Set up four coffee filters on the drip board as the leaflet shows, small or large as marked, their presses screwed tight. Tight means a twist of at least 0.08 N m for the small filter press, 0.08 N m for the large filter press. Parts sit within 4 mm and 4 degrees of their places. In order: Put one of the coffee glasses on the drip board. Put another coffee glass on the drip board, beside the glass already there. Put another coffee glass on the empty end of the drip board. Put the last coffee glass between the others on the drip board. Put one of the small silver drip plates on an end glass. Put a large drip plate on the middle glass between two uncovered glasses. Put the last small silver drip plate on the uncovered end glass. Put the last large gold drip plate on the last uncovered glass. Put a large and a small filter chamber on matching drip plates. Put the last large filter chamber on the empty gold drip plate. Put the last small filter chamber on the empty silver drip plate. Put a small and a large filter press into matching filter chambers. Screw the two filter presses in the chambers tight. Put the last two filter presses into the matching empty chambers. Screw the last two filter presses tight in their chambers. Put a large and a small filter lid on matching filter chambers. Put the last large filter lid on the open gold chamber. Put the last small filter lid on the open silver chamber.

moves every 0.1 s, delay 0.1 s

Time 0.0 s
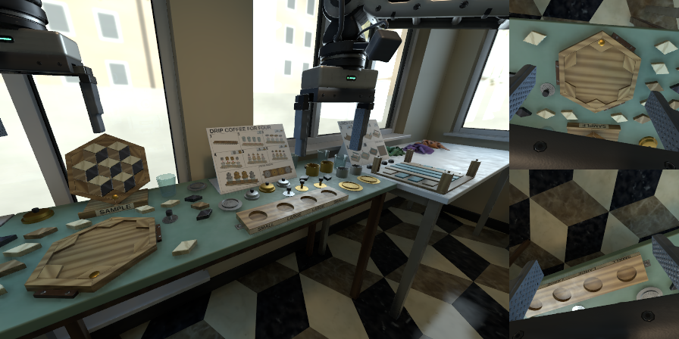C519 R532521333500600500406500466110e583485286 L420512323500600500406500466110e422486257 E480519

hold
R500498500 L500498500
R500492500e500492500 L500492500e500492500
R500484500e500483500 L500484500e499483499
R500477500e500478500 L500477500e501478500
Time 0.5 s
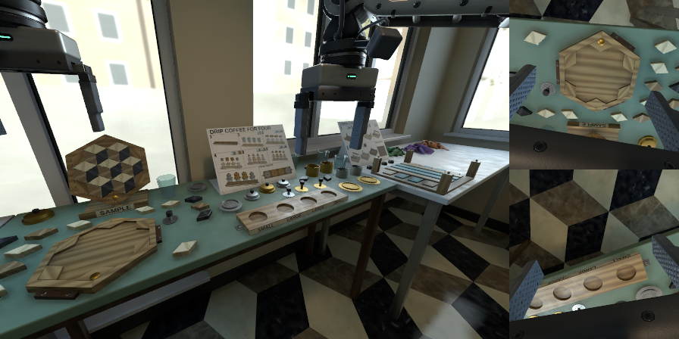C519 R532521333500600500406500466110e583486286 L420511323500600500406500466110e423488257 E480519

R500474500e498477500 L500473500e504480503
R500475500e498478500 L500475500e503481503
R500478500e500479500 L500479500e501480501
R500481500e501480500 L500481500e499479499
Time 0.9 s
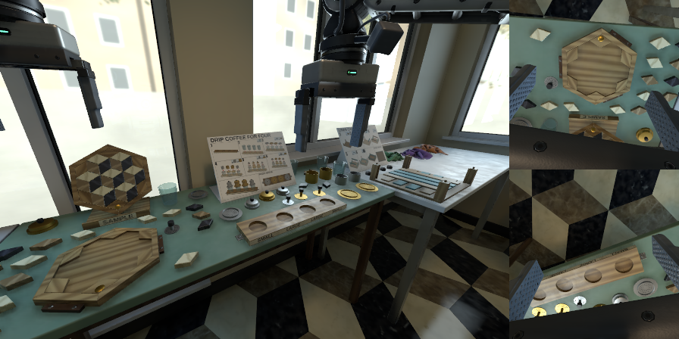C519 R532519333500600500406500466110e582485286 L420510323500600500406500466110e423488258 E480519

R500480500e500479500 L500479500e500479500
R500479500e500479500 L500479500e500480500
R500480500e500480500 L500481500e499480500
R500484500e502481500 L500484500e497479498
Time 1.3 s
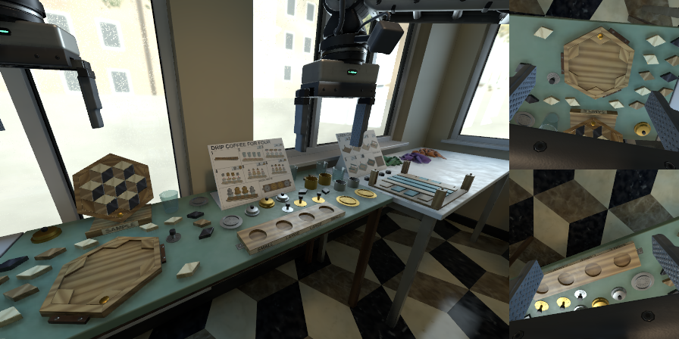C519 R531519333500600500406500466110e582485286 L420510323500600500406500466110e423488258 E480519

R500490500e503485501 L500490500e496481496
L500496500
hold
hold
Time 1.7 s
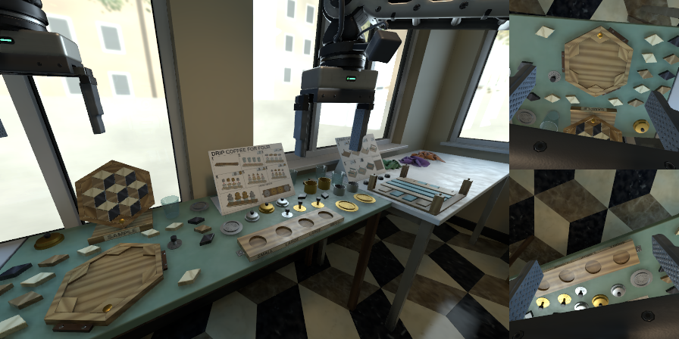C519 R532521333500600500406500466110e583485286 L420512323500600500406500466110e422486257 E480519

hold
hold
R500500500 E504506
E518525
E533546
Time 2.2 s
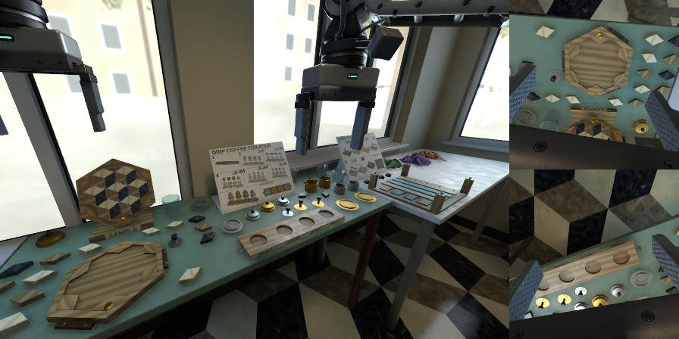C520 R532521332500600500406500467110e583485285 L421511324500600500406500467110e423486258 E481520

E540556
E532544
hold
hold
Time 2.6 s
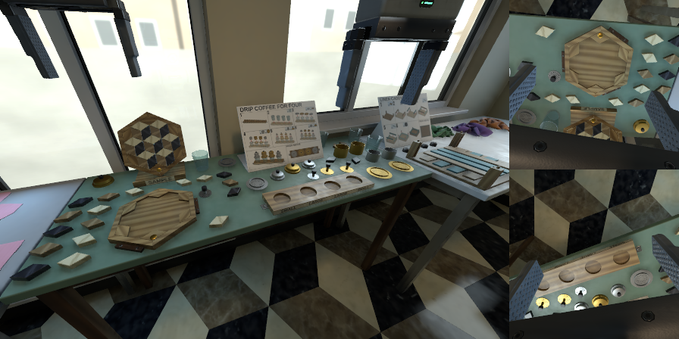C532 R547517327500600500402500481110e591480273 L436507334500600500402500481110e428482269 E489532

hold
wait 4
R501500500
R503499500500501500500
R507498500501502500500
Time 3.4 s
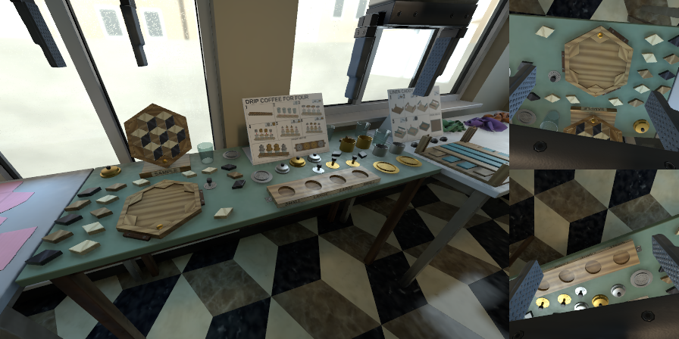C533 R549516326500600500402500483110e592480271 L437507336500600500402500482110e428481270 E490533

R511498500502503500500
R516498499502505500500e506499490
R520497499503506500500e507499487
R523496499503507500500e510501486
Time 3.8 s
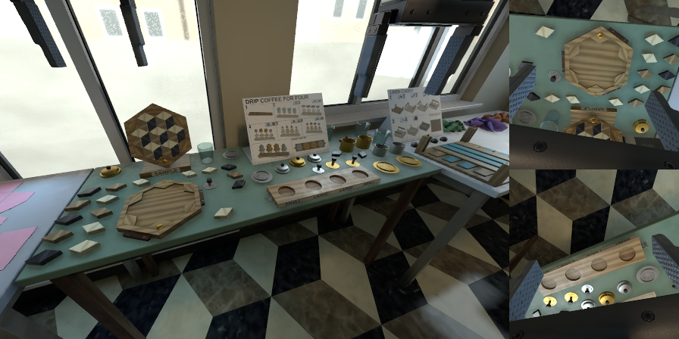C533 R553515326500600502401500487110e594480269 L437507336500600500402500482110e428481270 E490533

R527496498503508500500e512503485
R530497496504508501500e514504482
R533498495504509501500e515506480
R535500494503510501500e516508480
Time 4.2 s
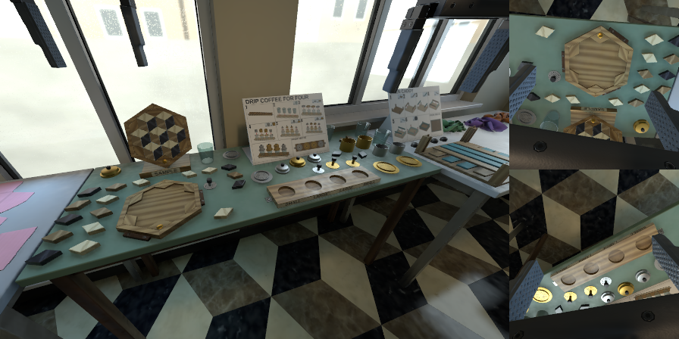C533 R565514325500600507400500498110e599482262 L437507336500600500402500482110e428481270 E490533

R536502493503511502500e517510479
R538505491503511503500e518513478
R538508490503510503500e518516478
R537511490503510503500e518518479
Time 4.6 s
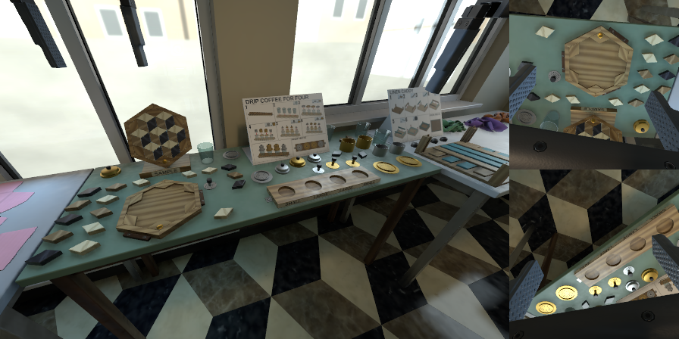C533 R580515322498599512401496514110e607486253 L437507336500600500402500482110e428481270 E490533

R535514489502510504500e518520480
R532518489501509505500e518523482
R529522490501508506500e518526485
R524526492500507506500e517529488
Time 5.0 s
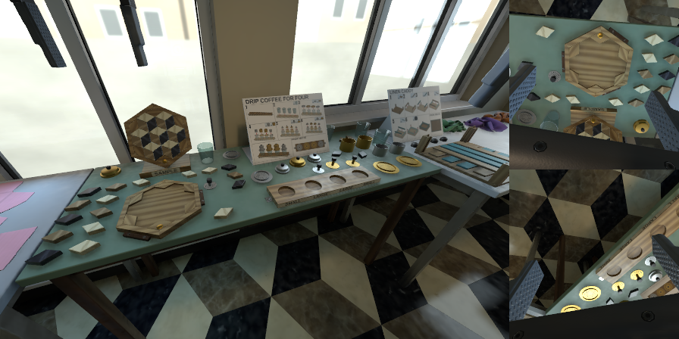C533 R596521318493598517405488528110e615495244 L437507336500600500402500482110e428481270 E490533

R519529494500505506500e515530491
R514531497500504506500e514532494
R509531500499502506500e512531498
R502531502499500506500e510530503
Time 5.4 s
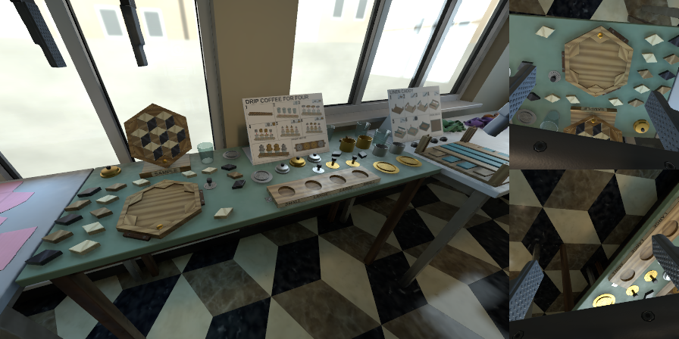C533 R604533315485597518409479536110e622509240 L437507336500600500402500482110e428481270 E490533

R496531505499499505500e509531506
R492530507499497504500e507529511
R488528508498495504500e505526514
R484526509498494504500e503523517
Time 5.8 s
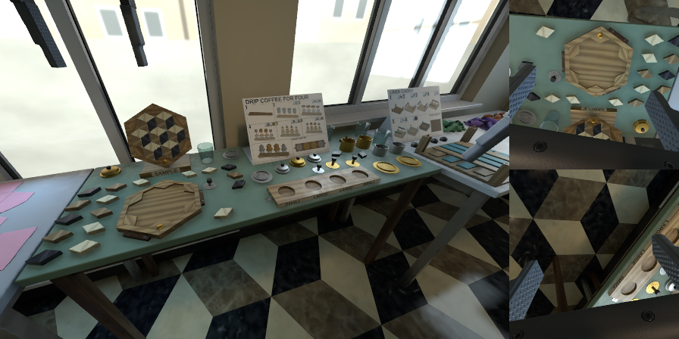C533 R603548318476596516410471534110e626525244 L437507336500600500402500482110e428481270 E490533

R481523509498493503500e502521518
R480520509499492501500e501518519
R479517509499490500500e500513520
R479515509498490500500e499510521
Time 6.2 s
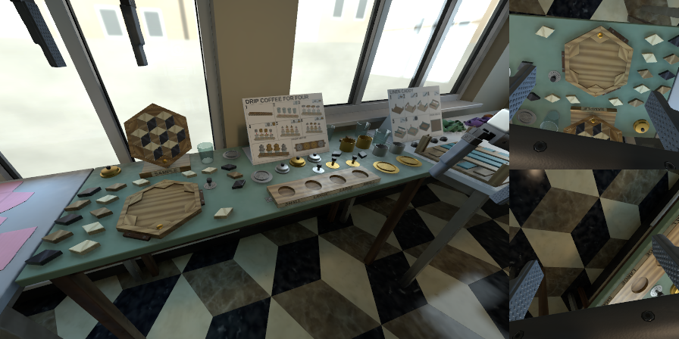C533 R596557321471595511408469526110e627531249 L437507336500600500402500482110e428481270 E490533

R479513508498490499500e497507521
R480510508499490498500
R482508507499490497500
R483506506499490496500e495501519
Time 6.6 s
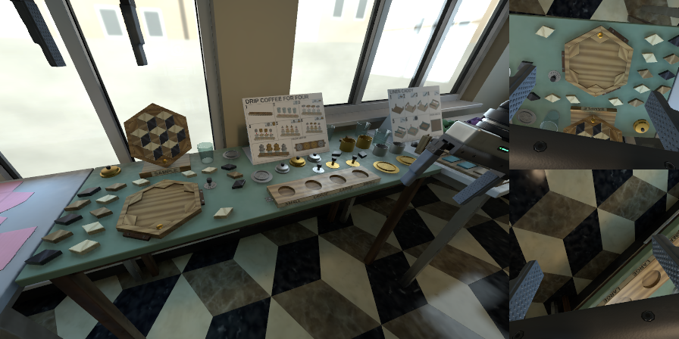C533 R587562325471596505405471512110e625534258 L437506336500600500402500482110e428481270 E490533

R485504506500491495500e495494516 Le498497499
R487502505500492494500e495490514 Le499500500
R489500506501492493500e494490515
R490500505500492492500e493488515
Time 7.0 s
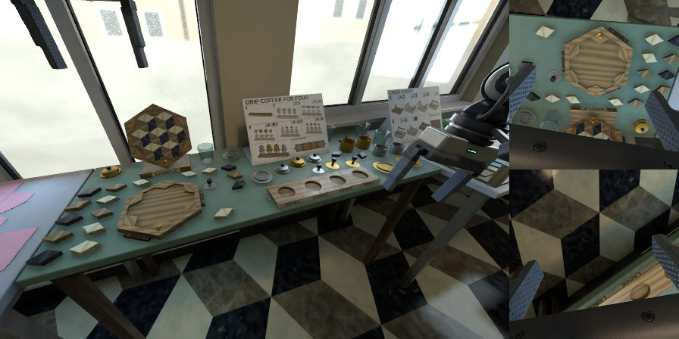C533 R580565327477597501403477500110e623534265 L437507336500600500402500482110e428481270 E490533

R493500504500493493500e495490511
R496499503501494494500e496490507
R497498502501495494500e496491507
R498497502500497494500
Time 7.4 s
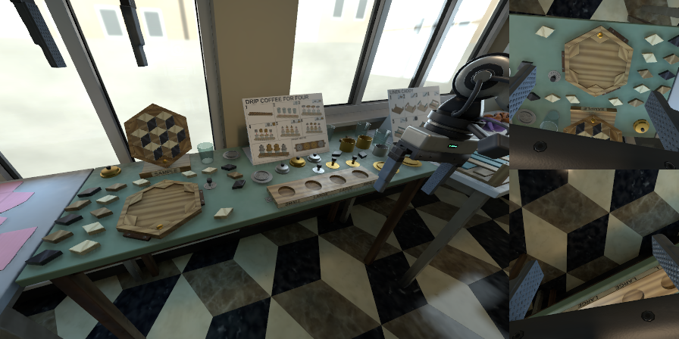C533 R577564329488599499401488489110e621529270 L437507336500600500402500482110e428481270 E490533

R499498502500497495500e496491506
R500498502500497496500
R500498501501498496500e498491501
R500498501501499496500
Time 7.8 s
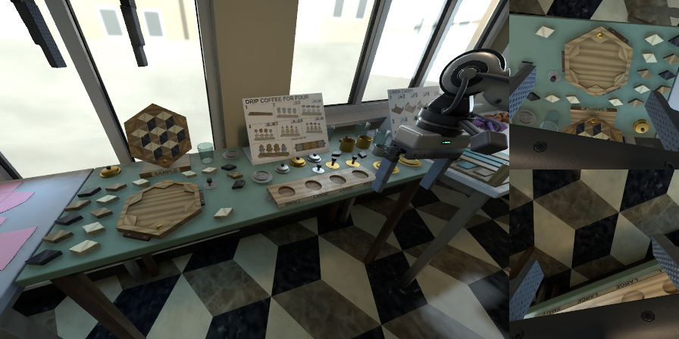C533 R577563330496600499401495484110e620526273 L437507336500600500402500482110e428481270 E490533

R501498501
R501499500500499499500
R500500500500499499500
hold
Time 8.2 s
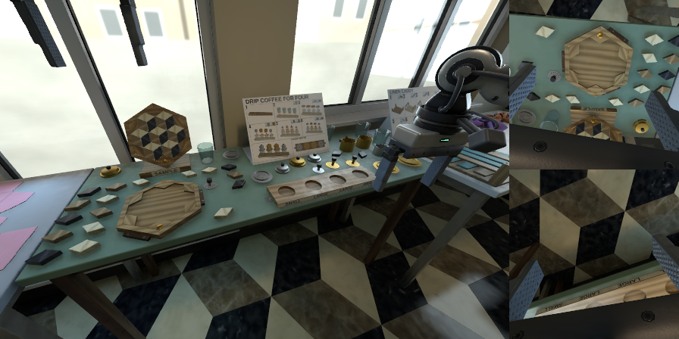C533 R577562330499600500401499483110e619524273 L437506336500600500402500482110e428481270 E490533

R500500500
hold
hold
B500500499
B500500493
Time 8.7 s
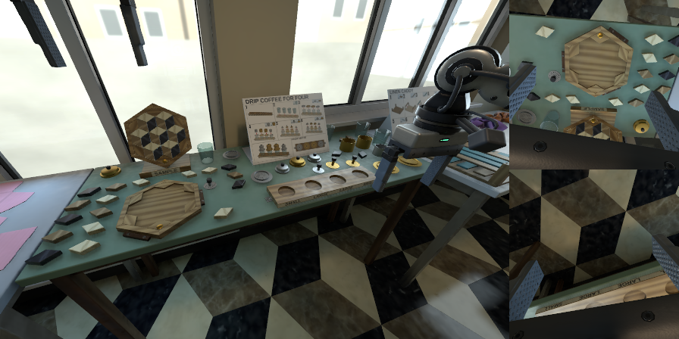C533 R577562330500600500402500482110e619523273 L437506336500600500402500482110e428481270 E490533

B500500483
B500500473
R501500500 L501500501 B500500463
L501500501 B500500455
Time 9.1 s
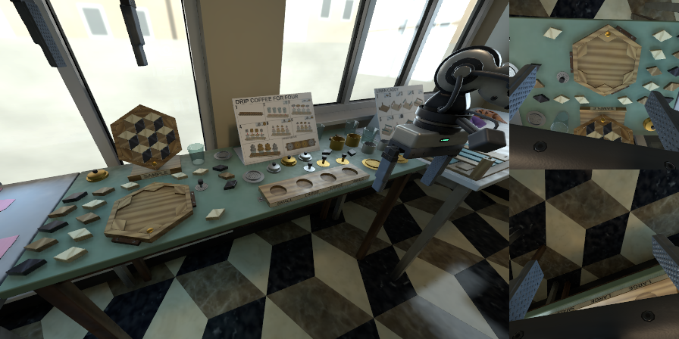C533 R577562330500600500402500482110e618523275 L437506336500600500402500482110e427481269 E490533

B500500447
R501500499 B500500439
L501499500 B500500433
B500500428
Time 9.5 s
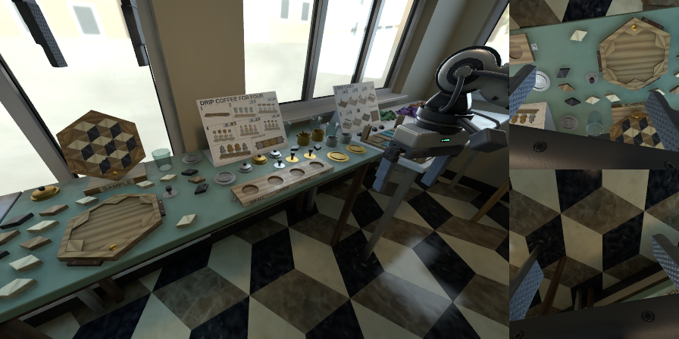C533 R577562330500600500402500482110e618524276 L437507336500600500402500482110e427482269 E490533

L501500500 B500500424
B500500420
B500500419
B500500419
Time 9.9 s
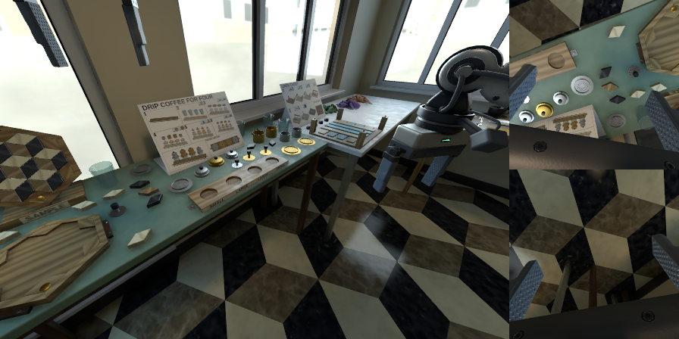C533 R577562330500600500402500482110e619524273 L438506336500600500402500482110e429482271 E490533

B500500420
B500500422
B500500426
B500500430
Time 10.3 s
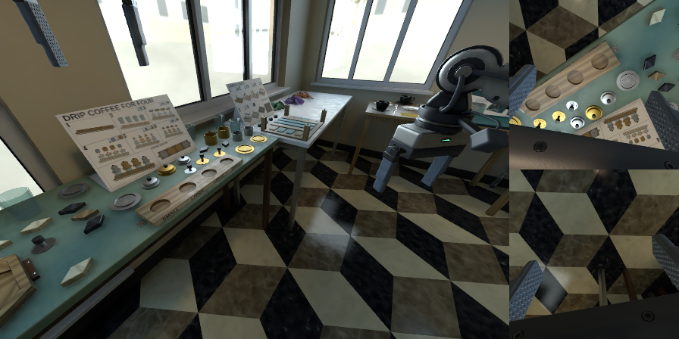C533 R577562330500600500402500482110e618524276 L438506336500600500402500482110e427482269 E490533

B500500436
B500500443
L499500500 B500500451
B500500459
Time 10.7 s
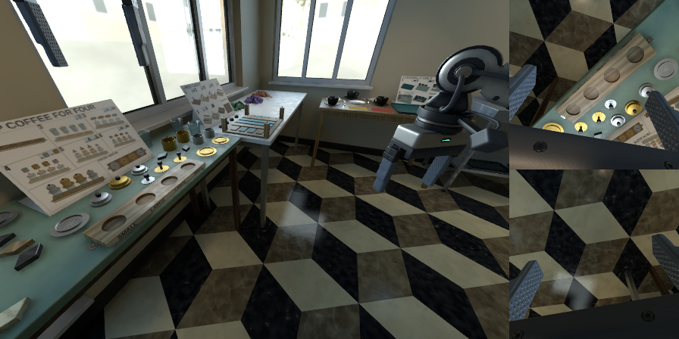C533 R577562330500600500402500482110e618524275 L438506336500600500402500482110e428482270 E490533

B500500468
R499500501 B500500477
L499500499 B500500487
hold
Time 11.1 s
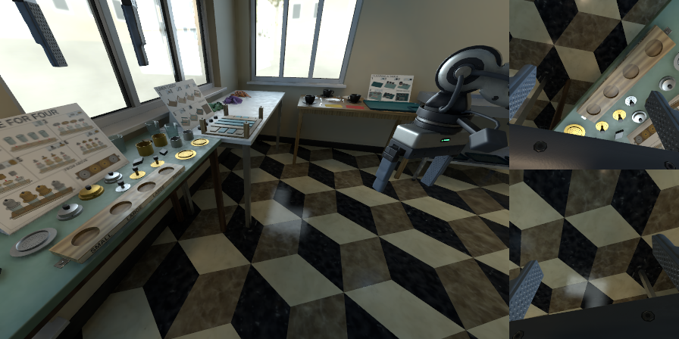C533 R577562330500600500402500482110e619524274 L438506336500600500402500482110e428482271 E490533

R499500500
hold
hold
L500500500
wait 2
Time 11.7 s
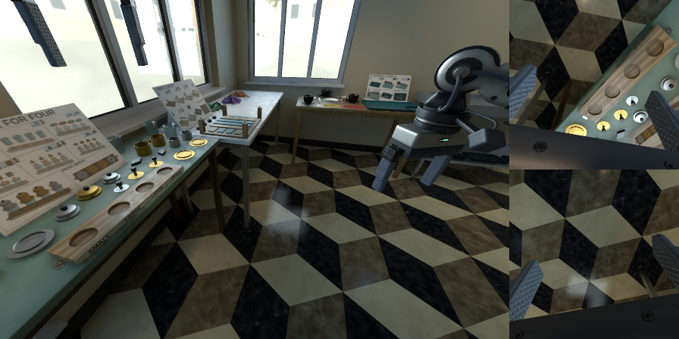C533 R577562330500600500402500482110e619523273 L437506336500600500402500482110e428481271 E490533

B502500500
B507500499
B515500497
B524500495
B533500493
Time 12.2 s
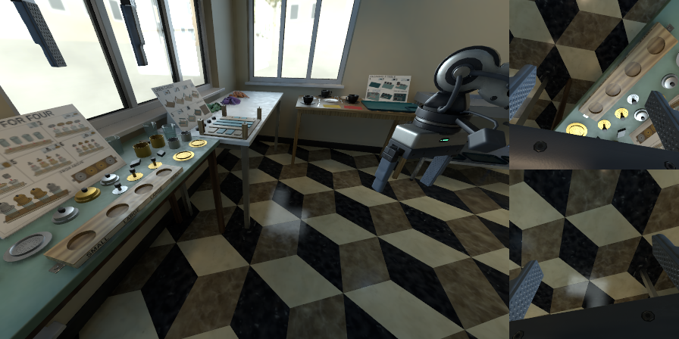C533 R577562330500600500402500482110e619523274 L437506336500600500402500482110e428482271 E490533

B540500492
B547499490
B553499489
B559499488
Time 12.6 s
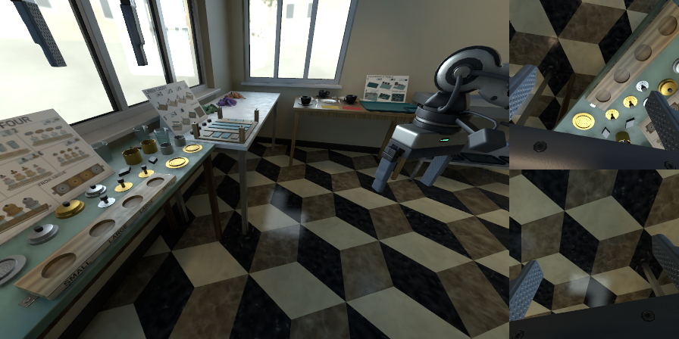C533 R577562330500600500402500482110e619523276 L437506336500600500402500482110e428482274 E490533

B563500487
B566499486
B569499486
B571499486
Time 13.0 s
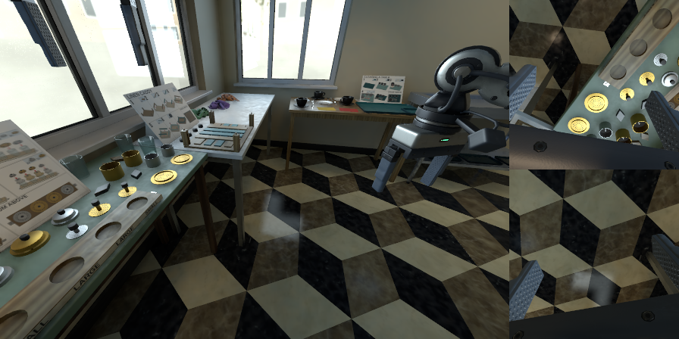C533 R577562330500600500402500482110e619523273 L437506336500600500402500482110e428481271 E490533

B571499486
B570499486
B568499486
B565499486
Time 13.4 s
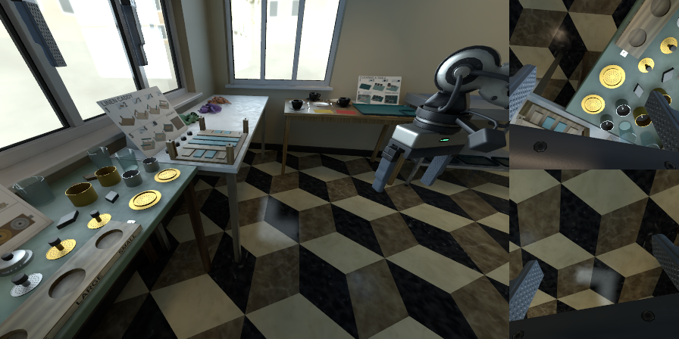C533 R577562330500600500402500482110e619523273 L437506336500600500402500482110e428481271 E490533

B561499487
B557500488
B551500490
B545500491
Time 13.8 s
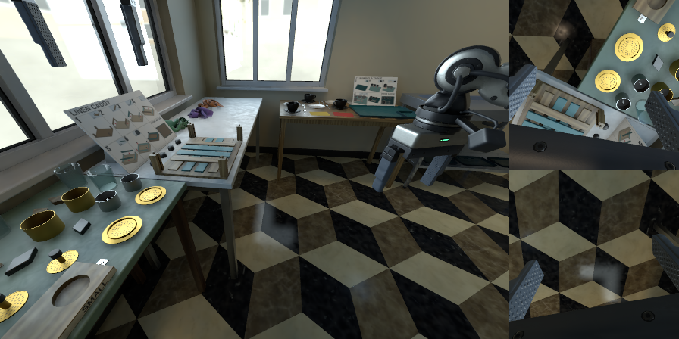C533 R577562330500600500402500482110e619523273 L437506336500600500402500482110e428481270 E490533

B538500492
B530500494
B521500496
B513500497
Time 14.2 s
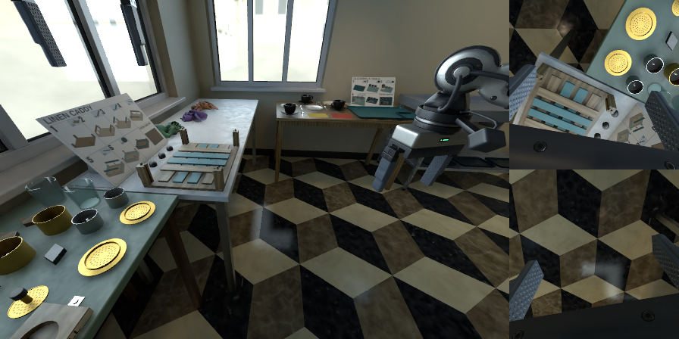C533 R577563330500600500402500482110e619523273 L437507336500600500402500482110e428481270 E490533

B505500499
B501500505
B501500512
B504500520
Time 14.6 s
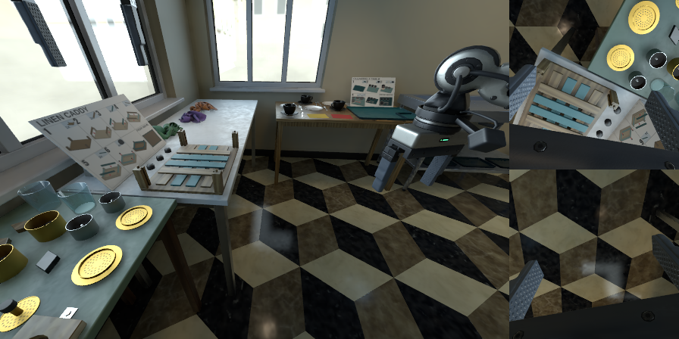C533 R577562330500600500402500482110e619523273 L437506336500600500402500482110e428482271 E490533

B506500528
R499500501 B507500536
L499500499 B508500543
B509500550
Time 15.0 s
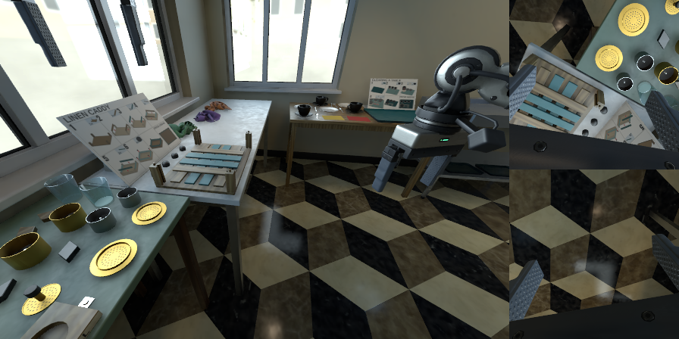C533 R577562330500600500402500482110e618523276 L437506336500600500402500482110e427481270 E490533

L499500500 B510500557
B511501562
R499500500 B513501567
B513501572
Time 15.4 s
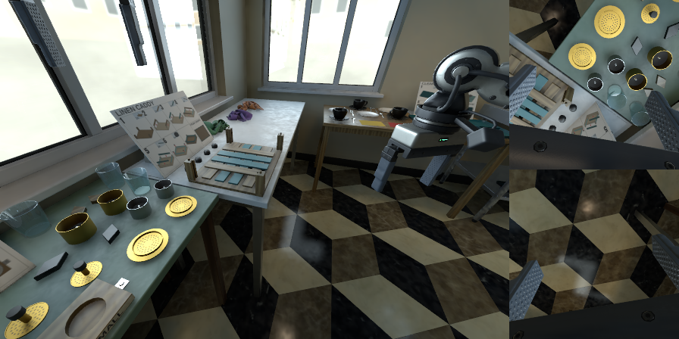C533 R577562330500600500402500482110e617523278 L437506335500600500402500482110e426481269 E490533

B514501576
R500500500 B514501579
L499500500 B514501581
B514501583
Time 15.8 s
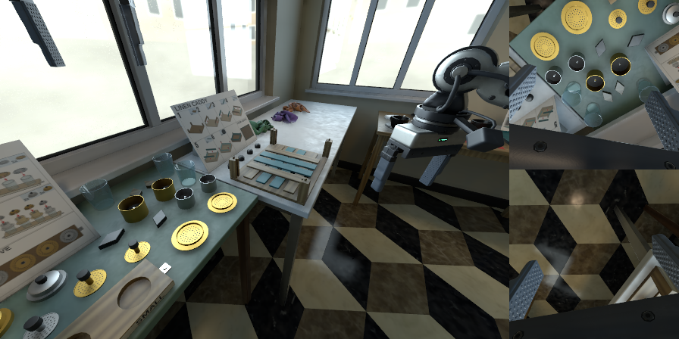C533 R576562330500600500402500482110e619523274 L437506335500600500402500482110e428481270 E490533

B515501583
B515501583
B515501582
L500500499 B515501581
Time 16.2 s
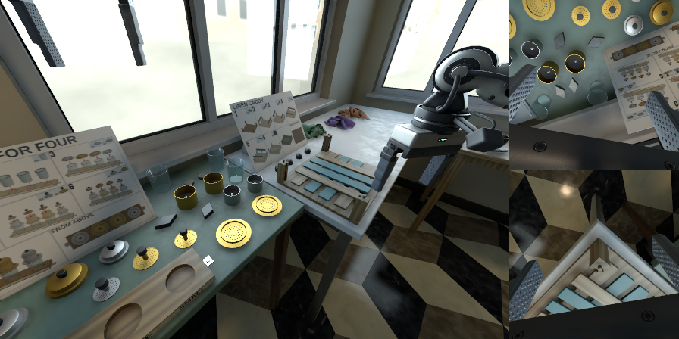C533 R576563330500600500402500482110e619523274 L437506335500600500402500482110e428481270 E490533

B514501578
B513501575
B513501571
B512501567
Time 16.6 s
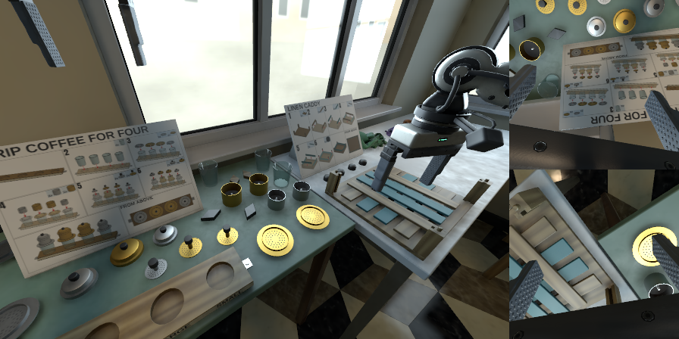C533 R577562330500600500402500482110e619523274 L437506335500600500402500482110e428481270 E490533

B511501561
B510500555
B509500549
L501500501 B507500542
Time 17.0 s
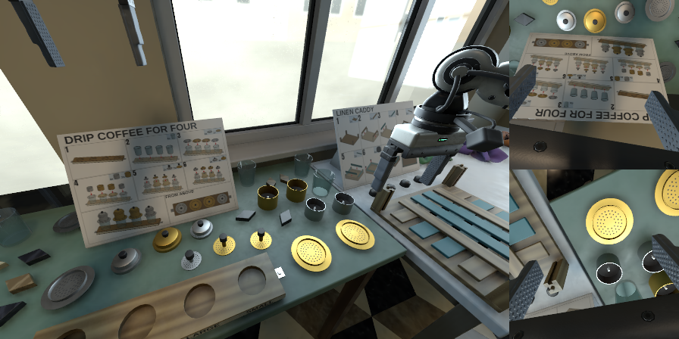C533 R577562330500600500402500482110e619523274 L437506335500600500402500482110e428481270 E490533

L501500500 B506501534
R501500499 B505500527
B503500519
L501500501 B502500511
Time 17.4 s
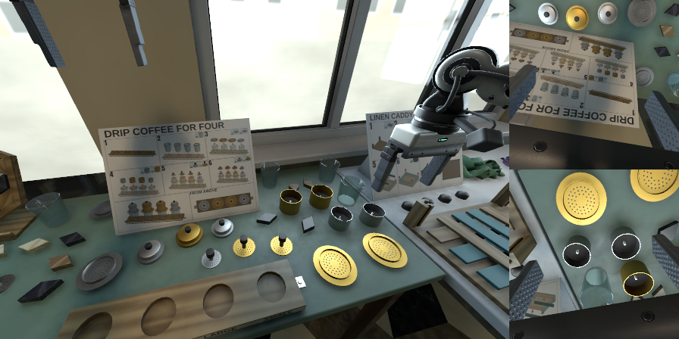C533 R577562330500600500402500482110e619523274 L437506335500600500402500482110e428481270 E490533

R501500499
hold
L501500500
hold
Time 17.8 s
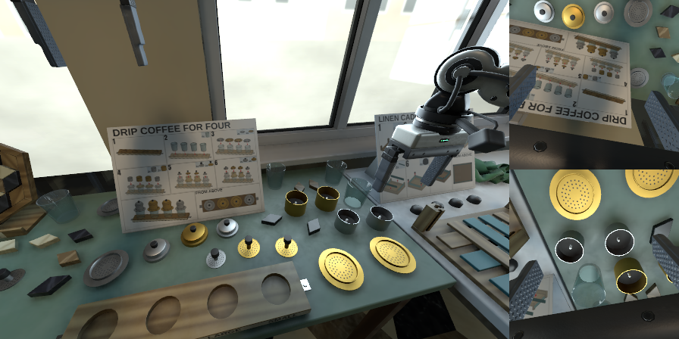C533 R577563330500600500402500482110e619523273 L437507336500600500402500482110e428482270 E490533

hold
E500501
E510512
E527531
E541545
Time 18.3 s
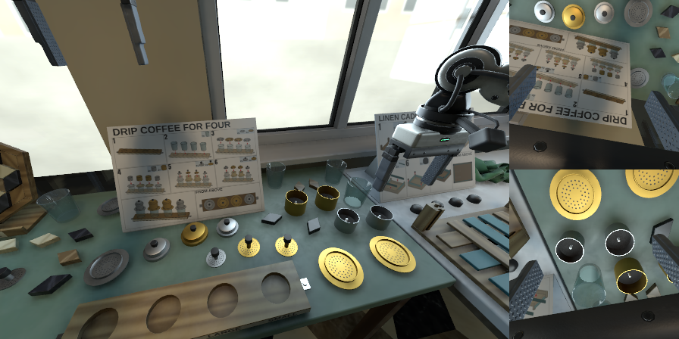C534 R579562329500600500401500484110e620523271 L439506337500600500401500484110e429481272 E491534

E539543
hold
hold
hold
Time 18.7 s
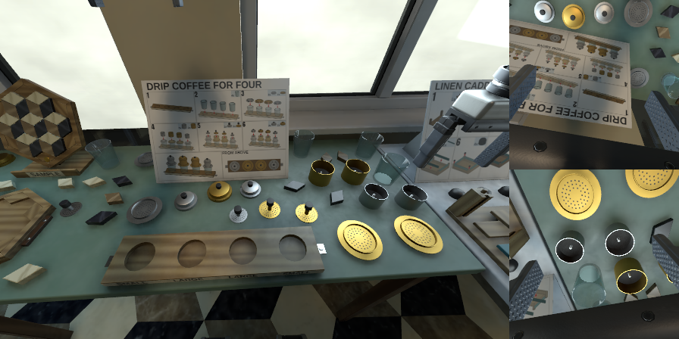C543 R592559318500600500400500498110e624520255 L455503345500600500400500498110e436478283 E499543

hold
hold
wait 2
R501501506501501500486 L492507503501498500486
R502503513502502500500 L483515506502495500500e477503499
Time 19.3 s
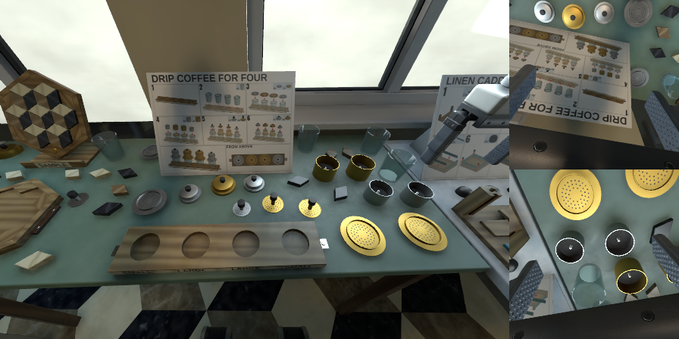C544 R593559317500600500400500500110e625520254 L456503346500600500400500499110e436478283 E500544

R502504519503504500500 L474523510504492500500e465508500
R502505523504505500500 L468529513505491500500e460512500
R503506529505506499500 L464532515505490500500e461513499
R504507533506506499500 L462534515506489501500e463516499
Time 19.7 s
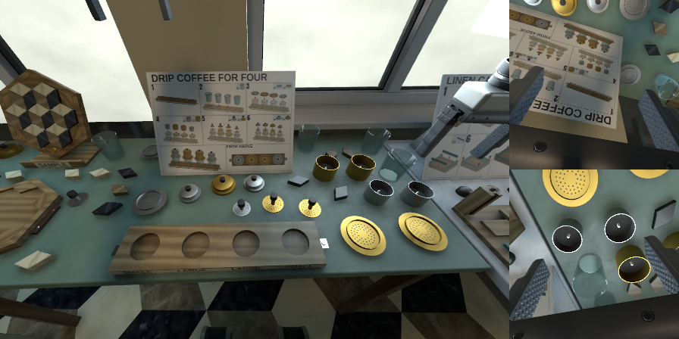C544 R594560324500600504400500505096e623518257 L446512350499600505401500489096e423480283 E500544

R504507535506507499500 L461535515506489501500e466518498
R505508535507507499500 L461535515506489501500e469521500
R505508536507507499500 L461535515505489502500e473521500
R505508536507507499500 L461536515505489502500e475523501
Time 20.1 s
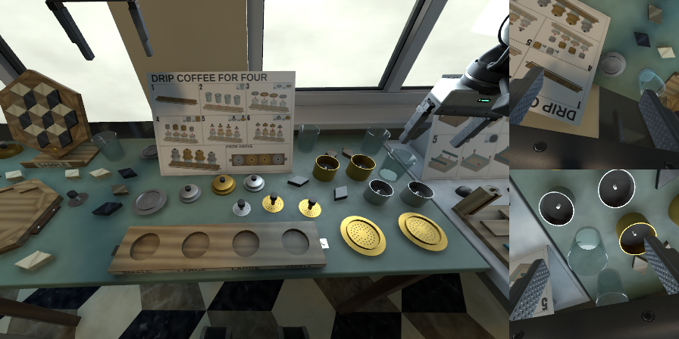C544 R596564341503599514401500516096e619516267 L428529357496599514404500471096e406491283 E500544

R505509536506507499500 L461536515506489502500e478521500
R505509536506507499500 L461535514506489502500e481520499
R505509536507507498500 L461535514505489503500e484522501
R505509535507508498500 L461536514505489503500e486522502
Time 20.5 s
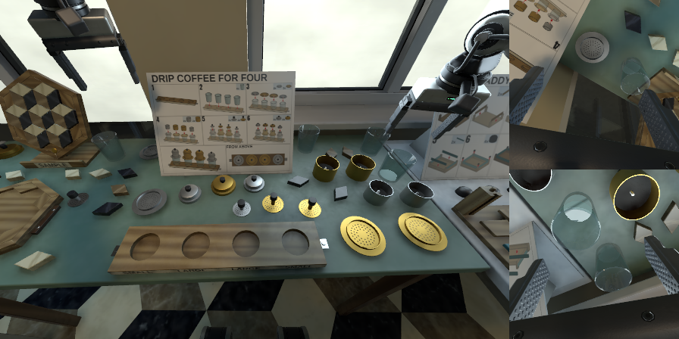C544 R598567354505598521403500525096e615515274 L413542363491598520410500457096e399498282 E500544

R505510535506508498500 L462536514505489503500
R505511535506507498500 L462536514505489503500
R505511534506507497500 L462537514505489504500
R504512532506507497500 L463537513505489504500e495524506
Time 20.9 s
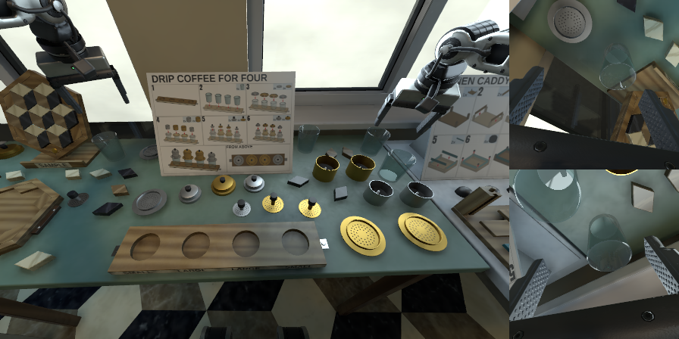C544 R600572370511595528407500536096e608517283 L396558369483595525418500443096e394507284 E500544

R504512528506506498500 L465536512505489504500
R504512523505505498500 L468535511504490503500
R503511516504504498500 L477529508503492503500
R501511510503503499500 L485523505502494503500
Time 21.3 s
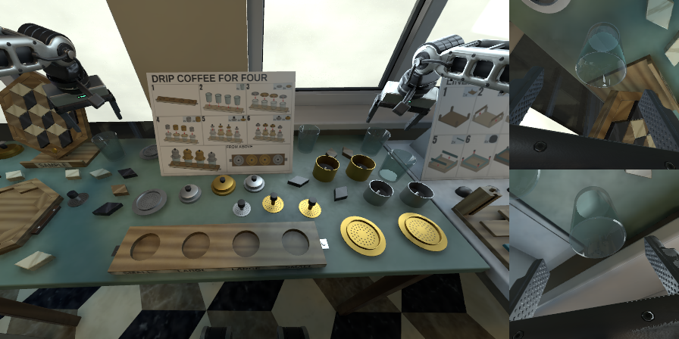C544 R601577382517592534410500544096e600521291 L381574374474593527428500431096e394516287 E500544

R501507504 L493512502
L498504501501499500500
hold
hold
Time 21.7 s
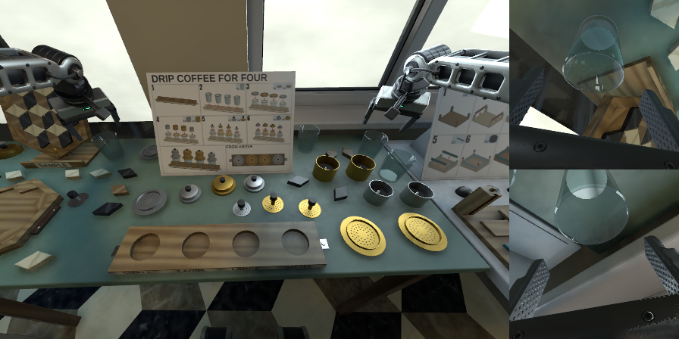C544 R602580384519591536412500547096e598522293 L377580375470591527432500427096e394520289 E500544

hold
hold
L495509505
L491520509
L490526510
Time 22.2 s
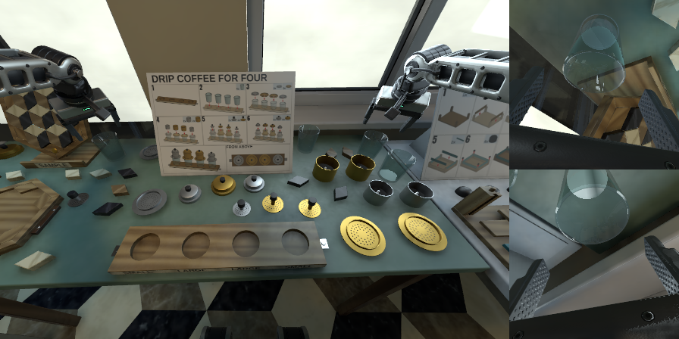C544 R602580384519591536412500547096e598522293 L376581376470591528432500426096e395521290 E500544

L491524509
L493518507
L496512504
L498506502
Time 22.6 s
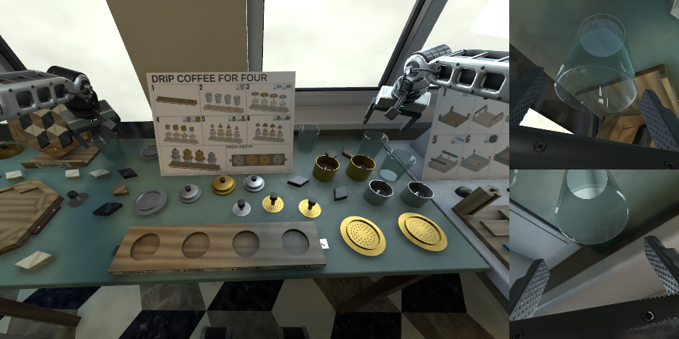C544 R602580384519591536412500547096e598522293 L372591380470591528432500426096e400529294 E500544

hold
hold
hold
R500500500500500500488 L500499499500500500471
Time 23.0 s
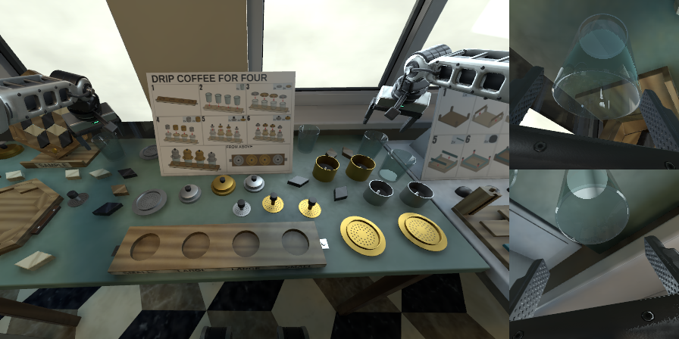C544 R602580384519591536412500547096e598522293 L372593380470591528432500427096e401530295 E500544

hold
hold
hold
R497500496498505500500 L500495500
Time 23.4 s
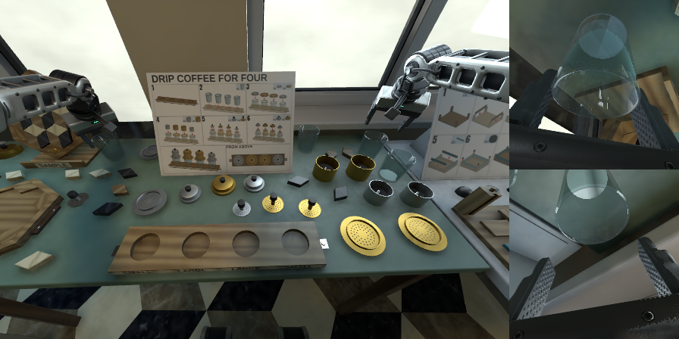C544 R602580384519591536412500547084e598522293 L372593380470591528432500427071e401530295 E500544

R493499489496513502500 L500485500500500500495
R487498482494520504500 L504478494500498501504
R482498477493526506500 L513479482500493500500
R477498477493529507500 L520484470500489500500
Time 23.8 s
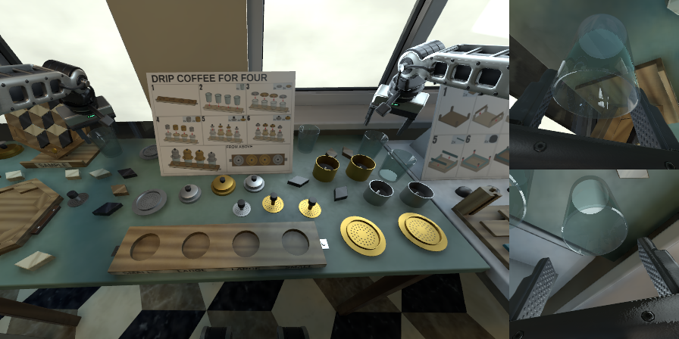C544 R598580379522594526424500565084e597521293 L373586378469591527434500425071e399526293 E500544

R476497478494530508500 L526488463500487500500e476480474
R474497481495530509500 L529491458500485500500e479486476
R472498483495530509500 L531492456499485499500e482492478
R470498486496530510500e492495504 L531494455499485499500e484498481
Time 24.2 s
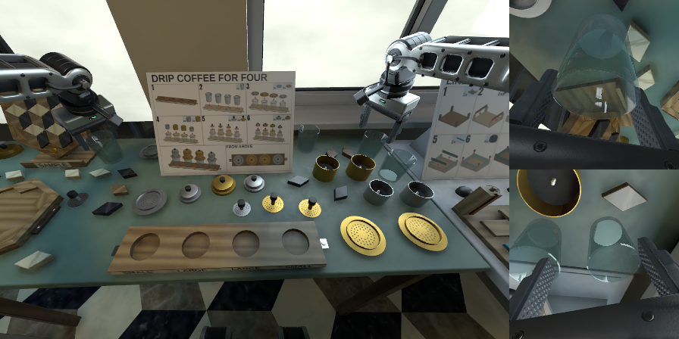C544 R587578370517598508460499591084e594519295 L384581362464591521450500413071e389517283 E500544

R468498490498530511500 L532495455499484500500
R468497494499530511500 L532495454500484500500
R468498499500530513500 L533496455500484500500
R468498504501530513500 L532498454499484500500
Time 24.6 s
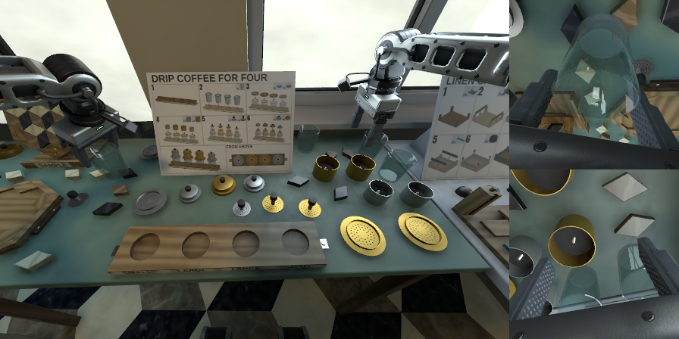C544 R573577366503600500504500600084e592517296 L398579343461591513471501404071e383516275 E500544

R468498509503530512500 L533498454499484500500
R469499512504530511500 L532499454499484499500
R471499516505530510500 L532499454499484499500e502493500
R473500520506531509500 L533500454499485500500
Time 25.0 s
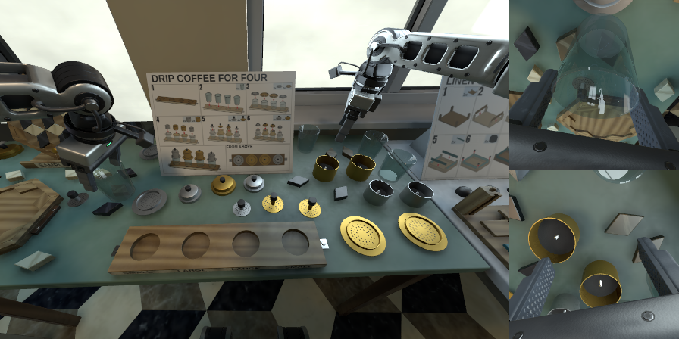C544 R558577371486599509552500585084e590519298 L414579321459591502497500400071e383514273 E500544

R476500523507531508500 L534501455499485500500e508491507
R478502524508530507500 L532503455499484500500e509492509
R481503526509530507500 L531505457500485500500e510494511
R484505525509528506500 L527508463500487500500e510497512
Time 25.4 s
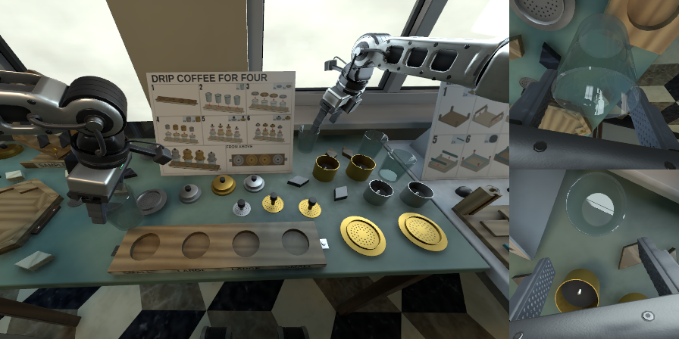C544 R548578381483595527584499554084e586519300 L427580302459591493519501402071e386511277 E500544

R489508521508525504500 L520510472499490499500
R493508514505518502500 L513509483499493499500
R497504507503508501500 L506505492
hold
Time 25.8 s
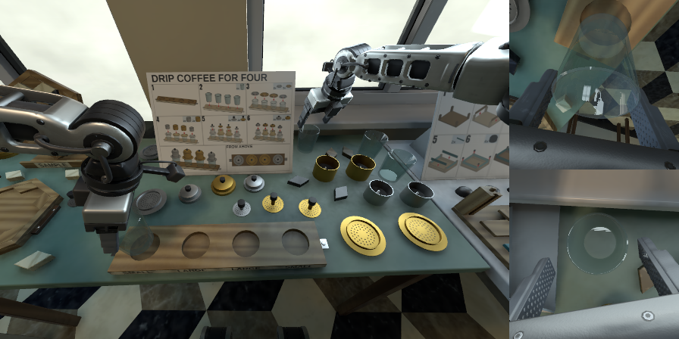C544 R545580388488592538595500530084e582519302 L433583294461591489529500404071e389511280 E500544

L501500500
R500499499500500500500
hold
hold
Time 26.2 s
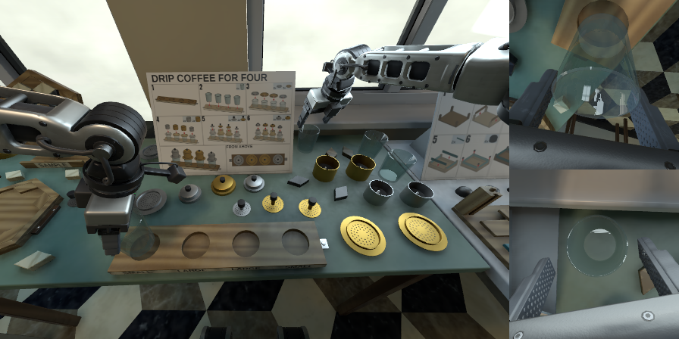C544 R545580388488591539595500530084e582519302 L433583293461591488529500404071e389511280 E500544

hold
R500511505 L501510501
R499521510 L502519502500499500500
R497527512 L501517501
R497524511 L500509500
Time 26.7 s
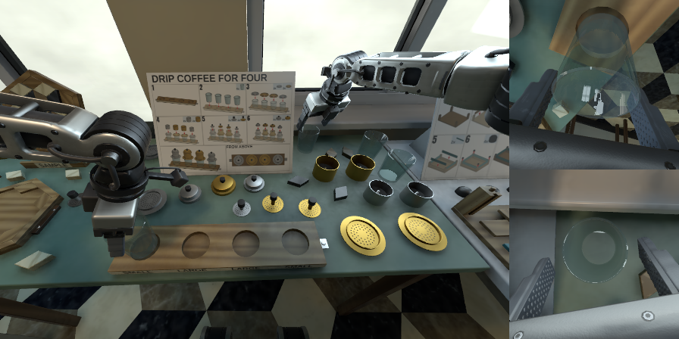C544 R545584390488591539595500530084e580522303 L434588294461591488529500404071e390513282 E500544

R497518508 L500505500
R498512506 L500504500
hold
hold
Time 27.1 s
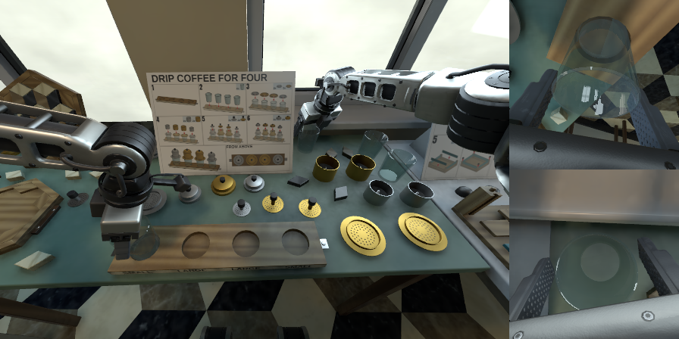C544 R544593393488591539595500530084e574529305 L434591294461591488530500405071e390515283 E500544

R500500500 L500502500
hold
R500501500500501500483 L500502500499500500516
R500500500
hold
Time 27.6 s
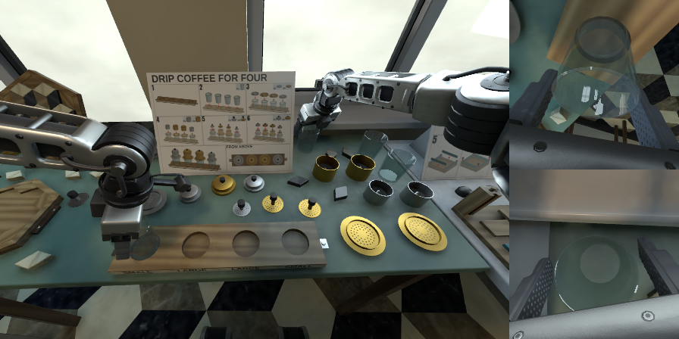C544 R544593394488591539596500529082e574529306 L434591294461591488530500405071e390515283 E500544

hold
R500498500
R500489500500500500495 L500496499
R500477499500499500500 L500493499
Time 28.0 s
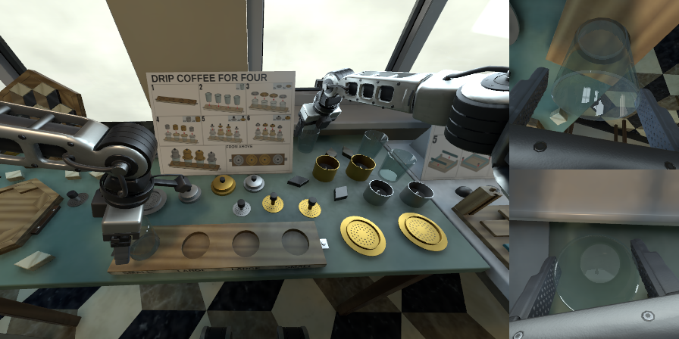C544 R544593393488591539596500529071e574529305 L434591294461591487530500405087e390515283 E500544

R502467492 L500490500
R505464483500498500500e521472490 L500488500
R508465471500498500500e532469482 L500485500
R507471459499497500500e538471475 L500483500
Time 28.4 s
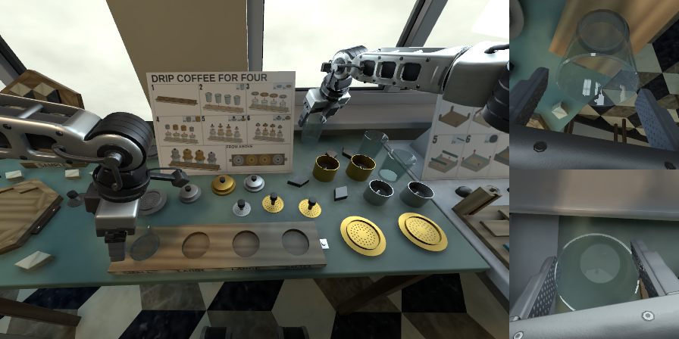C544 R545579389488591539595499531071e580521303 L434586294461591487530500405087e389513282 E500544

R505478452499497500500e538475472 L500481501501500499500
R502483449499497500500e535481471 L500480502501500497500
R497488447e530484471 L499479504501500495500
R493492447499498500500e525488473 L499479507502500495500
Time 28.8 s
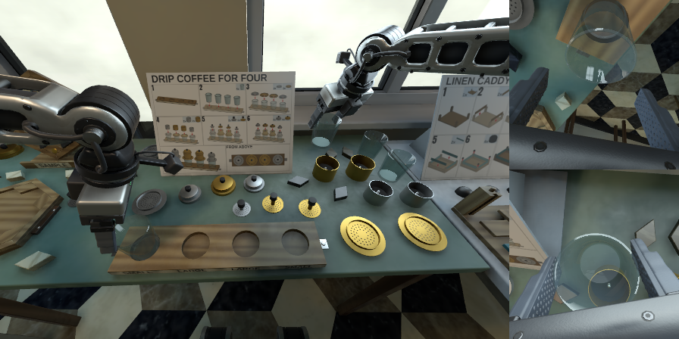C544 R547570368486591539594499535071e596510291 L434578295464593488530500405087e388510279 E500544

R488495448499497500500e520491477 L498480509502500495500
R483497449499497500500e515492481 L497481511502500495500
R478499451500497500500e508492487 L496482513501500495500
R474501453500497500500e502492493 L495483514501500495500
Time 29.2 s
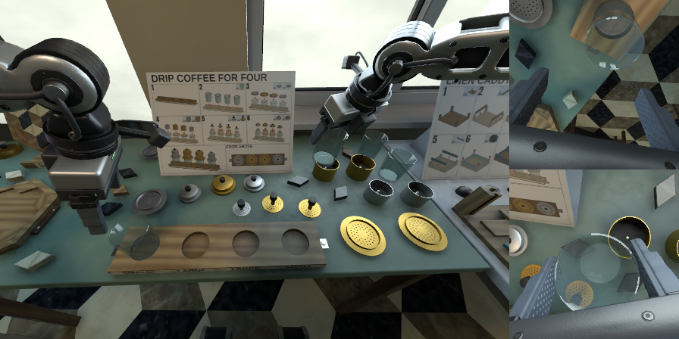C544 R541568346485591538592499538071e604505281 L433569299471595491530500404087e384509273 E500544

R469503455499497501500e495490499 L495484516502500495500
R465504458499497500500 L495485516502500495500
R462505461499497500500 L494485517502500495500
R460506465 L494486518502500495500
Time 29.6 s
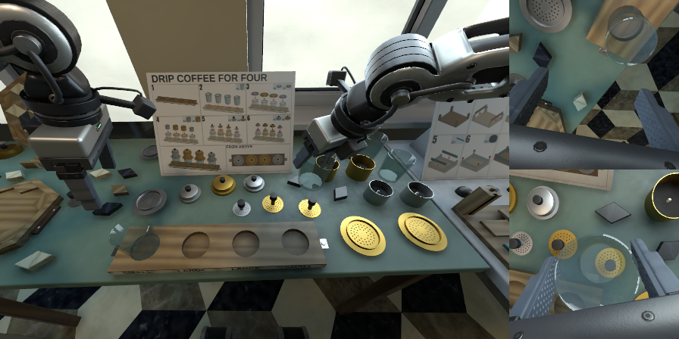C544 R528569327483591537591499542071e603501280 L430562306479598493530500404087e382509270 E500544

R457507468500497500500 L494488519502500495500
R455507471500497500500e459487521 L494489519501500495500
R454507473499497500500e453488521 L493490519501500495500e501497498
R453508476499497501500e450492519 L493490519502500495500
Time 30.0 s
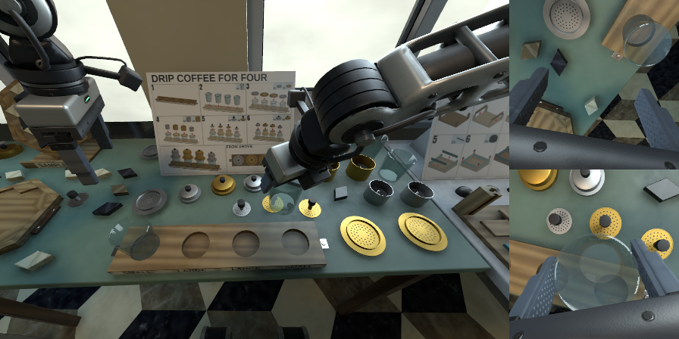C544 R509572314482591536589499545071e588495289 L428557314487599495530499405087e381509268 E500544

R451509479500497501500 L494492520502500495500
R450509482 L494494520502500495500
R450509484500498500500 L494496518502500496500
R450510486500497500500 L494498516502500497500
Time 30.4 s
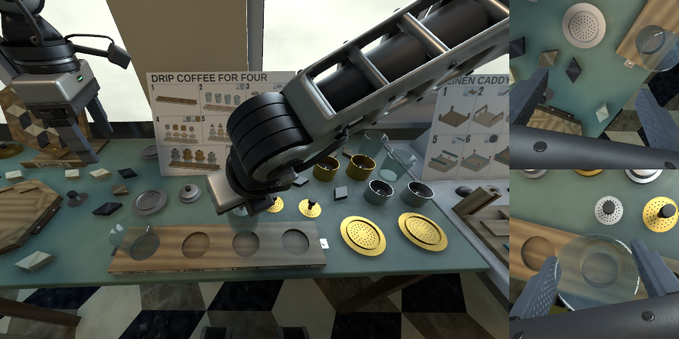C544 R488576305481591535588500548071e565493296 L425554322494600498530500405087e382508269 E500544

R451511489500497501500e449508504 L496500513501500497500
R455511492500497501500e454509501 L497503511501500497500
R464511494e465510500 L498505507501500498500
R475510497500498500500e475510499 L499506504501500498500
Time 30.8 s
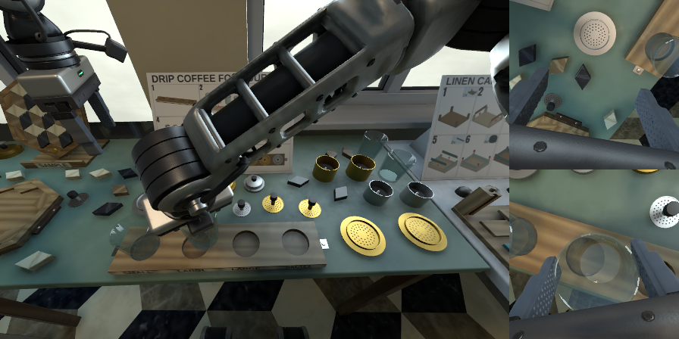C544 R468581300479592534585500552071e543497299 L423554328499600499530500404087e382509270 E500544

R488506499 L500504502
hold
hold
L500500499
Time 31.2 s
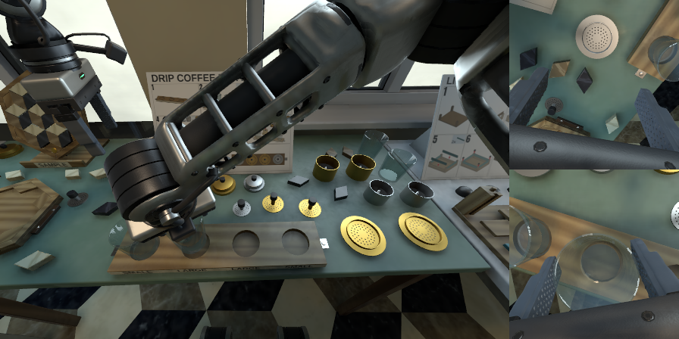C544 R463583299479592534585500553071e536500298 L423555328500600500530500404087e382510270 E500544

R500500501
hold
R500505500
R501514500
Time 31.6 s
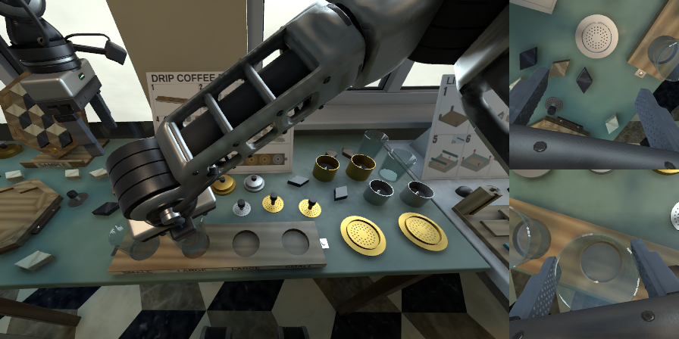C544 R463584300479591534585500553071e536500298 L423555328500600500529500404087e382510270 E500544

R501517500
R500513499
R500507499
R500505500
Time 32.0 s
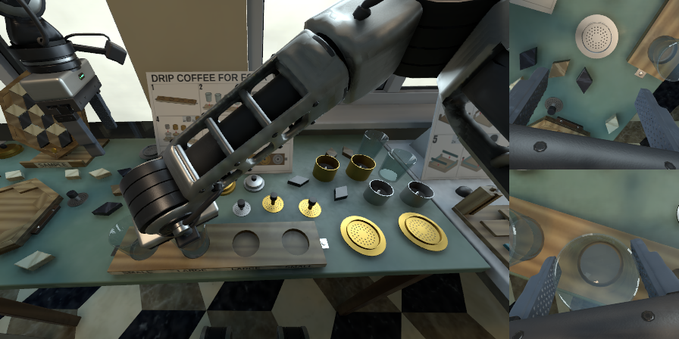C544 R463590299479592534585500553071e534503299 L423555328500600500529500404087e382510270 E500544

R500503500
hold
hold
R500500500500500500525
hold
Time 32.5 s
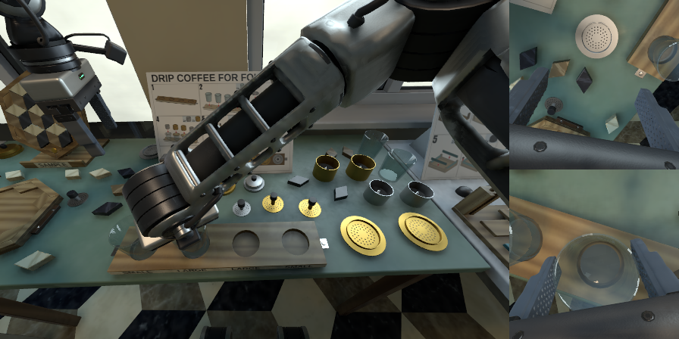C544 R463591299479592534585500553071e534504300 L423555328500600500530500404087e382510270 E500544

hold
hold
R500498500
R500489500
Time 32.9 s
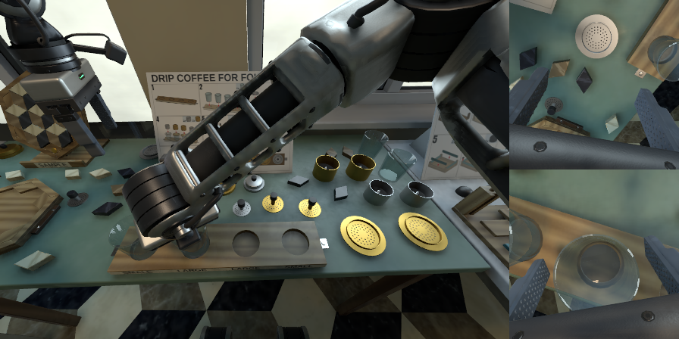C544 R463591299479592534585500553096e534504300 L423555328500600500529500404087e382510270 E500544

R502479500
R507475502
R515476506499500499500
R530482512497500498500
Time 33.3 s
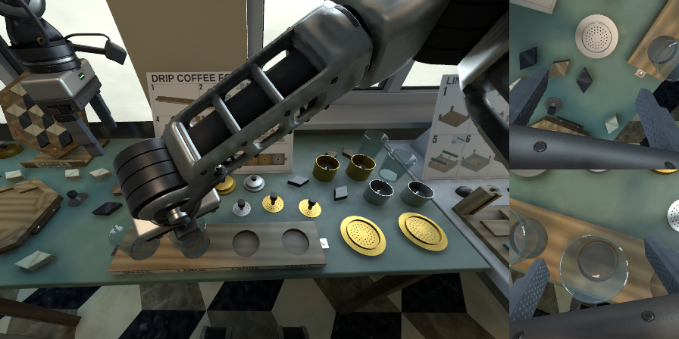C544 R465582300479592534585500553096e538500299 L423555328500600500529500404087e382510270 E500544

R544488517496500498500e548491501
R551493520496500498500
R552494520497500498500
R552496519496500497500
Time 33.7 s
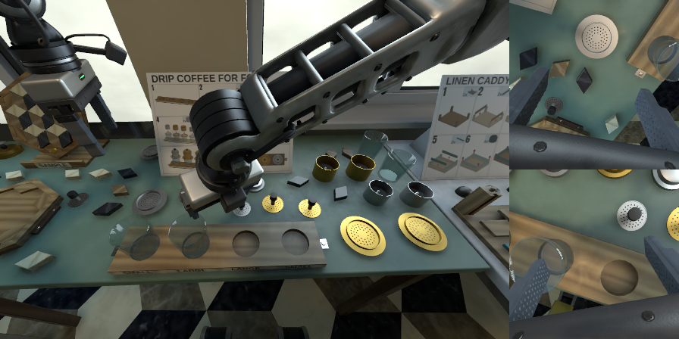C544 R484577308481594529585500553096e557497299 L423556328500600500529500404087e382510270 E500544

R552496520496500497500
R552497520496500497500
R551497519496501497500e546507484
R551498520497501497500e542506481
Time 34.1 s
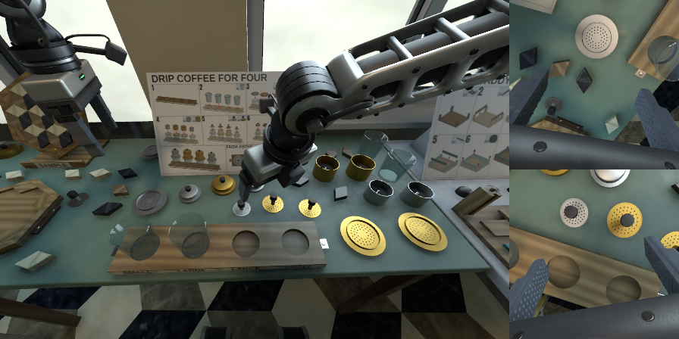C544 R509576317485596523585500553096e585500294 L423556328500600500529500404087e381510270 E500544

R552498521497500498500e538509480
R552498520496500498500
R552499519496500497500
R552499519496500497500
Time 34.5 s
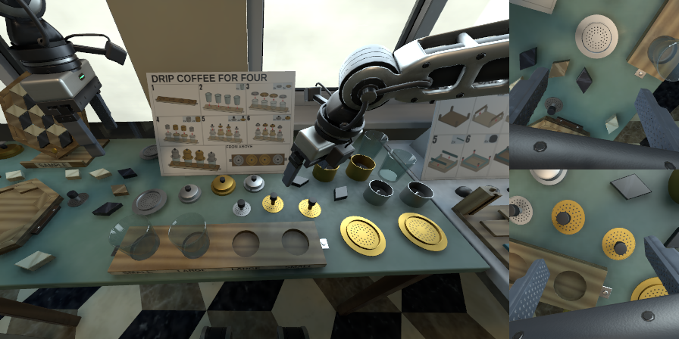C544 R529575325487597519585501553096e598503287 L423556328500600500530500404087e381510270 E500544

R552499520497500497500
R552500520497500497500e518508484
R552500520496500497500e513506487
R551500520496500497500
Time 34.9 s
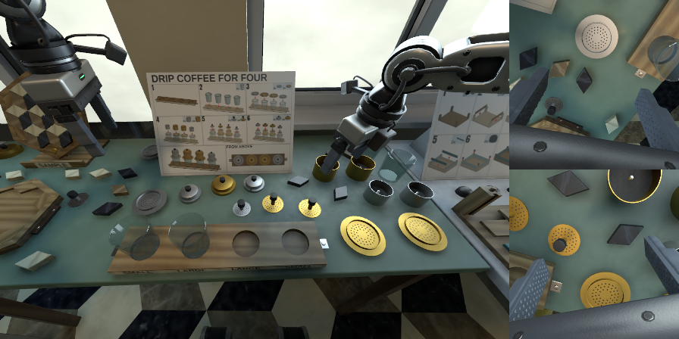C544 R551575333491599513585500553096e608509279 L423556328500600500529500404087e381510270 E500544

R551501520497500497500
R552501520497500497500
R552501520496500497500
R552502520496500497500
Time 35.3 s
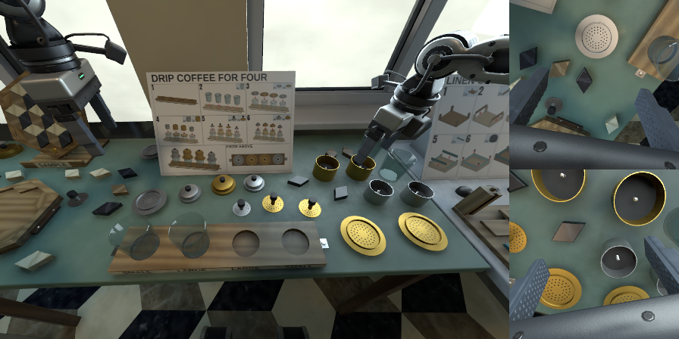C544 R576575343495600507585500553096e612513276 L423555328500600500529500404087e382510270 E500544

R551504520497500497500e497503506
R549505519497500497500e494503509
R545506518497500497500e492505512
R535508514498500498500e493507512
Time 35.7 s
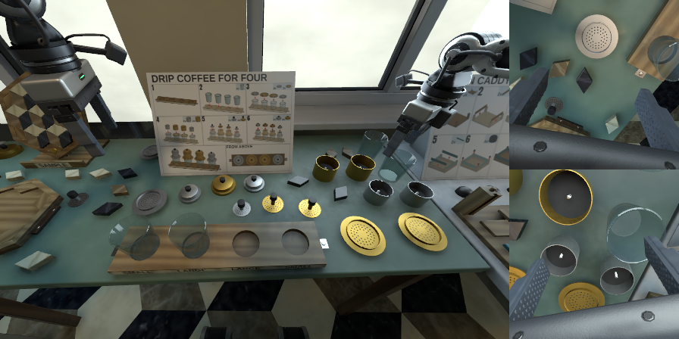C544 R595576350498600502585500553096e611514278 L423555328500600500529500404087e382510270 E500544

R525509510499500498500e494506510
R513506506
hold
R500500501500500500500
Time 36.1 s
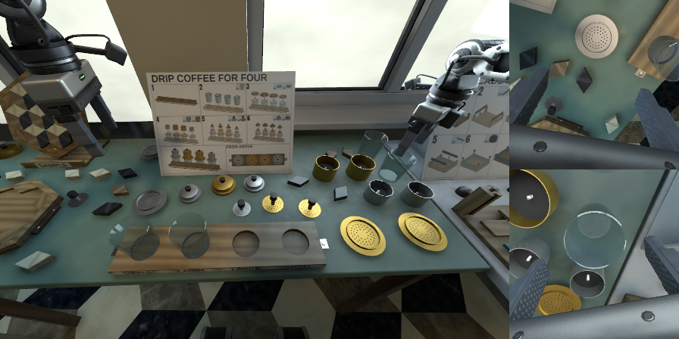C544 R605580354500600500585500553096e608517282 L423556328500600500529500404087e382510270 E500544

hold
R499500500
R499502500
R500512500
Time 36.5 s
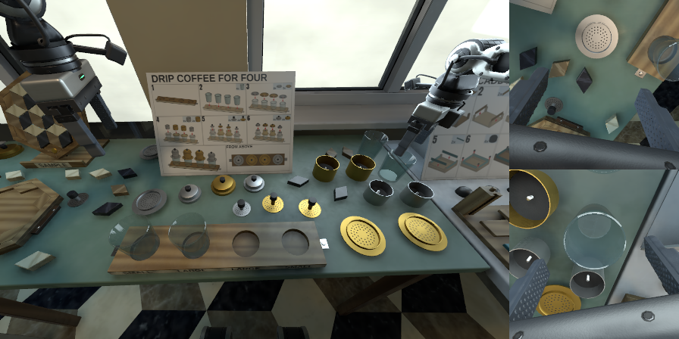C544 R604580354500600500585500553096e608517283 L423556328500600500530500404087e382510270 E500544

R500523500
R500529500
R500527500
R500520500
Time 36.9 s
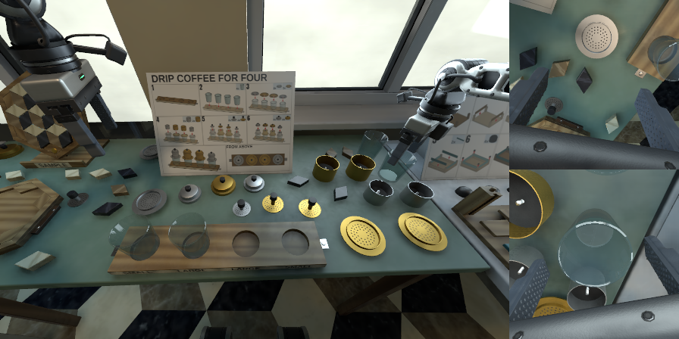C544 R604589354500600500585500553096e608520283 L423556328500600500529500404087e382510270 E500544

R500513501
R500507500
hold
hold
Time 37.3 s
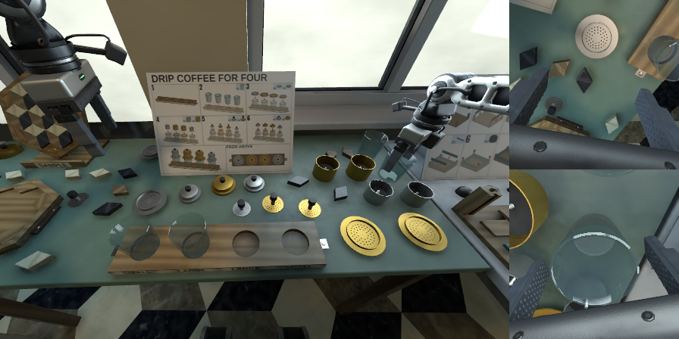C544 R604594354500600500585500553096e608523284 L423556328500600500529500404087e382510270 E500544

hold
R500499500500500500471
hold
hold
hold
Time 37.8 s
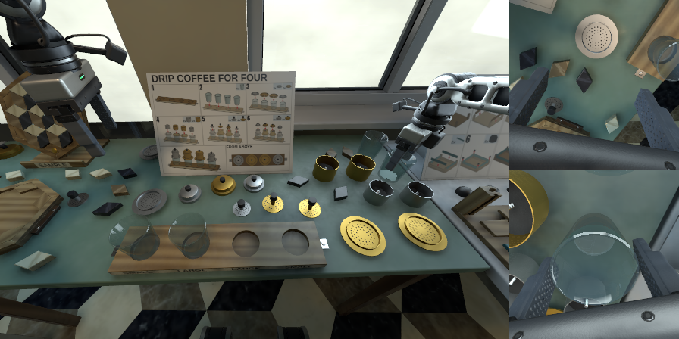C544 R604594354500600500585500553071e608523284 L423556328500600500529500404087e382510270 E500544

R500499500
R500490500500500500495
R499479500
R495468498
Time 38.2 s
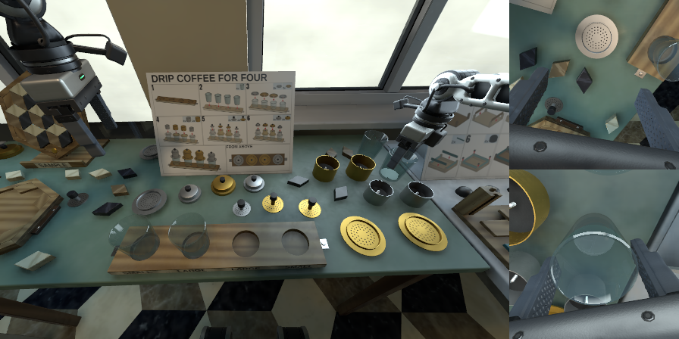C544 R604592354500600500585500553071e608522284 L423556328500600500529500404087e381510270 E500544

R490461493
R480462486e505479487
R471467480
R463475476
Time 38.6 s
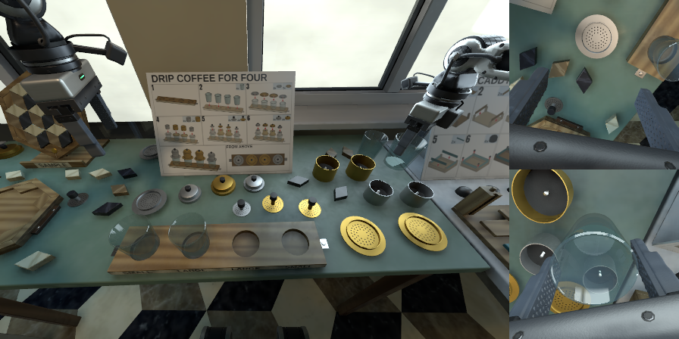C544 R598576350500600500585500553071e610515280 L423556328500600500530500404087e382510270 E500544

R460483474
R458490472
R457494472
R457497472
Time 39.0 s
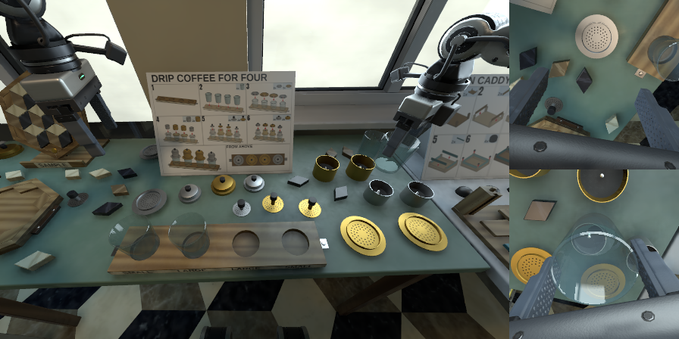C544 R581570338500600500585500553071e613511274 L423555328500600500530500404087e382510270 E500544

R456500471e498492499
R456503471e495491502
R457504471
R457506472
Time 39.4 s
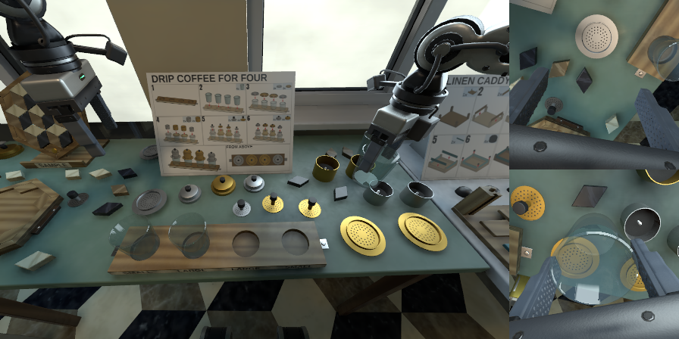C544 R562570326500600500585499553071e612508274 L423556328500600500529500404087e382510270 E500544

R457507472
R457509472
R458510472e480490517
R458512472e476489519
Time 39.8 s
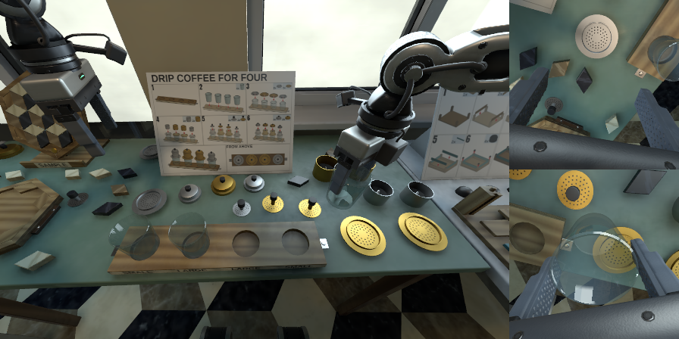C544 R544573314500600500585500553071e607505278 L423555328500600500529500404087e382510270 E500544

R459514473
R462516475
R466516477
R474516482
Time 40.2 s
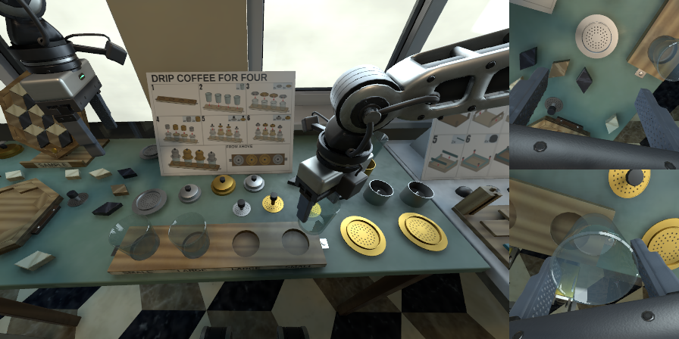C544 R527580302500600500585500553071e595501287 L423555328500600500529500404087e382510270 E500544

R482514489
R491509495
hold
hold
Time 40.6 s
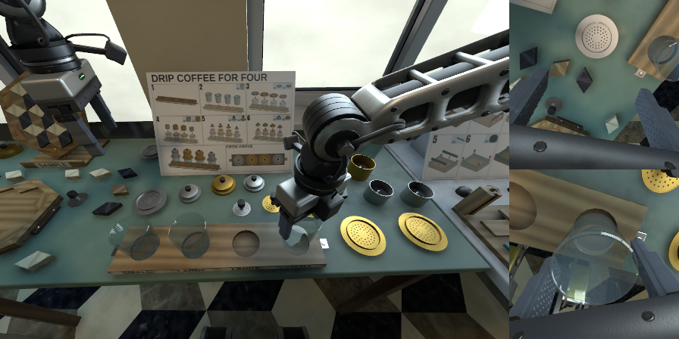C544 R521585298500600500585500553071e587502293 L423555328500600500529500404087e382510270 E500544

hold
R501509500
R502518500
R502516500
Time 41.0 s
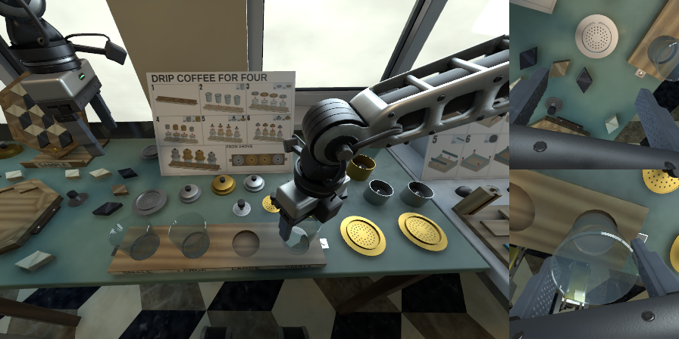C544 R521588298500600500585500553071e587503294 L423555328500600500529500404087e382510270 E500544

R500509500
R500505500e497498501
R500504500e497499501
hold
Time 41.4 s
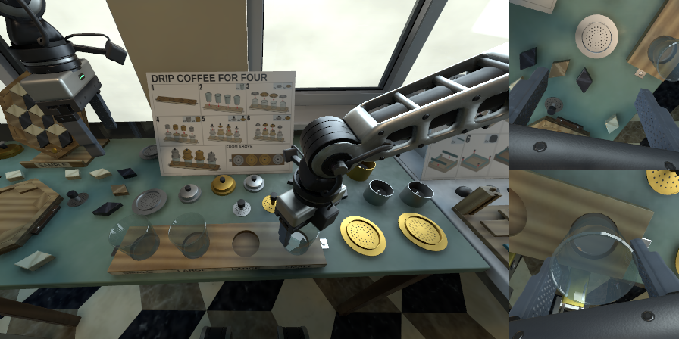C544 R521592298500600500585500553071e586505295 L423555328500600500530500404087e382510270 E500544

hold
R500501500500500500525
hold
hold
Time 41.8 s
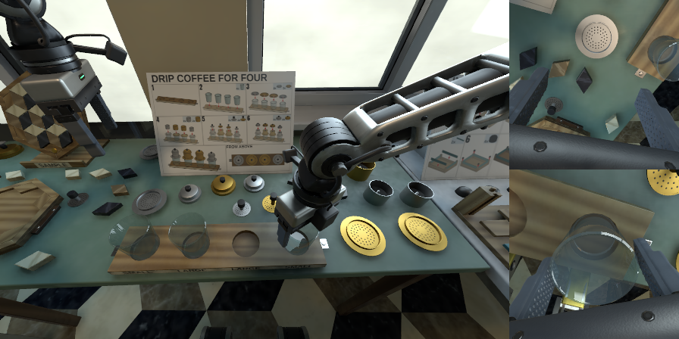C544 R521592298500600500585500553092e586505295 L423556328500600500529500404087e382510270 E500544

hold
R500498500
R500489500
R501479501
R503473503500501500500
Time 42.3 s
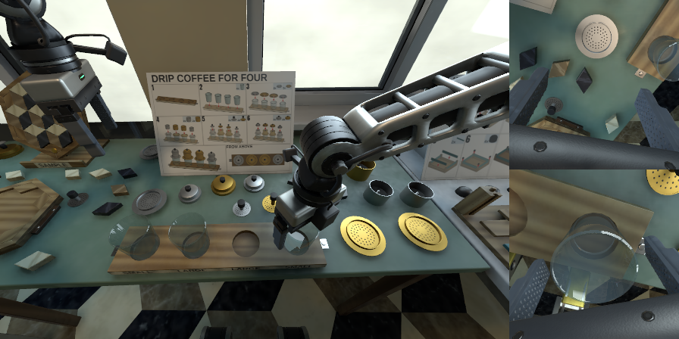C544 R521591298500600500585500553096e586504295 L423556328500600500530500404087e382510270 E500544

R508473508501503500500
R519479521501506501500
R530486533502509501500
R536491538502511501500e527506482
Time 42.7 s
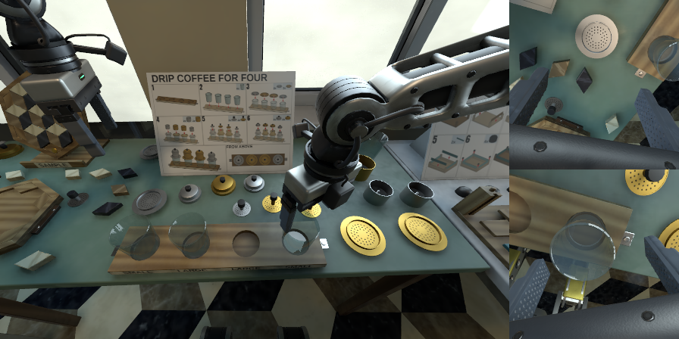C544 R525580303499600501587500549096e593501289 L423556328500600500529500404087e382510270 E500544

R537493539503511501500e523505483
R537494539503511501500e518506486
R538496539503511500500
R538497540503511500500
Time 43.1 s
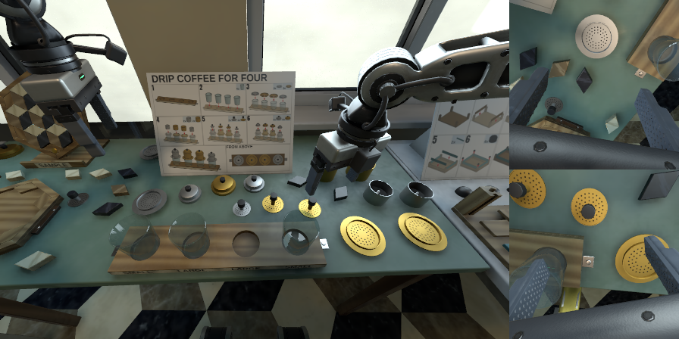C544 R543576321498600505595500532096e604505281 L423556328500600500529500404087e382510270 E500544

R537497540503511500500
R537497539503511500500
R538498539503510500500
R538499540504510500500
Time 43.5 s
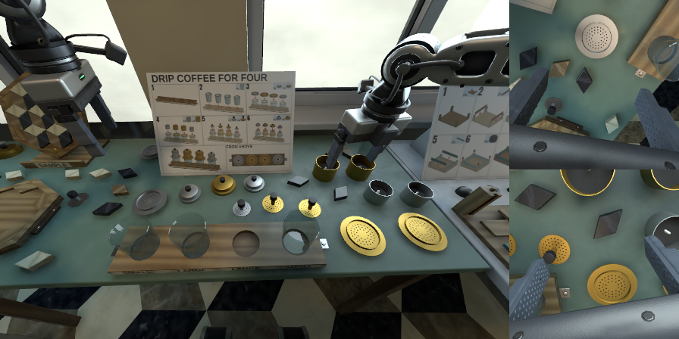C544 R557575336498600509598500518096e607507280 L423556328500600500529500404087e382510270 E500544

R538500540504511500500e497503505
R537500540504511500500
R537500540503511500500
R537501540503511500500
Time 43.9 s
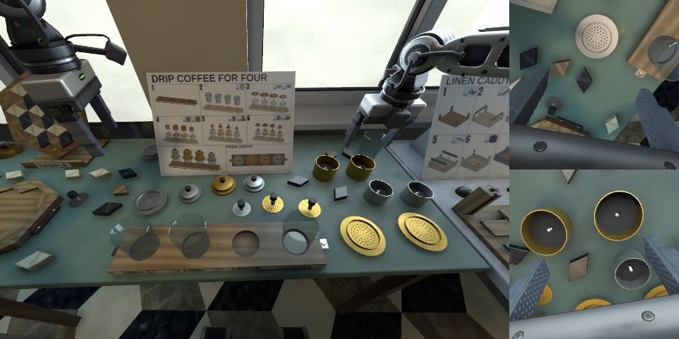C544 R574575354500599514600500502096e606510282 L423556328500600500529500404087e382510270 E500544

R537503539504511499500
R535505538504510499500
R532506535503509499500
R525509528503508499500
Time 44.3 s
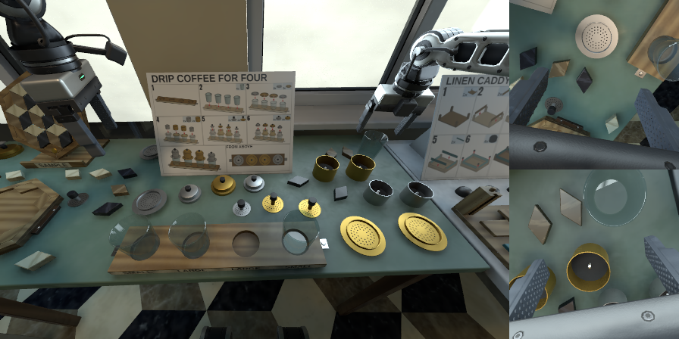C544 R590576370502598518599500486096e600515290 L423556328500600500529500404087e382510270 E500544

R517510519502506499500
R507507510
R501503504501501500500
hold
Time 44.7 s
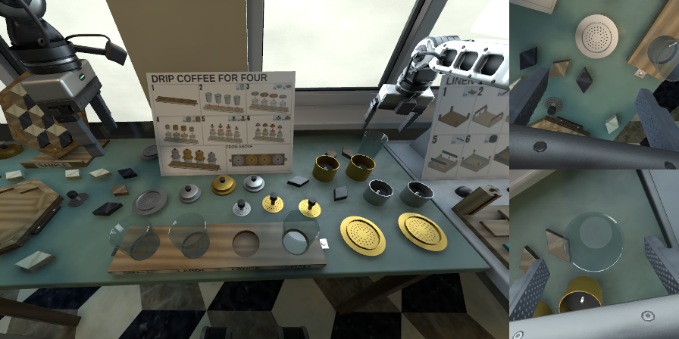C544 R598580379505598520597500478096e593520296 L423556328500600500529500404087e382510270 E500544

hold
R501511503
R501523505
R501529506
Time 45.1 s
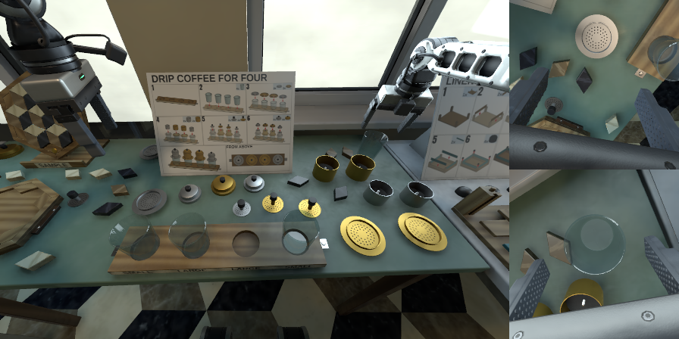C544 R598581380505598520597500477096e593521297 L423556328500600500530500404087e382510270 E500544

R501527506
R501521504
R500513503
R500506502
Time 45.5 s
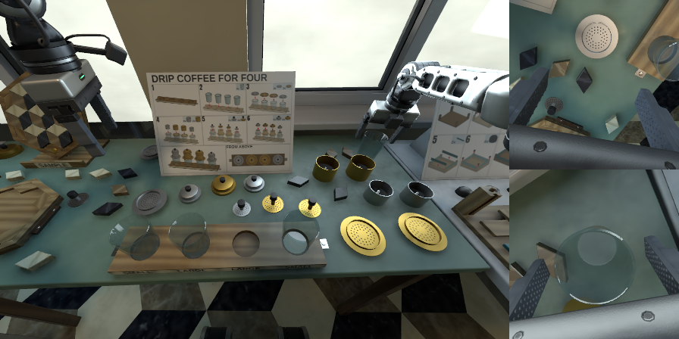C544 R598592382505598520597500477096e589529300 L423556328500600500529500404087e382510270 E500544

hold
hold
hold
R500499500500500500471 L500500500500500500523
hold
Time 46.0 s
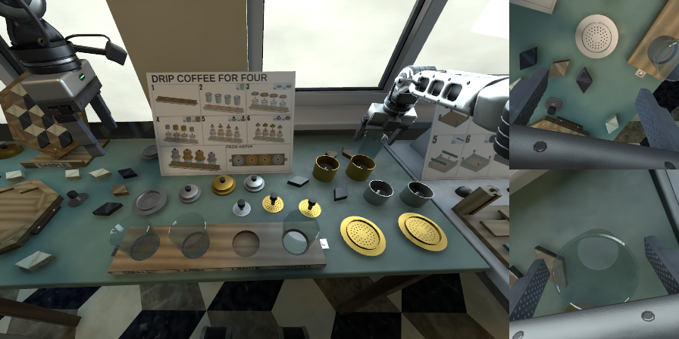C544 R598594382505598520597500477096e588530300 L423556328500600500529500404087e382510270 E500544

hold
hold
R500494500 L500501500
R500484500500500500495 L500504500500498500500
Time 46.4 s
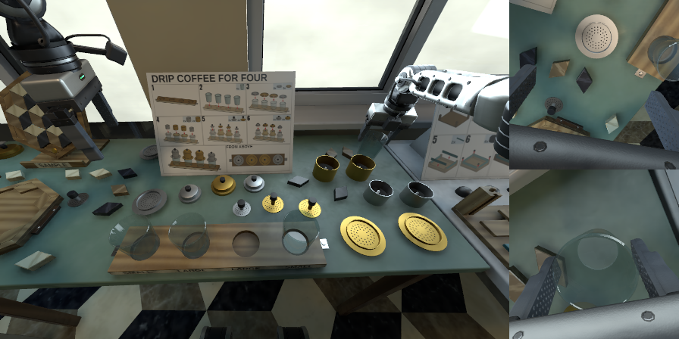C544 R598594382504598520597500477072e588530300 L423556328500600500529500404110e382510270 E500544

R494476499500499500500 L500507500500497500500
R483474497 L500508500500497500500
R470476494500498500500 L500509500500497500500
R458480491500497500500 L500510500500496500500
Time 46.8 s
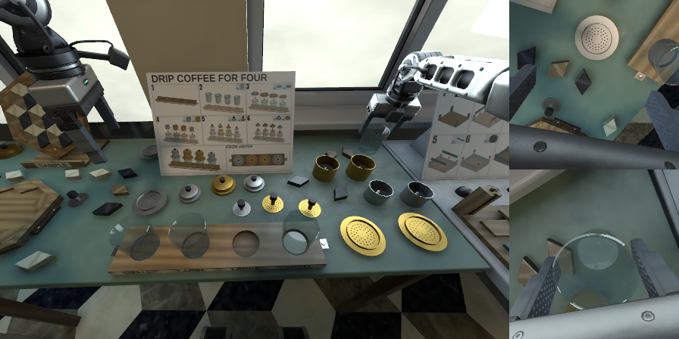C544 R595586382504598520598500478072e589524299 L423558328500600500533500405110e381511270 E500544

R450485488500497500500e501476494 L500512499500495500500
R448489485500497500500 L501513499500495500500
R448491481 L501514500500494500500
R449493479499497500500 L501515500500494500500
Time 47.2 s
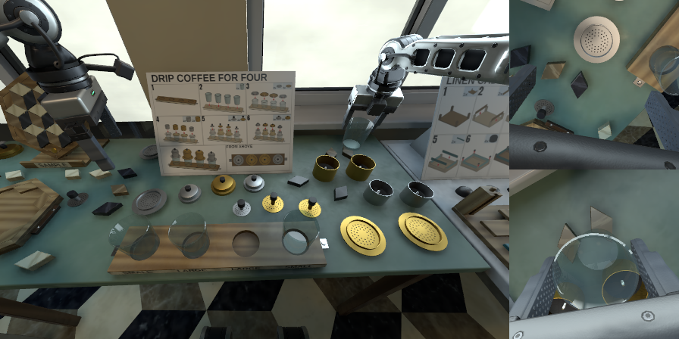C544 R572578376504598521599500483072e591513296 L423564328500600500540500408110e381513270 E500544

R450495477499497500500 L500515500500494500500
R450496475500497501500 L500516500500494500500
R452497473500497501500 L501516500500494500500
R453498471500497500500 L501515499500494500500
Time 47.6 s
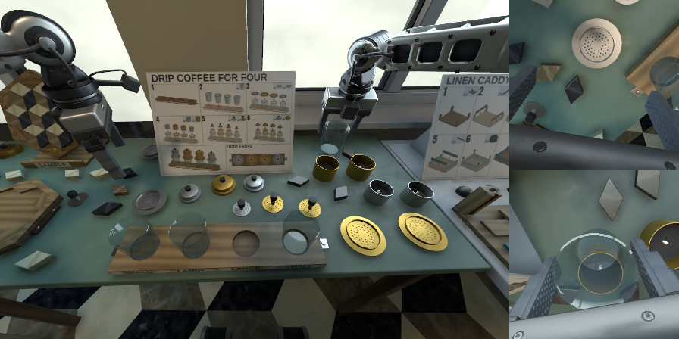C544 R553576367503598521599500486072e589508295 L424570328500600500547500412110e381515270 E500544

R454499469500497500500 L501515500500494500500
R455499467499497500500e486486501 L500515500501494500500e500501500
R457500465499497500500e484486501 L501516500501494500500
R459501463500497500500e484488502 L501515500500494500500
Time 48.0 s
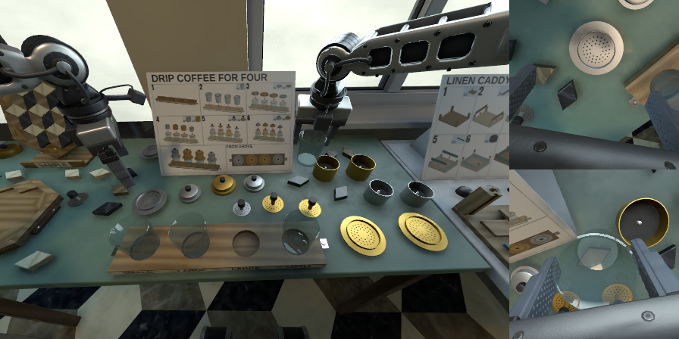C544 R533576353502598521600500491072e584503295 L424576328500600500555500417110e380516271 E500544

R460502462500497501500e484490502 L501516499500494500500
R462502461499497501500e481489502 L501515500500494500500
R464503459499497500500 L500515500500494500500
R465504457500497500500 L500514500500494500500
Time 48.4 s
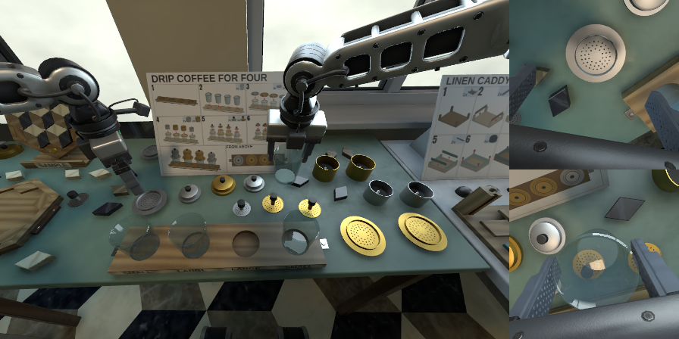C544 R516577337501598521600500495072e577498296 L424583328500600500563500422110e380518272 E500544

R467505456500497500500 L501514499500494500500
R469505455500497500500 L501512500500495500500
R473507454499497500500 L500511500500496500500
R476508455499497500500 L500509500501496500500
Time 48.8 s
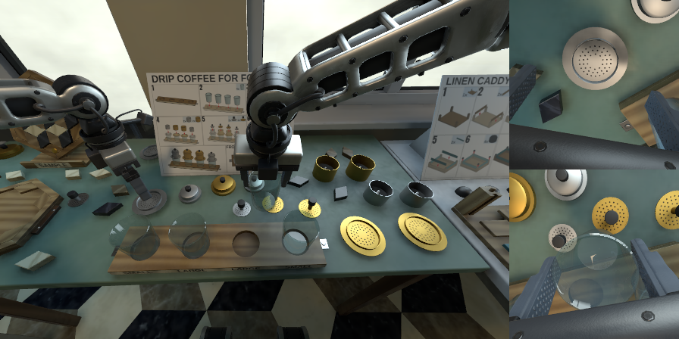C544 R502579318500598521600500499072e566494297 L424589328499600500569500428110e381520273 E500544

R481509461 L501508500500497500500
R486511471500498500500 L500507500500497500500
R492509482 L500505500
R497504492
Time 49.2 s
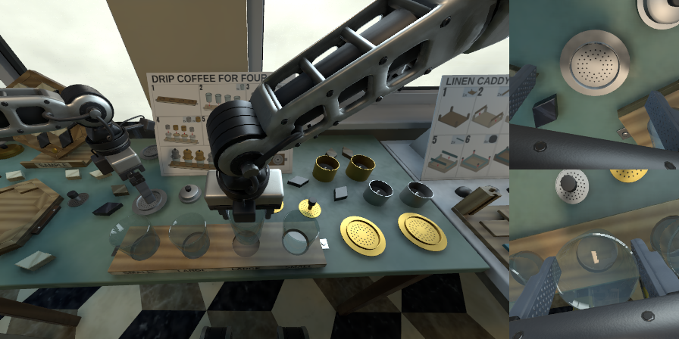C544 R494584301500598521600500503072e555493297 L425593328499600500573500431110e381521273 E500544

hold
hold
R500509500e496502501 L500512500
R501518500e492506503 L501523500
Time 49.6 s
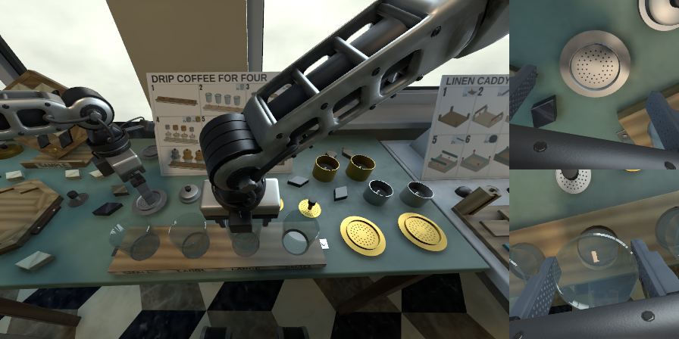C544 R493585299500598521600500503072e553493297 L425594328500600500573500432110e381522274 E500544

R501517500e494507504 L501529499
R500510500e496504503 L500526500
R500506500 L500520500
R500504500 L500513500
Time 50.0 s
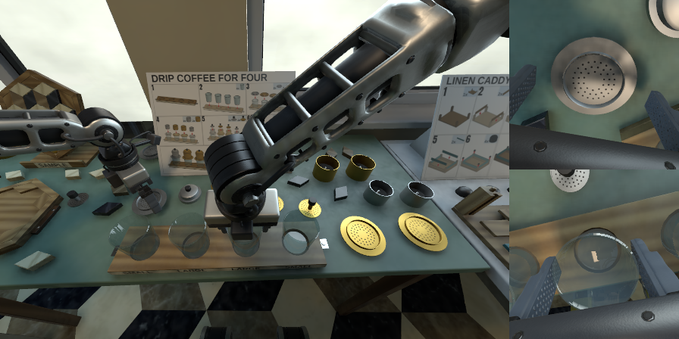C544 R493591299500598521600500503072e551495298 L425604328499600500573500432110e382525275 E500544

R500502500 L500506500
L500502500
hold
hold
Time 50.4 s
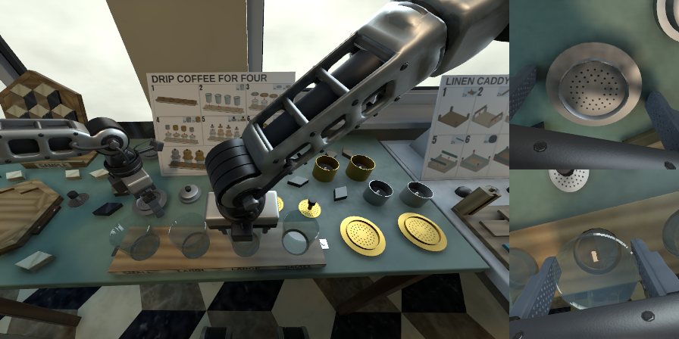C544 R493592299500598521600500503072e551496299 L425608328500600500573500432110e382526276 E500544

R500502500500500500539 L500499500500500500474
hold
hold
hold
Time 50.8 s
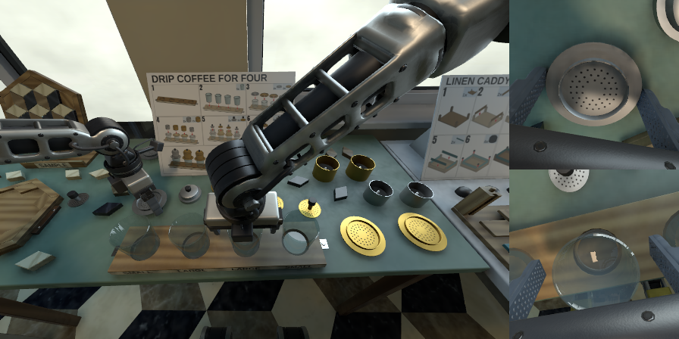C544 R493592299500598521600500503110e550496299 L425608328500600500573500432088e382526276 E500544

R500498500 L500499500
R500489500 L500491500
R501479500 L501480500
R505474500 L506470498
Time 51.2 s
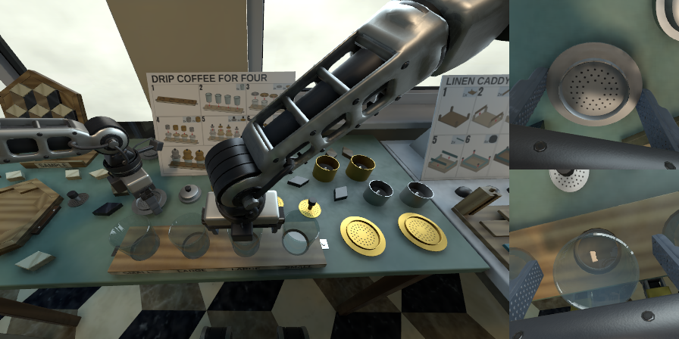C544 R493591299500598521600500503110e551495298 L425606328499600500573500432088e382526276 E500544

R513474501499500500500 L513464495
R530481502498500500500 L524464493
R545488503497500500500 L535468490e510483509
R553494503497500500500 L542474487e515482514
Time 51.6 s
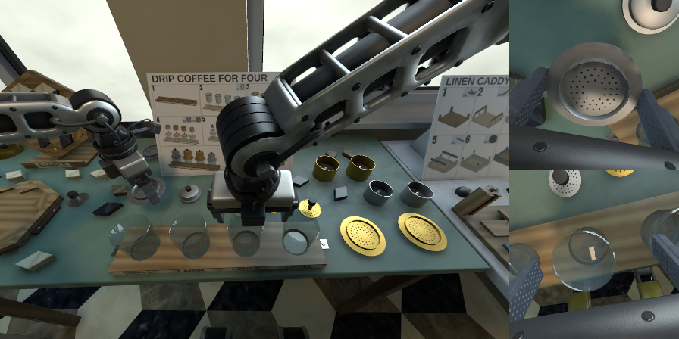C544 R502580300499598519600500503110e569491294 L433590326500600500573501432088e384519276 E500544

R554496503497500500500 L544479486e518484517
R553497504497500499500 L545483486e521485519
R554499504497500499500 L546486486500500499500
R554500504497500499500e552514468 L547488485
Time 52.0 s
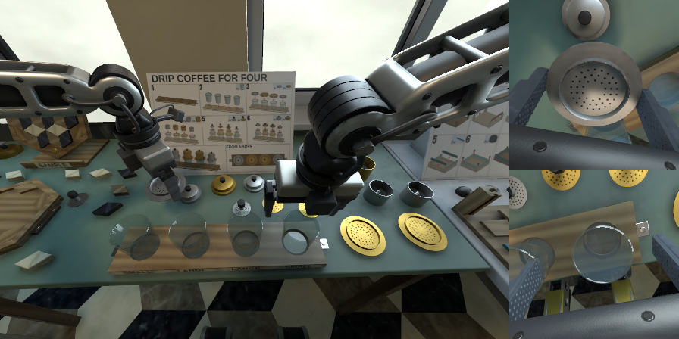C544 R522578301499599515600500503110e588493287 L449582320499600500573501432088e390513282 E500544

R553500503497500500500e550519464 L548490485
R553501503497500500500e550533463 L548492485
R554502503497500499500e546545463 L548493486
R554503504497500499500e538546462 L548494486
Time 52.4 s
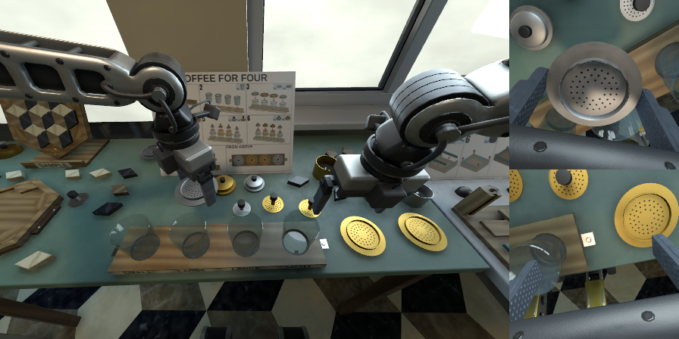C544 R545578303498599511600501504110e611503272 L470578314500600500573500432088e403508291 E500544

R554504504497500499500e529540461 L548495485
R555506504498501499500 L548497485
R554507504498501499500 L549499485
R553510505497500499500 L549500485
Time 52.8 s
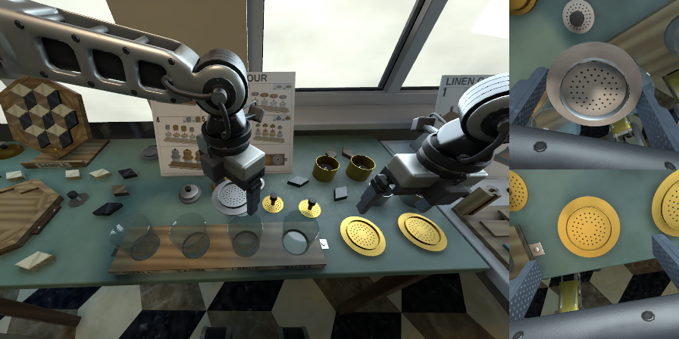C544 R568580304499600507600501504110e625521254 L491576308500600500573500432088e421504299 E500544

R552512505497500499500 L547501485
R549516503497500499500 L545504486
R543519503498500499500 L541506487
R530522502498500499500 L531509490
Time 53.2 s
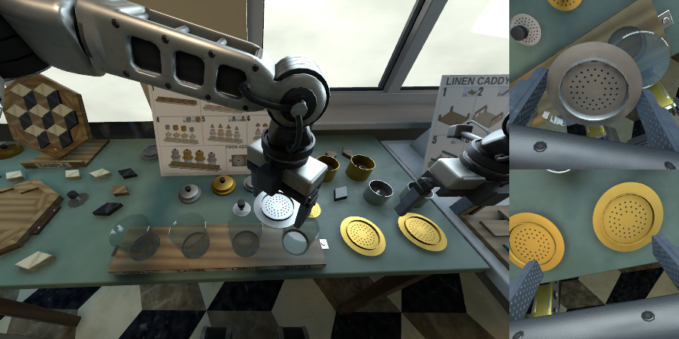C544 R590585306499600502600501504110e628530243 L511577301500600500573500432088e441505302 E500544

R518521502 L521510494
R507513501499501499500 L510507497
R502504500
L500500500
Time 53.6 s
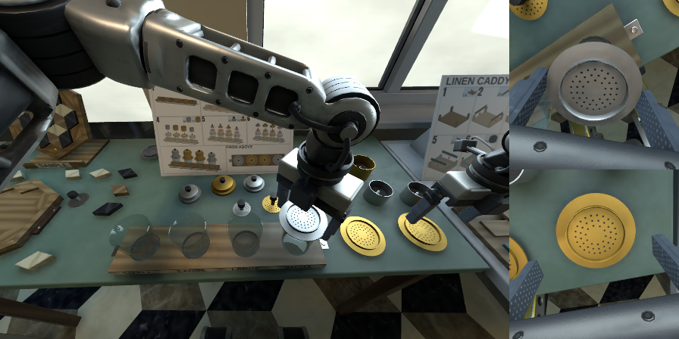C544 R600594306500600500600500504110e628532240 L521580298500600500573500432088e451507303 E500544

hold
R500502500 L500501500
R500512501 L500507500
R501522501 L500513500e503503500
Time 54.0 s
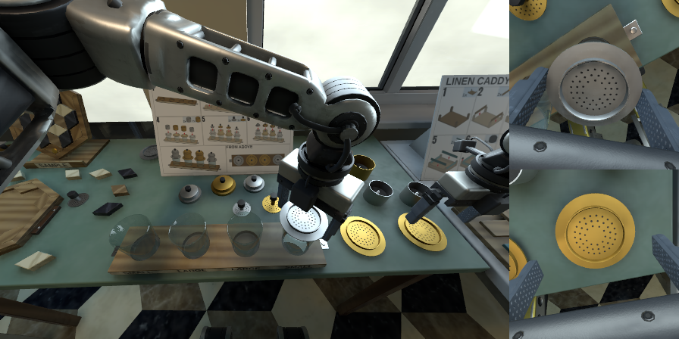C544 R600594307500600500600500503110e628532241 L521580298500600500573500432088e452507303 E500544

R501527501 L500513500
R501527501 L500508500
R500520500 L499506500
R500513500 L500505500
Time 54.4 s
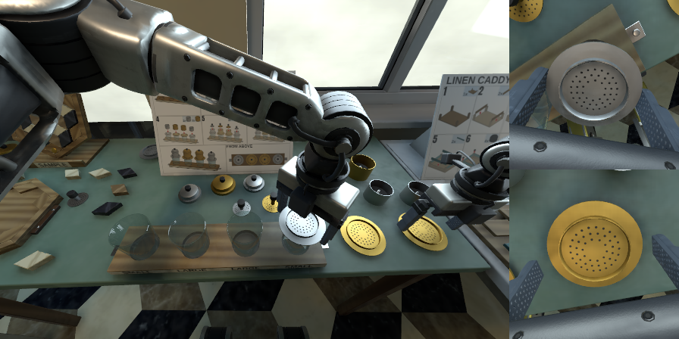C544 R600604307500600500600500503110e628532243 L521585298500600500573500432088e453508303 E500544

R500506500
hold
L500501500
hold
R500500500500500500484 L500501500500500500522
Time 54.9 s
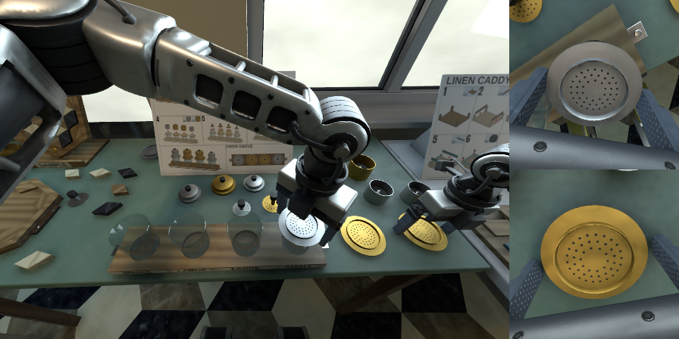C544 R600607307500600500600500503110e628532244 L521586298500600500573500432088e453508303 E500544

hold
hold
hold
R500498500 L500498500
R500491500 L500490500
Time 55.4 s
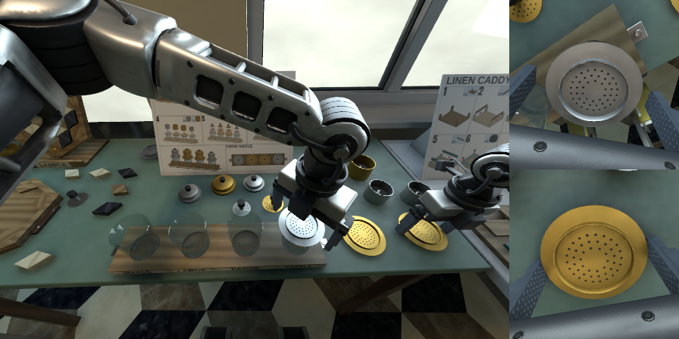C544 R600607307500600500600500503099e628532244 L521586298500600500573501432110e453508303 E500544

R499482500501499500500 L498481500
R494474500500497500500 L487480501501500499500
R488469499500496500500 L473483503502500497500
R476469498500494500500 L461487506503500496500
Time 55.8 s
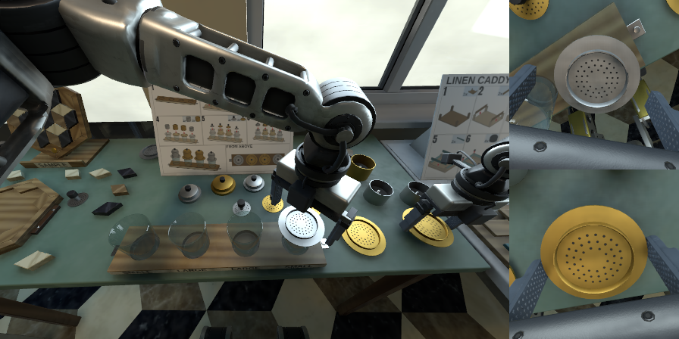C544 R599600307500600500600500505099e628532242 L519580298500600501573501432110e449505302 E500544

R467472497500493500500 L453490509504500496500
R460476498499493500500 L450493511504500497500
R457481497499492500500 L450493513504500497500
R455484497500492500500 L450494515504500496500e443501480
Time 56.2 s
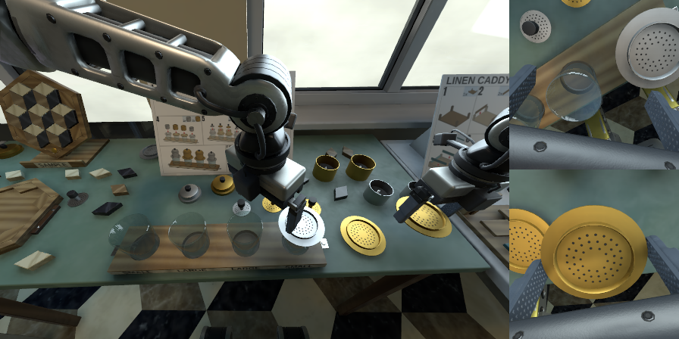C544 R586588306500600500599500515099e627529247 L500575302506600507573500432110e427502299 E500544

R454486496500493500500 L450495516504500496500
R454488496500493500500 L451496519504500497500
R454491497500492501500 L452496521504499497500
R453492497500492501500 L453496522504499496500
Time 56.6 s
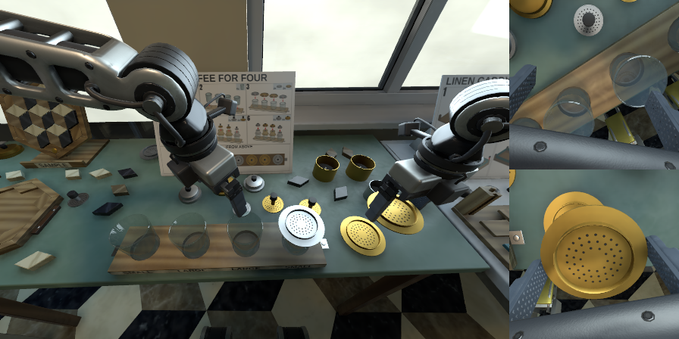C544 R566582304501600500597499526099e623522260 L479573309512598513573500432110e402505289 E500544

R453492496500493501500 L453497523505500496500
R453492497500493500500 L454499525505500497500e467516468
R453493497500492500500 L455499527504500497500e475513471
R453495496499492501500 L456499530504500496500
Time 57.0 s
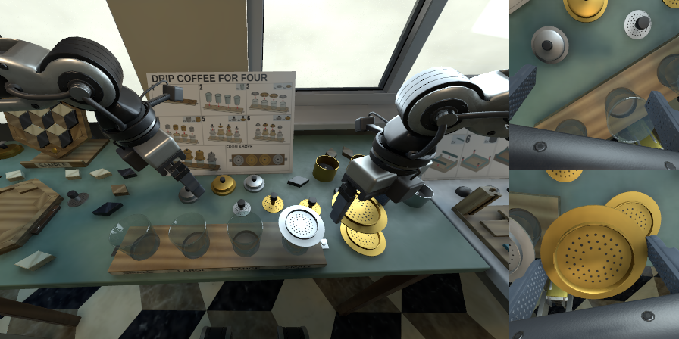C544 R546579303501600501593499536099e613514276 L458572319518596520573500432110e384513275 E500544

R453496497500493501500 L457500531504500496500
R453496497500493500500e458487530 L458501532505500497500
R452496497500493500500e456487527 L459502533505500497500
R452497496500492501500e455491523 L460504534505500496500
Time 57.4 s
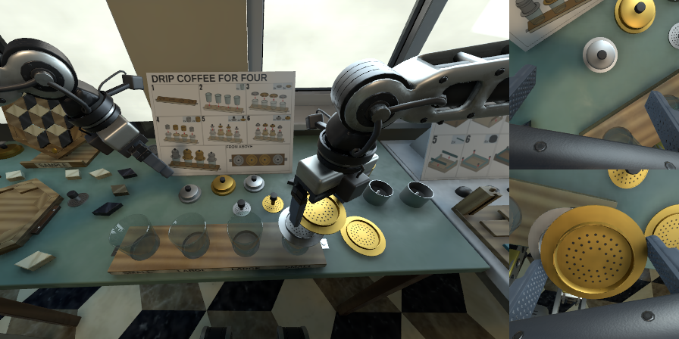C544 R526577301501600500588499547099e595508291 L439572332524594525573500432110e377519265 E500544

R453498496500492501500 L462504535505500496500
R453498497500493501500 L463506536504500496500
R453499497500493500500 L464507538504499496500
R452500497500492500500 L466510539505499496500
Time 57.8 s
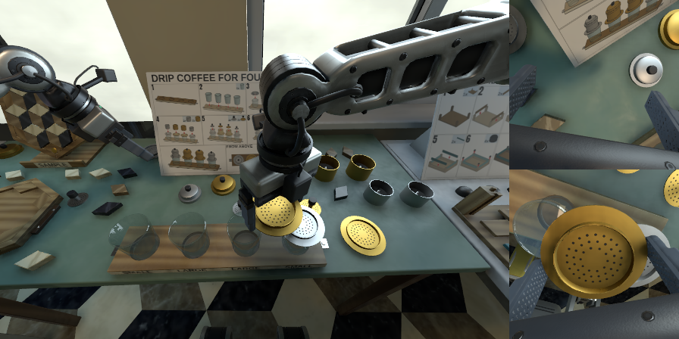C544 R505575299500600500583500556099e575505300 L423573347530590531573499432110e376522264 E500544

R452501496500492501500 L468512540505500496500
R453502496500493501500 L470516540505500497500
R454503497500493501500 L473520540505500497500
R456504497500493500500 L478526536505500496500
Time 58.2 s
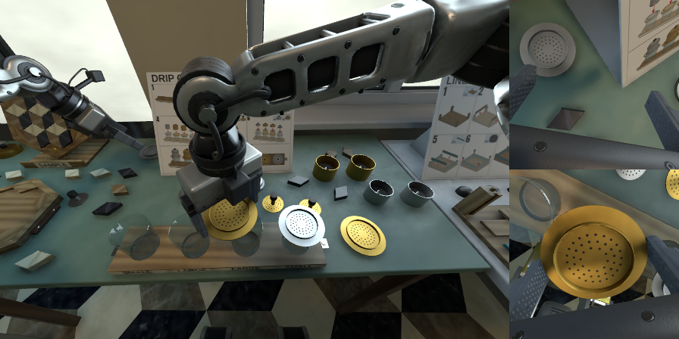C544 R484576298500600500576500565099e555507304 L408579364535586537573499432110e379526272 E500544

R461505497501494500500 L484530530504500496500
R470508498501495501500 L490529520504500497500
R480509499500496501500 L496525511
R490506500 L500515505
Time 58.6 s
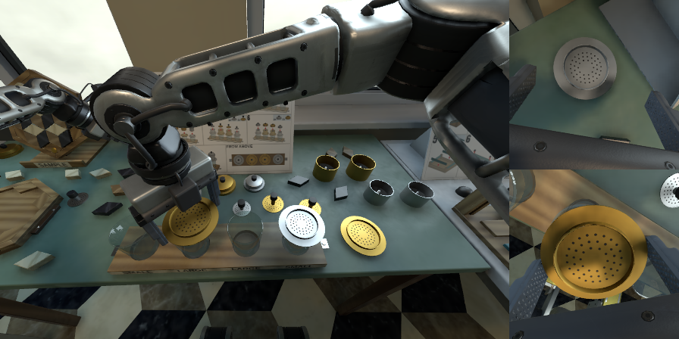C544 R468578296501600500569499572099e538510303 L400591376540582542573499432110e387535283 E500544

L501505502501499500500
hold
hold
R500507500 L504509505
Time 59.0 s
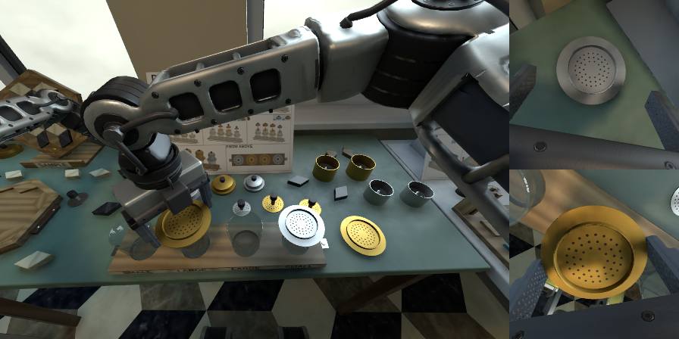C544 R465580296500600500568500573099e535511303 L400594378540581543573500432110e388537284 E500544

R500513500 L508519511
R500513500 L512524513
R500509500 L511521512
R500506499 L508516509
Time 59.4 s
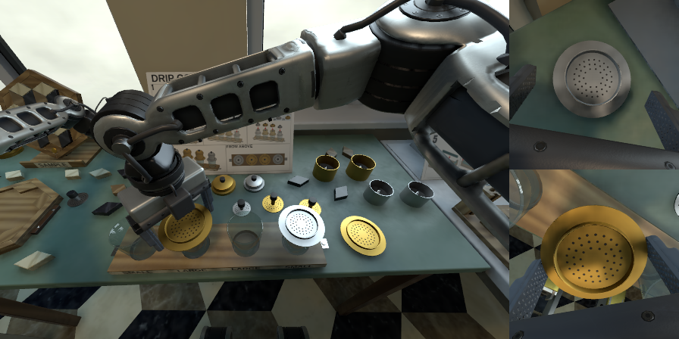C544 R465584296500600500568500573099e535513303 L403601381540581543573500432110e393541288 E500544

R500504499 L505511506
R500503500 L502505503
R500501500
hold
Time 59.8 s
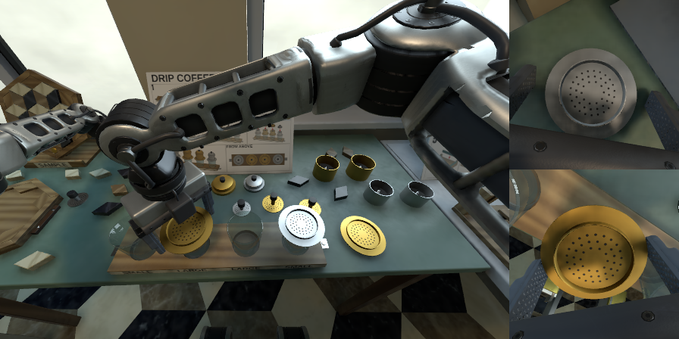C544 R465586296500600500568500573099e535514304 L406606384540581543573500432110e398544292 E500544

L500500500
R500501500500500500511 L500500500500500500474
hold
hold
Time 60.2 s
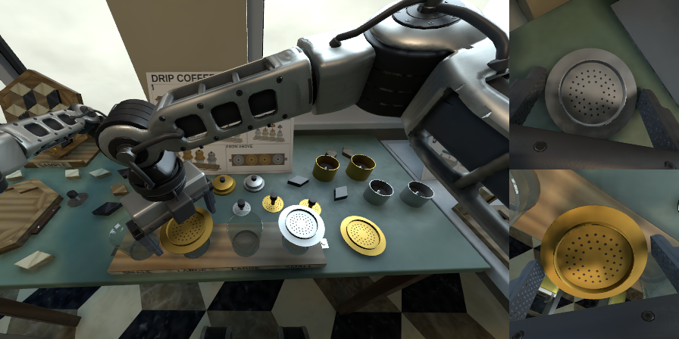C544 R465586296500600500568500573110e535514304 L405606384540581543574500432088e398544292 E500544

hold
R500498500 L500498500
R500489500 L500489500500501500500
R502479500 L499479497499502500500
R510474501 L496473487498507502500e488479494
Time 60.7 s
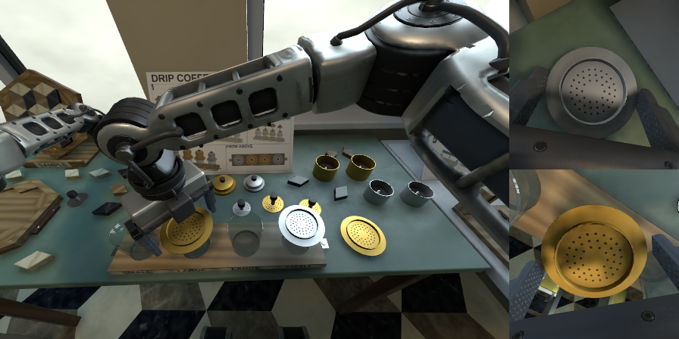C544 R465584296500600500568500573110e535513303 L406604384540581543573500432088e397543291 E500544

R520475501 L494472476497512503500e482479487
R534479503 L492473464498516502500e474480478
R547485504 L492476455499518501500e469485469
R553491504 L495479449500519500500e468490464
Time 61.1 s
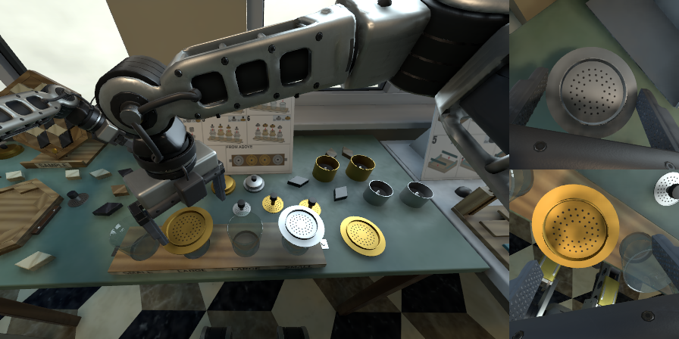C544 R474574297500600500568500573110e544508304 L403593375543583534562500421088e390535285 E500544

R555496504 L499482448500520499500e474493463
R555499504 L502484447499520499500e478494464
R555502504 L505486446499519500500e481495465
R555504504 L510487447499519500500
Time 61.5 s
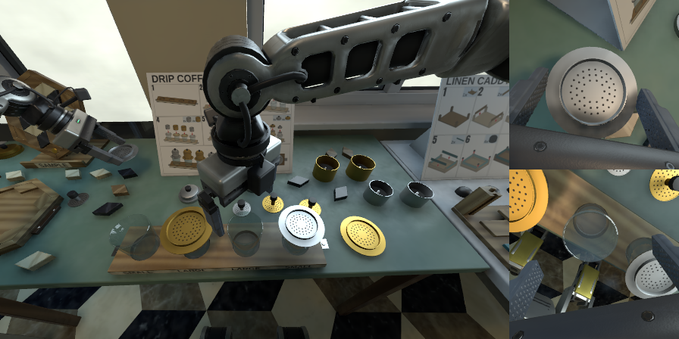C544 R497572299500600500568500573110e568506302 L402585353551583521537500407088e378531269 E500544

R556505504e554506479 L514488447499520499500
R555507504e553508475 L518489448500520499500
R554509504e550512472 L521490449500519500500
R554511504e547517469 L526491452499519500500
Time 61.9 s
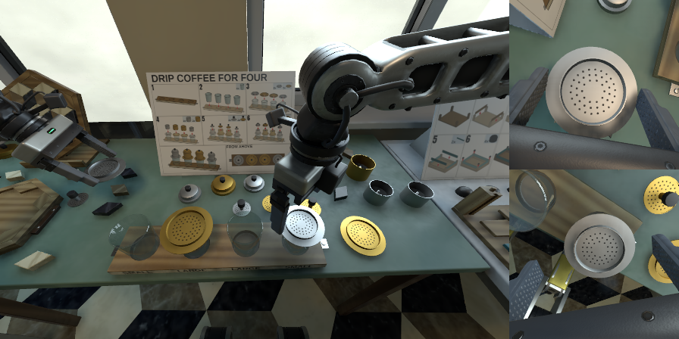C544 R521573300500600500568500573110e592509293 L408579330555583506510501400088e371530255 E500544

R554513504e543517465 L530493454499519500500
R553516504 L533495457499519500500
R551518504 L535496459500519499500
R547522504 L538498463499519499500
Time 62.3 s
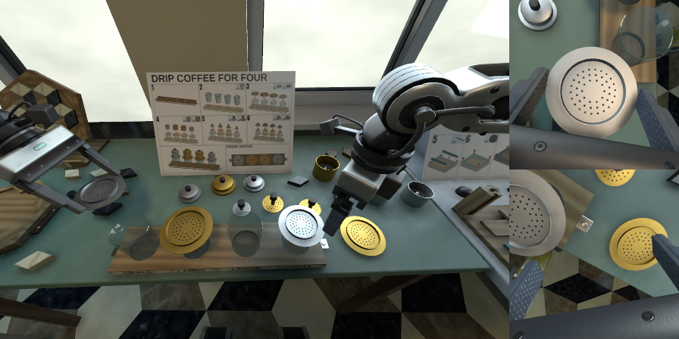C544 R544579302500600500568500573110e612517278 L420576310554584491482500402088e369531246 E500544

R541526503 L538501468499518499500
R528526502 L532505476498515497500
R516523501 L523507484498511496500
R506514501 L512506492499506497500
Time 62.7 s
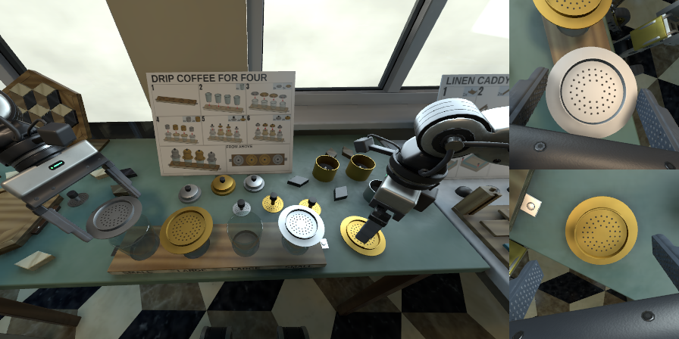C544 R561590304500600500568500573110e621525265 L435577297551583476458500409088e369531248 E500544

hold
hold
hold
R500511500 L500507500
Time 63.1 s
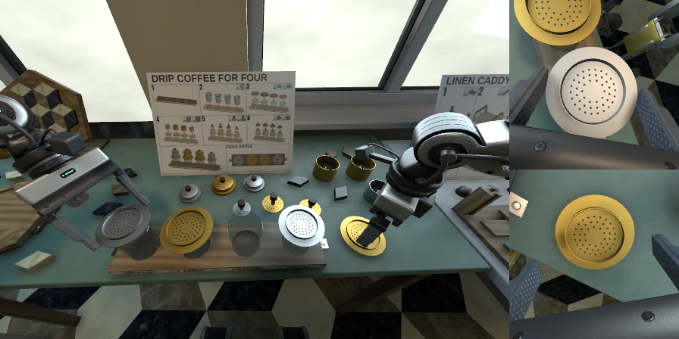C544 R562593304500600500568500573110e622526264 L439578294552581473453500412088e370531249 E500544

R501523501 L500513500
R501529501e497505506 L501513500
R500527500 L500509501e501500501
R500520500 L500506500e501498501
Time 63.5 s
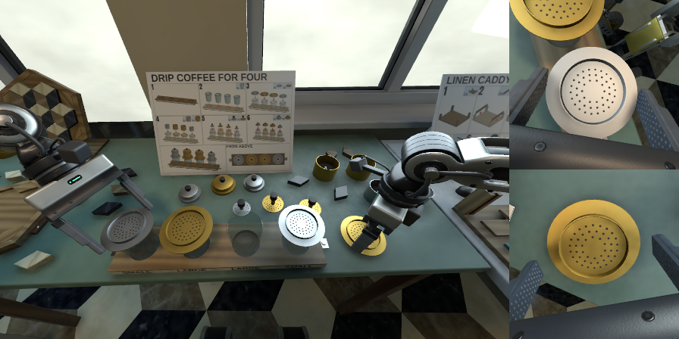C544 R563602304500600500568500573110e621528266 L439582294552581473453500412088e370532250 E500544

R500513500 L500504500e500498501
R500506500 L500503500
hold
hold
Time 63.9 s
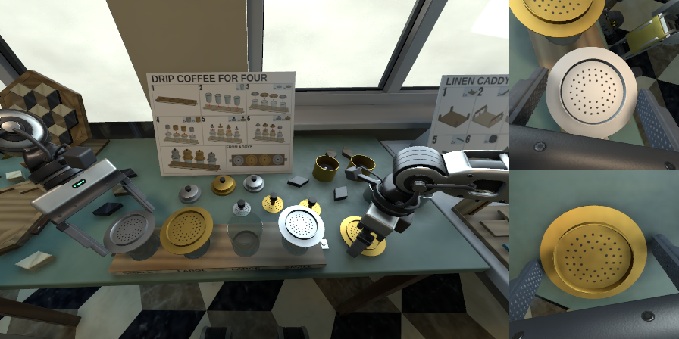C544 R563608304500600500568500573110e620529268 L439584295552581473453500412088e370532250 E500544

R500500500500500500485 L500501500500500500517
hold
hold
hold
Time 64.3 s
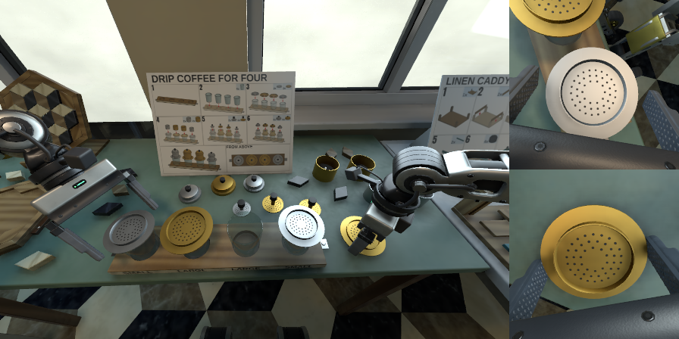C544 R563608304500600500568500573098e620529268 L439585294552581473453500412105e370532250 E500544

R500498500 L500499500
R500489500500500500496 L500493500
R498477500 L500487500
R493465499 L499481501501500502500
R486458498 L498477502502500505500
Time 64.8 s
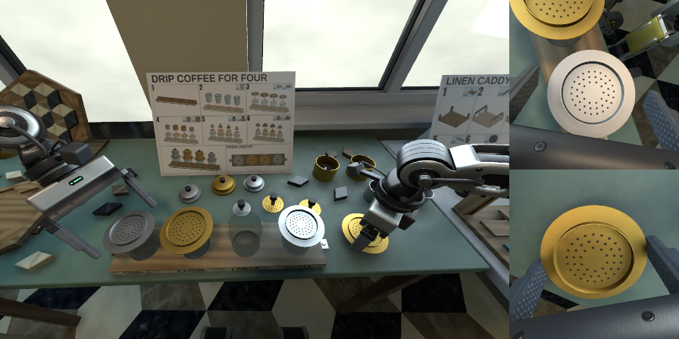C544 R562601304500600500568500573098e621527266 L438581295551581473453500412105e370531250 E500544

R474457497 L497473507504500508500
R465460497 L495472512505500510500
R458466497 L492473517506500510500
R453471496 L490475520506500511500
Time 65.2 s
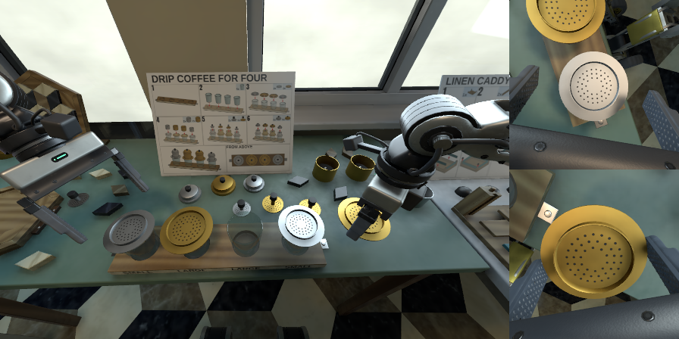C544 R552585303500600500568499573098e617521272 L437571297542588477453500412105e371529252 E500544

R450476495e464476535 L489477523506500511500
R448481495e459476533 L489479526506500511500e508485519
R447485495500500501500e455480531 L488481527506500511500e509484518
R446488495e452483528 L487483528506500511500
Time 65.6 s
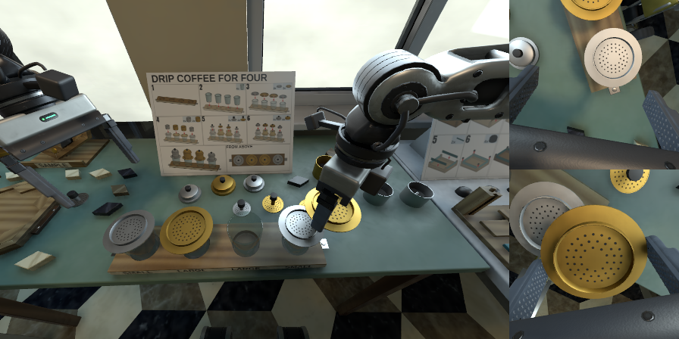C544 R531574301501600500568499573098e601511287 L432560307528595486453500412105e374524260 E500544

R445493495 L487486529506500511500
R445499495 L487489530506500511500
R449508495 L488493529505500510500
R455515496 L489498525505500509500
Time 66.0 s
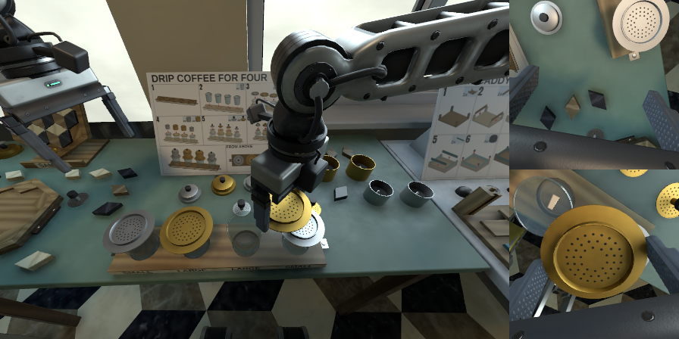C544 R508571298501600500568500573098e579505299 L427554320512599494453500412105e378518268 E500544

R469520498 L492504518504500507500
R483521499 L495508511503500505500
R494514500 L498506505502500503500
hold
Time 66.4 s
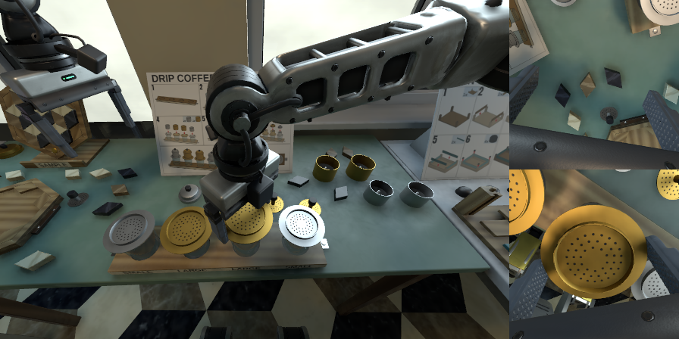C544 R493578297500600500568500573098e564508304 L423555328501600499453500412105e381517272 E500544

R501501500 L500500500
hold
hold
hold
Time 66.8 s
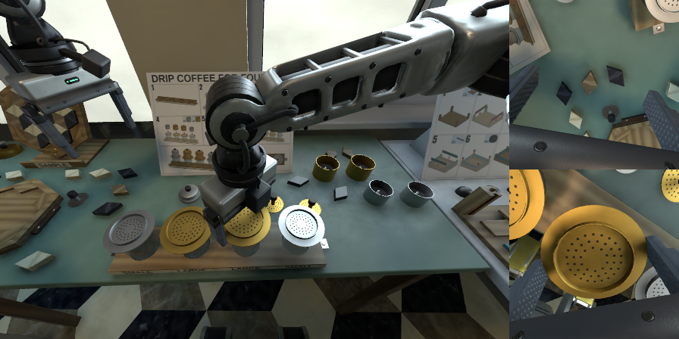C544 R493580297500600500568500573098e563509304 L423555328500600500453500412105e381517272 E500544

R500507501
R500513501
R500513500
R500509500
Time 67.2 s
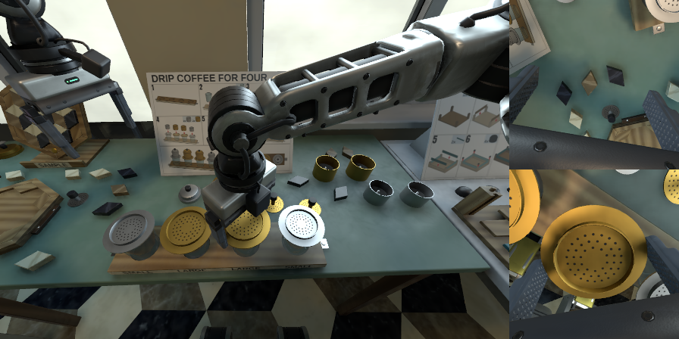C544 R493583297500600500568500573098e563510305 L423555328500600500453500412105e381517272 E500544

R500506500
R500505500
hold
hold
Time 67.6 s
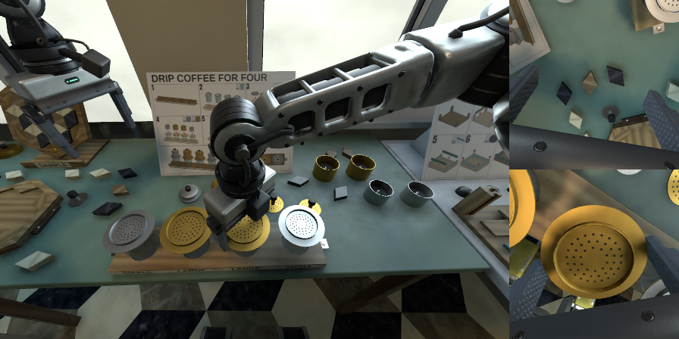C544 R493586297500600500568500573098e562512305 L423555328500600500453500412105e381517272 E500544

R500501500500500500512 L500500500500500500487
hold
hold
hold
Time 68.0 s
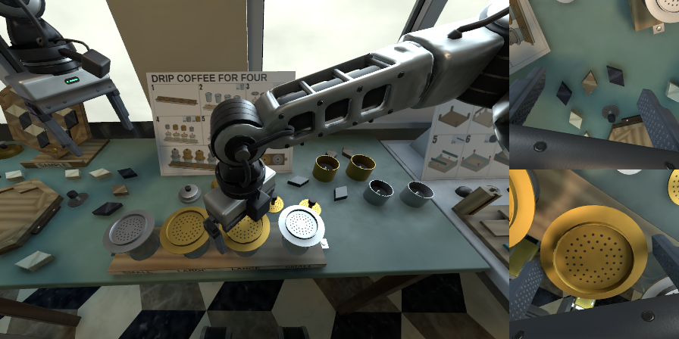C544 R493586297500600500568500573110e562512305 L423555328500600500453500412092e381517272 E500544

R500498500 L502500500
R500489500 L511502502499497499500
R503480501 L523505504499494497500
R516481505500499500500 L536508506498492495500e513496517
R532487509500497500500 L546509507497490494500e517496521
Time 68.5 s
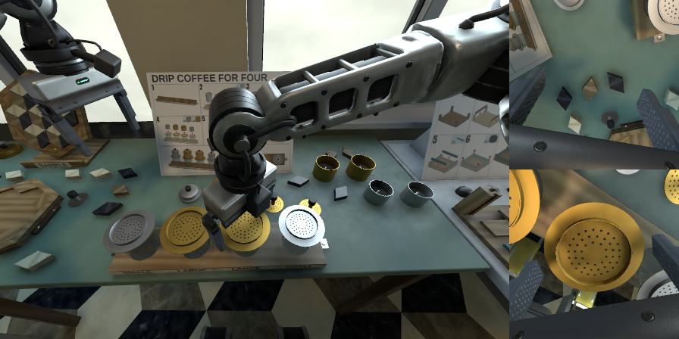C544 R494582297500600500568500573110e564510304 L428556329502600499457500410092e383517274 E500544

R545493513500497500500 L552510509498488493500e521497524
R552497515500497500500 L555511509498487493500
R553499515500497500500e551504478 L555511509498487492500
R554500515500497499500e548505475 L556511510498487492500
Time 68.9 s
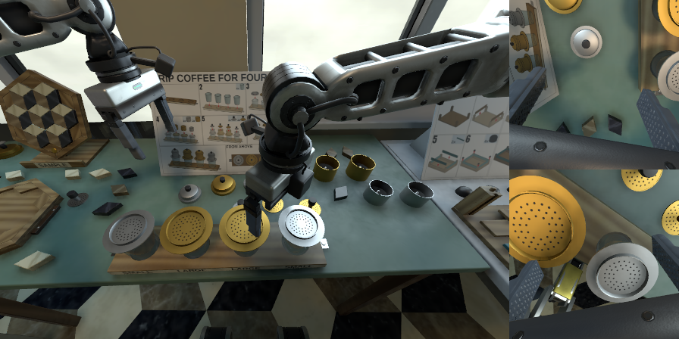C544 R511578302499600500565500576110e582510299 L449561333512599497473500404092e391516285 E500544

R554501516500496499500e546507472 L555512510499487492500
R554501516500496500500 L555512510500487492500
R554502515500497500500 L555512510500487492500
R554502515500497499500 L555512511500487491500
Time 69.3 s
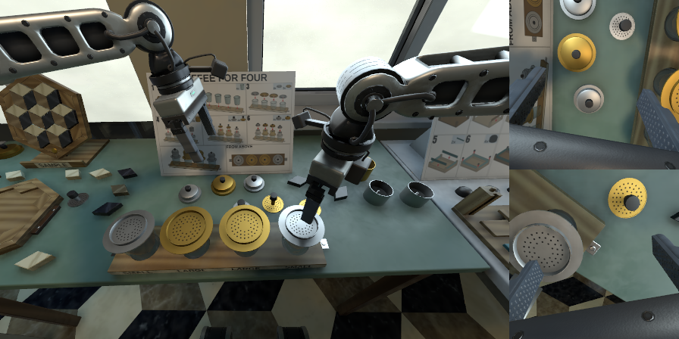C544 R534578309499600500561500579110e603513287 L473566337523597498492500400092e403517294 E500544

R554503516500497499500 L555512511501487491500
R553503516500496499500 L554512511501487492500
R553504515500496499500 L555512512502487492500e533504513
R553505515500497500500 L555512512502487492500
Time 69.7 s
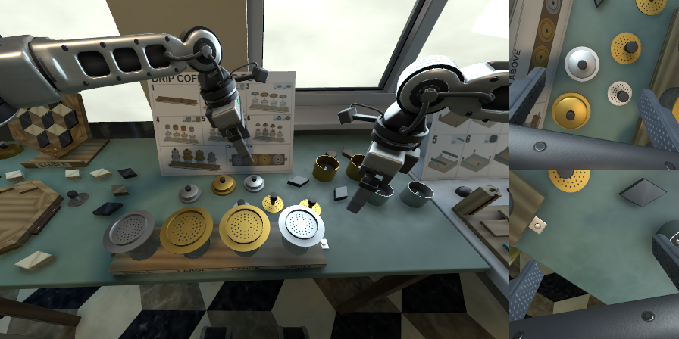C544 R558579316500600500557500582110e616519273 L497571341535594503512499401092e416521302 E500544

R554505516500497500500 L554513512503487492500
R554505516500496499500e509505482 L553514512503487492500
R553506516500496499500e507503485 L553514512503487492500
R552507515501497500500 L552514512504487493500
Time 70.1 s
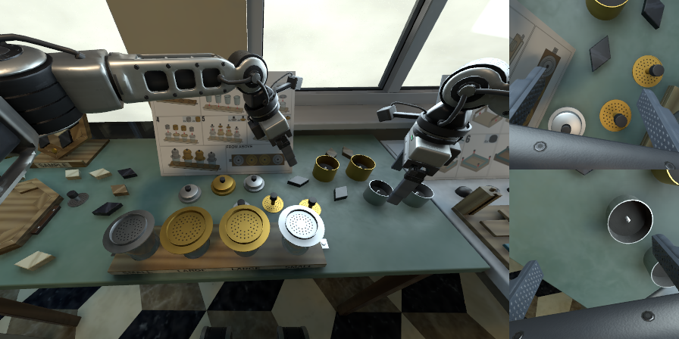C544 R581581323500600500552501585110e622523264 L520577346544589514531499405092e432523307 E500544

R551509515501497500500 L550515512504488493500
R547510514500497499500 L546516512504489493500
R536512511500497499500 L535517510504490495500
R524512507 L523514507503493496500
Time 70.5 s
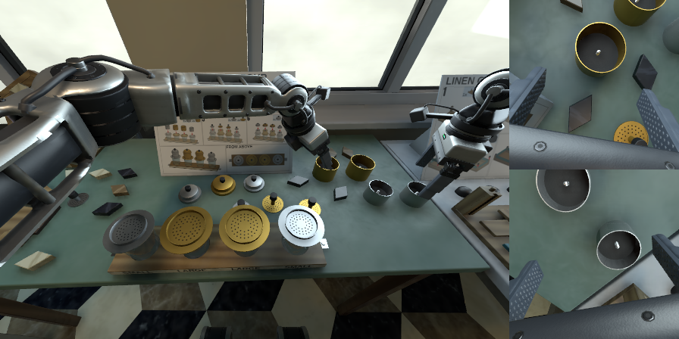C544 R603585329499600500548500587110e623526260 L542584351549583525547499412092e450528307 E500544

R513507503 L511508504502496498500
L503503502
R500500501
hold
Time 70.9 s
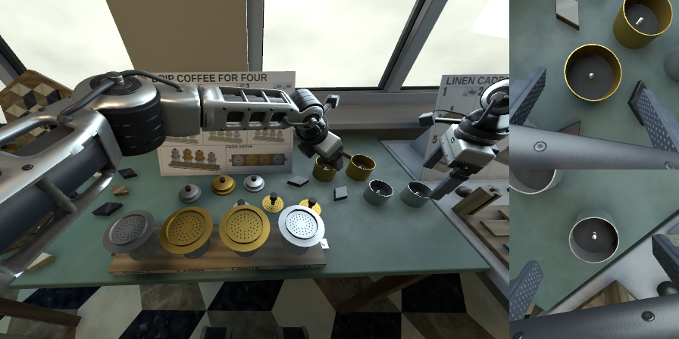C544 R609588331500600500547500588110e623527261 L549588353550581531553500415092e457531307 E500544

R499502500500500500472 L500502501
R499512500 L505510504
R499523500 L511519507
R500528501 L514523509
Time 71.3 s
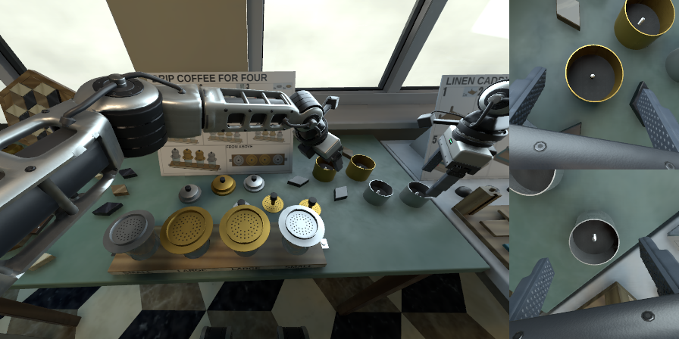C544 R609590331500600500547500588082e623527261 L550589354550581531553500415092e458532306 E500544

R500527501 L514522509
R500521500 L510516506
R500513500 L506510504
R500506500 L503505502
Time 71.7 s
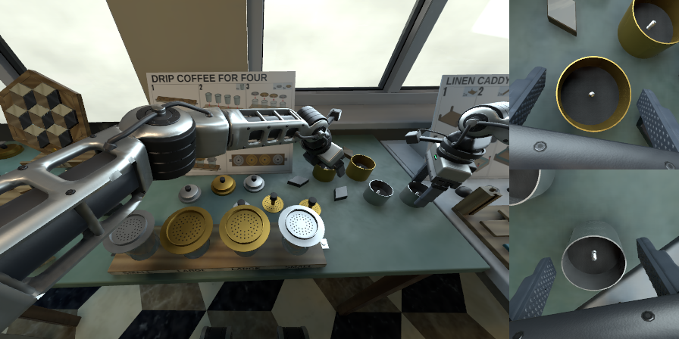C544 R609601331500600500547500588082e623530262 L555598357550581531553500415092e467540303 E500544

hold
hold
hold
R499500500500500500471 L499499501500500500470
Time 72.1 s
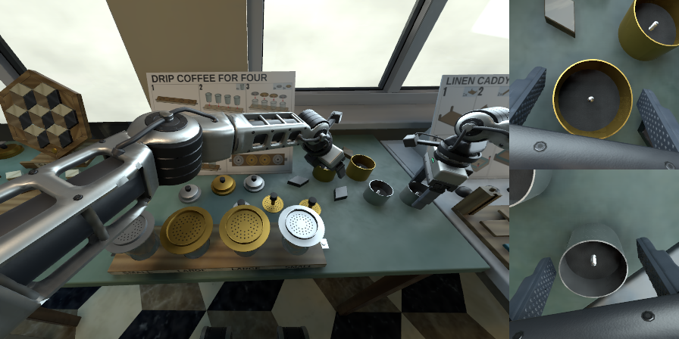C544 R609603332500600500547500588082e623530263 L556600357550581531553500415092e468541303 E500544

hold
R500500500 L500500500
hold
hold
hold
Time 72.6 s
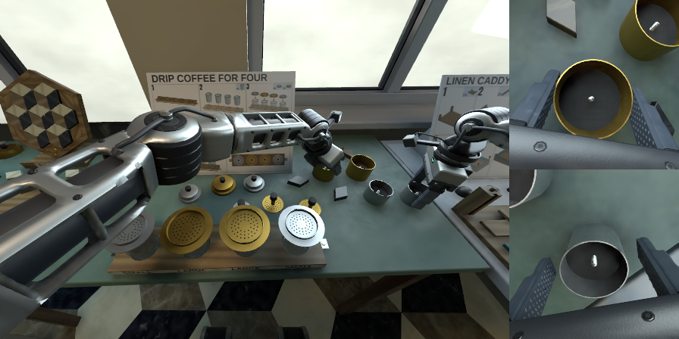C544 R609603332500600500547500588082e623530263 L556599358550581531553500415066e468541303 E500544

hold
hold
R500495500 L500495500
R500486500500500500495e500493498 L500485500
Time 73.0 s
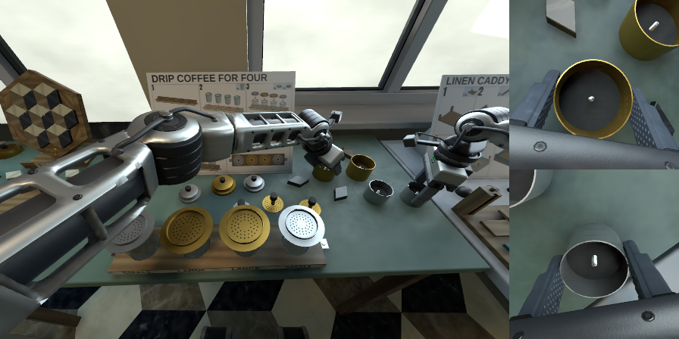C544 R609603331500600500547500588057e623530263 L556599357550581531553500415066e468541303 E500544

R497478499 L496475498500502500500
R491473497500501500500 L489471492500505500500
R482471493500502500500 L479470485500508500500
R471472489500503500500 L469473478500509500500
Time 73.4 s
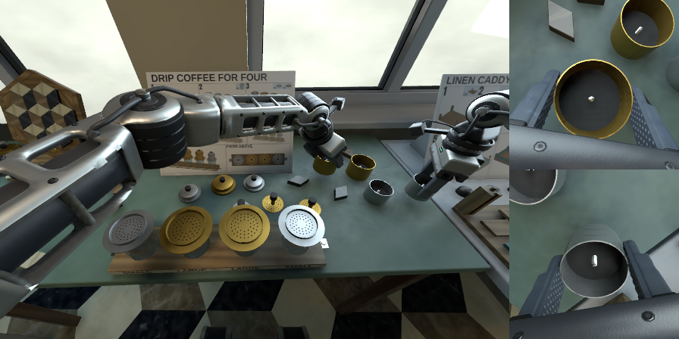C544 R606593331500600500548500588057e623527261 L552589355551581529549500413066e463535305 E500544

R463475487500504500500 L463476474500510500500
R460479486499504500500 L461480472499511500500e448483502
R459482485499503500500 L460483472499511500500
R458484484500503500500 L458485471499511500500
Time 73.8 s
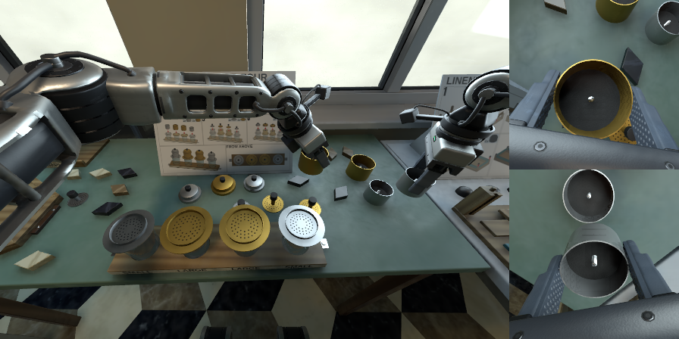C544 R591583325500600500553500585057e623525260 L537579344555581521535500407066e442527308 E500544

R457486484500504500500 L458487470500511500500
R457487484500504501500 L458488470500511500500
R457488484499503501500e492488514 L458489470499511500500
R456489484499503500500e490485517 L457490470499511501500
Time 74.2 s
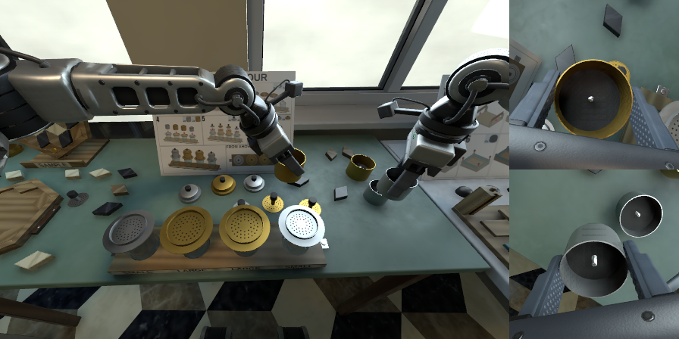C544 R572577318500600501557500582057e622523263 L519573331558581513520501402066e421524304 E500544

R456490484500503500500 L457491470499510500500
R456492484500504501500 L457492470499510500500
R456492484500504501500 L457493470500511500500
R456493483499503500500 L457494470500511501500e460503470
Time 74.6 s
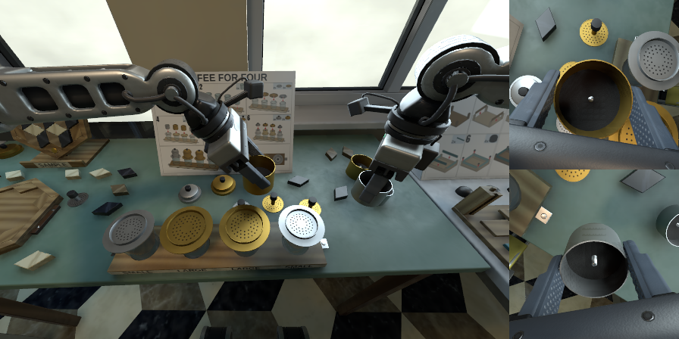C544 R551572310500600500562500579057e614515275 L498569317559581503504501400066e397525292 E500544

R456494484500503500500 L456495469499511501500e463502467
R455496484500504501500 L456496469499511500500e464505463
R457498484500504501500 L457498471499511500500e469507463
R460500485500503500500 L459500472499510500500
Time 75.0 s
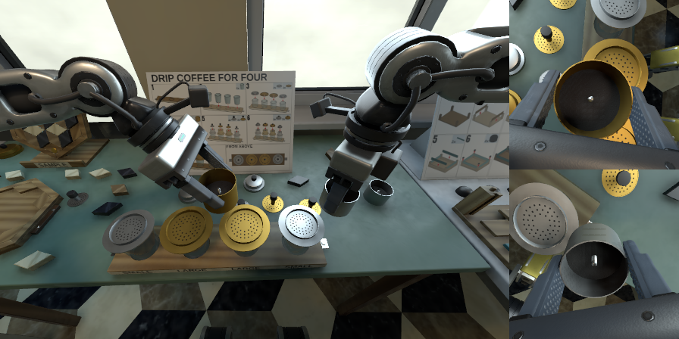C544 R534570303500600500565500576057e605511283 L482567305559581495490501401066e385526281 E500544

R468503488500502500500 L466504476499509500500
R476507491500502501500 L475508482500507500500
R486507495e487497507 L485507490500504501500
L494504496
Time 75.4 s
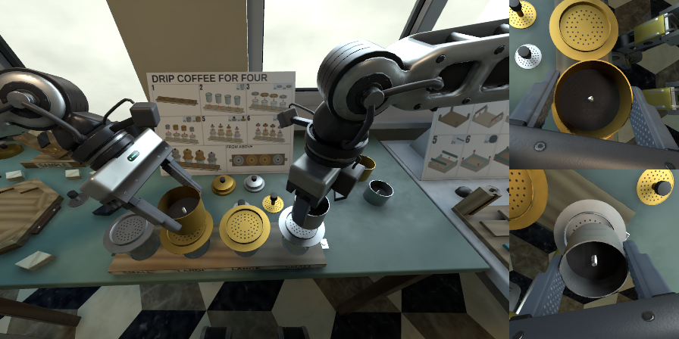C544 R522573298500600500568500573057e594507292 L469569296558581488479501402066e376529266 E500544

R499500500500500500500 L498501499500501500500
hold
hold
hold
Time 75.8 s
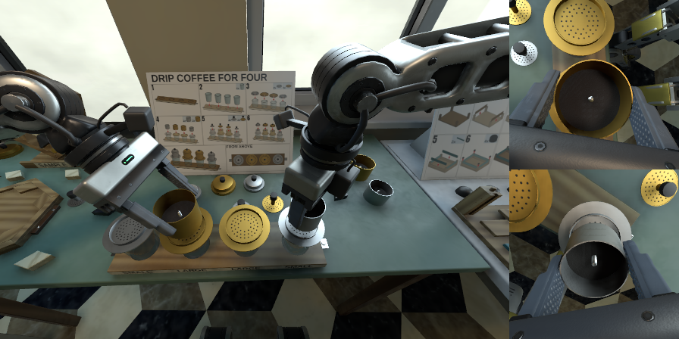C544 R521573298500600500568500573057e592506292 L468569295557581487477500403066e375530264 E500544

R501507500 L500508501
R501514500 L500514501
R500514500 L501513500
R500509500 L500509500
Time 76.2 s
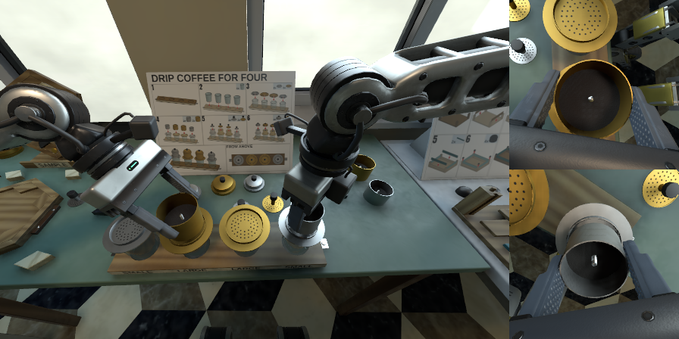C544 R521577298500600500568500573057e592508293 L468573295557581487478500403066e375531264 E500544

R500505500 L500506500
R500504500 L500505500
R500503500
hold
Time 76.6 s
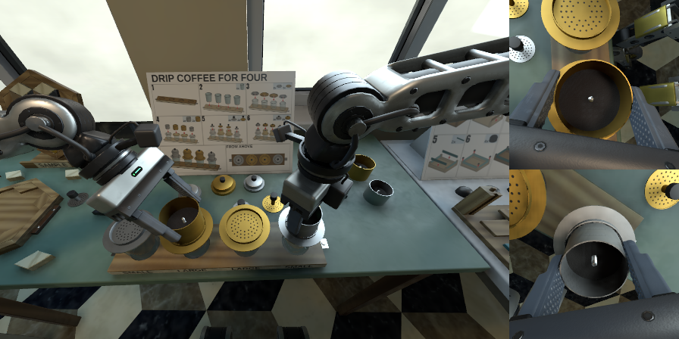C544 R521579298500600500568500573057e592509294 L468575295557581487478500403066e375532265 E500544

hold
R500501500500500500535 L500502500500500500516
hold
hold
hold
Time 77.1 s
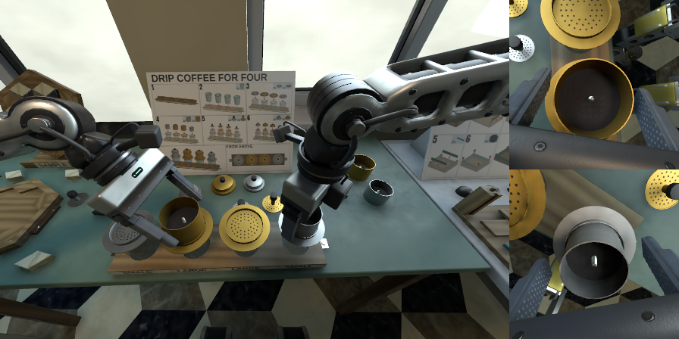C544 R521579298500600500568500573092e591509294 L468576295557581487478500403082e375532265 E500544

R500494500 L500496500
R500484500 L500489500
R503476503 L500482500
R507475507 L499477500500500501500
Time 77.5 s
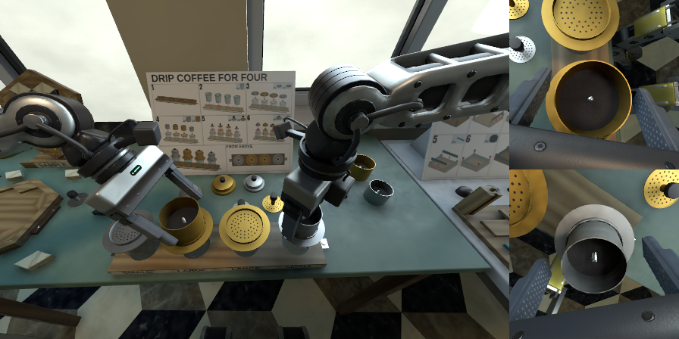C544 R521576298500600500568500573092e592508293 L468574295557581487478500403082e375531265 E500544

R517480516 L496475503500500503500
R528488528 L492476506501500506500e502487504
R536495536 L485479512502500508500e503486504
R539499538 L477482518502500510500e504486504
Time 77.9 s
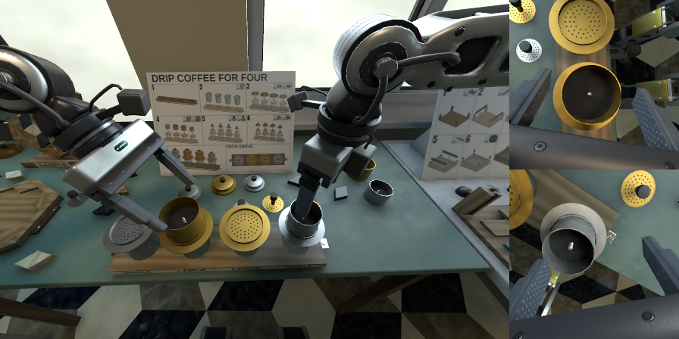C544 R528568305500600500568500573092e598507288 L466564297554584488478500403082e376527266 E500544

R539501538 L471484521502500512500e504490505
R539503537 L469486522503500512500e504492505
R539504537 L468488523503500512500e504492505
R539506537 L468491524503500512500e504492505
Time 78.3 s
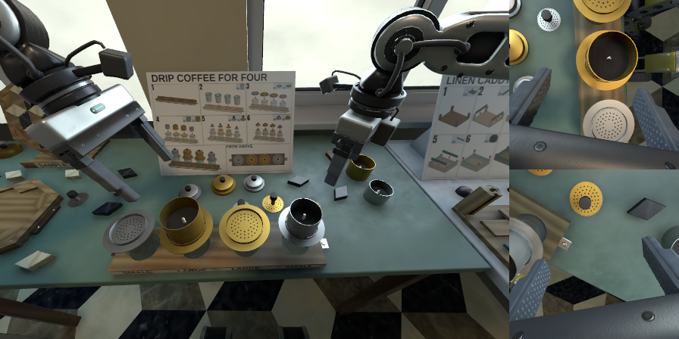C544 R547568324500600500568500573092e607513283 L453556306538592492478500403082e377522268 E500544

R539508538 L467493525503500512500
R538509538 L467494525503500512500
R537511537 L467496524503500512500
R536514536 L467498524503500512500
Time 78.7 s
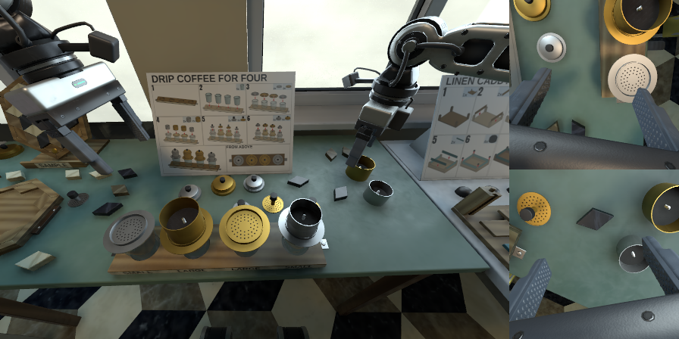C544 R562571338500600500568501573092e608516283 L440553315523597495478500402082e379520269 E500544

R534519535 L469500523502500512500
R531523532 L472502521502500510500
R524525524 L478506516502500508500
R514525515 L485510510502500507500
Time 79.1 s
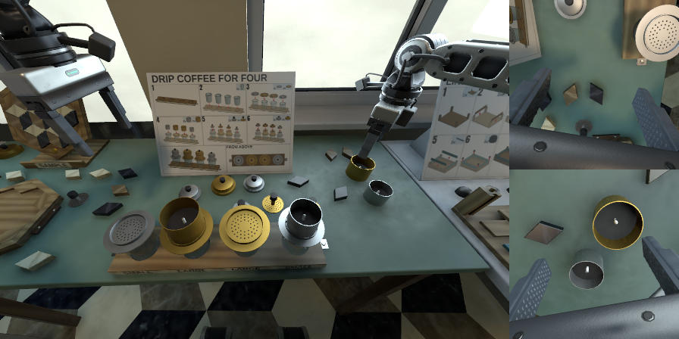C544 R577579353500600499568501573092e605521287 L427553325507600498478500403082e380519272 E500544

R506519507 L492509506502500505500
R502509503
hold
hold
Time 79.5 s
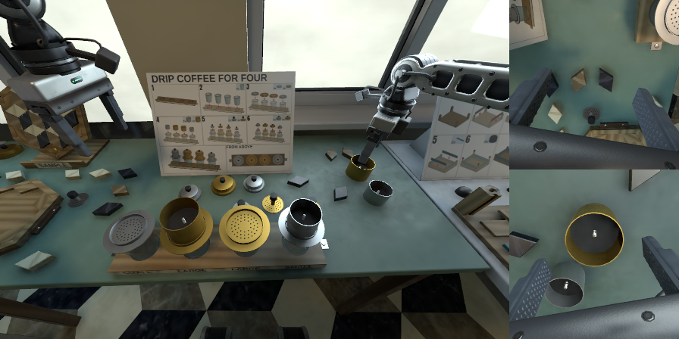C544 R581587357500600500568500573092e604525289 L423556328500600500478500403082e381520272 E500544

R499500500
hold
R500502500e499498501
R500511500e498501503
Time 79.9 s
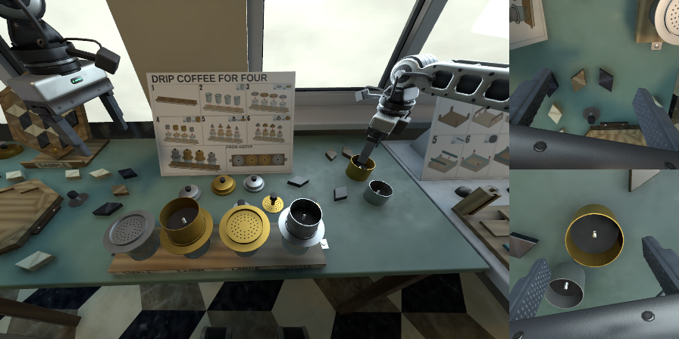C544 R581587357500600500568500573092e604524289 L423556328500600500478500403082e381520273 E500544

R499522501
R499528500
R500527500
R500520500
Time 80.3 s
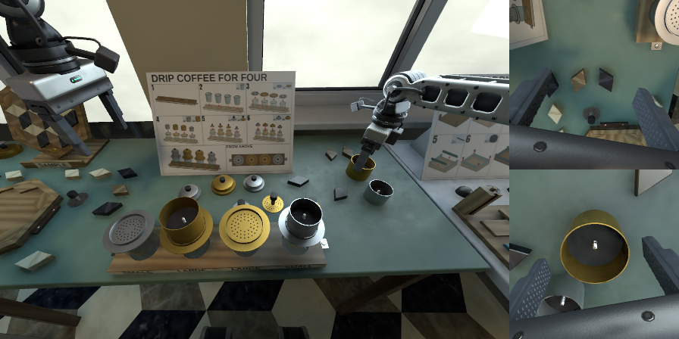C544 R580596357500600500568500573092e603527290 L423555328500600500478500402082e381519272 E500544

R500513500
R500506500
hold
hold
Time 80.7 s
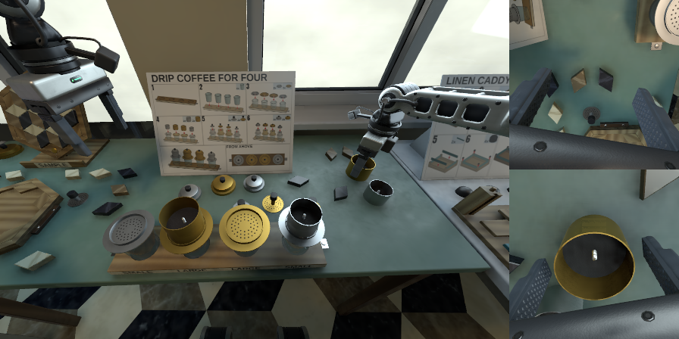C544 R581601357500600500568500573092e603529290 L423555328500600500478500402082e381519273 E500544

R499500500500500500470
hold
hold
hold
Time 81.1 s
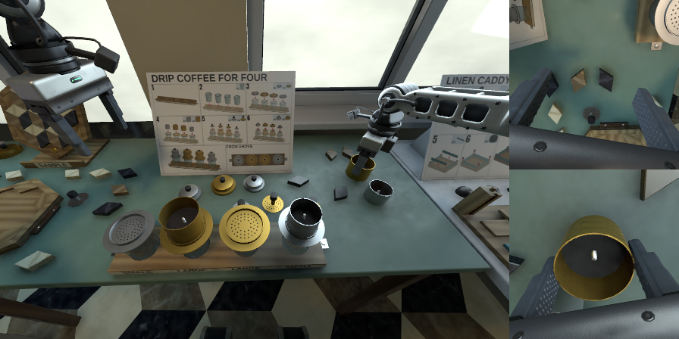C544 R580601357500600500568500573067e603529290 L423555328500600500478500402082e381519273 E500544

R500498500
R500489500
R498479500
R489473500
R477471501
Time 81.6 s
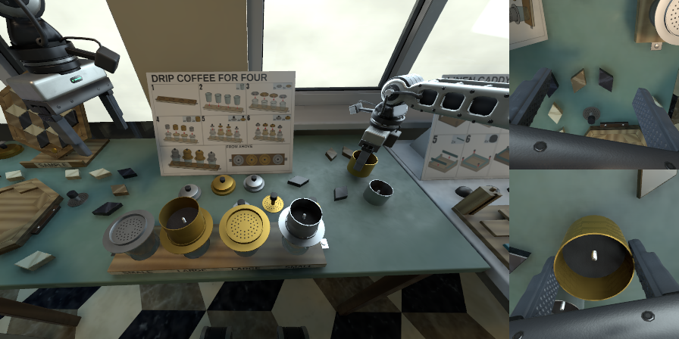C544 R578593357500600500568500573067e603526290 L423555328500600500478500402082e381519273 E500544

R464473499
R455475496
R450478493e483486511
R449481490e482487511
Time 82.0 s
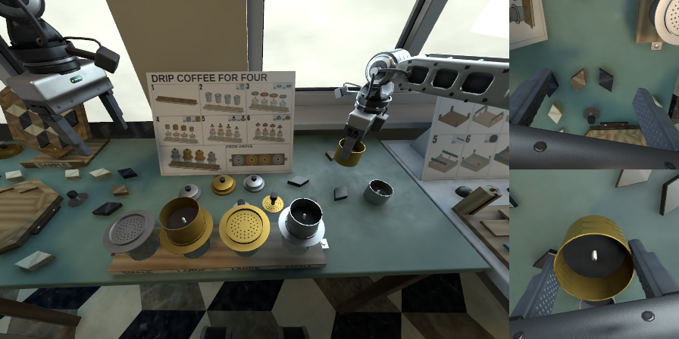C544 R560582355500600500568500573067e597521294 L423555328500600500478500402082e381519273 E500544

R450484487e483488509
R451486483e483488508
R451486480
R452487477
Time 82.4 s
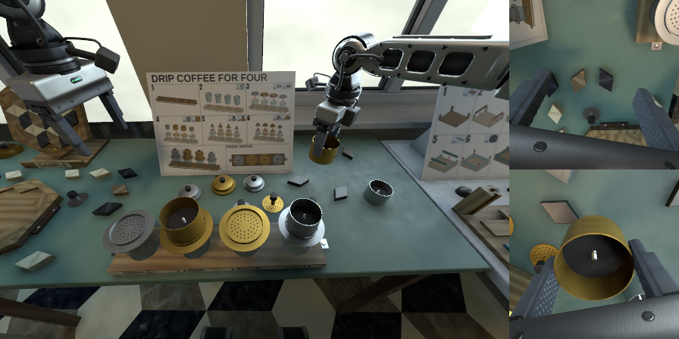C544 R542577349500600500568500573067e591517296 L423556328500600500478500402082e381519273 E500544

R454489474
R455490471
R457490467
R459491464
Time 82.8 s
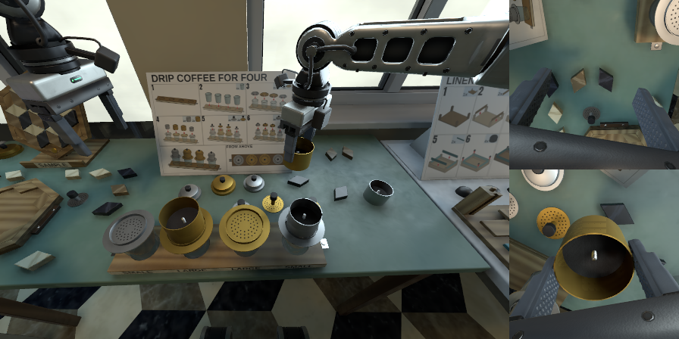C544 R522572338500600501568499573067e584512299 L423555328500600500478500402082e381519273 E500544

R461493462
R463494460
R467495457e480487502
R470496455e480487501
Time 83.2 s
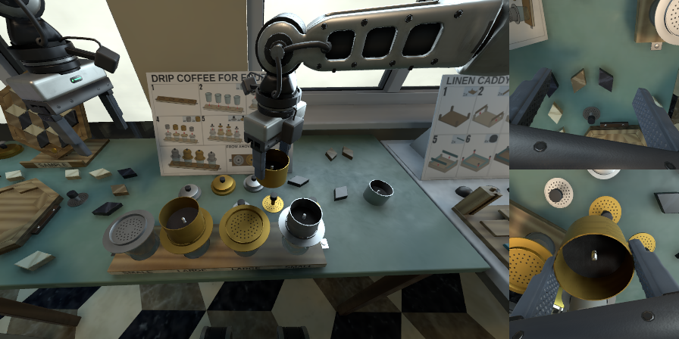C544 R505569321500600501568499573067e576508301 L423555328500600500478500402082e381519273 E500544

R473499456e480489501
R478502458
R484505465
R490507475
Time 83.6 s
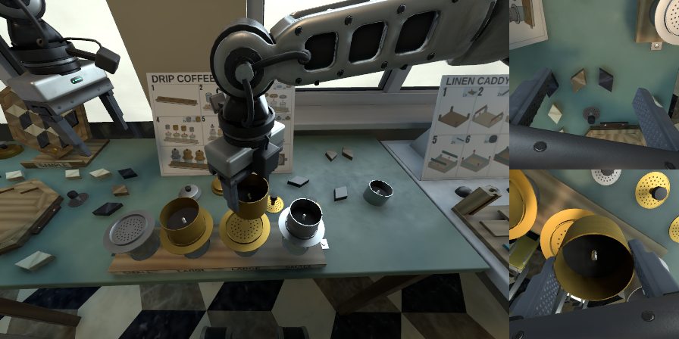C544 R495569302500600501568499573067e567503301 L423556328500600500478500403082e381519273 E500544

R495505487
R499502496
hold
hold
hold
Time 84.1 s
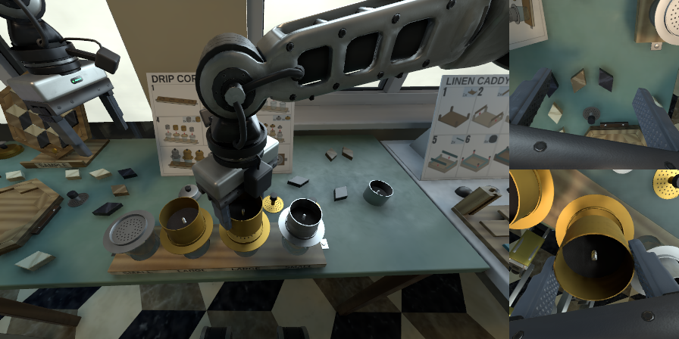C544 R493571297500600500568500573067e564503302 L423556328500600500478500403082e381520273 E500544

R500507501
R500514501
R500513500
R500509500
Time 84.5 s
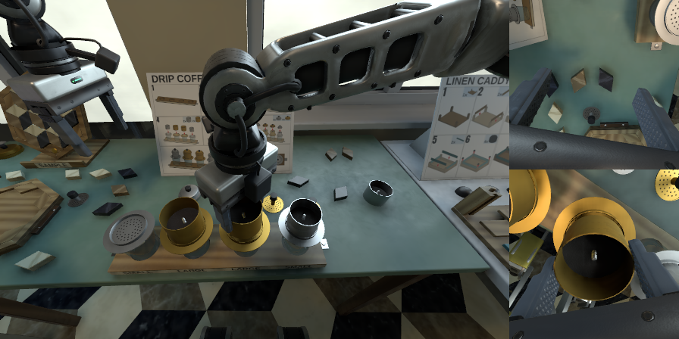C544 R493575297500600500568500573067e563505302 L423556328500600500478500402082e381520272 E500544

R500506500
R500505500
hold
hold
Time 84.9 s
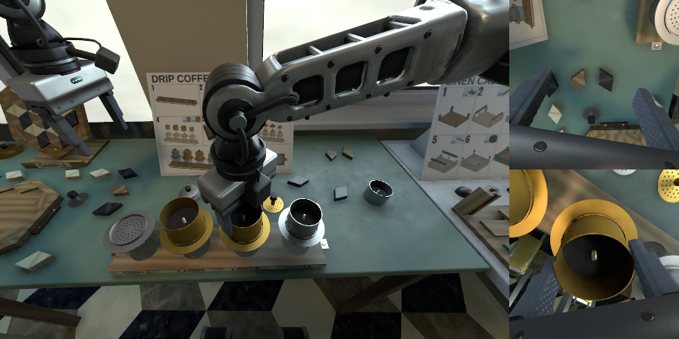C544 R493577297500600500568500573067e563506303 L423556328500600500478500402082e381520273 E500544

R500501500500500500516
hold
hold
hold
R500498500
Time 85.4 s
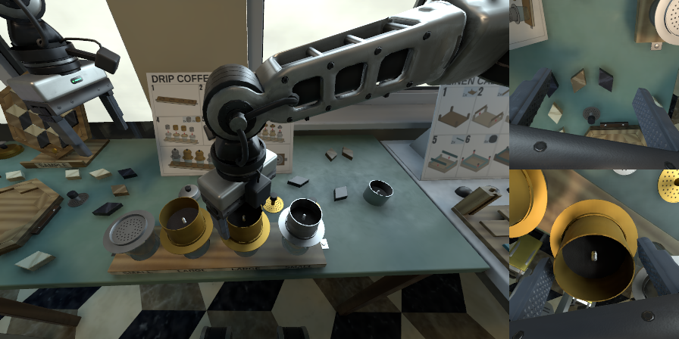C544 R493577297500600500568500573083e563506303 L423556328500600500478500402082e381520272 E500544

R500488500
R502478500
R509476503500500501500
R518479507501500502500
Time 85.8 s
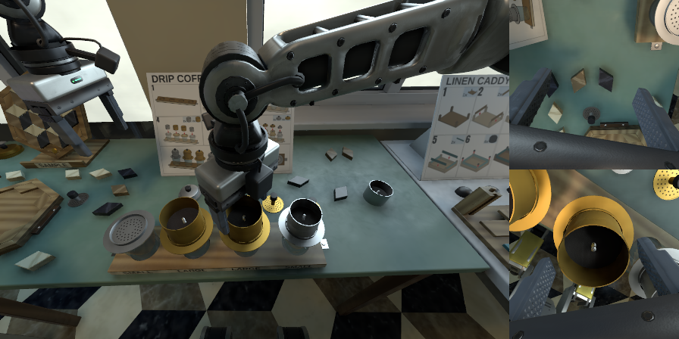C544 R494571297500600500568500573083e564504302 L423556328500600500478500402082e381520273 E500544

R533487512503500503500
R546494516504500504500
R552500518504500504500e559508477
R553503518504500504500
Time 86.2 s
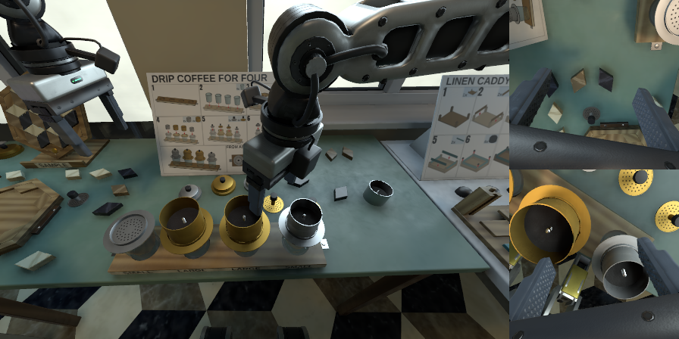C544 R509566303494600505568500573083e581504297 L423556328500600500478500403082e381519272 E500544

R552504518504500504500
R552505518504500504500
R552506518505500504500
R551507518505500504500
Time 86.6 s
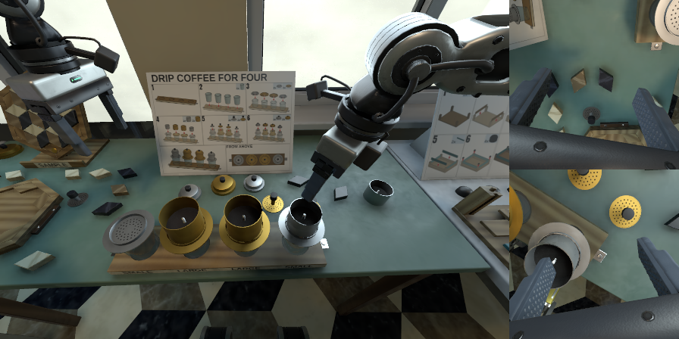C544 R535568312487598512568500573083e609513280 L423555328500600500478500402082e381519272 E500544

R551508517504500504500e532519460
R551509518504500504500
R551510519505500504500
R551513518504501504500
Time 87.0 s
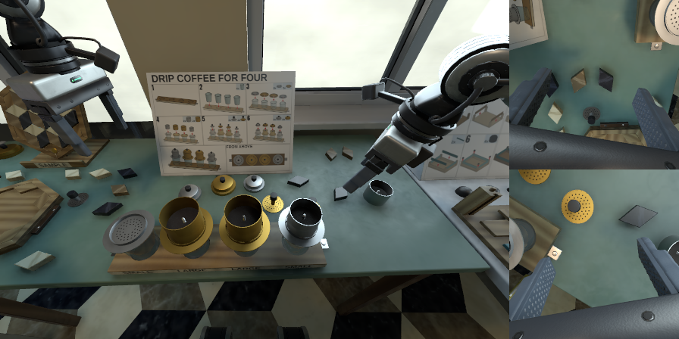C544 R554571319481597517568500574083e620520267 L423556328500600500478500402082e381519273 E500544

R550515517504501504500
R549517517505500504500
R545521516505500504500
R539524514504500504500
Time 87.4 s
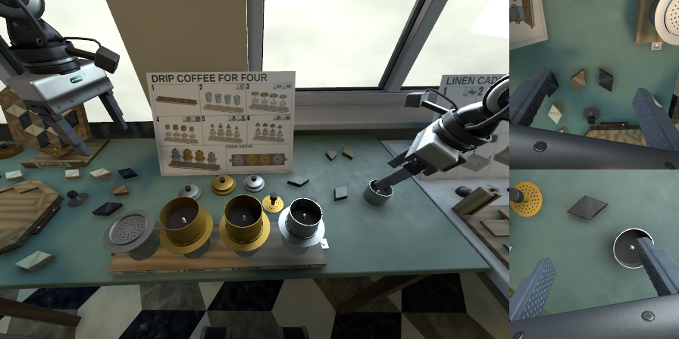C544 R575578327474594524568500573083e626528253 L423556328500600500478500403082e381519273 E500544

R527525510503500503500
R516522506502500502500
R507514502
R501505501501500500500
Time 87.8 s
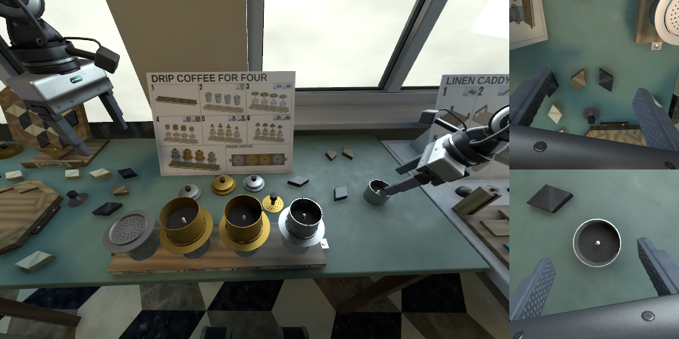C544 R586588330470592527568501573083e627531248 L423556328500600500478500402082e381519272 E500544

hold
hold
R497510503
R493521506
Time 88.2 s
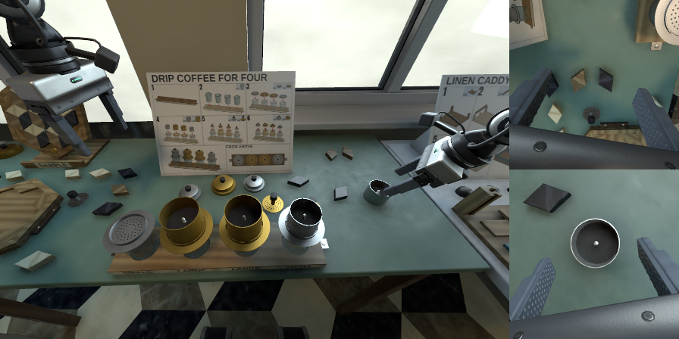C544 R586589331470591528568500573083e627531248 L423556328500600500478500402082e381519273 E500544

R491526508
R492524508e496500513
R495518506e497499511
R496512503e499500507
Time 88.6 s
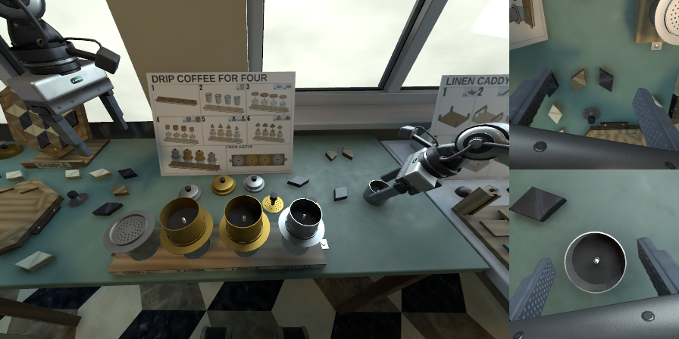C544 R582600334470591527568500573083e626533253 L423556328500600500478500403082e381520273 E500544

R498506501e500501503
Re500501501
hold
hold
R500500500500500500469
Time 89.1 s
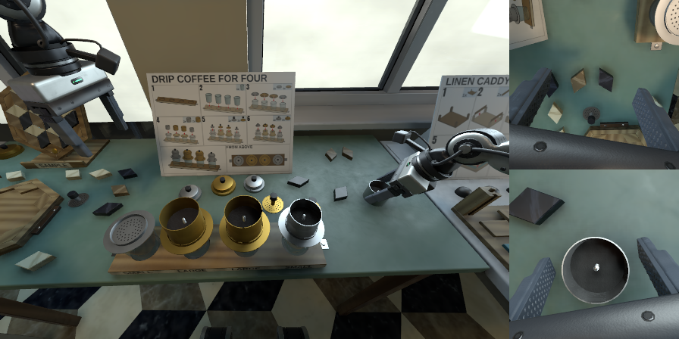C544 R581602334470591528568500573083e625533255 L423556328500600500478500402082e381520272 E500544

hold
hold
hold
R500498500
R500489500
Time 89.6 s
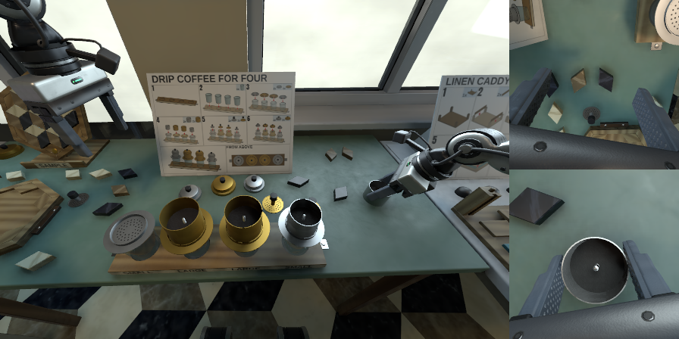C544 R582602334470591528568500573057e625533255 L423556328500600500478500402082e381520272 E500544

R498477500
R490467498500498500500
R481462495500496500500
R470462492500496500500
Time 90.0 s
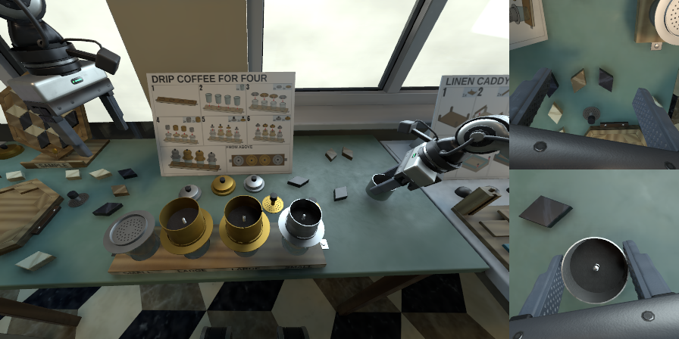C544 R580594334470591527567500574057e626531254 L423556328500600500478500403082e381520273 E500544

R461465490500496500500e496490510
R455470489500495500500e495487514
R453473488500494500500e492486519
R451476487499495501500
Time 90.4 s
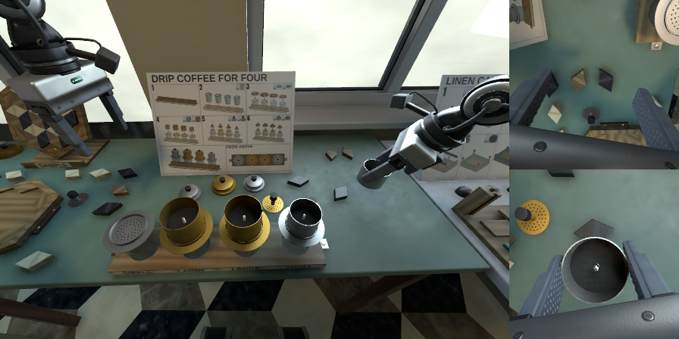C544 R564578330469591526562499578057e624527258 L423556328500600500478500402082e381519273 E500544

R450478487499495501500
R450481488500495500500
R449482488500495500500
R449483487500495501500e476480530
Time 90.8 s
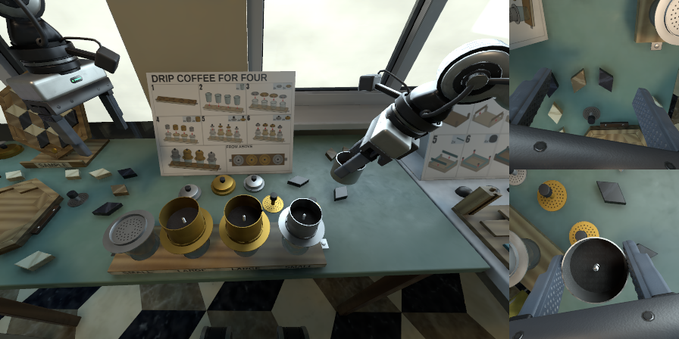C544 R540568324467592522555500583057e617519272 L423556328500600500478500402082e381519273 E500544

R448485486500495501500e474478529
R448486487500495500500
R448487487500495500500
R448488487500495501500
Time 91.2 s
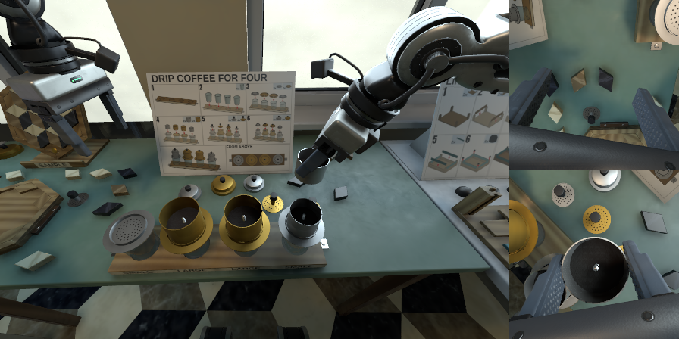C544 R521562319465592520550500587057e607512282 L423555328500600500478500402082e381519273 E500544

R448489486500495501500
R447491486500495501500e456482522
R446492487501495501500
R447494487500495500500
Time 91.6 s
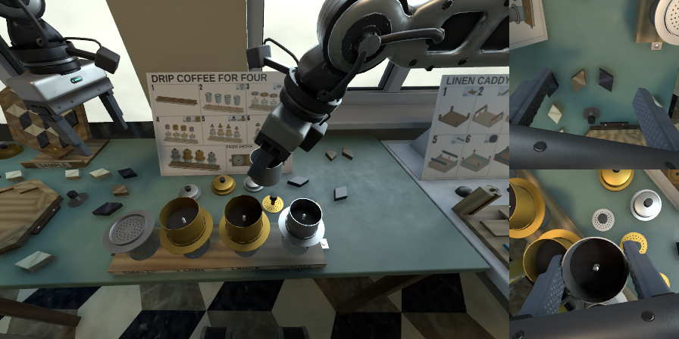C544 R495557312463591517543500590057e584502295 L423556328500600500478500402082e381519273 E500544

R447495486500495500500
R447496486500495501500
R447498486500495501500
R447501487500495501500
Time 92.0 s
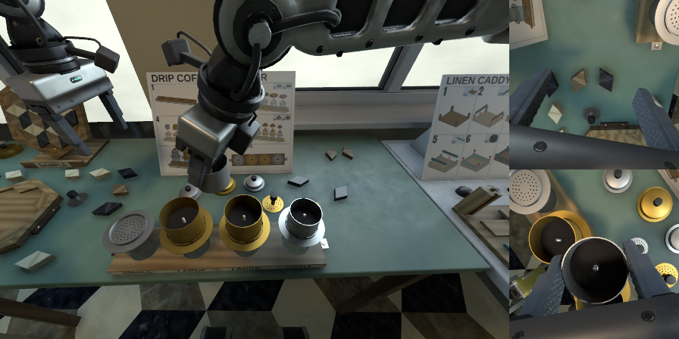C544 R475555306463592515537500593057e567500300 L423555328500600500478500402082e381519273 E500544

R447504487501495500500e447498501
R448509487501495500500e448501498
R449514487500496501500
R455522489500496501500
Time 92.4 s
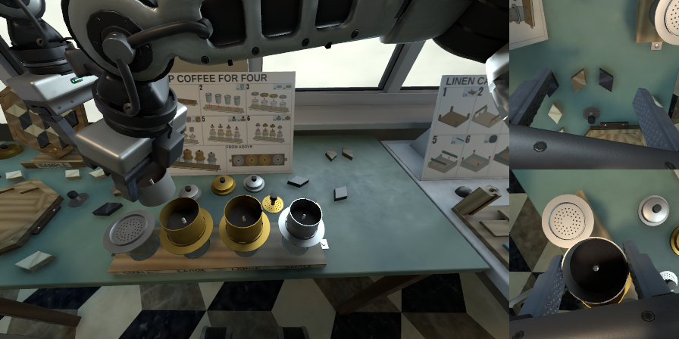C544 R452557300462592512530500596057e544500300 L423556328500600500478500403082e381519273 E500544

R463527491500495501500
R476529494501496501500
R488526498501497500500
R497516500
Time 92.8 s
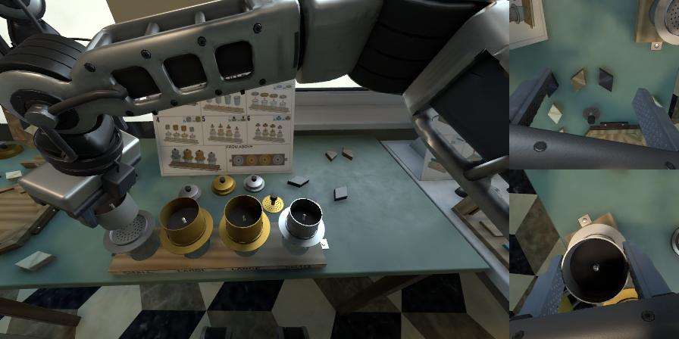C544 R436568296461591509523500597057e528507299 L423556328500600500478500402082e381520273 E500544

R500506501
hold
hold
hold
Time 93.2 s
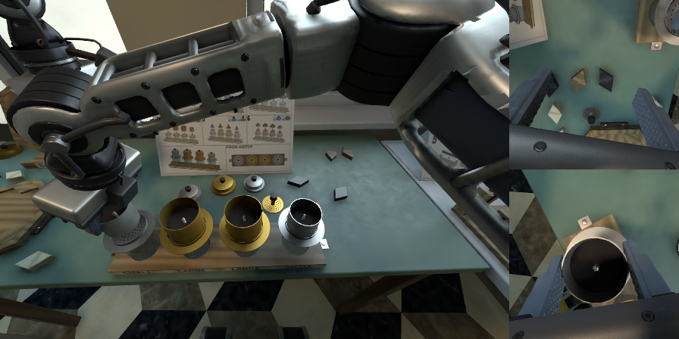C544 R435572296461591509522500598057e527509299 L423556328500600500478500403082e381519273 E500544

hold
R500507500
R500514500
R500513499
R500508499
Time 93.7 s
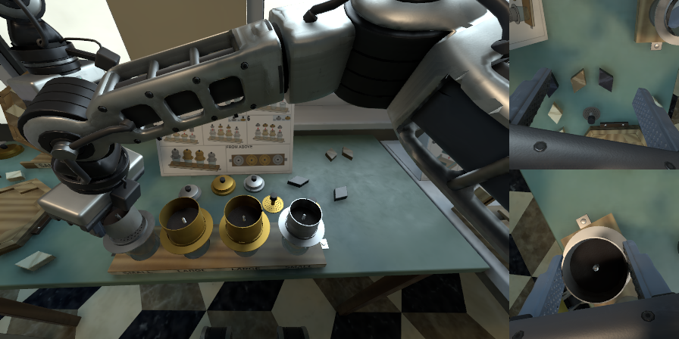C544 R435576296461591509522500597057e526511300 L423556328500600500478500402082e381520272 E500544

R501506500
R500505500
R500503500
hold
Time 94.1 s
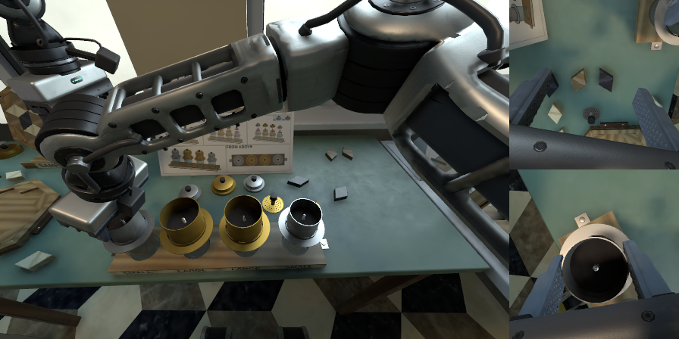C544 R435578296461591509522500598057e526511300 L423556328500600500478500402082e381520272 E500544

hold
R500501500500500500516 L500500500500500500461
hold
hold
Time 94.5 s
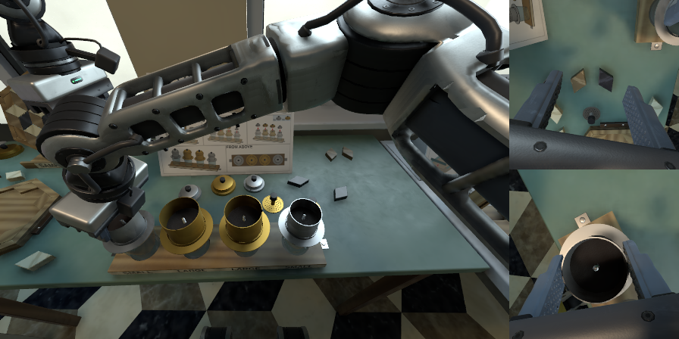C544 R435578296460591509522500597071e526511300 L423556328500600500478500402046e381520273 E500544

hold
R500494500 L498501500500499500500
R500484500 L494503500500497500500
R504476501500499500500 L489506500500494500500
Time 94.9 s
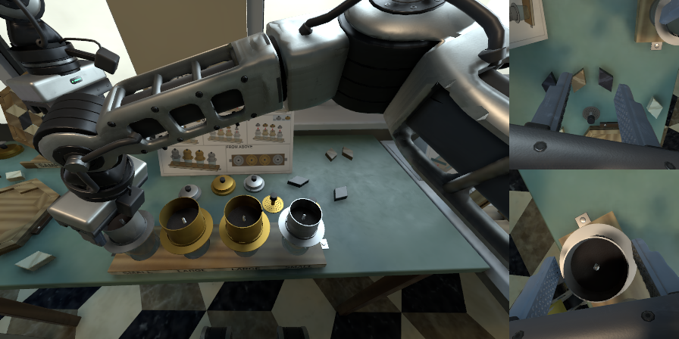C544 R435577296460591509522500598073e526511300 L422556328500600500479500402043e381520272 E500544

R511474503499498499500 L486508501500492500500
R524478506499495497500 L483510501500491500500
R540484510499492495500 L480511501500489500500
R550490513499490494500 L477513501500488500500
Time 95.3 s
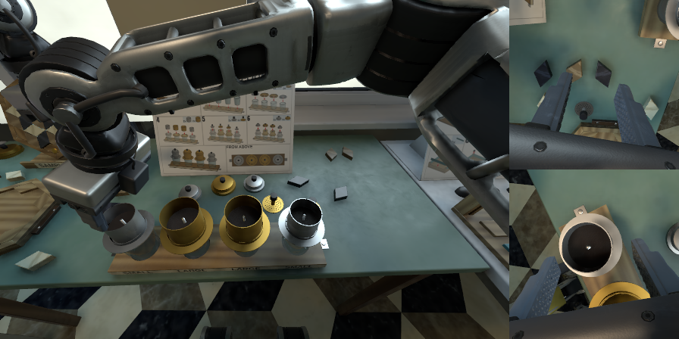C544 R442567298463593507517500599073e532507301 L416560328500600500491500400043e379521270 E500544

R553493514499489494500 L476514501500487500500
R553495514499489494500 L475515501500486500500e494502488
R553497513500489494500 L474515501500485500500e495502490
R554499513500489494500 L474514501500485500500
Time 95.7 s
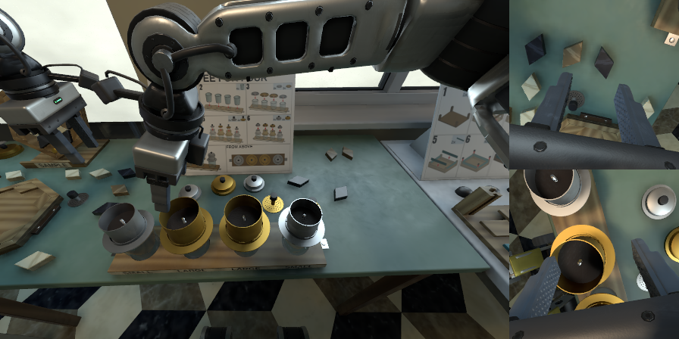C544 R465563304470595500501500600073e551507304 L405566329500600500511500401043e376524265 E500544

R554500514500489494500 L474516501500486500500
R554502515500489494500e540503494 L475516501500486501500
R554503514500489493500 L475516501500486500500
R554505514501490493500 L475516501500486500500
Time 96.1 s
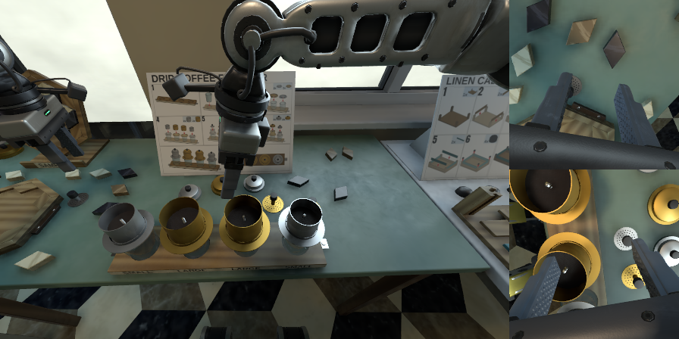C544 R488563310478597497485500599073e570509303 L394572329500600500533500405043e374526261 E500544

R553508514501490494500 L475516501500486500500
R553511515501489494500 L476517501500486500500
R552513515502489494500 L476517501500486501500
R550518514502489494500 L477518500500486501500
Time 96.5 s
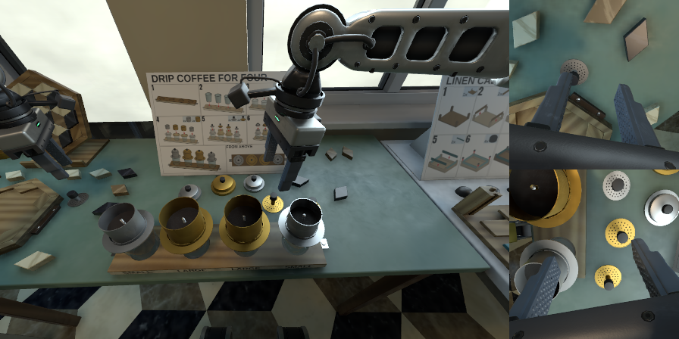C544 R514568317488599496467500594073e589513297 L382581330500600500554500416043e373529258 E500544

R548523513502490494500e527510486 L479517501501487500500
R543529512502490494500e522511488 L482516501500488500500
R535534510502490495500e517514491 L486515501500490500500
R524535507502491496500 L490514501500492500500
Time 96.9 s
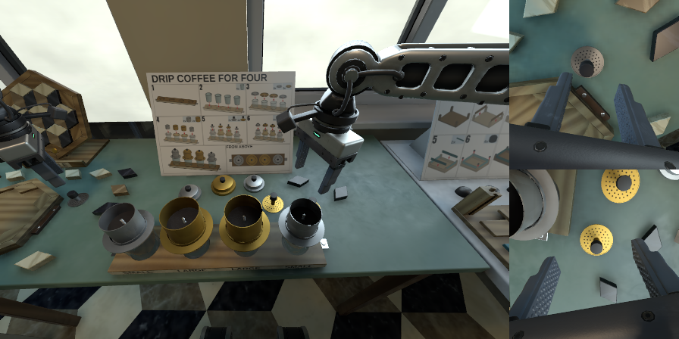C544 R530578322495600498455500589073e597517293 L375587330500600500567500426043e372530258 E500544

R513531504502493496500 L493512500500493500500
R505522502502496497500 L496508500
L499504500500498501500
R500502500 L500500500
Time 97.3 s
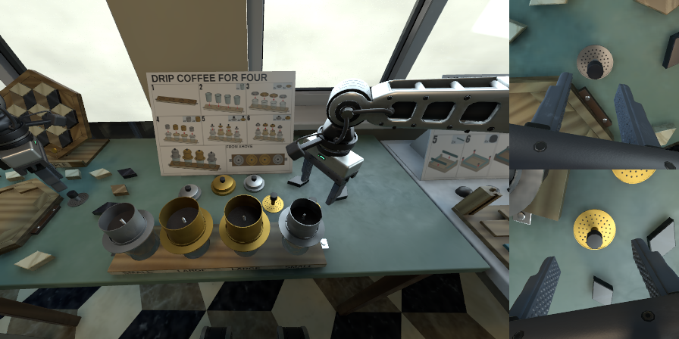C544 R536589323500600500447500585073e600523292 L372591330500600500573500432043e373531258 E500544

R500500500500500500500
hold
L500500500
R500504500500500500471 L500505500
R500512500 L501513500
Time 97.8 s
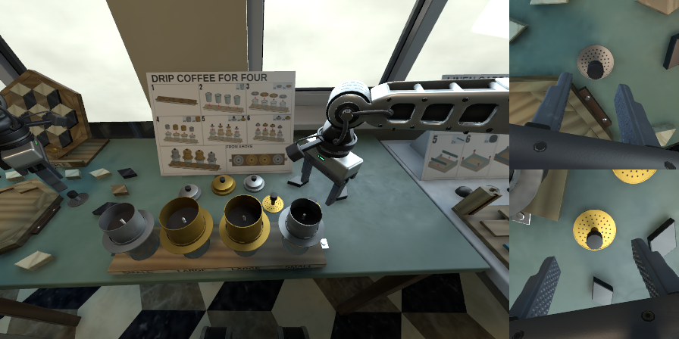C544 R536589323500600500447500585073e600523292 L372591330499600500573500432043e372531258 E500544

R500519501 L501519500
R499521501 L501521500
R500519500 L500519500
R500514499 L500515500
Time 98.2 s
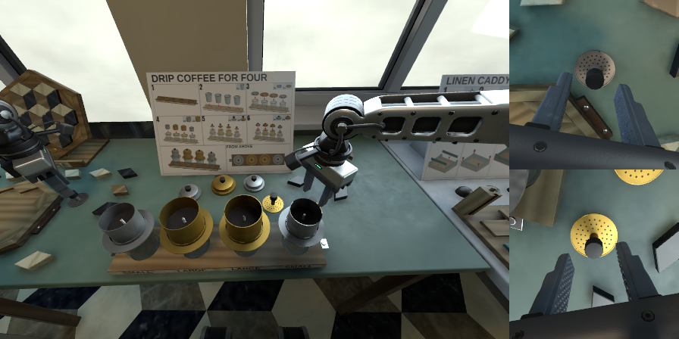C544 R536596324500600500447500585044e599526293 L372598330499600499573500432043e373533259 E500544

R500509500 L500509499
hold
hold
L500500500
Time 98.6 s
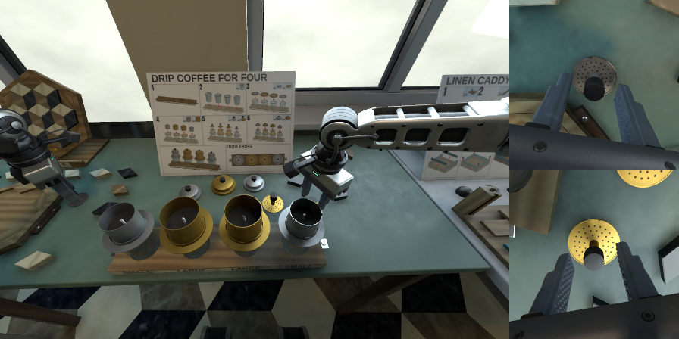C544 R535601323500600500447500585044e599528293 L372603330500600500573500432043e373534259 E500544

hold
R500500500500500500466 L500500500500500499466
hold
hold
hold
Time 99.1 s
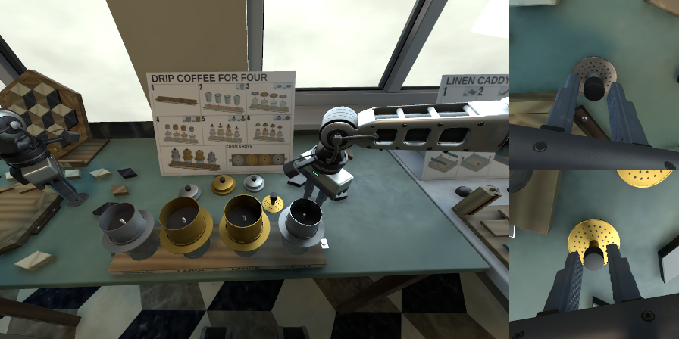C544 R535601323500600500447500585019e599528293 L373603330500600500573499432018e373534259 E500544

hold
hold
R500495500 L500494500
R500485500 L500483500500499500500
R499473499500494500500 L505471498501491500500
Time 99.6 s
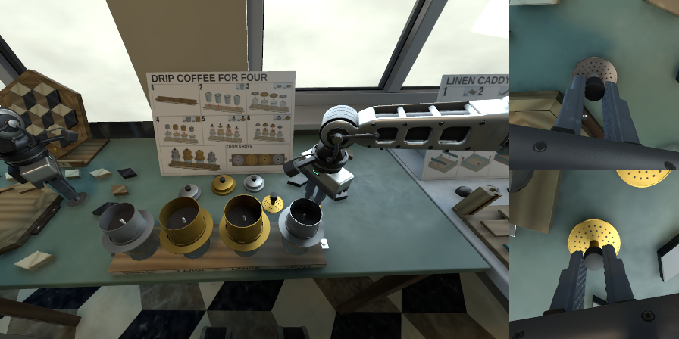C544 R535599323500600500447500585019e599528293 L372601330500600500573499432018e373534259 E500544

R497463498500484500500e501481497 L512462494500478500500
R493457496500476500500e498478498 L521459489500468500500
R488454493500472500500 L530461484500463500500
R482454489500471500500 L536466480499462500500
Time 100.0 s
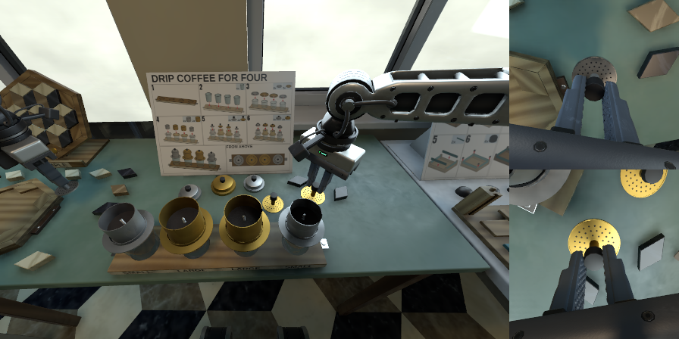C544 R532580322500600500423500564019e598519292 L381583325500600501595500469018e371530253 E500544

R477456486500471500500 L540469478499462500500e499492492
R474460484499471499500 L543473477499462499500
R471464482499471499500 L545476476499462499500
R467468480500471500500 L546479476499461499500
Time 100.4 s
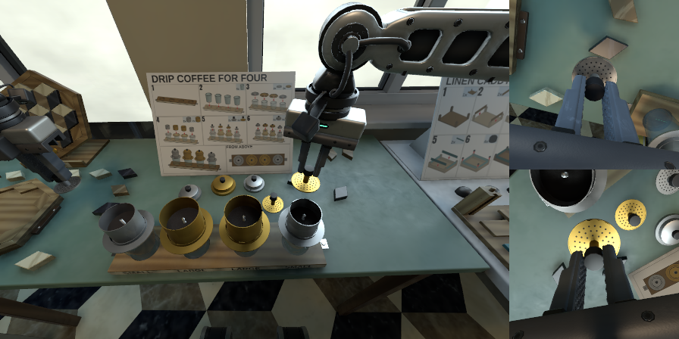C544 R523564316500600500405500530019e593513294 L397572317500600501598500518018e370528251 E500544

R464471478500471501500 L547481475500461500500
R461477477500471500500e468484509 L547483475500462500500
R459483476500471500500 L548485475499462499500
R460492476500472500500 L547488475499463498500
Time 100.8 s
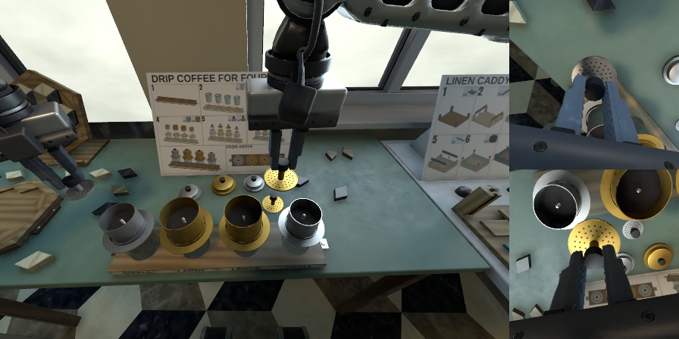C544 R507553306500600500401501487019e581506298 L416564307499600501573500568018e371526252 E500544

R465504479500475500500 L547492475499464499500e507487518
R474514484499479501500 L540497479499469499500e508486517
R485519491499483501500 L530504484499475499500
R493517496500489500500 L519507490499484499500
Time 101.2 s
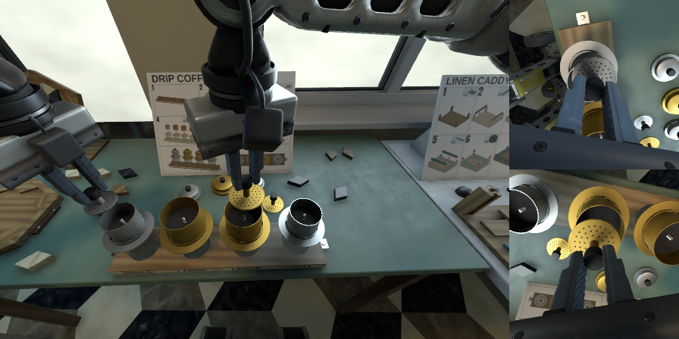C544 R494555298500600500412500453019e566505302 L434561297500600500532500595018e374521259 E500544

R498509499500495500500 L509505496
hold
L500500500500500500500
R500499500
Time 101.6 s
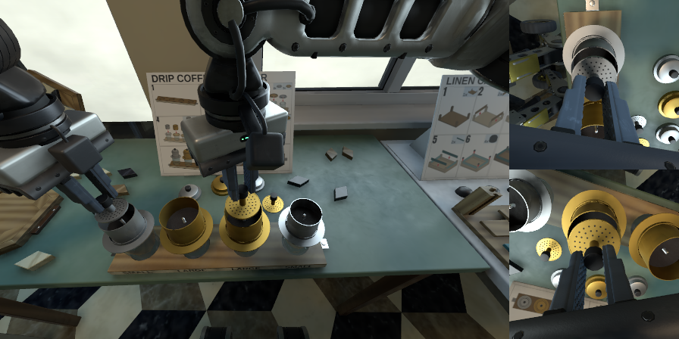C544 R493559297500600500416500446019e565508303 L437563295500600500523500597018e375520262 E500544

hold
R500505500 L500503500
R500513500 L500510500
R500519500 L500515500
R500521499 L500517501
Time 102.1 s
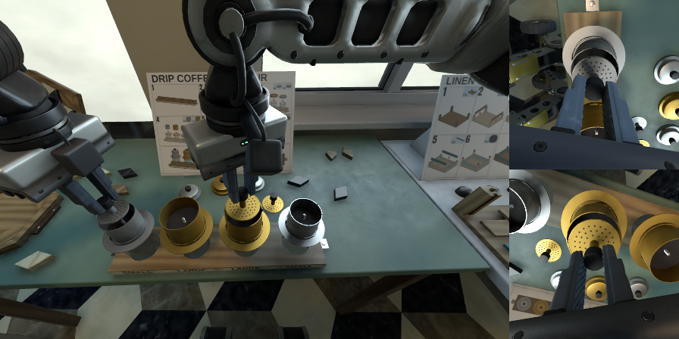C544 R493562297500600500415500447019e565510304 L437566295500600500523500597018e375522261 E500544

R500519500 L500515500
R500513500 L500511500
R500509500 L500508500
R500506500 L500506500
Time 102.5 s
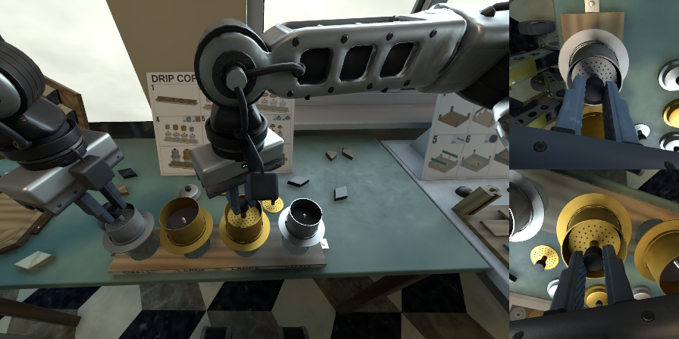C544 R493569297500600499415500447019e565513305 L437571295500600500523500597018e374523261 E500544

R500504500 L500504500
L500502500
hold
hold
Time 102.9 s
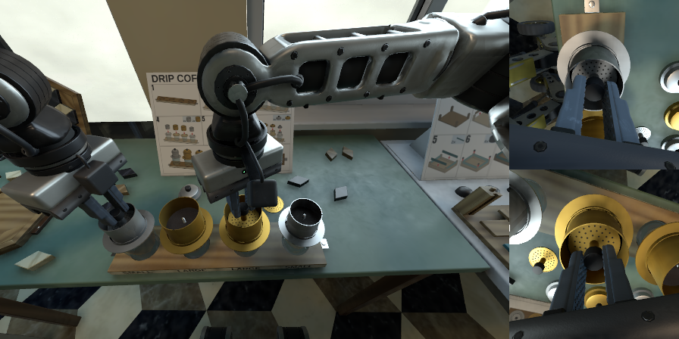C544 R493571297500600500415500447019e565514305 L437573295500600500523500597018e374524261 E500544

R500503500 L500503500
R500505500500504500500 L500505500500503500500
R500505500500521500500e500496499 L500505500500523500500
R500505500500539500500e499490497 L500505500500544500500
R500505500500548500500 L500505500500554500500
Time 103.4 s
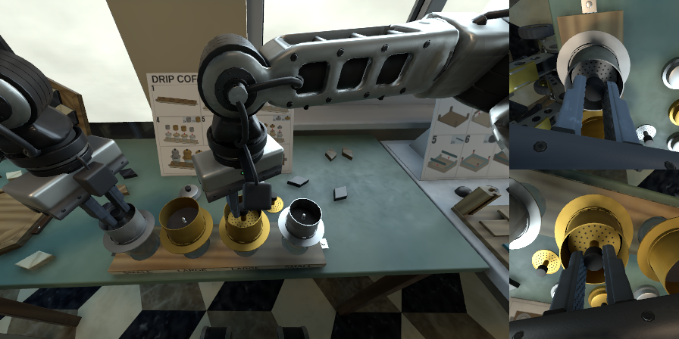C544 R493571298500600500409500458019e564513305 L437573296500600500536500593018e374524262 E500544

R500505500500550500500 L500505500500556500500
R500505500499551500500 L500505500500556500500e500500499
R500505500499551500500 L500505500500556500500
R500505500500551500500 L500505500499556500500
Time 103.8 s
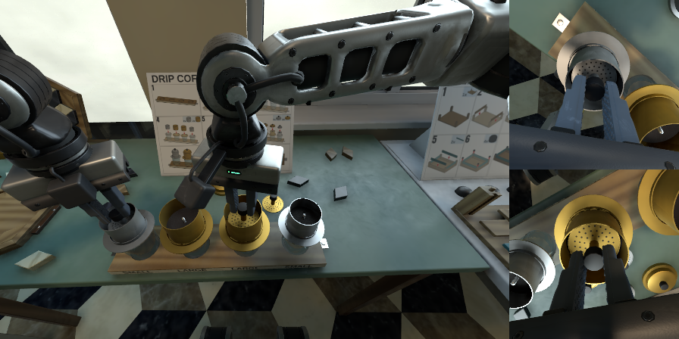C544 R493571297500600500404500529019e564509304 L437573296500600501592500539018e374525262 E500544

R500505500500551500500 L500505500499557500500
R501505500499551500500e499489496 L500505500499557500500
R501505500499550500500e498488495 L500505500500556500500
R500505500500550500500e498488495 L499505500500556500500
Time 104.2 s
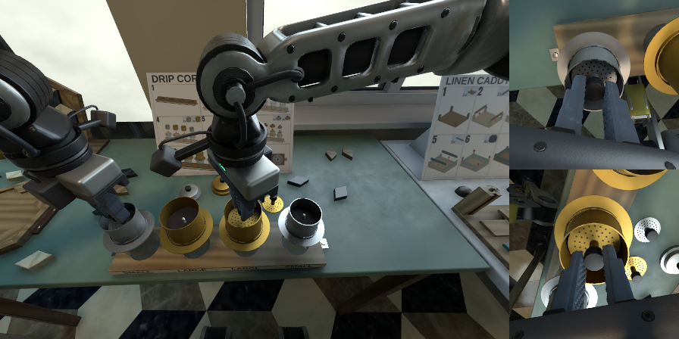C544 R493571297500600500449500586019e564504302 L437573296500600500591500458018e374525262 E500544

R500504500500551500500e497489495 L499505500499556500500
R501504500499551500500e497489495 L500505500499556500500
R501504500499551500500 L500505500500557500500
R500504500499551500500 L500504500500557500500
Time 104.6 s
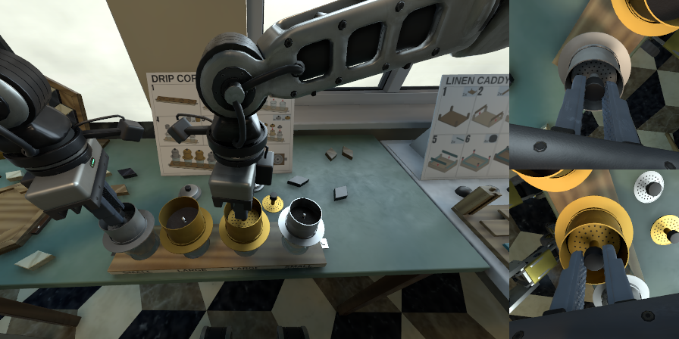C544 R493571297500600500521500598019e563499300 L437573296500600500531500405018e374526262 E500544

R500504500499550499500 L500504500500556500500e500499499
R500504500499550499500 L500505500500556500500
R501504500500551500500 L500504500500556500500
R501504500500551500500e493484490 L499504500500557500500
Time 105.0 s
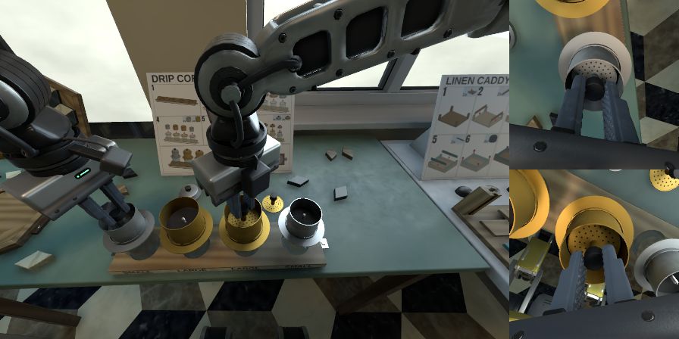C544 R493571298500600500582500558019e561494297 L437573296500600501451501413018e374526262 E500544

R500504500499551500500e491483489 L500504500500557500500
R500504500499551500500e491484489 L500504500500556501500
R500504500500551500500e491486490 L500504500500556501500
R500504500500551500500e490486489 L499504500500556500500
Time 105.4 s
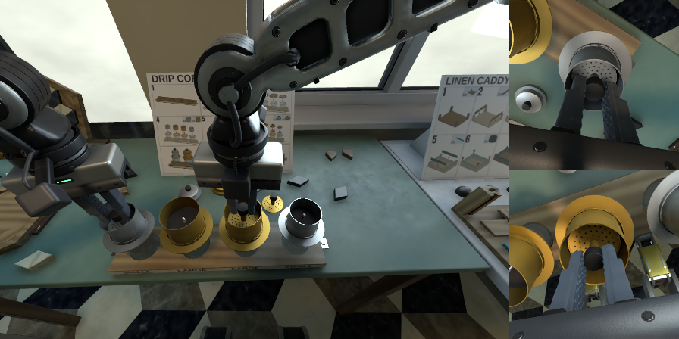C544 R493571297500600500599500486019e559486292 L437573295500600501403500477018e374527262 E500544

R500504500499550500500e488485487 L499504500500556500500
R500504500499550500500e487485486 L500504500500556501500
R500504500500547500500e487487487 L500504500500553501500
R500504500500530500500 L499504500499534500500
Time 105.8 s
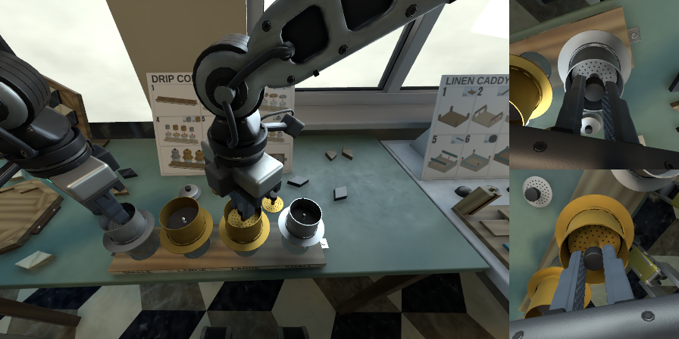C544 R493571297500600500564500423019e554480287 L437573295500600501417500556018e374527262 E500544

R500504500500512500500 L499504500499513500500
hold
hold
R500504500500500499510 L500504500500500500510
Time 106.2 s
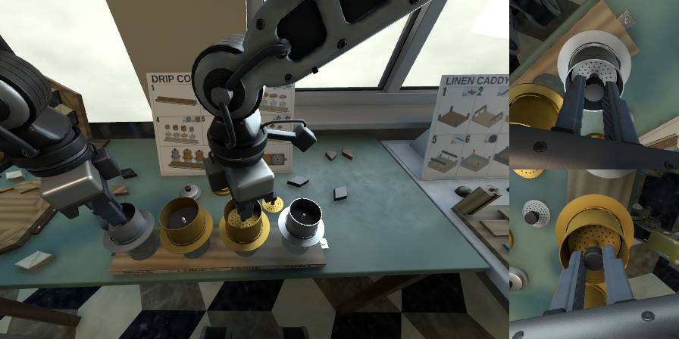C544 R493571297499600500541501409019e553478284 L437573295500600500438500578018e374528262 E500544

R500504500500500499508 L500504500500500500508
hold
hold
R500502500 L500501500
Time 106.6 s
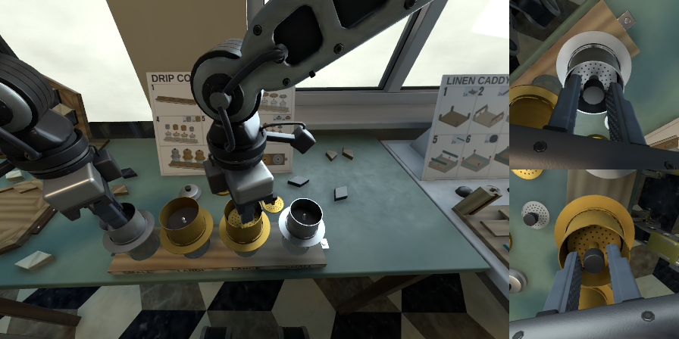C544 R493572297501600500541500409027e552478284 L438574295500600500438500578026e374528262 E500544

R500510500 L500506500
R500518500499496500500 L500511500500496500500
R500514500499478500500 L500509500500477500500
R500505500500459501500 L500504500500457500500
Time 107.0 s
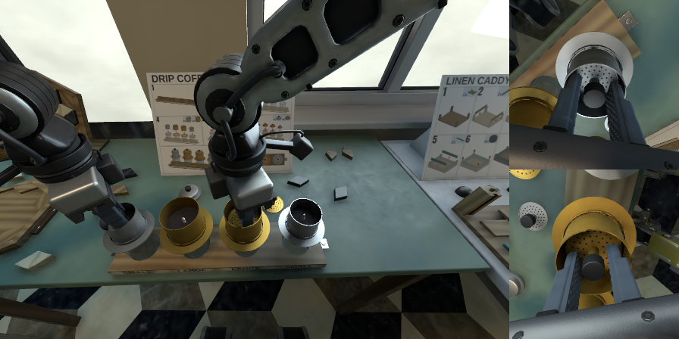C544 R493576297500600500543500410027e551479286 L438576295500600500436500577026e374529262 E500544

R500500500500450501500 L500500500500447500500
R500500500500448500500 L500500500500445500500e501496500
R500501501501448500500 L500500500500444500500
R500501500501448500500 L500500500500444500500
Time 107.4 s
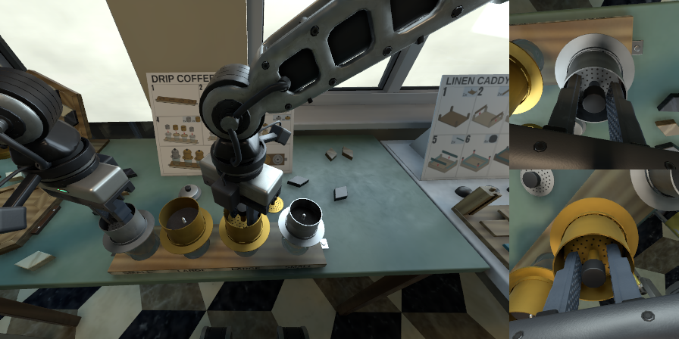C544 R493577297500600499590500457027e555486292 L437577295500600500401500516026e374528261 E500544

R500500499500448500500 L500500500500444500500
R500500500500448500500 L500500501500445500500
R500500501500448500500 L500500500500445500500
R500501500500447500500e505513507 L500501500500444500500e500497499
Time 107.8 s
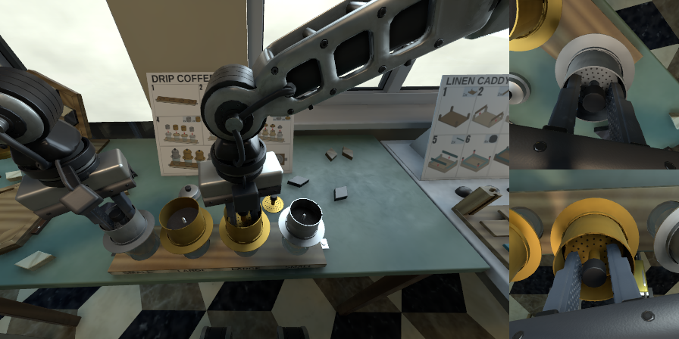C544 R493577297500600500595500532027e559493297 L437577295500600500422500438026e374528262 E500544

R500500500500447500500 L500501500500444500500
R500500499500448500500 L500500500500445500500
R500500500500448500500 L500500500500445500500
R500501500500448500500 L500500500500444500500
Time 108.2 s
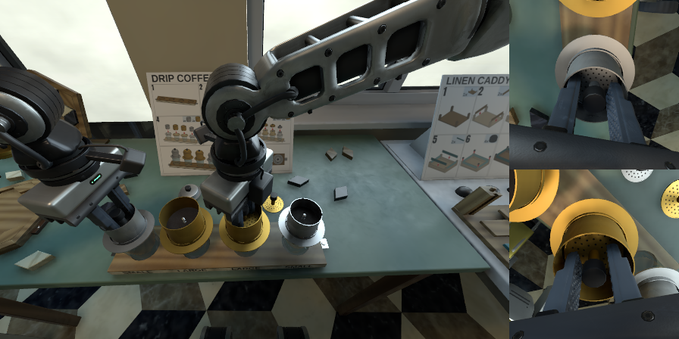C544 R493577297500600500544500590027e561499300 L437577295500600500493500400026e374528262 E500544

R500501500500448500500e503511505 L500500500500444500500e500497498
R500500500500448500500 L500500500500445500500
R500500500500447500500 L500500500501445500500
R500500500500447500500 L500500500500444500500
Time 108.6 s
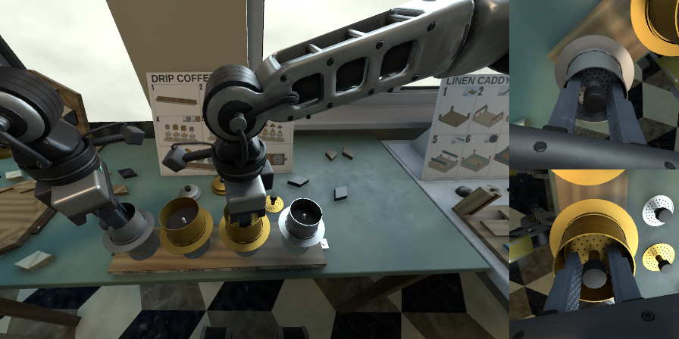C544 R493577297500600500469500595027e563504302 L437577295500600500568500427026e374527262 E500544

R500500500500448500500 L500500500500444500500
R500500500500448500500e501508503 L500500500500445500500e500497499
R500501500500448500500 L500500500500445500500
R500500500500448500500 L500500500500444500500
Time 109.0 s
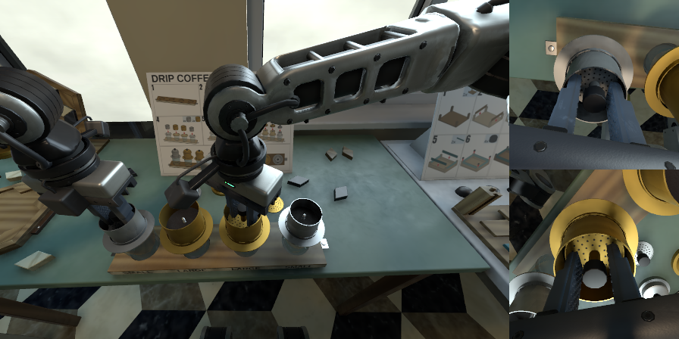C544 R493577297500600500411500545027e564509304 L437577295500600500600500501026e374527261 E500544

R500500500500448500500 L500500500500444500500
R500500500500448500500e501508502 L500500500500445500500
R500501500500447500500 L500500500500445500500
R500500500500447500500 L500500500500444500500e501495500
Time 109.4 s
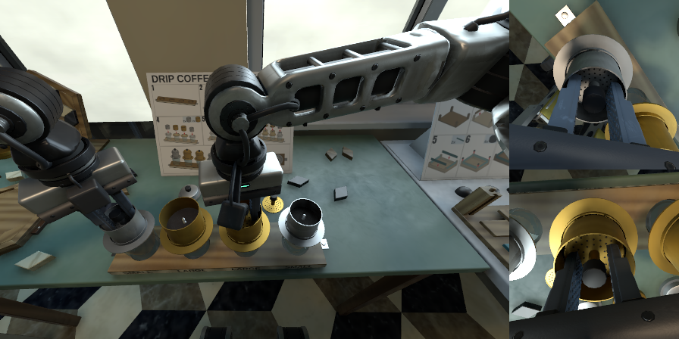C544 R493577297500600500408500460027e564515305 L437577295500600500559500581026e374527261 E500544

R500500500500448500500 L500500500500444500500
R500500500501451500500 L500500500500449500500
R500500500500469500500 L500501500500468500500
R500500500500489500500 L500500500500488500500
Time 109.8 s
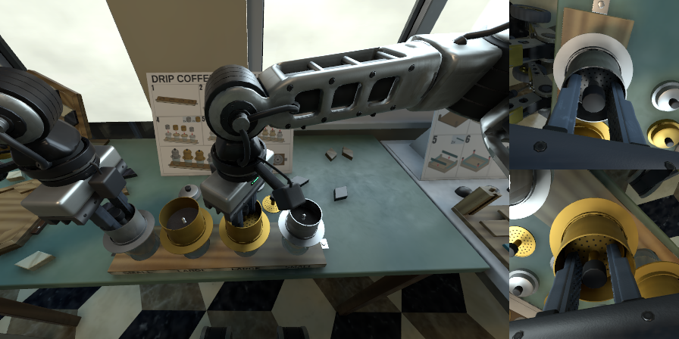C544 R493577297500600500458500409027e565518306 L437577295500600500487500599026e374526261 E500544

hold
hold
R500500500500500500484 L500500500500500500484
hold
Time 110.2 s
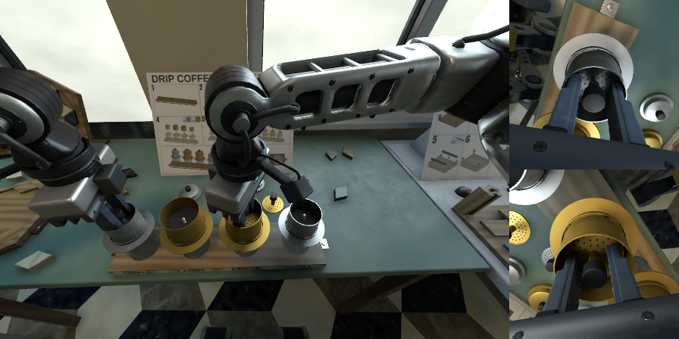C544 R493577297500600500461500408027e565518306 L437577295500600500482500598026e374526261 E500544

hold
hold
R500501500 L500501500
R500504499 L500504499
R500507499500504500500e499499500 L500507499500504500500
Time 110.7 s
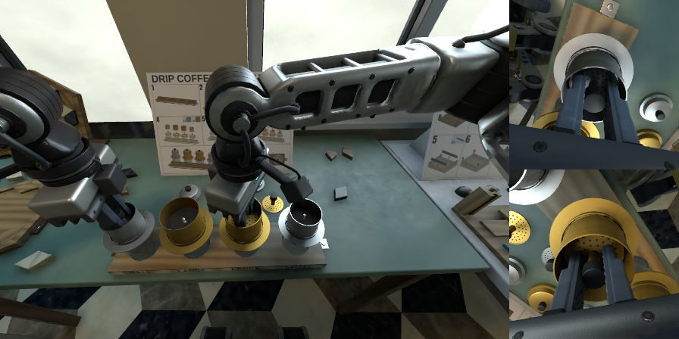C544 R493577297500600500461500408019e565518306 L437577295500600500482500598018e374526261 E500544

R500507499500522500500e498496499 L500507499499523500500
R500507499499541500500 L500507499499544500500
R500507499499550500500 L499507499499554500500
R500507500499552500500 L499507499499556500500
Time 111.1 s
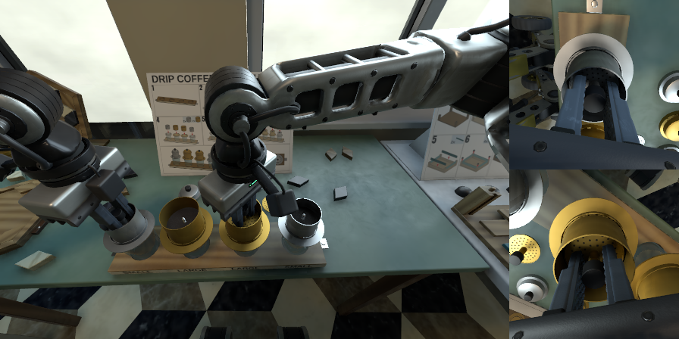C544 R493577297499600501428500430019e564516306 L437577296500600501525499597018e374526261 E500544

R500507500499553500500 L499507499499556500500e501500500
R500507500499553500500 L500507499499557500500
R501507499499553500500e498492498 L500507499499557500500
R501507499499553500500e498490497 L499507499499556500500
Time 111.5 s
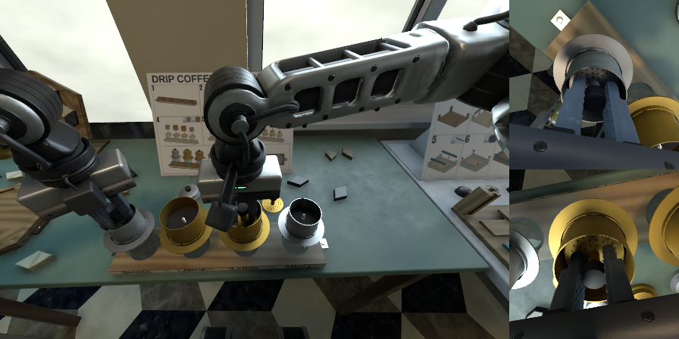C544 R493578297499600501401499511019e564512305 L437578296500600500593500538018e374527261 E500544

R501507499499553500500 L499507499500556500500
R501507500499553500500 L499507499500556500500
R500507500499553500500 L500507499499556501500
R500507500499553500500 L500507499499557501500e500499501
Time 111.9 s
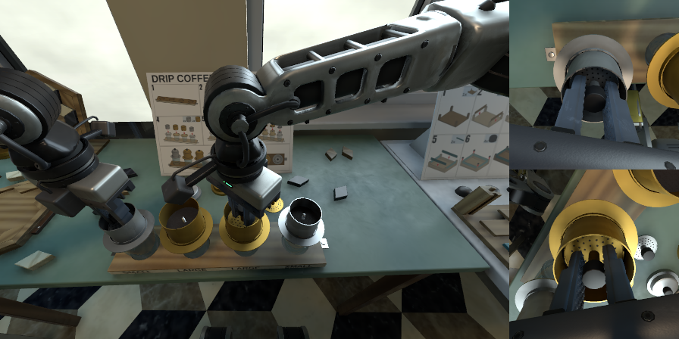C544 R493577297499600501429499571019e563509304 L437577296500600501595500467018e373527261 E500544

R501507500499553500500 L499507499499557500500
R501507499499553500500e497491497 L499507499499556500500
R501507499499552500500e496489496 L499507499499556500500
R501507499499552500500 L499507499499557500500
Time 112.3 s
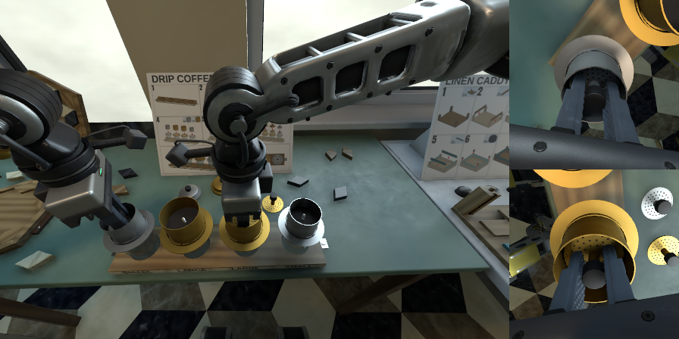C544 R493578297499600501509499600019e562503302 L437578295500600501530501405018e374527261 E500544

R501507499499553499500 L499507499499556501500
R501507499499553499500 L499507499499556501500
R501506499499553500500 L499507499499557500500
R501506499499553500500e494487494 L499507499499556500500
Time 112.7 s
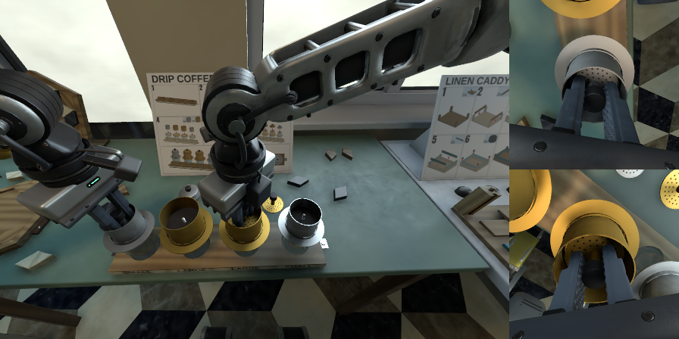C544 R493578297500600501570500572019e561500301 L437578295500600501459501409018e374528262 E500544

R501506499499553499500e492486493 L499507499500556501500
R500506499499553499500e491487493 L499507499500557501500e500500500
R500506499499553500500e492488493 L500507500499557500500
R501506499499553500500e491487492 L500507499499556500500
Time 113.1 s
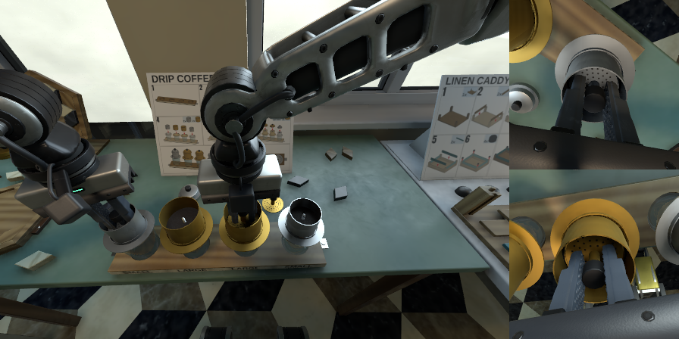C544 R493578297500600501600500502019e559493297 L437578295500600501405500469018e373528261 E500544

R500506499499552500500 L499506499499556500500
R500506499499552500500 L499506499499556501500
R500506499499553500500 L499506499499556501500
R500506499499550500500 L499506499499553501500
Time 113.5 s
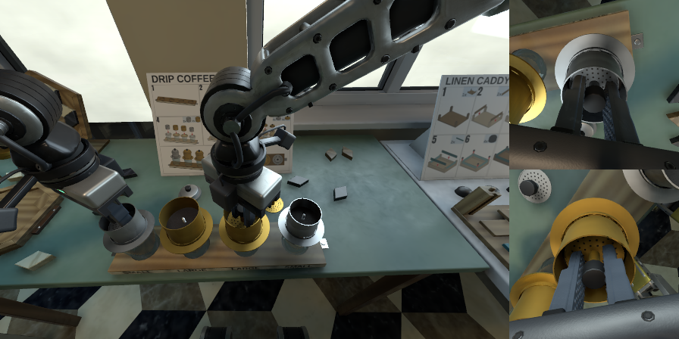C544 R493578297499600501573501431019e555487293 L437578295500600501412500548018e373528261 E500544

R500506500499531499500 L499506499499534500500
R500506500499512499500
hold
R501506500500500500500
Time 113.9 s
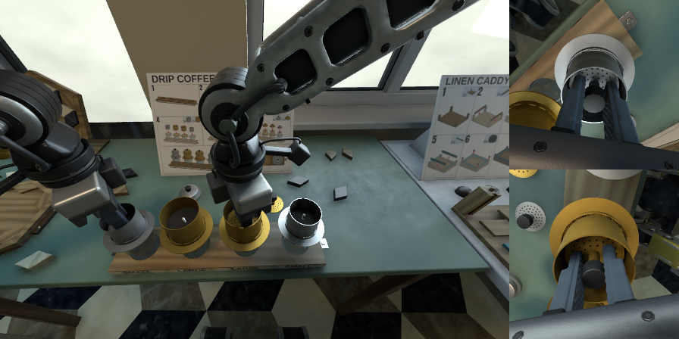C544 R493578297500600500542500409019e552483290 L437578295500600501438500579018e373529261 E500544

hold
hold
R500503500500500499510 L500503500499500501510
R500500500500496499507 L500501500499497501507
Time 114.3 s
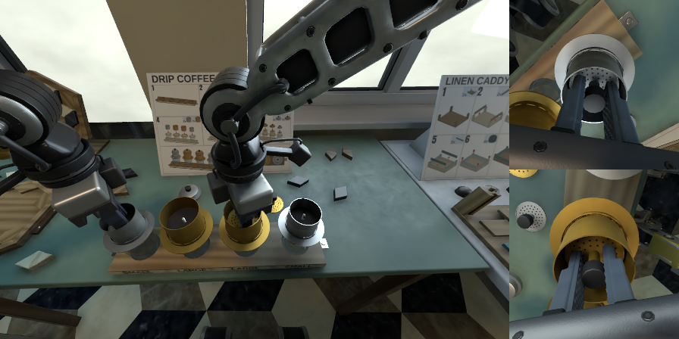C544 R493578297499600500542501409020e553483290 L437578295500600500438500579023e374529261 E500544

R499499500500478500500 L500499500500477500500e500494499
R499499499500459500500 L500498500500456500500
R500500500500449500500 L500499500500447500500
R500500501500447500500 L500501500500445500500
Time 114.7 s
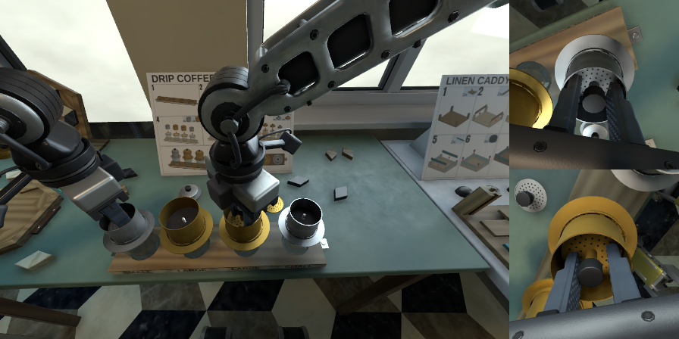C544 R493577297500600500575500434026e554486292 L437577295500600500411500546025e374528261 E500544

R500500500500447500500 L500501500500444500500
R500501500500447500500 L500500500500444500500
R500501500500447500500 L500500500500445500500
R500501500500447500500 L500500500500445500500e500496499
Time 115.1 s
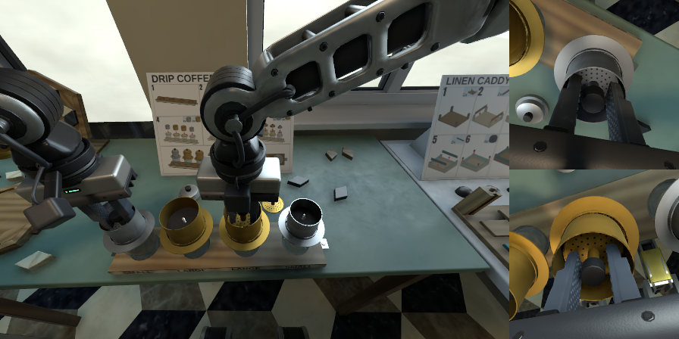C544 R493578297500600500600500507026e559493297 L437577295500600500406500465025e374528262 E500544

R500500500500447500500 L500501500500444500500
R500500500500447500500e504510505 L500500500501444500500
R500501500500447500500 L500501500500444500500
R500501500500447500500 L500500500500445500500
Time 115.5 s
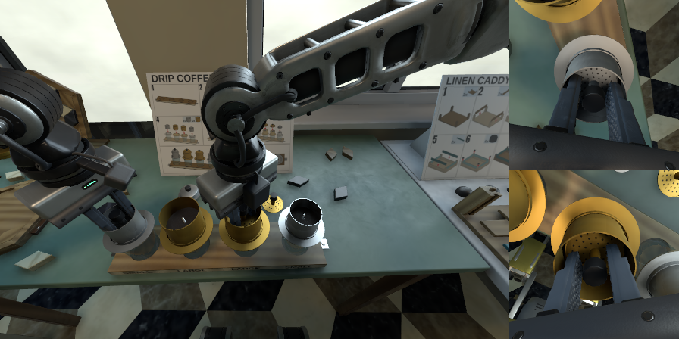C544 R493577297500600500565500576026e561499300 L437577295500600500462500407025e374527261 E500544

R500501500500447500500 L500500500500445500500
R500500500500447500500 L500500500500444500500
R500500499500447500500 L500501500500444500500e499498499
R500500500500447500500 L500501500500445500500
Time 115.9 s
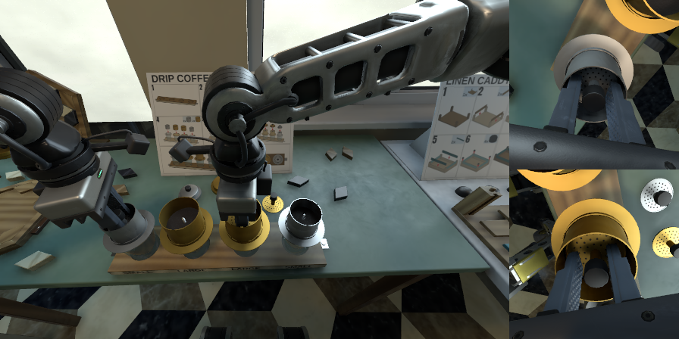C544 R493577297500600500482500598026e563506303 L437578295500600500552500414025e374527261 E500544

R500501500500446500500 L500500500500445500500
R500501500500447500500e500508502 L500500500500444500500
R500500500500447500500 L500500500500444500500e500497499
R500500500500447500500 L500500500500444500500
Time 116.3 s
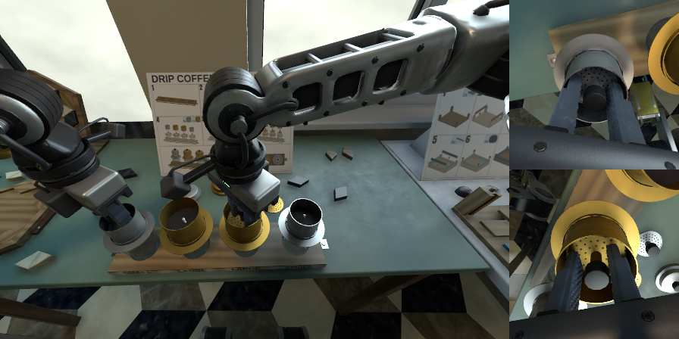C544 R493578297500600500423500564026e563509304 L437578295500600500595500470025e374527261 E500544

R500500500500447500500 L500500500500445500500
R500500500500447500500 L500500500500445500500
R500500500500447500500 L500500500500444500500
R500501500500447500500e500506502 L500501500500444500500e501496499
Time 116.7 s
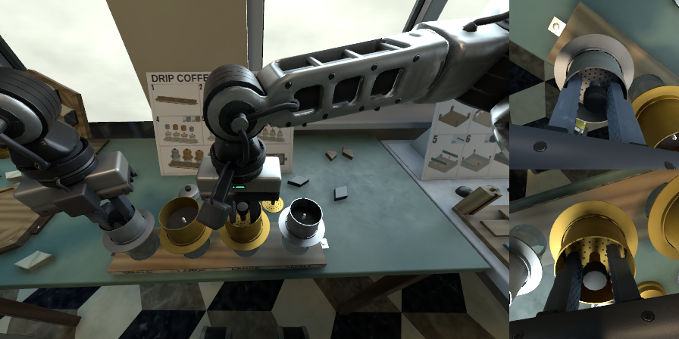C544 R493577297500600500400500490026e564514305 L437577295500600500587500550025e374526261 E500544

R500501500500447500500 L500501500500445500500
R500500500500446500500 L500500500500445500500
R500500500500446500500 L500500500500444500500
R500500500500451500500 L500500500500448500500
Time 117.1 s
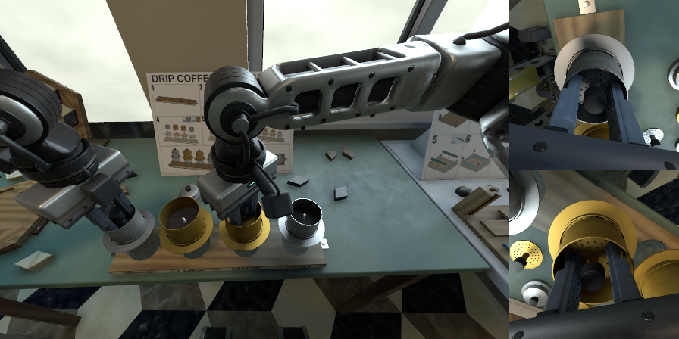C544 R493577297500600500438500422026e564517306 L437578295500600500522500598025e374526261 E500544

R500500500500469500500 L500500500500468500500
L500500500499488500500
hold
R500500500501500500500 L500500500500500500500
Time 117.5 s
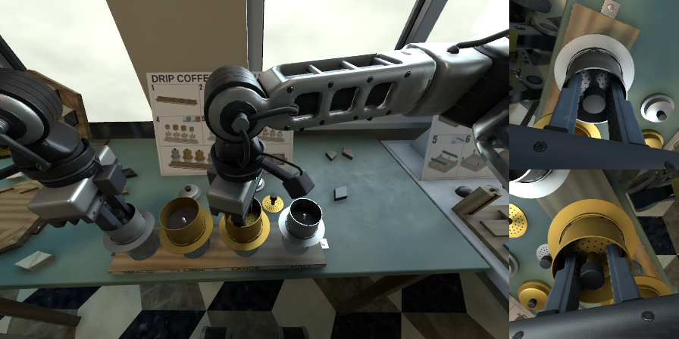C544 R493577297500600500470500404026e564520307 L437577295500600500482500598025e374526261 E500544

hold
hold
R500500500500500500484 L500500500500500500485
hold
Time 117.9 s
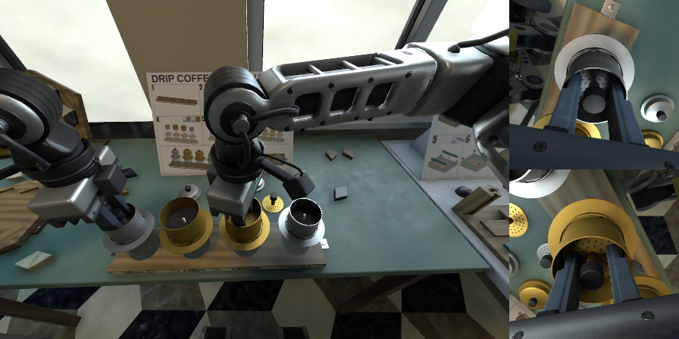C544 R493577297500600500471500404026e564519307 L437577295500600500482500598021e374526261 E500544

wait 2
R500501500 L500501500
R500504500 L500504500
R501507500500504500500 L500506500500504500500
R501507500499522500500e500497499 L500507500500523500500
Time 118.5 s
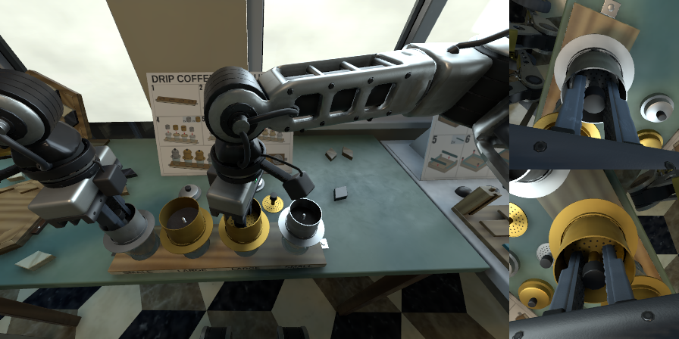C544 R493578297499600501470500405019e564520307 L437578295500600500483500599018e374526261 E500544

R501507500499542499500e499495499 L500507500500544500500e499500499
R500507500499551499500e497495499 L500507500499554500500e499500500
R501507500499553499500 L500507500499556500500e500501500
R501507500499554499500 L500507499499556500500
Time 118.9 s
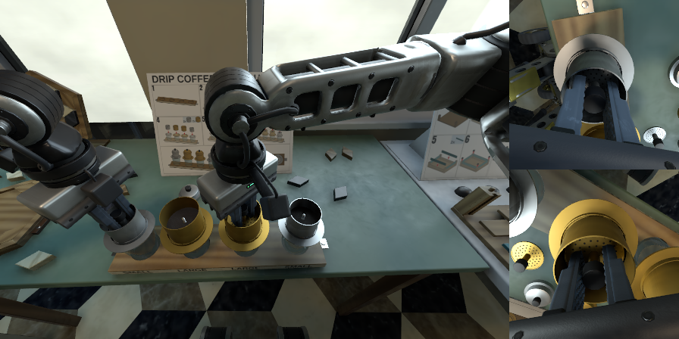C544 R493578297499600501422500438019e564517306 L437578296500600500544500590018e374526261 E500544

R501507500499554499500 L499507499500557500500
R501507500499554499500 L499507499500557500500
R501507500499554500500 L499507500499556501500
R501507500499554500500 L499507500499556501500
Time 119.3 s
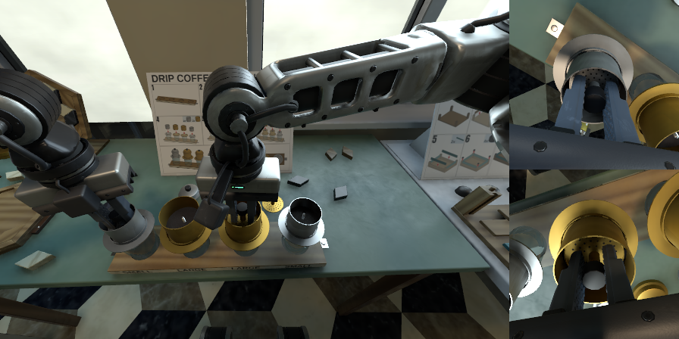C544 R492577297500600501401499513019e564514306 L437577296501600501596499528018e373526261 E500544

R501507500499554499500e499492498 L499507499499556500500e499500501
R502507500499554499500e498491498 L499507499500556500500e500499499
R502507500499554500500e500493498 L499507499500557501500
R502507500499553500500e500494498 L499507500499557501500
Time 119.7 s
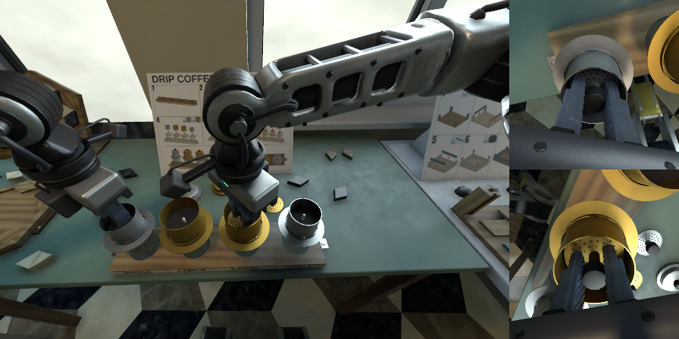C544 R492578297499600501439499580019e563510305 L438578295500600501586500448018e374526261 E500544

R502507500499553499500e497493498 L499507500499556501500
R502507500499554499500e497492497 L499506499499556500500
R501507500499554499500e497491497 L499506499499556500500
R501507499499554499500 L499506500499556501500
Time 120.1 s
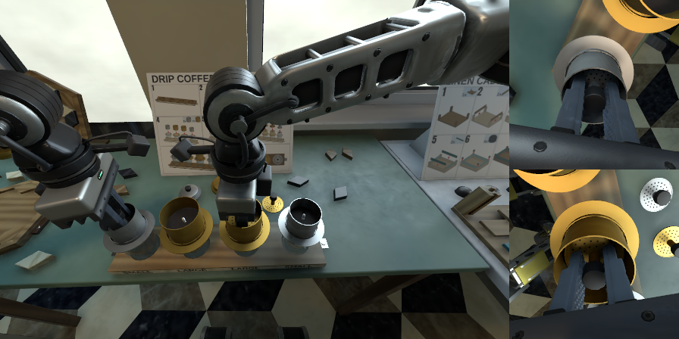C544 R493578298500600500523500597019e562505303 L438578295500600501510501400018e374527261 E500544

R501507499499554500500 L499506500500556501500
R501507499499554500500 L499506500500556500500
R501507499499553499500 L499506500499557500500
R501506499499553499500e494488495 L499506500499557501500e500500500
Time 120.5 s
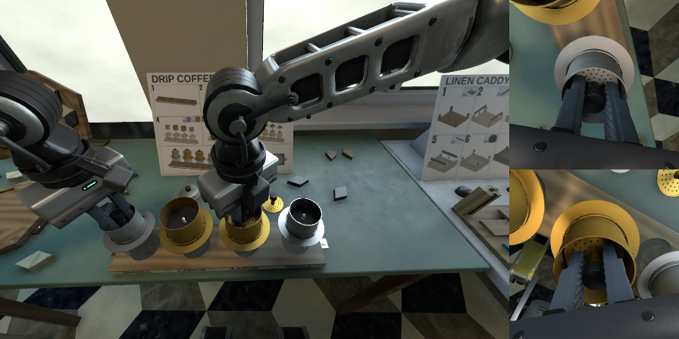C544 R493578298499600501580500560019e562502302 L437578295500600501441501419018e373528261 E500544

R501506499499554500500e495487494 L499506500500556501500
R501506499499554500500e493487493 L499506500500556500500
R500506499499554499500 L499506500499556500500
R500506499499554499500 L499506500499556501500
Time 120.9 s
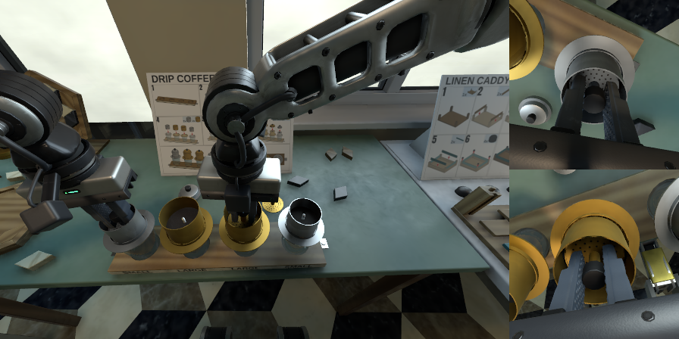C544 R493578298500600501599500485019e560495299 L437578295500600500401501489018e373527261 E500544

R500506499499554500500 L500506500500556501500
R500506499500553500500 L500506500500557500500
R500506499500550500500 L499506500499553500500e499501499
R500506500499532500500 L499506500499533500500e499500499
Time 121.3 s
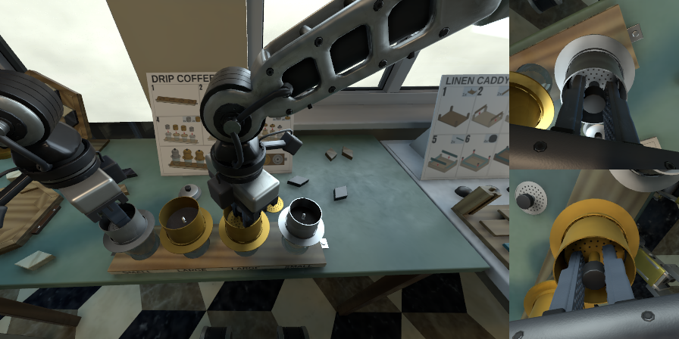C544 R493578297500600501560501420019e556489295 L437578295500600500424500565018e374528262 E500544

R500506500499512500500 L500506500500513500500
hold
hold
R500503500500500500510 L500503500499500500510
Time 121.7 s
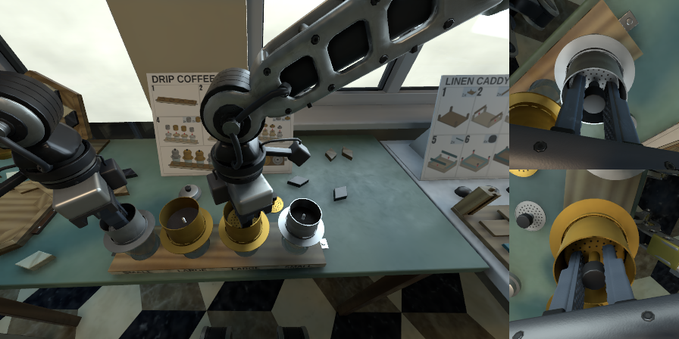C544 R493578297500600500543500410019e555487293 L437578295500600501439500579018e374528261 E500544

R499501499500497500507 L500500500499496500507
R499499500500478500500 L500500500500477500500
R499499500500458500500 L501499500500456500500
R500500500500448500500 L501500500500446500500
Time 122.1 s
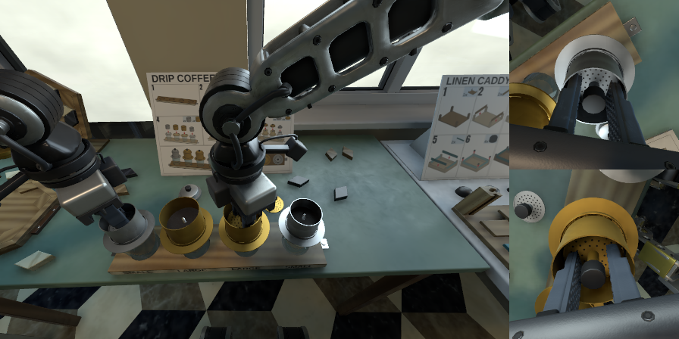C544 R493578297500600500562500422026e556488294 L438578295500600500422500563025e374528261 E500544

R500500500500447500500 L500500501500445500500e501495500
R500500500500447500500 L499501500500445500500
R500501500500446500500 L500500500500444500500
R500501500500446500500 L500501500500444500500
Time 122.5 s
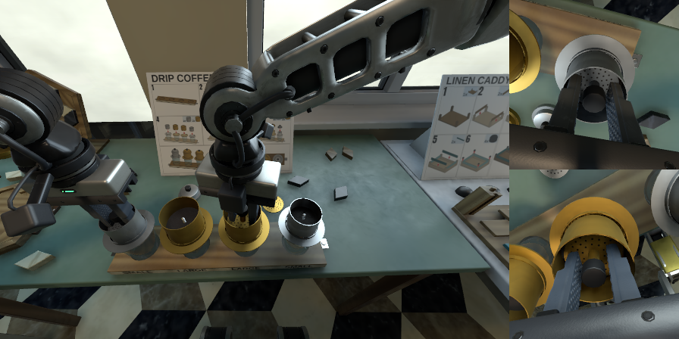C544 R493577297500600500599500489026e559495298 L438578295500600500401500486025e374527261 E500544

R500500500500447500500 L500501500500444500500
R500500500500447500500e503511505 L500500500500445500500
R500501500500447500500 L500500500500445500500
R500501500500446500500 L500500500500444500500e500495499
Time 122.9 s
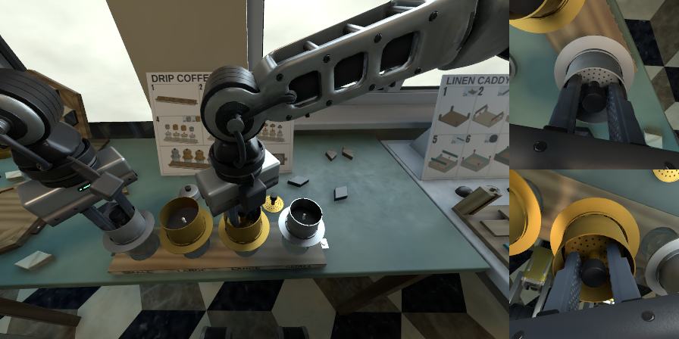C544 R493577297500600500577500564026e561501301 L438577295500600500444500417025e374527261 E500544

R500501500500446500500 L500501500500444500500
R500500500500447500500 L500500500500444500500
R500500500500447500500e502509504 L500500500500445500500
R500501500500446500500 L500500500500445500500
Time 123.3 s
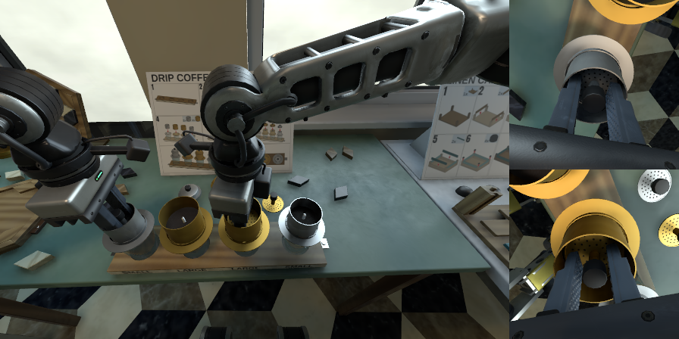C544 R493577297500600500509500600026e563506303 L438577295500600500523500403025e374526261 E500544

R500500500500446500500 L501501500500444500500
R500501500500447500500 L500501500500444500500
R500500500500447500500 L500500500500445500500
R500500500500446500500e501508502 L500500500500445500500
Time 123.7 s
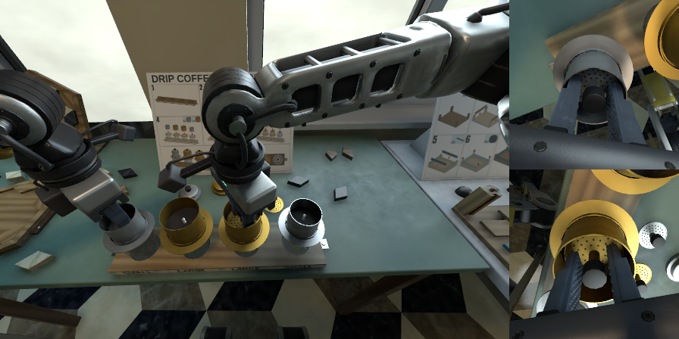C544 R493578297500600500435500576026e563511305 L438578295500600500587500451025e374526261 E500544

R500500500500446500500 L500500500500444500500
R500501500500447500500 L500500500500444500500e500496499
R500501500500447500500 L500500500500444500500
R500500500500446500500 L500500500500444500500
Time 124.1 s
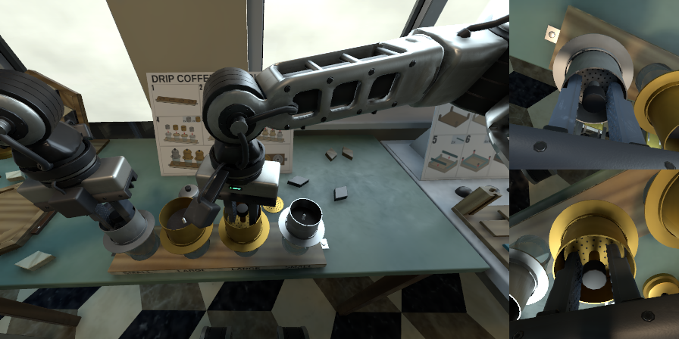C544 R493578297500600500400500506026e564515306 L438578295500600500595500531025e374526261 E500544

R500500500500446500500 L500501500500445500500
R500500500500447500500e501506501 L500500500500445500500
R500500500500447500500 L500500500500444500500e501497500
R500500500500446499500 L500500499500444500500
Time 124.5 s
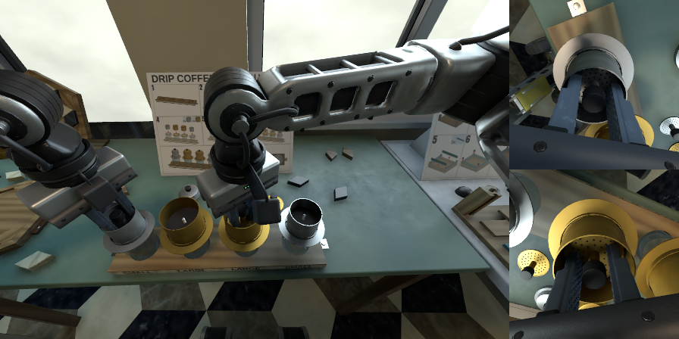C544 R493578297500600500426500433026e564518306 L438578295500600500541499591025e374526261 E500544

R500500500500450499500 L500500500500448500500
R499500500500469500500 L500500500499468500500
R500501500500488500500 L500500500499488500500
hold
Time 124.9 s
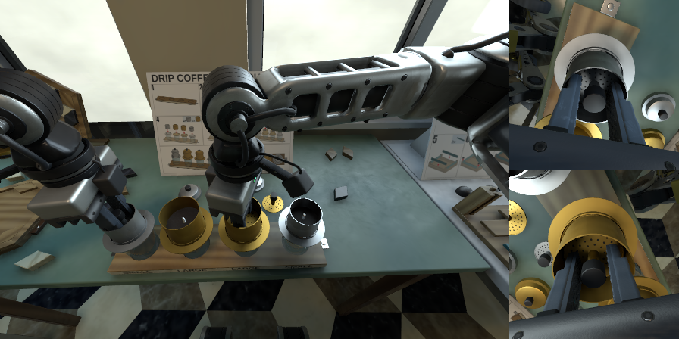C544 R492577297500600500475500403026e564521307 L438577295500600500483500598025e374525261 E500544

hold
R500500500500501500484 L500500500500501500484
hold
hold
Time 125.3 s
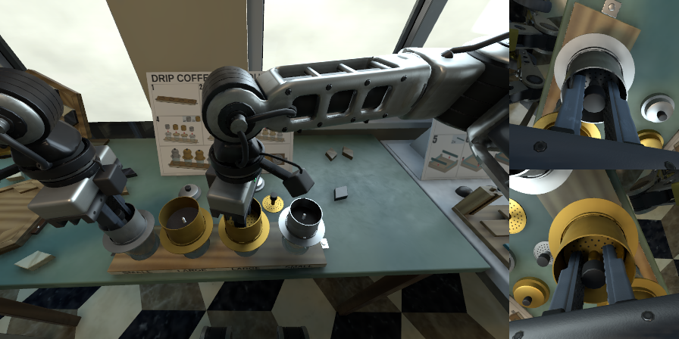C544 R493578297500600500475500403019e564521307 L438577295500600500482500598018e374525261 E500544

hold
L500501500
R501503500 L499504500
R502506500500504500500 L499507500500504500500
R502507500500522500500 L499507500500523500500
R501507500500542500500e501495499 L499507500500543500500
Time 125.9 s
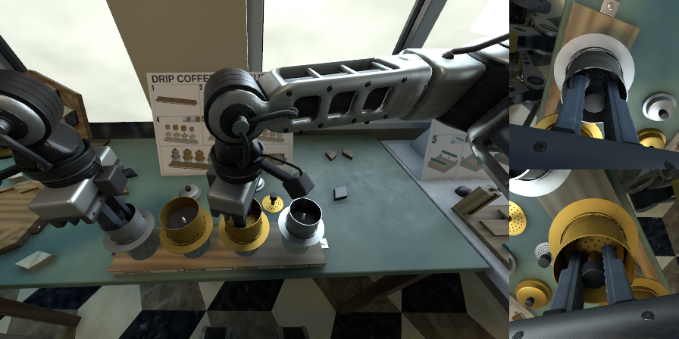C544 R493578297499600500462500407019e564521307 L437578295500600500496500600018e374526261 E500544

R501507500499552499500 L499507500500553500500
R501506500499554499500 L499507500500556501500e500500500
R501506500499554499500 L499507500500557501500e500499500
R501506500499554500500 L499507500499557501500
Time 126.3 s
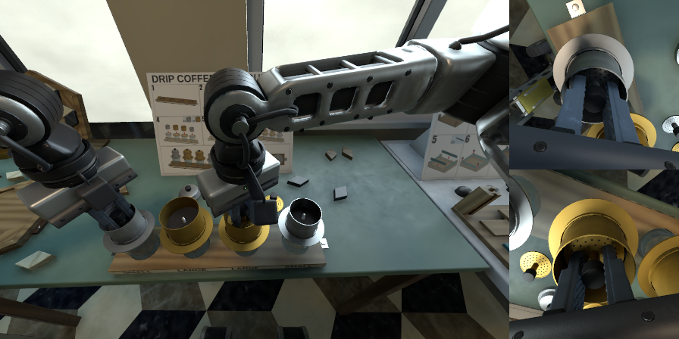C544 R493578297500600500413500452019e564518307 L437578295500600501562499579018e374526261 E500544

R501506500499554500500 L499507500499556500500
R501506500499554499500 L499507500499556500500
R501506500499554499500 L499507500500556500500
R501506500500554500500e499492498 L499507500500556500500
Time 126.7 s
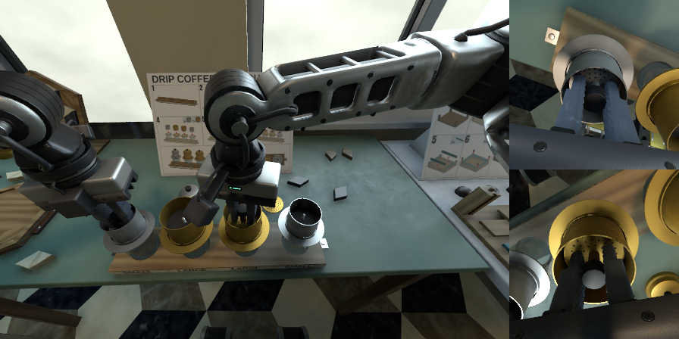C544 R493578297500600500404500529019e564516306 L437578295500600500600500508018e374526261 E500544

R501506500500554500500e499491498 L499507500499556500500e501500499
R501506500499554500500e499493498 L499507500499557501500
R501506500499554500500 L499507500500557501500
R501506500499555499500 L499507500500556500500
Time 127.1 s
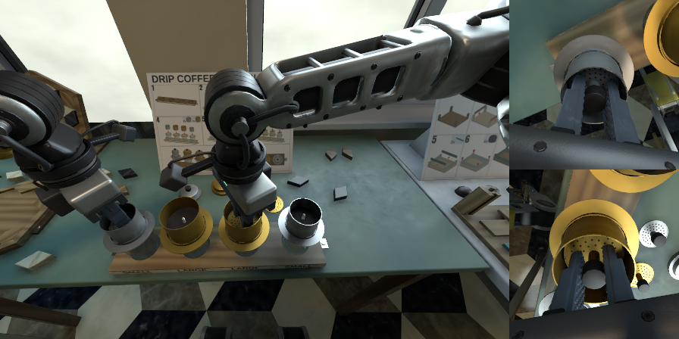C544 R493578297499600500453499588019e564512305 L437578295500600500573500432018e374526261 E500544

R501506500499555499500 L499507500499556500500
R501506500500554500500 L499507500499556501500
R501506500500554500500e497491497 L499507500500556501500
R501506500499554499500e496488496 L499507500500557500500
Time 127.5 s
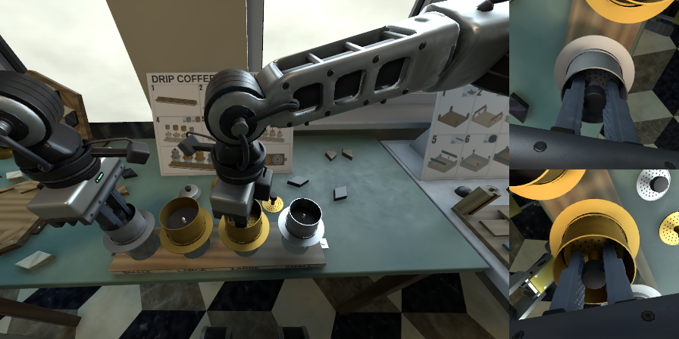C544 R493578297499600501531500595019e563508304 L437578295500600501499501400018e374527261 E500544

R501506500499554499500 L499507500499557500500e501499500
R501506500500554500500 L499507500499556501500
R501506500499554500500 L499507499500556501500
R501506500499554499500 L499507499500556500500
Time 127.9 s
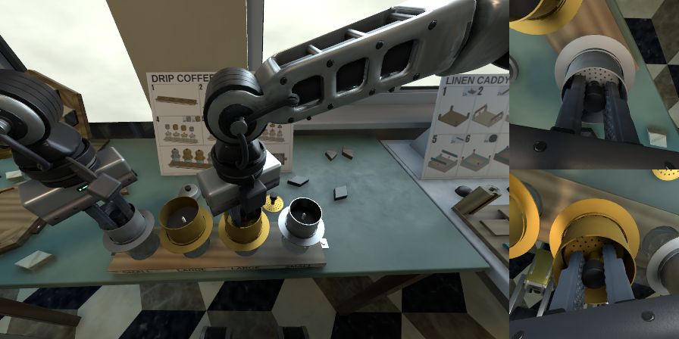C544 R493578297499600501590500544019e562503302 L437578295500600501426500433018e374526261 E500544

R501506500499555499500 L499506500499556500500
R501506500500555500500 L499506500499556501500
R501506500500554500500 L500506499500557501500e501499501
R501506500499554499500 L499506499500557501500
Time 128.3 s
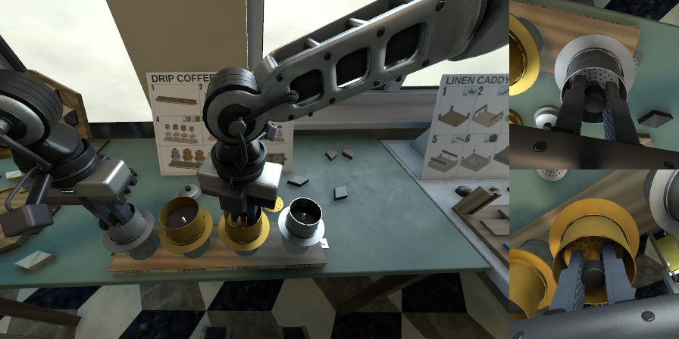C544 R493578297499600501590501457019e560496299 L437578295500600501402500520018e374527261 E500544

R501506500499554499500e490484492 L499506500499556500500
R501506500499550500500 L499506500499552500500
R501506500500532500500 L499506500500534500500
hold
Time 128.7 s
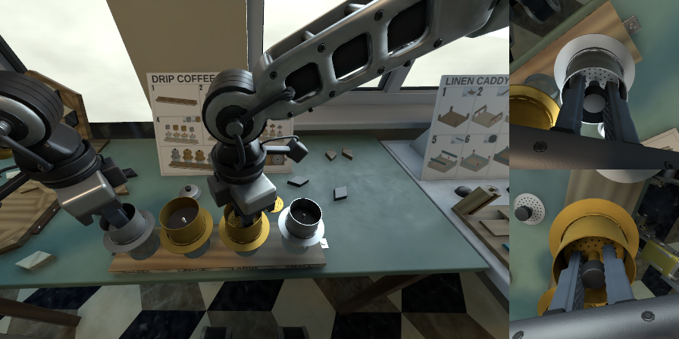C544 R493578297499600500547501412019e558491296 L437578295501600500435500576018e374527261 E500544

R501506500499503499500
hold
hold
R500503500500500500510 L500503500500500501510
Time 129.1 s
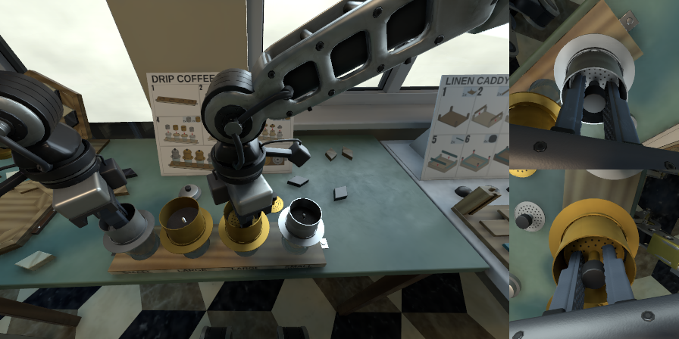C544 R493578297500600500542500409019e557491296 L437578295501600501439500579018e373528261 E500544

R500500500500496500507 L500501500499497501507
R500498500500477500500 L500500500500478500500
R500499500500457500500 L500499500500458500500
R500500500500448500500 L500499500500448500500
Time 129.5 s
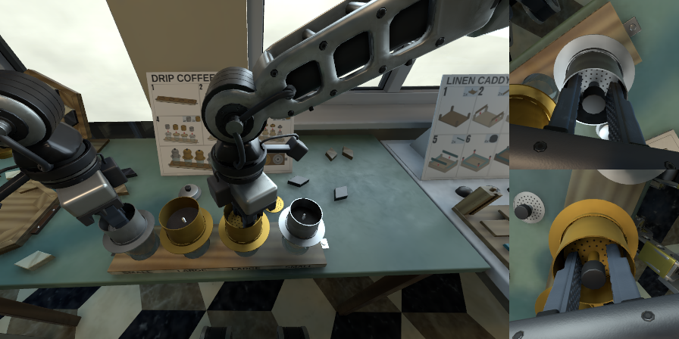C544 R493578297500600500569500428026e559493297 L438578295500600500417500556025e374528262 E500544

R500501500500447500500 L500500500500446500500e500496499
R500500500500446500500 L500500500500446500500
R500500500500446500500 L500500500500447500500
R499500500500446500500 L500501500500447500500
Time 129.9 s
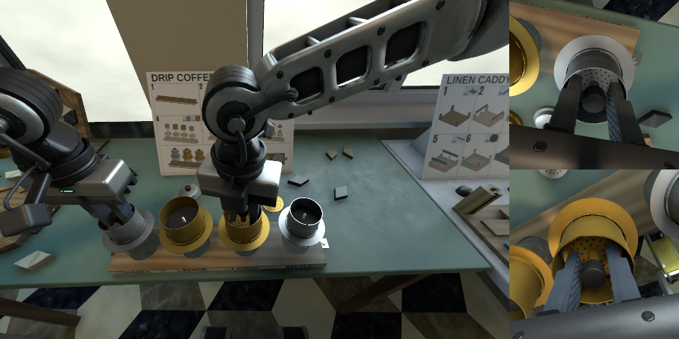C544 R493577297500600500599500490026e561498300 L438577295500600500401500489025e374526261 E500544

R500501500500446500500 L500501500500446500500
R500501500500446500500e503510505 L500500500500446500500
R500501500500446500500 L500500500500446500500
R500501500500446500500 L500501500501446500500
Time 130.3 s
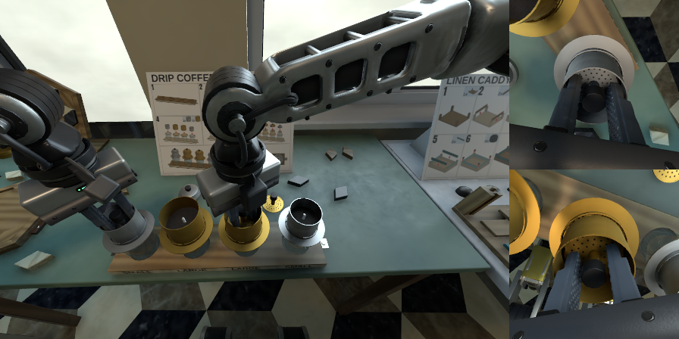C544 R493578297500600500576500565026e562504302 L437578295500600500438500421025e374527261 E500544

R500500500500446501500 L500501500501447500500e499497498
R500500500500446501500 L500500500500447500500
R500500500500446500500 L500500500500446500500
R500501500500446500500e500508502 L500500500500446500500
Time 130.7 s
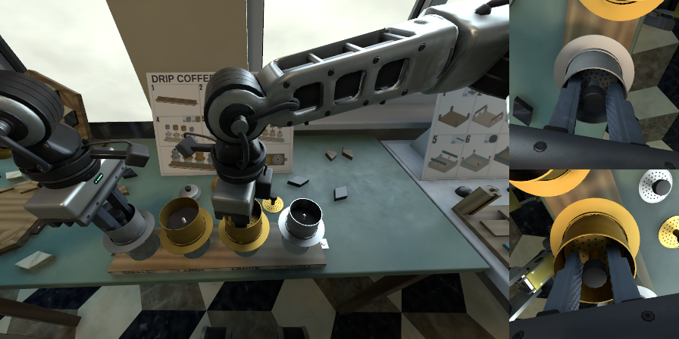C544 R493578297500600500506500600026e564509304 L437578295500600500513500401025e374526261 E500544

R500501500500446500500 L500500500500447500500
R500500500500446500500 L500500500500447500500
R500500500500446500500 L500500500500446500500e499498499
R500500500500446500500 L500501500500446500500
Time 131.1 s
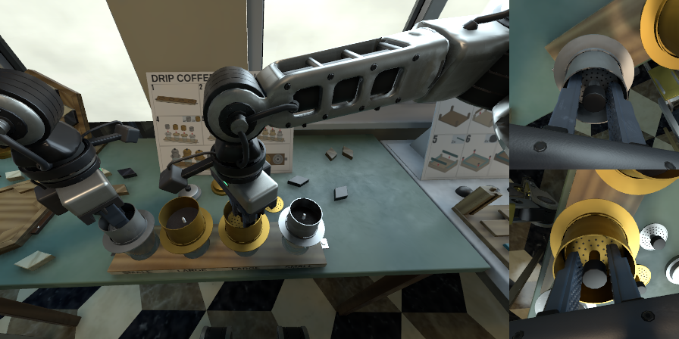C544 R493578297500600500432500574026e564513305 L437578295500600500580500440025e374526261 E500544

R500500500500446500500 L500501500500446500500
R500501500500446500500 L500500500500446500500e500496499
R500501500500446500500 L500500500500446500500
R500500500500446500500e500504501 L500500500500447500500
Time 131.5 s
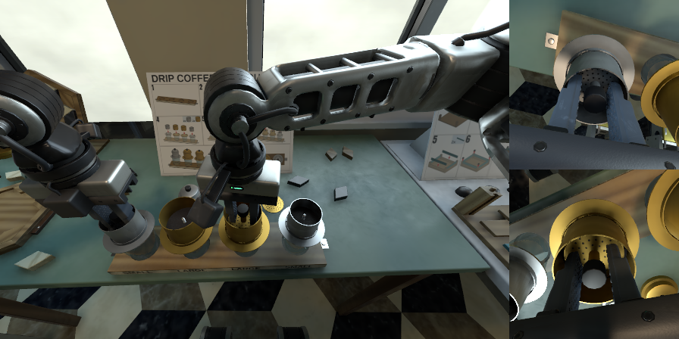C544 R493578297500600500400500502026e564517306 L437578295500600500599500517025e374525261 E500544

R500500500500446500500 L500500500500447500500
R500500500500446500500 L500500500500446500500
R500500500500446500500 L500501500500446500500
R500500500500446500500 L500500500500447500500
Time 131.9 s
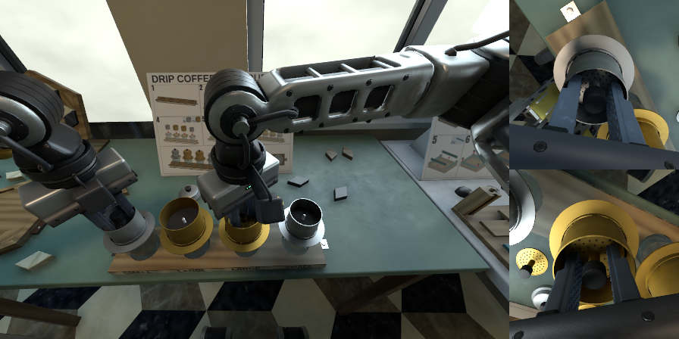C544 R493578297500600500429500430026e564520307 L437578295500600500557500582025e374525261 E500544

R500501500500449500500 L500500500500450500500
R500500500500468500500 L500500500500468500500
hold
R500500500500498500500
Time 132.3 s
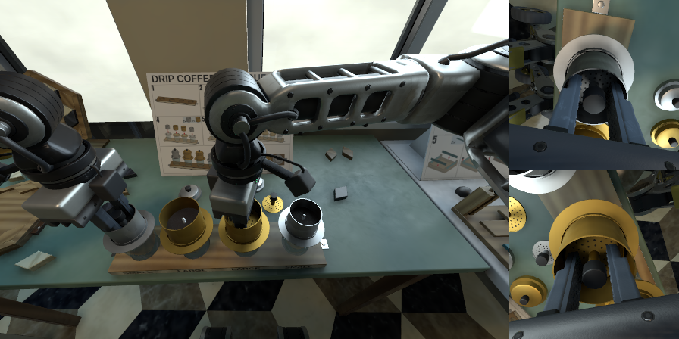C544 R493578297500600500480500402026e564523307 L437578295500600500503500600025e374525261 E500544

hold
L500500500500500500500
hold
R500500500500501500484 L500500500500500500484
hold
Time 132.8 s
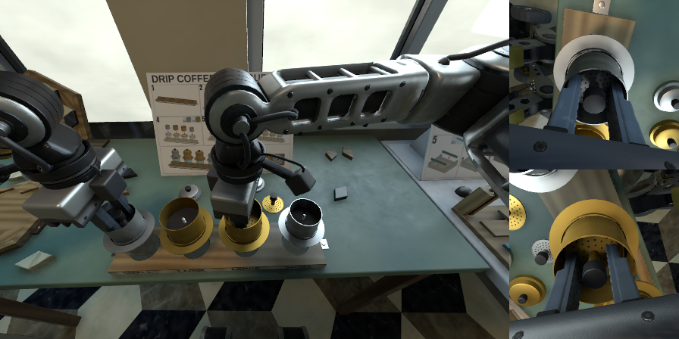C544 R493578297500600500480500402026e564523307 L437578295500600500503500600025e374525261 E500544

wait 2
R500502500 L500501500
R500508500 L500508500
R500515500500503500500 L500514500500503500500
R501516500500522500500e500503500 L500515500499516500500e499503500
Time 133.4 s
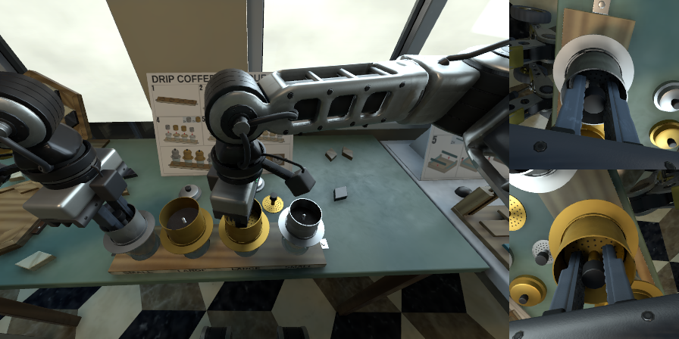C544 R493578297500600500480500402019e564523307 L437578295500600501503499600018e374526261 E500544

R501514500499543499500 L499514500499530500500e501501500
R501514500498553499500 L499514500499537500500
R501514500499555499500 L499514500499539500500
R501514500499555499500 L499514500499539500500
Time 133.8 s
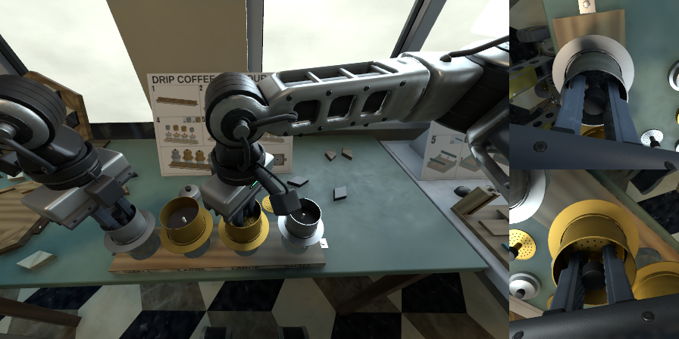C544 R493579298499600501434500425019e564522308 L437579296500600501538499592018e374525262 E500544

R501514500498555500500 L499514500499539500500
R501514500498556500500e501500500 L499514500499539500500
R501514500499556499500e499497500 L499514500499539500500
R501514500499555499500e499499500 L499514500499539500500
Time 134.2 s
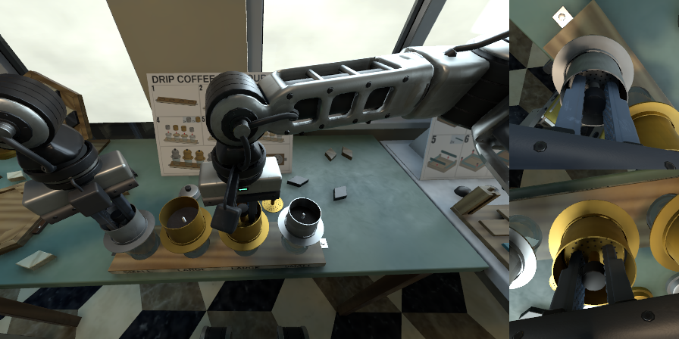C544 R493579298499600501400499497019e564520307 L437579296500600501582500557018e373526262 E500544

R501514500498555500500 L499514500499539500500
R501514500498556500500 L499514500499539500500
R501514500499556500500 L499514500499539500500
R501514500499555500500e499497500 L499513500499539500500e500501498
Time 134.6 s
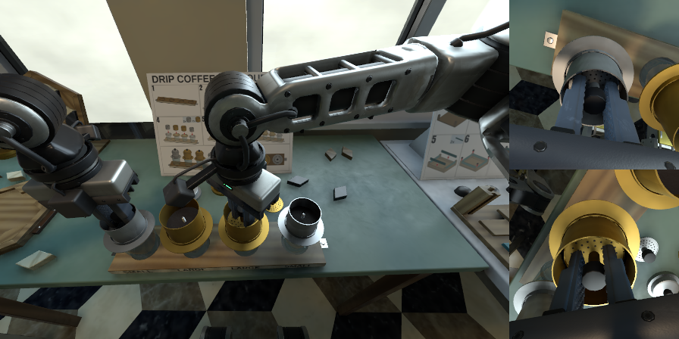C544 R493579298500600501429499571019e564517307 L437579296500600501600500503018e374526262 E500544

R501514500499555500500 L499513500499539500500
R501514500499555500500 L499513500500539500500
R501514500499555500500 L499513500500539500500
R501514500499556500500 L499513500499539501500
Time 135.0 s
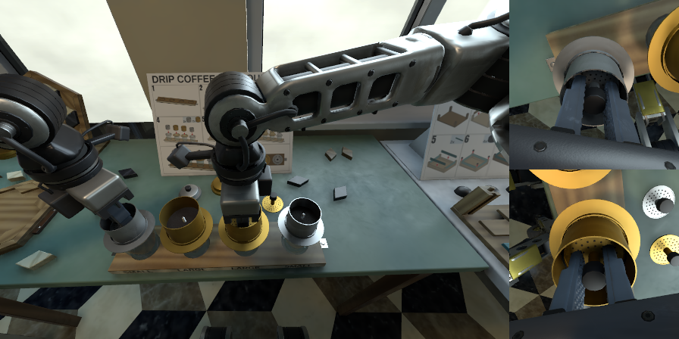C544 R493579298499600501503499600019e564514306 L437579296500600501586500449018e374526262 E500544

R501513500499556499500e497495499 L499513500499539501500
R501513500499555499500e497494499 L499513500499539500500
R501513500499555500500e498496499 L498513499499539500500
R501513500499556500500e498496499 L498513499499540501500
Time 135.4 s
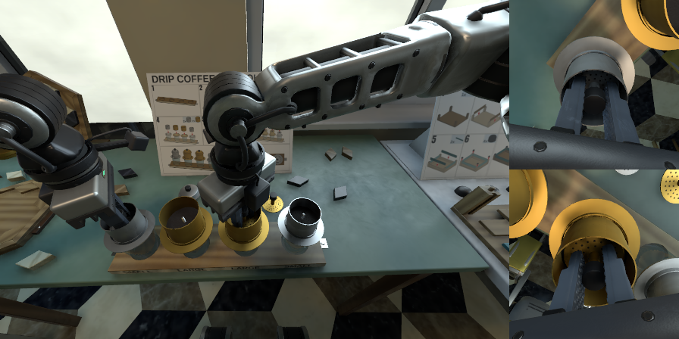C544 R493579298500600501581500559019e563509305 L438579296500600501539501408018e374526262 E500544

R501513500499552500500e497496499 L498513499499537501500
R500513500499533500500 L498513500499524500500
R501513500499513499500
hold
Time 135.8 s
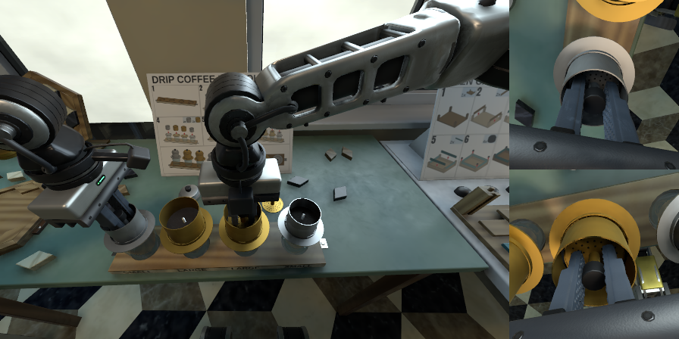C544 R493579298499600501600501506019e562507304 L437579296500600501499501400018e373527262 E500544

hold
R501507500 L499507499
R501502500 L499502499
R501501500 L499501499
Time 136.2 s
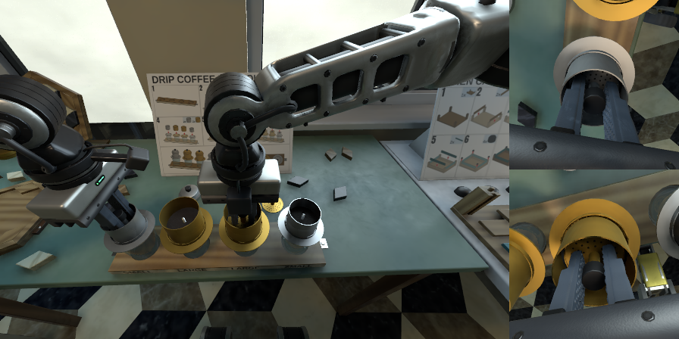C544 R493579297500600501600500503019e562507304 L437579296501600501497501400018e374527261 E500544

hold
hold
hold
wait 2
R500502500
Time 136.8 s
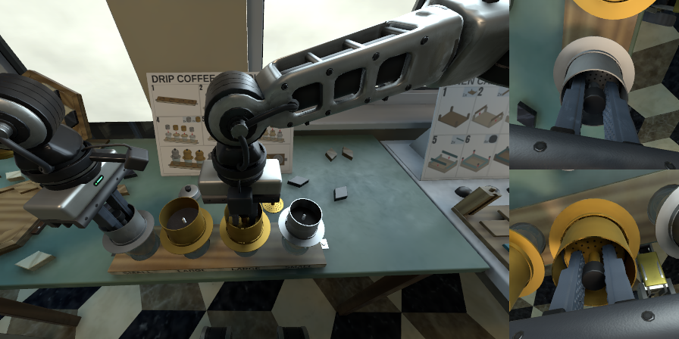C544 R493579297500600500600500503019e563506303 L437579295500600500497500400018e374527261 E500544

L500502500
hold
hold
R500502500500500500510 L500502500500500500510
R500502500500500500507 L500502500500500500507
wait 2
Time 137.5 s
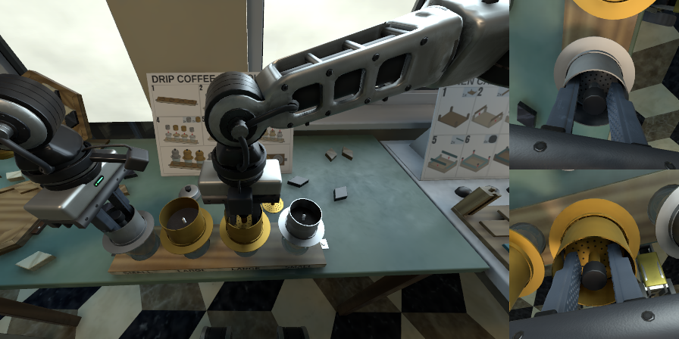C544 R493579297500600500600500503026e563506303 L437579295500600500497500400025e374527261 E500544

R500497500 L500497500
R500487500 L500487500
R500475501 L501477501
R501467501 L504472502500498500500
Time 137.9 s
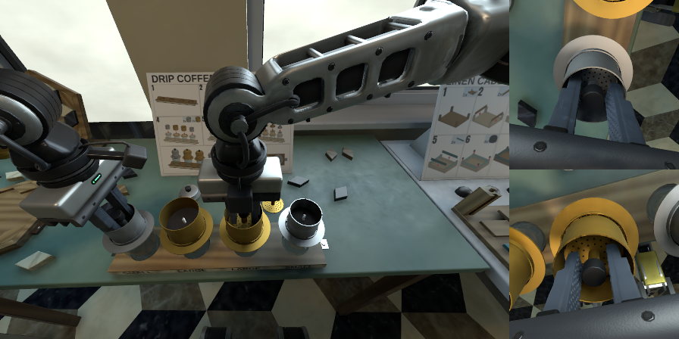C544 R493576297500600500600500503026e563505303 L437576295500600500497500400025e374526261 E500544

R508467503 L515474506500494500500e510483517
R520473508 L530481513500488500500
R532480513 L541487518500484500500
R540484516 L545492520500483500500
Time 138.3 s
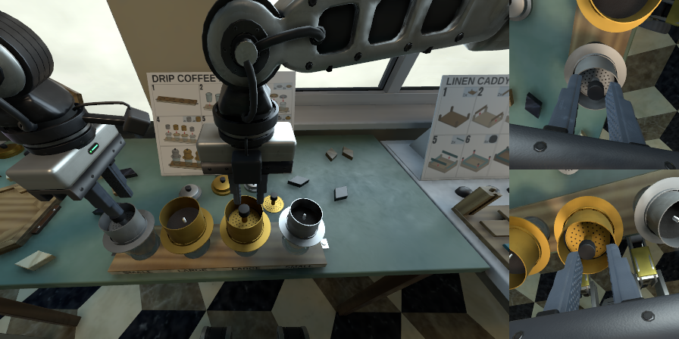C544 R497563299500600500600500503026e569500299 L444565298500600500507500400025e379519269 E500544

R544487517 L546495520500483500500
R546489517 L547497520500483500500e540484536
R546491518 L547500520500483500500e543485532
R547492518 L547502520501483500500
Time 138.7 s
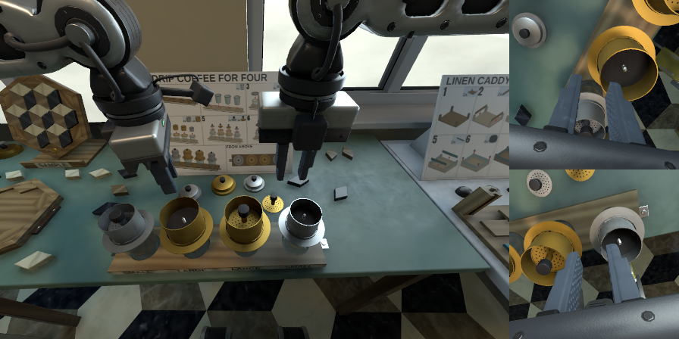C544 R515556306500600500600500503026e587502293 L464563306500600500532500405025e395512286 E500544

R547494519 L547505520501483499500
R547495519 L547507520500482499500
R546496519e526508479 L545510520500482499500
R547497518 L544515520501483500500
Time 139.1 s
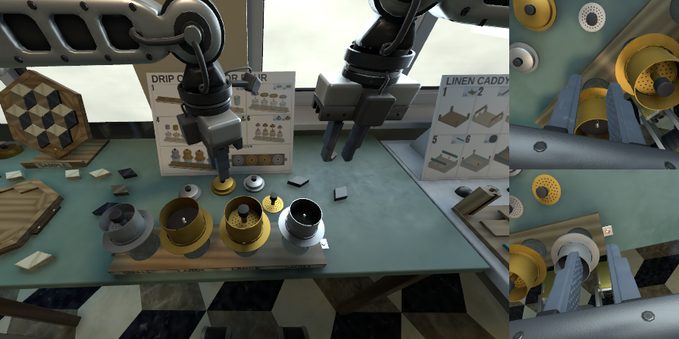C544 R538553315500600500600500503026e604507283 L487565316500600499558500419025e419509300 E500544

R547497518 L542521519501483500500
R547499519 L540526518501483499500
R545501518 L533532516500483499500
R543503517 L525537512500484499500
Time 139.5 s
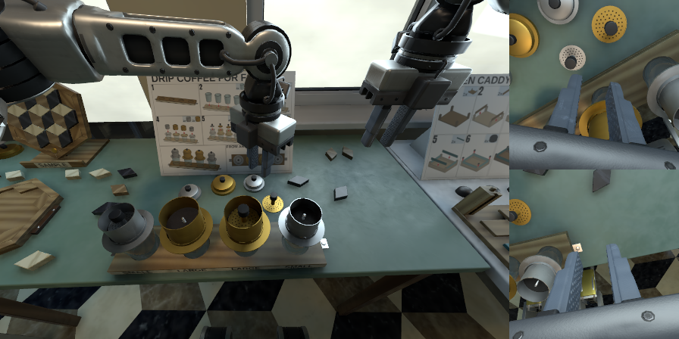C544 R556552322500600500600500503026e611511277 L502572323500600500575500434025e433512304 E500544

R536507514 L516537508501486500500
R526510510 L508531504501489500500
R514509506 L503521502501493500500
R505504503 L500510501500497499500
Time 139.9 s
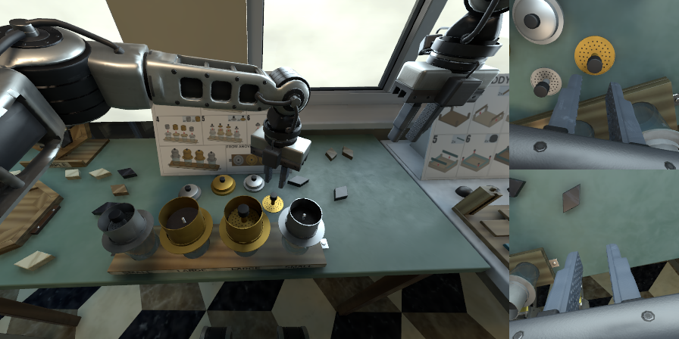C544 R571555328500600500600500503026e615515273 L510587327500600500587500451025e442520307 E500544

R501501501
L500500500500500500500
hold
hold
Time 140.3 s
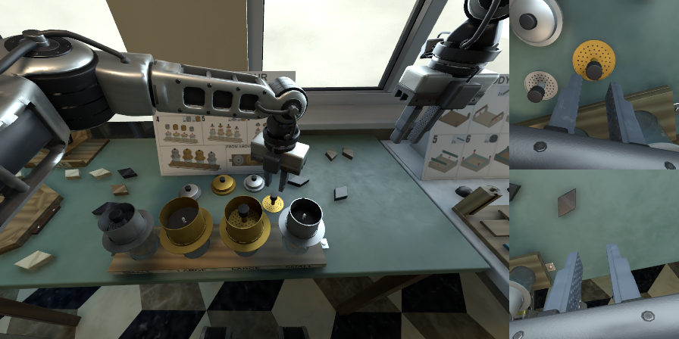C544 R573556329500600500600500503026e616515272 L511590327500600500588500453025e443521307 E500544

hold
hold
R499499500 L499499500
hold
R500499500
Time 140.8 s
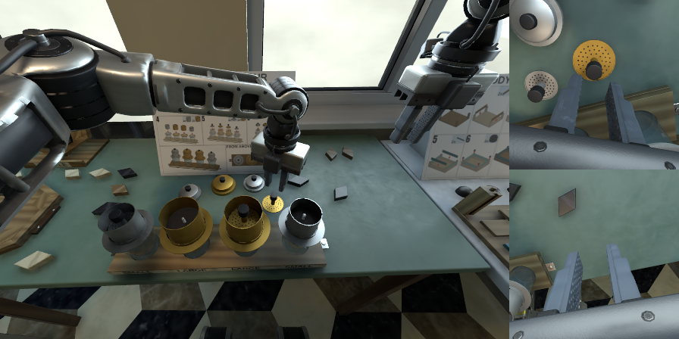C544 R573556329500600500600500503026e615515272 L511589327500600500588500453025e443521307 E500544

hold
hold
L500509500500500500518e502500500
L501517500e503506501
L501521500e502509501
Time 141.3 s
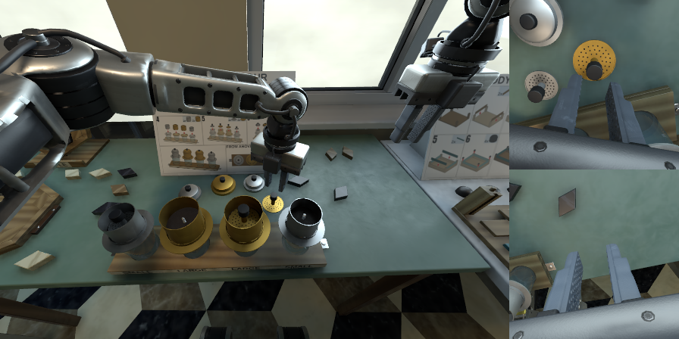C544 R573555329500600500600500503026e615515272 L511591327500600500588500453037e443521307 E500544

L500520500
L499516500
L500512500
L500507500
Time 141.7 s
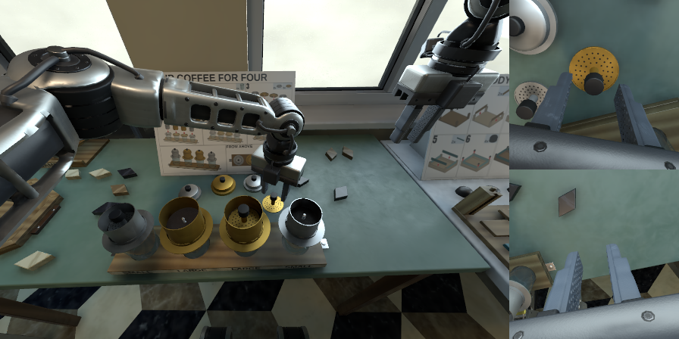C544 R573556329500600500600500503026e615515272 L511599327500600500588500453043e444525307 E500544

hold
hold
hold
R500500500500500500518 L500500500500500500466
hold
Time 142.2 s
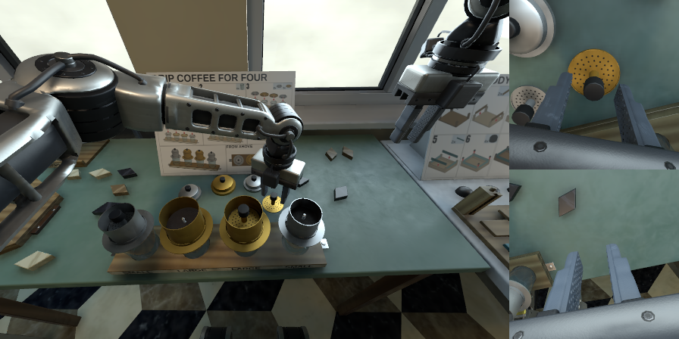C544 R573556329500600500600500503031e615515272 L511601327500600500588500453042e444526308 E500544

hold
hold
R494502500500499500500 L500494500
R484505499500496500500e495496506 L500484500
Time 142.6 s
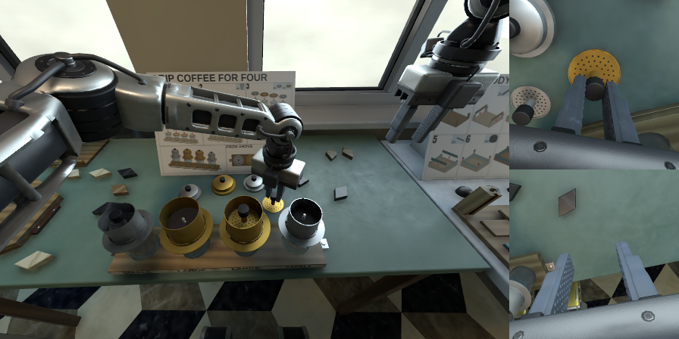C544 R573556329500600500600500503044e615515272 L511601327500600500588500453018e444526308 E500544

R472509498500493500500e491494511 L499472499500493500500
R462512497500490500500 L496461498500483500500
R454516497500488500500 L491455495500476500500
R450517497500487500500 L486453490500473500500
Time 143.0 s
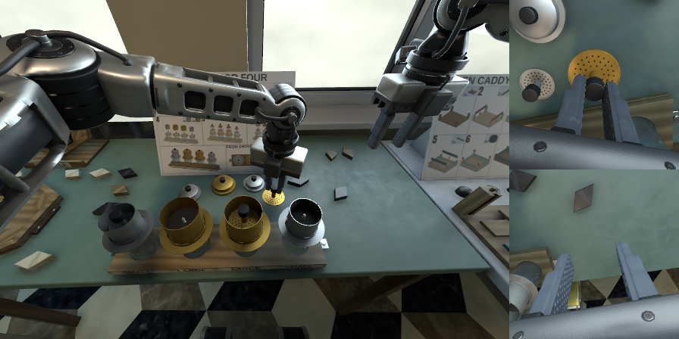C544 R562559328500600500599500512044e612514277 L510590327500600500593500464018e442519307 E500544

R448518496500486500500 L480454486500472500500
R448518496500486501500 L475457483499471500500
R449519497500486501500 L471461481499471500500
R449519497500487500500e465500526 L468465479499471500500
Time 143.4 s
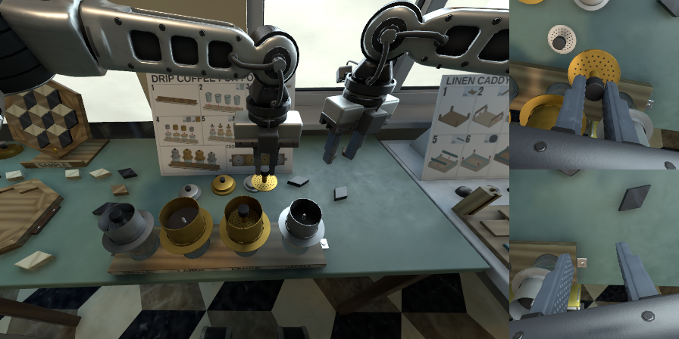C544 R540567326500600500595500532044e601514289 L502570321500600501600500505018e432507303 E500544

R449519496500487500500 L464468476499471500500
R449519496500486501500 L462472474499471500500
R449520497500486501500 L460478473499471501500
R450522497500487500500 L458484472499471501500
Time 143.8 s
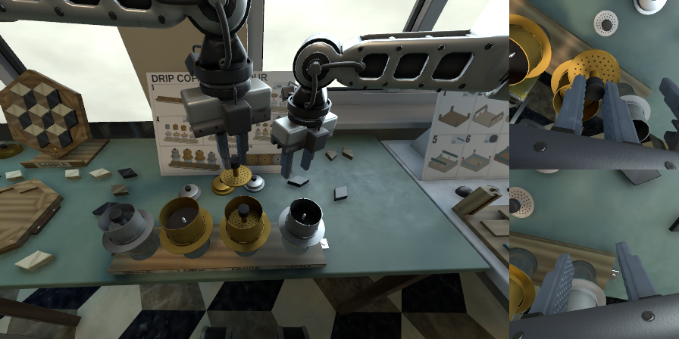C544 R518575325500600500586500551044e585515300 L487556311501600500588499547018e416498294 E500544

R452523496501487500500 L459493473499472501500
R455523497501487501500 L461504475499474500500e464500472
R463522498500489501500 L470514480500478500500e472503478
R473521498500492500500 L483520488500483500500e484505489
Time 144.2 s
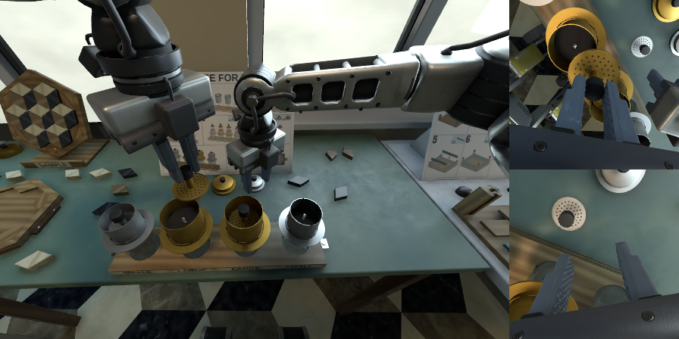C544 R497585323500600500574500567044e566520306 L470552299500600500562499578018e400495282 E500544

R485515499500495501500 L493517495499489501500
R495507500500497501500 L498509498499495500500
hold
L500500500500500500500
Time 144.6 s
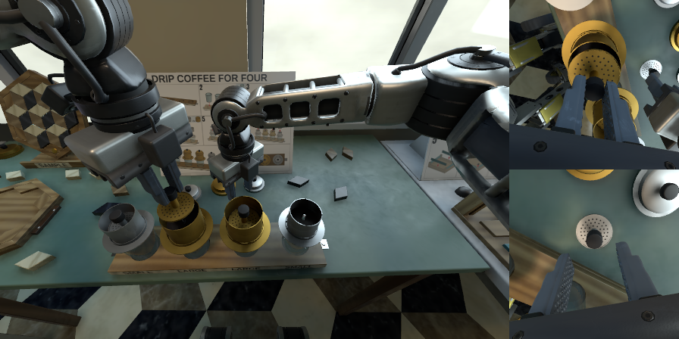C544 R489592323500600500568500573044e559524308 L465559296500600500547500588018e395497278 E500544

hold
hold
hold
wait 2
R501508501 L500509500
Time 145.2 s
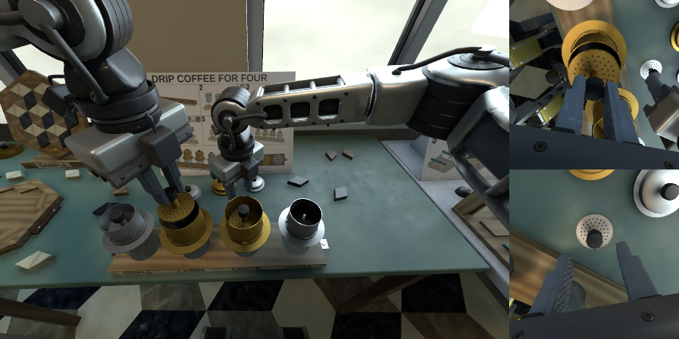C544 R489592323500600500568500573044e559524308 L465559296500600500547500588018e395497279 E500544

R500517501 L500518500
R500522501 L500521500
R500520500 L500520500
R500516500 L501516500
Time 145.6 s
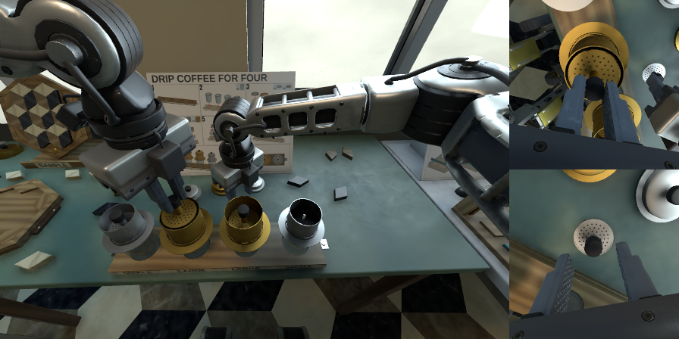C544 R489597323500600500568500573044e558528308 L465565296500600500547500588018e395499280 E500544

R500512500 L500511500
R500506500 L500507500
L500505500
R500500500 L500503500
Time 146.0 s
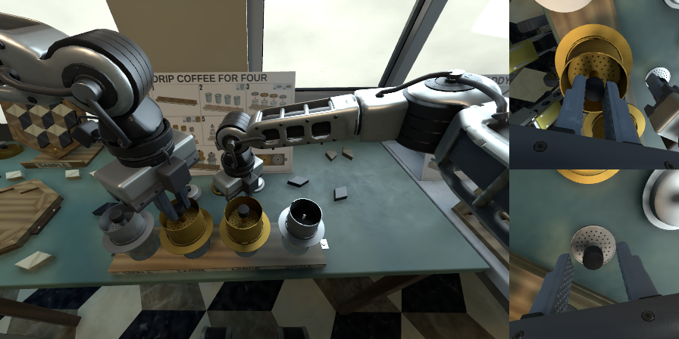C544 R489603323500600500568500573044e558530308 L465570296500600500547500588018e396501282 E500544

hold
hold
R500500500500500500466
hold
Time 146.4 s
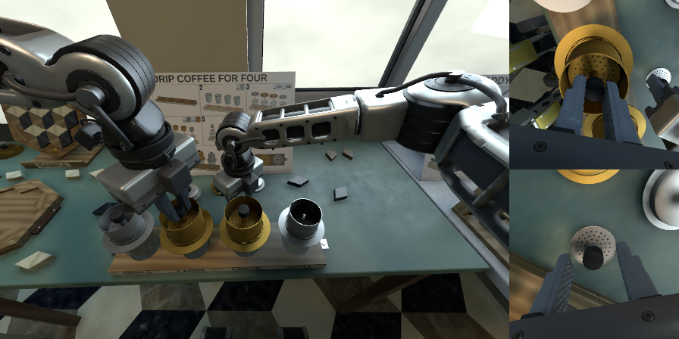C544 R489603323500600500568500573041e558530308 L465571296500600500547500588018e396502282 E500544

hold
hold
R500494500
R500484500500499500500
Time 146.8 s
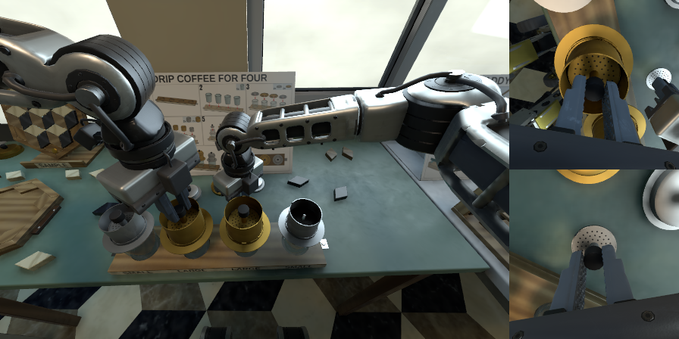C544 R489602323500600500568500573018e558530308 L465571296500600500547500588018e396502282 E500544

R500472500501491500500
R500462500500477500500
R501457499500467500500
R504455497500464500500
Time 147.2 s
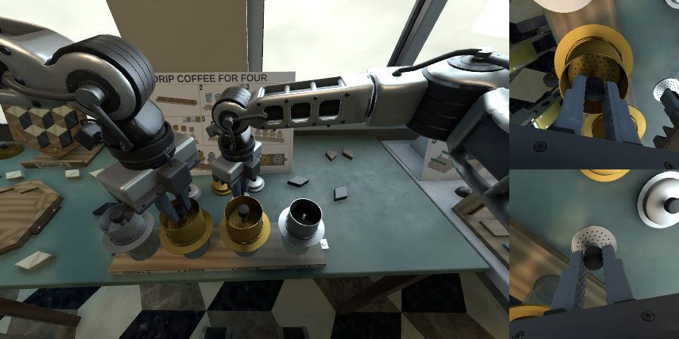C544 R489589323500600500549500587018e559525308 L465571296500600500547500588018e396502282 E500544

R510456492500463499500
R517460486500462499500
R524466481499462500500
R529471478499462500500
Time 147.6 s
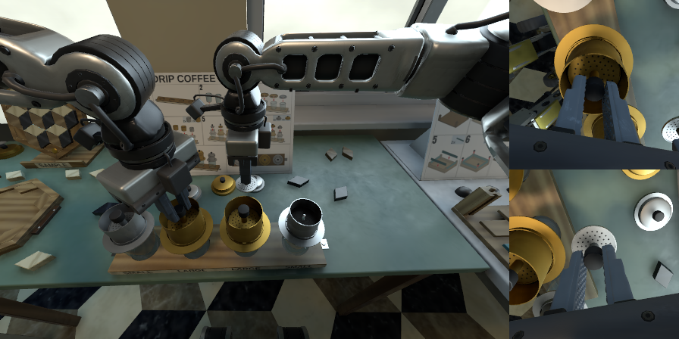C544 R495571318500600501496499600018e565517306 L465571296500600500547500588018e396502282 E500544

R532476475500462499500e533491489
R534481474500462499500e534493487
R535487473499463499500e536498486
R536492472499464500500
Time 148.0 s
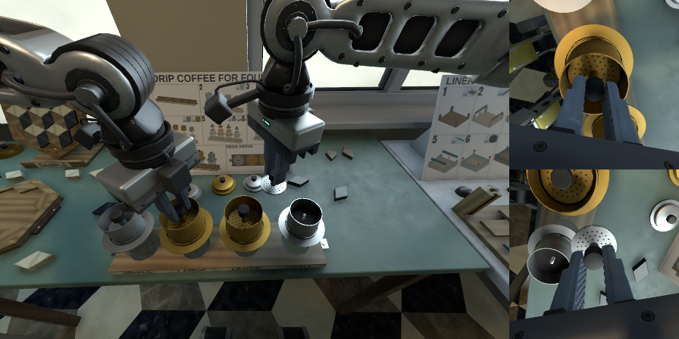C544 R511561306500600501437499578018e582513300 L465571296500600500547500588018e396502282 E500544

R531500476499468500500
R522508482499474499500
R513510490499483499500
R505506496
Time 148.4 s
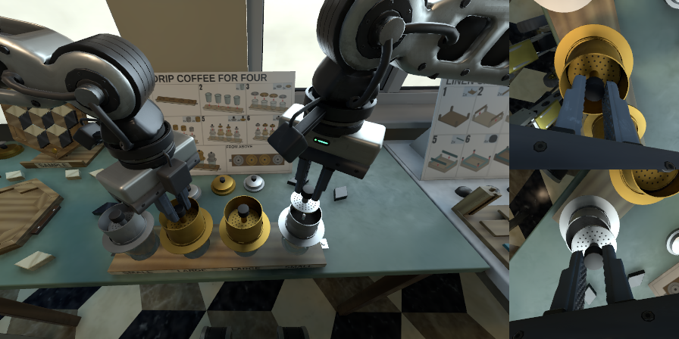C544 R520562299500600500413500550018e591516296 L465571296500600500547500588018e396502282 E500544

R501502499500498500500
hold
hold
R500507500
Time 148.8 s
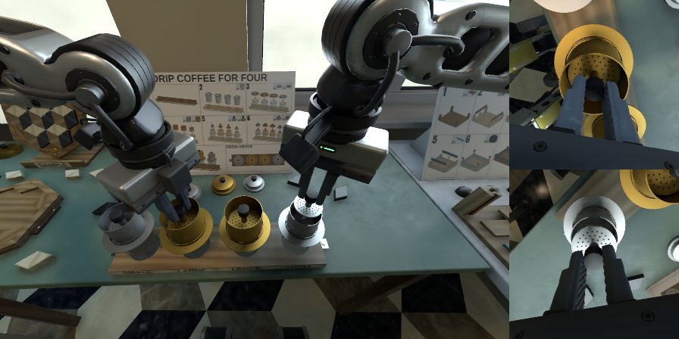C544 R521563298500600500411500546018e593517296 L465571296500600500547500588018e396502282 E500544

R500514500
R500517500
R500516500
R499512500
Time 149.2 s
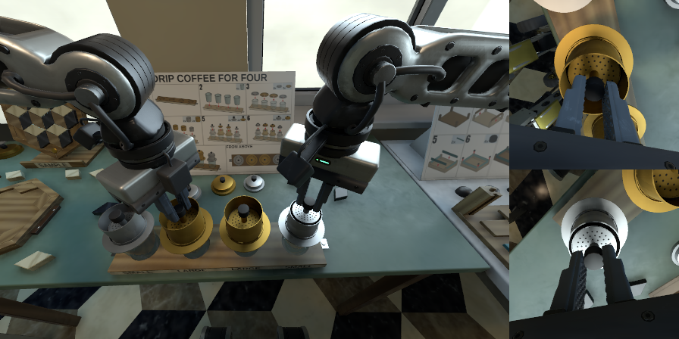C544 R521568298500600500411500547018e593519296 L465571296500600500547500588018e396502282 E500544

R500509500
R500507500
R500506500
hold
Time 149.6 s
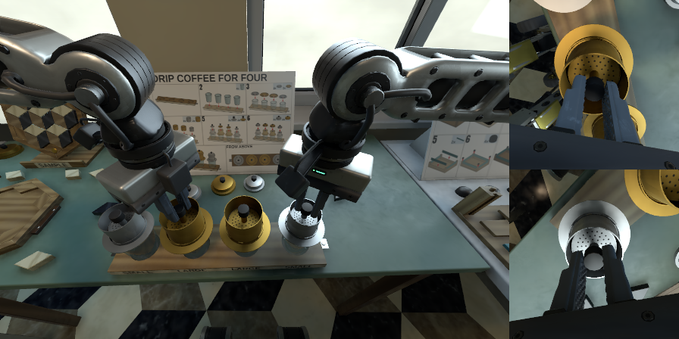C544 R521572298500600500412500547018e593522296 L465571296500600500547500588018e396502282 E500544

R500501500
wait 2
R500503500 L500503500
R500505500500503500500 L500505500500503500500
R500505500500517500500 L500505500500523500500
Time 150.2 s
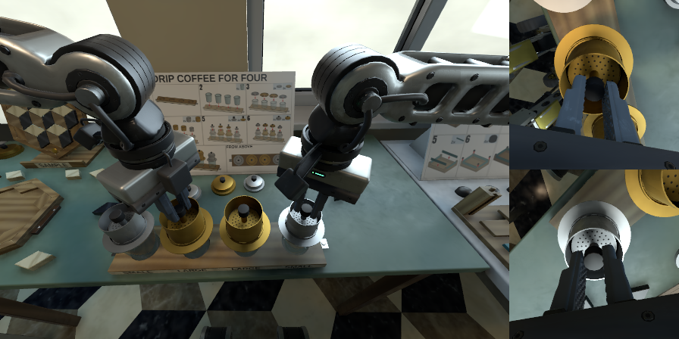C544 R521573298500600500412500547018e593522297 L465571296500600500547500588018e396502283 E500544

R500505500500532500500e500496499 L500505500500544500500e499507503
R500505500499539500500e500495499 L500505500500554500500e498509503
R500505500499541500500 L500505500500556500500e498510503
R500505500500541500500 L500505500500557500500e498511504
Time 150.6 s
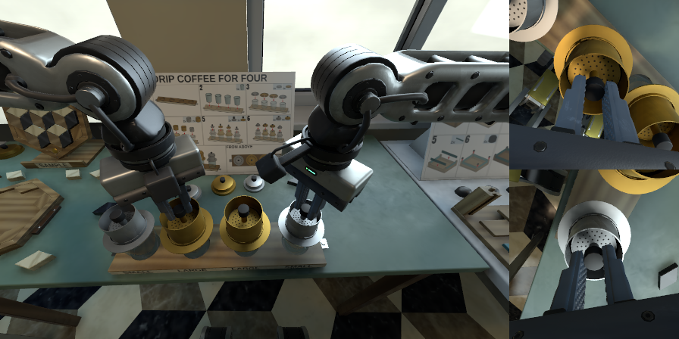C544 R521573298500600500442500581018e593520296 L465571296500600500590500543018e395504284 E500544

R500505500500541500500 L500505500500557500500e498511504
R500505500499541500500 L500505500500557500500e498510503
R500505501499542500500 L500505500499557500500e498510503
R500505500500542500500 L500505500499557500500e498510503
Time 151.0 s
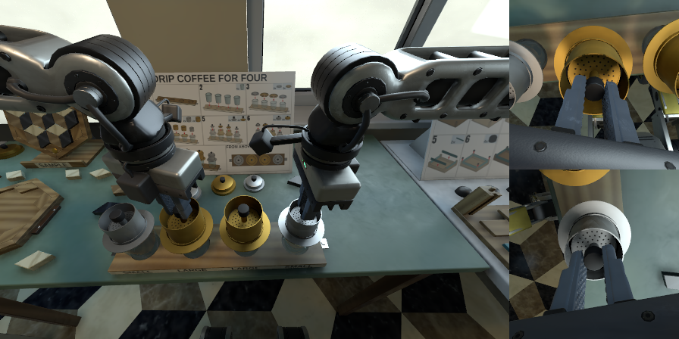C544 R521573298500600500498500600018e593518296 L465571296500600501593500462018e395507285 E500544

R500505500500541500500 L500505500500556500500
R500505500500541500500 L500505500500556500500
R500505501499541500500 L500505500499557500500
R500505501499541500500 L500505500499557500500e499508503
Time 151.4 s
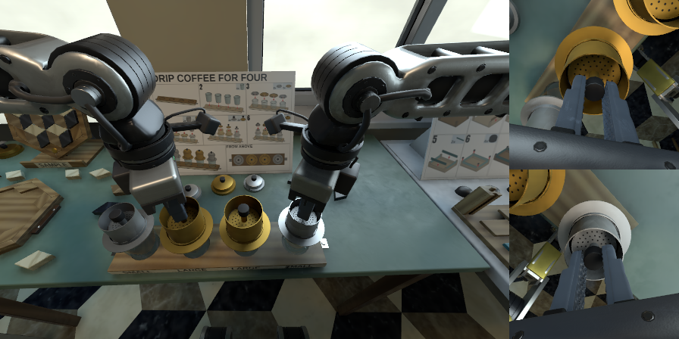C544 R521573298500600500562500578018e593516296 L465571296500600500524500403018e394512286 E500544

R500505500500541500500 L500505500500557500500e499506502
R500505500500541500500 L500505500500557500500e499508502
R500505501500541500500 L500505500500556500500e499510502
R501505501499541500500 L500505500499556500500e501509503
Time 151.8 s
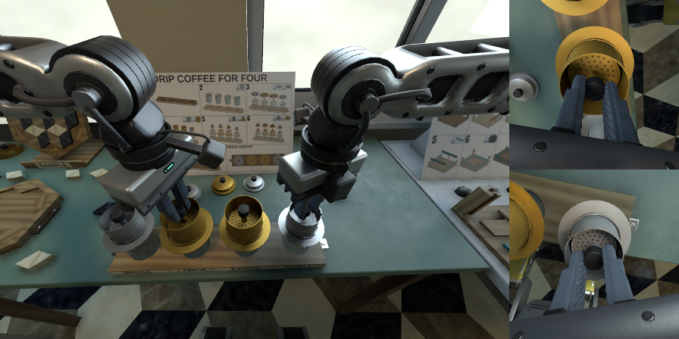C544 R521573298500600501596500529018e593514295 L465571296500600501445501417018e394515287 E500544

R501505500499542500500 L500505500500557500500e500508502
R501505500500542500500 L500505500500557500500
R500505500500541500500 L500504500500557501500
R500505501499541500500e499494499 L500504500500557501500
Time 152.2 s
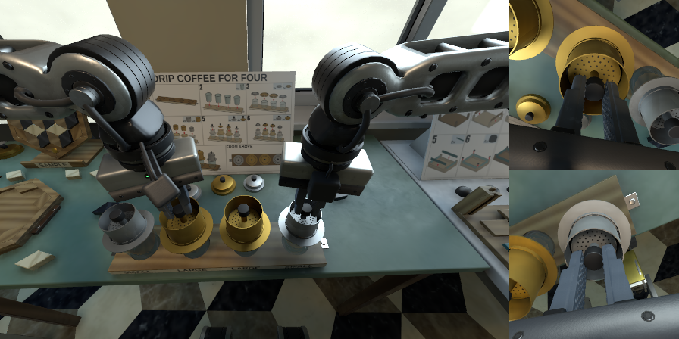C544 R521573298500600501597500477018e593512294 L465571296501600501403501475018e393517287 E500544

R501505501499541500500e499492498 L500504500500557500500
R501505500500541500500 L499504500499556500500
R501505500500541500500 L500504500499556501500e500505502
R501505500499541500500 L500504500500557501500
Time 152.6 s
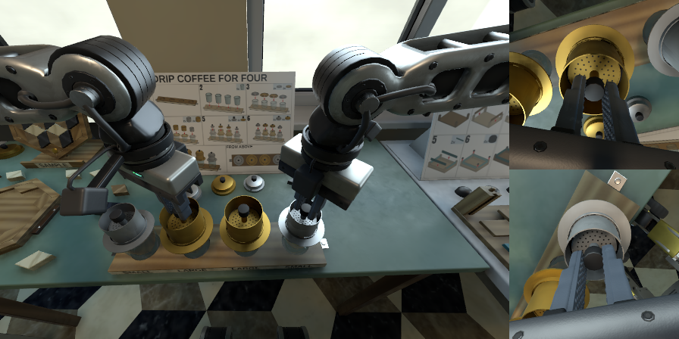C544 R521573298499600501567501426018e593509293 L465571296501600500416500554018e393520288 E500544

R501504500499539500500 L500504500500553500500
R500504500499525499500 L500504500500534500500
hold
hold
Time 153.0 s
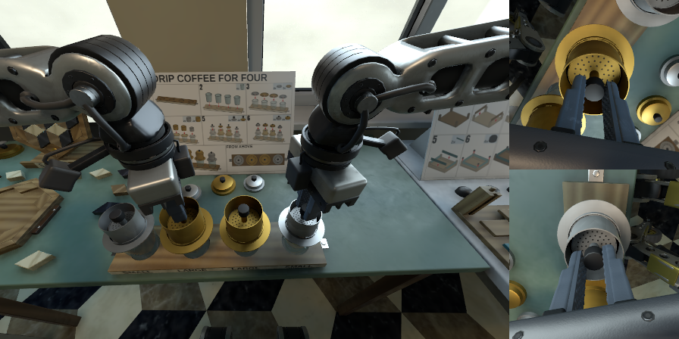C544 R521573298500600500529500404019e592507293 L465571296500600500462500593018e393522288 E500544

R501504500
R501505500500500500510 L500504501500501500510
R501505500500500500508 L500504501500501500508
hold
L500501500
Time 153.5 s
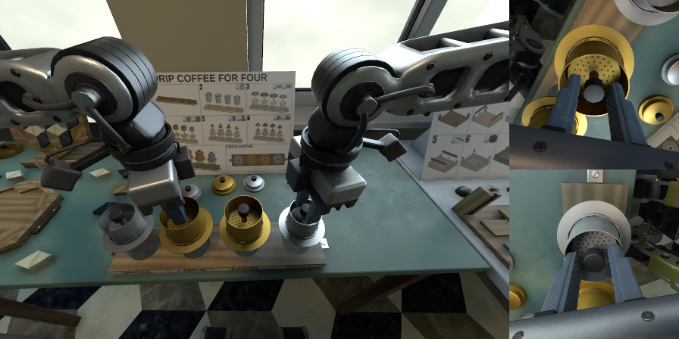C544 R521574298500600500529500404026e592507293 L465572296500600500463500593026e394522288 E500544

L500502499
R500506500 L500510499
R499511500500497500500 L500517500500496500500
R499509500500478500500 L500514500500477500500
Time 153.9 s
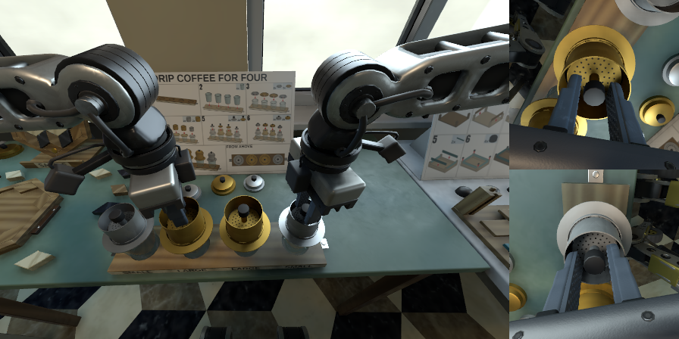C544 R521575298500600500528500404027e592508293 L465574296500600500463500593026e393523289 E500544

R500503500500457500500 L500505500500457500500e501498500
R501501500500447500500 L500501500500447500500e500493499
R500500500500445500500 L500500500500446500500
R500500500500445500500 L500500500500446500500
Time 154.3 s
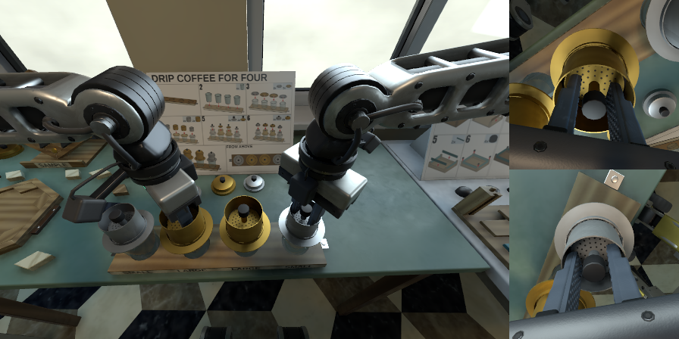C544 R521577298500600500573500431027e592512294 L465577296500600500421500562026e393523289 E500544

R500500500500445500500e501505501 L500500500500445500500
R500501500500445500500 L500500500500445500500
R500500500500445500500 L500500500500445499500e500494498
R500500500500445500500 L500500500500445499500
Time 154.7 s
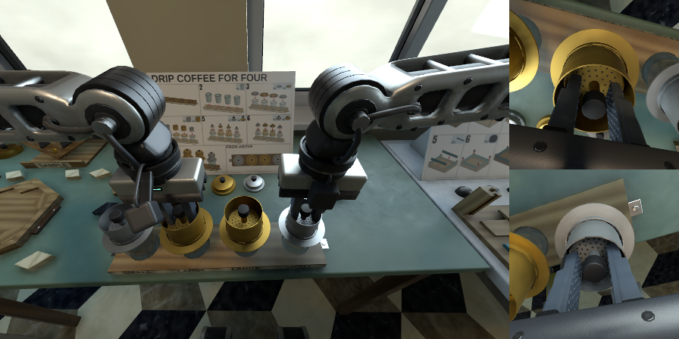C544 R521577298500600500600500506027e593514295 L465577296500600500401500485026e394522289 E500544

R500500500500445500500 L500500500500446500500
R500501500500445500500e500504501 L500500500500446500500e501495499
R500501501500445500500 L500500500500445500500
R500500500500445500500 L500500500500445500500
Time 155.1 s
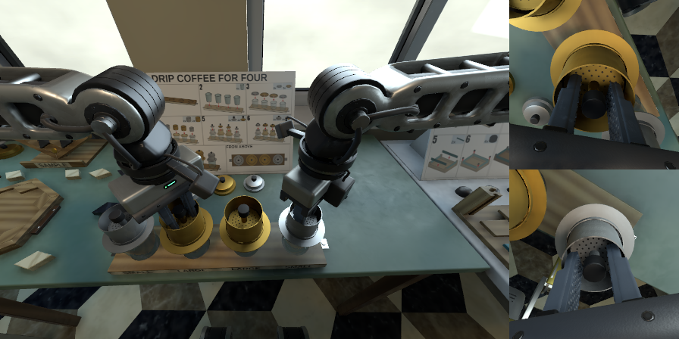C544 R521577298500600500564500577027e593517296 L465577296500600500443500418026e394520288 E500544

R500500500500445500500 L500500500500446500500e500494499
R500500500500445500500 L500501500500446500500
R500500500500445500500 L500501500500445500500
R500500500500445500500e502503500 L500500500500445500500
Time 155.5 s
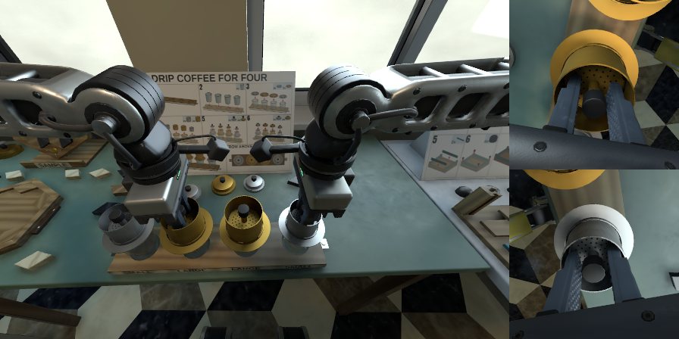C544 R521577298500600500487500599027e593520296 L465577296500600500520500402026e394518288 E500544

R500501500500445500500 L500500500500445500500e499493498
R500500500500445500500 L500500500500446500500
R500500500500445500500 L500500500500446500500
R500500500500445500500 L500500500500445500500
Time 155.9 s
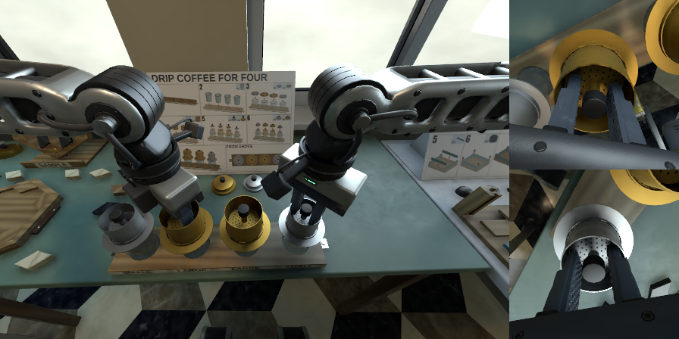C544 R521577298500600500419500558027e593522296 L465577296500600500585500447026e394515287 E500544

R500500500500445500500 L500500500500445500500e501492498
R500500500500445500500 L500500500500446500500
R500500500500445500500e498503501 L500500500500446500500
R500500500500445500500 L500500500500445500500
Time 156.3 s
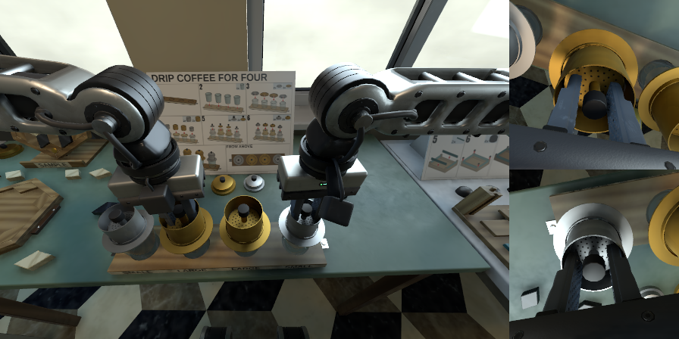C544 R521577298500600500402500480027e593525297 L465577296500600500597500526026e394513286 E500544

R500500500500445500500 L500500500500445500500
R500501500500445499500e500502501 L500500500500446500500
R500501500500448500500 L500500500500449500500e502492498
R500500500500467500500 L500500500500468500500
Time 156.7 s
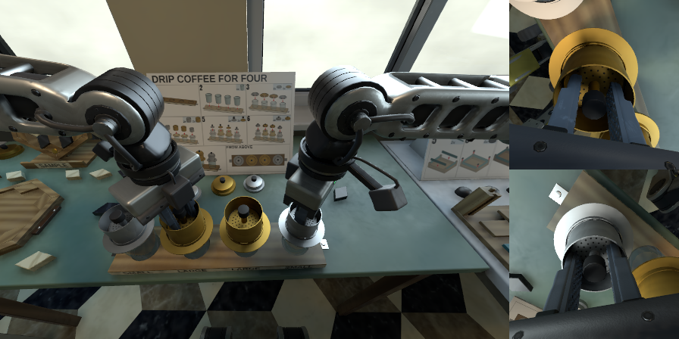C544 R521578298500600500448500415027e593526297 L465578296500600500548500588026e394511286 E500544

L500500500500488500500
hold
R499500500500500500500 L500500500
hold
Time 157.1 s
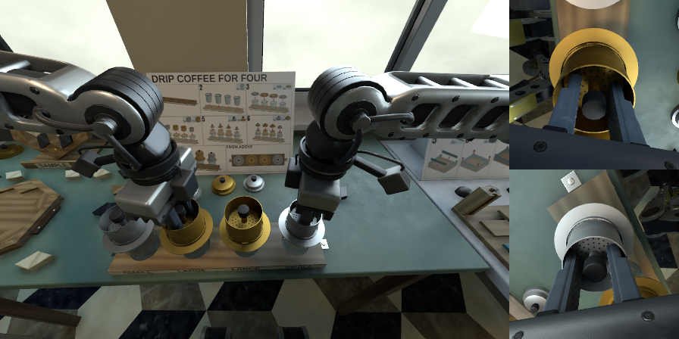C544 R521578298500600500474500403027e593527297 L465578296500600500520500598026e395509286 E500544

hold
hold
R500500500500500500484 L500500500500500500484
hold
hold
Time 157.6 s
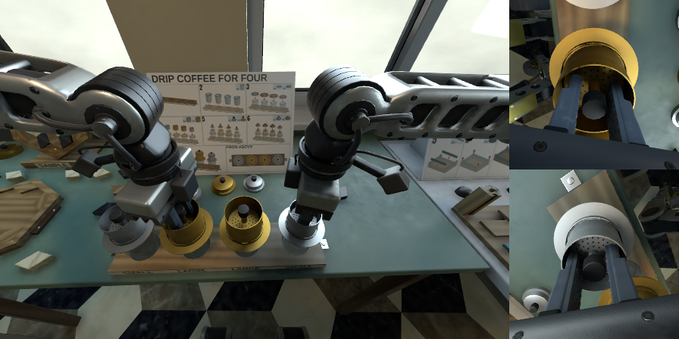C544 R521578298500600500475500403019e593527297 L465578296500600500520500598018e395510286 E500544

hold
R501502499 L500502500
R501505499 L500505500
R501506499500512500500 L500507500500513500500
R501507499499534500500 L500507500499535501500
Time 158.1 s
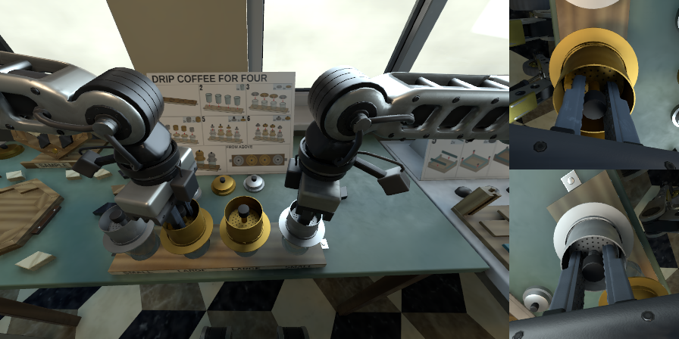C544 R521578298500600501475500403019e593527297 L465578296500600501520499598018e395510286 E500544

R501507500499550500500 L499507500499550501500
R501506500499555500500 L499507500500555500500
R500506499499555500500e500498500 L499507500500555500500e499507501
R500506499499556500500e500496499 L499507500499556501500e500505502
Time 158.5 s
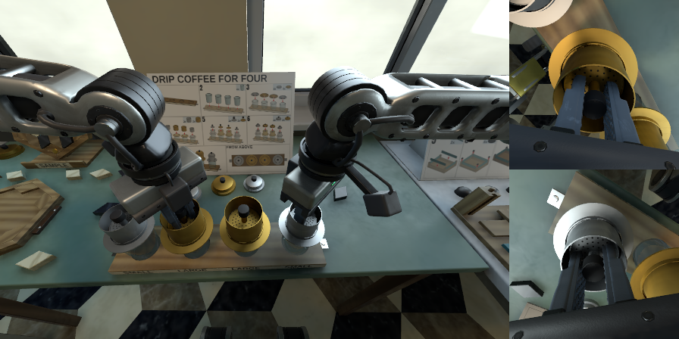C544 R521578299500600501423500437019e593526297 L465578296500600501575499567018e394513287 E500544

R501506499499556500500e500498499 L499507500499556501500e499506502
R500506499499555500500e500499500 L499507500500556500500
R500506499499555500500e500500500 L499507500500556500500
R500506500499556500500e499499500 L499507500499556501500
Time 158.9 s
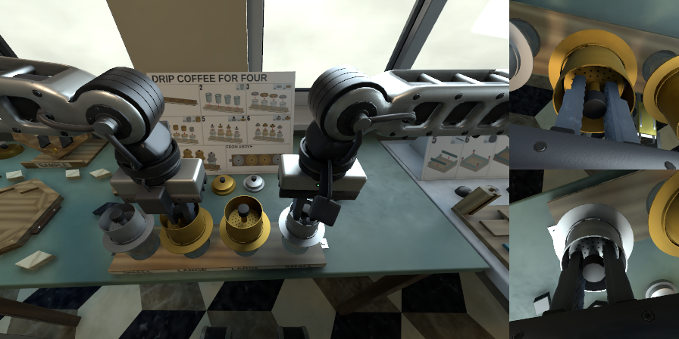C544 R521578299500600501401500513019e593524297 L465578296500600501600500491018e394514287 E500544

R500506500499556500500e502497499 L499507500499556501500
R500506500500555500500 L499507500499556500500
R500506500500556500500 L499506500500556500500
R500506500500556500500 L499506500500556501500
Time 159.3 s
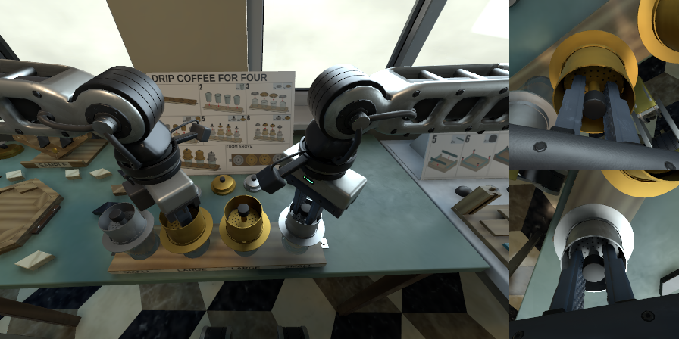C544 R521577299500600500442500581019e593522297 L465577297500600500561500421018e394516287 E500544

R500506500500556501500 L499506500499556501500e500504502
R500506500500555501500 L499506500499556501500
R500506500499555500500 L499506500500555500500
R500506500499556500500e498497500 L499506500500556500500
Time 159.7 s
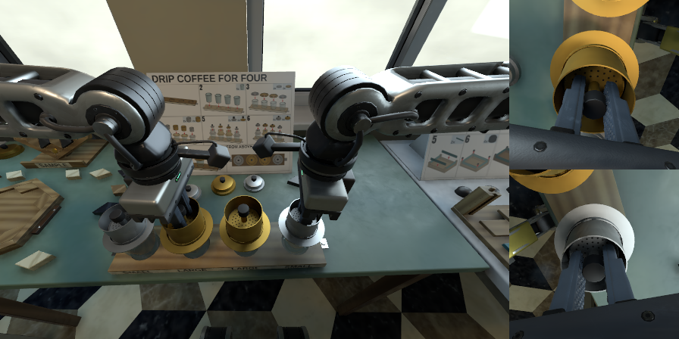C544 R521578298500600501520499598019e593521296 L465578296500600500483500401018e394518288 E500544

R500506500500556500500e499493499 L499506500499556501500
R500506500500555500500 L499506500500556501500
R500506500499555500500 L499506500500556501500e499505501
R500506501499556500500 L499506500500556501500e500503501
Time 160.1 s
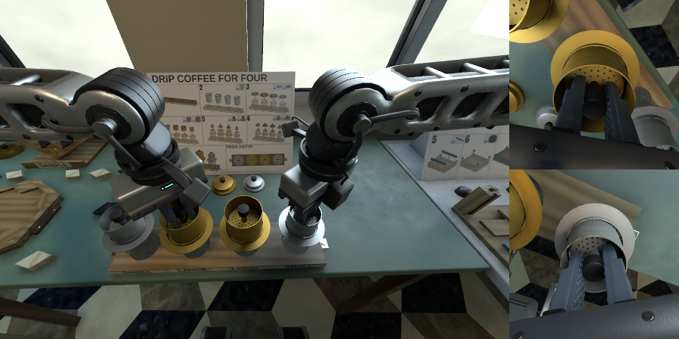C544 R521578298500600501585500553019e593518296 L465578296500600501417501445018e393520288 E500544

R500506501500556500500 L500506500499556501500
R500506500500556500500 L499506500499556501500
R501506500500556500500 L499506500499556500500
R501506500499556500500e500495499 L499506500499556500500e500506500
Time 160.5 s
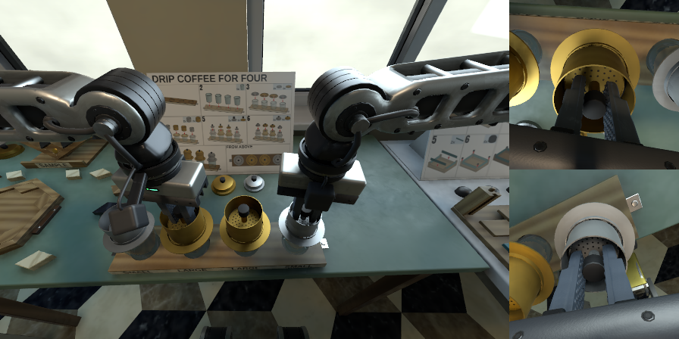C544 R521578298500600501596500474019e593516296 L465578296500600501403500524018e393522289 E500544

R501506501499556500500e499494499 L500506500500556501500e501504501
R501506500499555500500e499495499 L500506500500556501500e501505502
R501506500499543500500 L499506500500544501500e500505501
R501506500500522500500 L499506500499522500500
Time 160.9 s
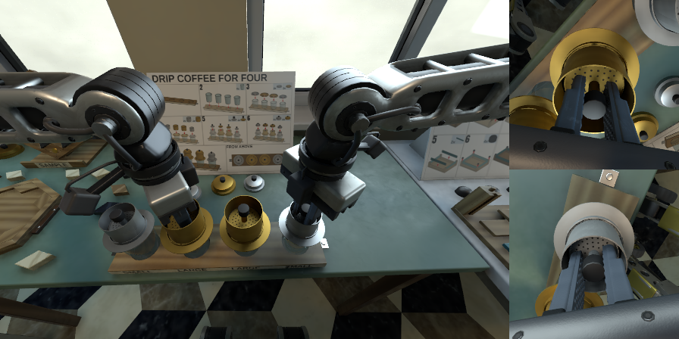C544 R521578298500600500547500412019e593513295 L465578296500600501451500587018e393523289 E500544

hold
hold
hold
R501503500499500500510 L500503500500500501510
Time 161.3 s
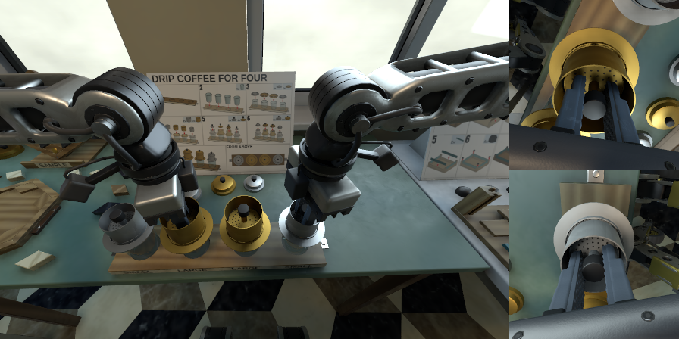C544 R521578298500600501529501404019e592512295 L465578296501600500469500595018e393524289 E500544

R501500500499496500507 L500500500500496501507
R500499500500477500500 L500500500500477500500
R500499500500457500500 L500499500500457500500
R500500500500447500500 L500500500500447500500e499493499
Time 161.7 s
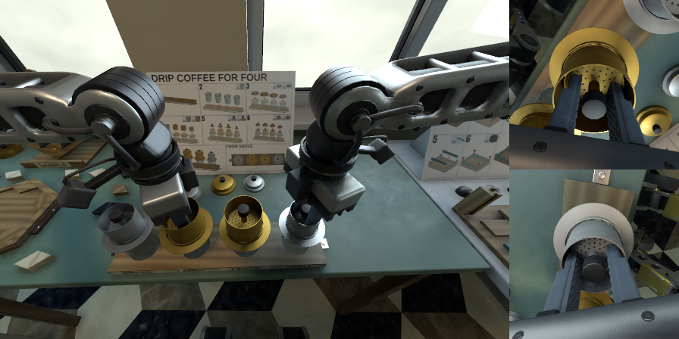C544 R521577298500600500550500414026e593512294 L465577296500600500448500585025e393523289 E500544

R500500501500445500500 L500500500500445500500
R500500500500445500500 L500500500500445500500
R500501500500445500500 L500500500500445499500
R500501500500445500500e500504501 L500500500500444499500e499495498
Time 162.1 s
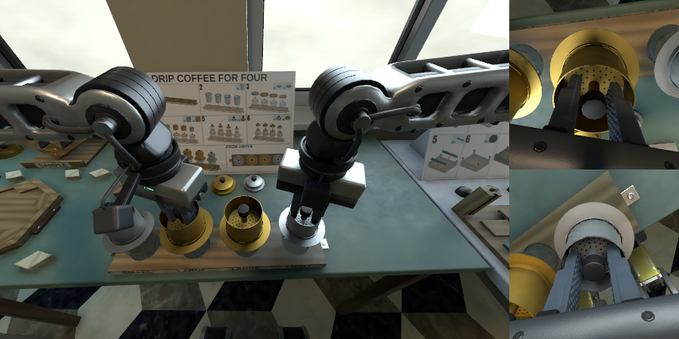C544 R521577298500600500597500477026e593516295 L465577296500600500402500521025e394521288 E500544

R500500500500445500500 L500500500500444500500
R500500500500444500500 L500501500500445500500
R500501500500444500500 L500501500500445500500
R500501500500445500500e501504500 L500500500500445500500e499493499
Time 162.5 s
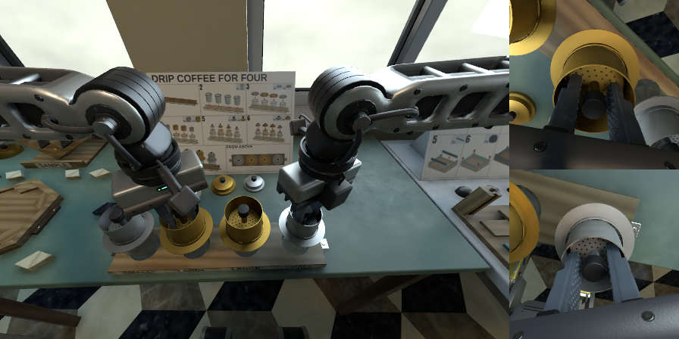C544 R521577298500600500583500556026e593518296 L465578296500600500418500442025e394520288 E500544

R500500500500445500500 L500500500500445500500
R500500500500445500500 L500500500500445500500
R500500500500445500500 L500500500500445500500
R500501500500444500500 L500501500500444500500e499492498
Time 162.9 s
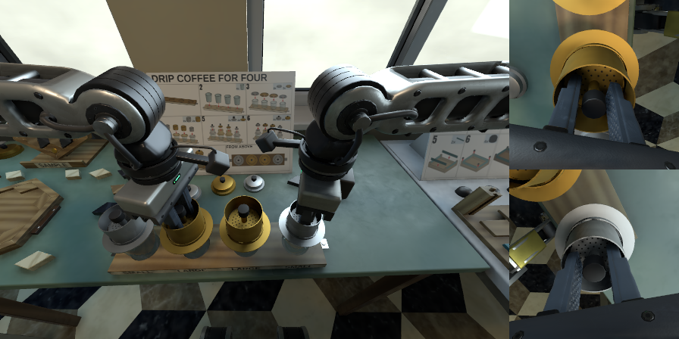C544 R521577298500600500516500599026e593521296 L465577296500600500487500401025e394518288 E500544

R500500500500444501500 L500501500500444500500
R500500500500445500500e502503500 L500500500500445500500
R500501500500445500500 L501500500500445500500
R500500500500445500500 L500500500501445500500
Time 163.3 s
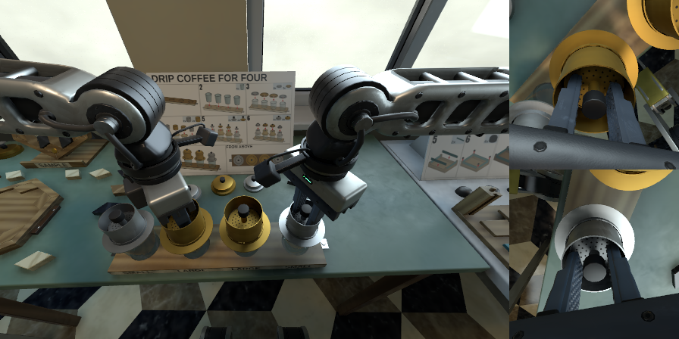C544 R521577298500600500438500578026e593523296 L465578296500600500564500423025e394515287 E500544

R500500500500445500500 L500500500500445500500e501493498
R500500500500445500500 L500500500500445500500
R500500500500445500500e500502500 L500500500500444500500
R500500500500445500500 L500500500500444500500
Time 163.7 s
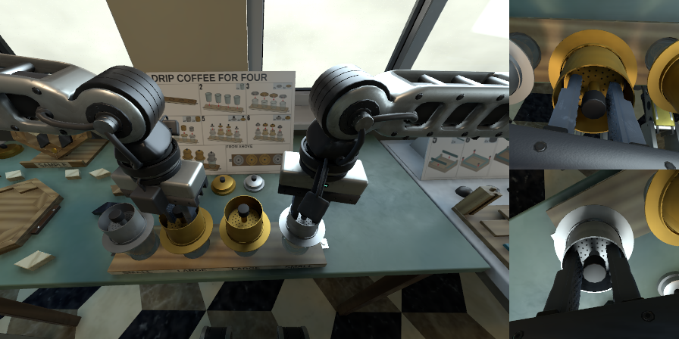C544 R521577298500600500400500508026e593525297 L465577296500600500600500494025e394512286 E500544

R500501500500444500500 L500500500500445500500
R500501500500444500500 L500500500500445500500e502491499
R500500500500445500500 L500501500500445500500
R500500500501445500500 L500500500500445500500
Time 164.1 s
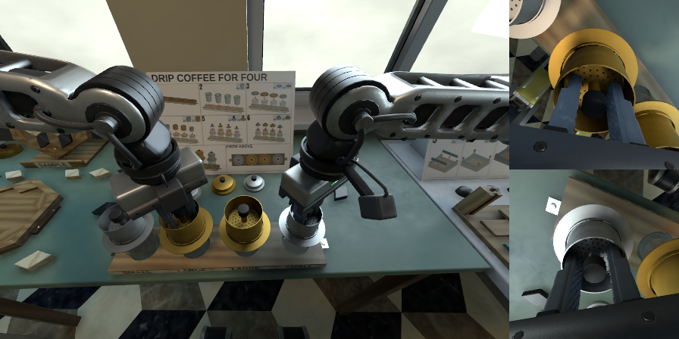C544 R521578298500600500427500432026e593527297 L465578296500600500572500570025e395510286 E500544

R500501500500448500500 L500500500500449500500
R500500500500467499500 L500500500500468500500
Re498496501 L500500500500488500500
hold
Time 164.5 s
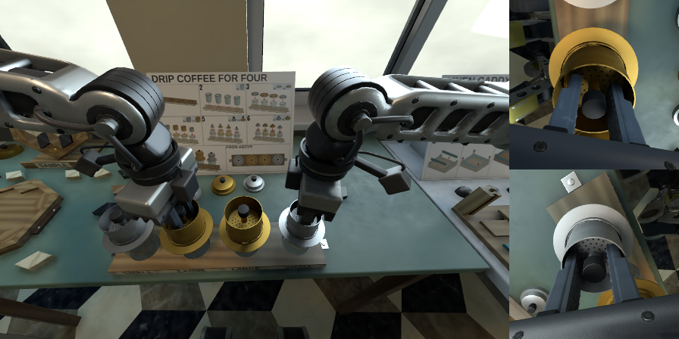C544 R521578298500600500478500403026e593529297 L465578296500600500521500598025e395508285 E500544

hold
hold
hold
R500500500500500501484 L500500500500500500484
hold
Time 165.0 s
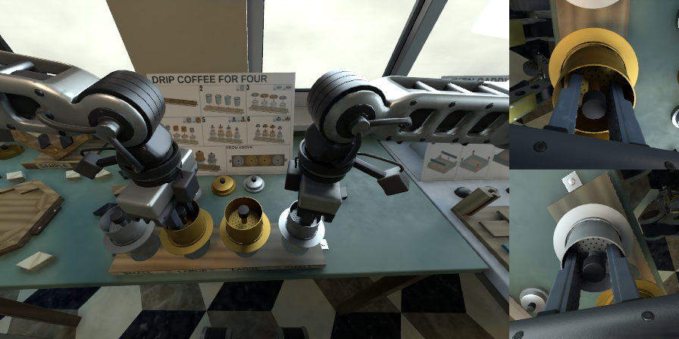C544 R521578298500600500478500403026e593529297 L465578296500600500520500598025e395508286 E500544

R500500500500500500500
hold
R500502500 L500502500
R500505500 L500505500
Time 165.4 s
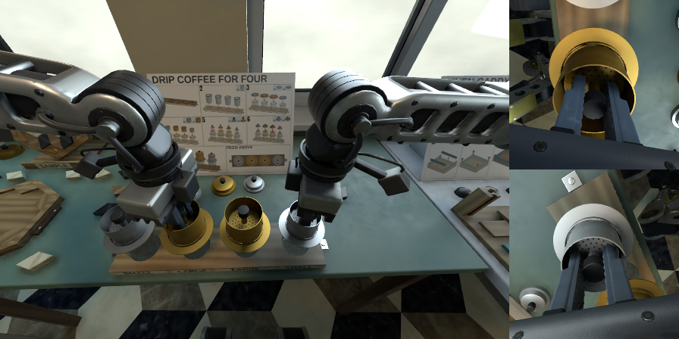C544 R521578298500600500478500403019e593529297 L465578296500600500520500598018e395508286 E500544

R500507501500512500500 L499507500500512500500
R500507501500534500500 L499507500499534500500
R500507500499550500500 L499507500499550500500e500508501
R500507500499555500500e500499500 L499507500499555501500e500506501
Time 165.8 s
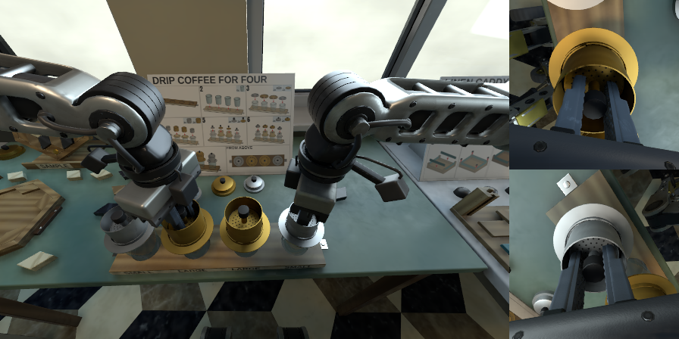C544 R521579299500600501456500410019e593529298 L465579297500600501542499591018e395510286 E500544

R500507500499556500500e500497499 L499507500500556501500e500507502
R500507500499556500500 L499507500500556500500e499508502
R500507500499556500500 L499507500499556500500
R500507500499556500500 L499507500499556501500
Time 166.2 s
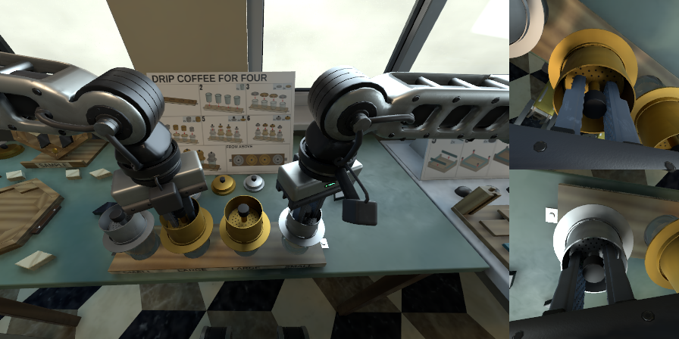C544 R521578298500600500405500470019e593526297 L465578297500600501595499532018e395511286 E500544

R500507500499555500500 L499507500500556501500
R500507500500555500500 L499507500500556500500
R500507500500556500500e501498499 L499507500499556500500e499505501
R500507500499556500500e502496499 L499507500499556501500
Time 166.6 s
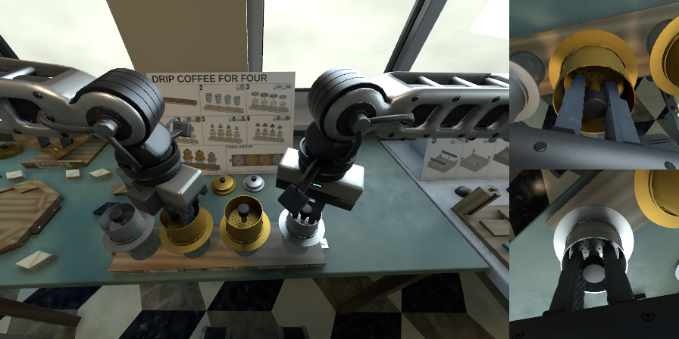C544 R521578298500600501413500549019e593526297 L465578297500600501588500452018e394514287 E500544

R500506500499556501500 L499507500499556501500
R500506500499556500500 L499507500499556500500
R500506500499556500500 L499507500500556500500
R500506500500556500500 L499506500500556501500e499505502
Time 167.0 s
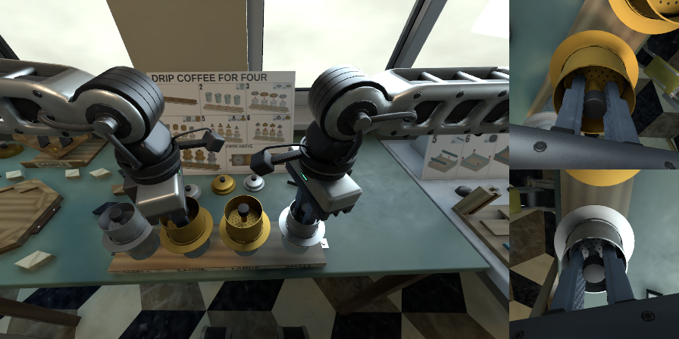C544 R521577298500600500477500597019e593523297 L465577296501600500525500403018e394515287 E500544

R501506500500556500500 L499506500499555501500e500504502
R501506500499556500500 L499506500499556501500e500506502
R500506500499556500500 L499506499500556501500e500507502
R500506500500556500500 L499506499500556501500e500507502
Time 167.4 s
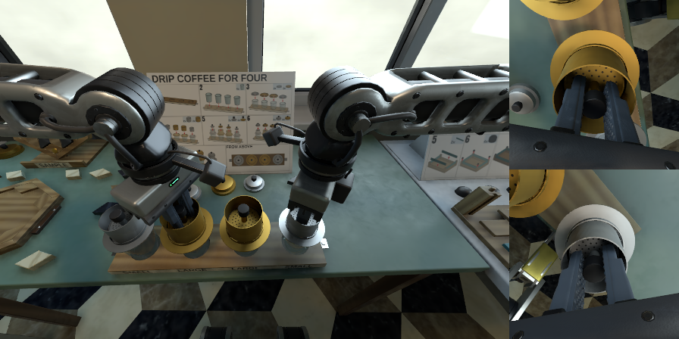C544 R521578298500600500556500583019e593522297 L465578297500600500446501416018e394517288 E500544

R500506500500556500500 L499506500499556501500e500507502
R501506500500556500500 L499506500499556501500e500507502
R500506500499556500500 L500506500499556501500e499506502
R500506500499556500500 L499506500499556500500e501506501
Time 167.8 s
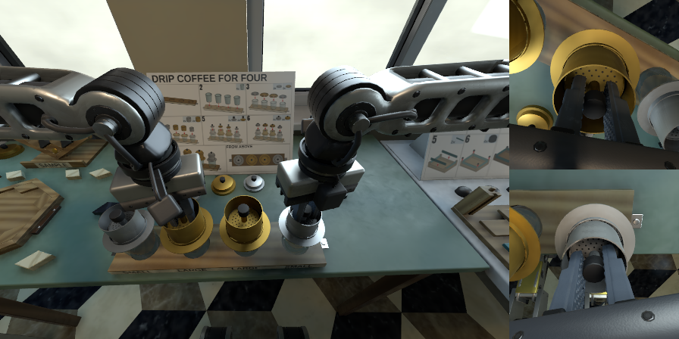C544 R521578298500600501599500516019e593520296 L465578296500600501402500482018e393519288 E500544

R500506500500556500500 L499506500500556500500e501508501
R500506500500555500500 L499506500500556500500e500507501
R500506500499555500500 L499506500500556501500e502506502
R500506500499556500500 L499506500500556501500e500506501
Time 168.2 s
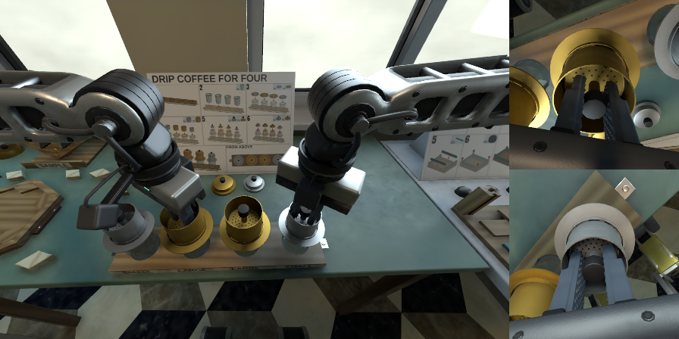C544 R521578298500600501579500439019e593517296 L465578296501600501420500560018e393521288 E500544

R500506500500544500500 L499506500500544501500e500504501
R500506500500522500500 L499506500499522501500e499503501
Le502503502
hold
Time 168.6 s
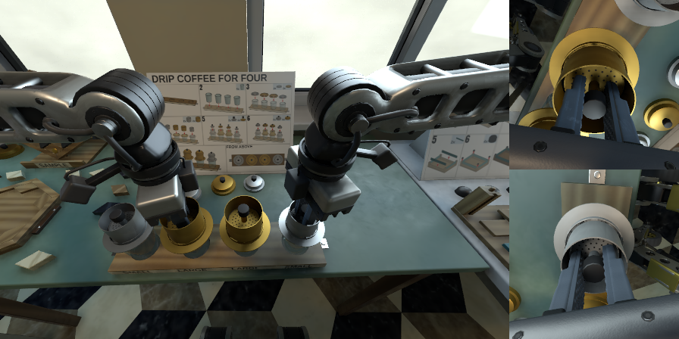C544 R521578298500600501531501405019e593516296 L465578297500600501468500595018e393522288 E500544

hold
R500503500499500500510 L500503500500500500510
R500500500499497500507 L500500500500496500507
R500500500500477500500 L500500500499477500500
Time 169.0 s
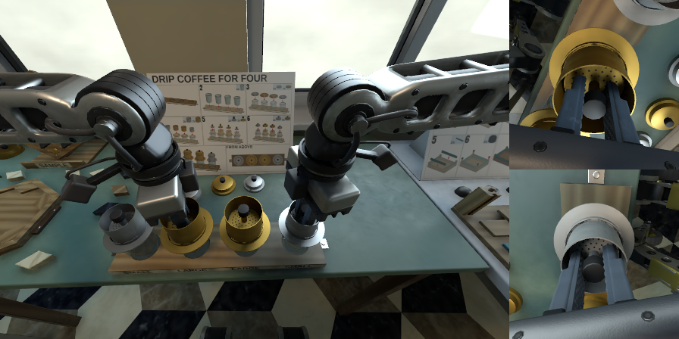C544 R521578298500600500530500405019e593516296 L465578296500600501468500595018e393522288 E500544

R500499500500457501500 L500500500499457500500
R500500500500447500500 L500500500500447500500e501493499
R500500500500445500500 L500500500500445500500
R500501500500444500500e500504501 L500500500500445500500
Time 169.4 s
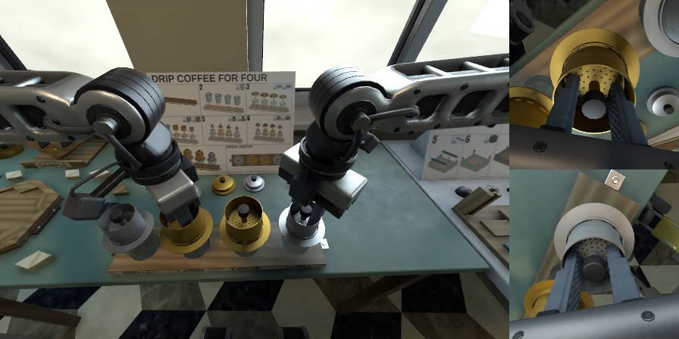C544 R521578298500600500574500433026e593518296 L465578296500600500424500566028e393521288 E500544

R500501500500445500500 L500501500500445500500
R500501500500445500500 L500501500500445500500
R500500500500445500500 L500500500500445500500
R500500500500445500500 L500500500500444500500e502493499
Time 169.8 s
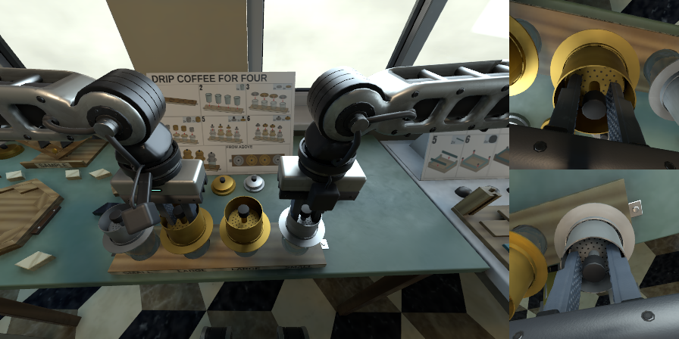C544 R521578298500600500600500509026e593520296 L465578296500600500401500490025e394520288 E500544

R500501500500445500500 L500500500500444500500
R500500500500444500500e502502500 L500500500500445500500
R500500500500444500500 L500501500500445500500
R500500500500445500500 L500501500500445500500e501494499
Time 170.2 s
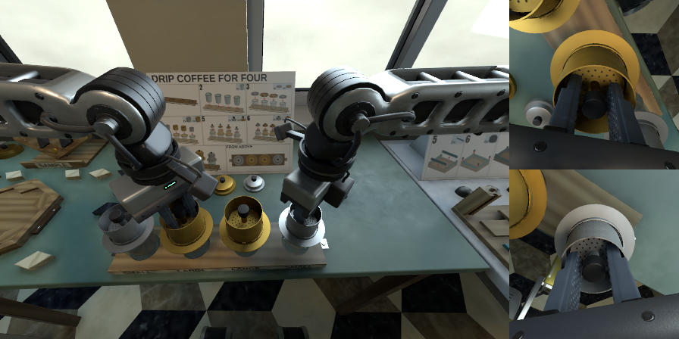C544 R521578298500600500561500579026e593522296 L465578296500600500440500420025e394517287 E500544

R500501500500445500500 L500500500500445500500
R500501500500445500500 L500500500500445500500
R500500500500445500500 L500500500500445500500e500493498
R500500500500445500500 L500500500500445500500
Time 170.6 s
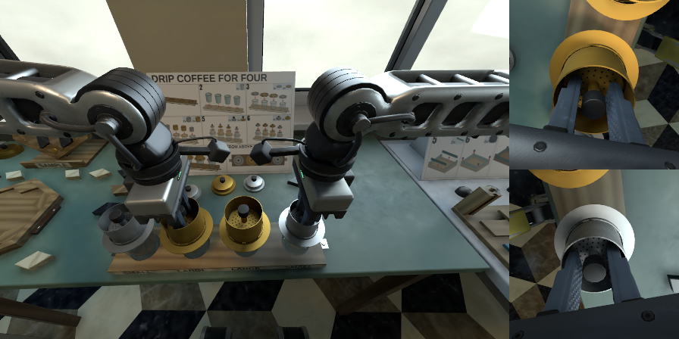C544 R521578298500600500484500599026e593524297 L465578296500600500518500402025e394515287 E500544

R500500500500445500500e501502500 L500500500500444500500
R500500500500445500500 L500500500500444500500
R500500500500444500500 L500500500500445500500
R500501500500444500500 L500501500500445500500
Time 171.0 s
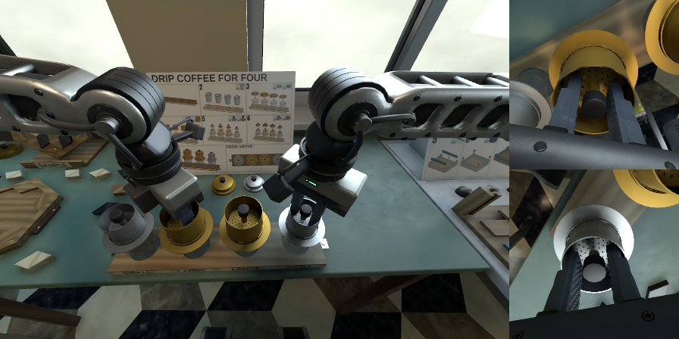C544 R521578298500600501417500555026e593526297 L465578296500600500585500447025e394512286 E500544

R500501500500445500500 L500501500500445500500e502491498
R500500500500445499500 L500500500500445500500
R500500500500445499500e499500501 L500499500500445501500
R499500500500445500500 L500500500500445500500
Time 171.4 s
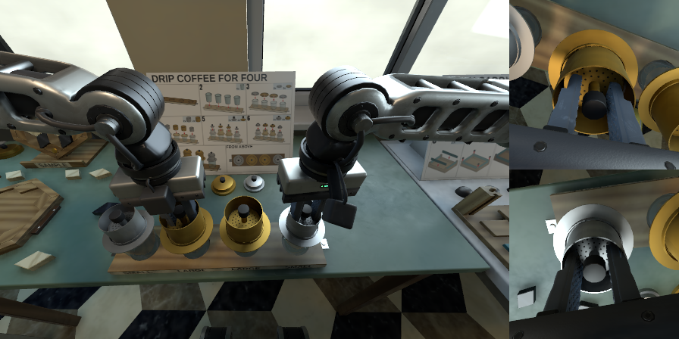C544 R521578298500600500403500476026e593528297 L465578296500600500597500525025e395509286 E500544

R500500500500445500500 L500500500500445500500
R500500500500445500500 L500500500500445500500e503492498
R500500500500448500500 L501500500500448500500
R500500500500467500500 L500500500500467500500
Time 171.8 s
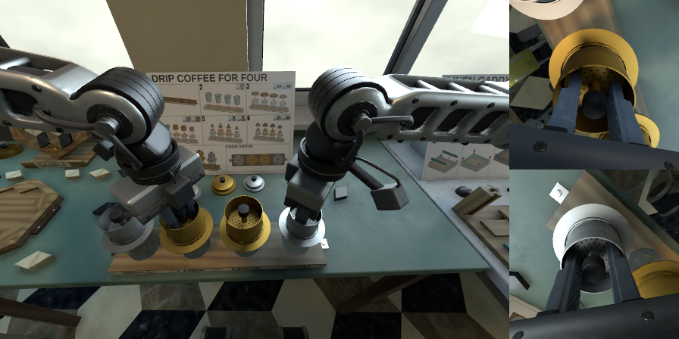C544 R521578298500600500451500413026e593529297 L465578296500600500547500588025e396506285 E500544

hold
hold
R500501500500500500500 L500500500500500500500
hold
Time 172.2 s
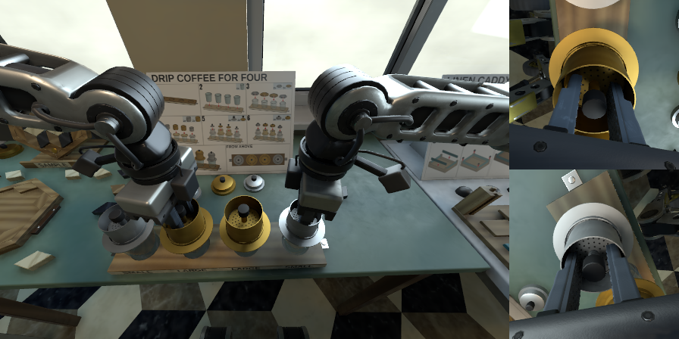C544 R521577298500600500478500402026e593530297 L465578296500600500520500598025e396505285 E500544

hold
R500500500500500500484 L500500500500500500484
hold
hold
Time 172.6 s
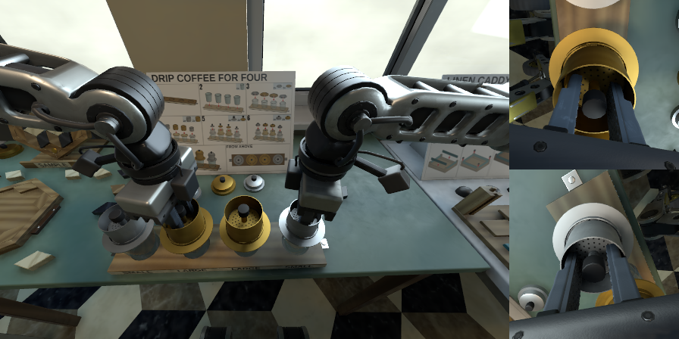C544 R521578298500600500479500402019e593530297 L465577296500600500520500598020e396505285 E500544

hold
L500501500
R501503500 L500504500
R501506500500504500500 L499507499500504500500
R501506500500523499500 L499507499500523500500
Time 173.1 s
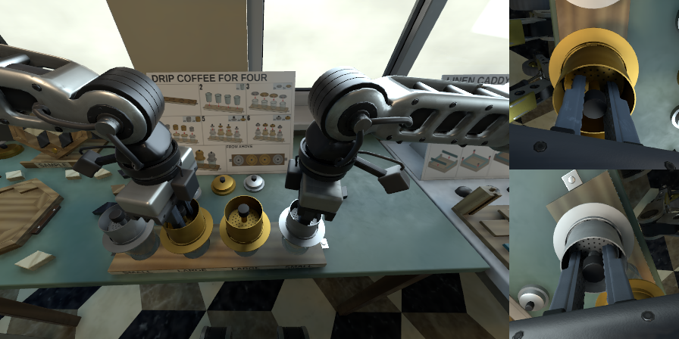C544 R521578298499600500478500402019e593530298 L465578296500600500520500598018e396505285 E500544

R501506500499544499500e499497500 L499507500499544500500
R501506500499554500500 L499507500499554501500
R501506500500556500500 L499507499500555501500e500507503
R501506500499555500500 L499507499500555500500e498507501
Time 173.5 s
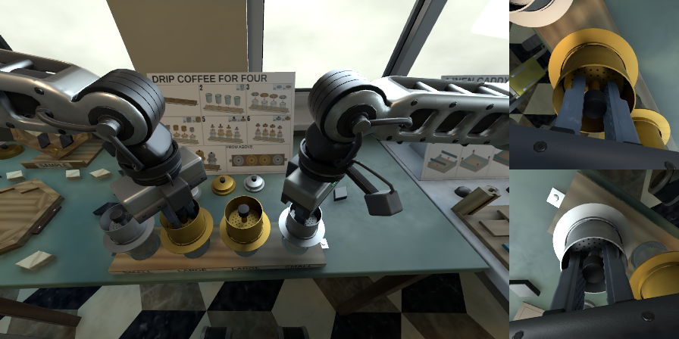C544 R521578299499600501425500434019e593529298 L465578297500600500574500567018e395508286 E500544

R500506500499555500500 L499507500499556500500e499508502
R500506500499556500500 L500507500499556501500
R500506500499556500500 L500507500500556501500
R501506500499556500500 L499507500500556500500
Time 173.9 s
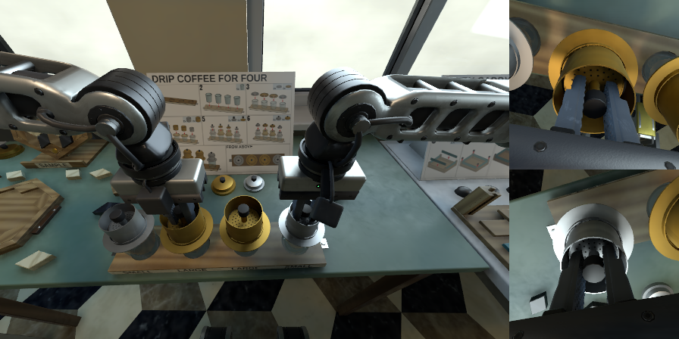C544 R521578299500600501400500510019e593528298 L465578296500600500600500492018e395510286 E500544

R500506500499556500500 L499507500499556500500e499509502
R500506500500556500500e500496499 L500507499499556501500e500506503
R500506500500556500500 L500507499499556501500e500506503
R500506500499556500500 L499507500499556500500e499508502
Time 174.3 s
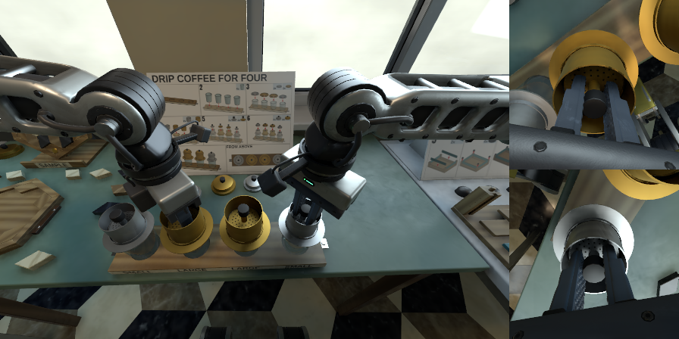C544 R521578299500600501440499580019e593527297 L465578296500600501562501422018e394512287 E500544

R500506500499556500500 L499507500499556500500e500509502
R500506500500556500500 L499507500500556500500e501509502
R500506500500556500500 L500507500500556501500e500508503
R500506500499556501500 L500507499499556501500e500507503
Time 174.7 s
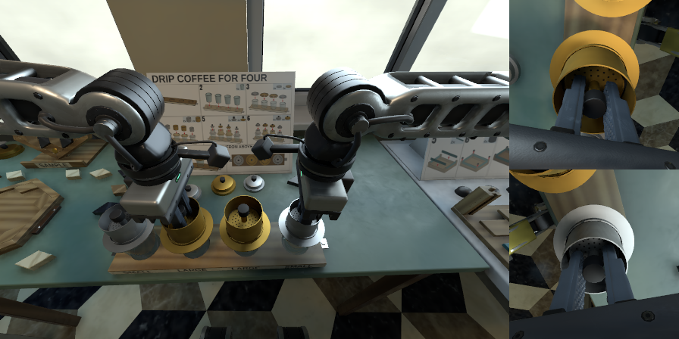C544 R521578299500600501528499596019e593524297 L465578297500600501475501403018e394515287 E500544

R500506500499556501500 L499507499499556501500e500507502
R500505500500556500500 L499507499499556500500e499507501
R500505500500556499500 L499507499499556500500
R500505500499556500500 L499507499499556501500
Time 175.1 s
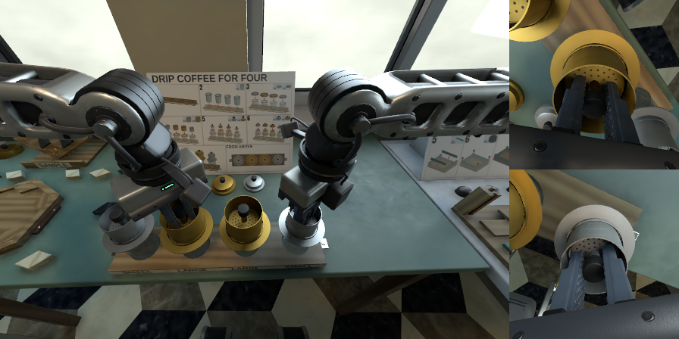C544 R521578298500600501589500545019e593523297 L465578296501600501412501452018e393517287 E500544

R501505500499556500500 L499507499500556501500
R501505500500556500500 L499507499500556501500e501507502
R500505500500556500500 L499507499499556501500e502504502
R500505500499556500500 L499507499499556501500e502506502
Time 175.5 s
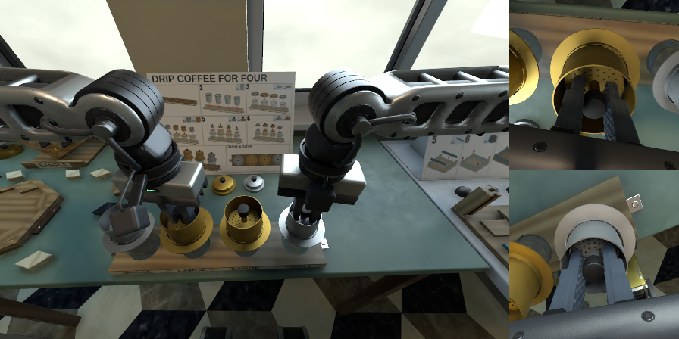C544 R521578298500600501597500475019e593522297 L465578296500600501402500522018e393519288 E500544

R500505500499556500500 L499507499499556501500e500508502
R501505500499556500500 L499507499499556501500e500507502
R501505500499552500500 L499507499499552501500e499504501
R500505500500533500500 L499506500499533501500e499504501
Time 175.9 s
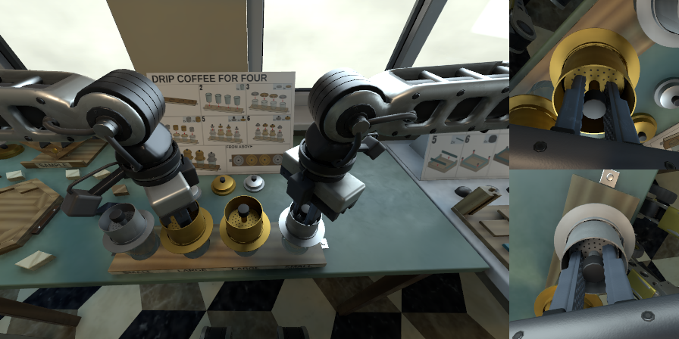C544 R521578298500600500548500412019e593520296 L465578296500600500449500586018e393521288 E500544

hold
R501505500499503500500 L499506500500503500500
R501505500499501500500 L499506499500501500500
hold
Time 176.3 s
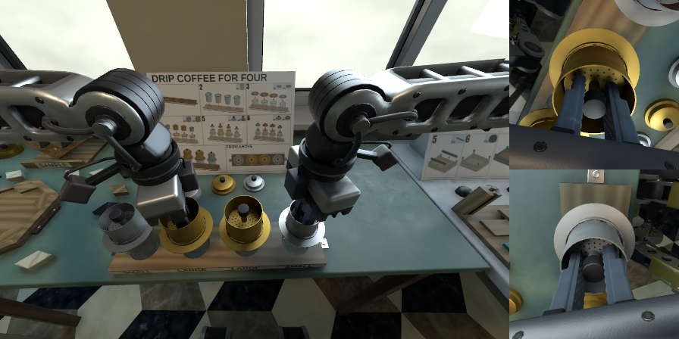C544 R521578298500600500529500404019e593519296 L465578296501600501467500594018e393521288 E500544

R500505500500500499510 L499506500499500501510
R500502500500500500507 L499503500499500501507
R501499500499496500500 L500499500500496500500
R501498500500477500500 L501498500500478500500
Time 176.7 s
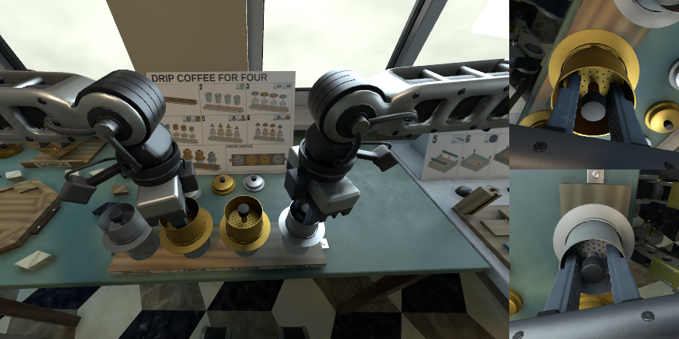C544 R521578298500600500531500405026e593519296 L465578296500600500465500594025e393521288 E500544

R500499500500456500500e500500500 L500499500500458500500
R500500500500447500500 L500500500500448500500
R499500500500445500500 L500500500500446500500e500494499
R500500500500444500500 L500500500500446500500
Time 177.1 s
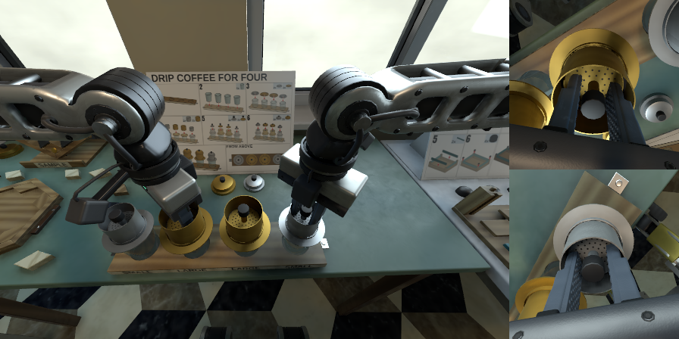C544 R521578298500600500580500440026e593520296 L465578296500600500418500557025e393520288 E500544

R500500500500444500500 L500500500500446500500
R500501500500445500500 L500501500500446500500e501494499
R500501500500445500500 L500501500500446500500
R500501500500445500500 L500500500500446500500
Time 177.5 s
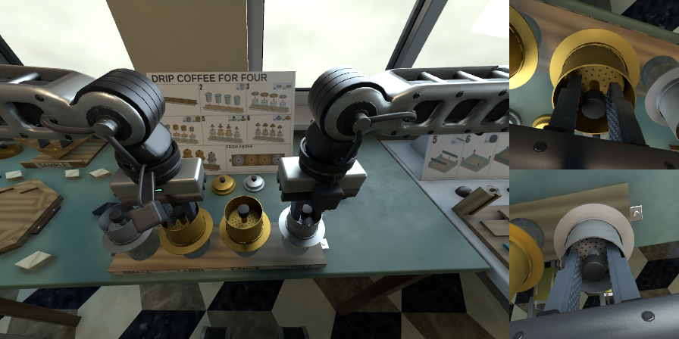C544 R521578298500600500598500519026e593522296 L465578296500600500402500481025e394518287 E500544

R500500500500445500500 L500500500500446500500
R500500500500444500500e500502500 L500500500500445500500e501493499
R500500500500444500500 L500500500500445500500
R500500500500445500500 L500500500500446500500
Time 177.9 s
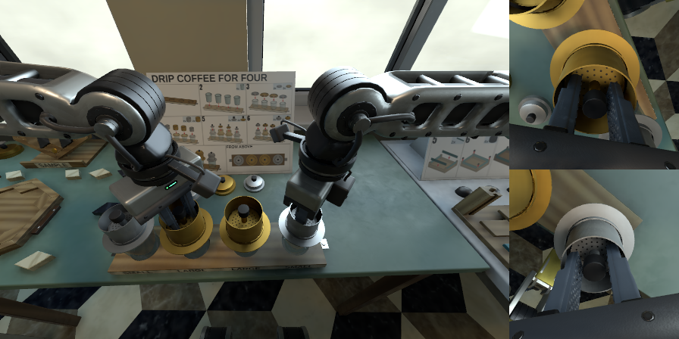C544 R521578298500600500552500585026e593525297 L465578296500600500446500416025e394516287 E500544

R500501500500445500500 L500501500500446500500e502494499
R500501500500444500500 L500501500500446500500
R500500500500444500500 L500500500500446500500
R500500500500445500500e500502500 L500500500500446500500
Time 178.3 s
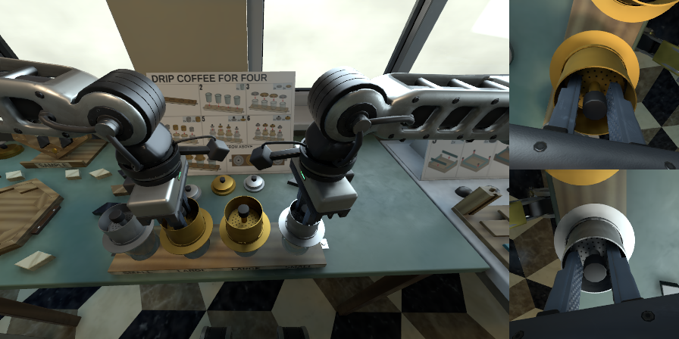C544 R521578298500600500473500596026e593527297 L465578296500600500523500403025e394513287 E500544

R500500500500445500500 L500500500500446500500
R500500500500445500500 L500500500500446500500e502491498
R500500500500445500500 L500500500500446500500
R500501500500445500500 L500500500500446500500
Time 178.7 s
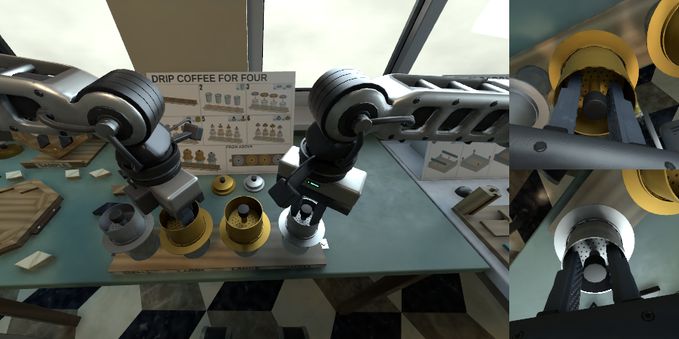C544 R521578298500600500411500546026e593528297 L465578296500600500586500450025e395511286 E500544

R500501500500444500500 L500500500500446500500
R500500500500444500500 L500500500500446500500e503492498
R500500500500445499500e499501501 L500500500500446501500
R500500500500445499500 L500500500500446501500
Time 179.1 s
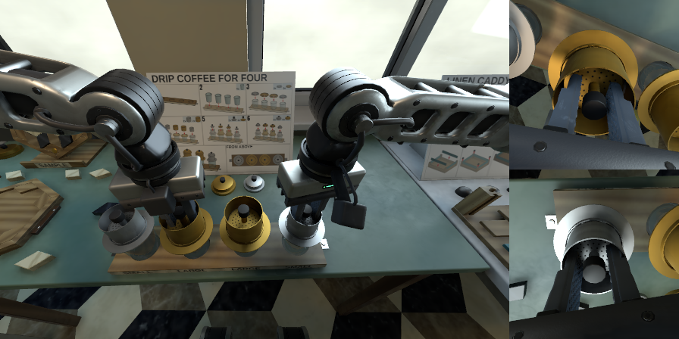C544 R521578298500600500406500466026e593530297 L465578296500600500596500527025e395508285 E500544

R500500500500444500500 L500500500500446500500
R500500500500444500500 L500500500500446500500
R500500500500449500500 L500500500500449500500e503492498
R500500500500468500500 L500500500500468500500
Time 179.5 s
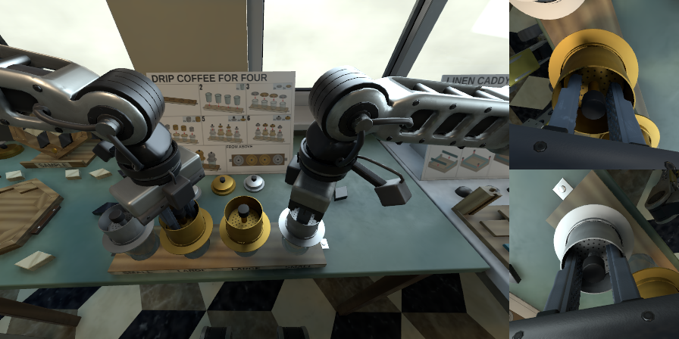C544 R521578298500600500461500408026e593532297 L465578296500600500547500588025e396505285 E500544

R500500500500488500500 L500500500500489500500
hold
L500501500500500500500
hold
hold
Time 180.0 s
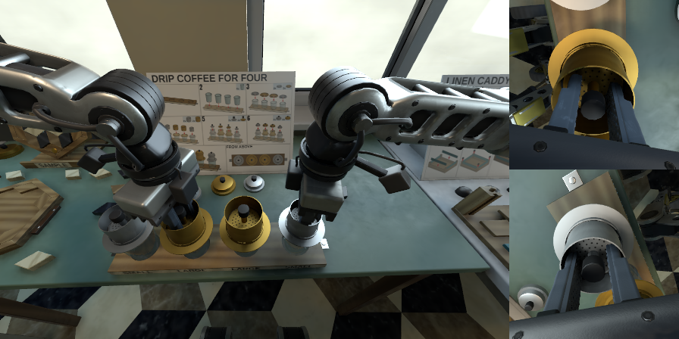C544 R521578298500600500480500402026e593532297 L465578296500600500529500596025e397504284 E500544

R500500500500500500485 L500500500500500500484
hold
hold
hold
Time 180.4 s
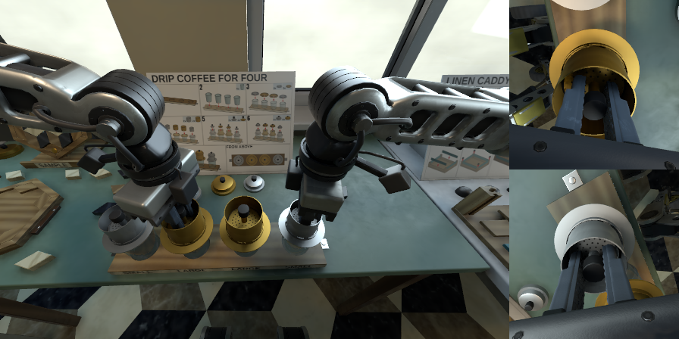C544 R521578298500600500480500402019e593532297 L465578296500600500529500596018e397504284 E500544

R500502500 L500501500
R500508500 L500507500
R500515500500504500500 L500514500500503500500
R500516500500522500500e501503500 L500515500499515500500
R501514500499541500500 L499514500499529500500
R501514500498551500500 L499514500499535500500e500508504
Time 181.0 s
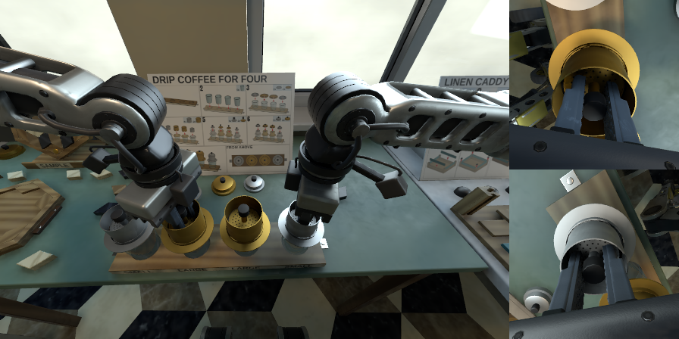C544 R521579299499600501467501406019e593532298 L465579297500600501538499592018e397505286 E500544

R500514500498553500500 L499514500499537500500
R500514500498554499500 L499514500499537501500
R500514500499554500500 L499513500499537500500
R501514500499553500500 L499513500499537500500
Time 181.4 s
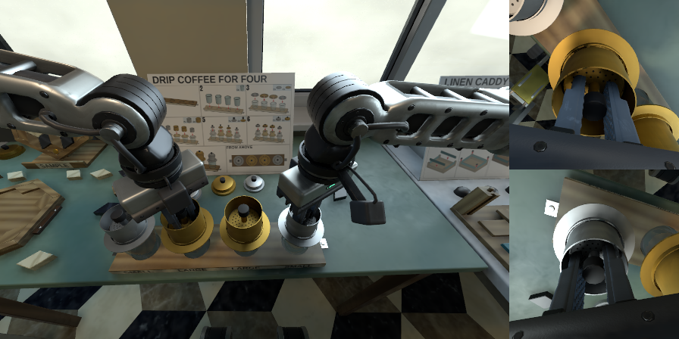C544 R521579299500600501411500455019e593531298 L465579297500600501580500561018e396506286 E500544

R501514500498553500500 L499513500499537500500
R501514500498554500500 L499513500499537500500e501508503
R500514500499554500500 L499513500499536500500e502507503
R500514500499553500500 L499513500499536501500e500508504
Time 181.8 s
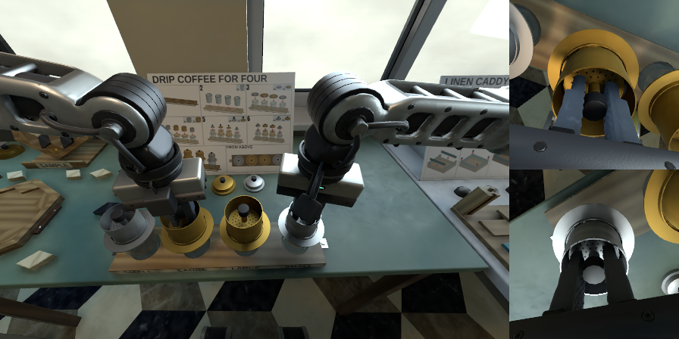C544 R521579299500600501405500532019e593531298 L465579297500600501599500511018e396508286 E500544

R501513500499553500500 L499513500499537500500e501510504
R501513500499554501500 L499513500499537500500e499508503
R501513500499554501500 L499513500499537500500
R500513500499553500500e500502500 L499513500499537500500
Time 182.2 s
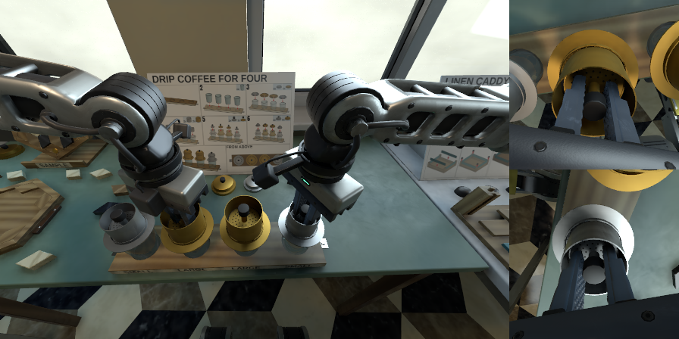C544 R521579299500600501456499590019e593530298 L465579297500600501591500458018e395509287 E500544

R500513500499553500500e501501500 L499513500499537500500e499507502
R501513500499553500500 L499513500500537500500e500509502
R501513500499554501500 L499513500500537501500e499509503
R501513500499554500500 L499513500499537501500
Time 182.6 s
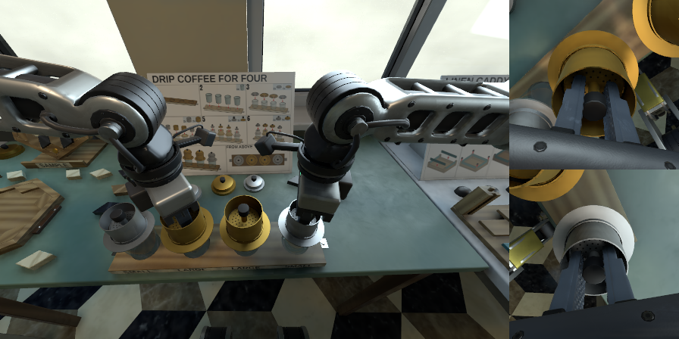C544 R521579299500600501532499595019e593529298 L465579297500600501556500417018e395510287 E500544

R501513500499553500500 L499513500499537501500
R501513500499553500500 L499513500499537500500
R501513500499554500500 L498513500499537500500
R500513500499554500500 L498513500500537501500e499506502
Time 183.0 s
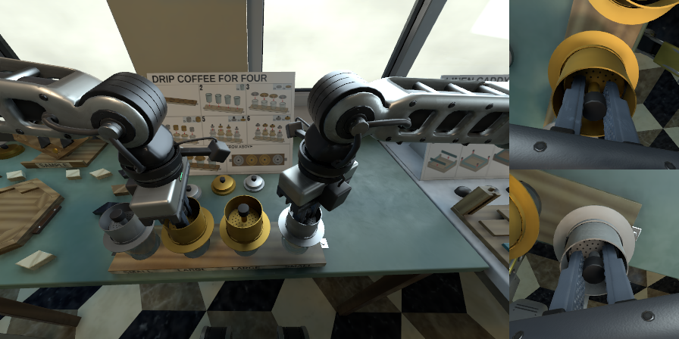C544 R521579299500600501593500536019e593528298 L466579297501600500500500400018e394513287 E500544

R500513500499551500500 L498513500500535501500e500505502
R500513500499532500500 L498513501499523501500
R500513500499513500500
hold
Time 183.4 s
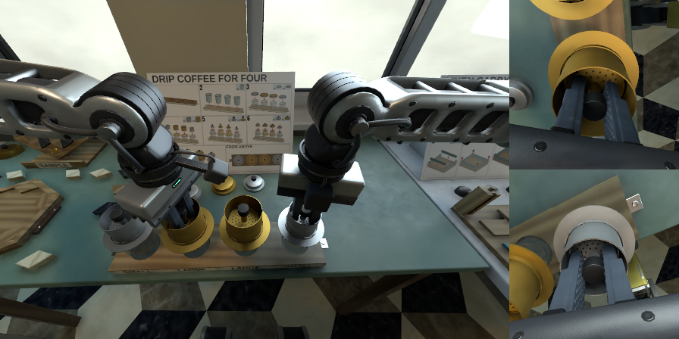C544 R521579299500600501598500481019e593528298 L466579297500600500462500407018e394513287 E500544

hold
R501507500 L498507500
R501502501 L498502500
R501501500 L498501500
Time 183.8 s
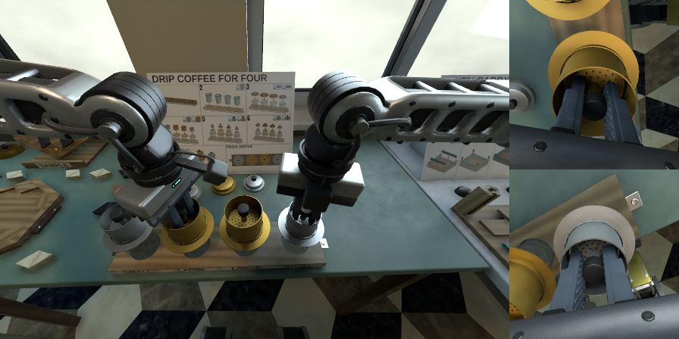C544 R521578298500600500598501478019e593528297 L465578296500600500461500408018e394513287 E500544

R500501500
L499501500
L499501500500500500500
hold
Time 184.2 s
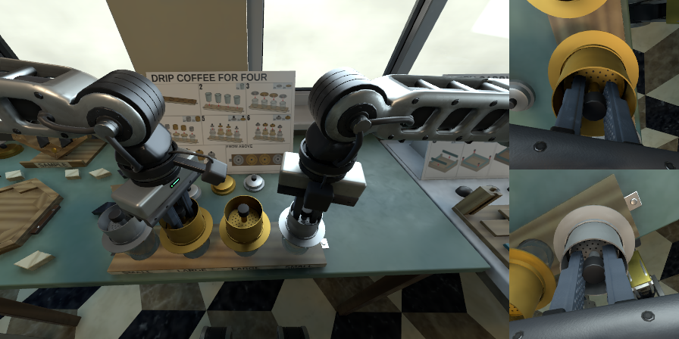C544 R521578298500600500598500478019e593528297 L465578296500600500461500408018e394513287 E500544

R500501500
hold
hold
R500502500 L500502500
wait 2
R500502500500500500510 L500502500500500500510
R500502500500500500507 L500502500500500500507
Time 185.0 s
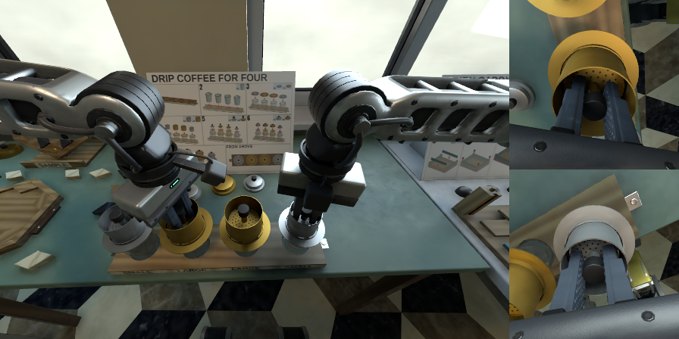C544 R521578298500600500598500478019e593528297 L465578296500600500461500408019e394513286 E500544

hold
hold
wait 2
R500496500 L500496500
R500486500 L500486500
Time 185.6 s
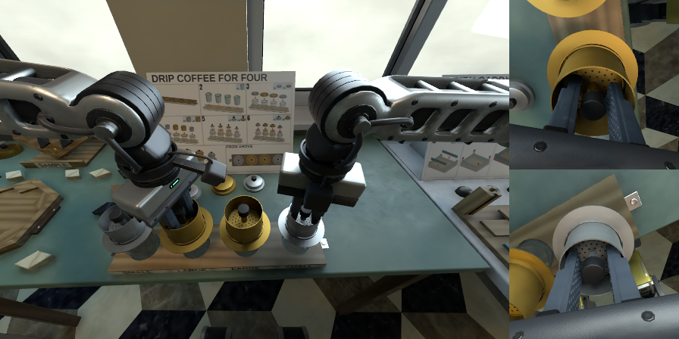C544 R521578298500600500598500478026e593527297 L465578296500600500461500408025e394513286 E500544

R501474501 L500475501
R503467502e502479496 L500466501
R512467507e509482491 L494465505
R526470515 L483469512
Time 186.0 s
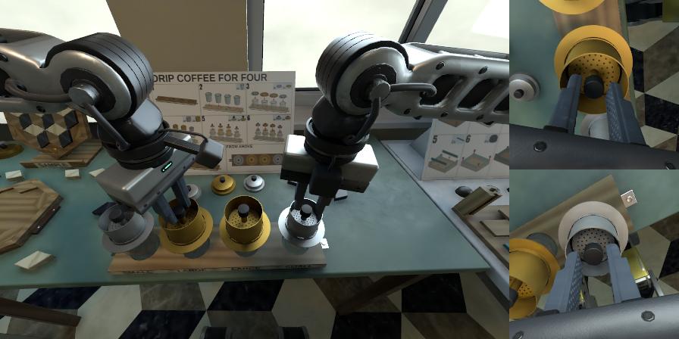C544 R522569299500600500598500478026e594522296 L465569296500600500461500408025e394509284 E500544

R537475522 L474475521
R542481525 L467480527
R544485526 L463485529e484505483
R545488527e522495476 L461488530e487505485
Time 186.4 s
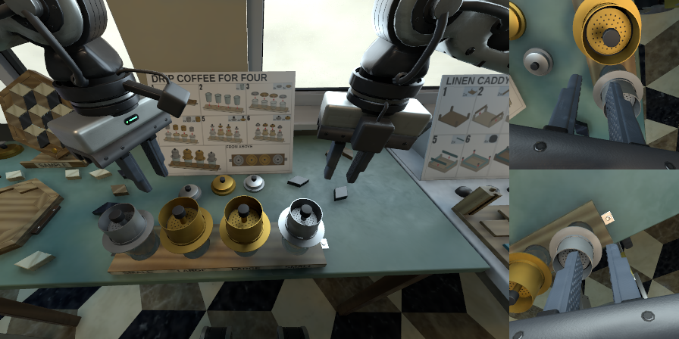C544 R536557307499600500598501478026e604520288 L455557304501600500461500408025e388509278 E500544

R546491527e519494477 L460491531e489506488
R547493527 L459494531
R546496527 L461497531
R544500526 L463501529
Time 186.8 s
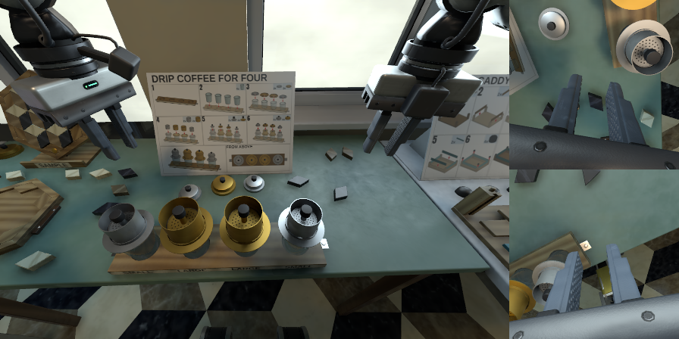C544 R558553320499600500598501478026e613520277 L435552319501600500461500408025e382512272 E500544

R536505522 L469506524
R526510515 L478511517
R515510509 L488511510
R506505504
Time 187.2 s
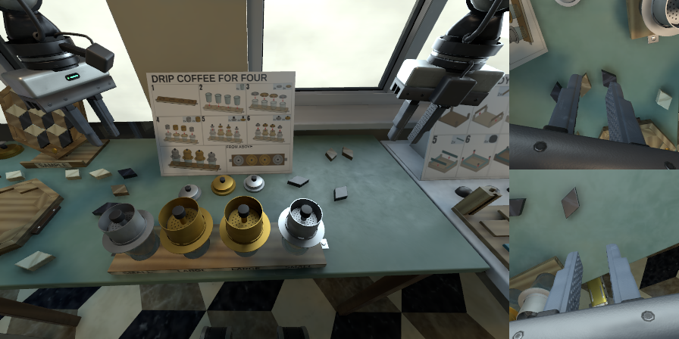C544 R572555328499600500598500478026e615523275 L424555328501600500461500408025e381515271 E500544

R501502501 L499501501
hold
hold
R500500500
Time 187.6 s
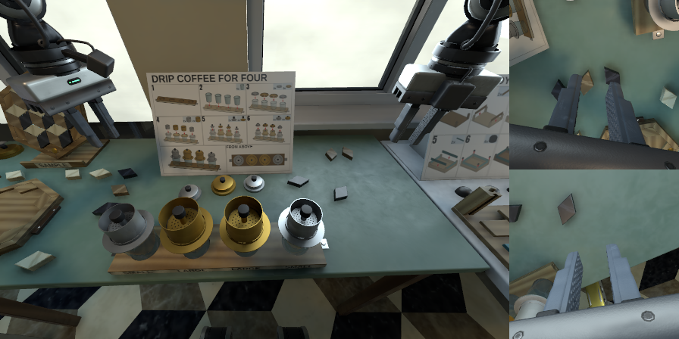C544 R573556329500600500598500478026e616523275 L423556328500600500461500408025e381515271 E500544

hold
R500499500 L501500500
L501499500
R499499500
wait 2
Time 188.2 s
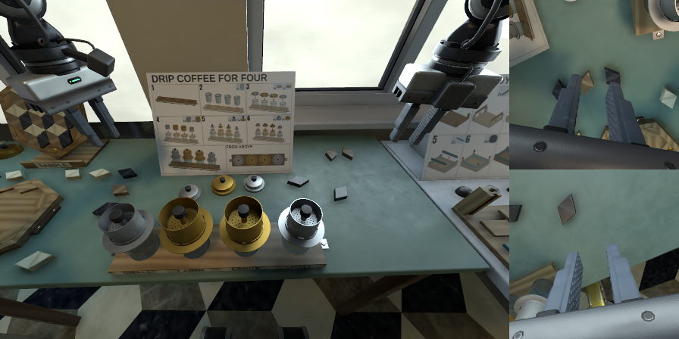C544 R573556329500600500598500478026e615523275 L423556328500600500461500408025e381515271 E500544

hold
B500500496
B500500490
B500500483
B500500476
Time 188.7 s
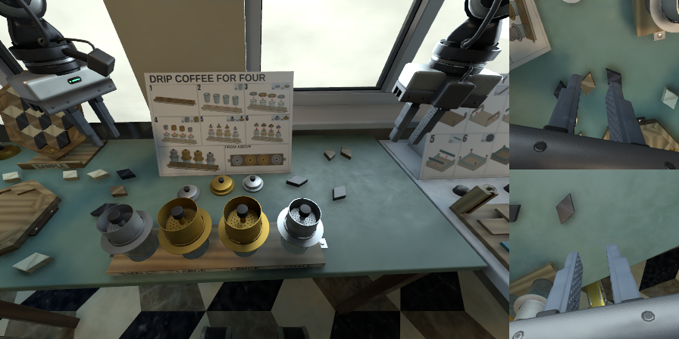C544 R573556329500600500598500478026e616523275 L423556328500600500461500408025e381515271 E500544

R501500500 L501500500 B500500469
B500500463
B500500456
B500500450
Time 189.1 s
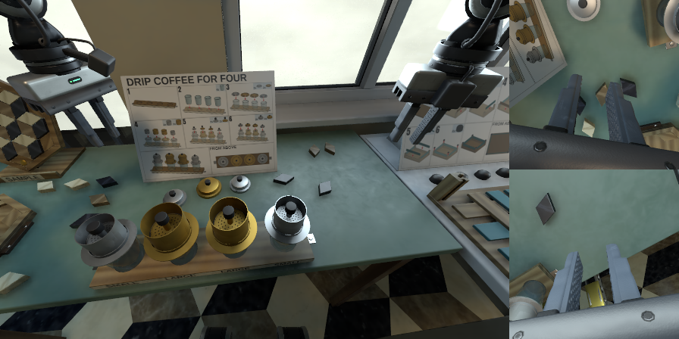C544 R573556329500600500598500478026e616523275 L423556328500600500461500408025e381515271 E500544

R501500499 B500500445
L501500501 B500500440
B500500434
B500500430
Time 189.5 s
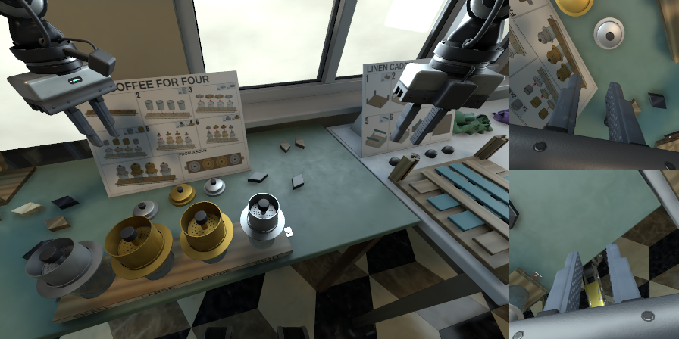C544 R573556329500600500598500478026e616523274 L424556328500600500461500408025e381515272 E500544

B500500427
B500500423
B500500420
L500500500500501500500 B500500418
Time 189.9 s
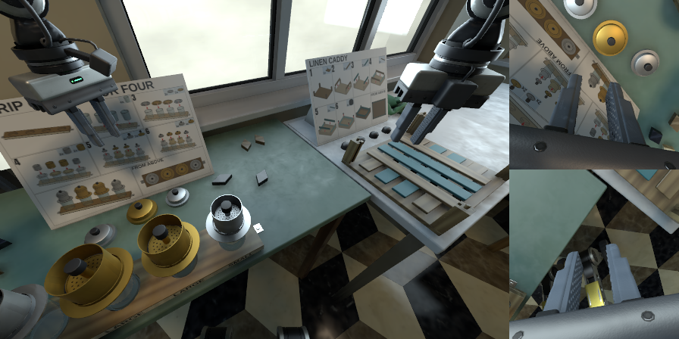C544 R573556329500600500598500478026e616523274 L424556329500600500461500408025e381515272 E500544

B500500417
B500500416
B500500415
B500500415
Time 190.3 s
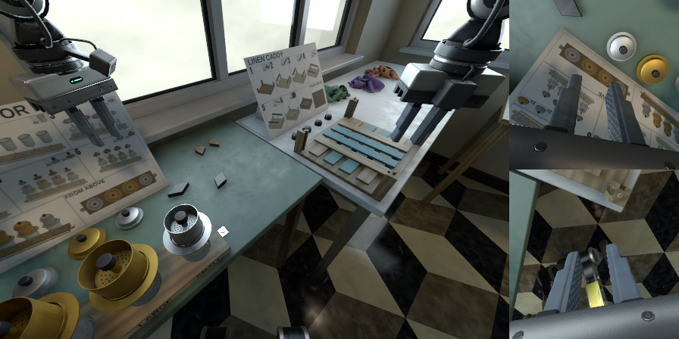C544 R573556329500600500598500478026e617523270 L424556329500600500460500408025e383515276 E500544

B500500416
B500500418
B500500420
B500500422
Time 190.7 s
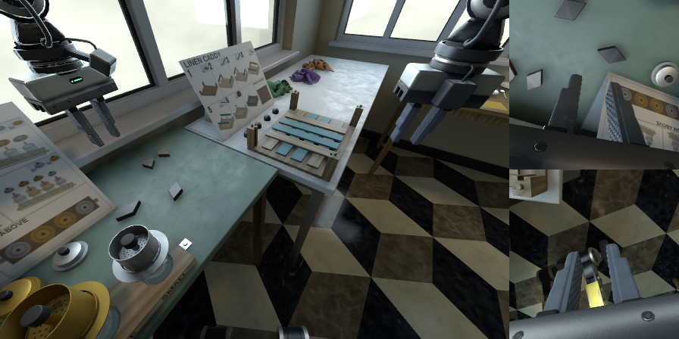C544 R573556329500600500598500478026e616523274 L424556329500600500460500408025e381515272 E500544

B500500425
B500500429
B500500434
B500500438
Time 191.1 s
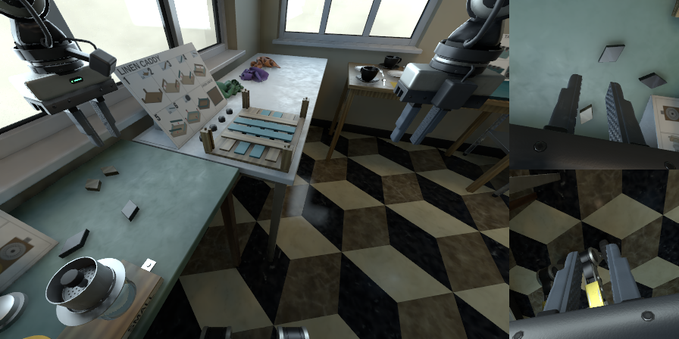C544 R573556329500600500598500478026e616523274 L424556329500600500460500408025e381515272 E500544

B500500443
B500500448
B500500454
B500500461
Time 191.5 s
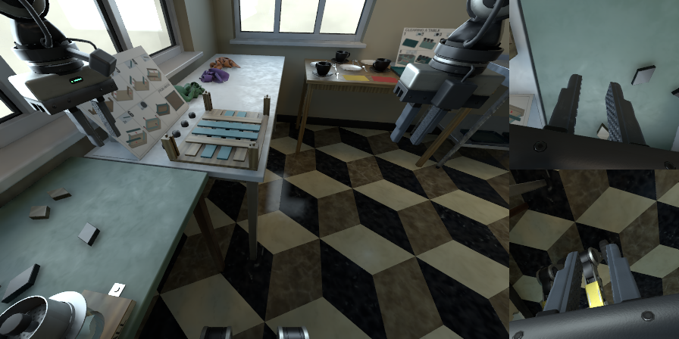C544 R573556329500600500598500478026e616523274 L424556329500600500460500408025e381515272 E500544

L499500499 B500500467
R499500501 B500500474
B500500481
L500500500500499500500 B500500488
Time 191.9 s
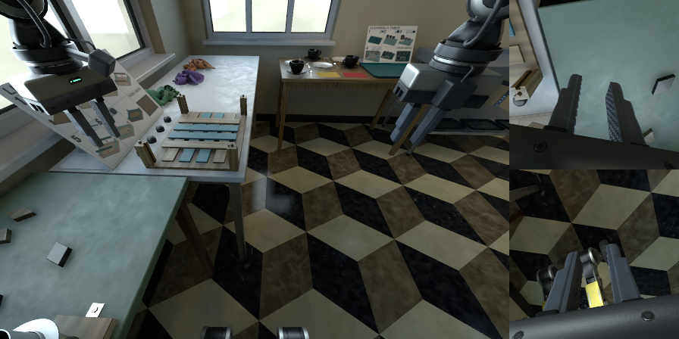C544 R573556329500600500598500478026e616523275 L423556328500600500460500408025e381515272 E500544

R499500500
B495500499
L499500500 B486500500
B474500500
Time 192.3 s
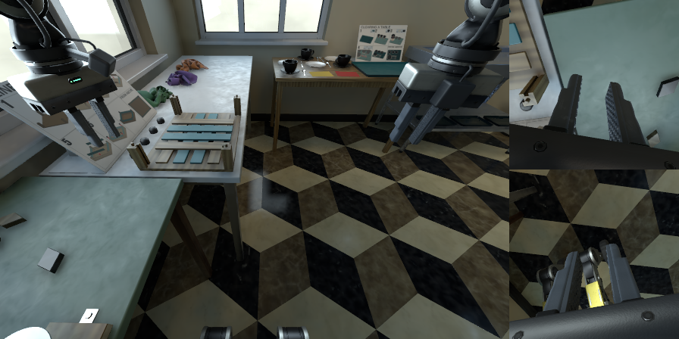C544 R573556329500600500598500478026e615523274 L423556328500600500461500408025e381515271 E500544

L500499498 B463500500
B454500499
B446500499
B440500500
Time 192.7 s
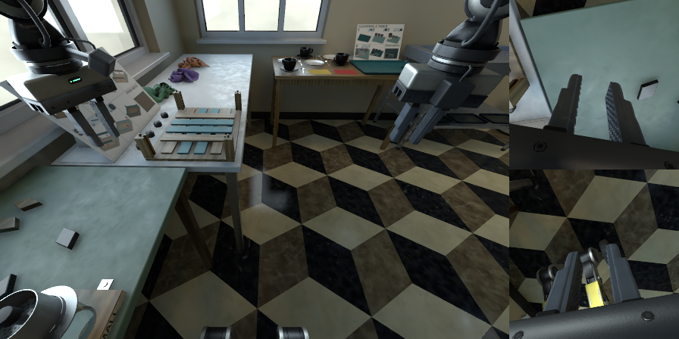C544 R573556329500600500598500478026e615523275 L423556328500600500461500408025e381515271 E500544

B436500500
B434500500
B433500499
B434500500
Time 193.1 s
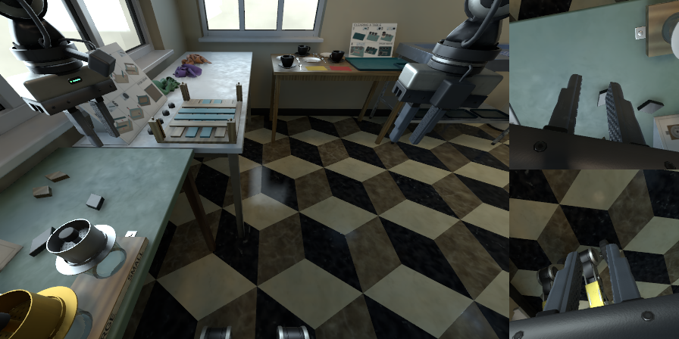C544 R573556329500600500598500478026e615523275 L423556328500600500461500408025e381515272 E500544

B438500500
B444500500
R500501501 B451500499
B459500500
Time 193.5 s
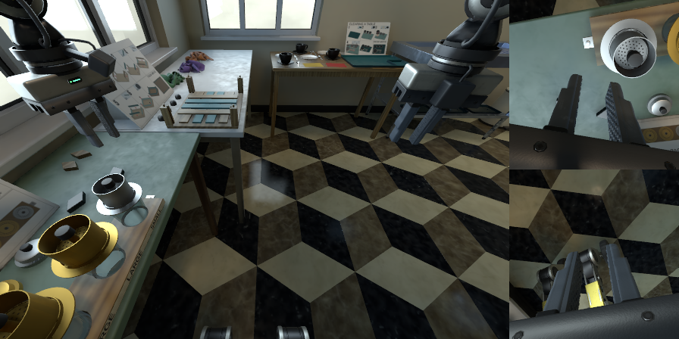C544 R573556329500600500598500478026e615523275 L423556328500600500461500408025e381515272 E500544

B469500500
B480500500
B491500500
B498500503
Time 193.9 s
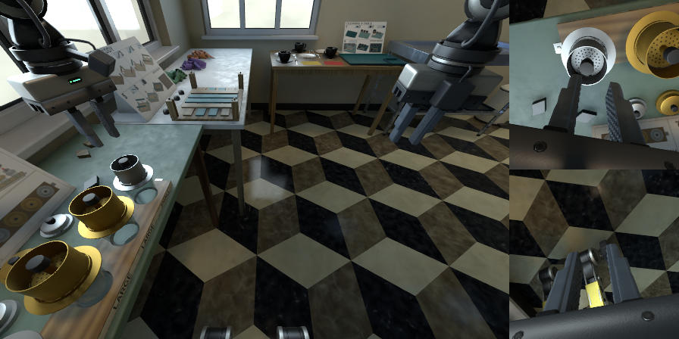C544 R573556329500600500598500478026e616523275 L423556328500600500461500408025e381515272 E500544

B501500510
B501500520
L499500499 B500500529
B499500537
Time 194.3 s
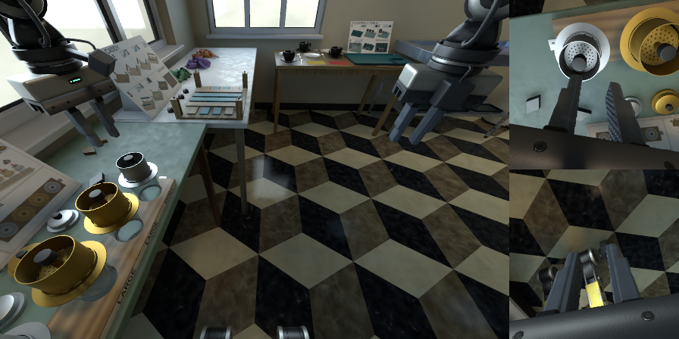C544 R573556329500600500598500478026e615523275 L423556328500600500461500408025e381515271 E500544

R499500501 B499500545
B499500553
R499500500500499500500 L499500500 B500500560
B500500565
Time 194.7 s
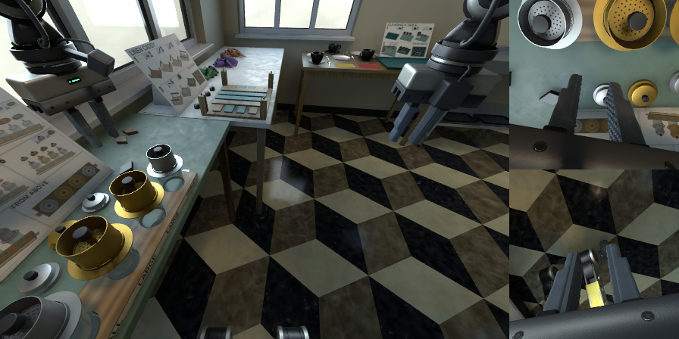C544 R573556329500600500598500478026e615523275 L423556328500600500461500408025e381515271 E500544

B500500570
B500500575
R499500501 B500500579
B500500581
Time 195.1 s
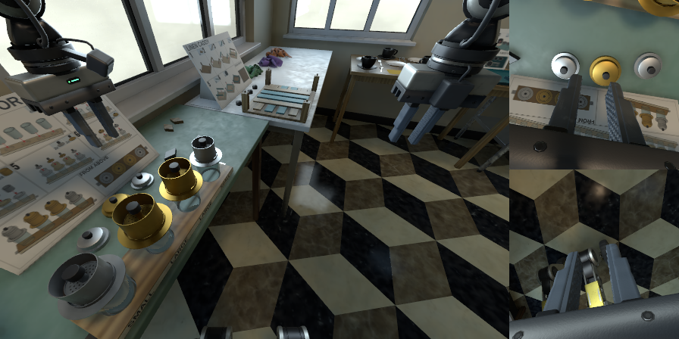C544 R572556329500600500598500479026e615523275 L423556328500600500461500408025e381515271 E500544

B500500582
L500500499 B500500582
B500500581
B500500580
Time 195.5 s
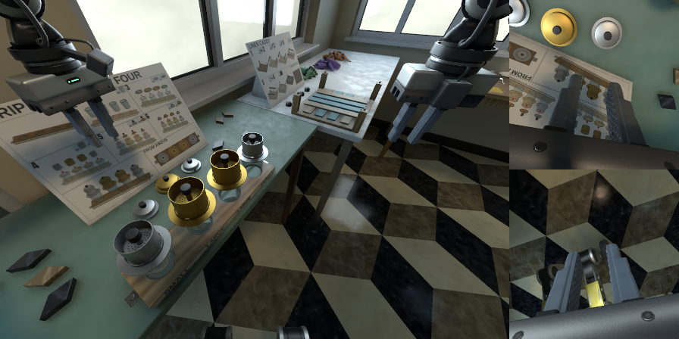C544 R572556329500600500598500479026e615523275 L423556328500600500461500408025e381515271 E500544

B500500578
B500500574
B500500570
B500500564
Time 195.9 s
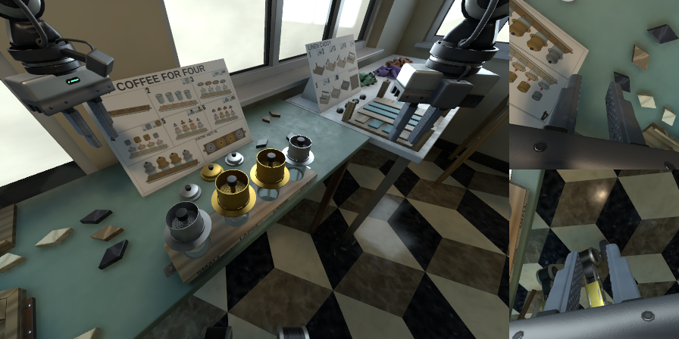C544 R572556329500600500598500479026e615523275 L423556328500600500461500408025e381515271 E500544

R501500499 B500500558
B500500551
B500500544
L501500501 B500500536
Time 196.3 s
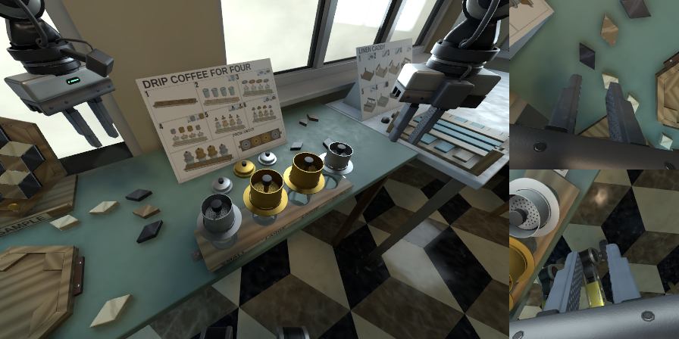C544 R573556329500600500598500479026e615523275 L423556328500600500461500408025e381515271 E500544

B500500527
R501500500 B500500518
B500500509
R501500499500501500500 L501500500
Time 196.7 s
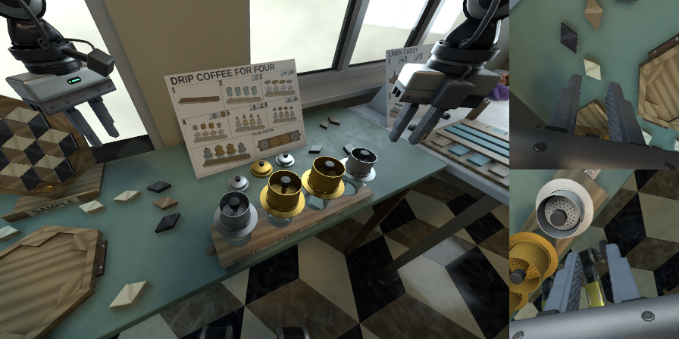C544 R573556329500600500598500479026e615523275 L423556328500600500461500408025e381515271 E500544

hold
hold
hold
hold
E510500
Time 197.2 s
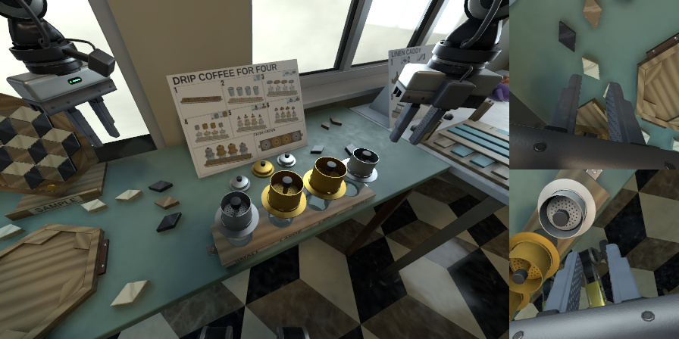C544 R573556329500600500598500478026e615523275 L423556328500600500461500408025e381515271 E500544

E534500
E561500
E576500
E567500
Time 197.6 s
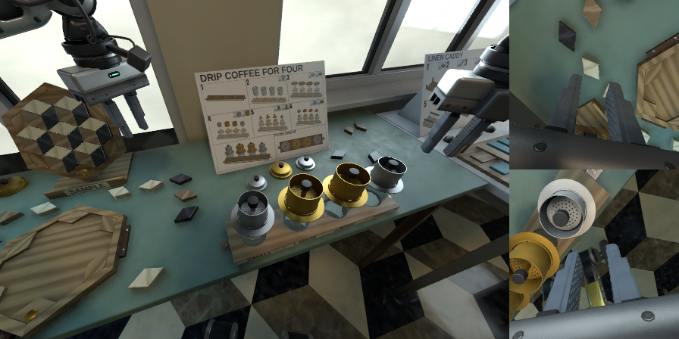C544 R587556316500600500593500463026e621523256 L439556339500600500447500415025e389515289 E509544

hold
hold
hold
hold
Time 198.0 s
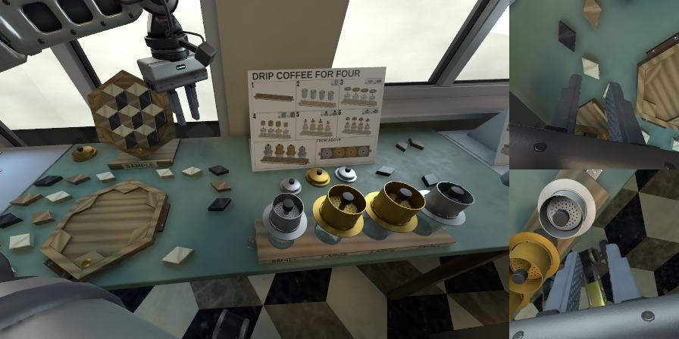C544 R601556298500600500584500446026e623523233 L460556348500600500432500427025e401515309 E520544

hold
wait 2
R497502505500498500514 L490502496500493500514
R494505510500495500500 L478505492500484500500
R491507515500493500500 L465508490500476500500
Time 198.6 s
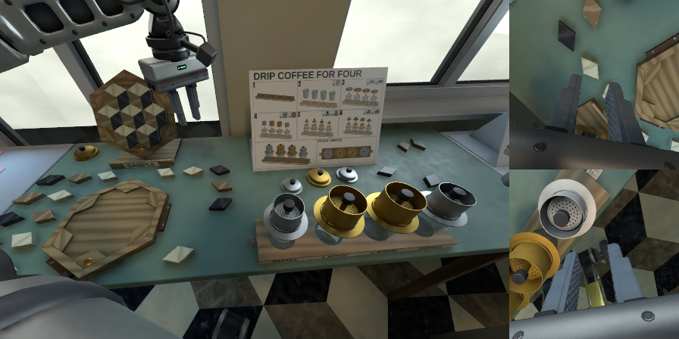C544 R601556298500600500585500447040e623523233 L459556347500600500435500424027e400516308 E520544

R490509518500492500500 L457509490500471500500
R489511522500490500500 L451511491500467500500
R487512525500489500500 L448512492500464500500
R486513526500489500500 L446513495500463500500
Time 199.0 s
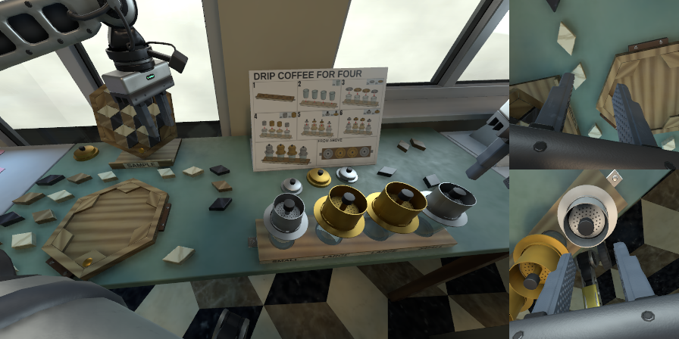C544 R597560306500600500591500458040e621523241 L442560343500600500471500404039e388522297 E520544

R485513527500488500500 L446513499500464500500
R486513527501488500500 L447513502499464501500
R486513527501488500500 L448513504499464501500
R486514526500488500500 L448513507500464500500
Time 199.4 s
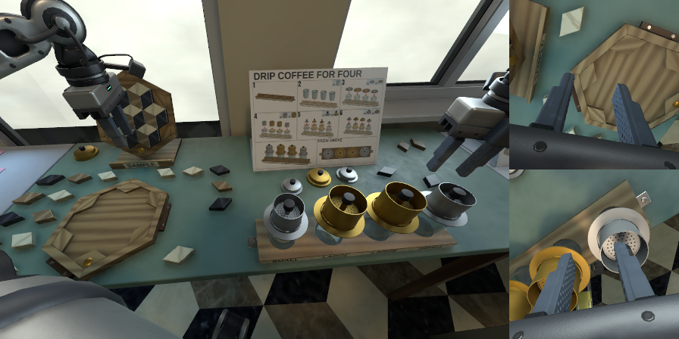C544 R590566319500600500597500476040e614525254 L416566342500600499532499405039e379531282 E520544

R486514526500488499500 L448514510501464500500
R486514526501489500500 L448515514501464500500
R486515526501489500500 L450515516502465500500
R486515526501488500500 L452514520505465498500
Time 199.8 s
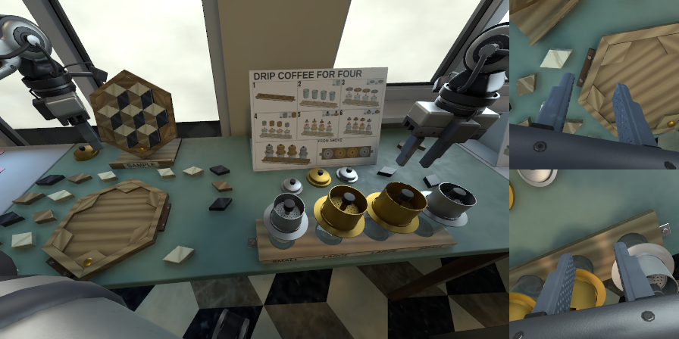C544 R584572329500600499600500492040e609527262 L396572346501600500572500431039e377533278 E520544

R486515526500488500500 L452514524509464496500
R486515526500488500500 L453515527512464496500
R486516525501488500500 L454516530513464498500
R487517524501488500500 L455515533513464500500
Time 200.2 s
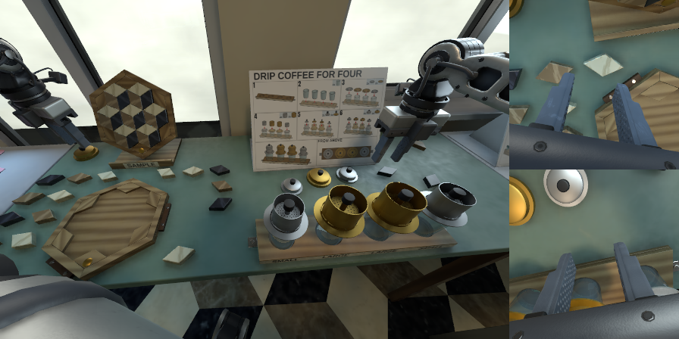C544 R578578340500600499600500510040e600529272 L375578355503599512598500478039e377533277 E520544

R488517524500489500500 L457515535513465501500
R489516521500490499500 L460516535513466503500
R491516517501491499500 L464516534512468504500e512495525
R494515512501493500500e491502505 L472515527509474505500e513495525
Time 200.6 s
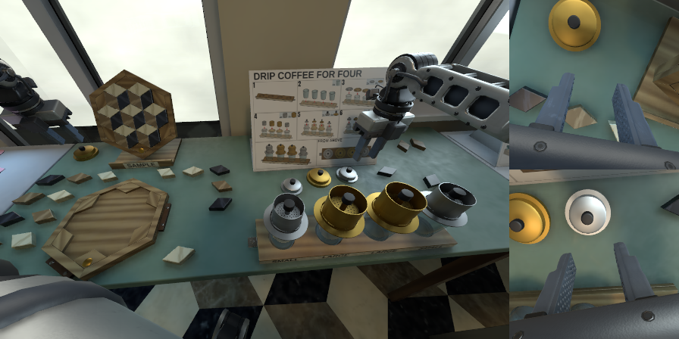C544 R573585350500600499596500526040e588532280 L356585369491595529595500531039e379532283 E520544

R496512507500495500500e489505505 L482514520507481504500e513498520
R498506504500497500500 L492508512505490503500
L498502506502497501500
hold
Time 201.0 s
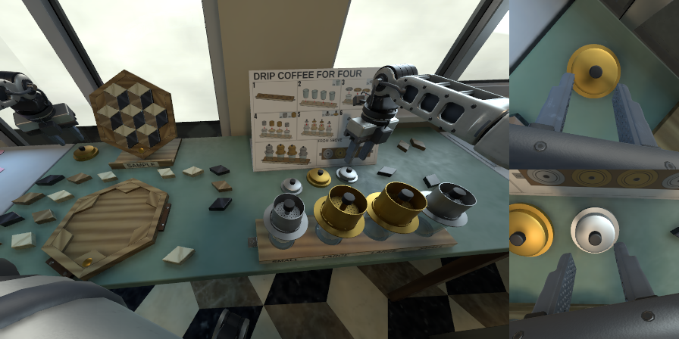C544 R571590354500600500594500534040e583534282 L347591377477591533582500557039e384531291 E520544

hold
hold
hold
R501509500 L499508503
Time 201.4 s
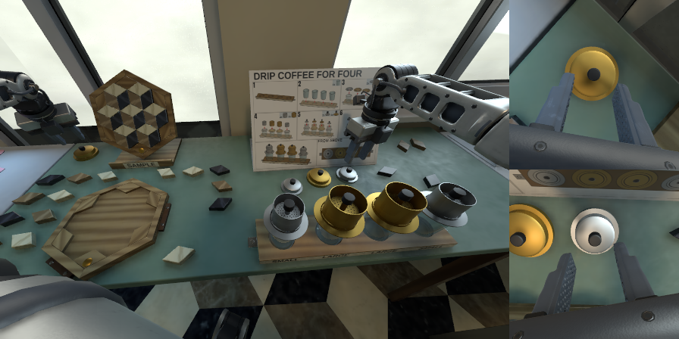C544 R571590354500600500594500534040e583534283 L347591378477591534582500557039e384531292 E520544

R501518501 L497516506
R500523501 L496520508
R500521500 L496518507
R500517500 L496514505
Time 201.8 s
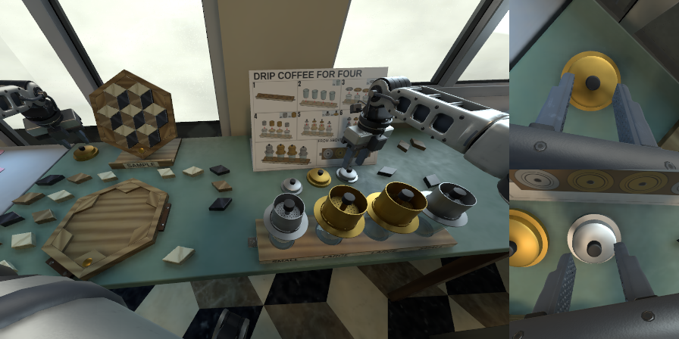C544 R571599354500600500594500534040e582538283 L345598381477591533582500557039e388534298 E520544

R500511500 L497511504
R500506500
hold
hold
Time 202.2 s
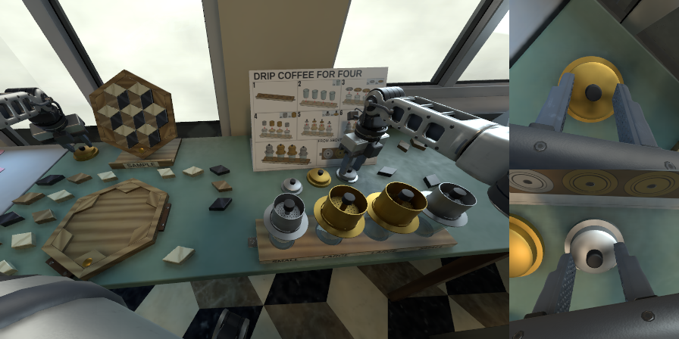C544 R571602354500600500594500534040e581540283 L344601382477591533582500557039e391536301 E520544

L500500500
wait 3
L500500501
hold
hold
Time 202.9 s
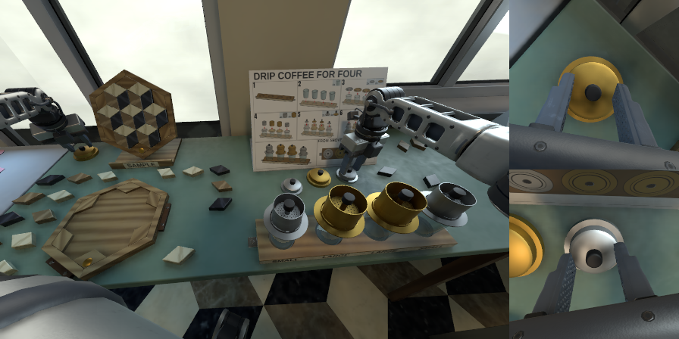C544 R571602354500600500594500534040e581540283 L344601382477591534582500557039e391536301 E520544

hold
R500500500500500500469 L499500500500500500469
hold
L500500500
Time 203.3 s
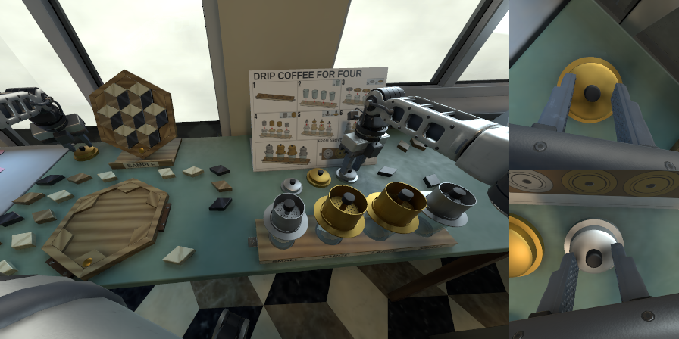C544 R571602354500600500594500534019e581540283 L344601382477591534582500557022e391536302 E520544

hold
R500499500 L500494500
R500496500 L500484500
R500493500 L500471500499502500500
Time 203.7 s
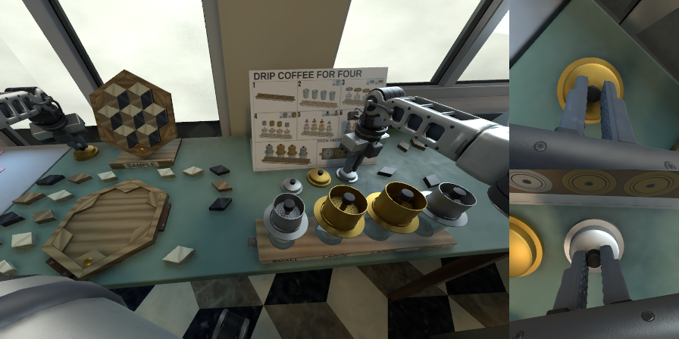C544 R571602354500600500594500534014e581540283 L344600382477591534582500557014e391535301 E520544

R500491500 L501460499498506499504
R500490500 L504455497497509498500
R500489500 L509454493497509498500
R500488499 L516457486497509499500
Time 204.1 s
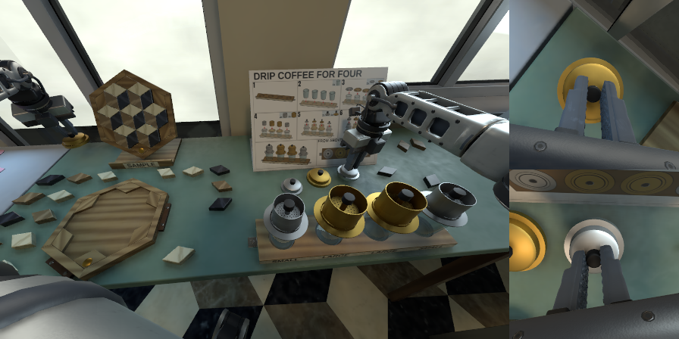C544 R571598354500600500594500534014e582538283 L345584381481592533586500551014e390530300 E520544

R501487498 L524464479497510499500
R501485498 L530471475497510498500
R501484497 L536476472496510498500
R503483495 L540480470496510499500
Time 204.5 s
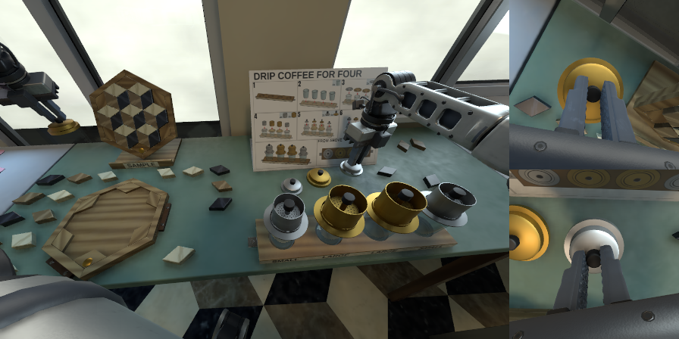C544 R572593354500600500594500534014e583535282 L354568373487594532593500538014e381528288 E520544

R505484493 L543483469497510499500
R505483492 L544485469497510499500
R505484492 L545488470498510499500
R505485491 L547489471499511499500e497514487
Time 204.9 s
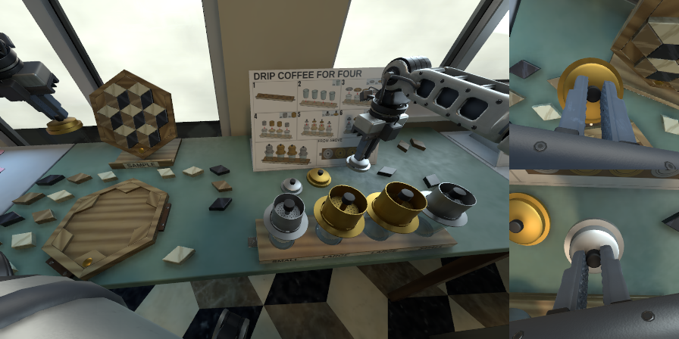C544 R573585351500600500594500534014e588532280 L372560360492595529597501524014e377534277 E520544

R506485489 L548491472499511499500e498513491
R506485489 L548492473499511499500
R506486488 L548493473499510499500
R507487488 L549494474499510499500
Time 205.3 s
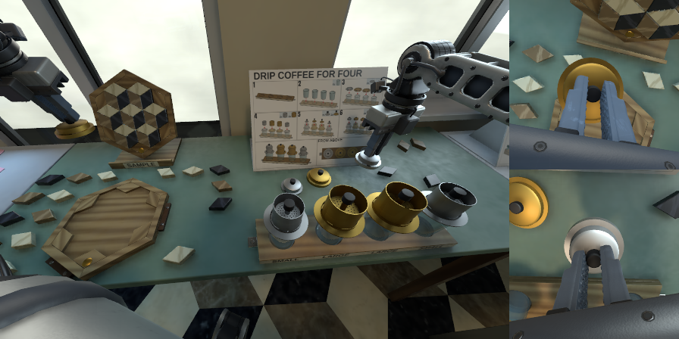C544 R576578346500600500594500534014e595528276 L394555347497595530600501506014e375539272 E520544

R508488488 L550495474498511499500
R507488487 L551496475498511499500
R507488487 L551497476499511499500
R508489487 L552497477499511499500
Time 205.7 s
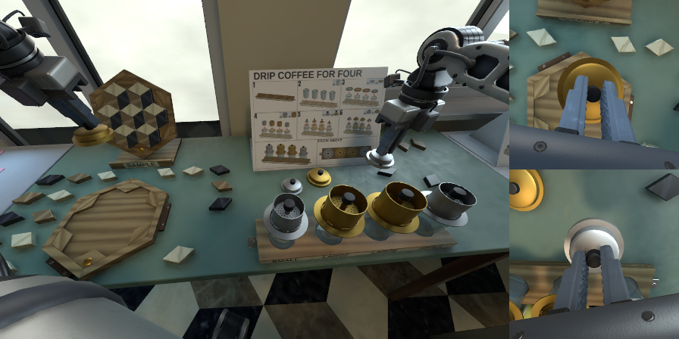C544 R579573341500600500594500534014e599526272 L412552338501595530600501493014e375538272 E520544

R508490486 L553497478499511499500
R508490486 L553498478499511499500
R508489486 L553499478499511499500
R508490486 L553499479499511499500
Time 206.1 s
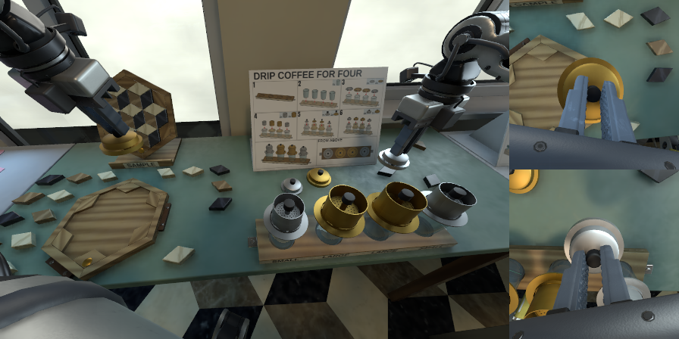C544 R582569335500600500594500534014e604524267 L434551328506595529597501478014e377532278 E520544

R508491486 L554499480499511499500e516468526
R509491486 L554500481499510499500
R509491485 L554500482499510499500
R508492485 L554502482498511499500
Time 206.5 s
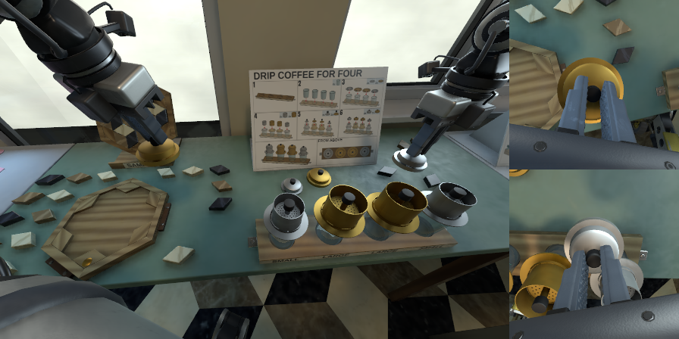C544 R586564328500600500594500534014e610523260 L459550319510595528592501461014e387515293 E520544

R508493485 L555502483498511499500
R509493485 L555502484499511499500e543465528
R509493485 L556502485499511499500e547467525
R509493484 L556503486499510499500e550473523
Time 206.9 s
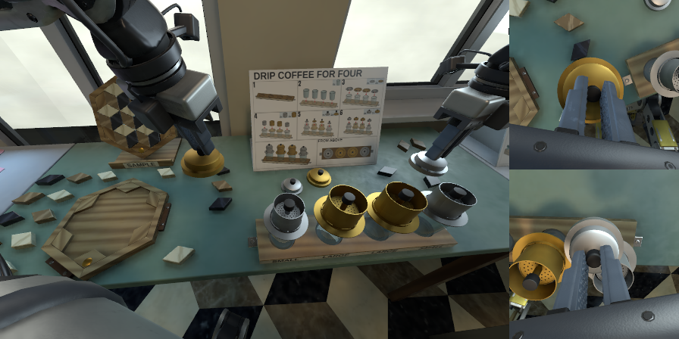C544 R590561322500600500594500534014e614522255 L482550313515595526585501447014e405501305 E520544

R509494484 L556504487500510498500e552480520
R509495486 L556503488501511497500e552484517
R508496487 L557504489501511496500e552488514
R507498487 L557505491501510496500e552491510
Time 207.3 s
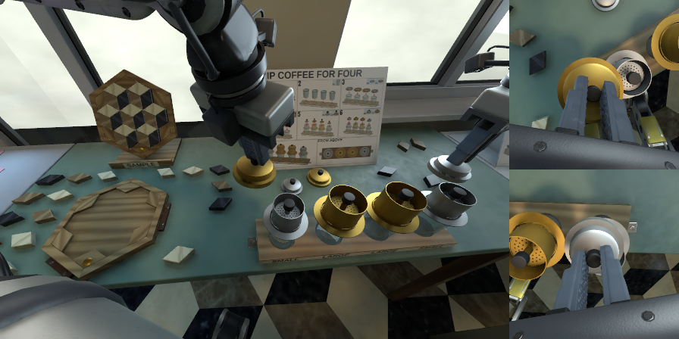C544 R593559316500600500594500534014e616522250 L502551309519595525577501436014e421494311 E520544

R507499488 L557506492502510497500
R506500489 L556507492502511497500
R505502491 L554508494501510496500
R504504493 L548509495501509497500
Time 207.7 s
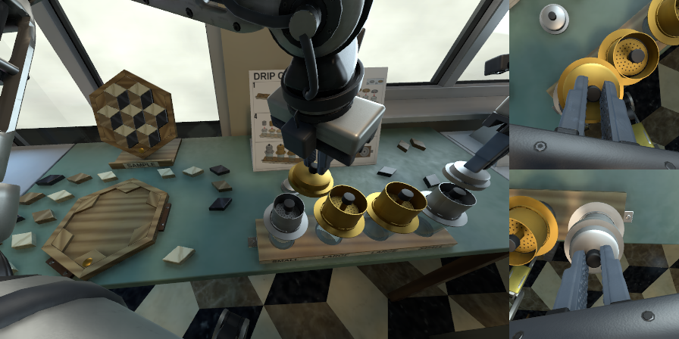C544 R596558311500600500594500534014e619522245 L526553306527593525566501425014e443491314 E520544

R502505496 L537510497500507497500
R501504498 L525510498500505498500
L512506499
R500501500
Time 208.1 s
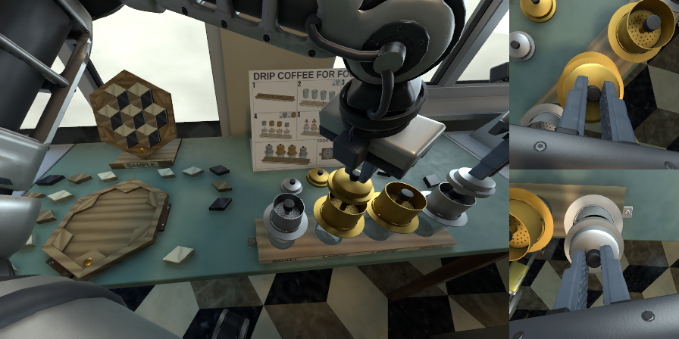C544 R597560309500600500594500534014e620523243 L542556305532592524558501419014e456494315 E520544

L501501499
R500500500
hold
R500500500
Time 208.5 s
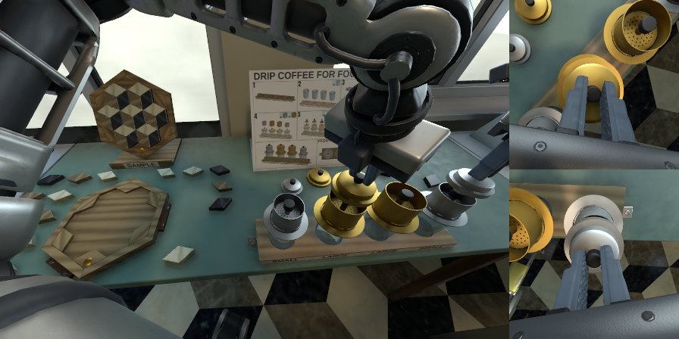C544 R598560309500600500594500534014e620523243 L543557305533591524558500418014e457494315 E520544

R500509500 L500509499
R500519500 L500520499
R500519500 L500520499
R500512500 L500512500
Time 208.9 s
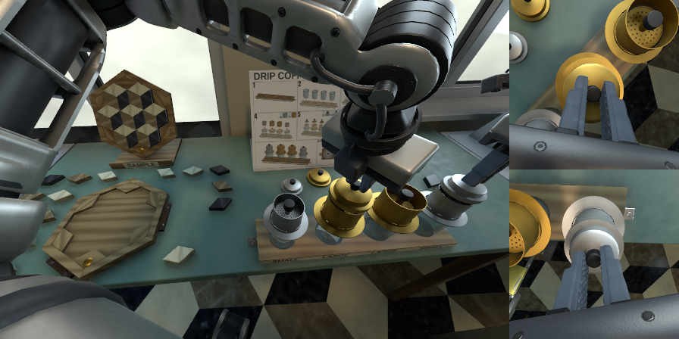C544 R598565309500600500594500534014e620525242 L543562305533592524558500418014e458496316 E520544

R500507499 L499506500
R500505500 L500505500
L500503500
R500501500 L500501500
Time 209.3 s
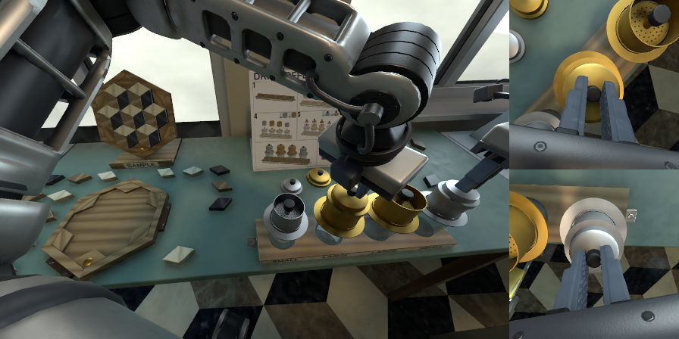C544 R598568309500600500594500534014e621527242 L543565305533591524558500418014e459498317 E520544

hold
hold
R500501500500500500525 L500501500500501500522
hold
hold
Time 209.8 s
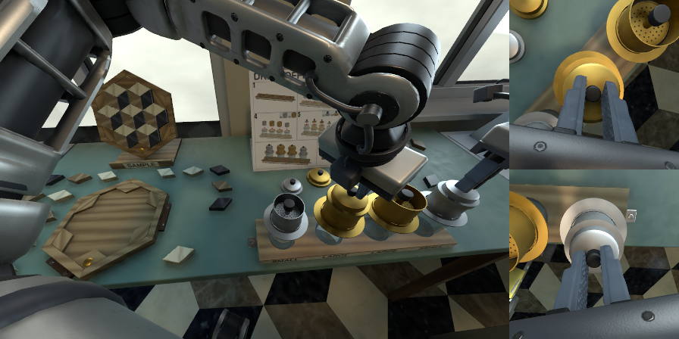C544 R598568309500600500594500534023e621527242 L543565304533591523557500418032e459498317 E520544

hold
R500497500 L500496500
R500489500 L500486500e497492496
R498484502 L495479503499500501500e491490496
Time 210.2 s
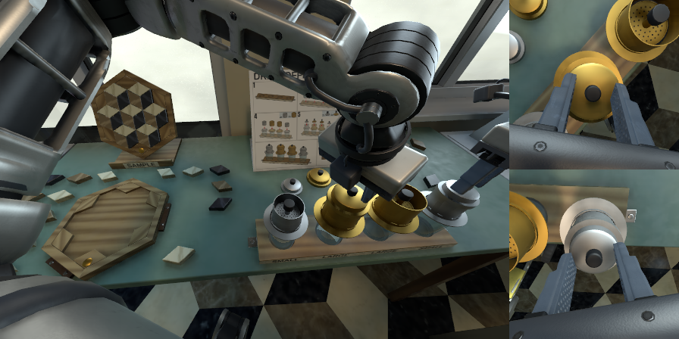C544 R598567309500600500594500534039e621527242 L543564304533591523557500418036e459498317 E520544

R492486507 L484479509498500502500
R485494514 L471484516497500504500
R476502521499500500500 L460487521497500505500
R470508525 L455490524496500505500
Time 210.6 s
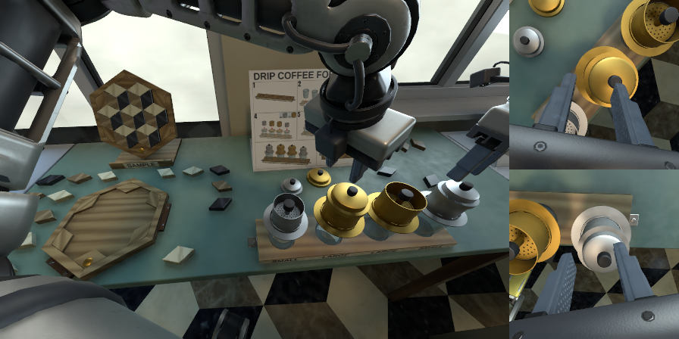C544 R593563313500600500594500534039e619524246 L534556309530593520557500418036e451495317 E520544

R468512527 L453492526496500506500
R469514528 L452494526496500506500
R469515527 L452495525496500506500e460508494
R469515527 L451497526496500506500e463508492
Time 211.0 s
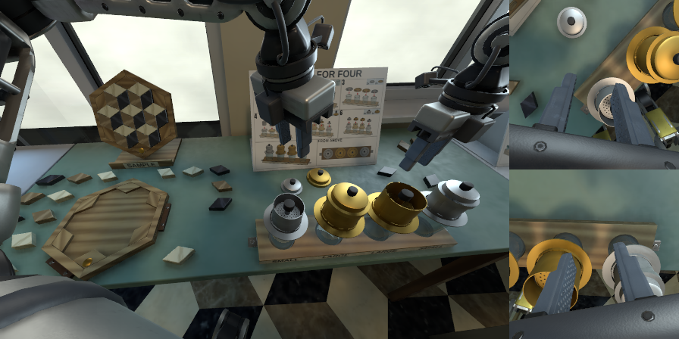C544 R579568324500600499594500534039e611525259 L513553320522596515557499418036e431499317 E520544

R469516527 L452497526496499506500
R469517526 L452498526496499507500
R470517526 L451499526496500507500
R470518526 L452500526496500506500
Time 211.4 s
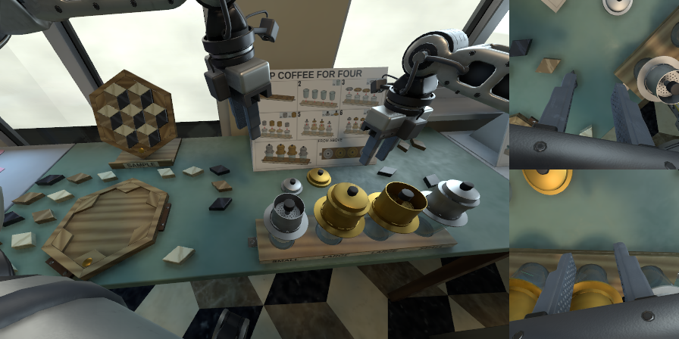C544 R566575336500600499594500534039e600528271 L492551331513599509557499418036e416503313 E520544

R470519526 L452501526497500506500
R472520524 L453502526497500506500e481508491
R476521521 L455504525497500506500e485506492
R480519517 L460507521497500505500
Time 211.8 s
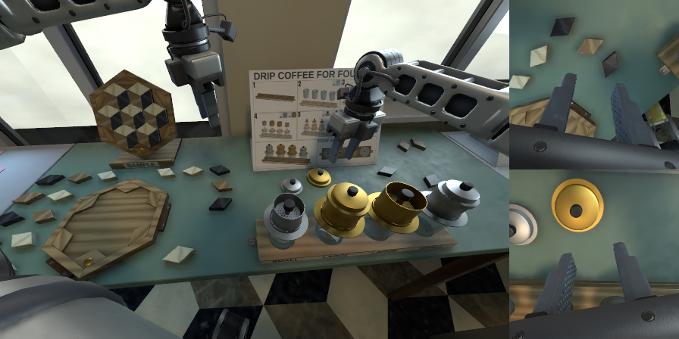C544 R553584346500600499594500534039e586531281 L472552342505600503557499418036e406509309 E520544

R486518512 L470510515497500504500
R492513507 L481510510498500503500
R497507503 L492506504
R500502501
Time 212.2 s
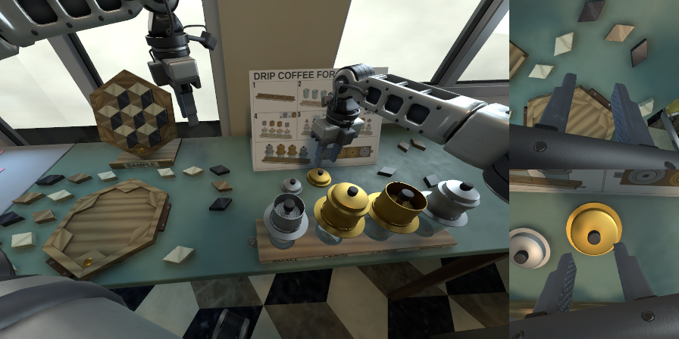C544 R548590351500600499594500534039e577535285 L460556348501600499557499418036e402512307 E520544

L501500500
hold
R500503500
R500511500
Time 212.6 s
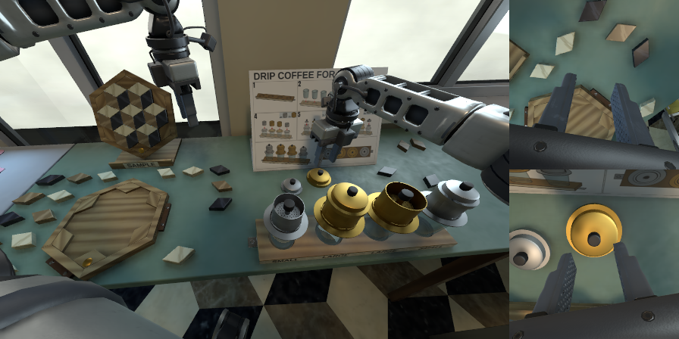C544 R548590351500600500594500534039e577535285 L460556348500600499557499418036e401512308 E520544

R500518500
R500521501 L500500500
R500519501
R500515500
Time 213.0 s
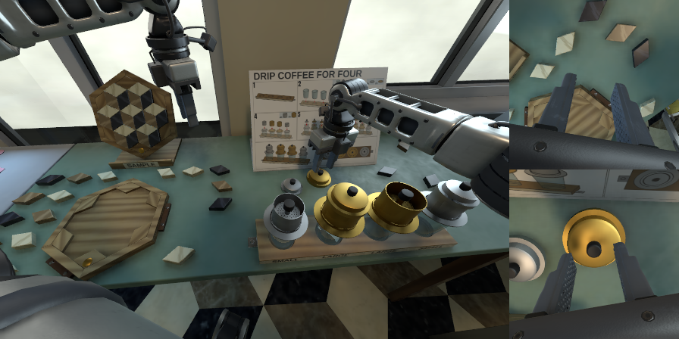C544 R548598351500600499594500534039e576538285 L460556348500600499557499418036e401512308 E520544

R500510500
hold
R500501500
hold
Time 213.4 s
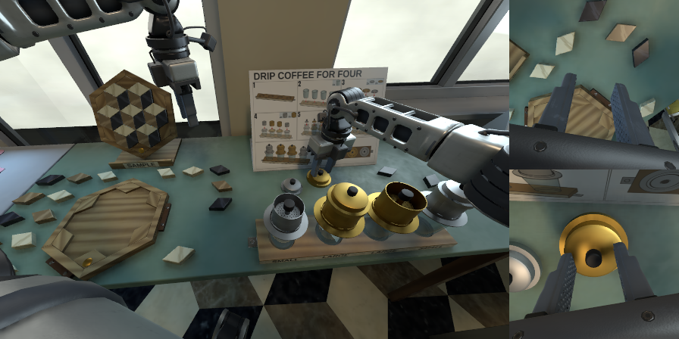C544 R548602351500600500594500534039e576540285 L460556348500600500557499418036e401512308 E520544

hold
R500500500500500500470 L500500500500500500503
hold
hold
hold
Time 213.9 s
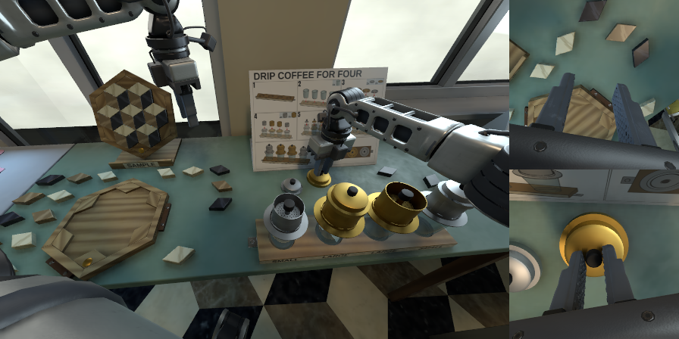C544 R548602351500600500594500534015e576540285 L460556348500600500557499418039e401512308 E520544

R500496500 L503501500
R500486500500500500495 L512505499
R501475499 L523509498
R503465495 L533513496
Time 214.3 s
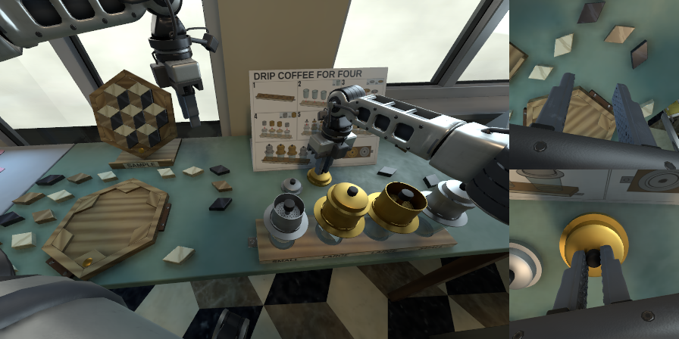C544 R548599351500600500594500534014e576539285 L462557348500600500557499418039e403512308 E520544

R505459489 L541517495
R509457481 L545519495e532495517
R512458474 L547520495
R515461469 L547521495
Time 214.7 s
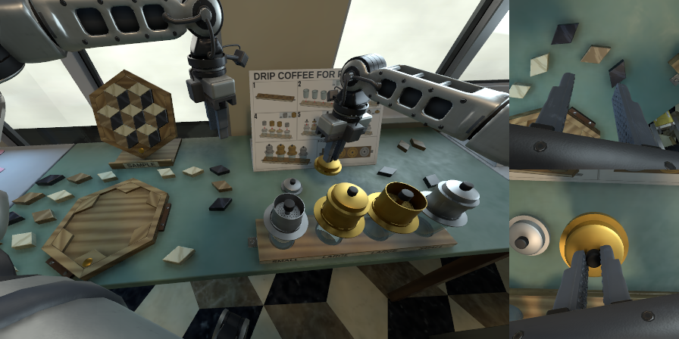C544 R550583346500600500594500534014e583531282 L479564346500600499557499418039e414511315 E520544

R516465465 L547522495
R517468463 L547522495501500500500
R519471461 L547522495
R520474459 L546523495
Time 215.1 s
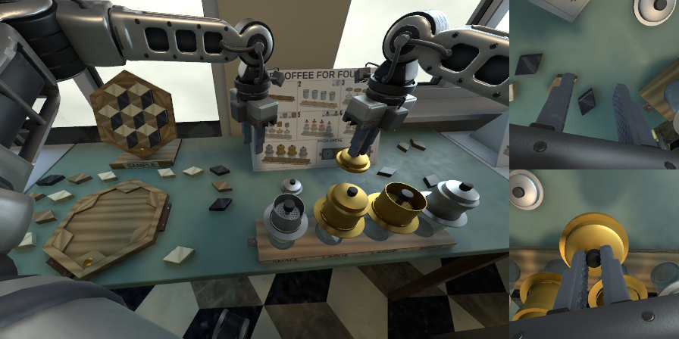C544 R557567332500600500594500534014e597524273 L499573344500600500557500418039e431512322 E520544

R520478458e529485466 L544524496
R519483459e526483464 L541525496e540511503
R517490463e522490468 L534524496e535510501
R513499472 L524521497
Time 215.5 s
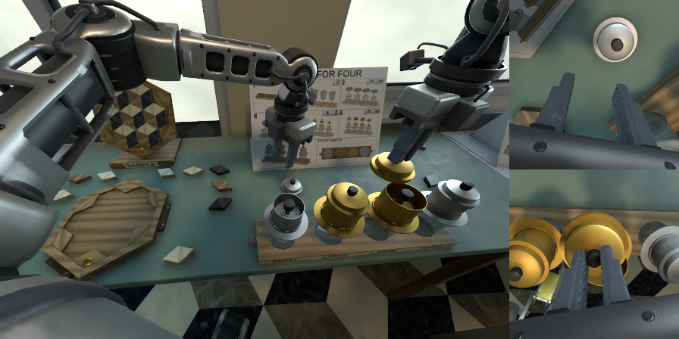C544 R566557315500600500594500534014e610518259 L518583342499600500557500418039e450516325 E520544

R508505482 L514517499
R503505492 L506509501
hold
hold
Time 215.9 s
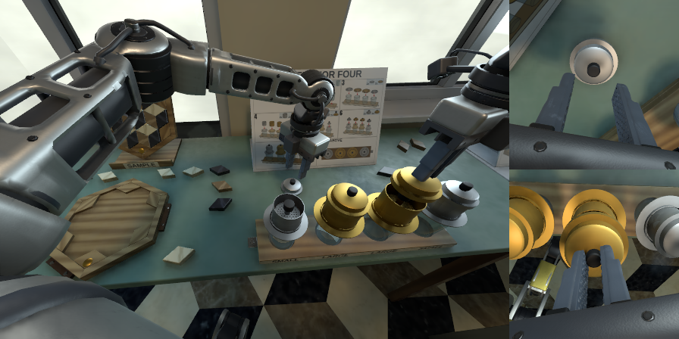C544 R570558306500600500594500534014e615519252 L526591341500600500557500418039e457520325 E520544

R500511500 L500508500
R500521500 L500517500
R500519500 L500521500
R500510500 L500520500
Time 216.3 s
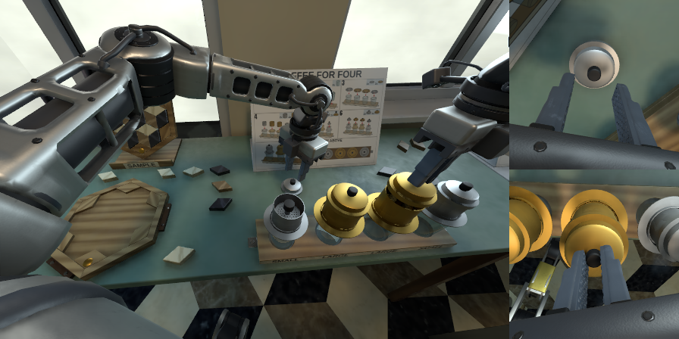C544 R570562306500600499594500534014e615521252 L526594342500600500557500418039e458522325 E520544

R500506500 L500516500
R500505500 L500512499
L500506499
hold
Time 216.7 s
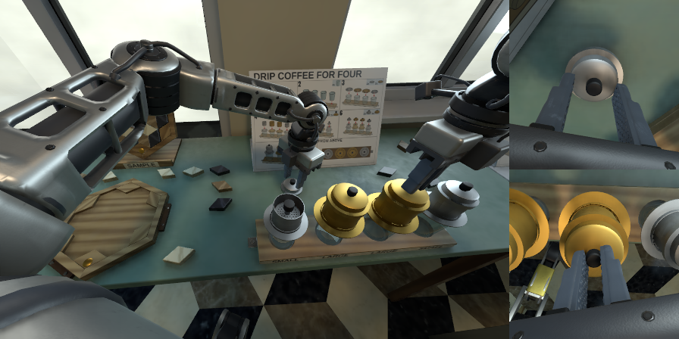C544 R570566306500600499594500534014e615522252 L526601341500600500557500418039e458526325 E520544

hold
R500500500501500500522 L500500501500500500470
hold
L500500500
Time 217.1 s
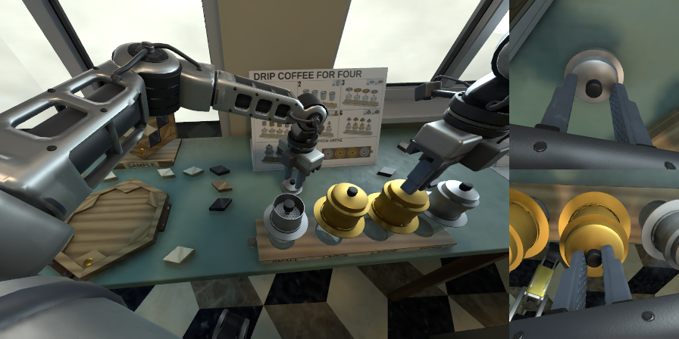C544 R570566306500600500594500534032e616522252 L526602342500600500557500418018e458526325 E520544

hold
R500497500 L500494500
R500490500 L500484500500500500495
R501483500 L499471497
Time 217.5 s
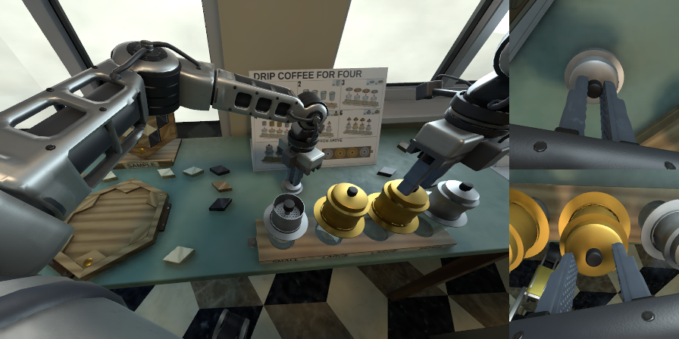C544 R570565306500600500594500534036e616522251 L526600341500600500557500418014e458526325 E520544

R504480499 L497460493
R512480496 L496455486
R522481494 L494454478
R530484492 L492456470
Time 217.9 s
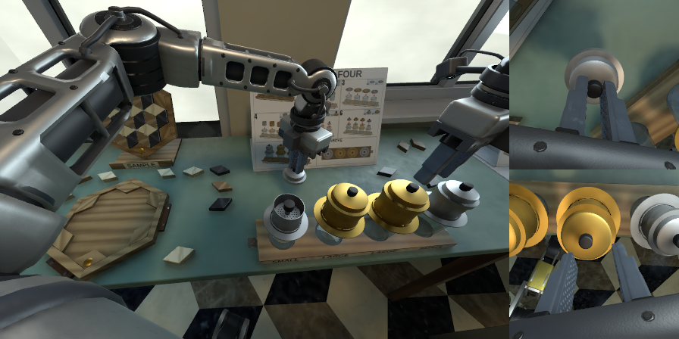C544 R573557305500600501594500534036e616519250 L524583337500600500557500418014e455517325 E520544

R535487491 L489460465e485473493
R537491490 L488464461e486475492
R538495490 L488467458e487477491
R536500491 L487473457e488480492
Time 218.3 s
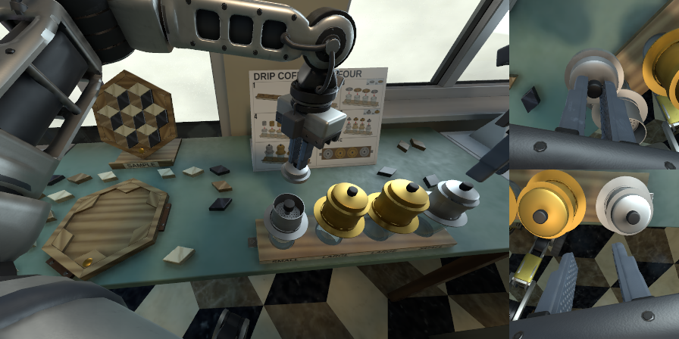C544 R588552301500600500594500534036e620519241 L520566322500600501557501418014e449506322 E520544

R531504492 L487479456e490483492
R524508494 L488488461e493488494
R516512496 L491499471e496494497
R508510498 L495505483
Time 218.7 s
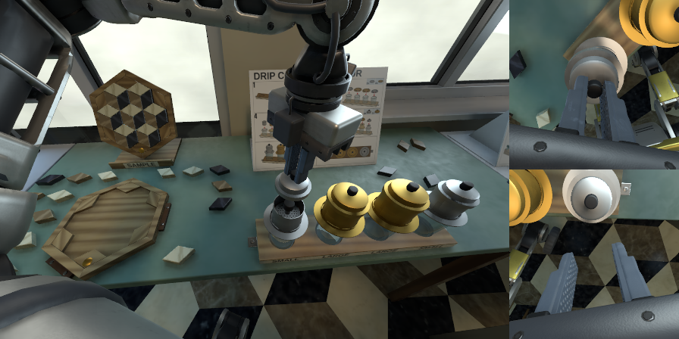C544 R601554298500600501594500534036e623521234 L515558305500600501557501418014e444498318 E520544

R502505499 L498504493
R500501500 L500501498
hold
hold
L500512500
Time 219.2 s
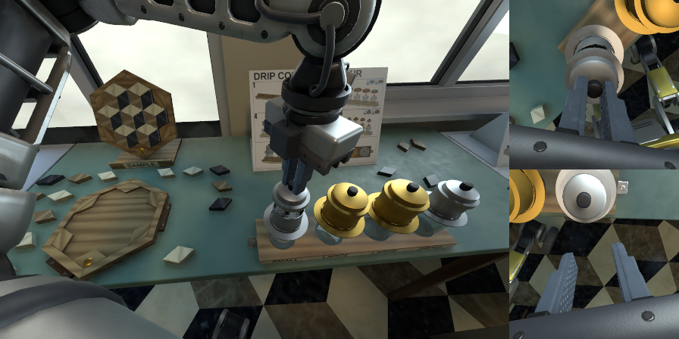C544 R602556298500600500594500534036e623522232 L514560301500600500557500418014e444498318 E520544

L500522500
L500519500
L501510500
L500506499
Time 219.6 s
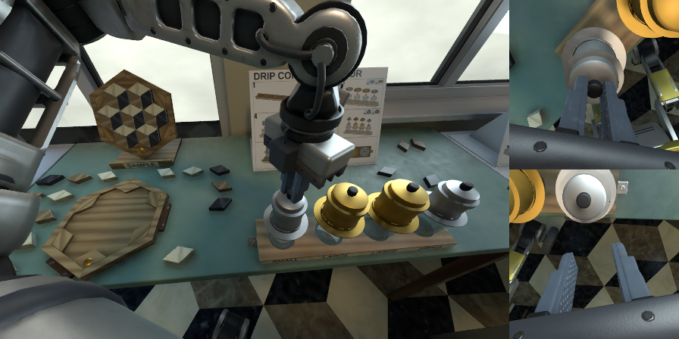C544 R602556298500600500594500534036e623522232 L514566301500600500557500418014e445501319 E520544

L500505500
hold
hold
hold
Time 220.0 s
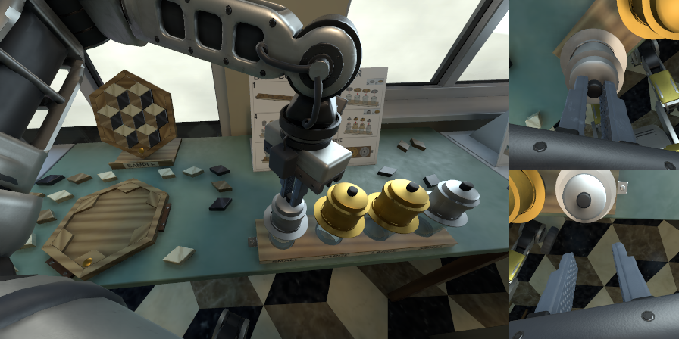C544 R602556298500600500594500534036e623522232 L514568301500600500557500418014e445502320 E520544

L500501500500500500522
hold
hold
hold
L500494500
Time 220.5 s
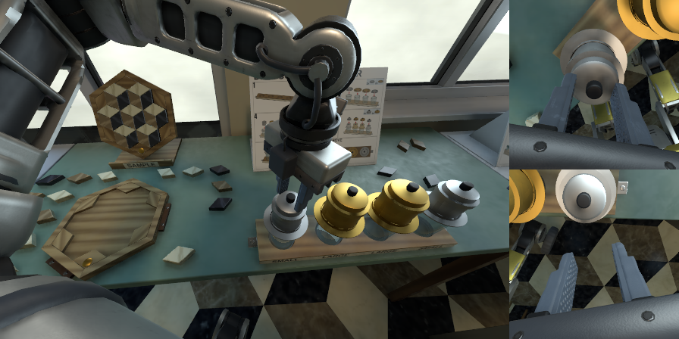C544 R602556298500600500594500534036e623522232 L514568301500600500557500418036e445502320 E520544

L500485500
L496479504
L489479509
L480481517
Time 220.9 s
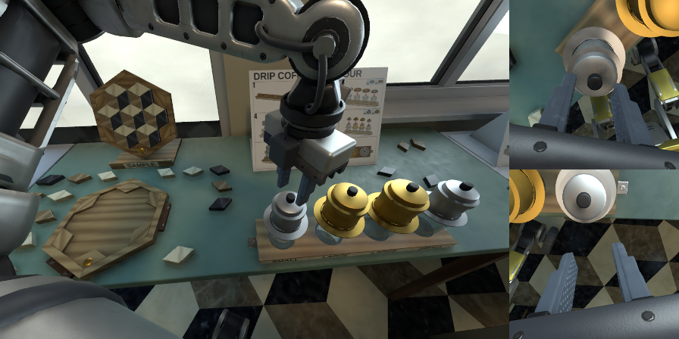C544 R602556298500600500594500534036e623522232 L513563302500600500557500418036e444500319 E520544

L471483525
L466487531e461504494
L464490533e461506493
L463491533e462508492
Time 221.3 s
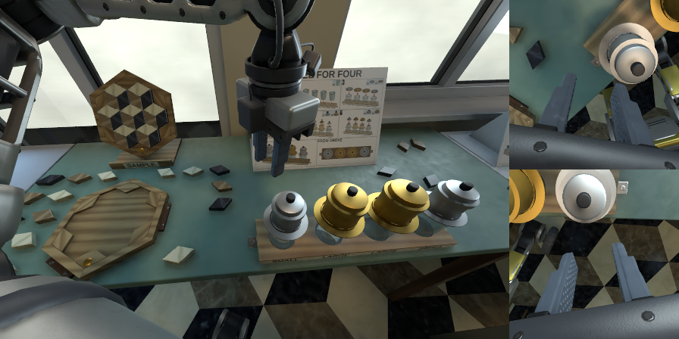C544 R602556298500600500594500534036e623522232 L502555312500600500557500418036e430500317 E520544

L462493533
L463495533
L463496532
L463498532
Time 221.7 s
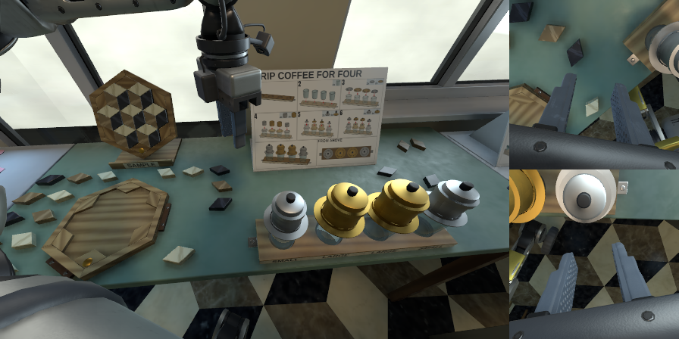C544 R602556298500600500594500534036e623522232 L486552326500600500557500418036e415505314 E520544

L462500533
L464502532
L466504530
L472507524e489506494
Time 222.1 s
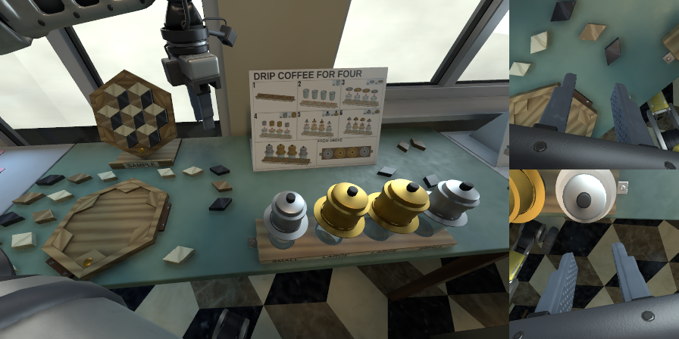C544 R602556298500600500594500534036e623522232 L470552340500600500557500418036e405510310 E520544

L480510517e492504495
L489508510
L496505505
hold
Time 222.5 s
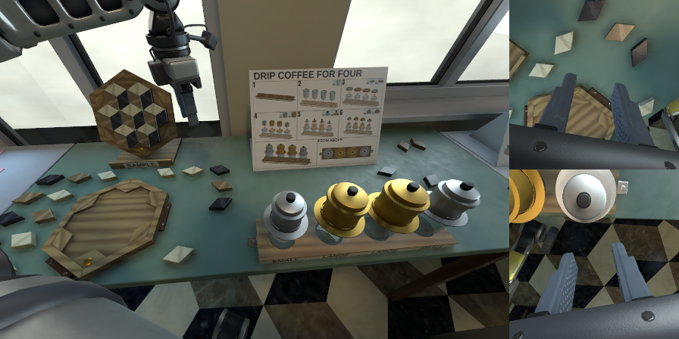C544 R602556298500600500594500534036e623522232 L460555348500600500557500418036e402513308 E520544

hold
hold
hold
hold
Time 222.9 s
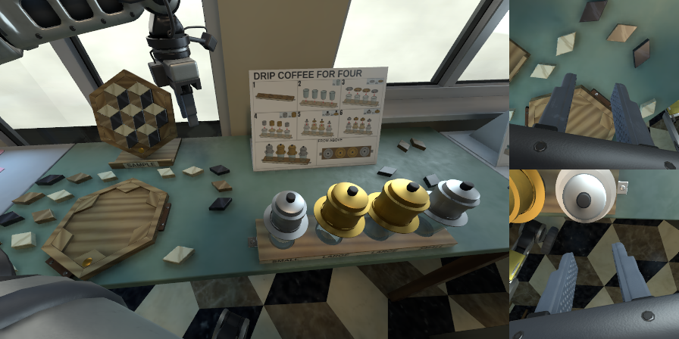C544 R602556298500600500594500534036e623522232 L460556348500600500557500418036e402513308 E520544

hold
hold
hold
hold
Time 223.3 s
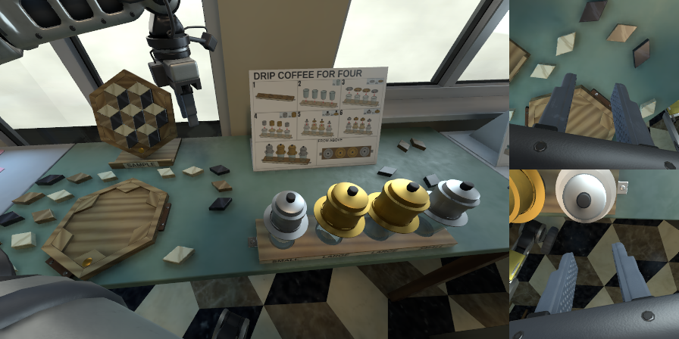C544 R602556298500600500594500534036e623522232 L460556348500600500557500418036e402513308 E520544

hold
hold
hold
hold
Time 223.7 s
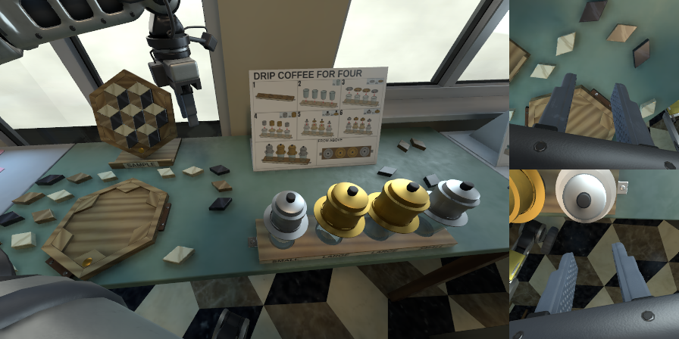C544 R602556298500600500594500534036e623522232 L460556348500600500557500418036e402513308 E520544

done
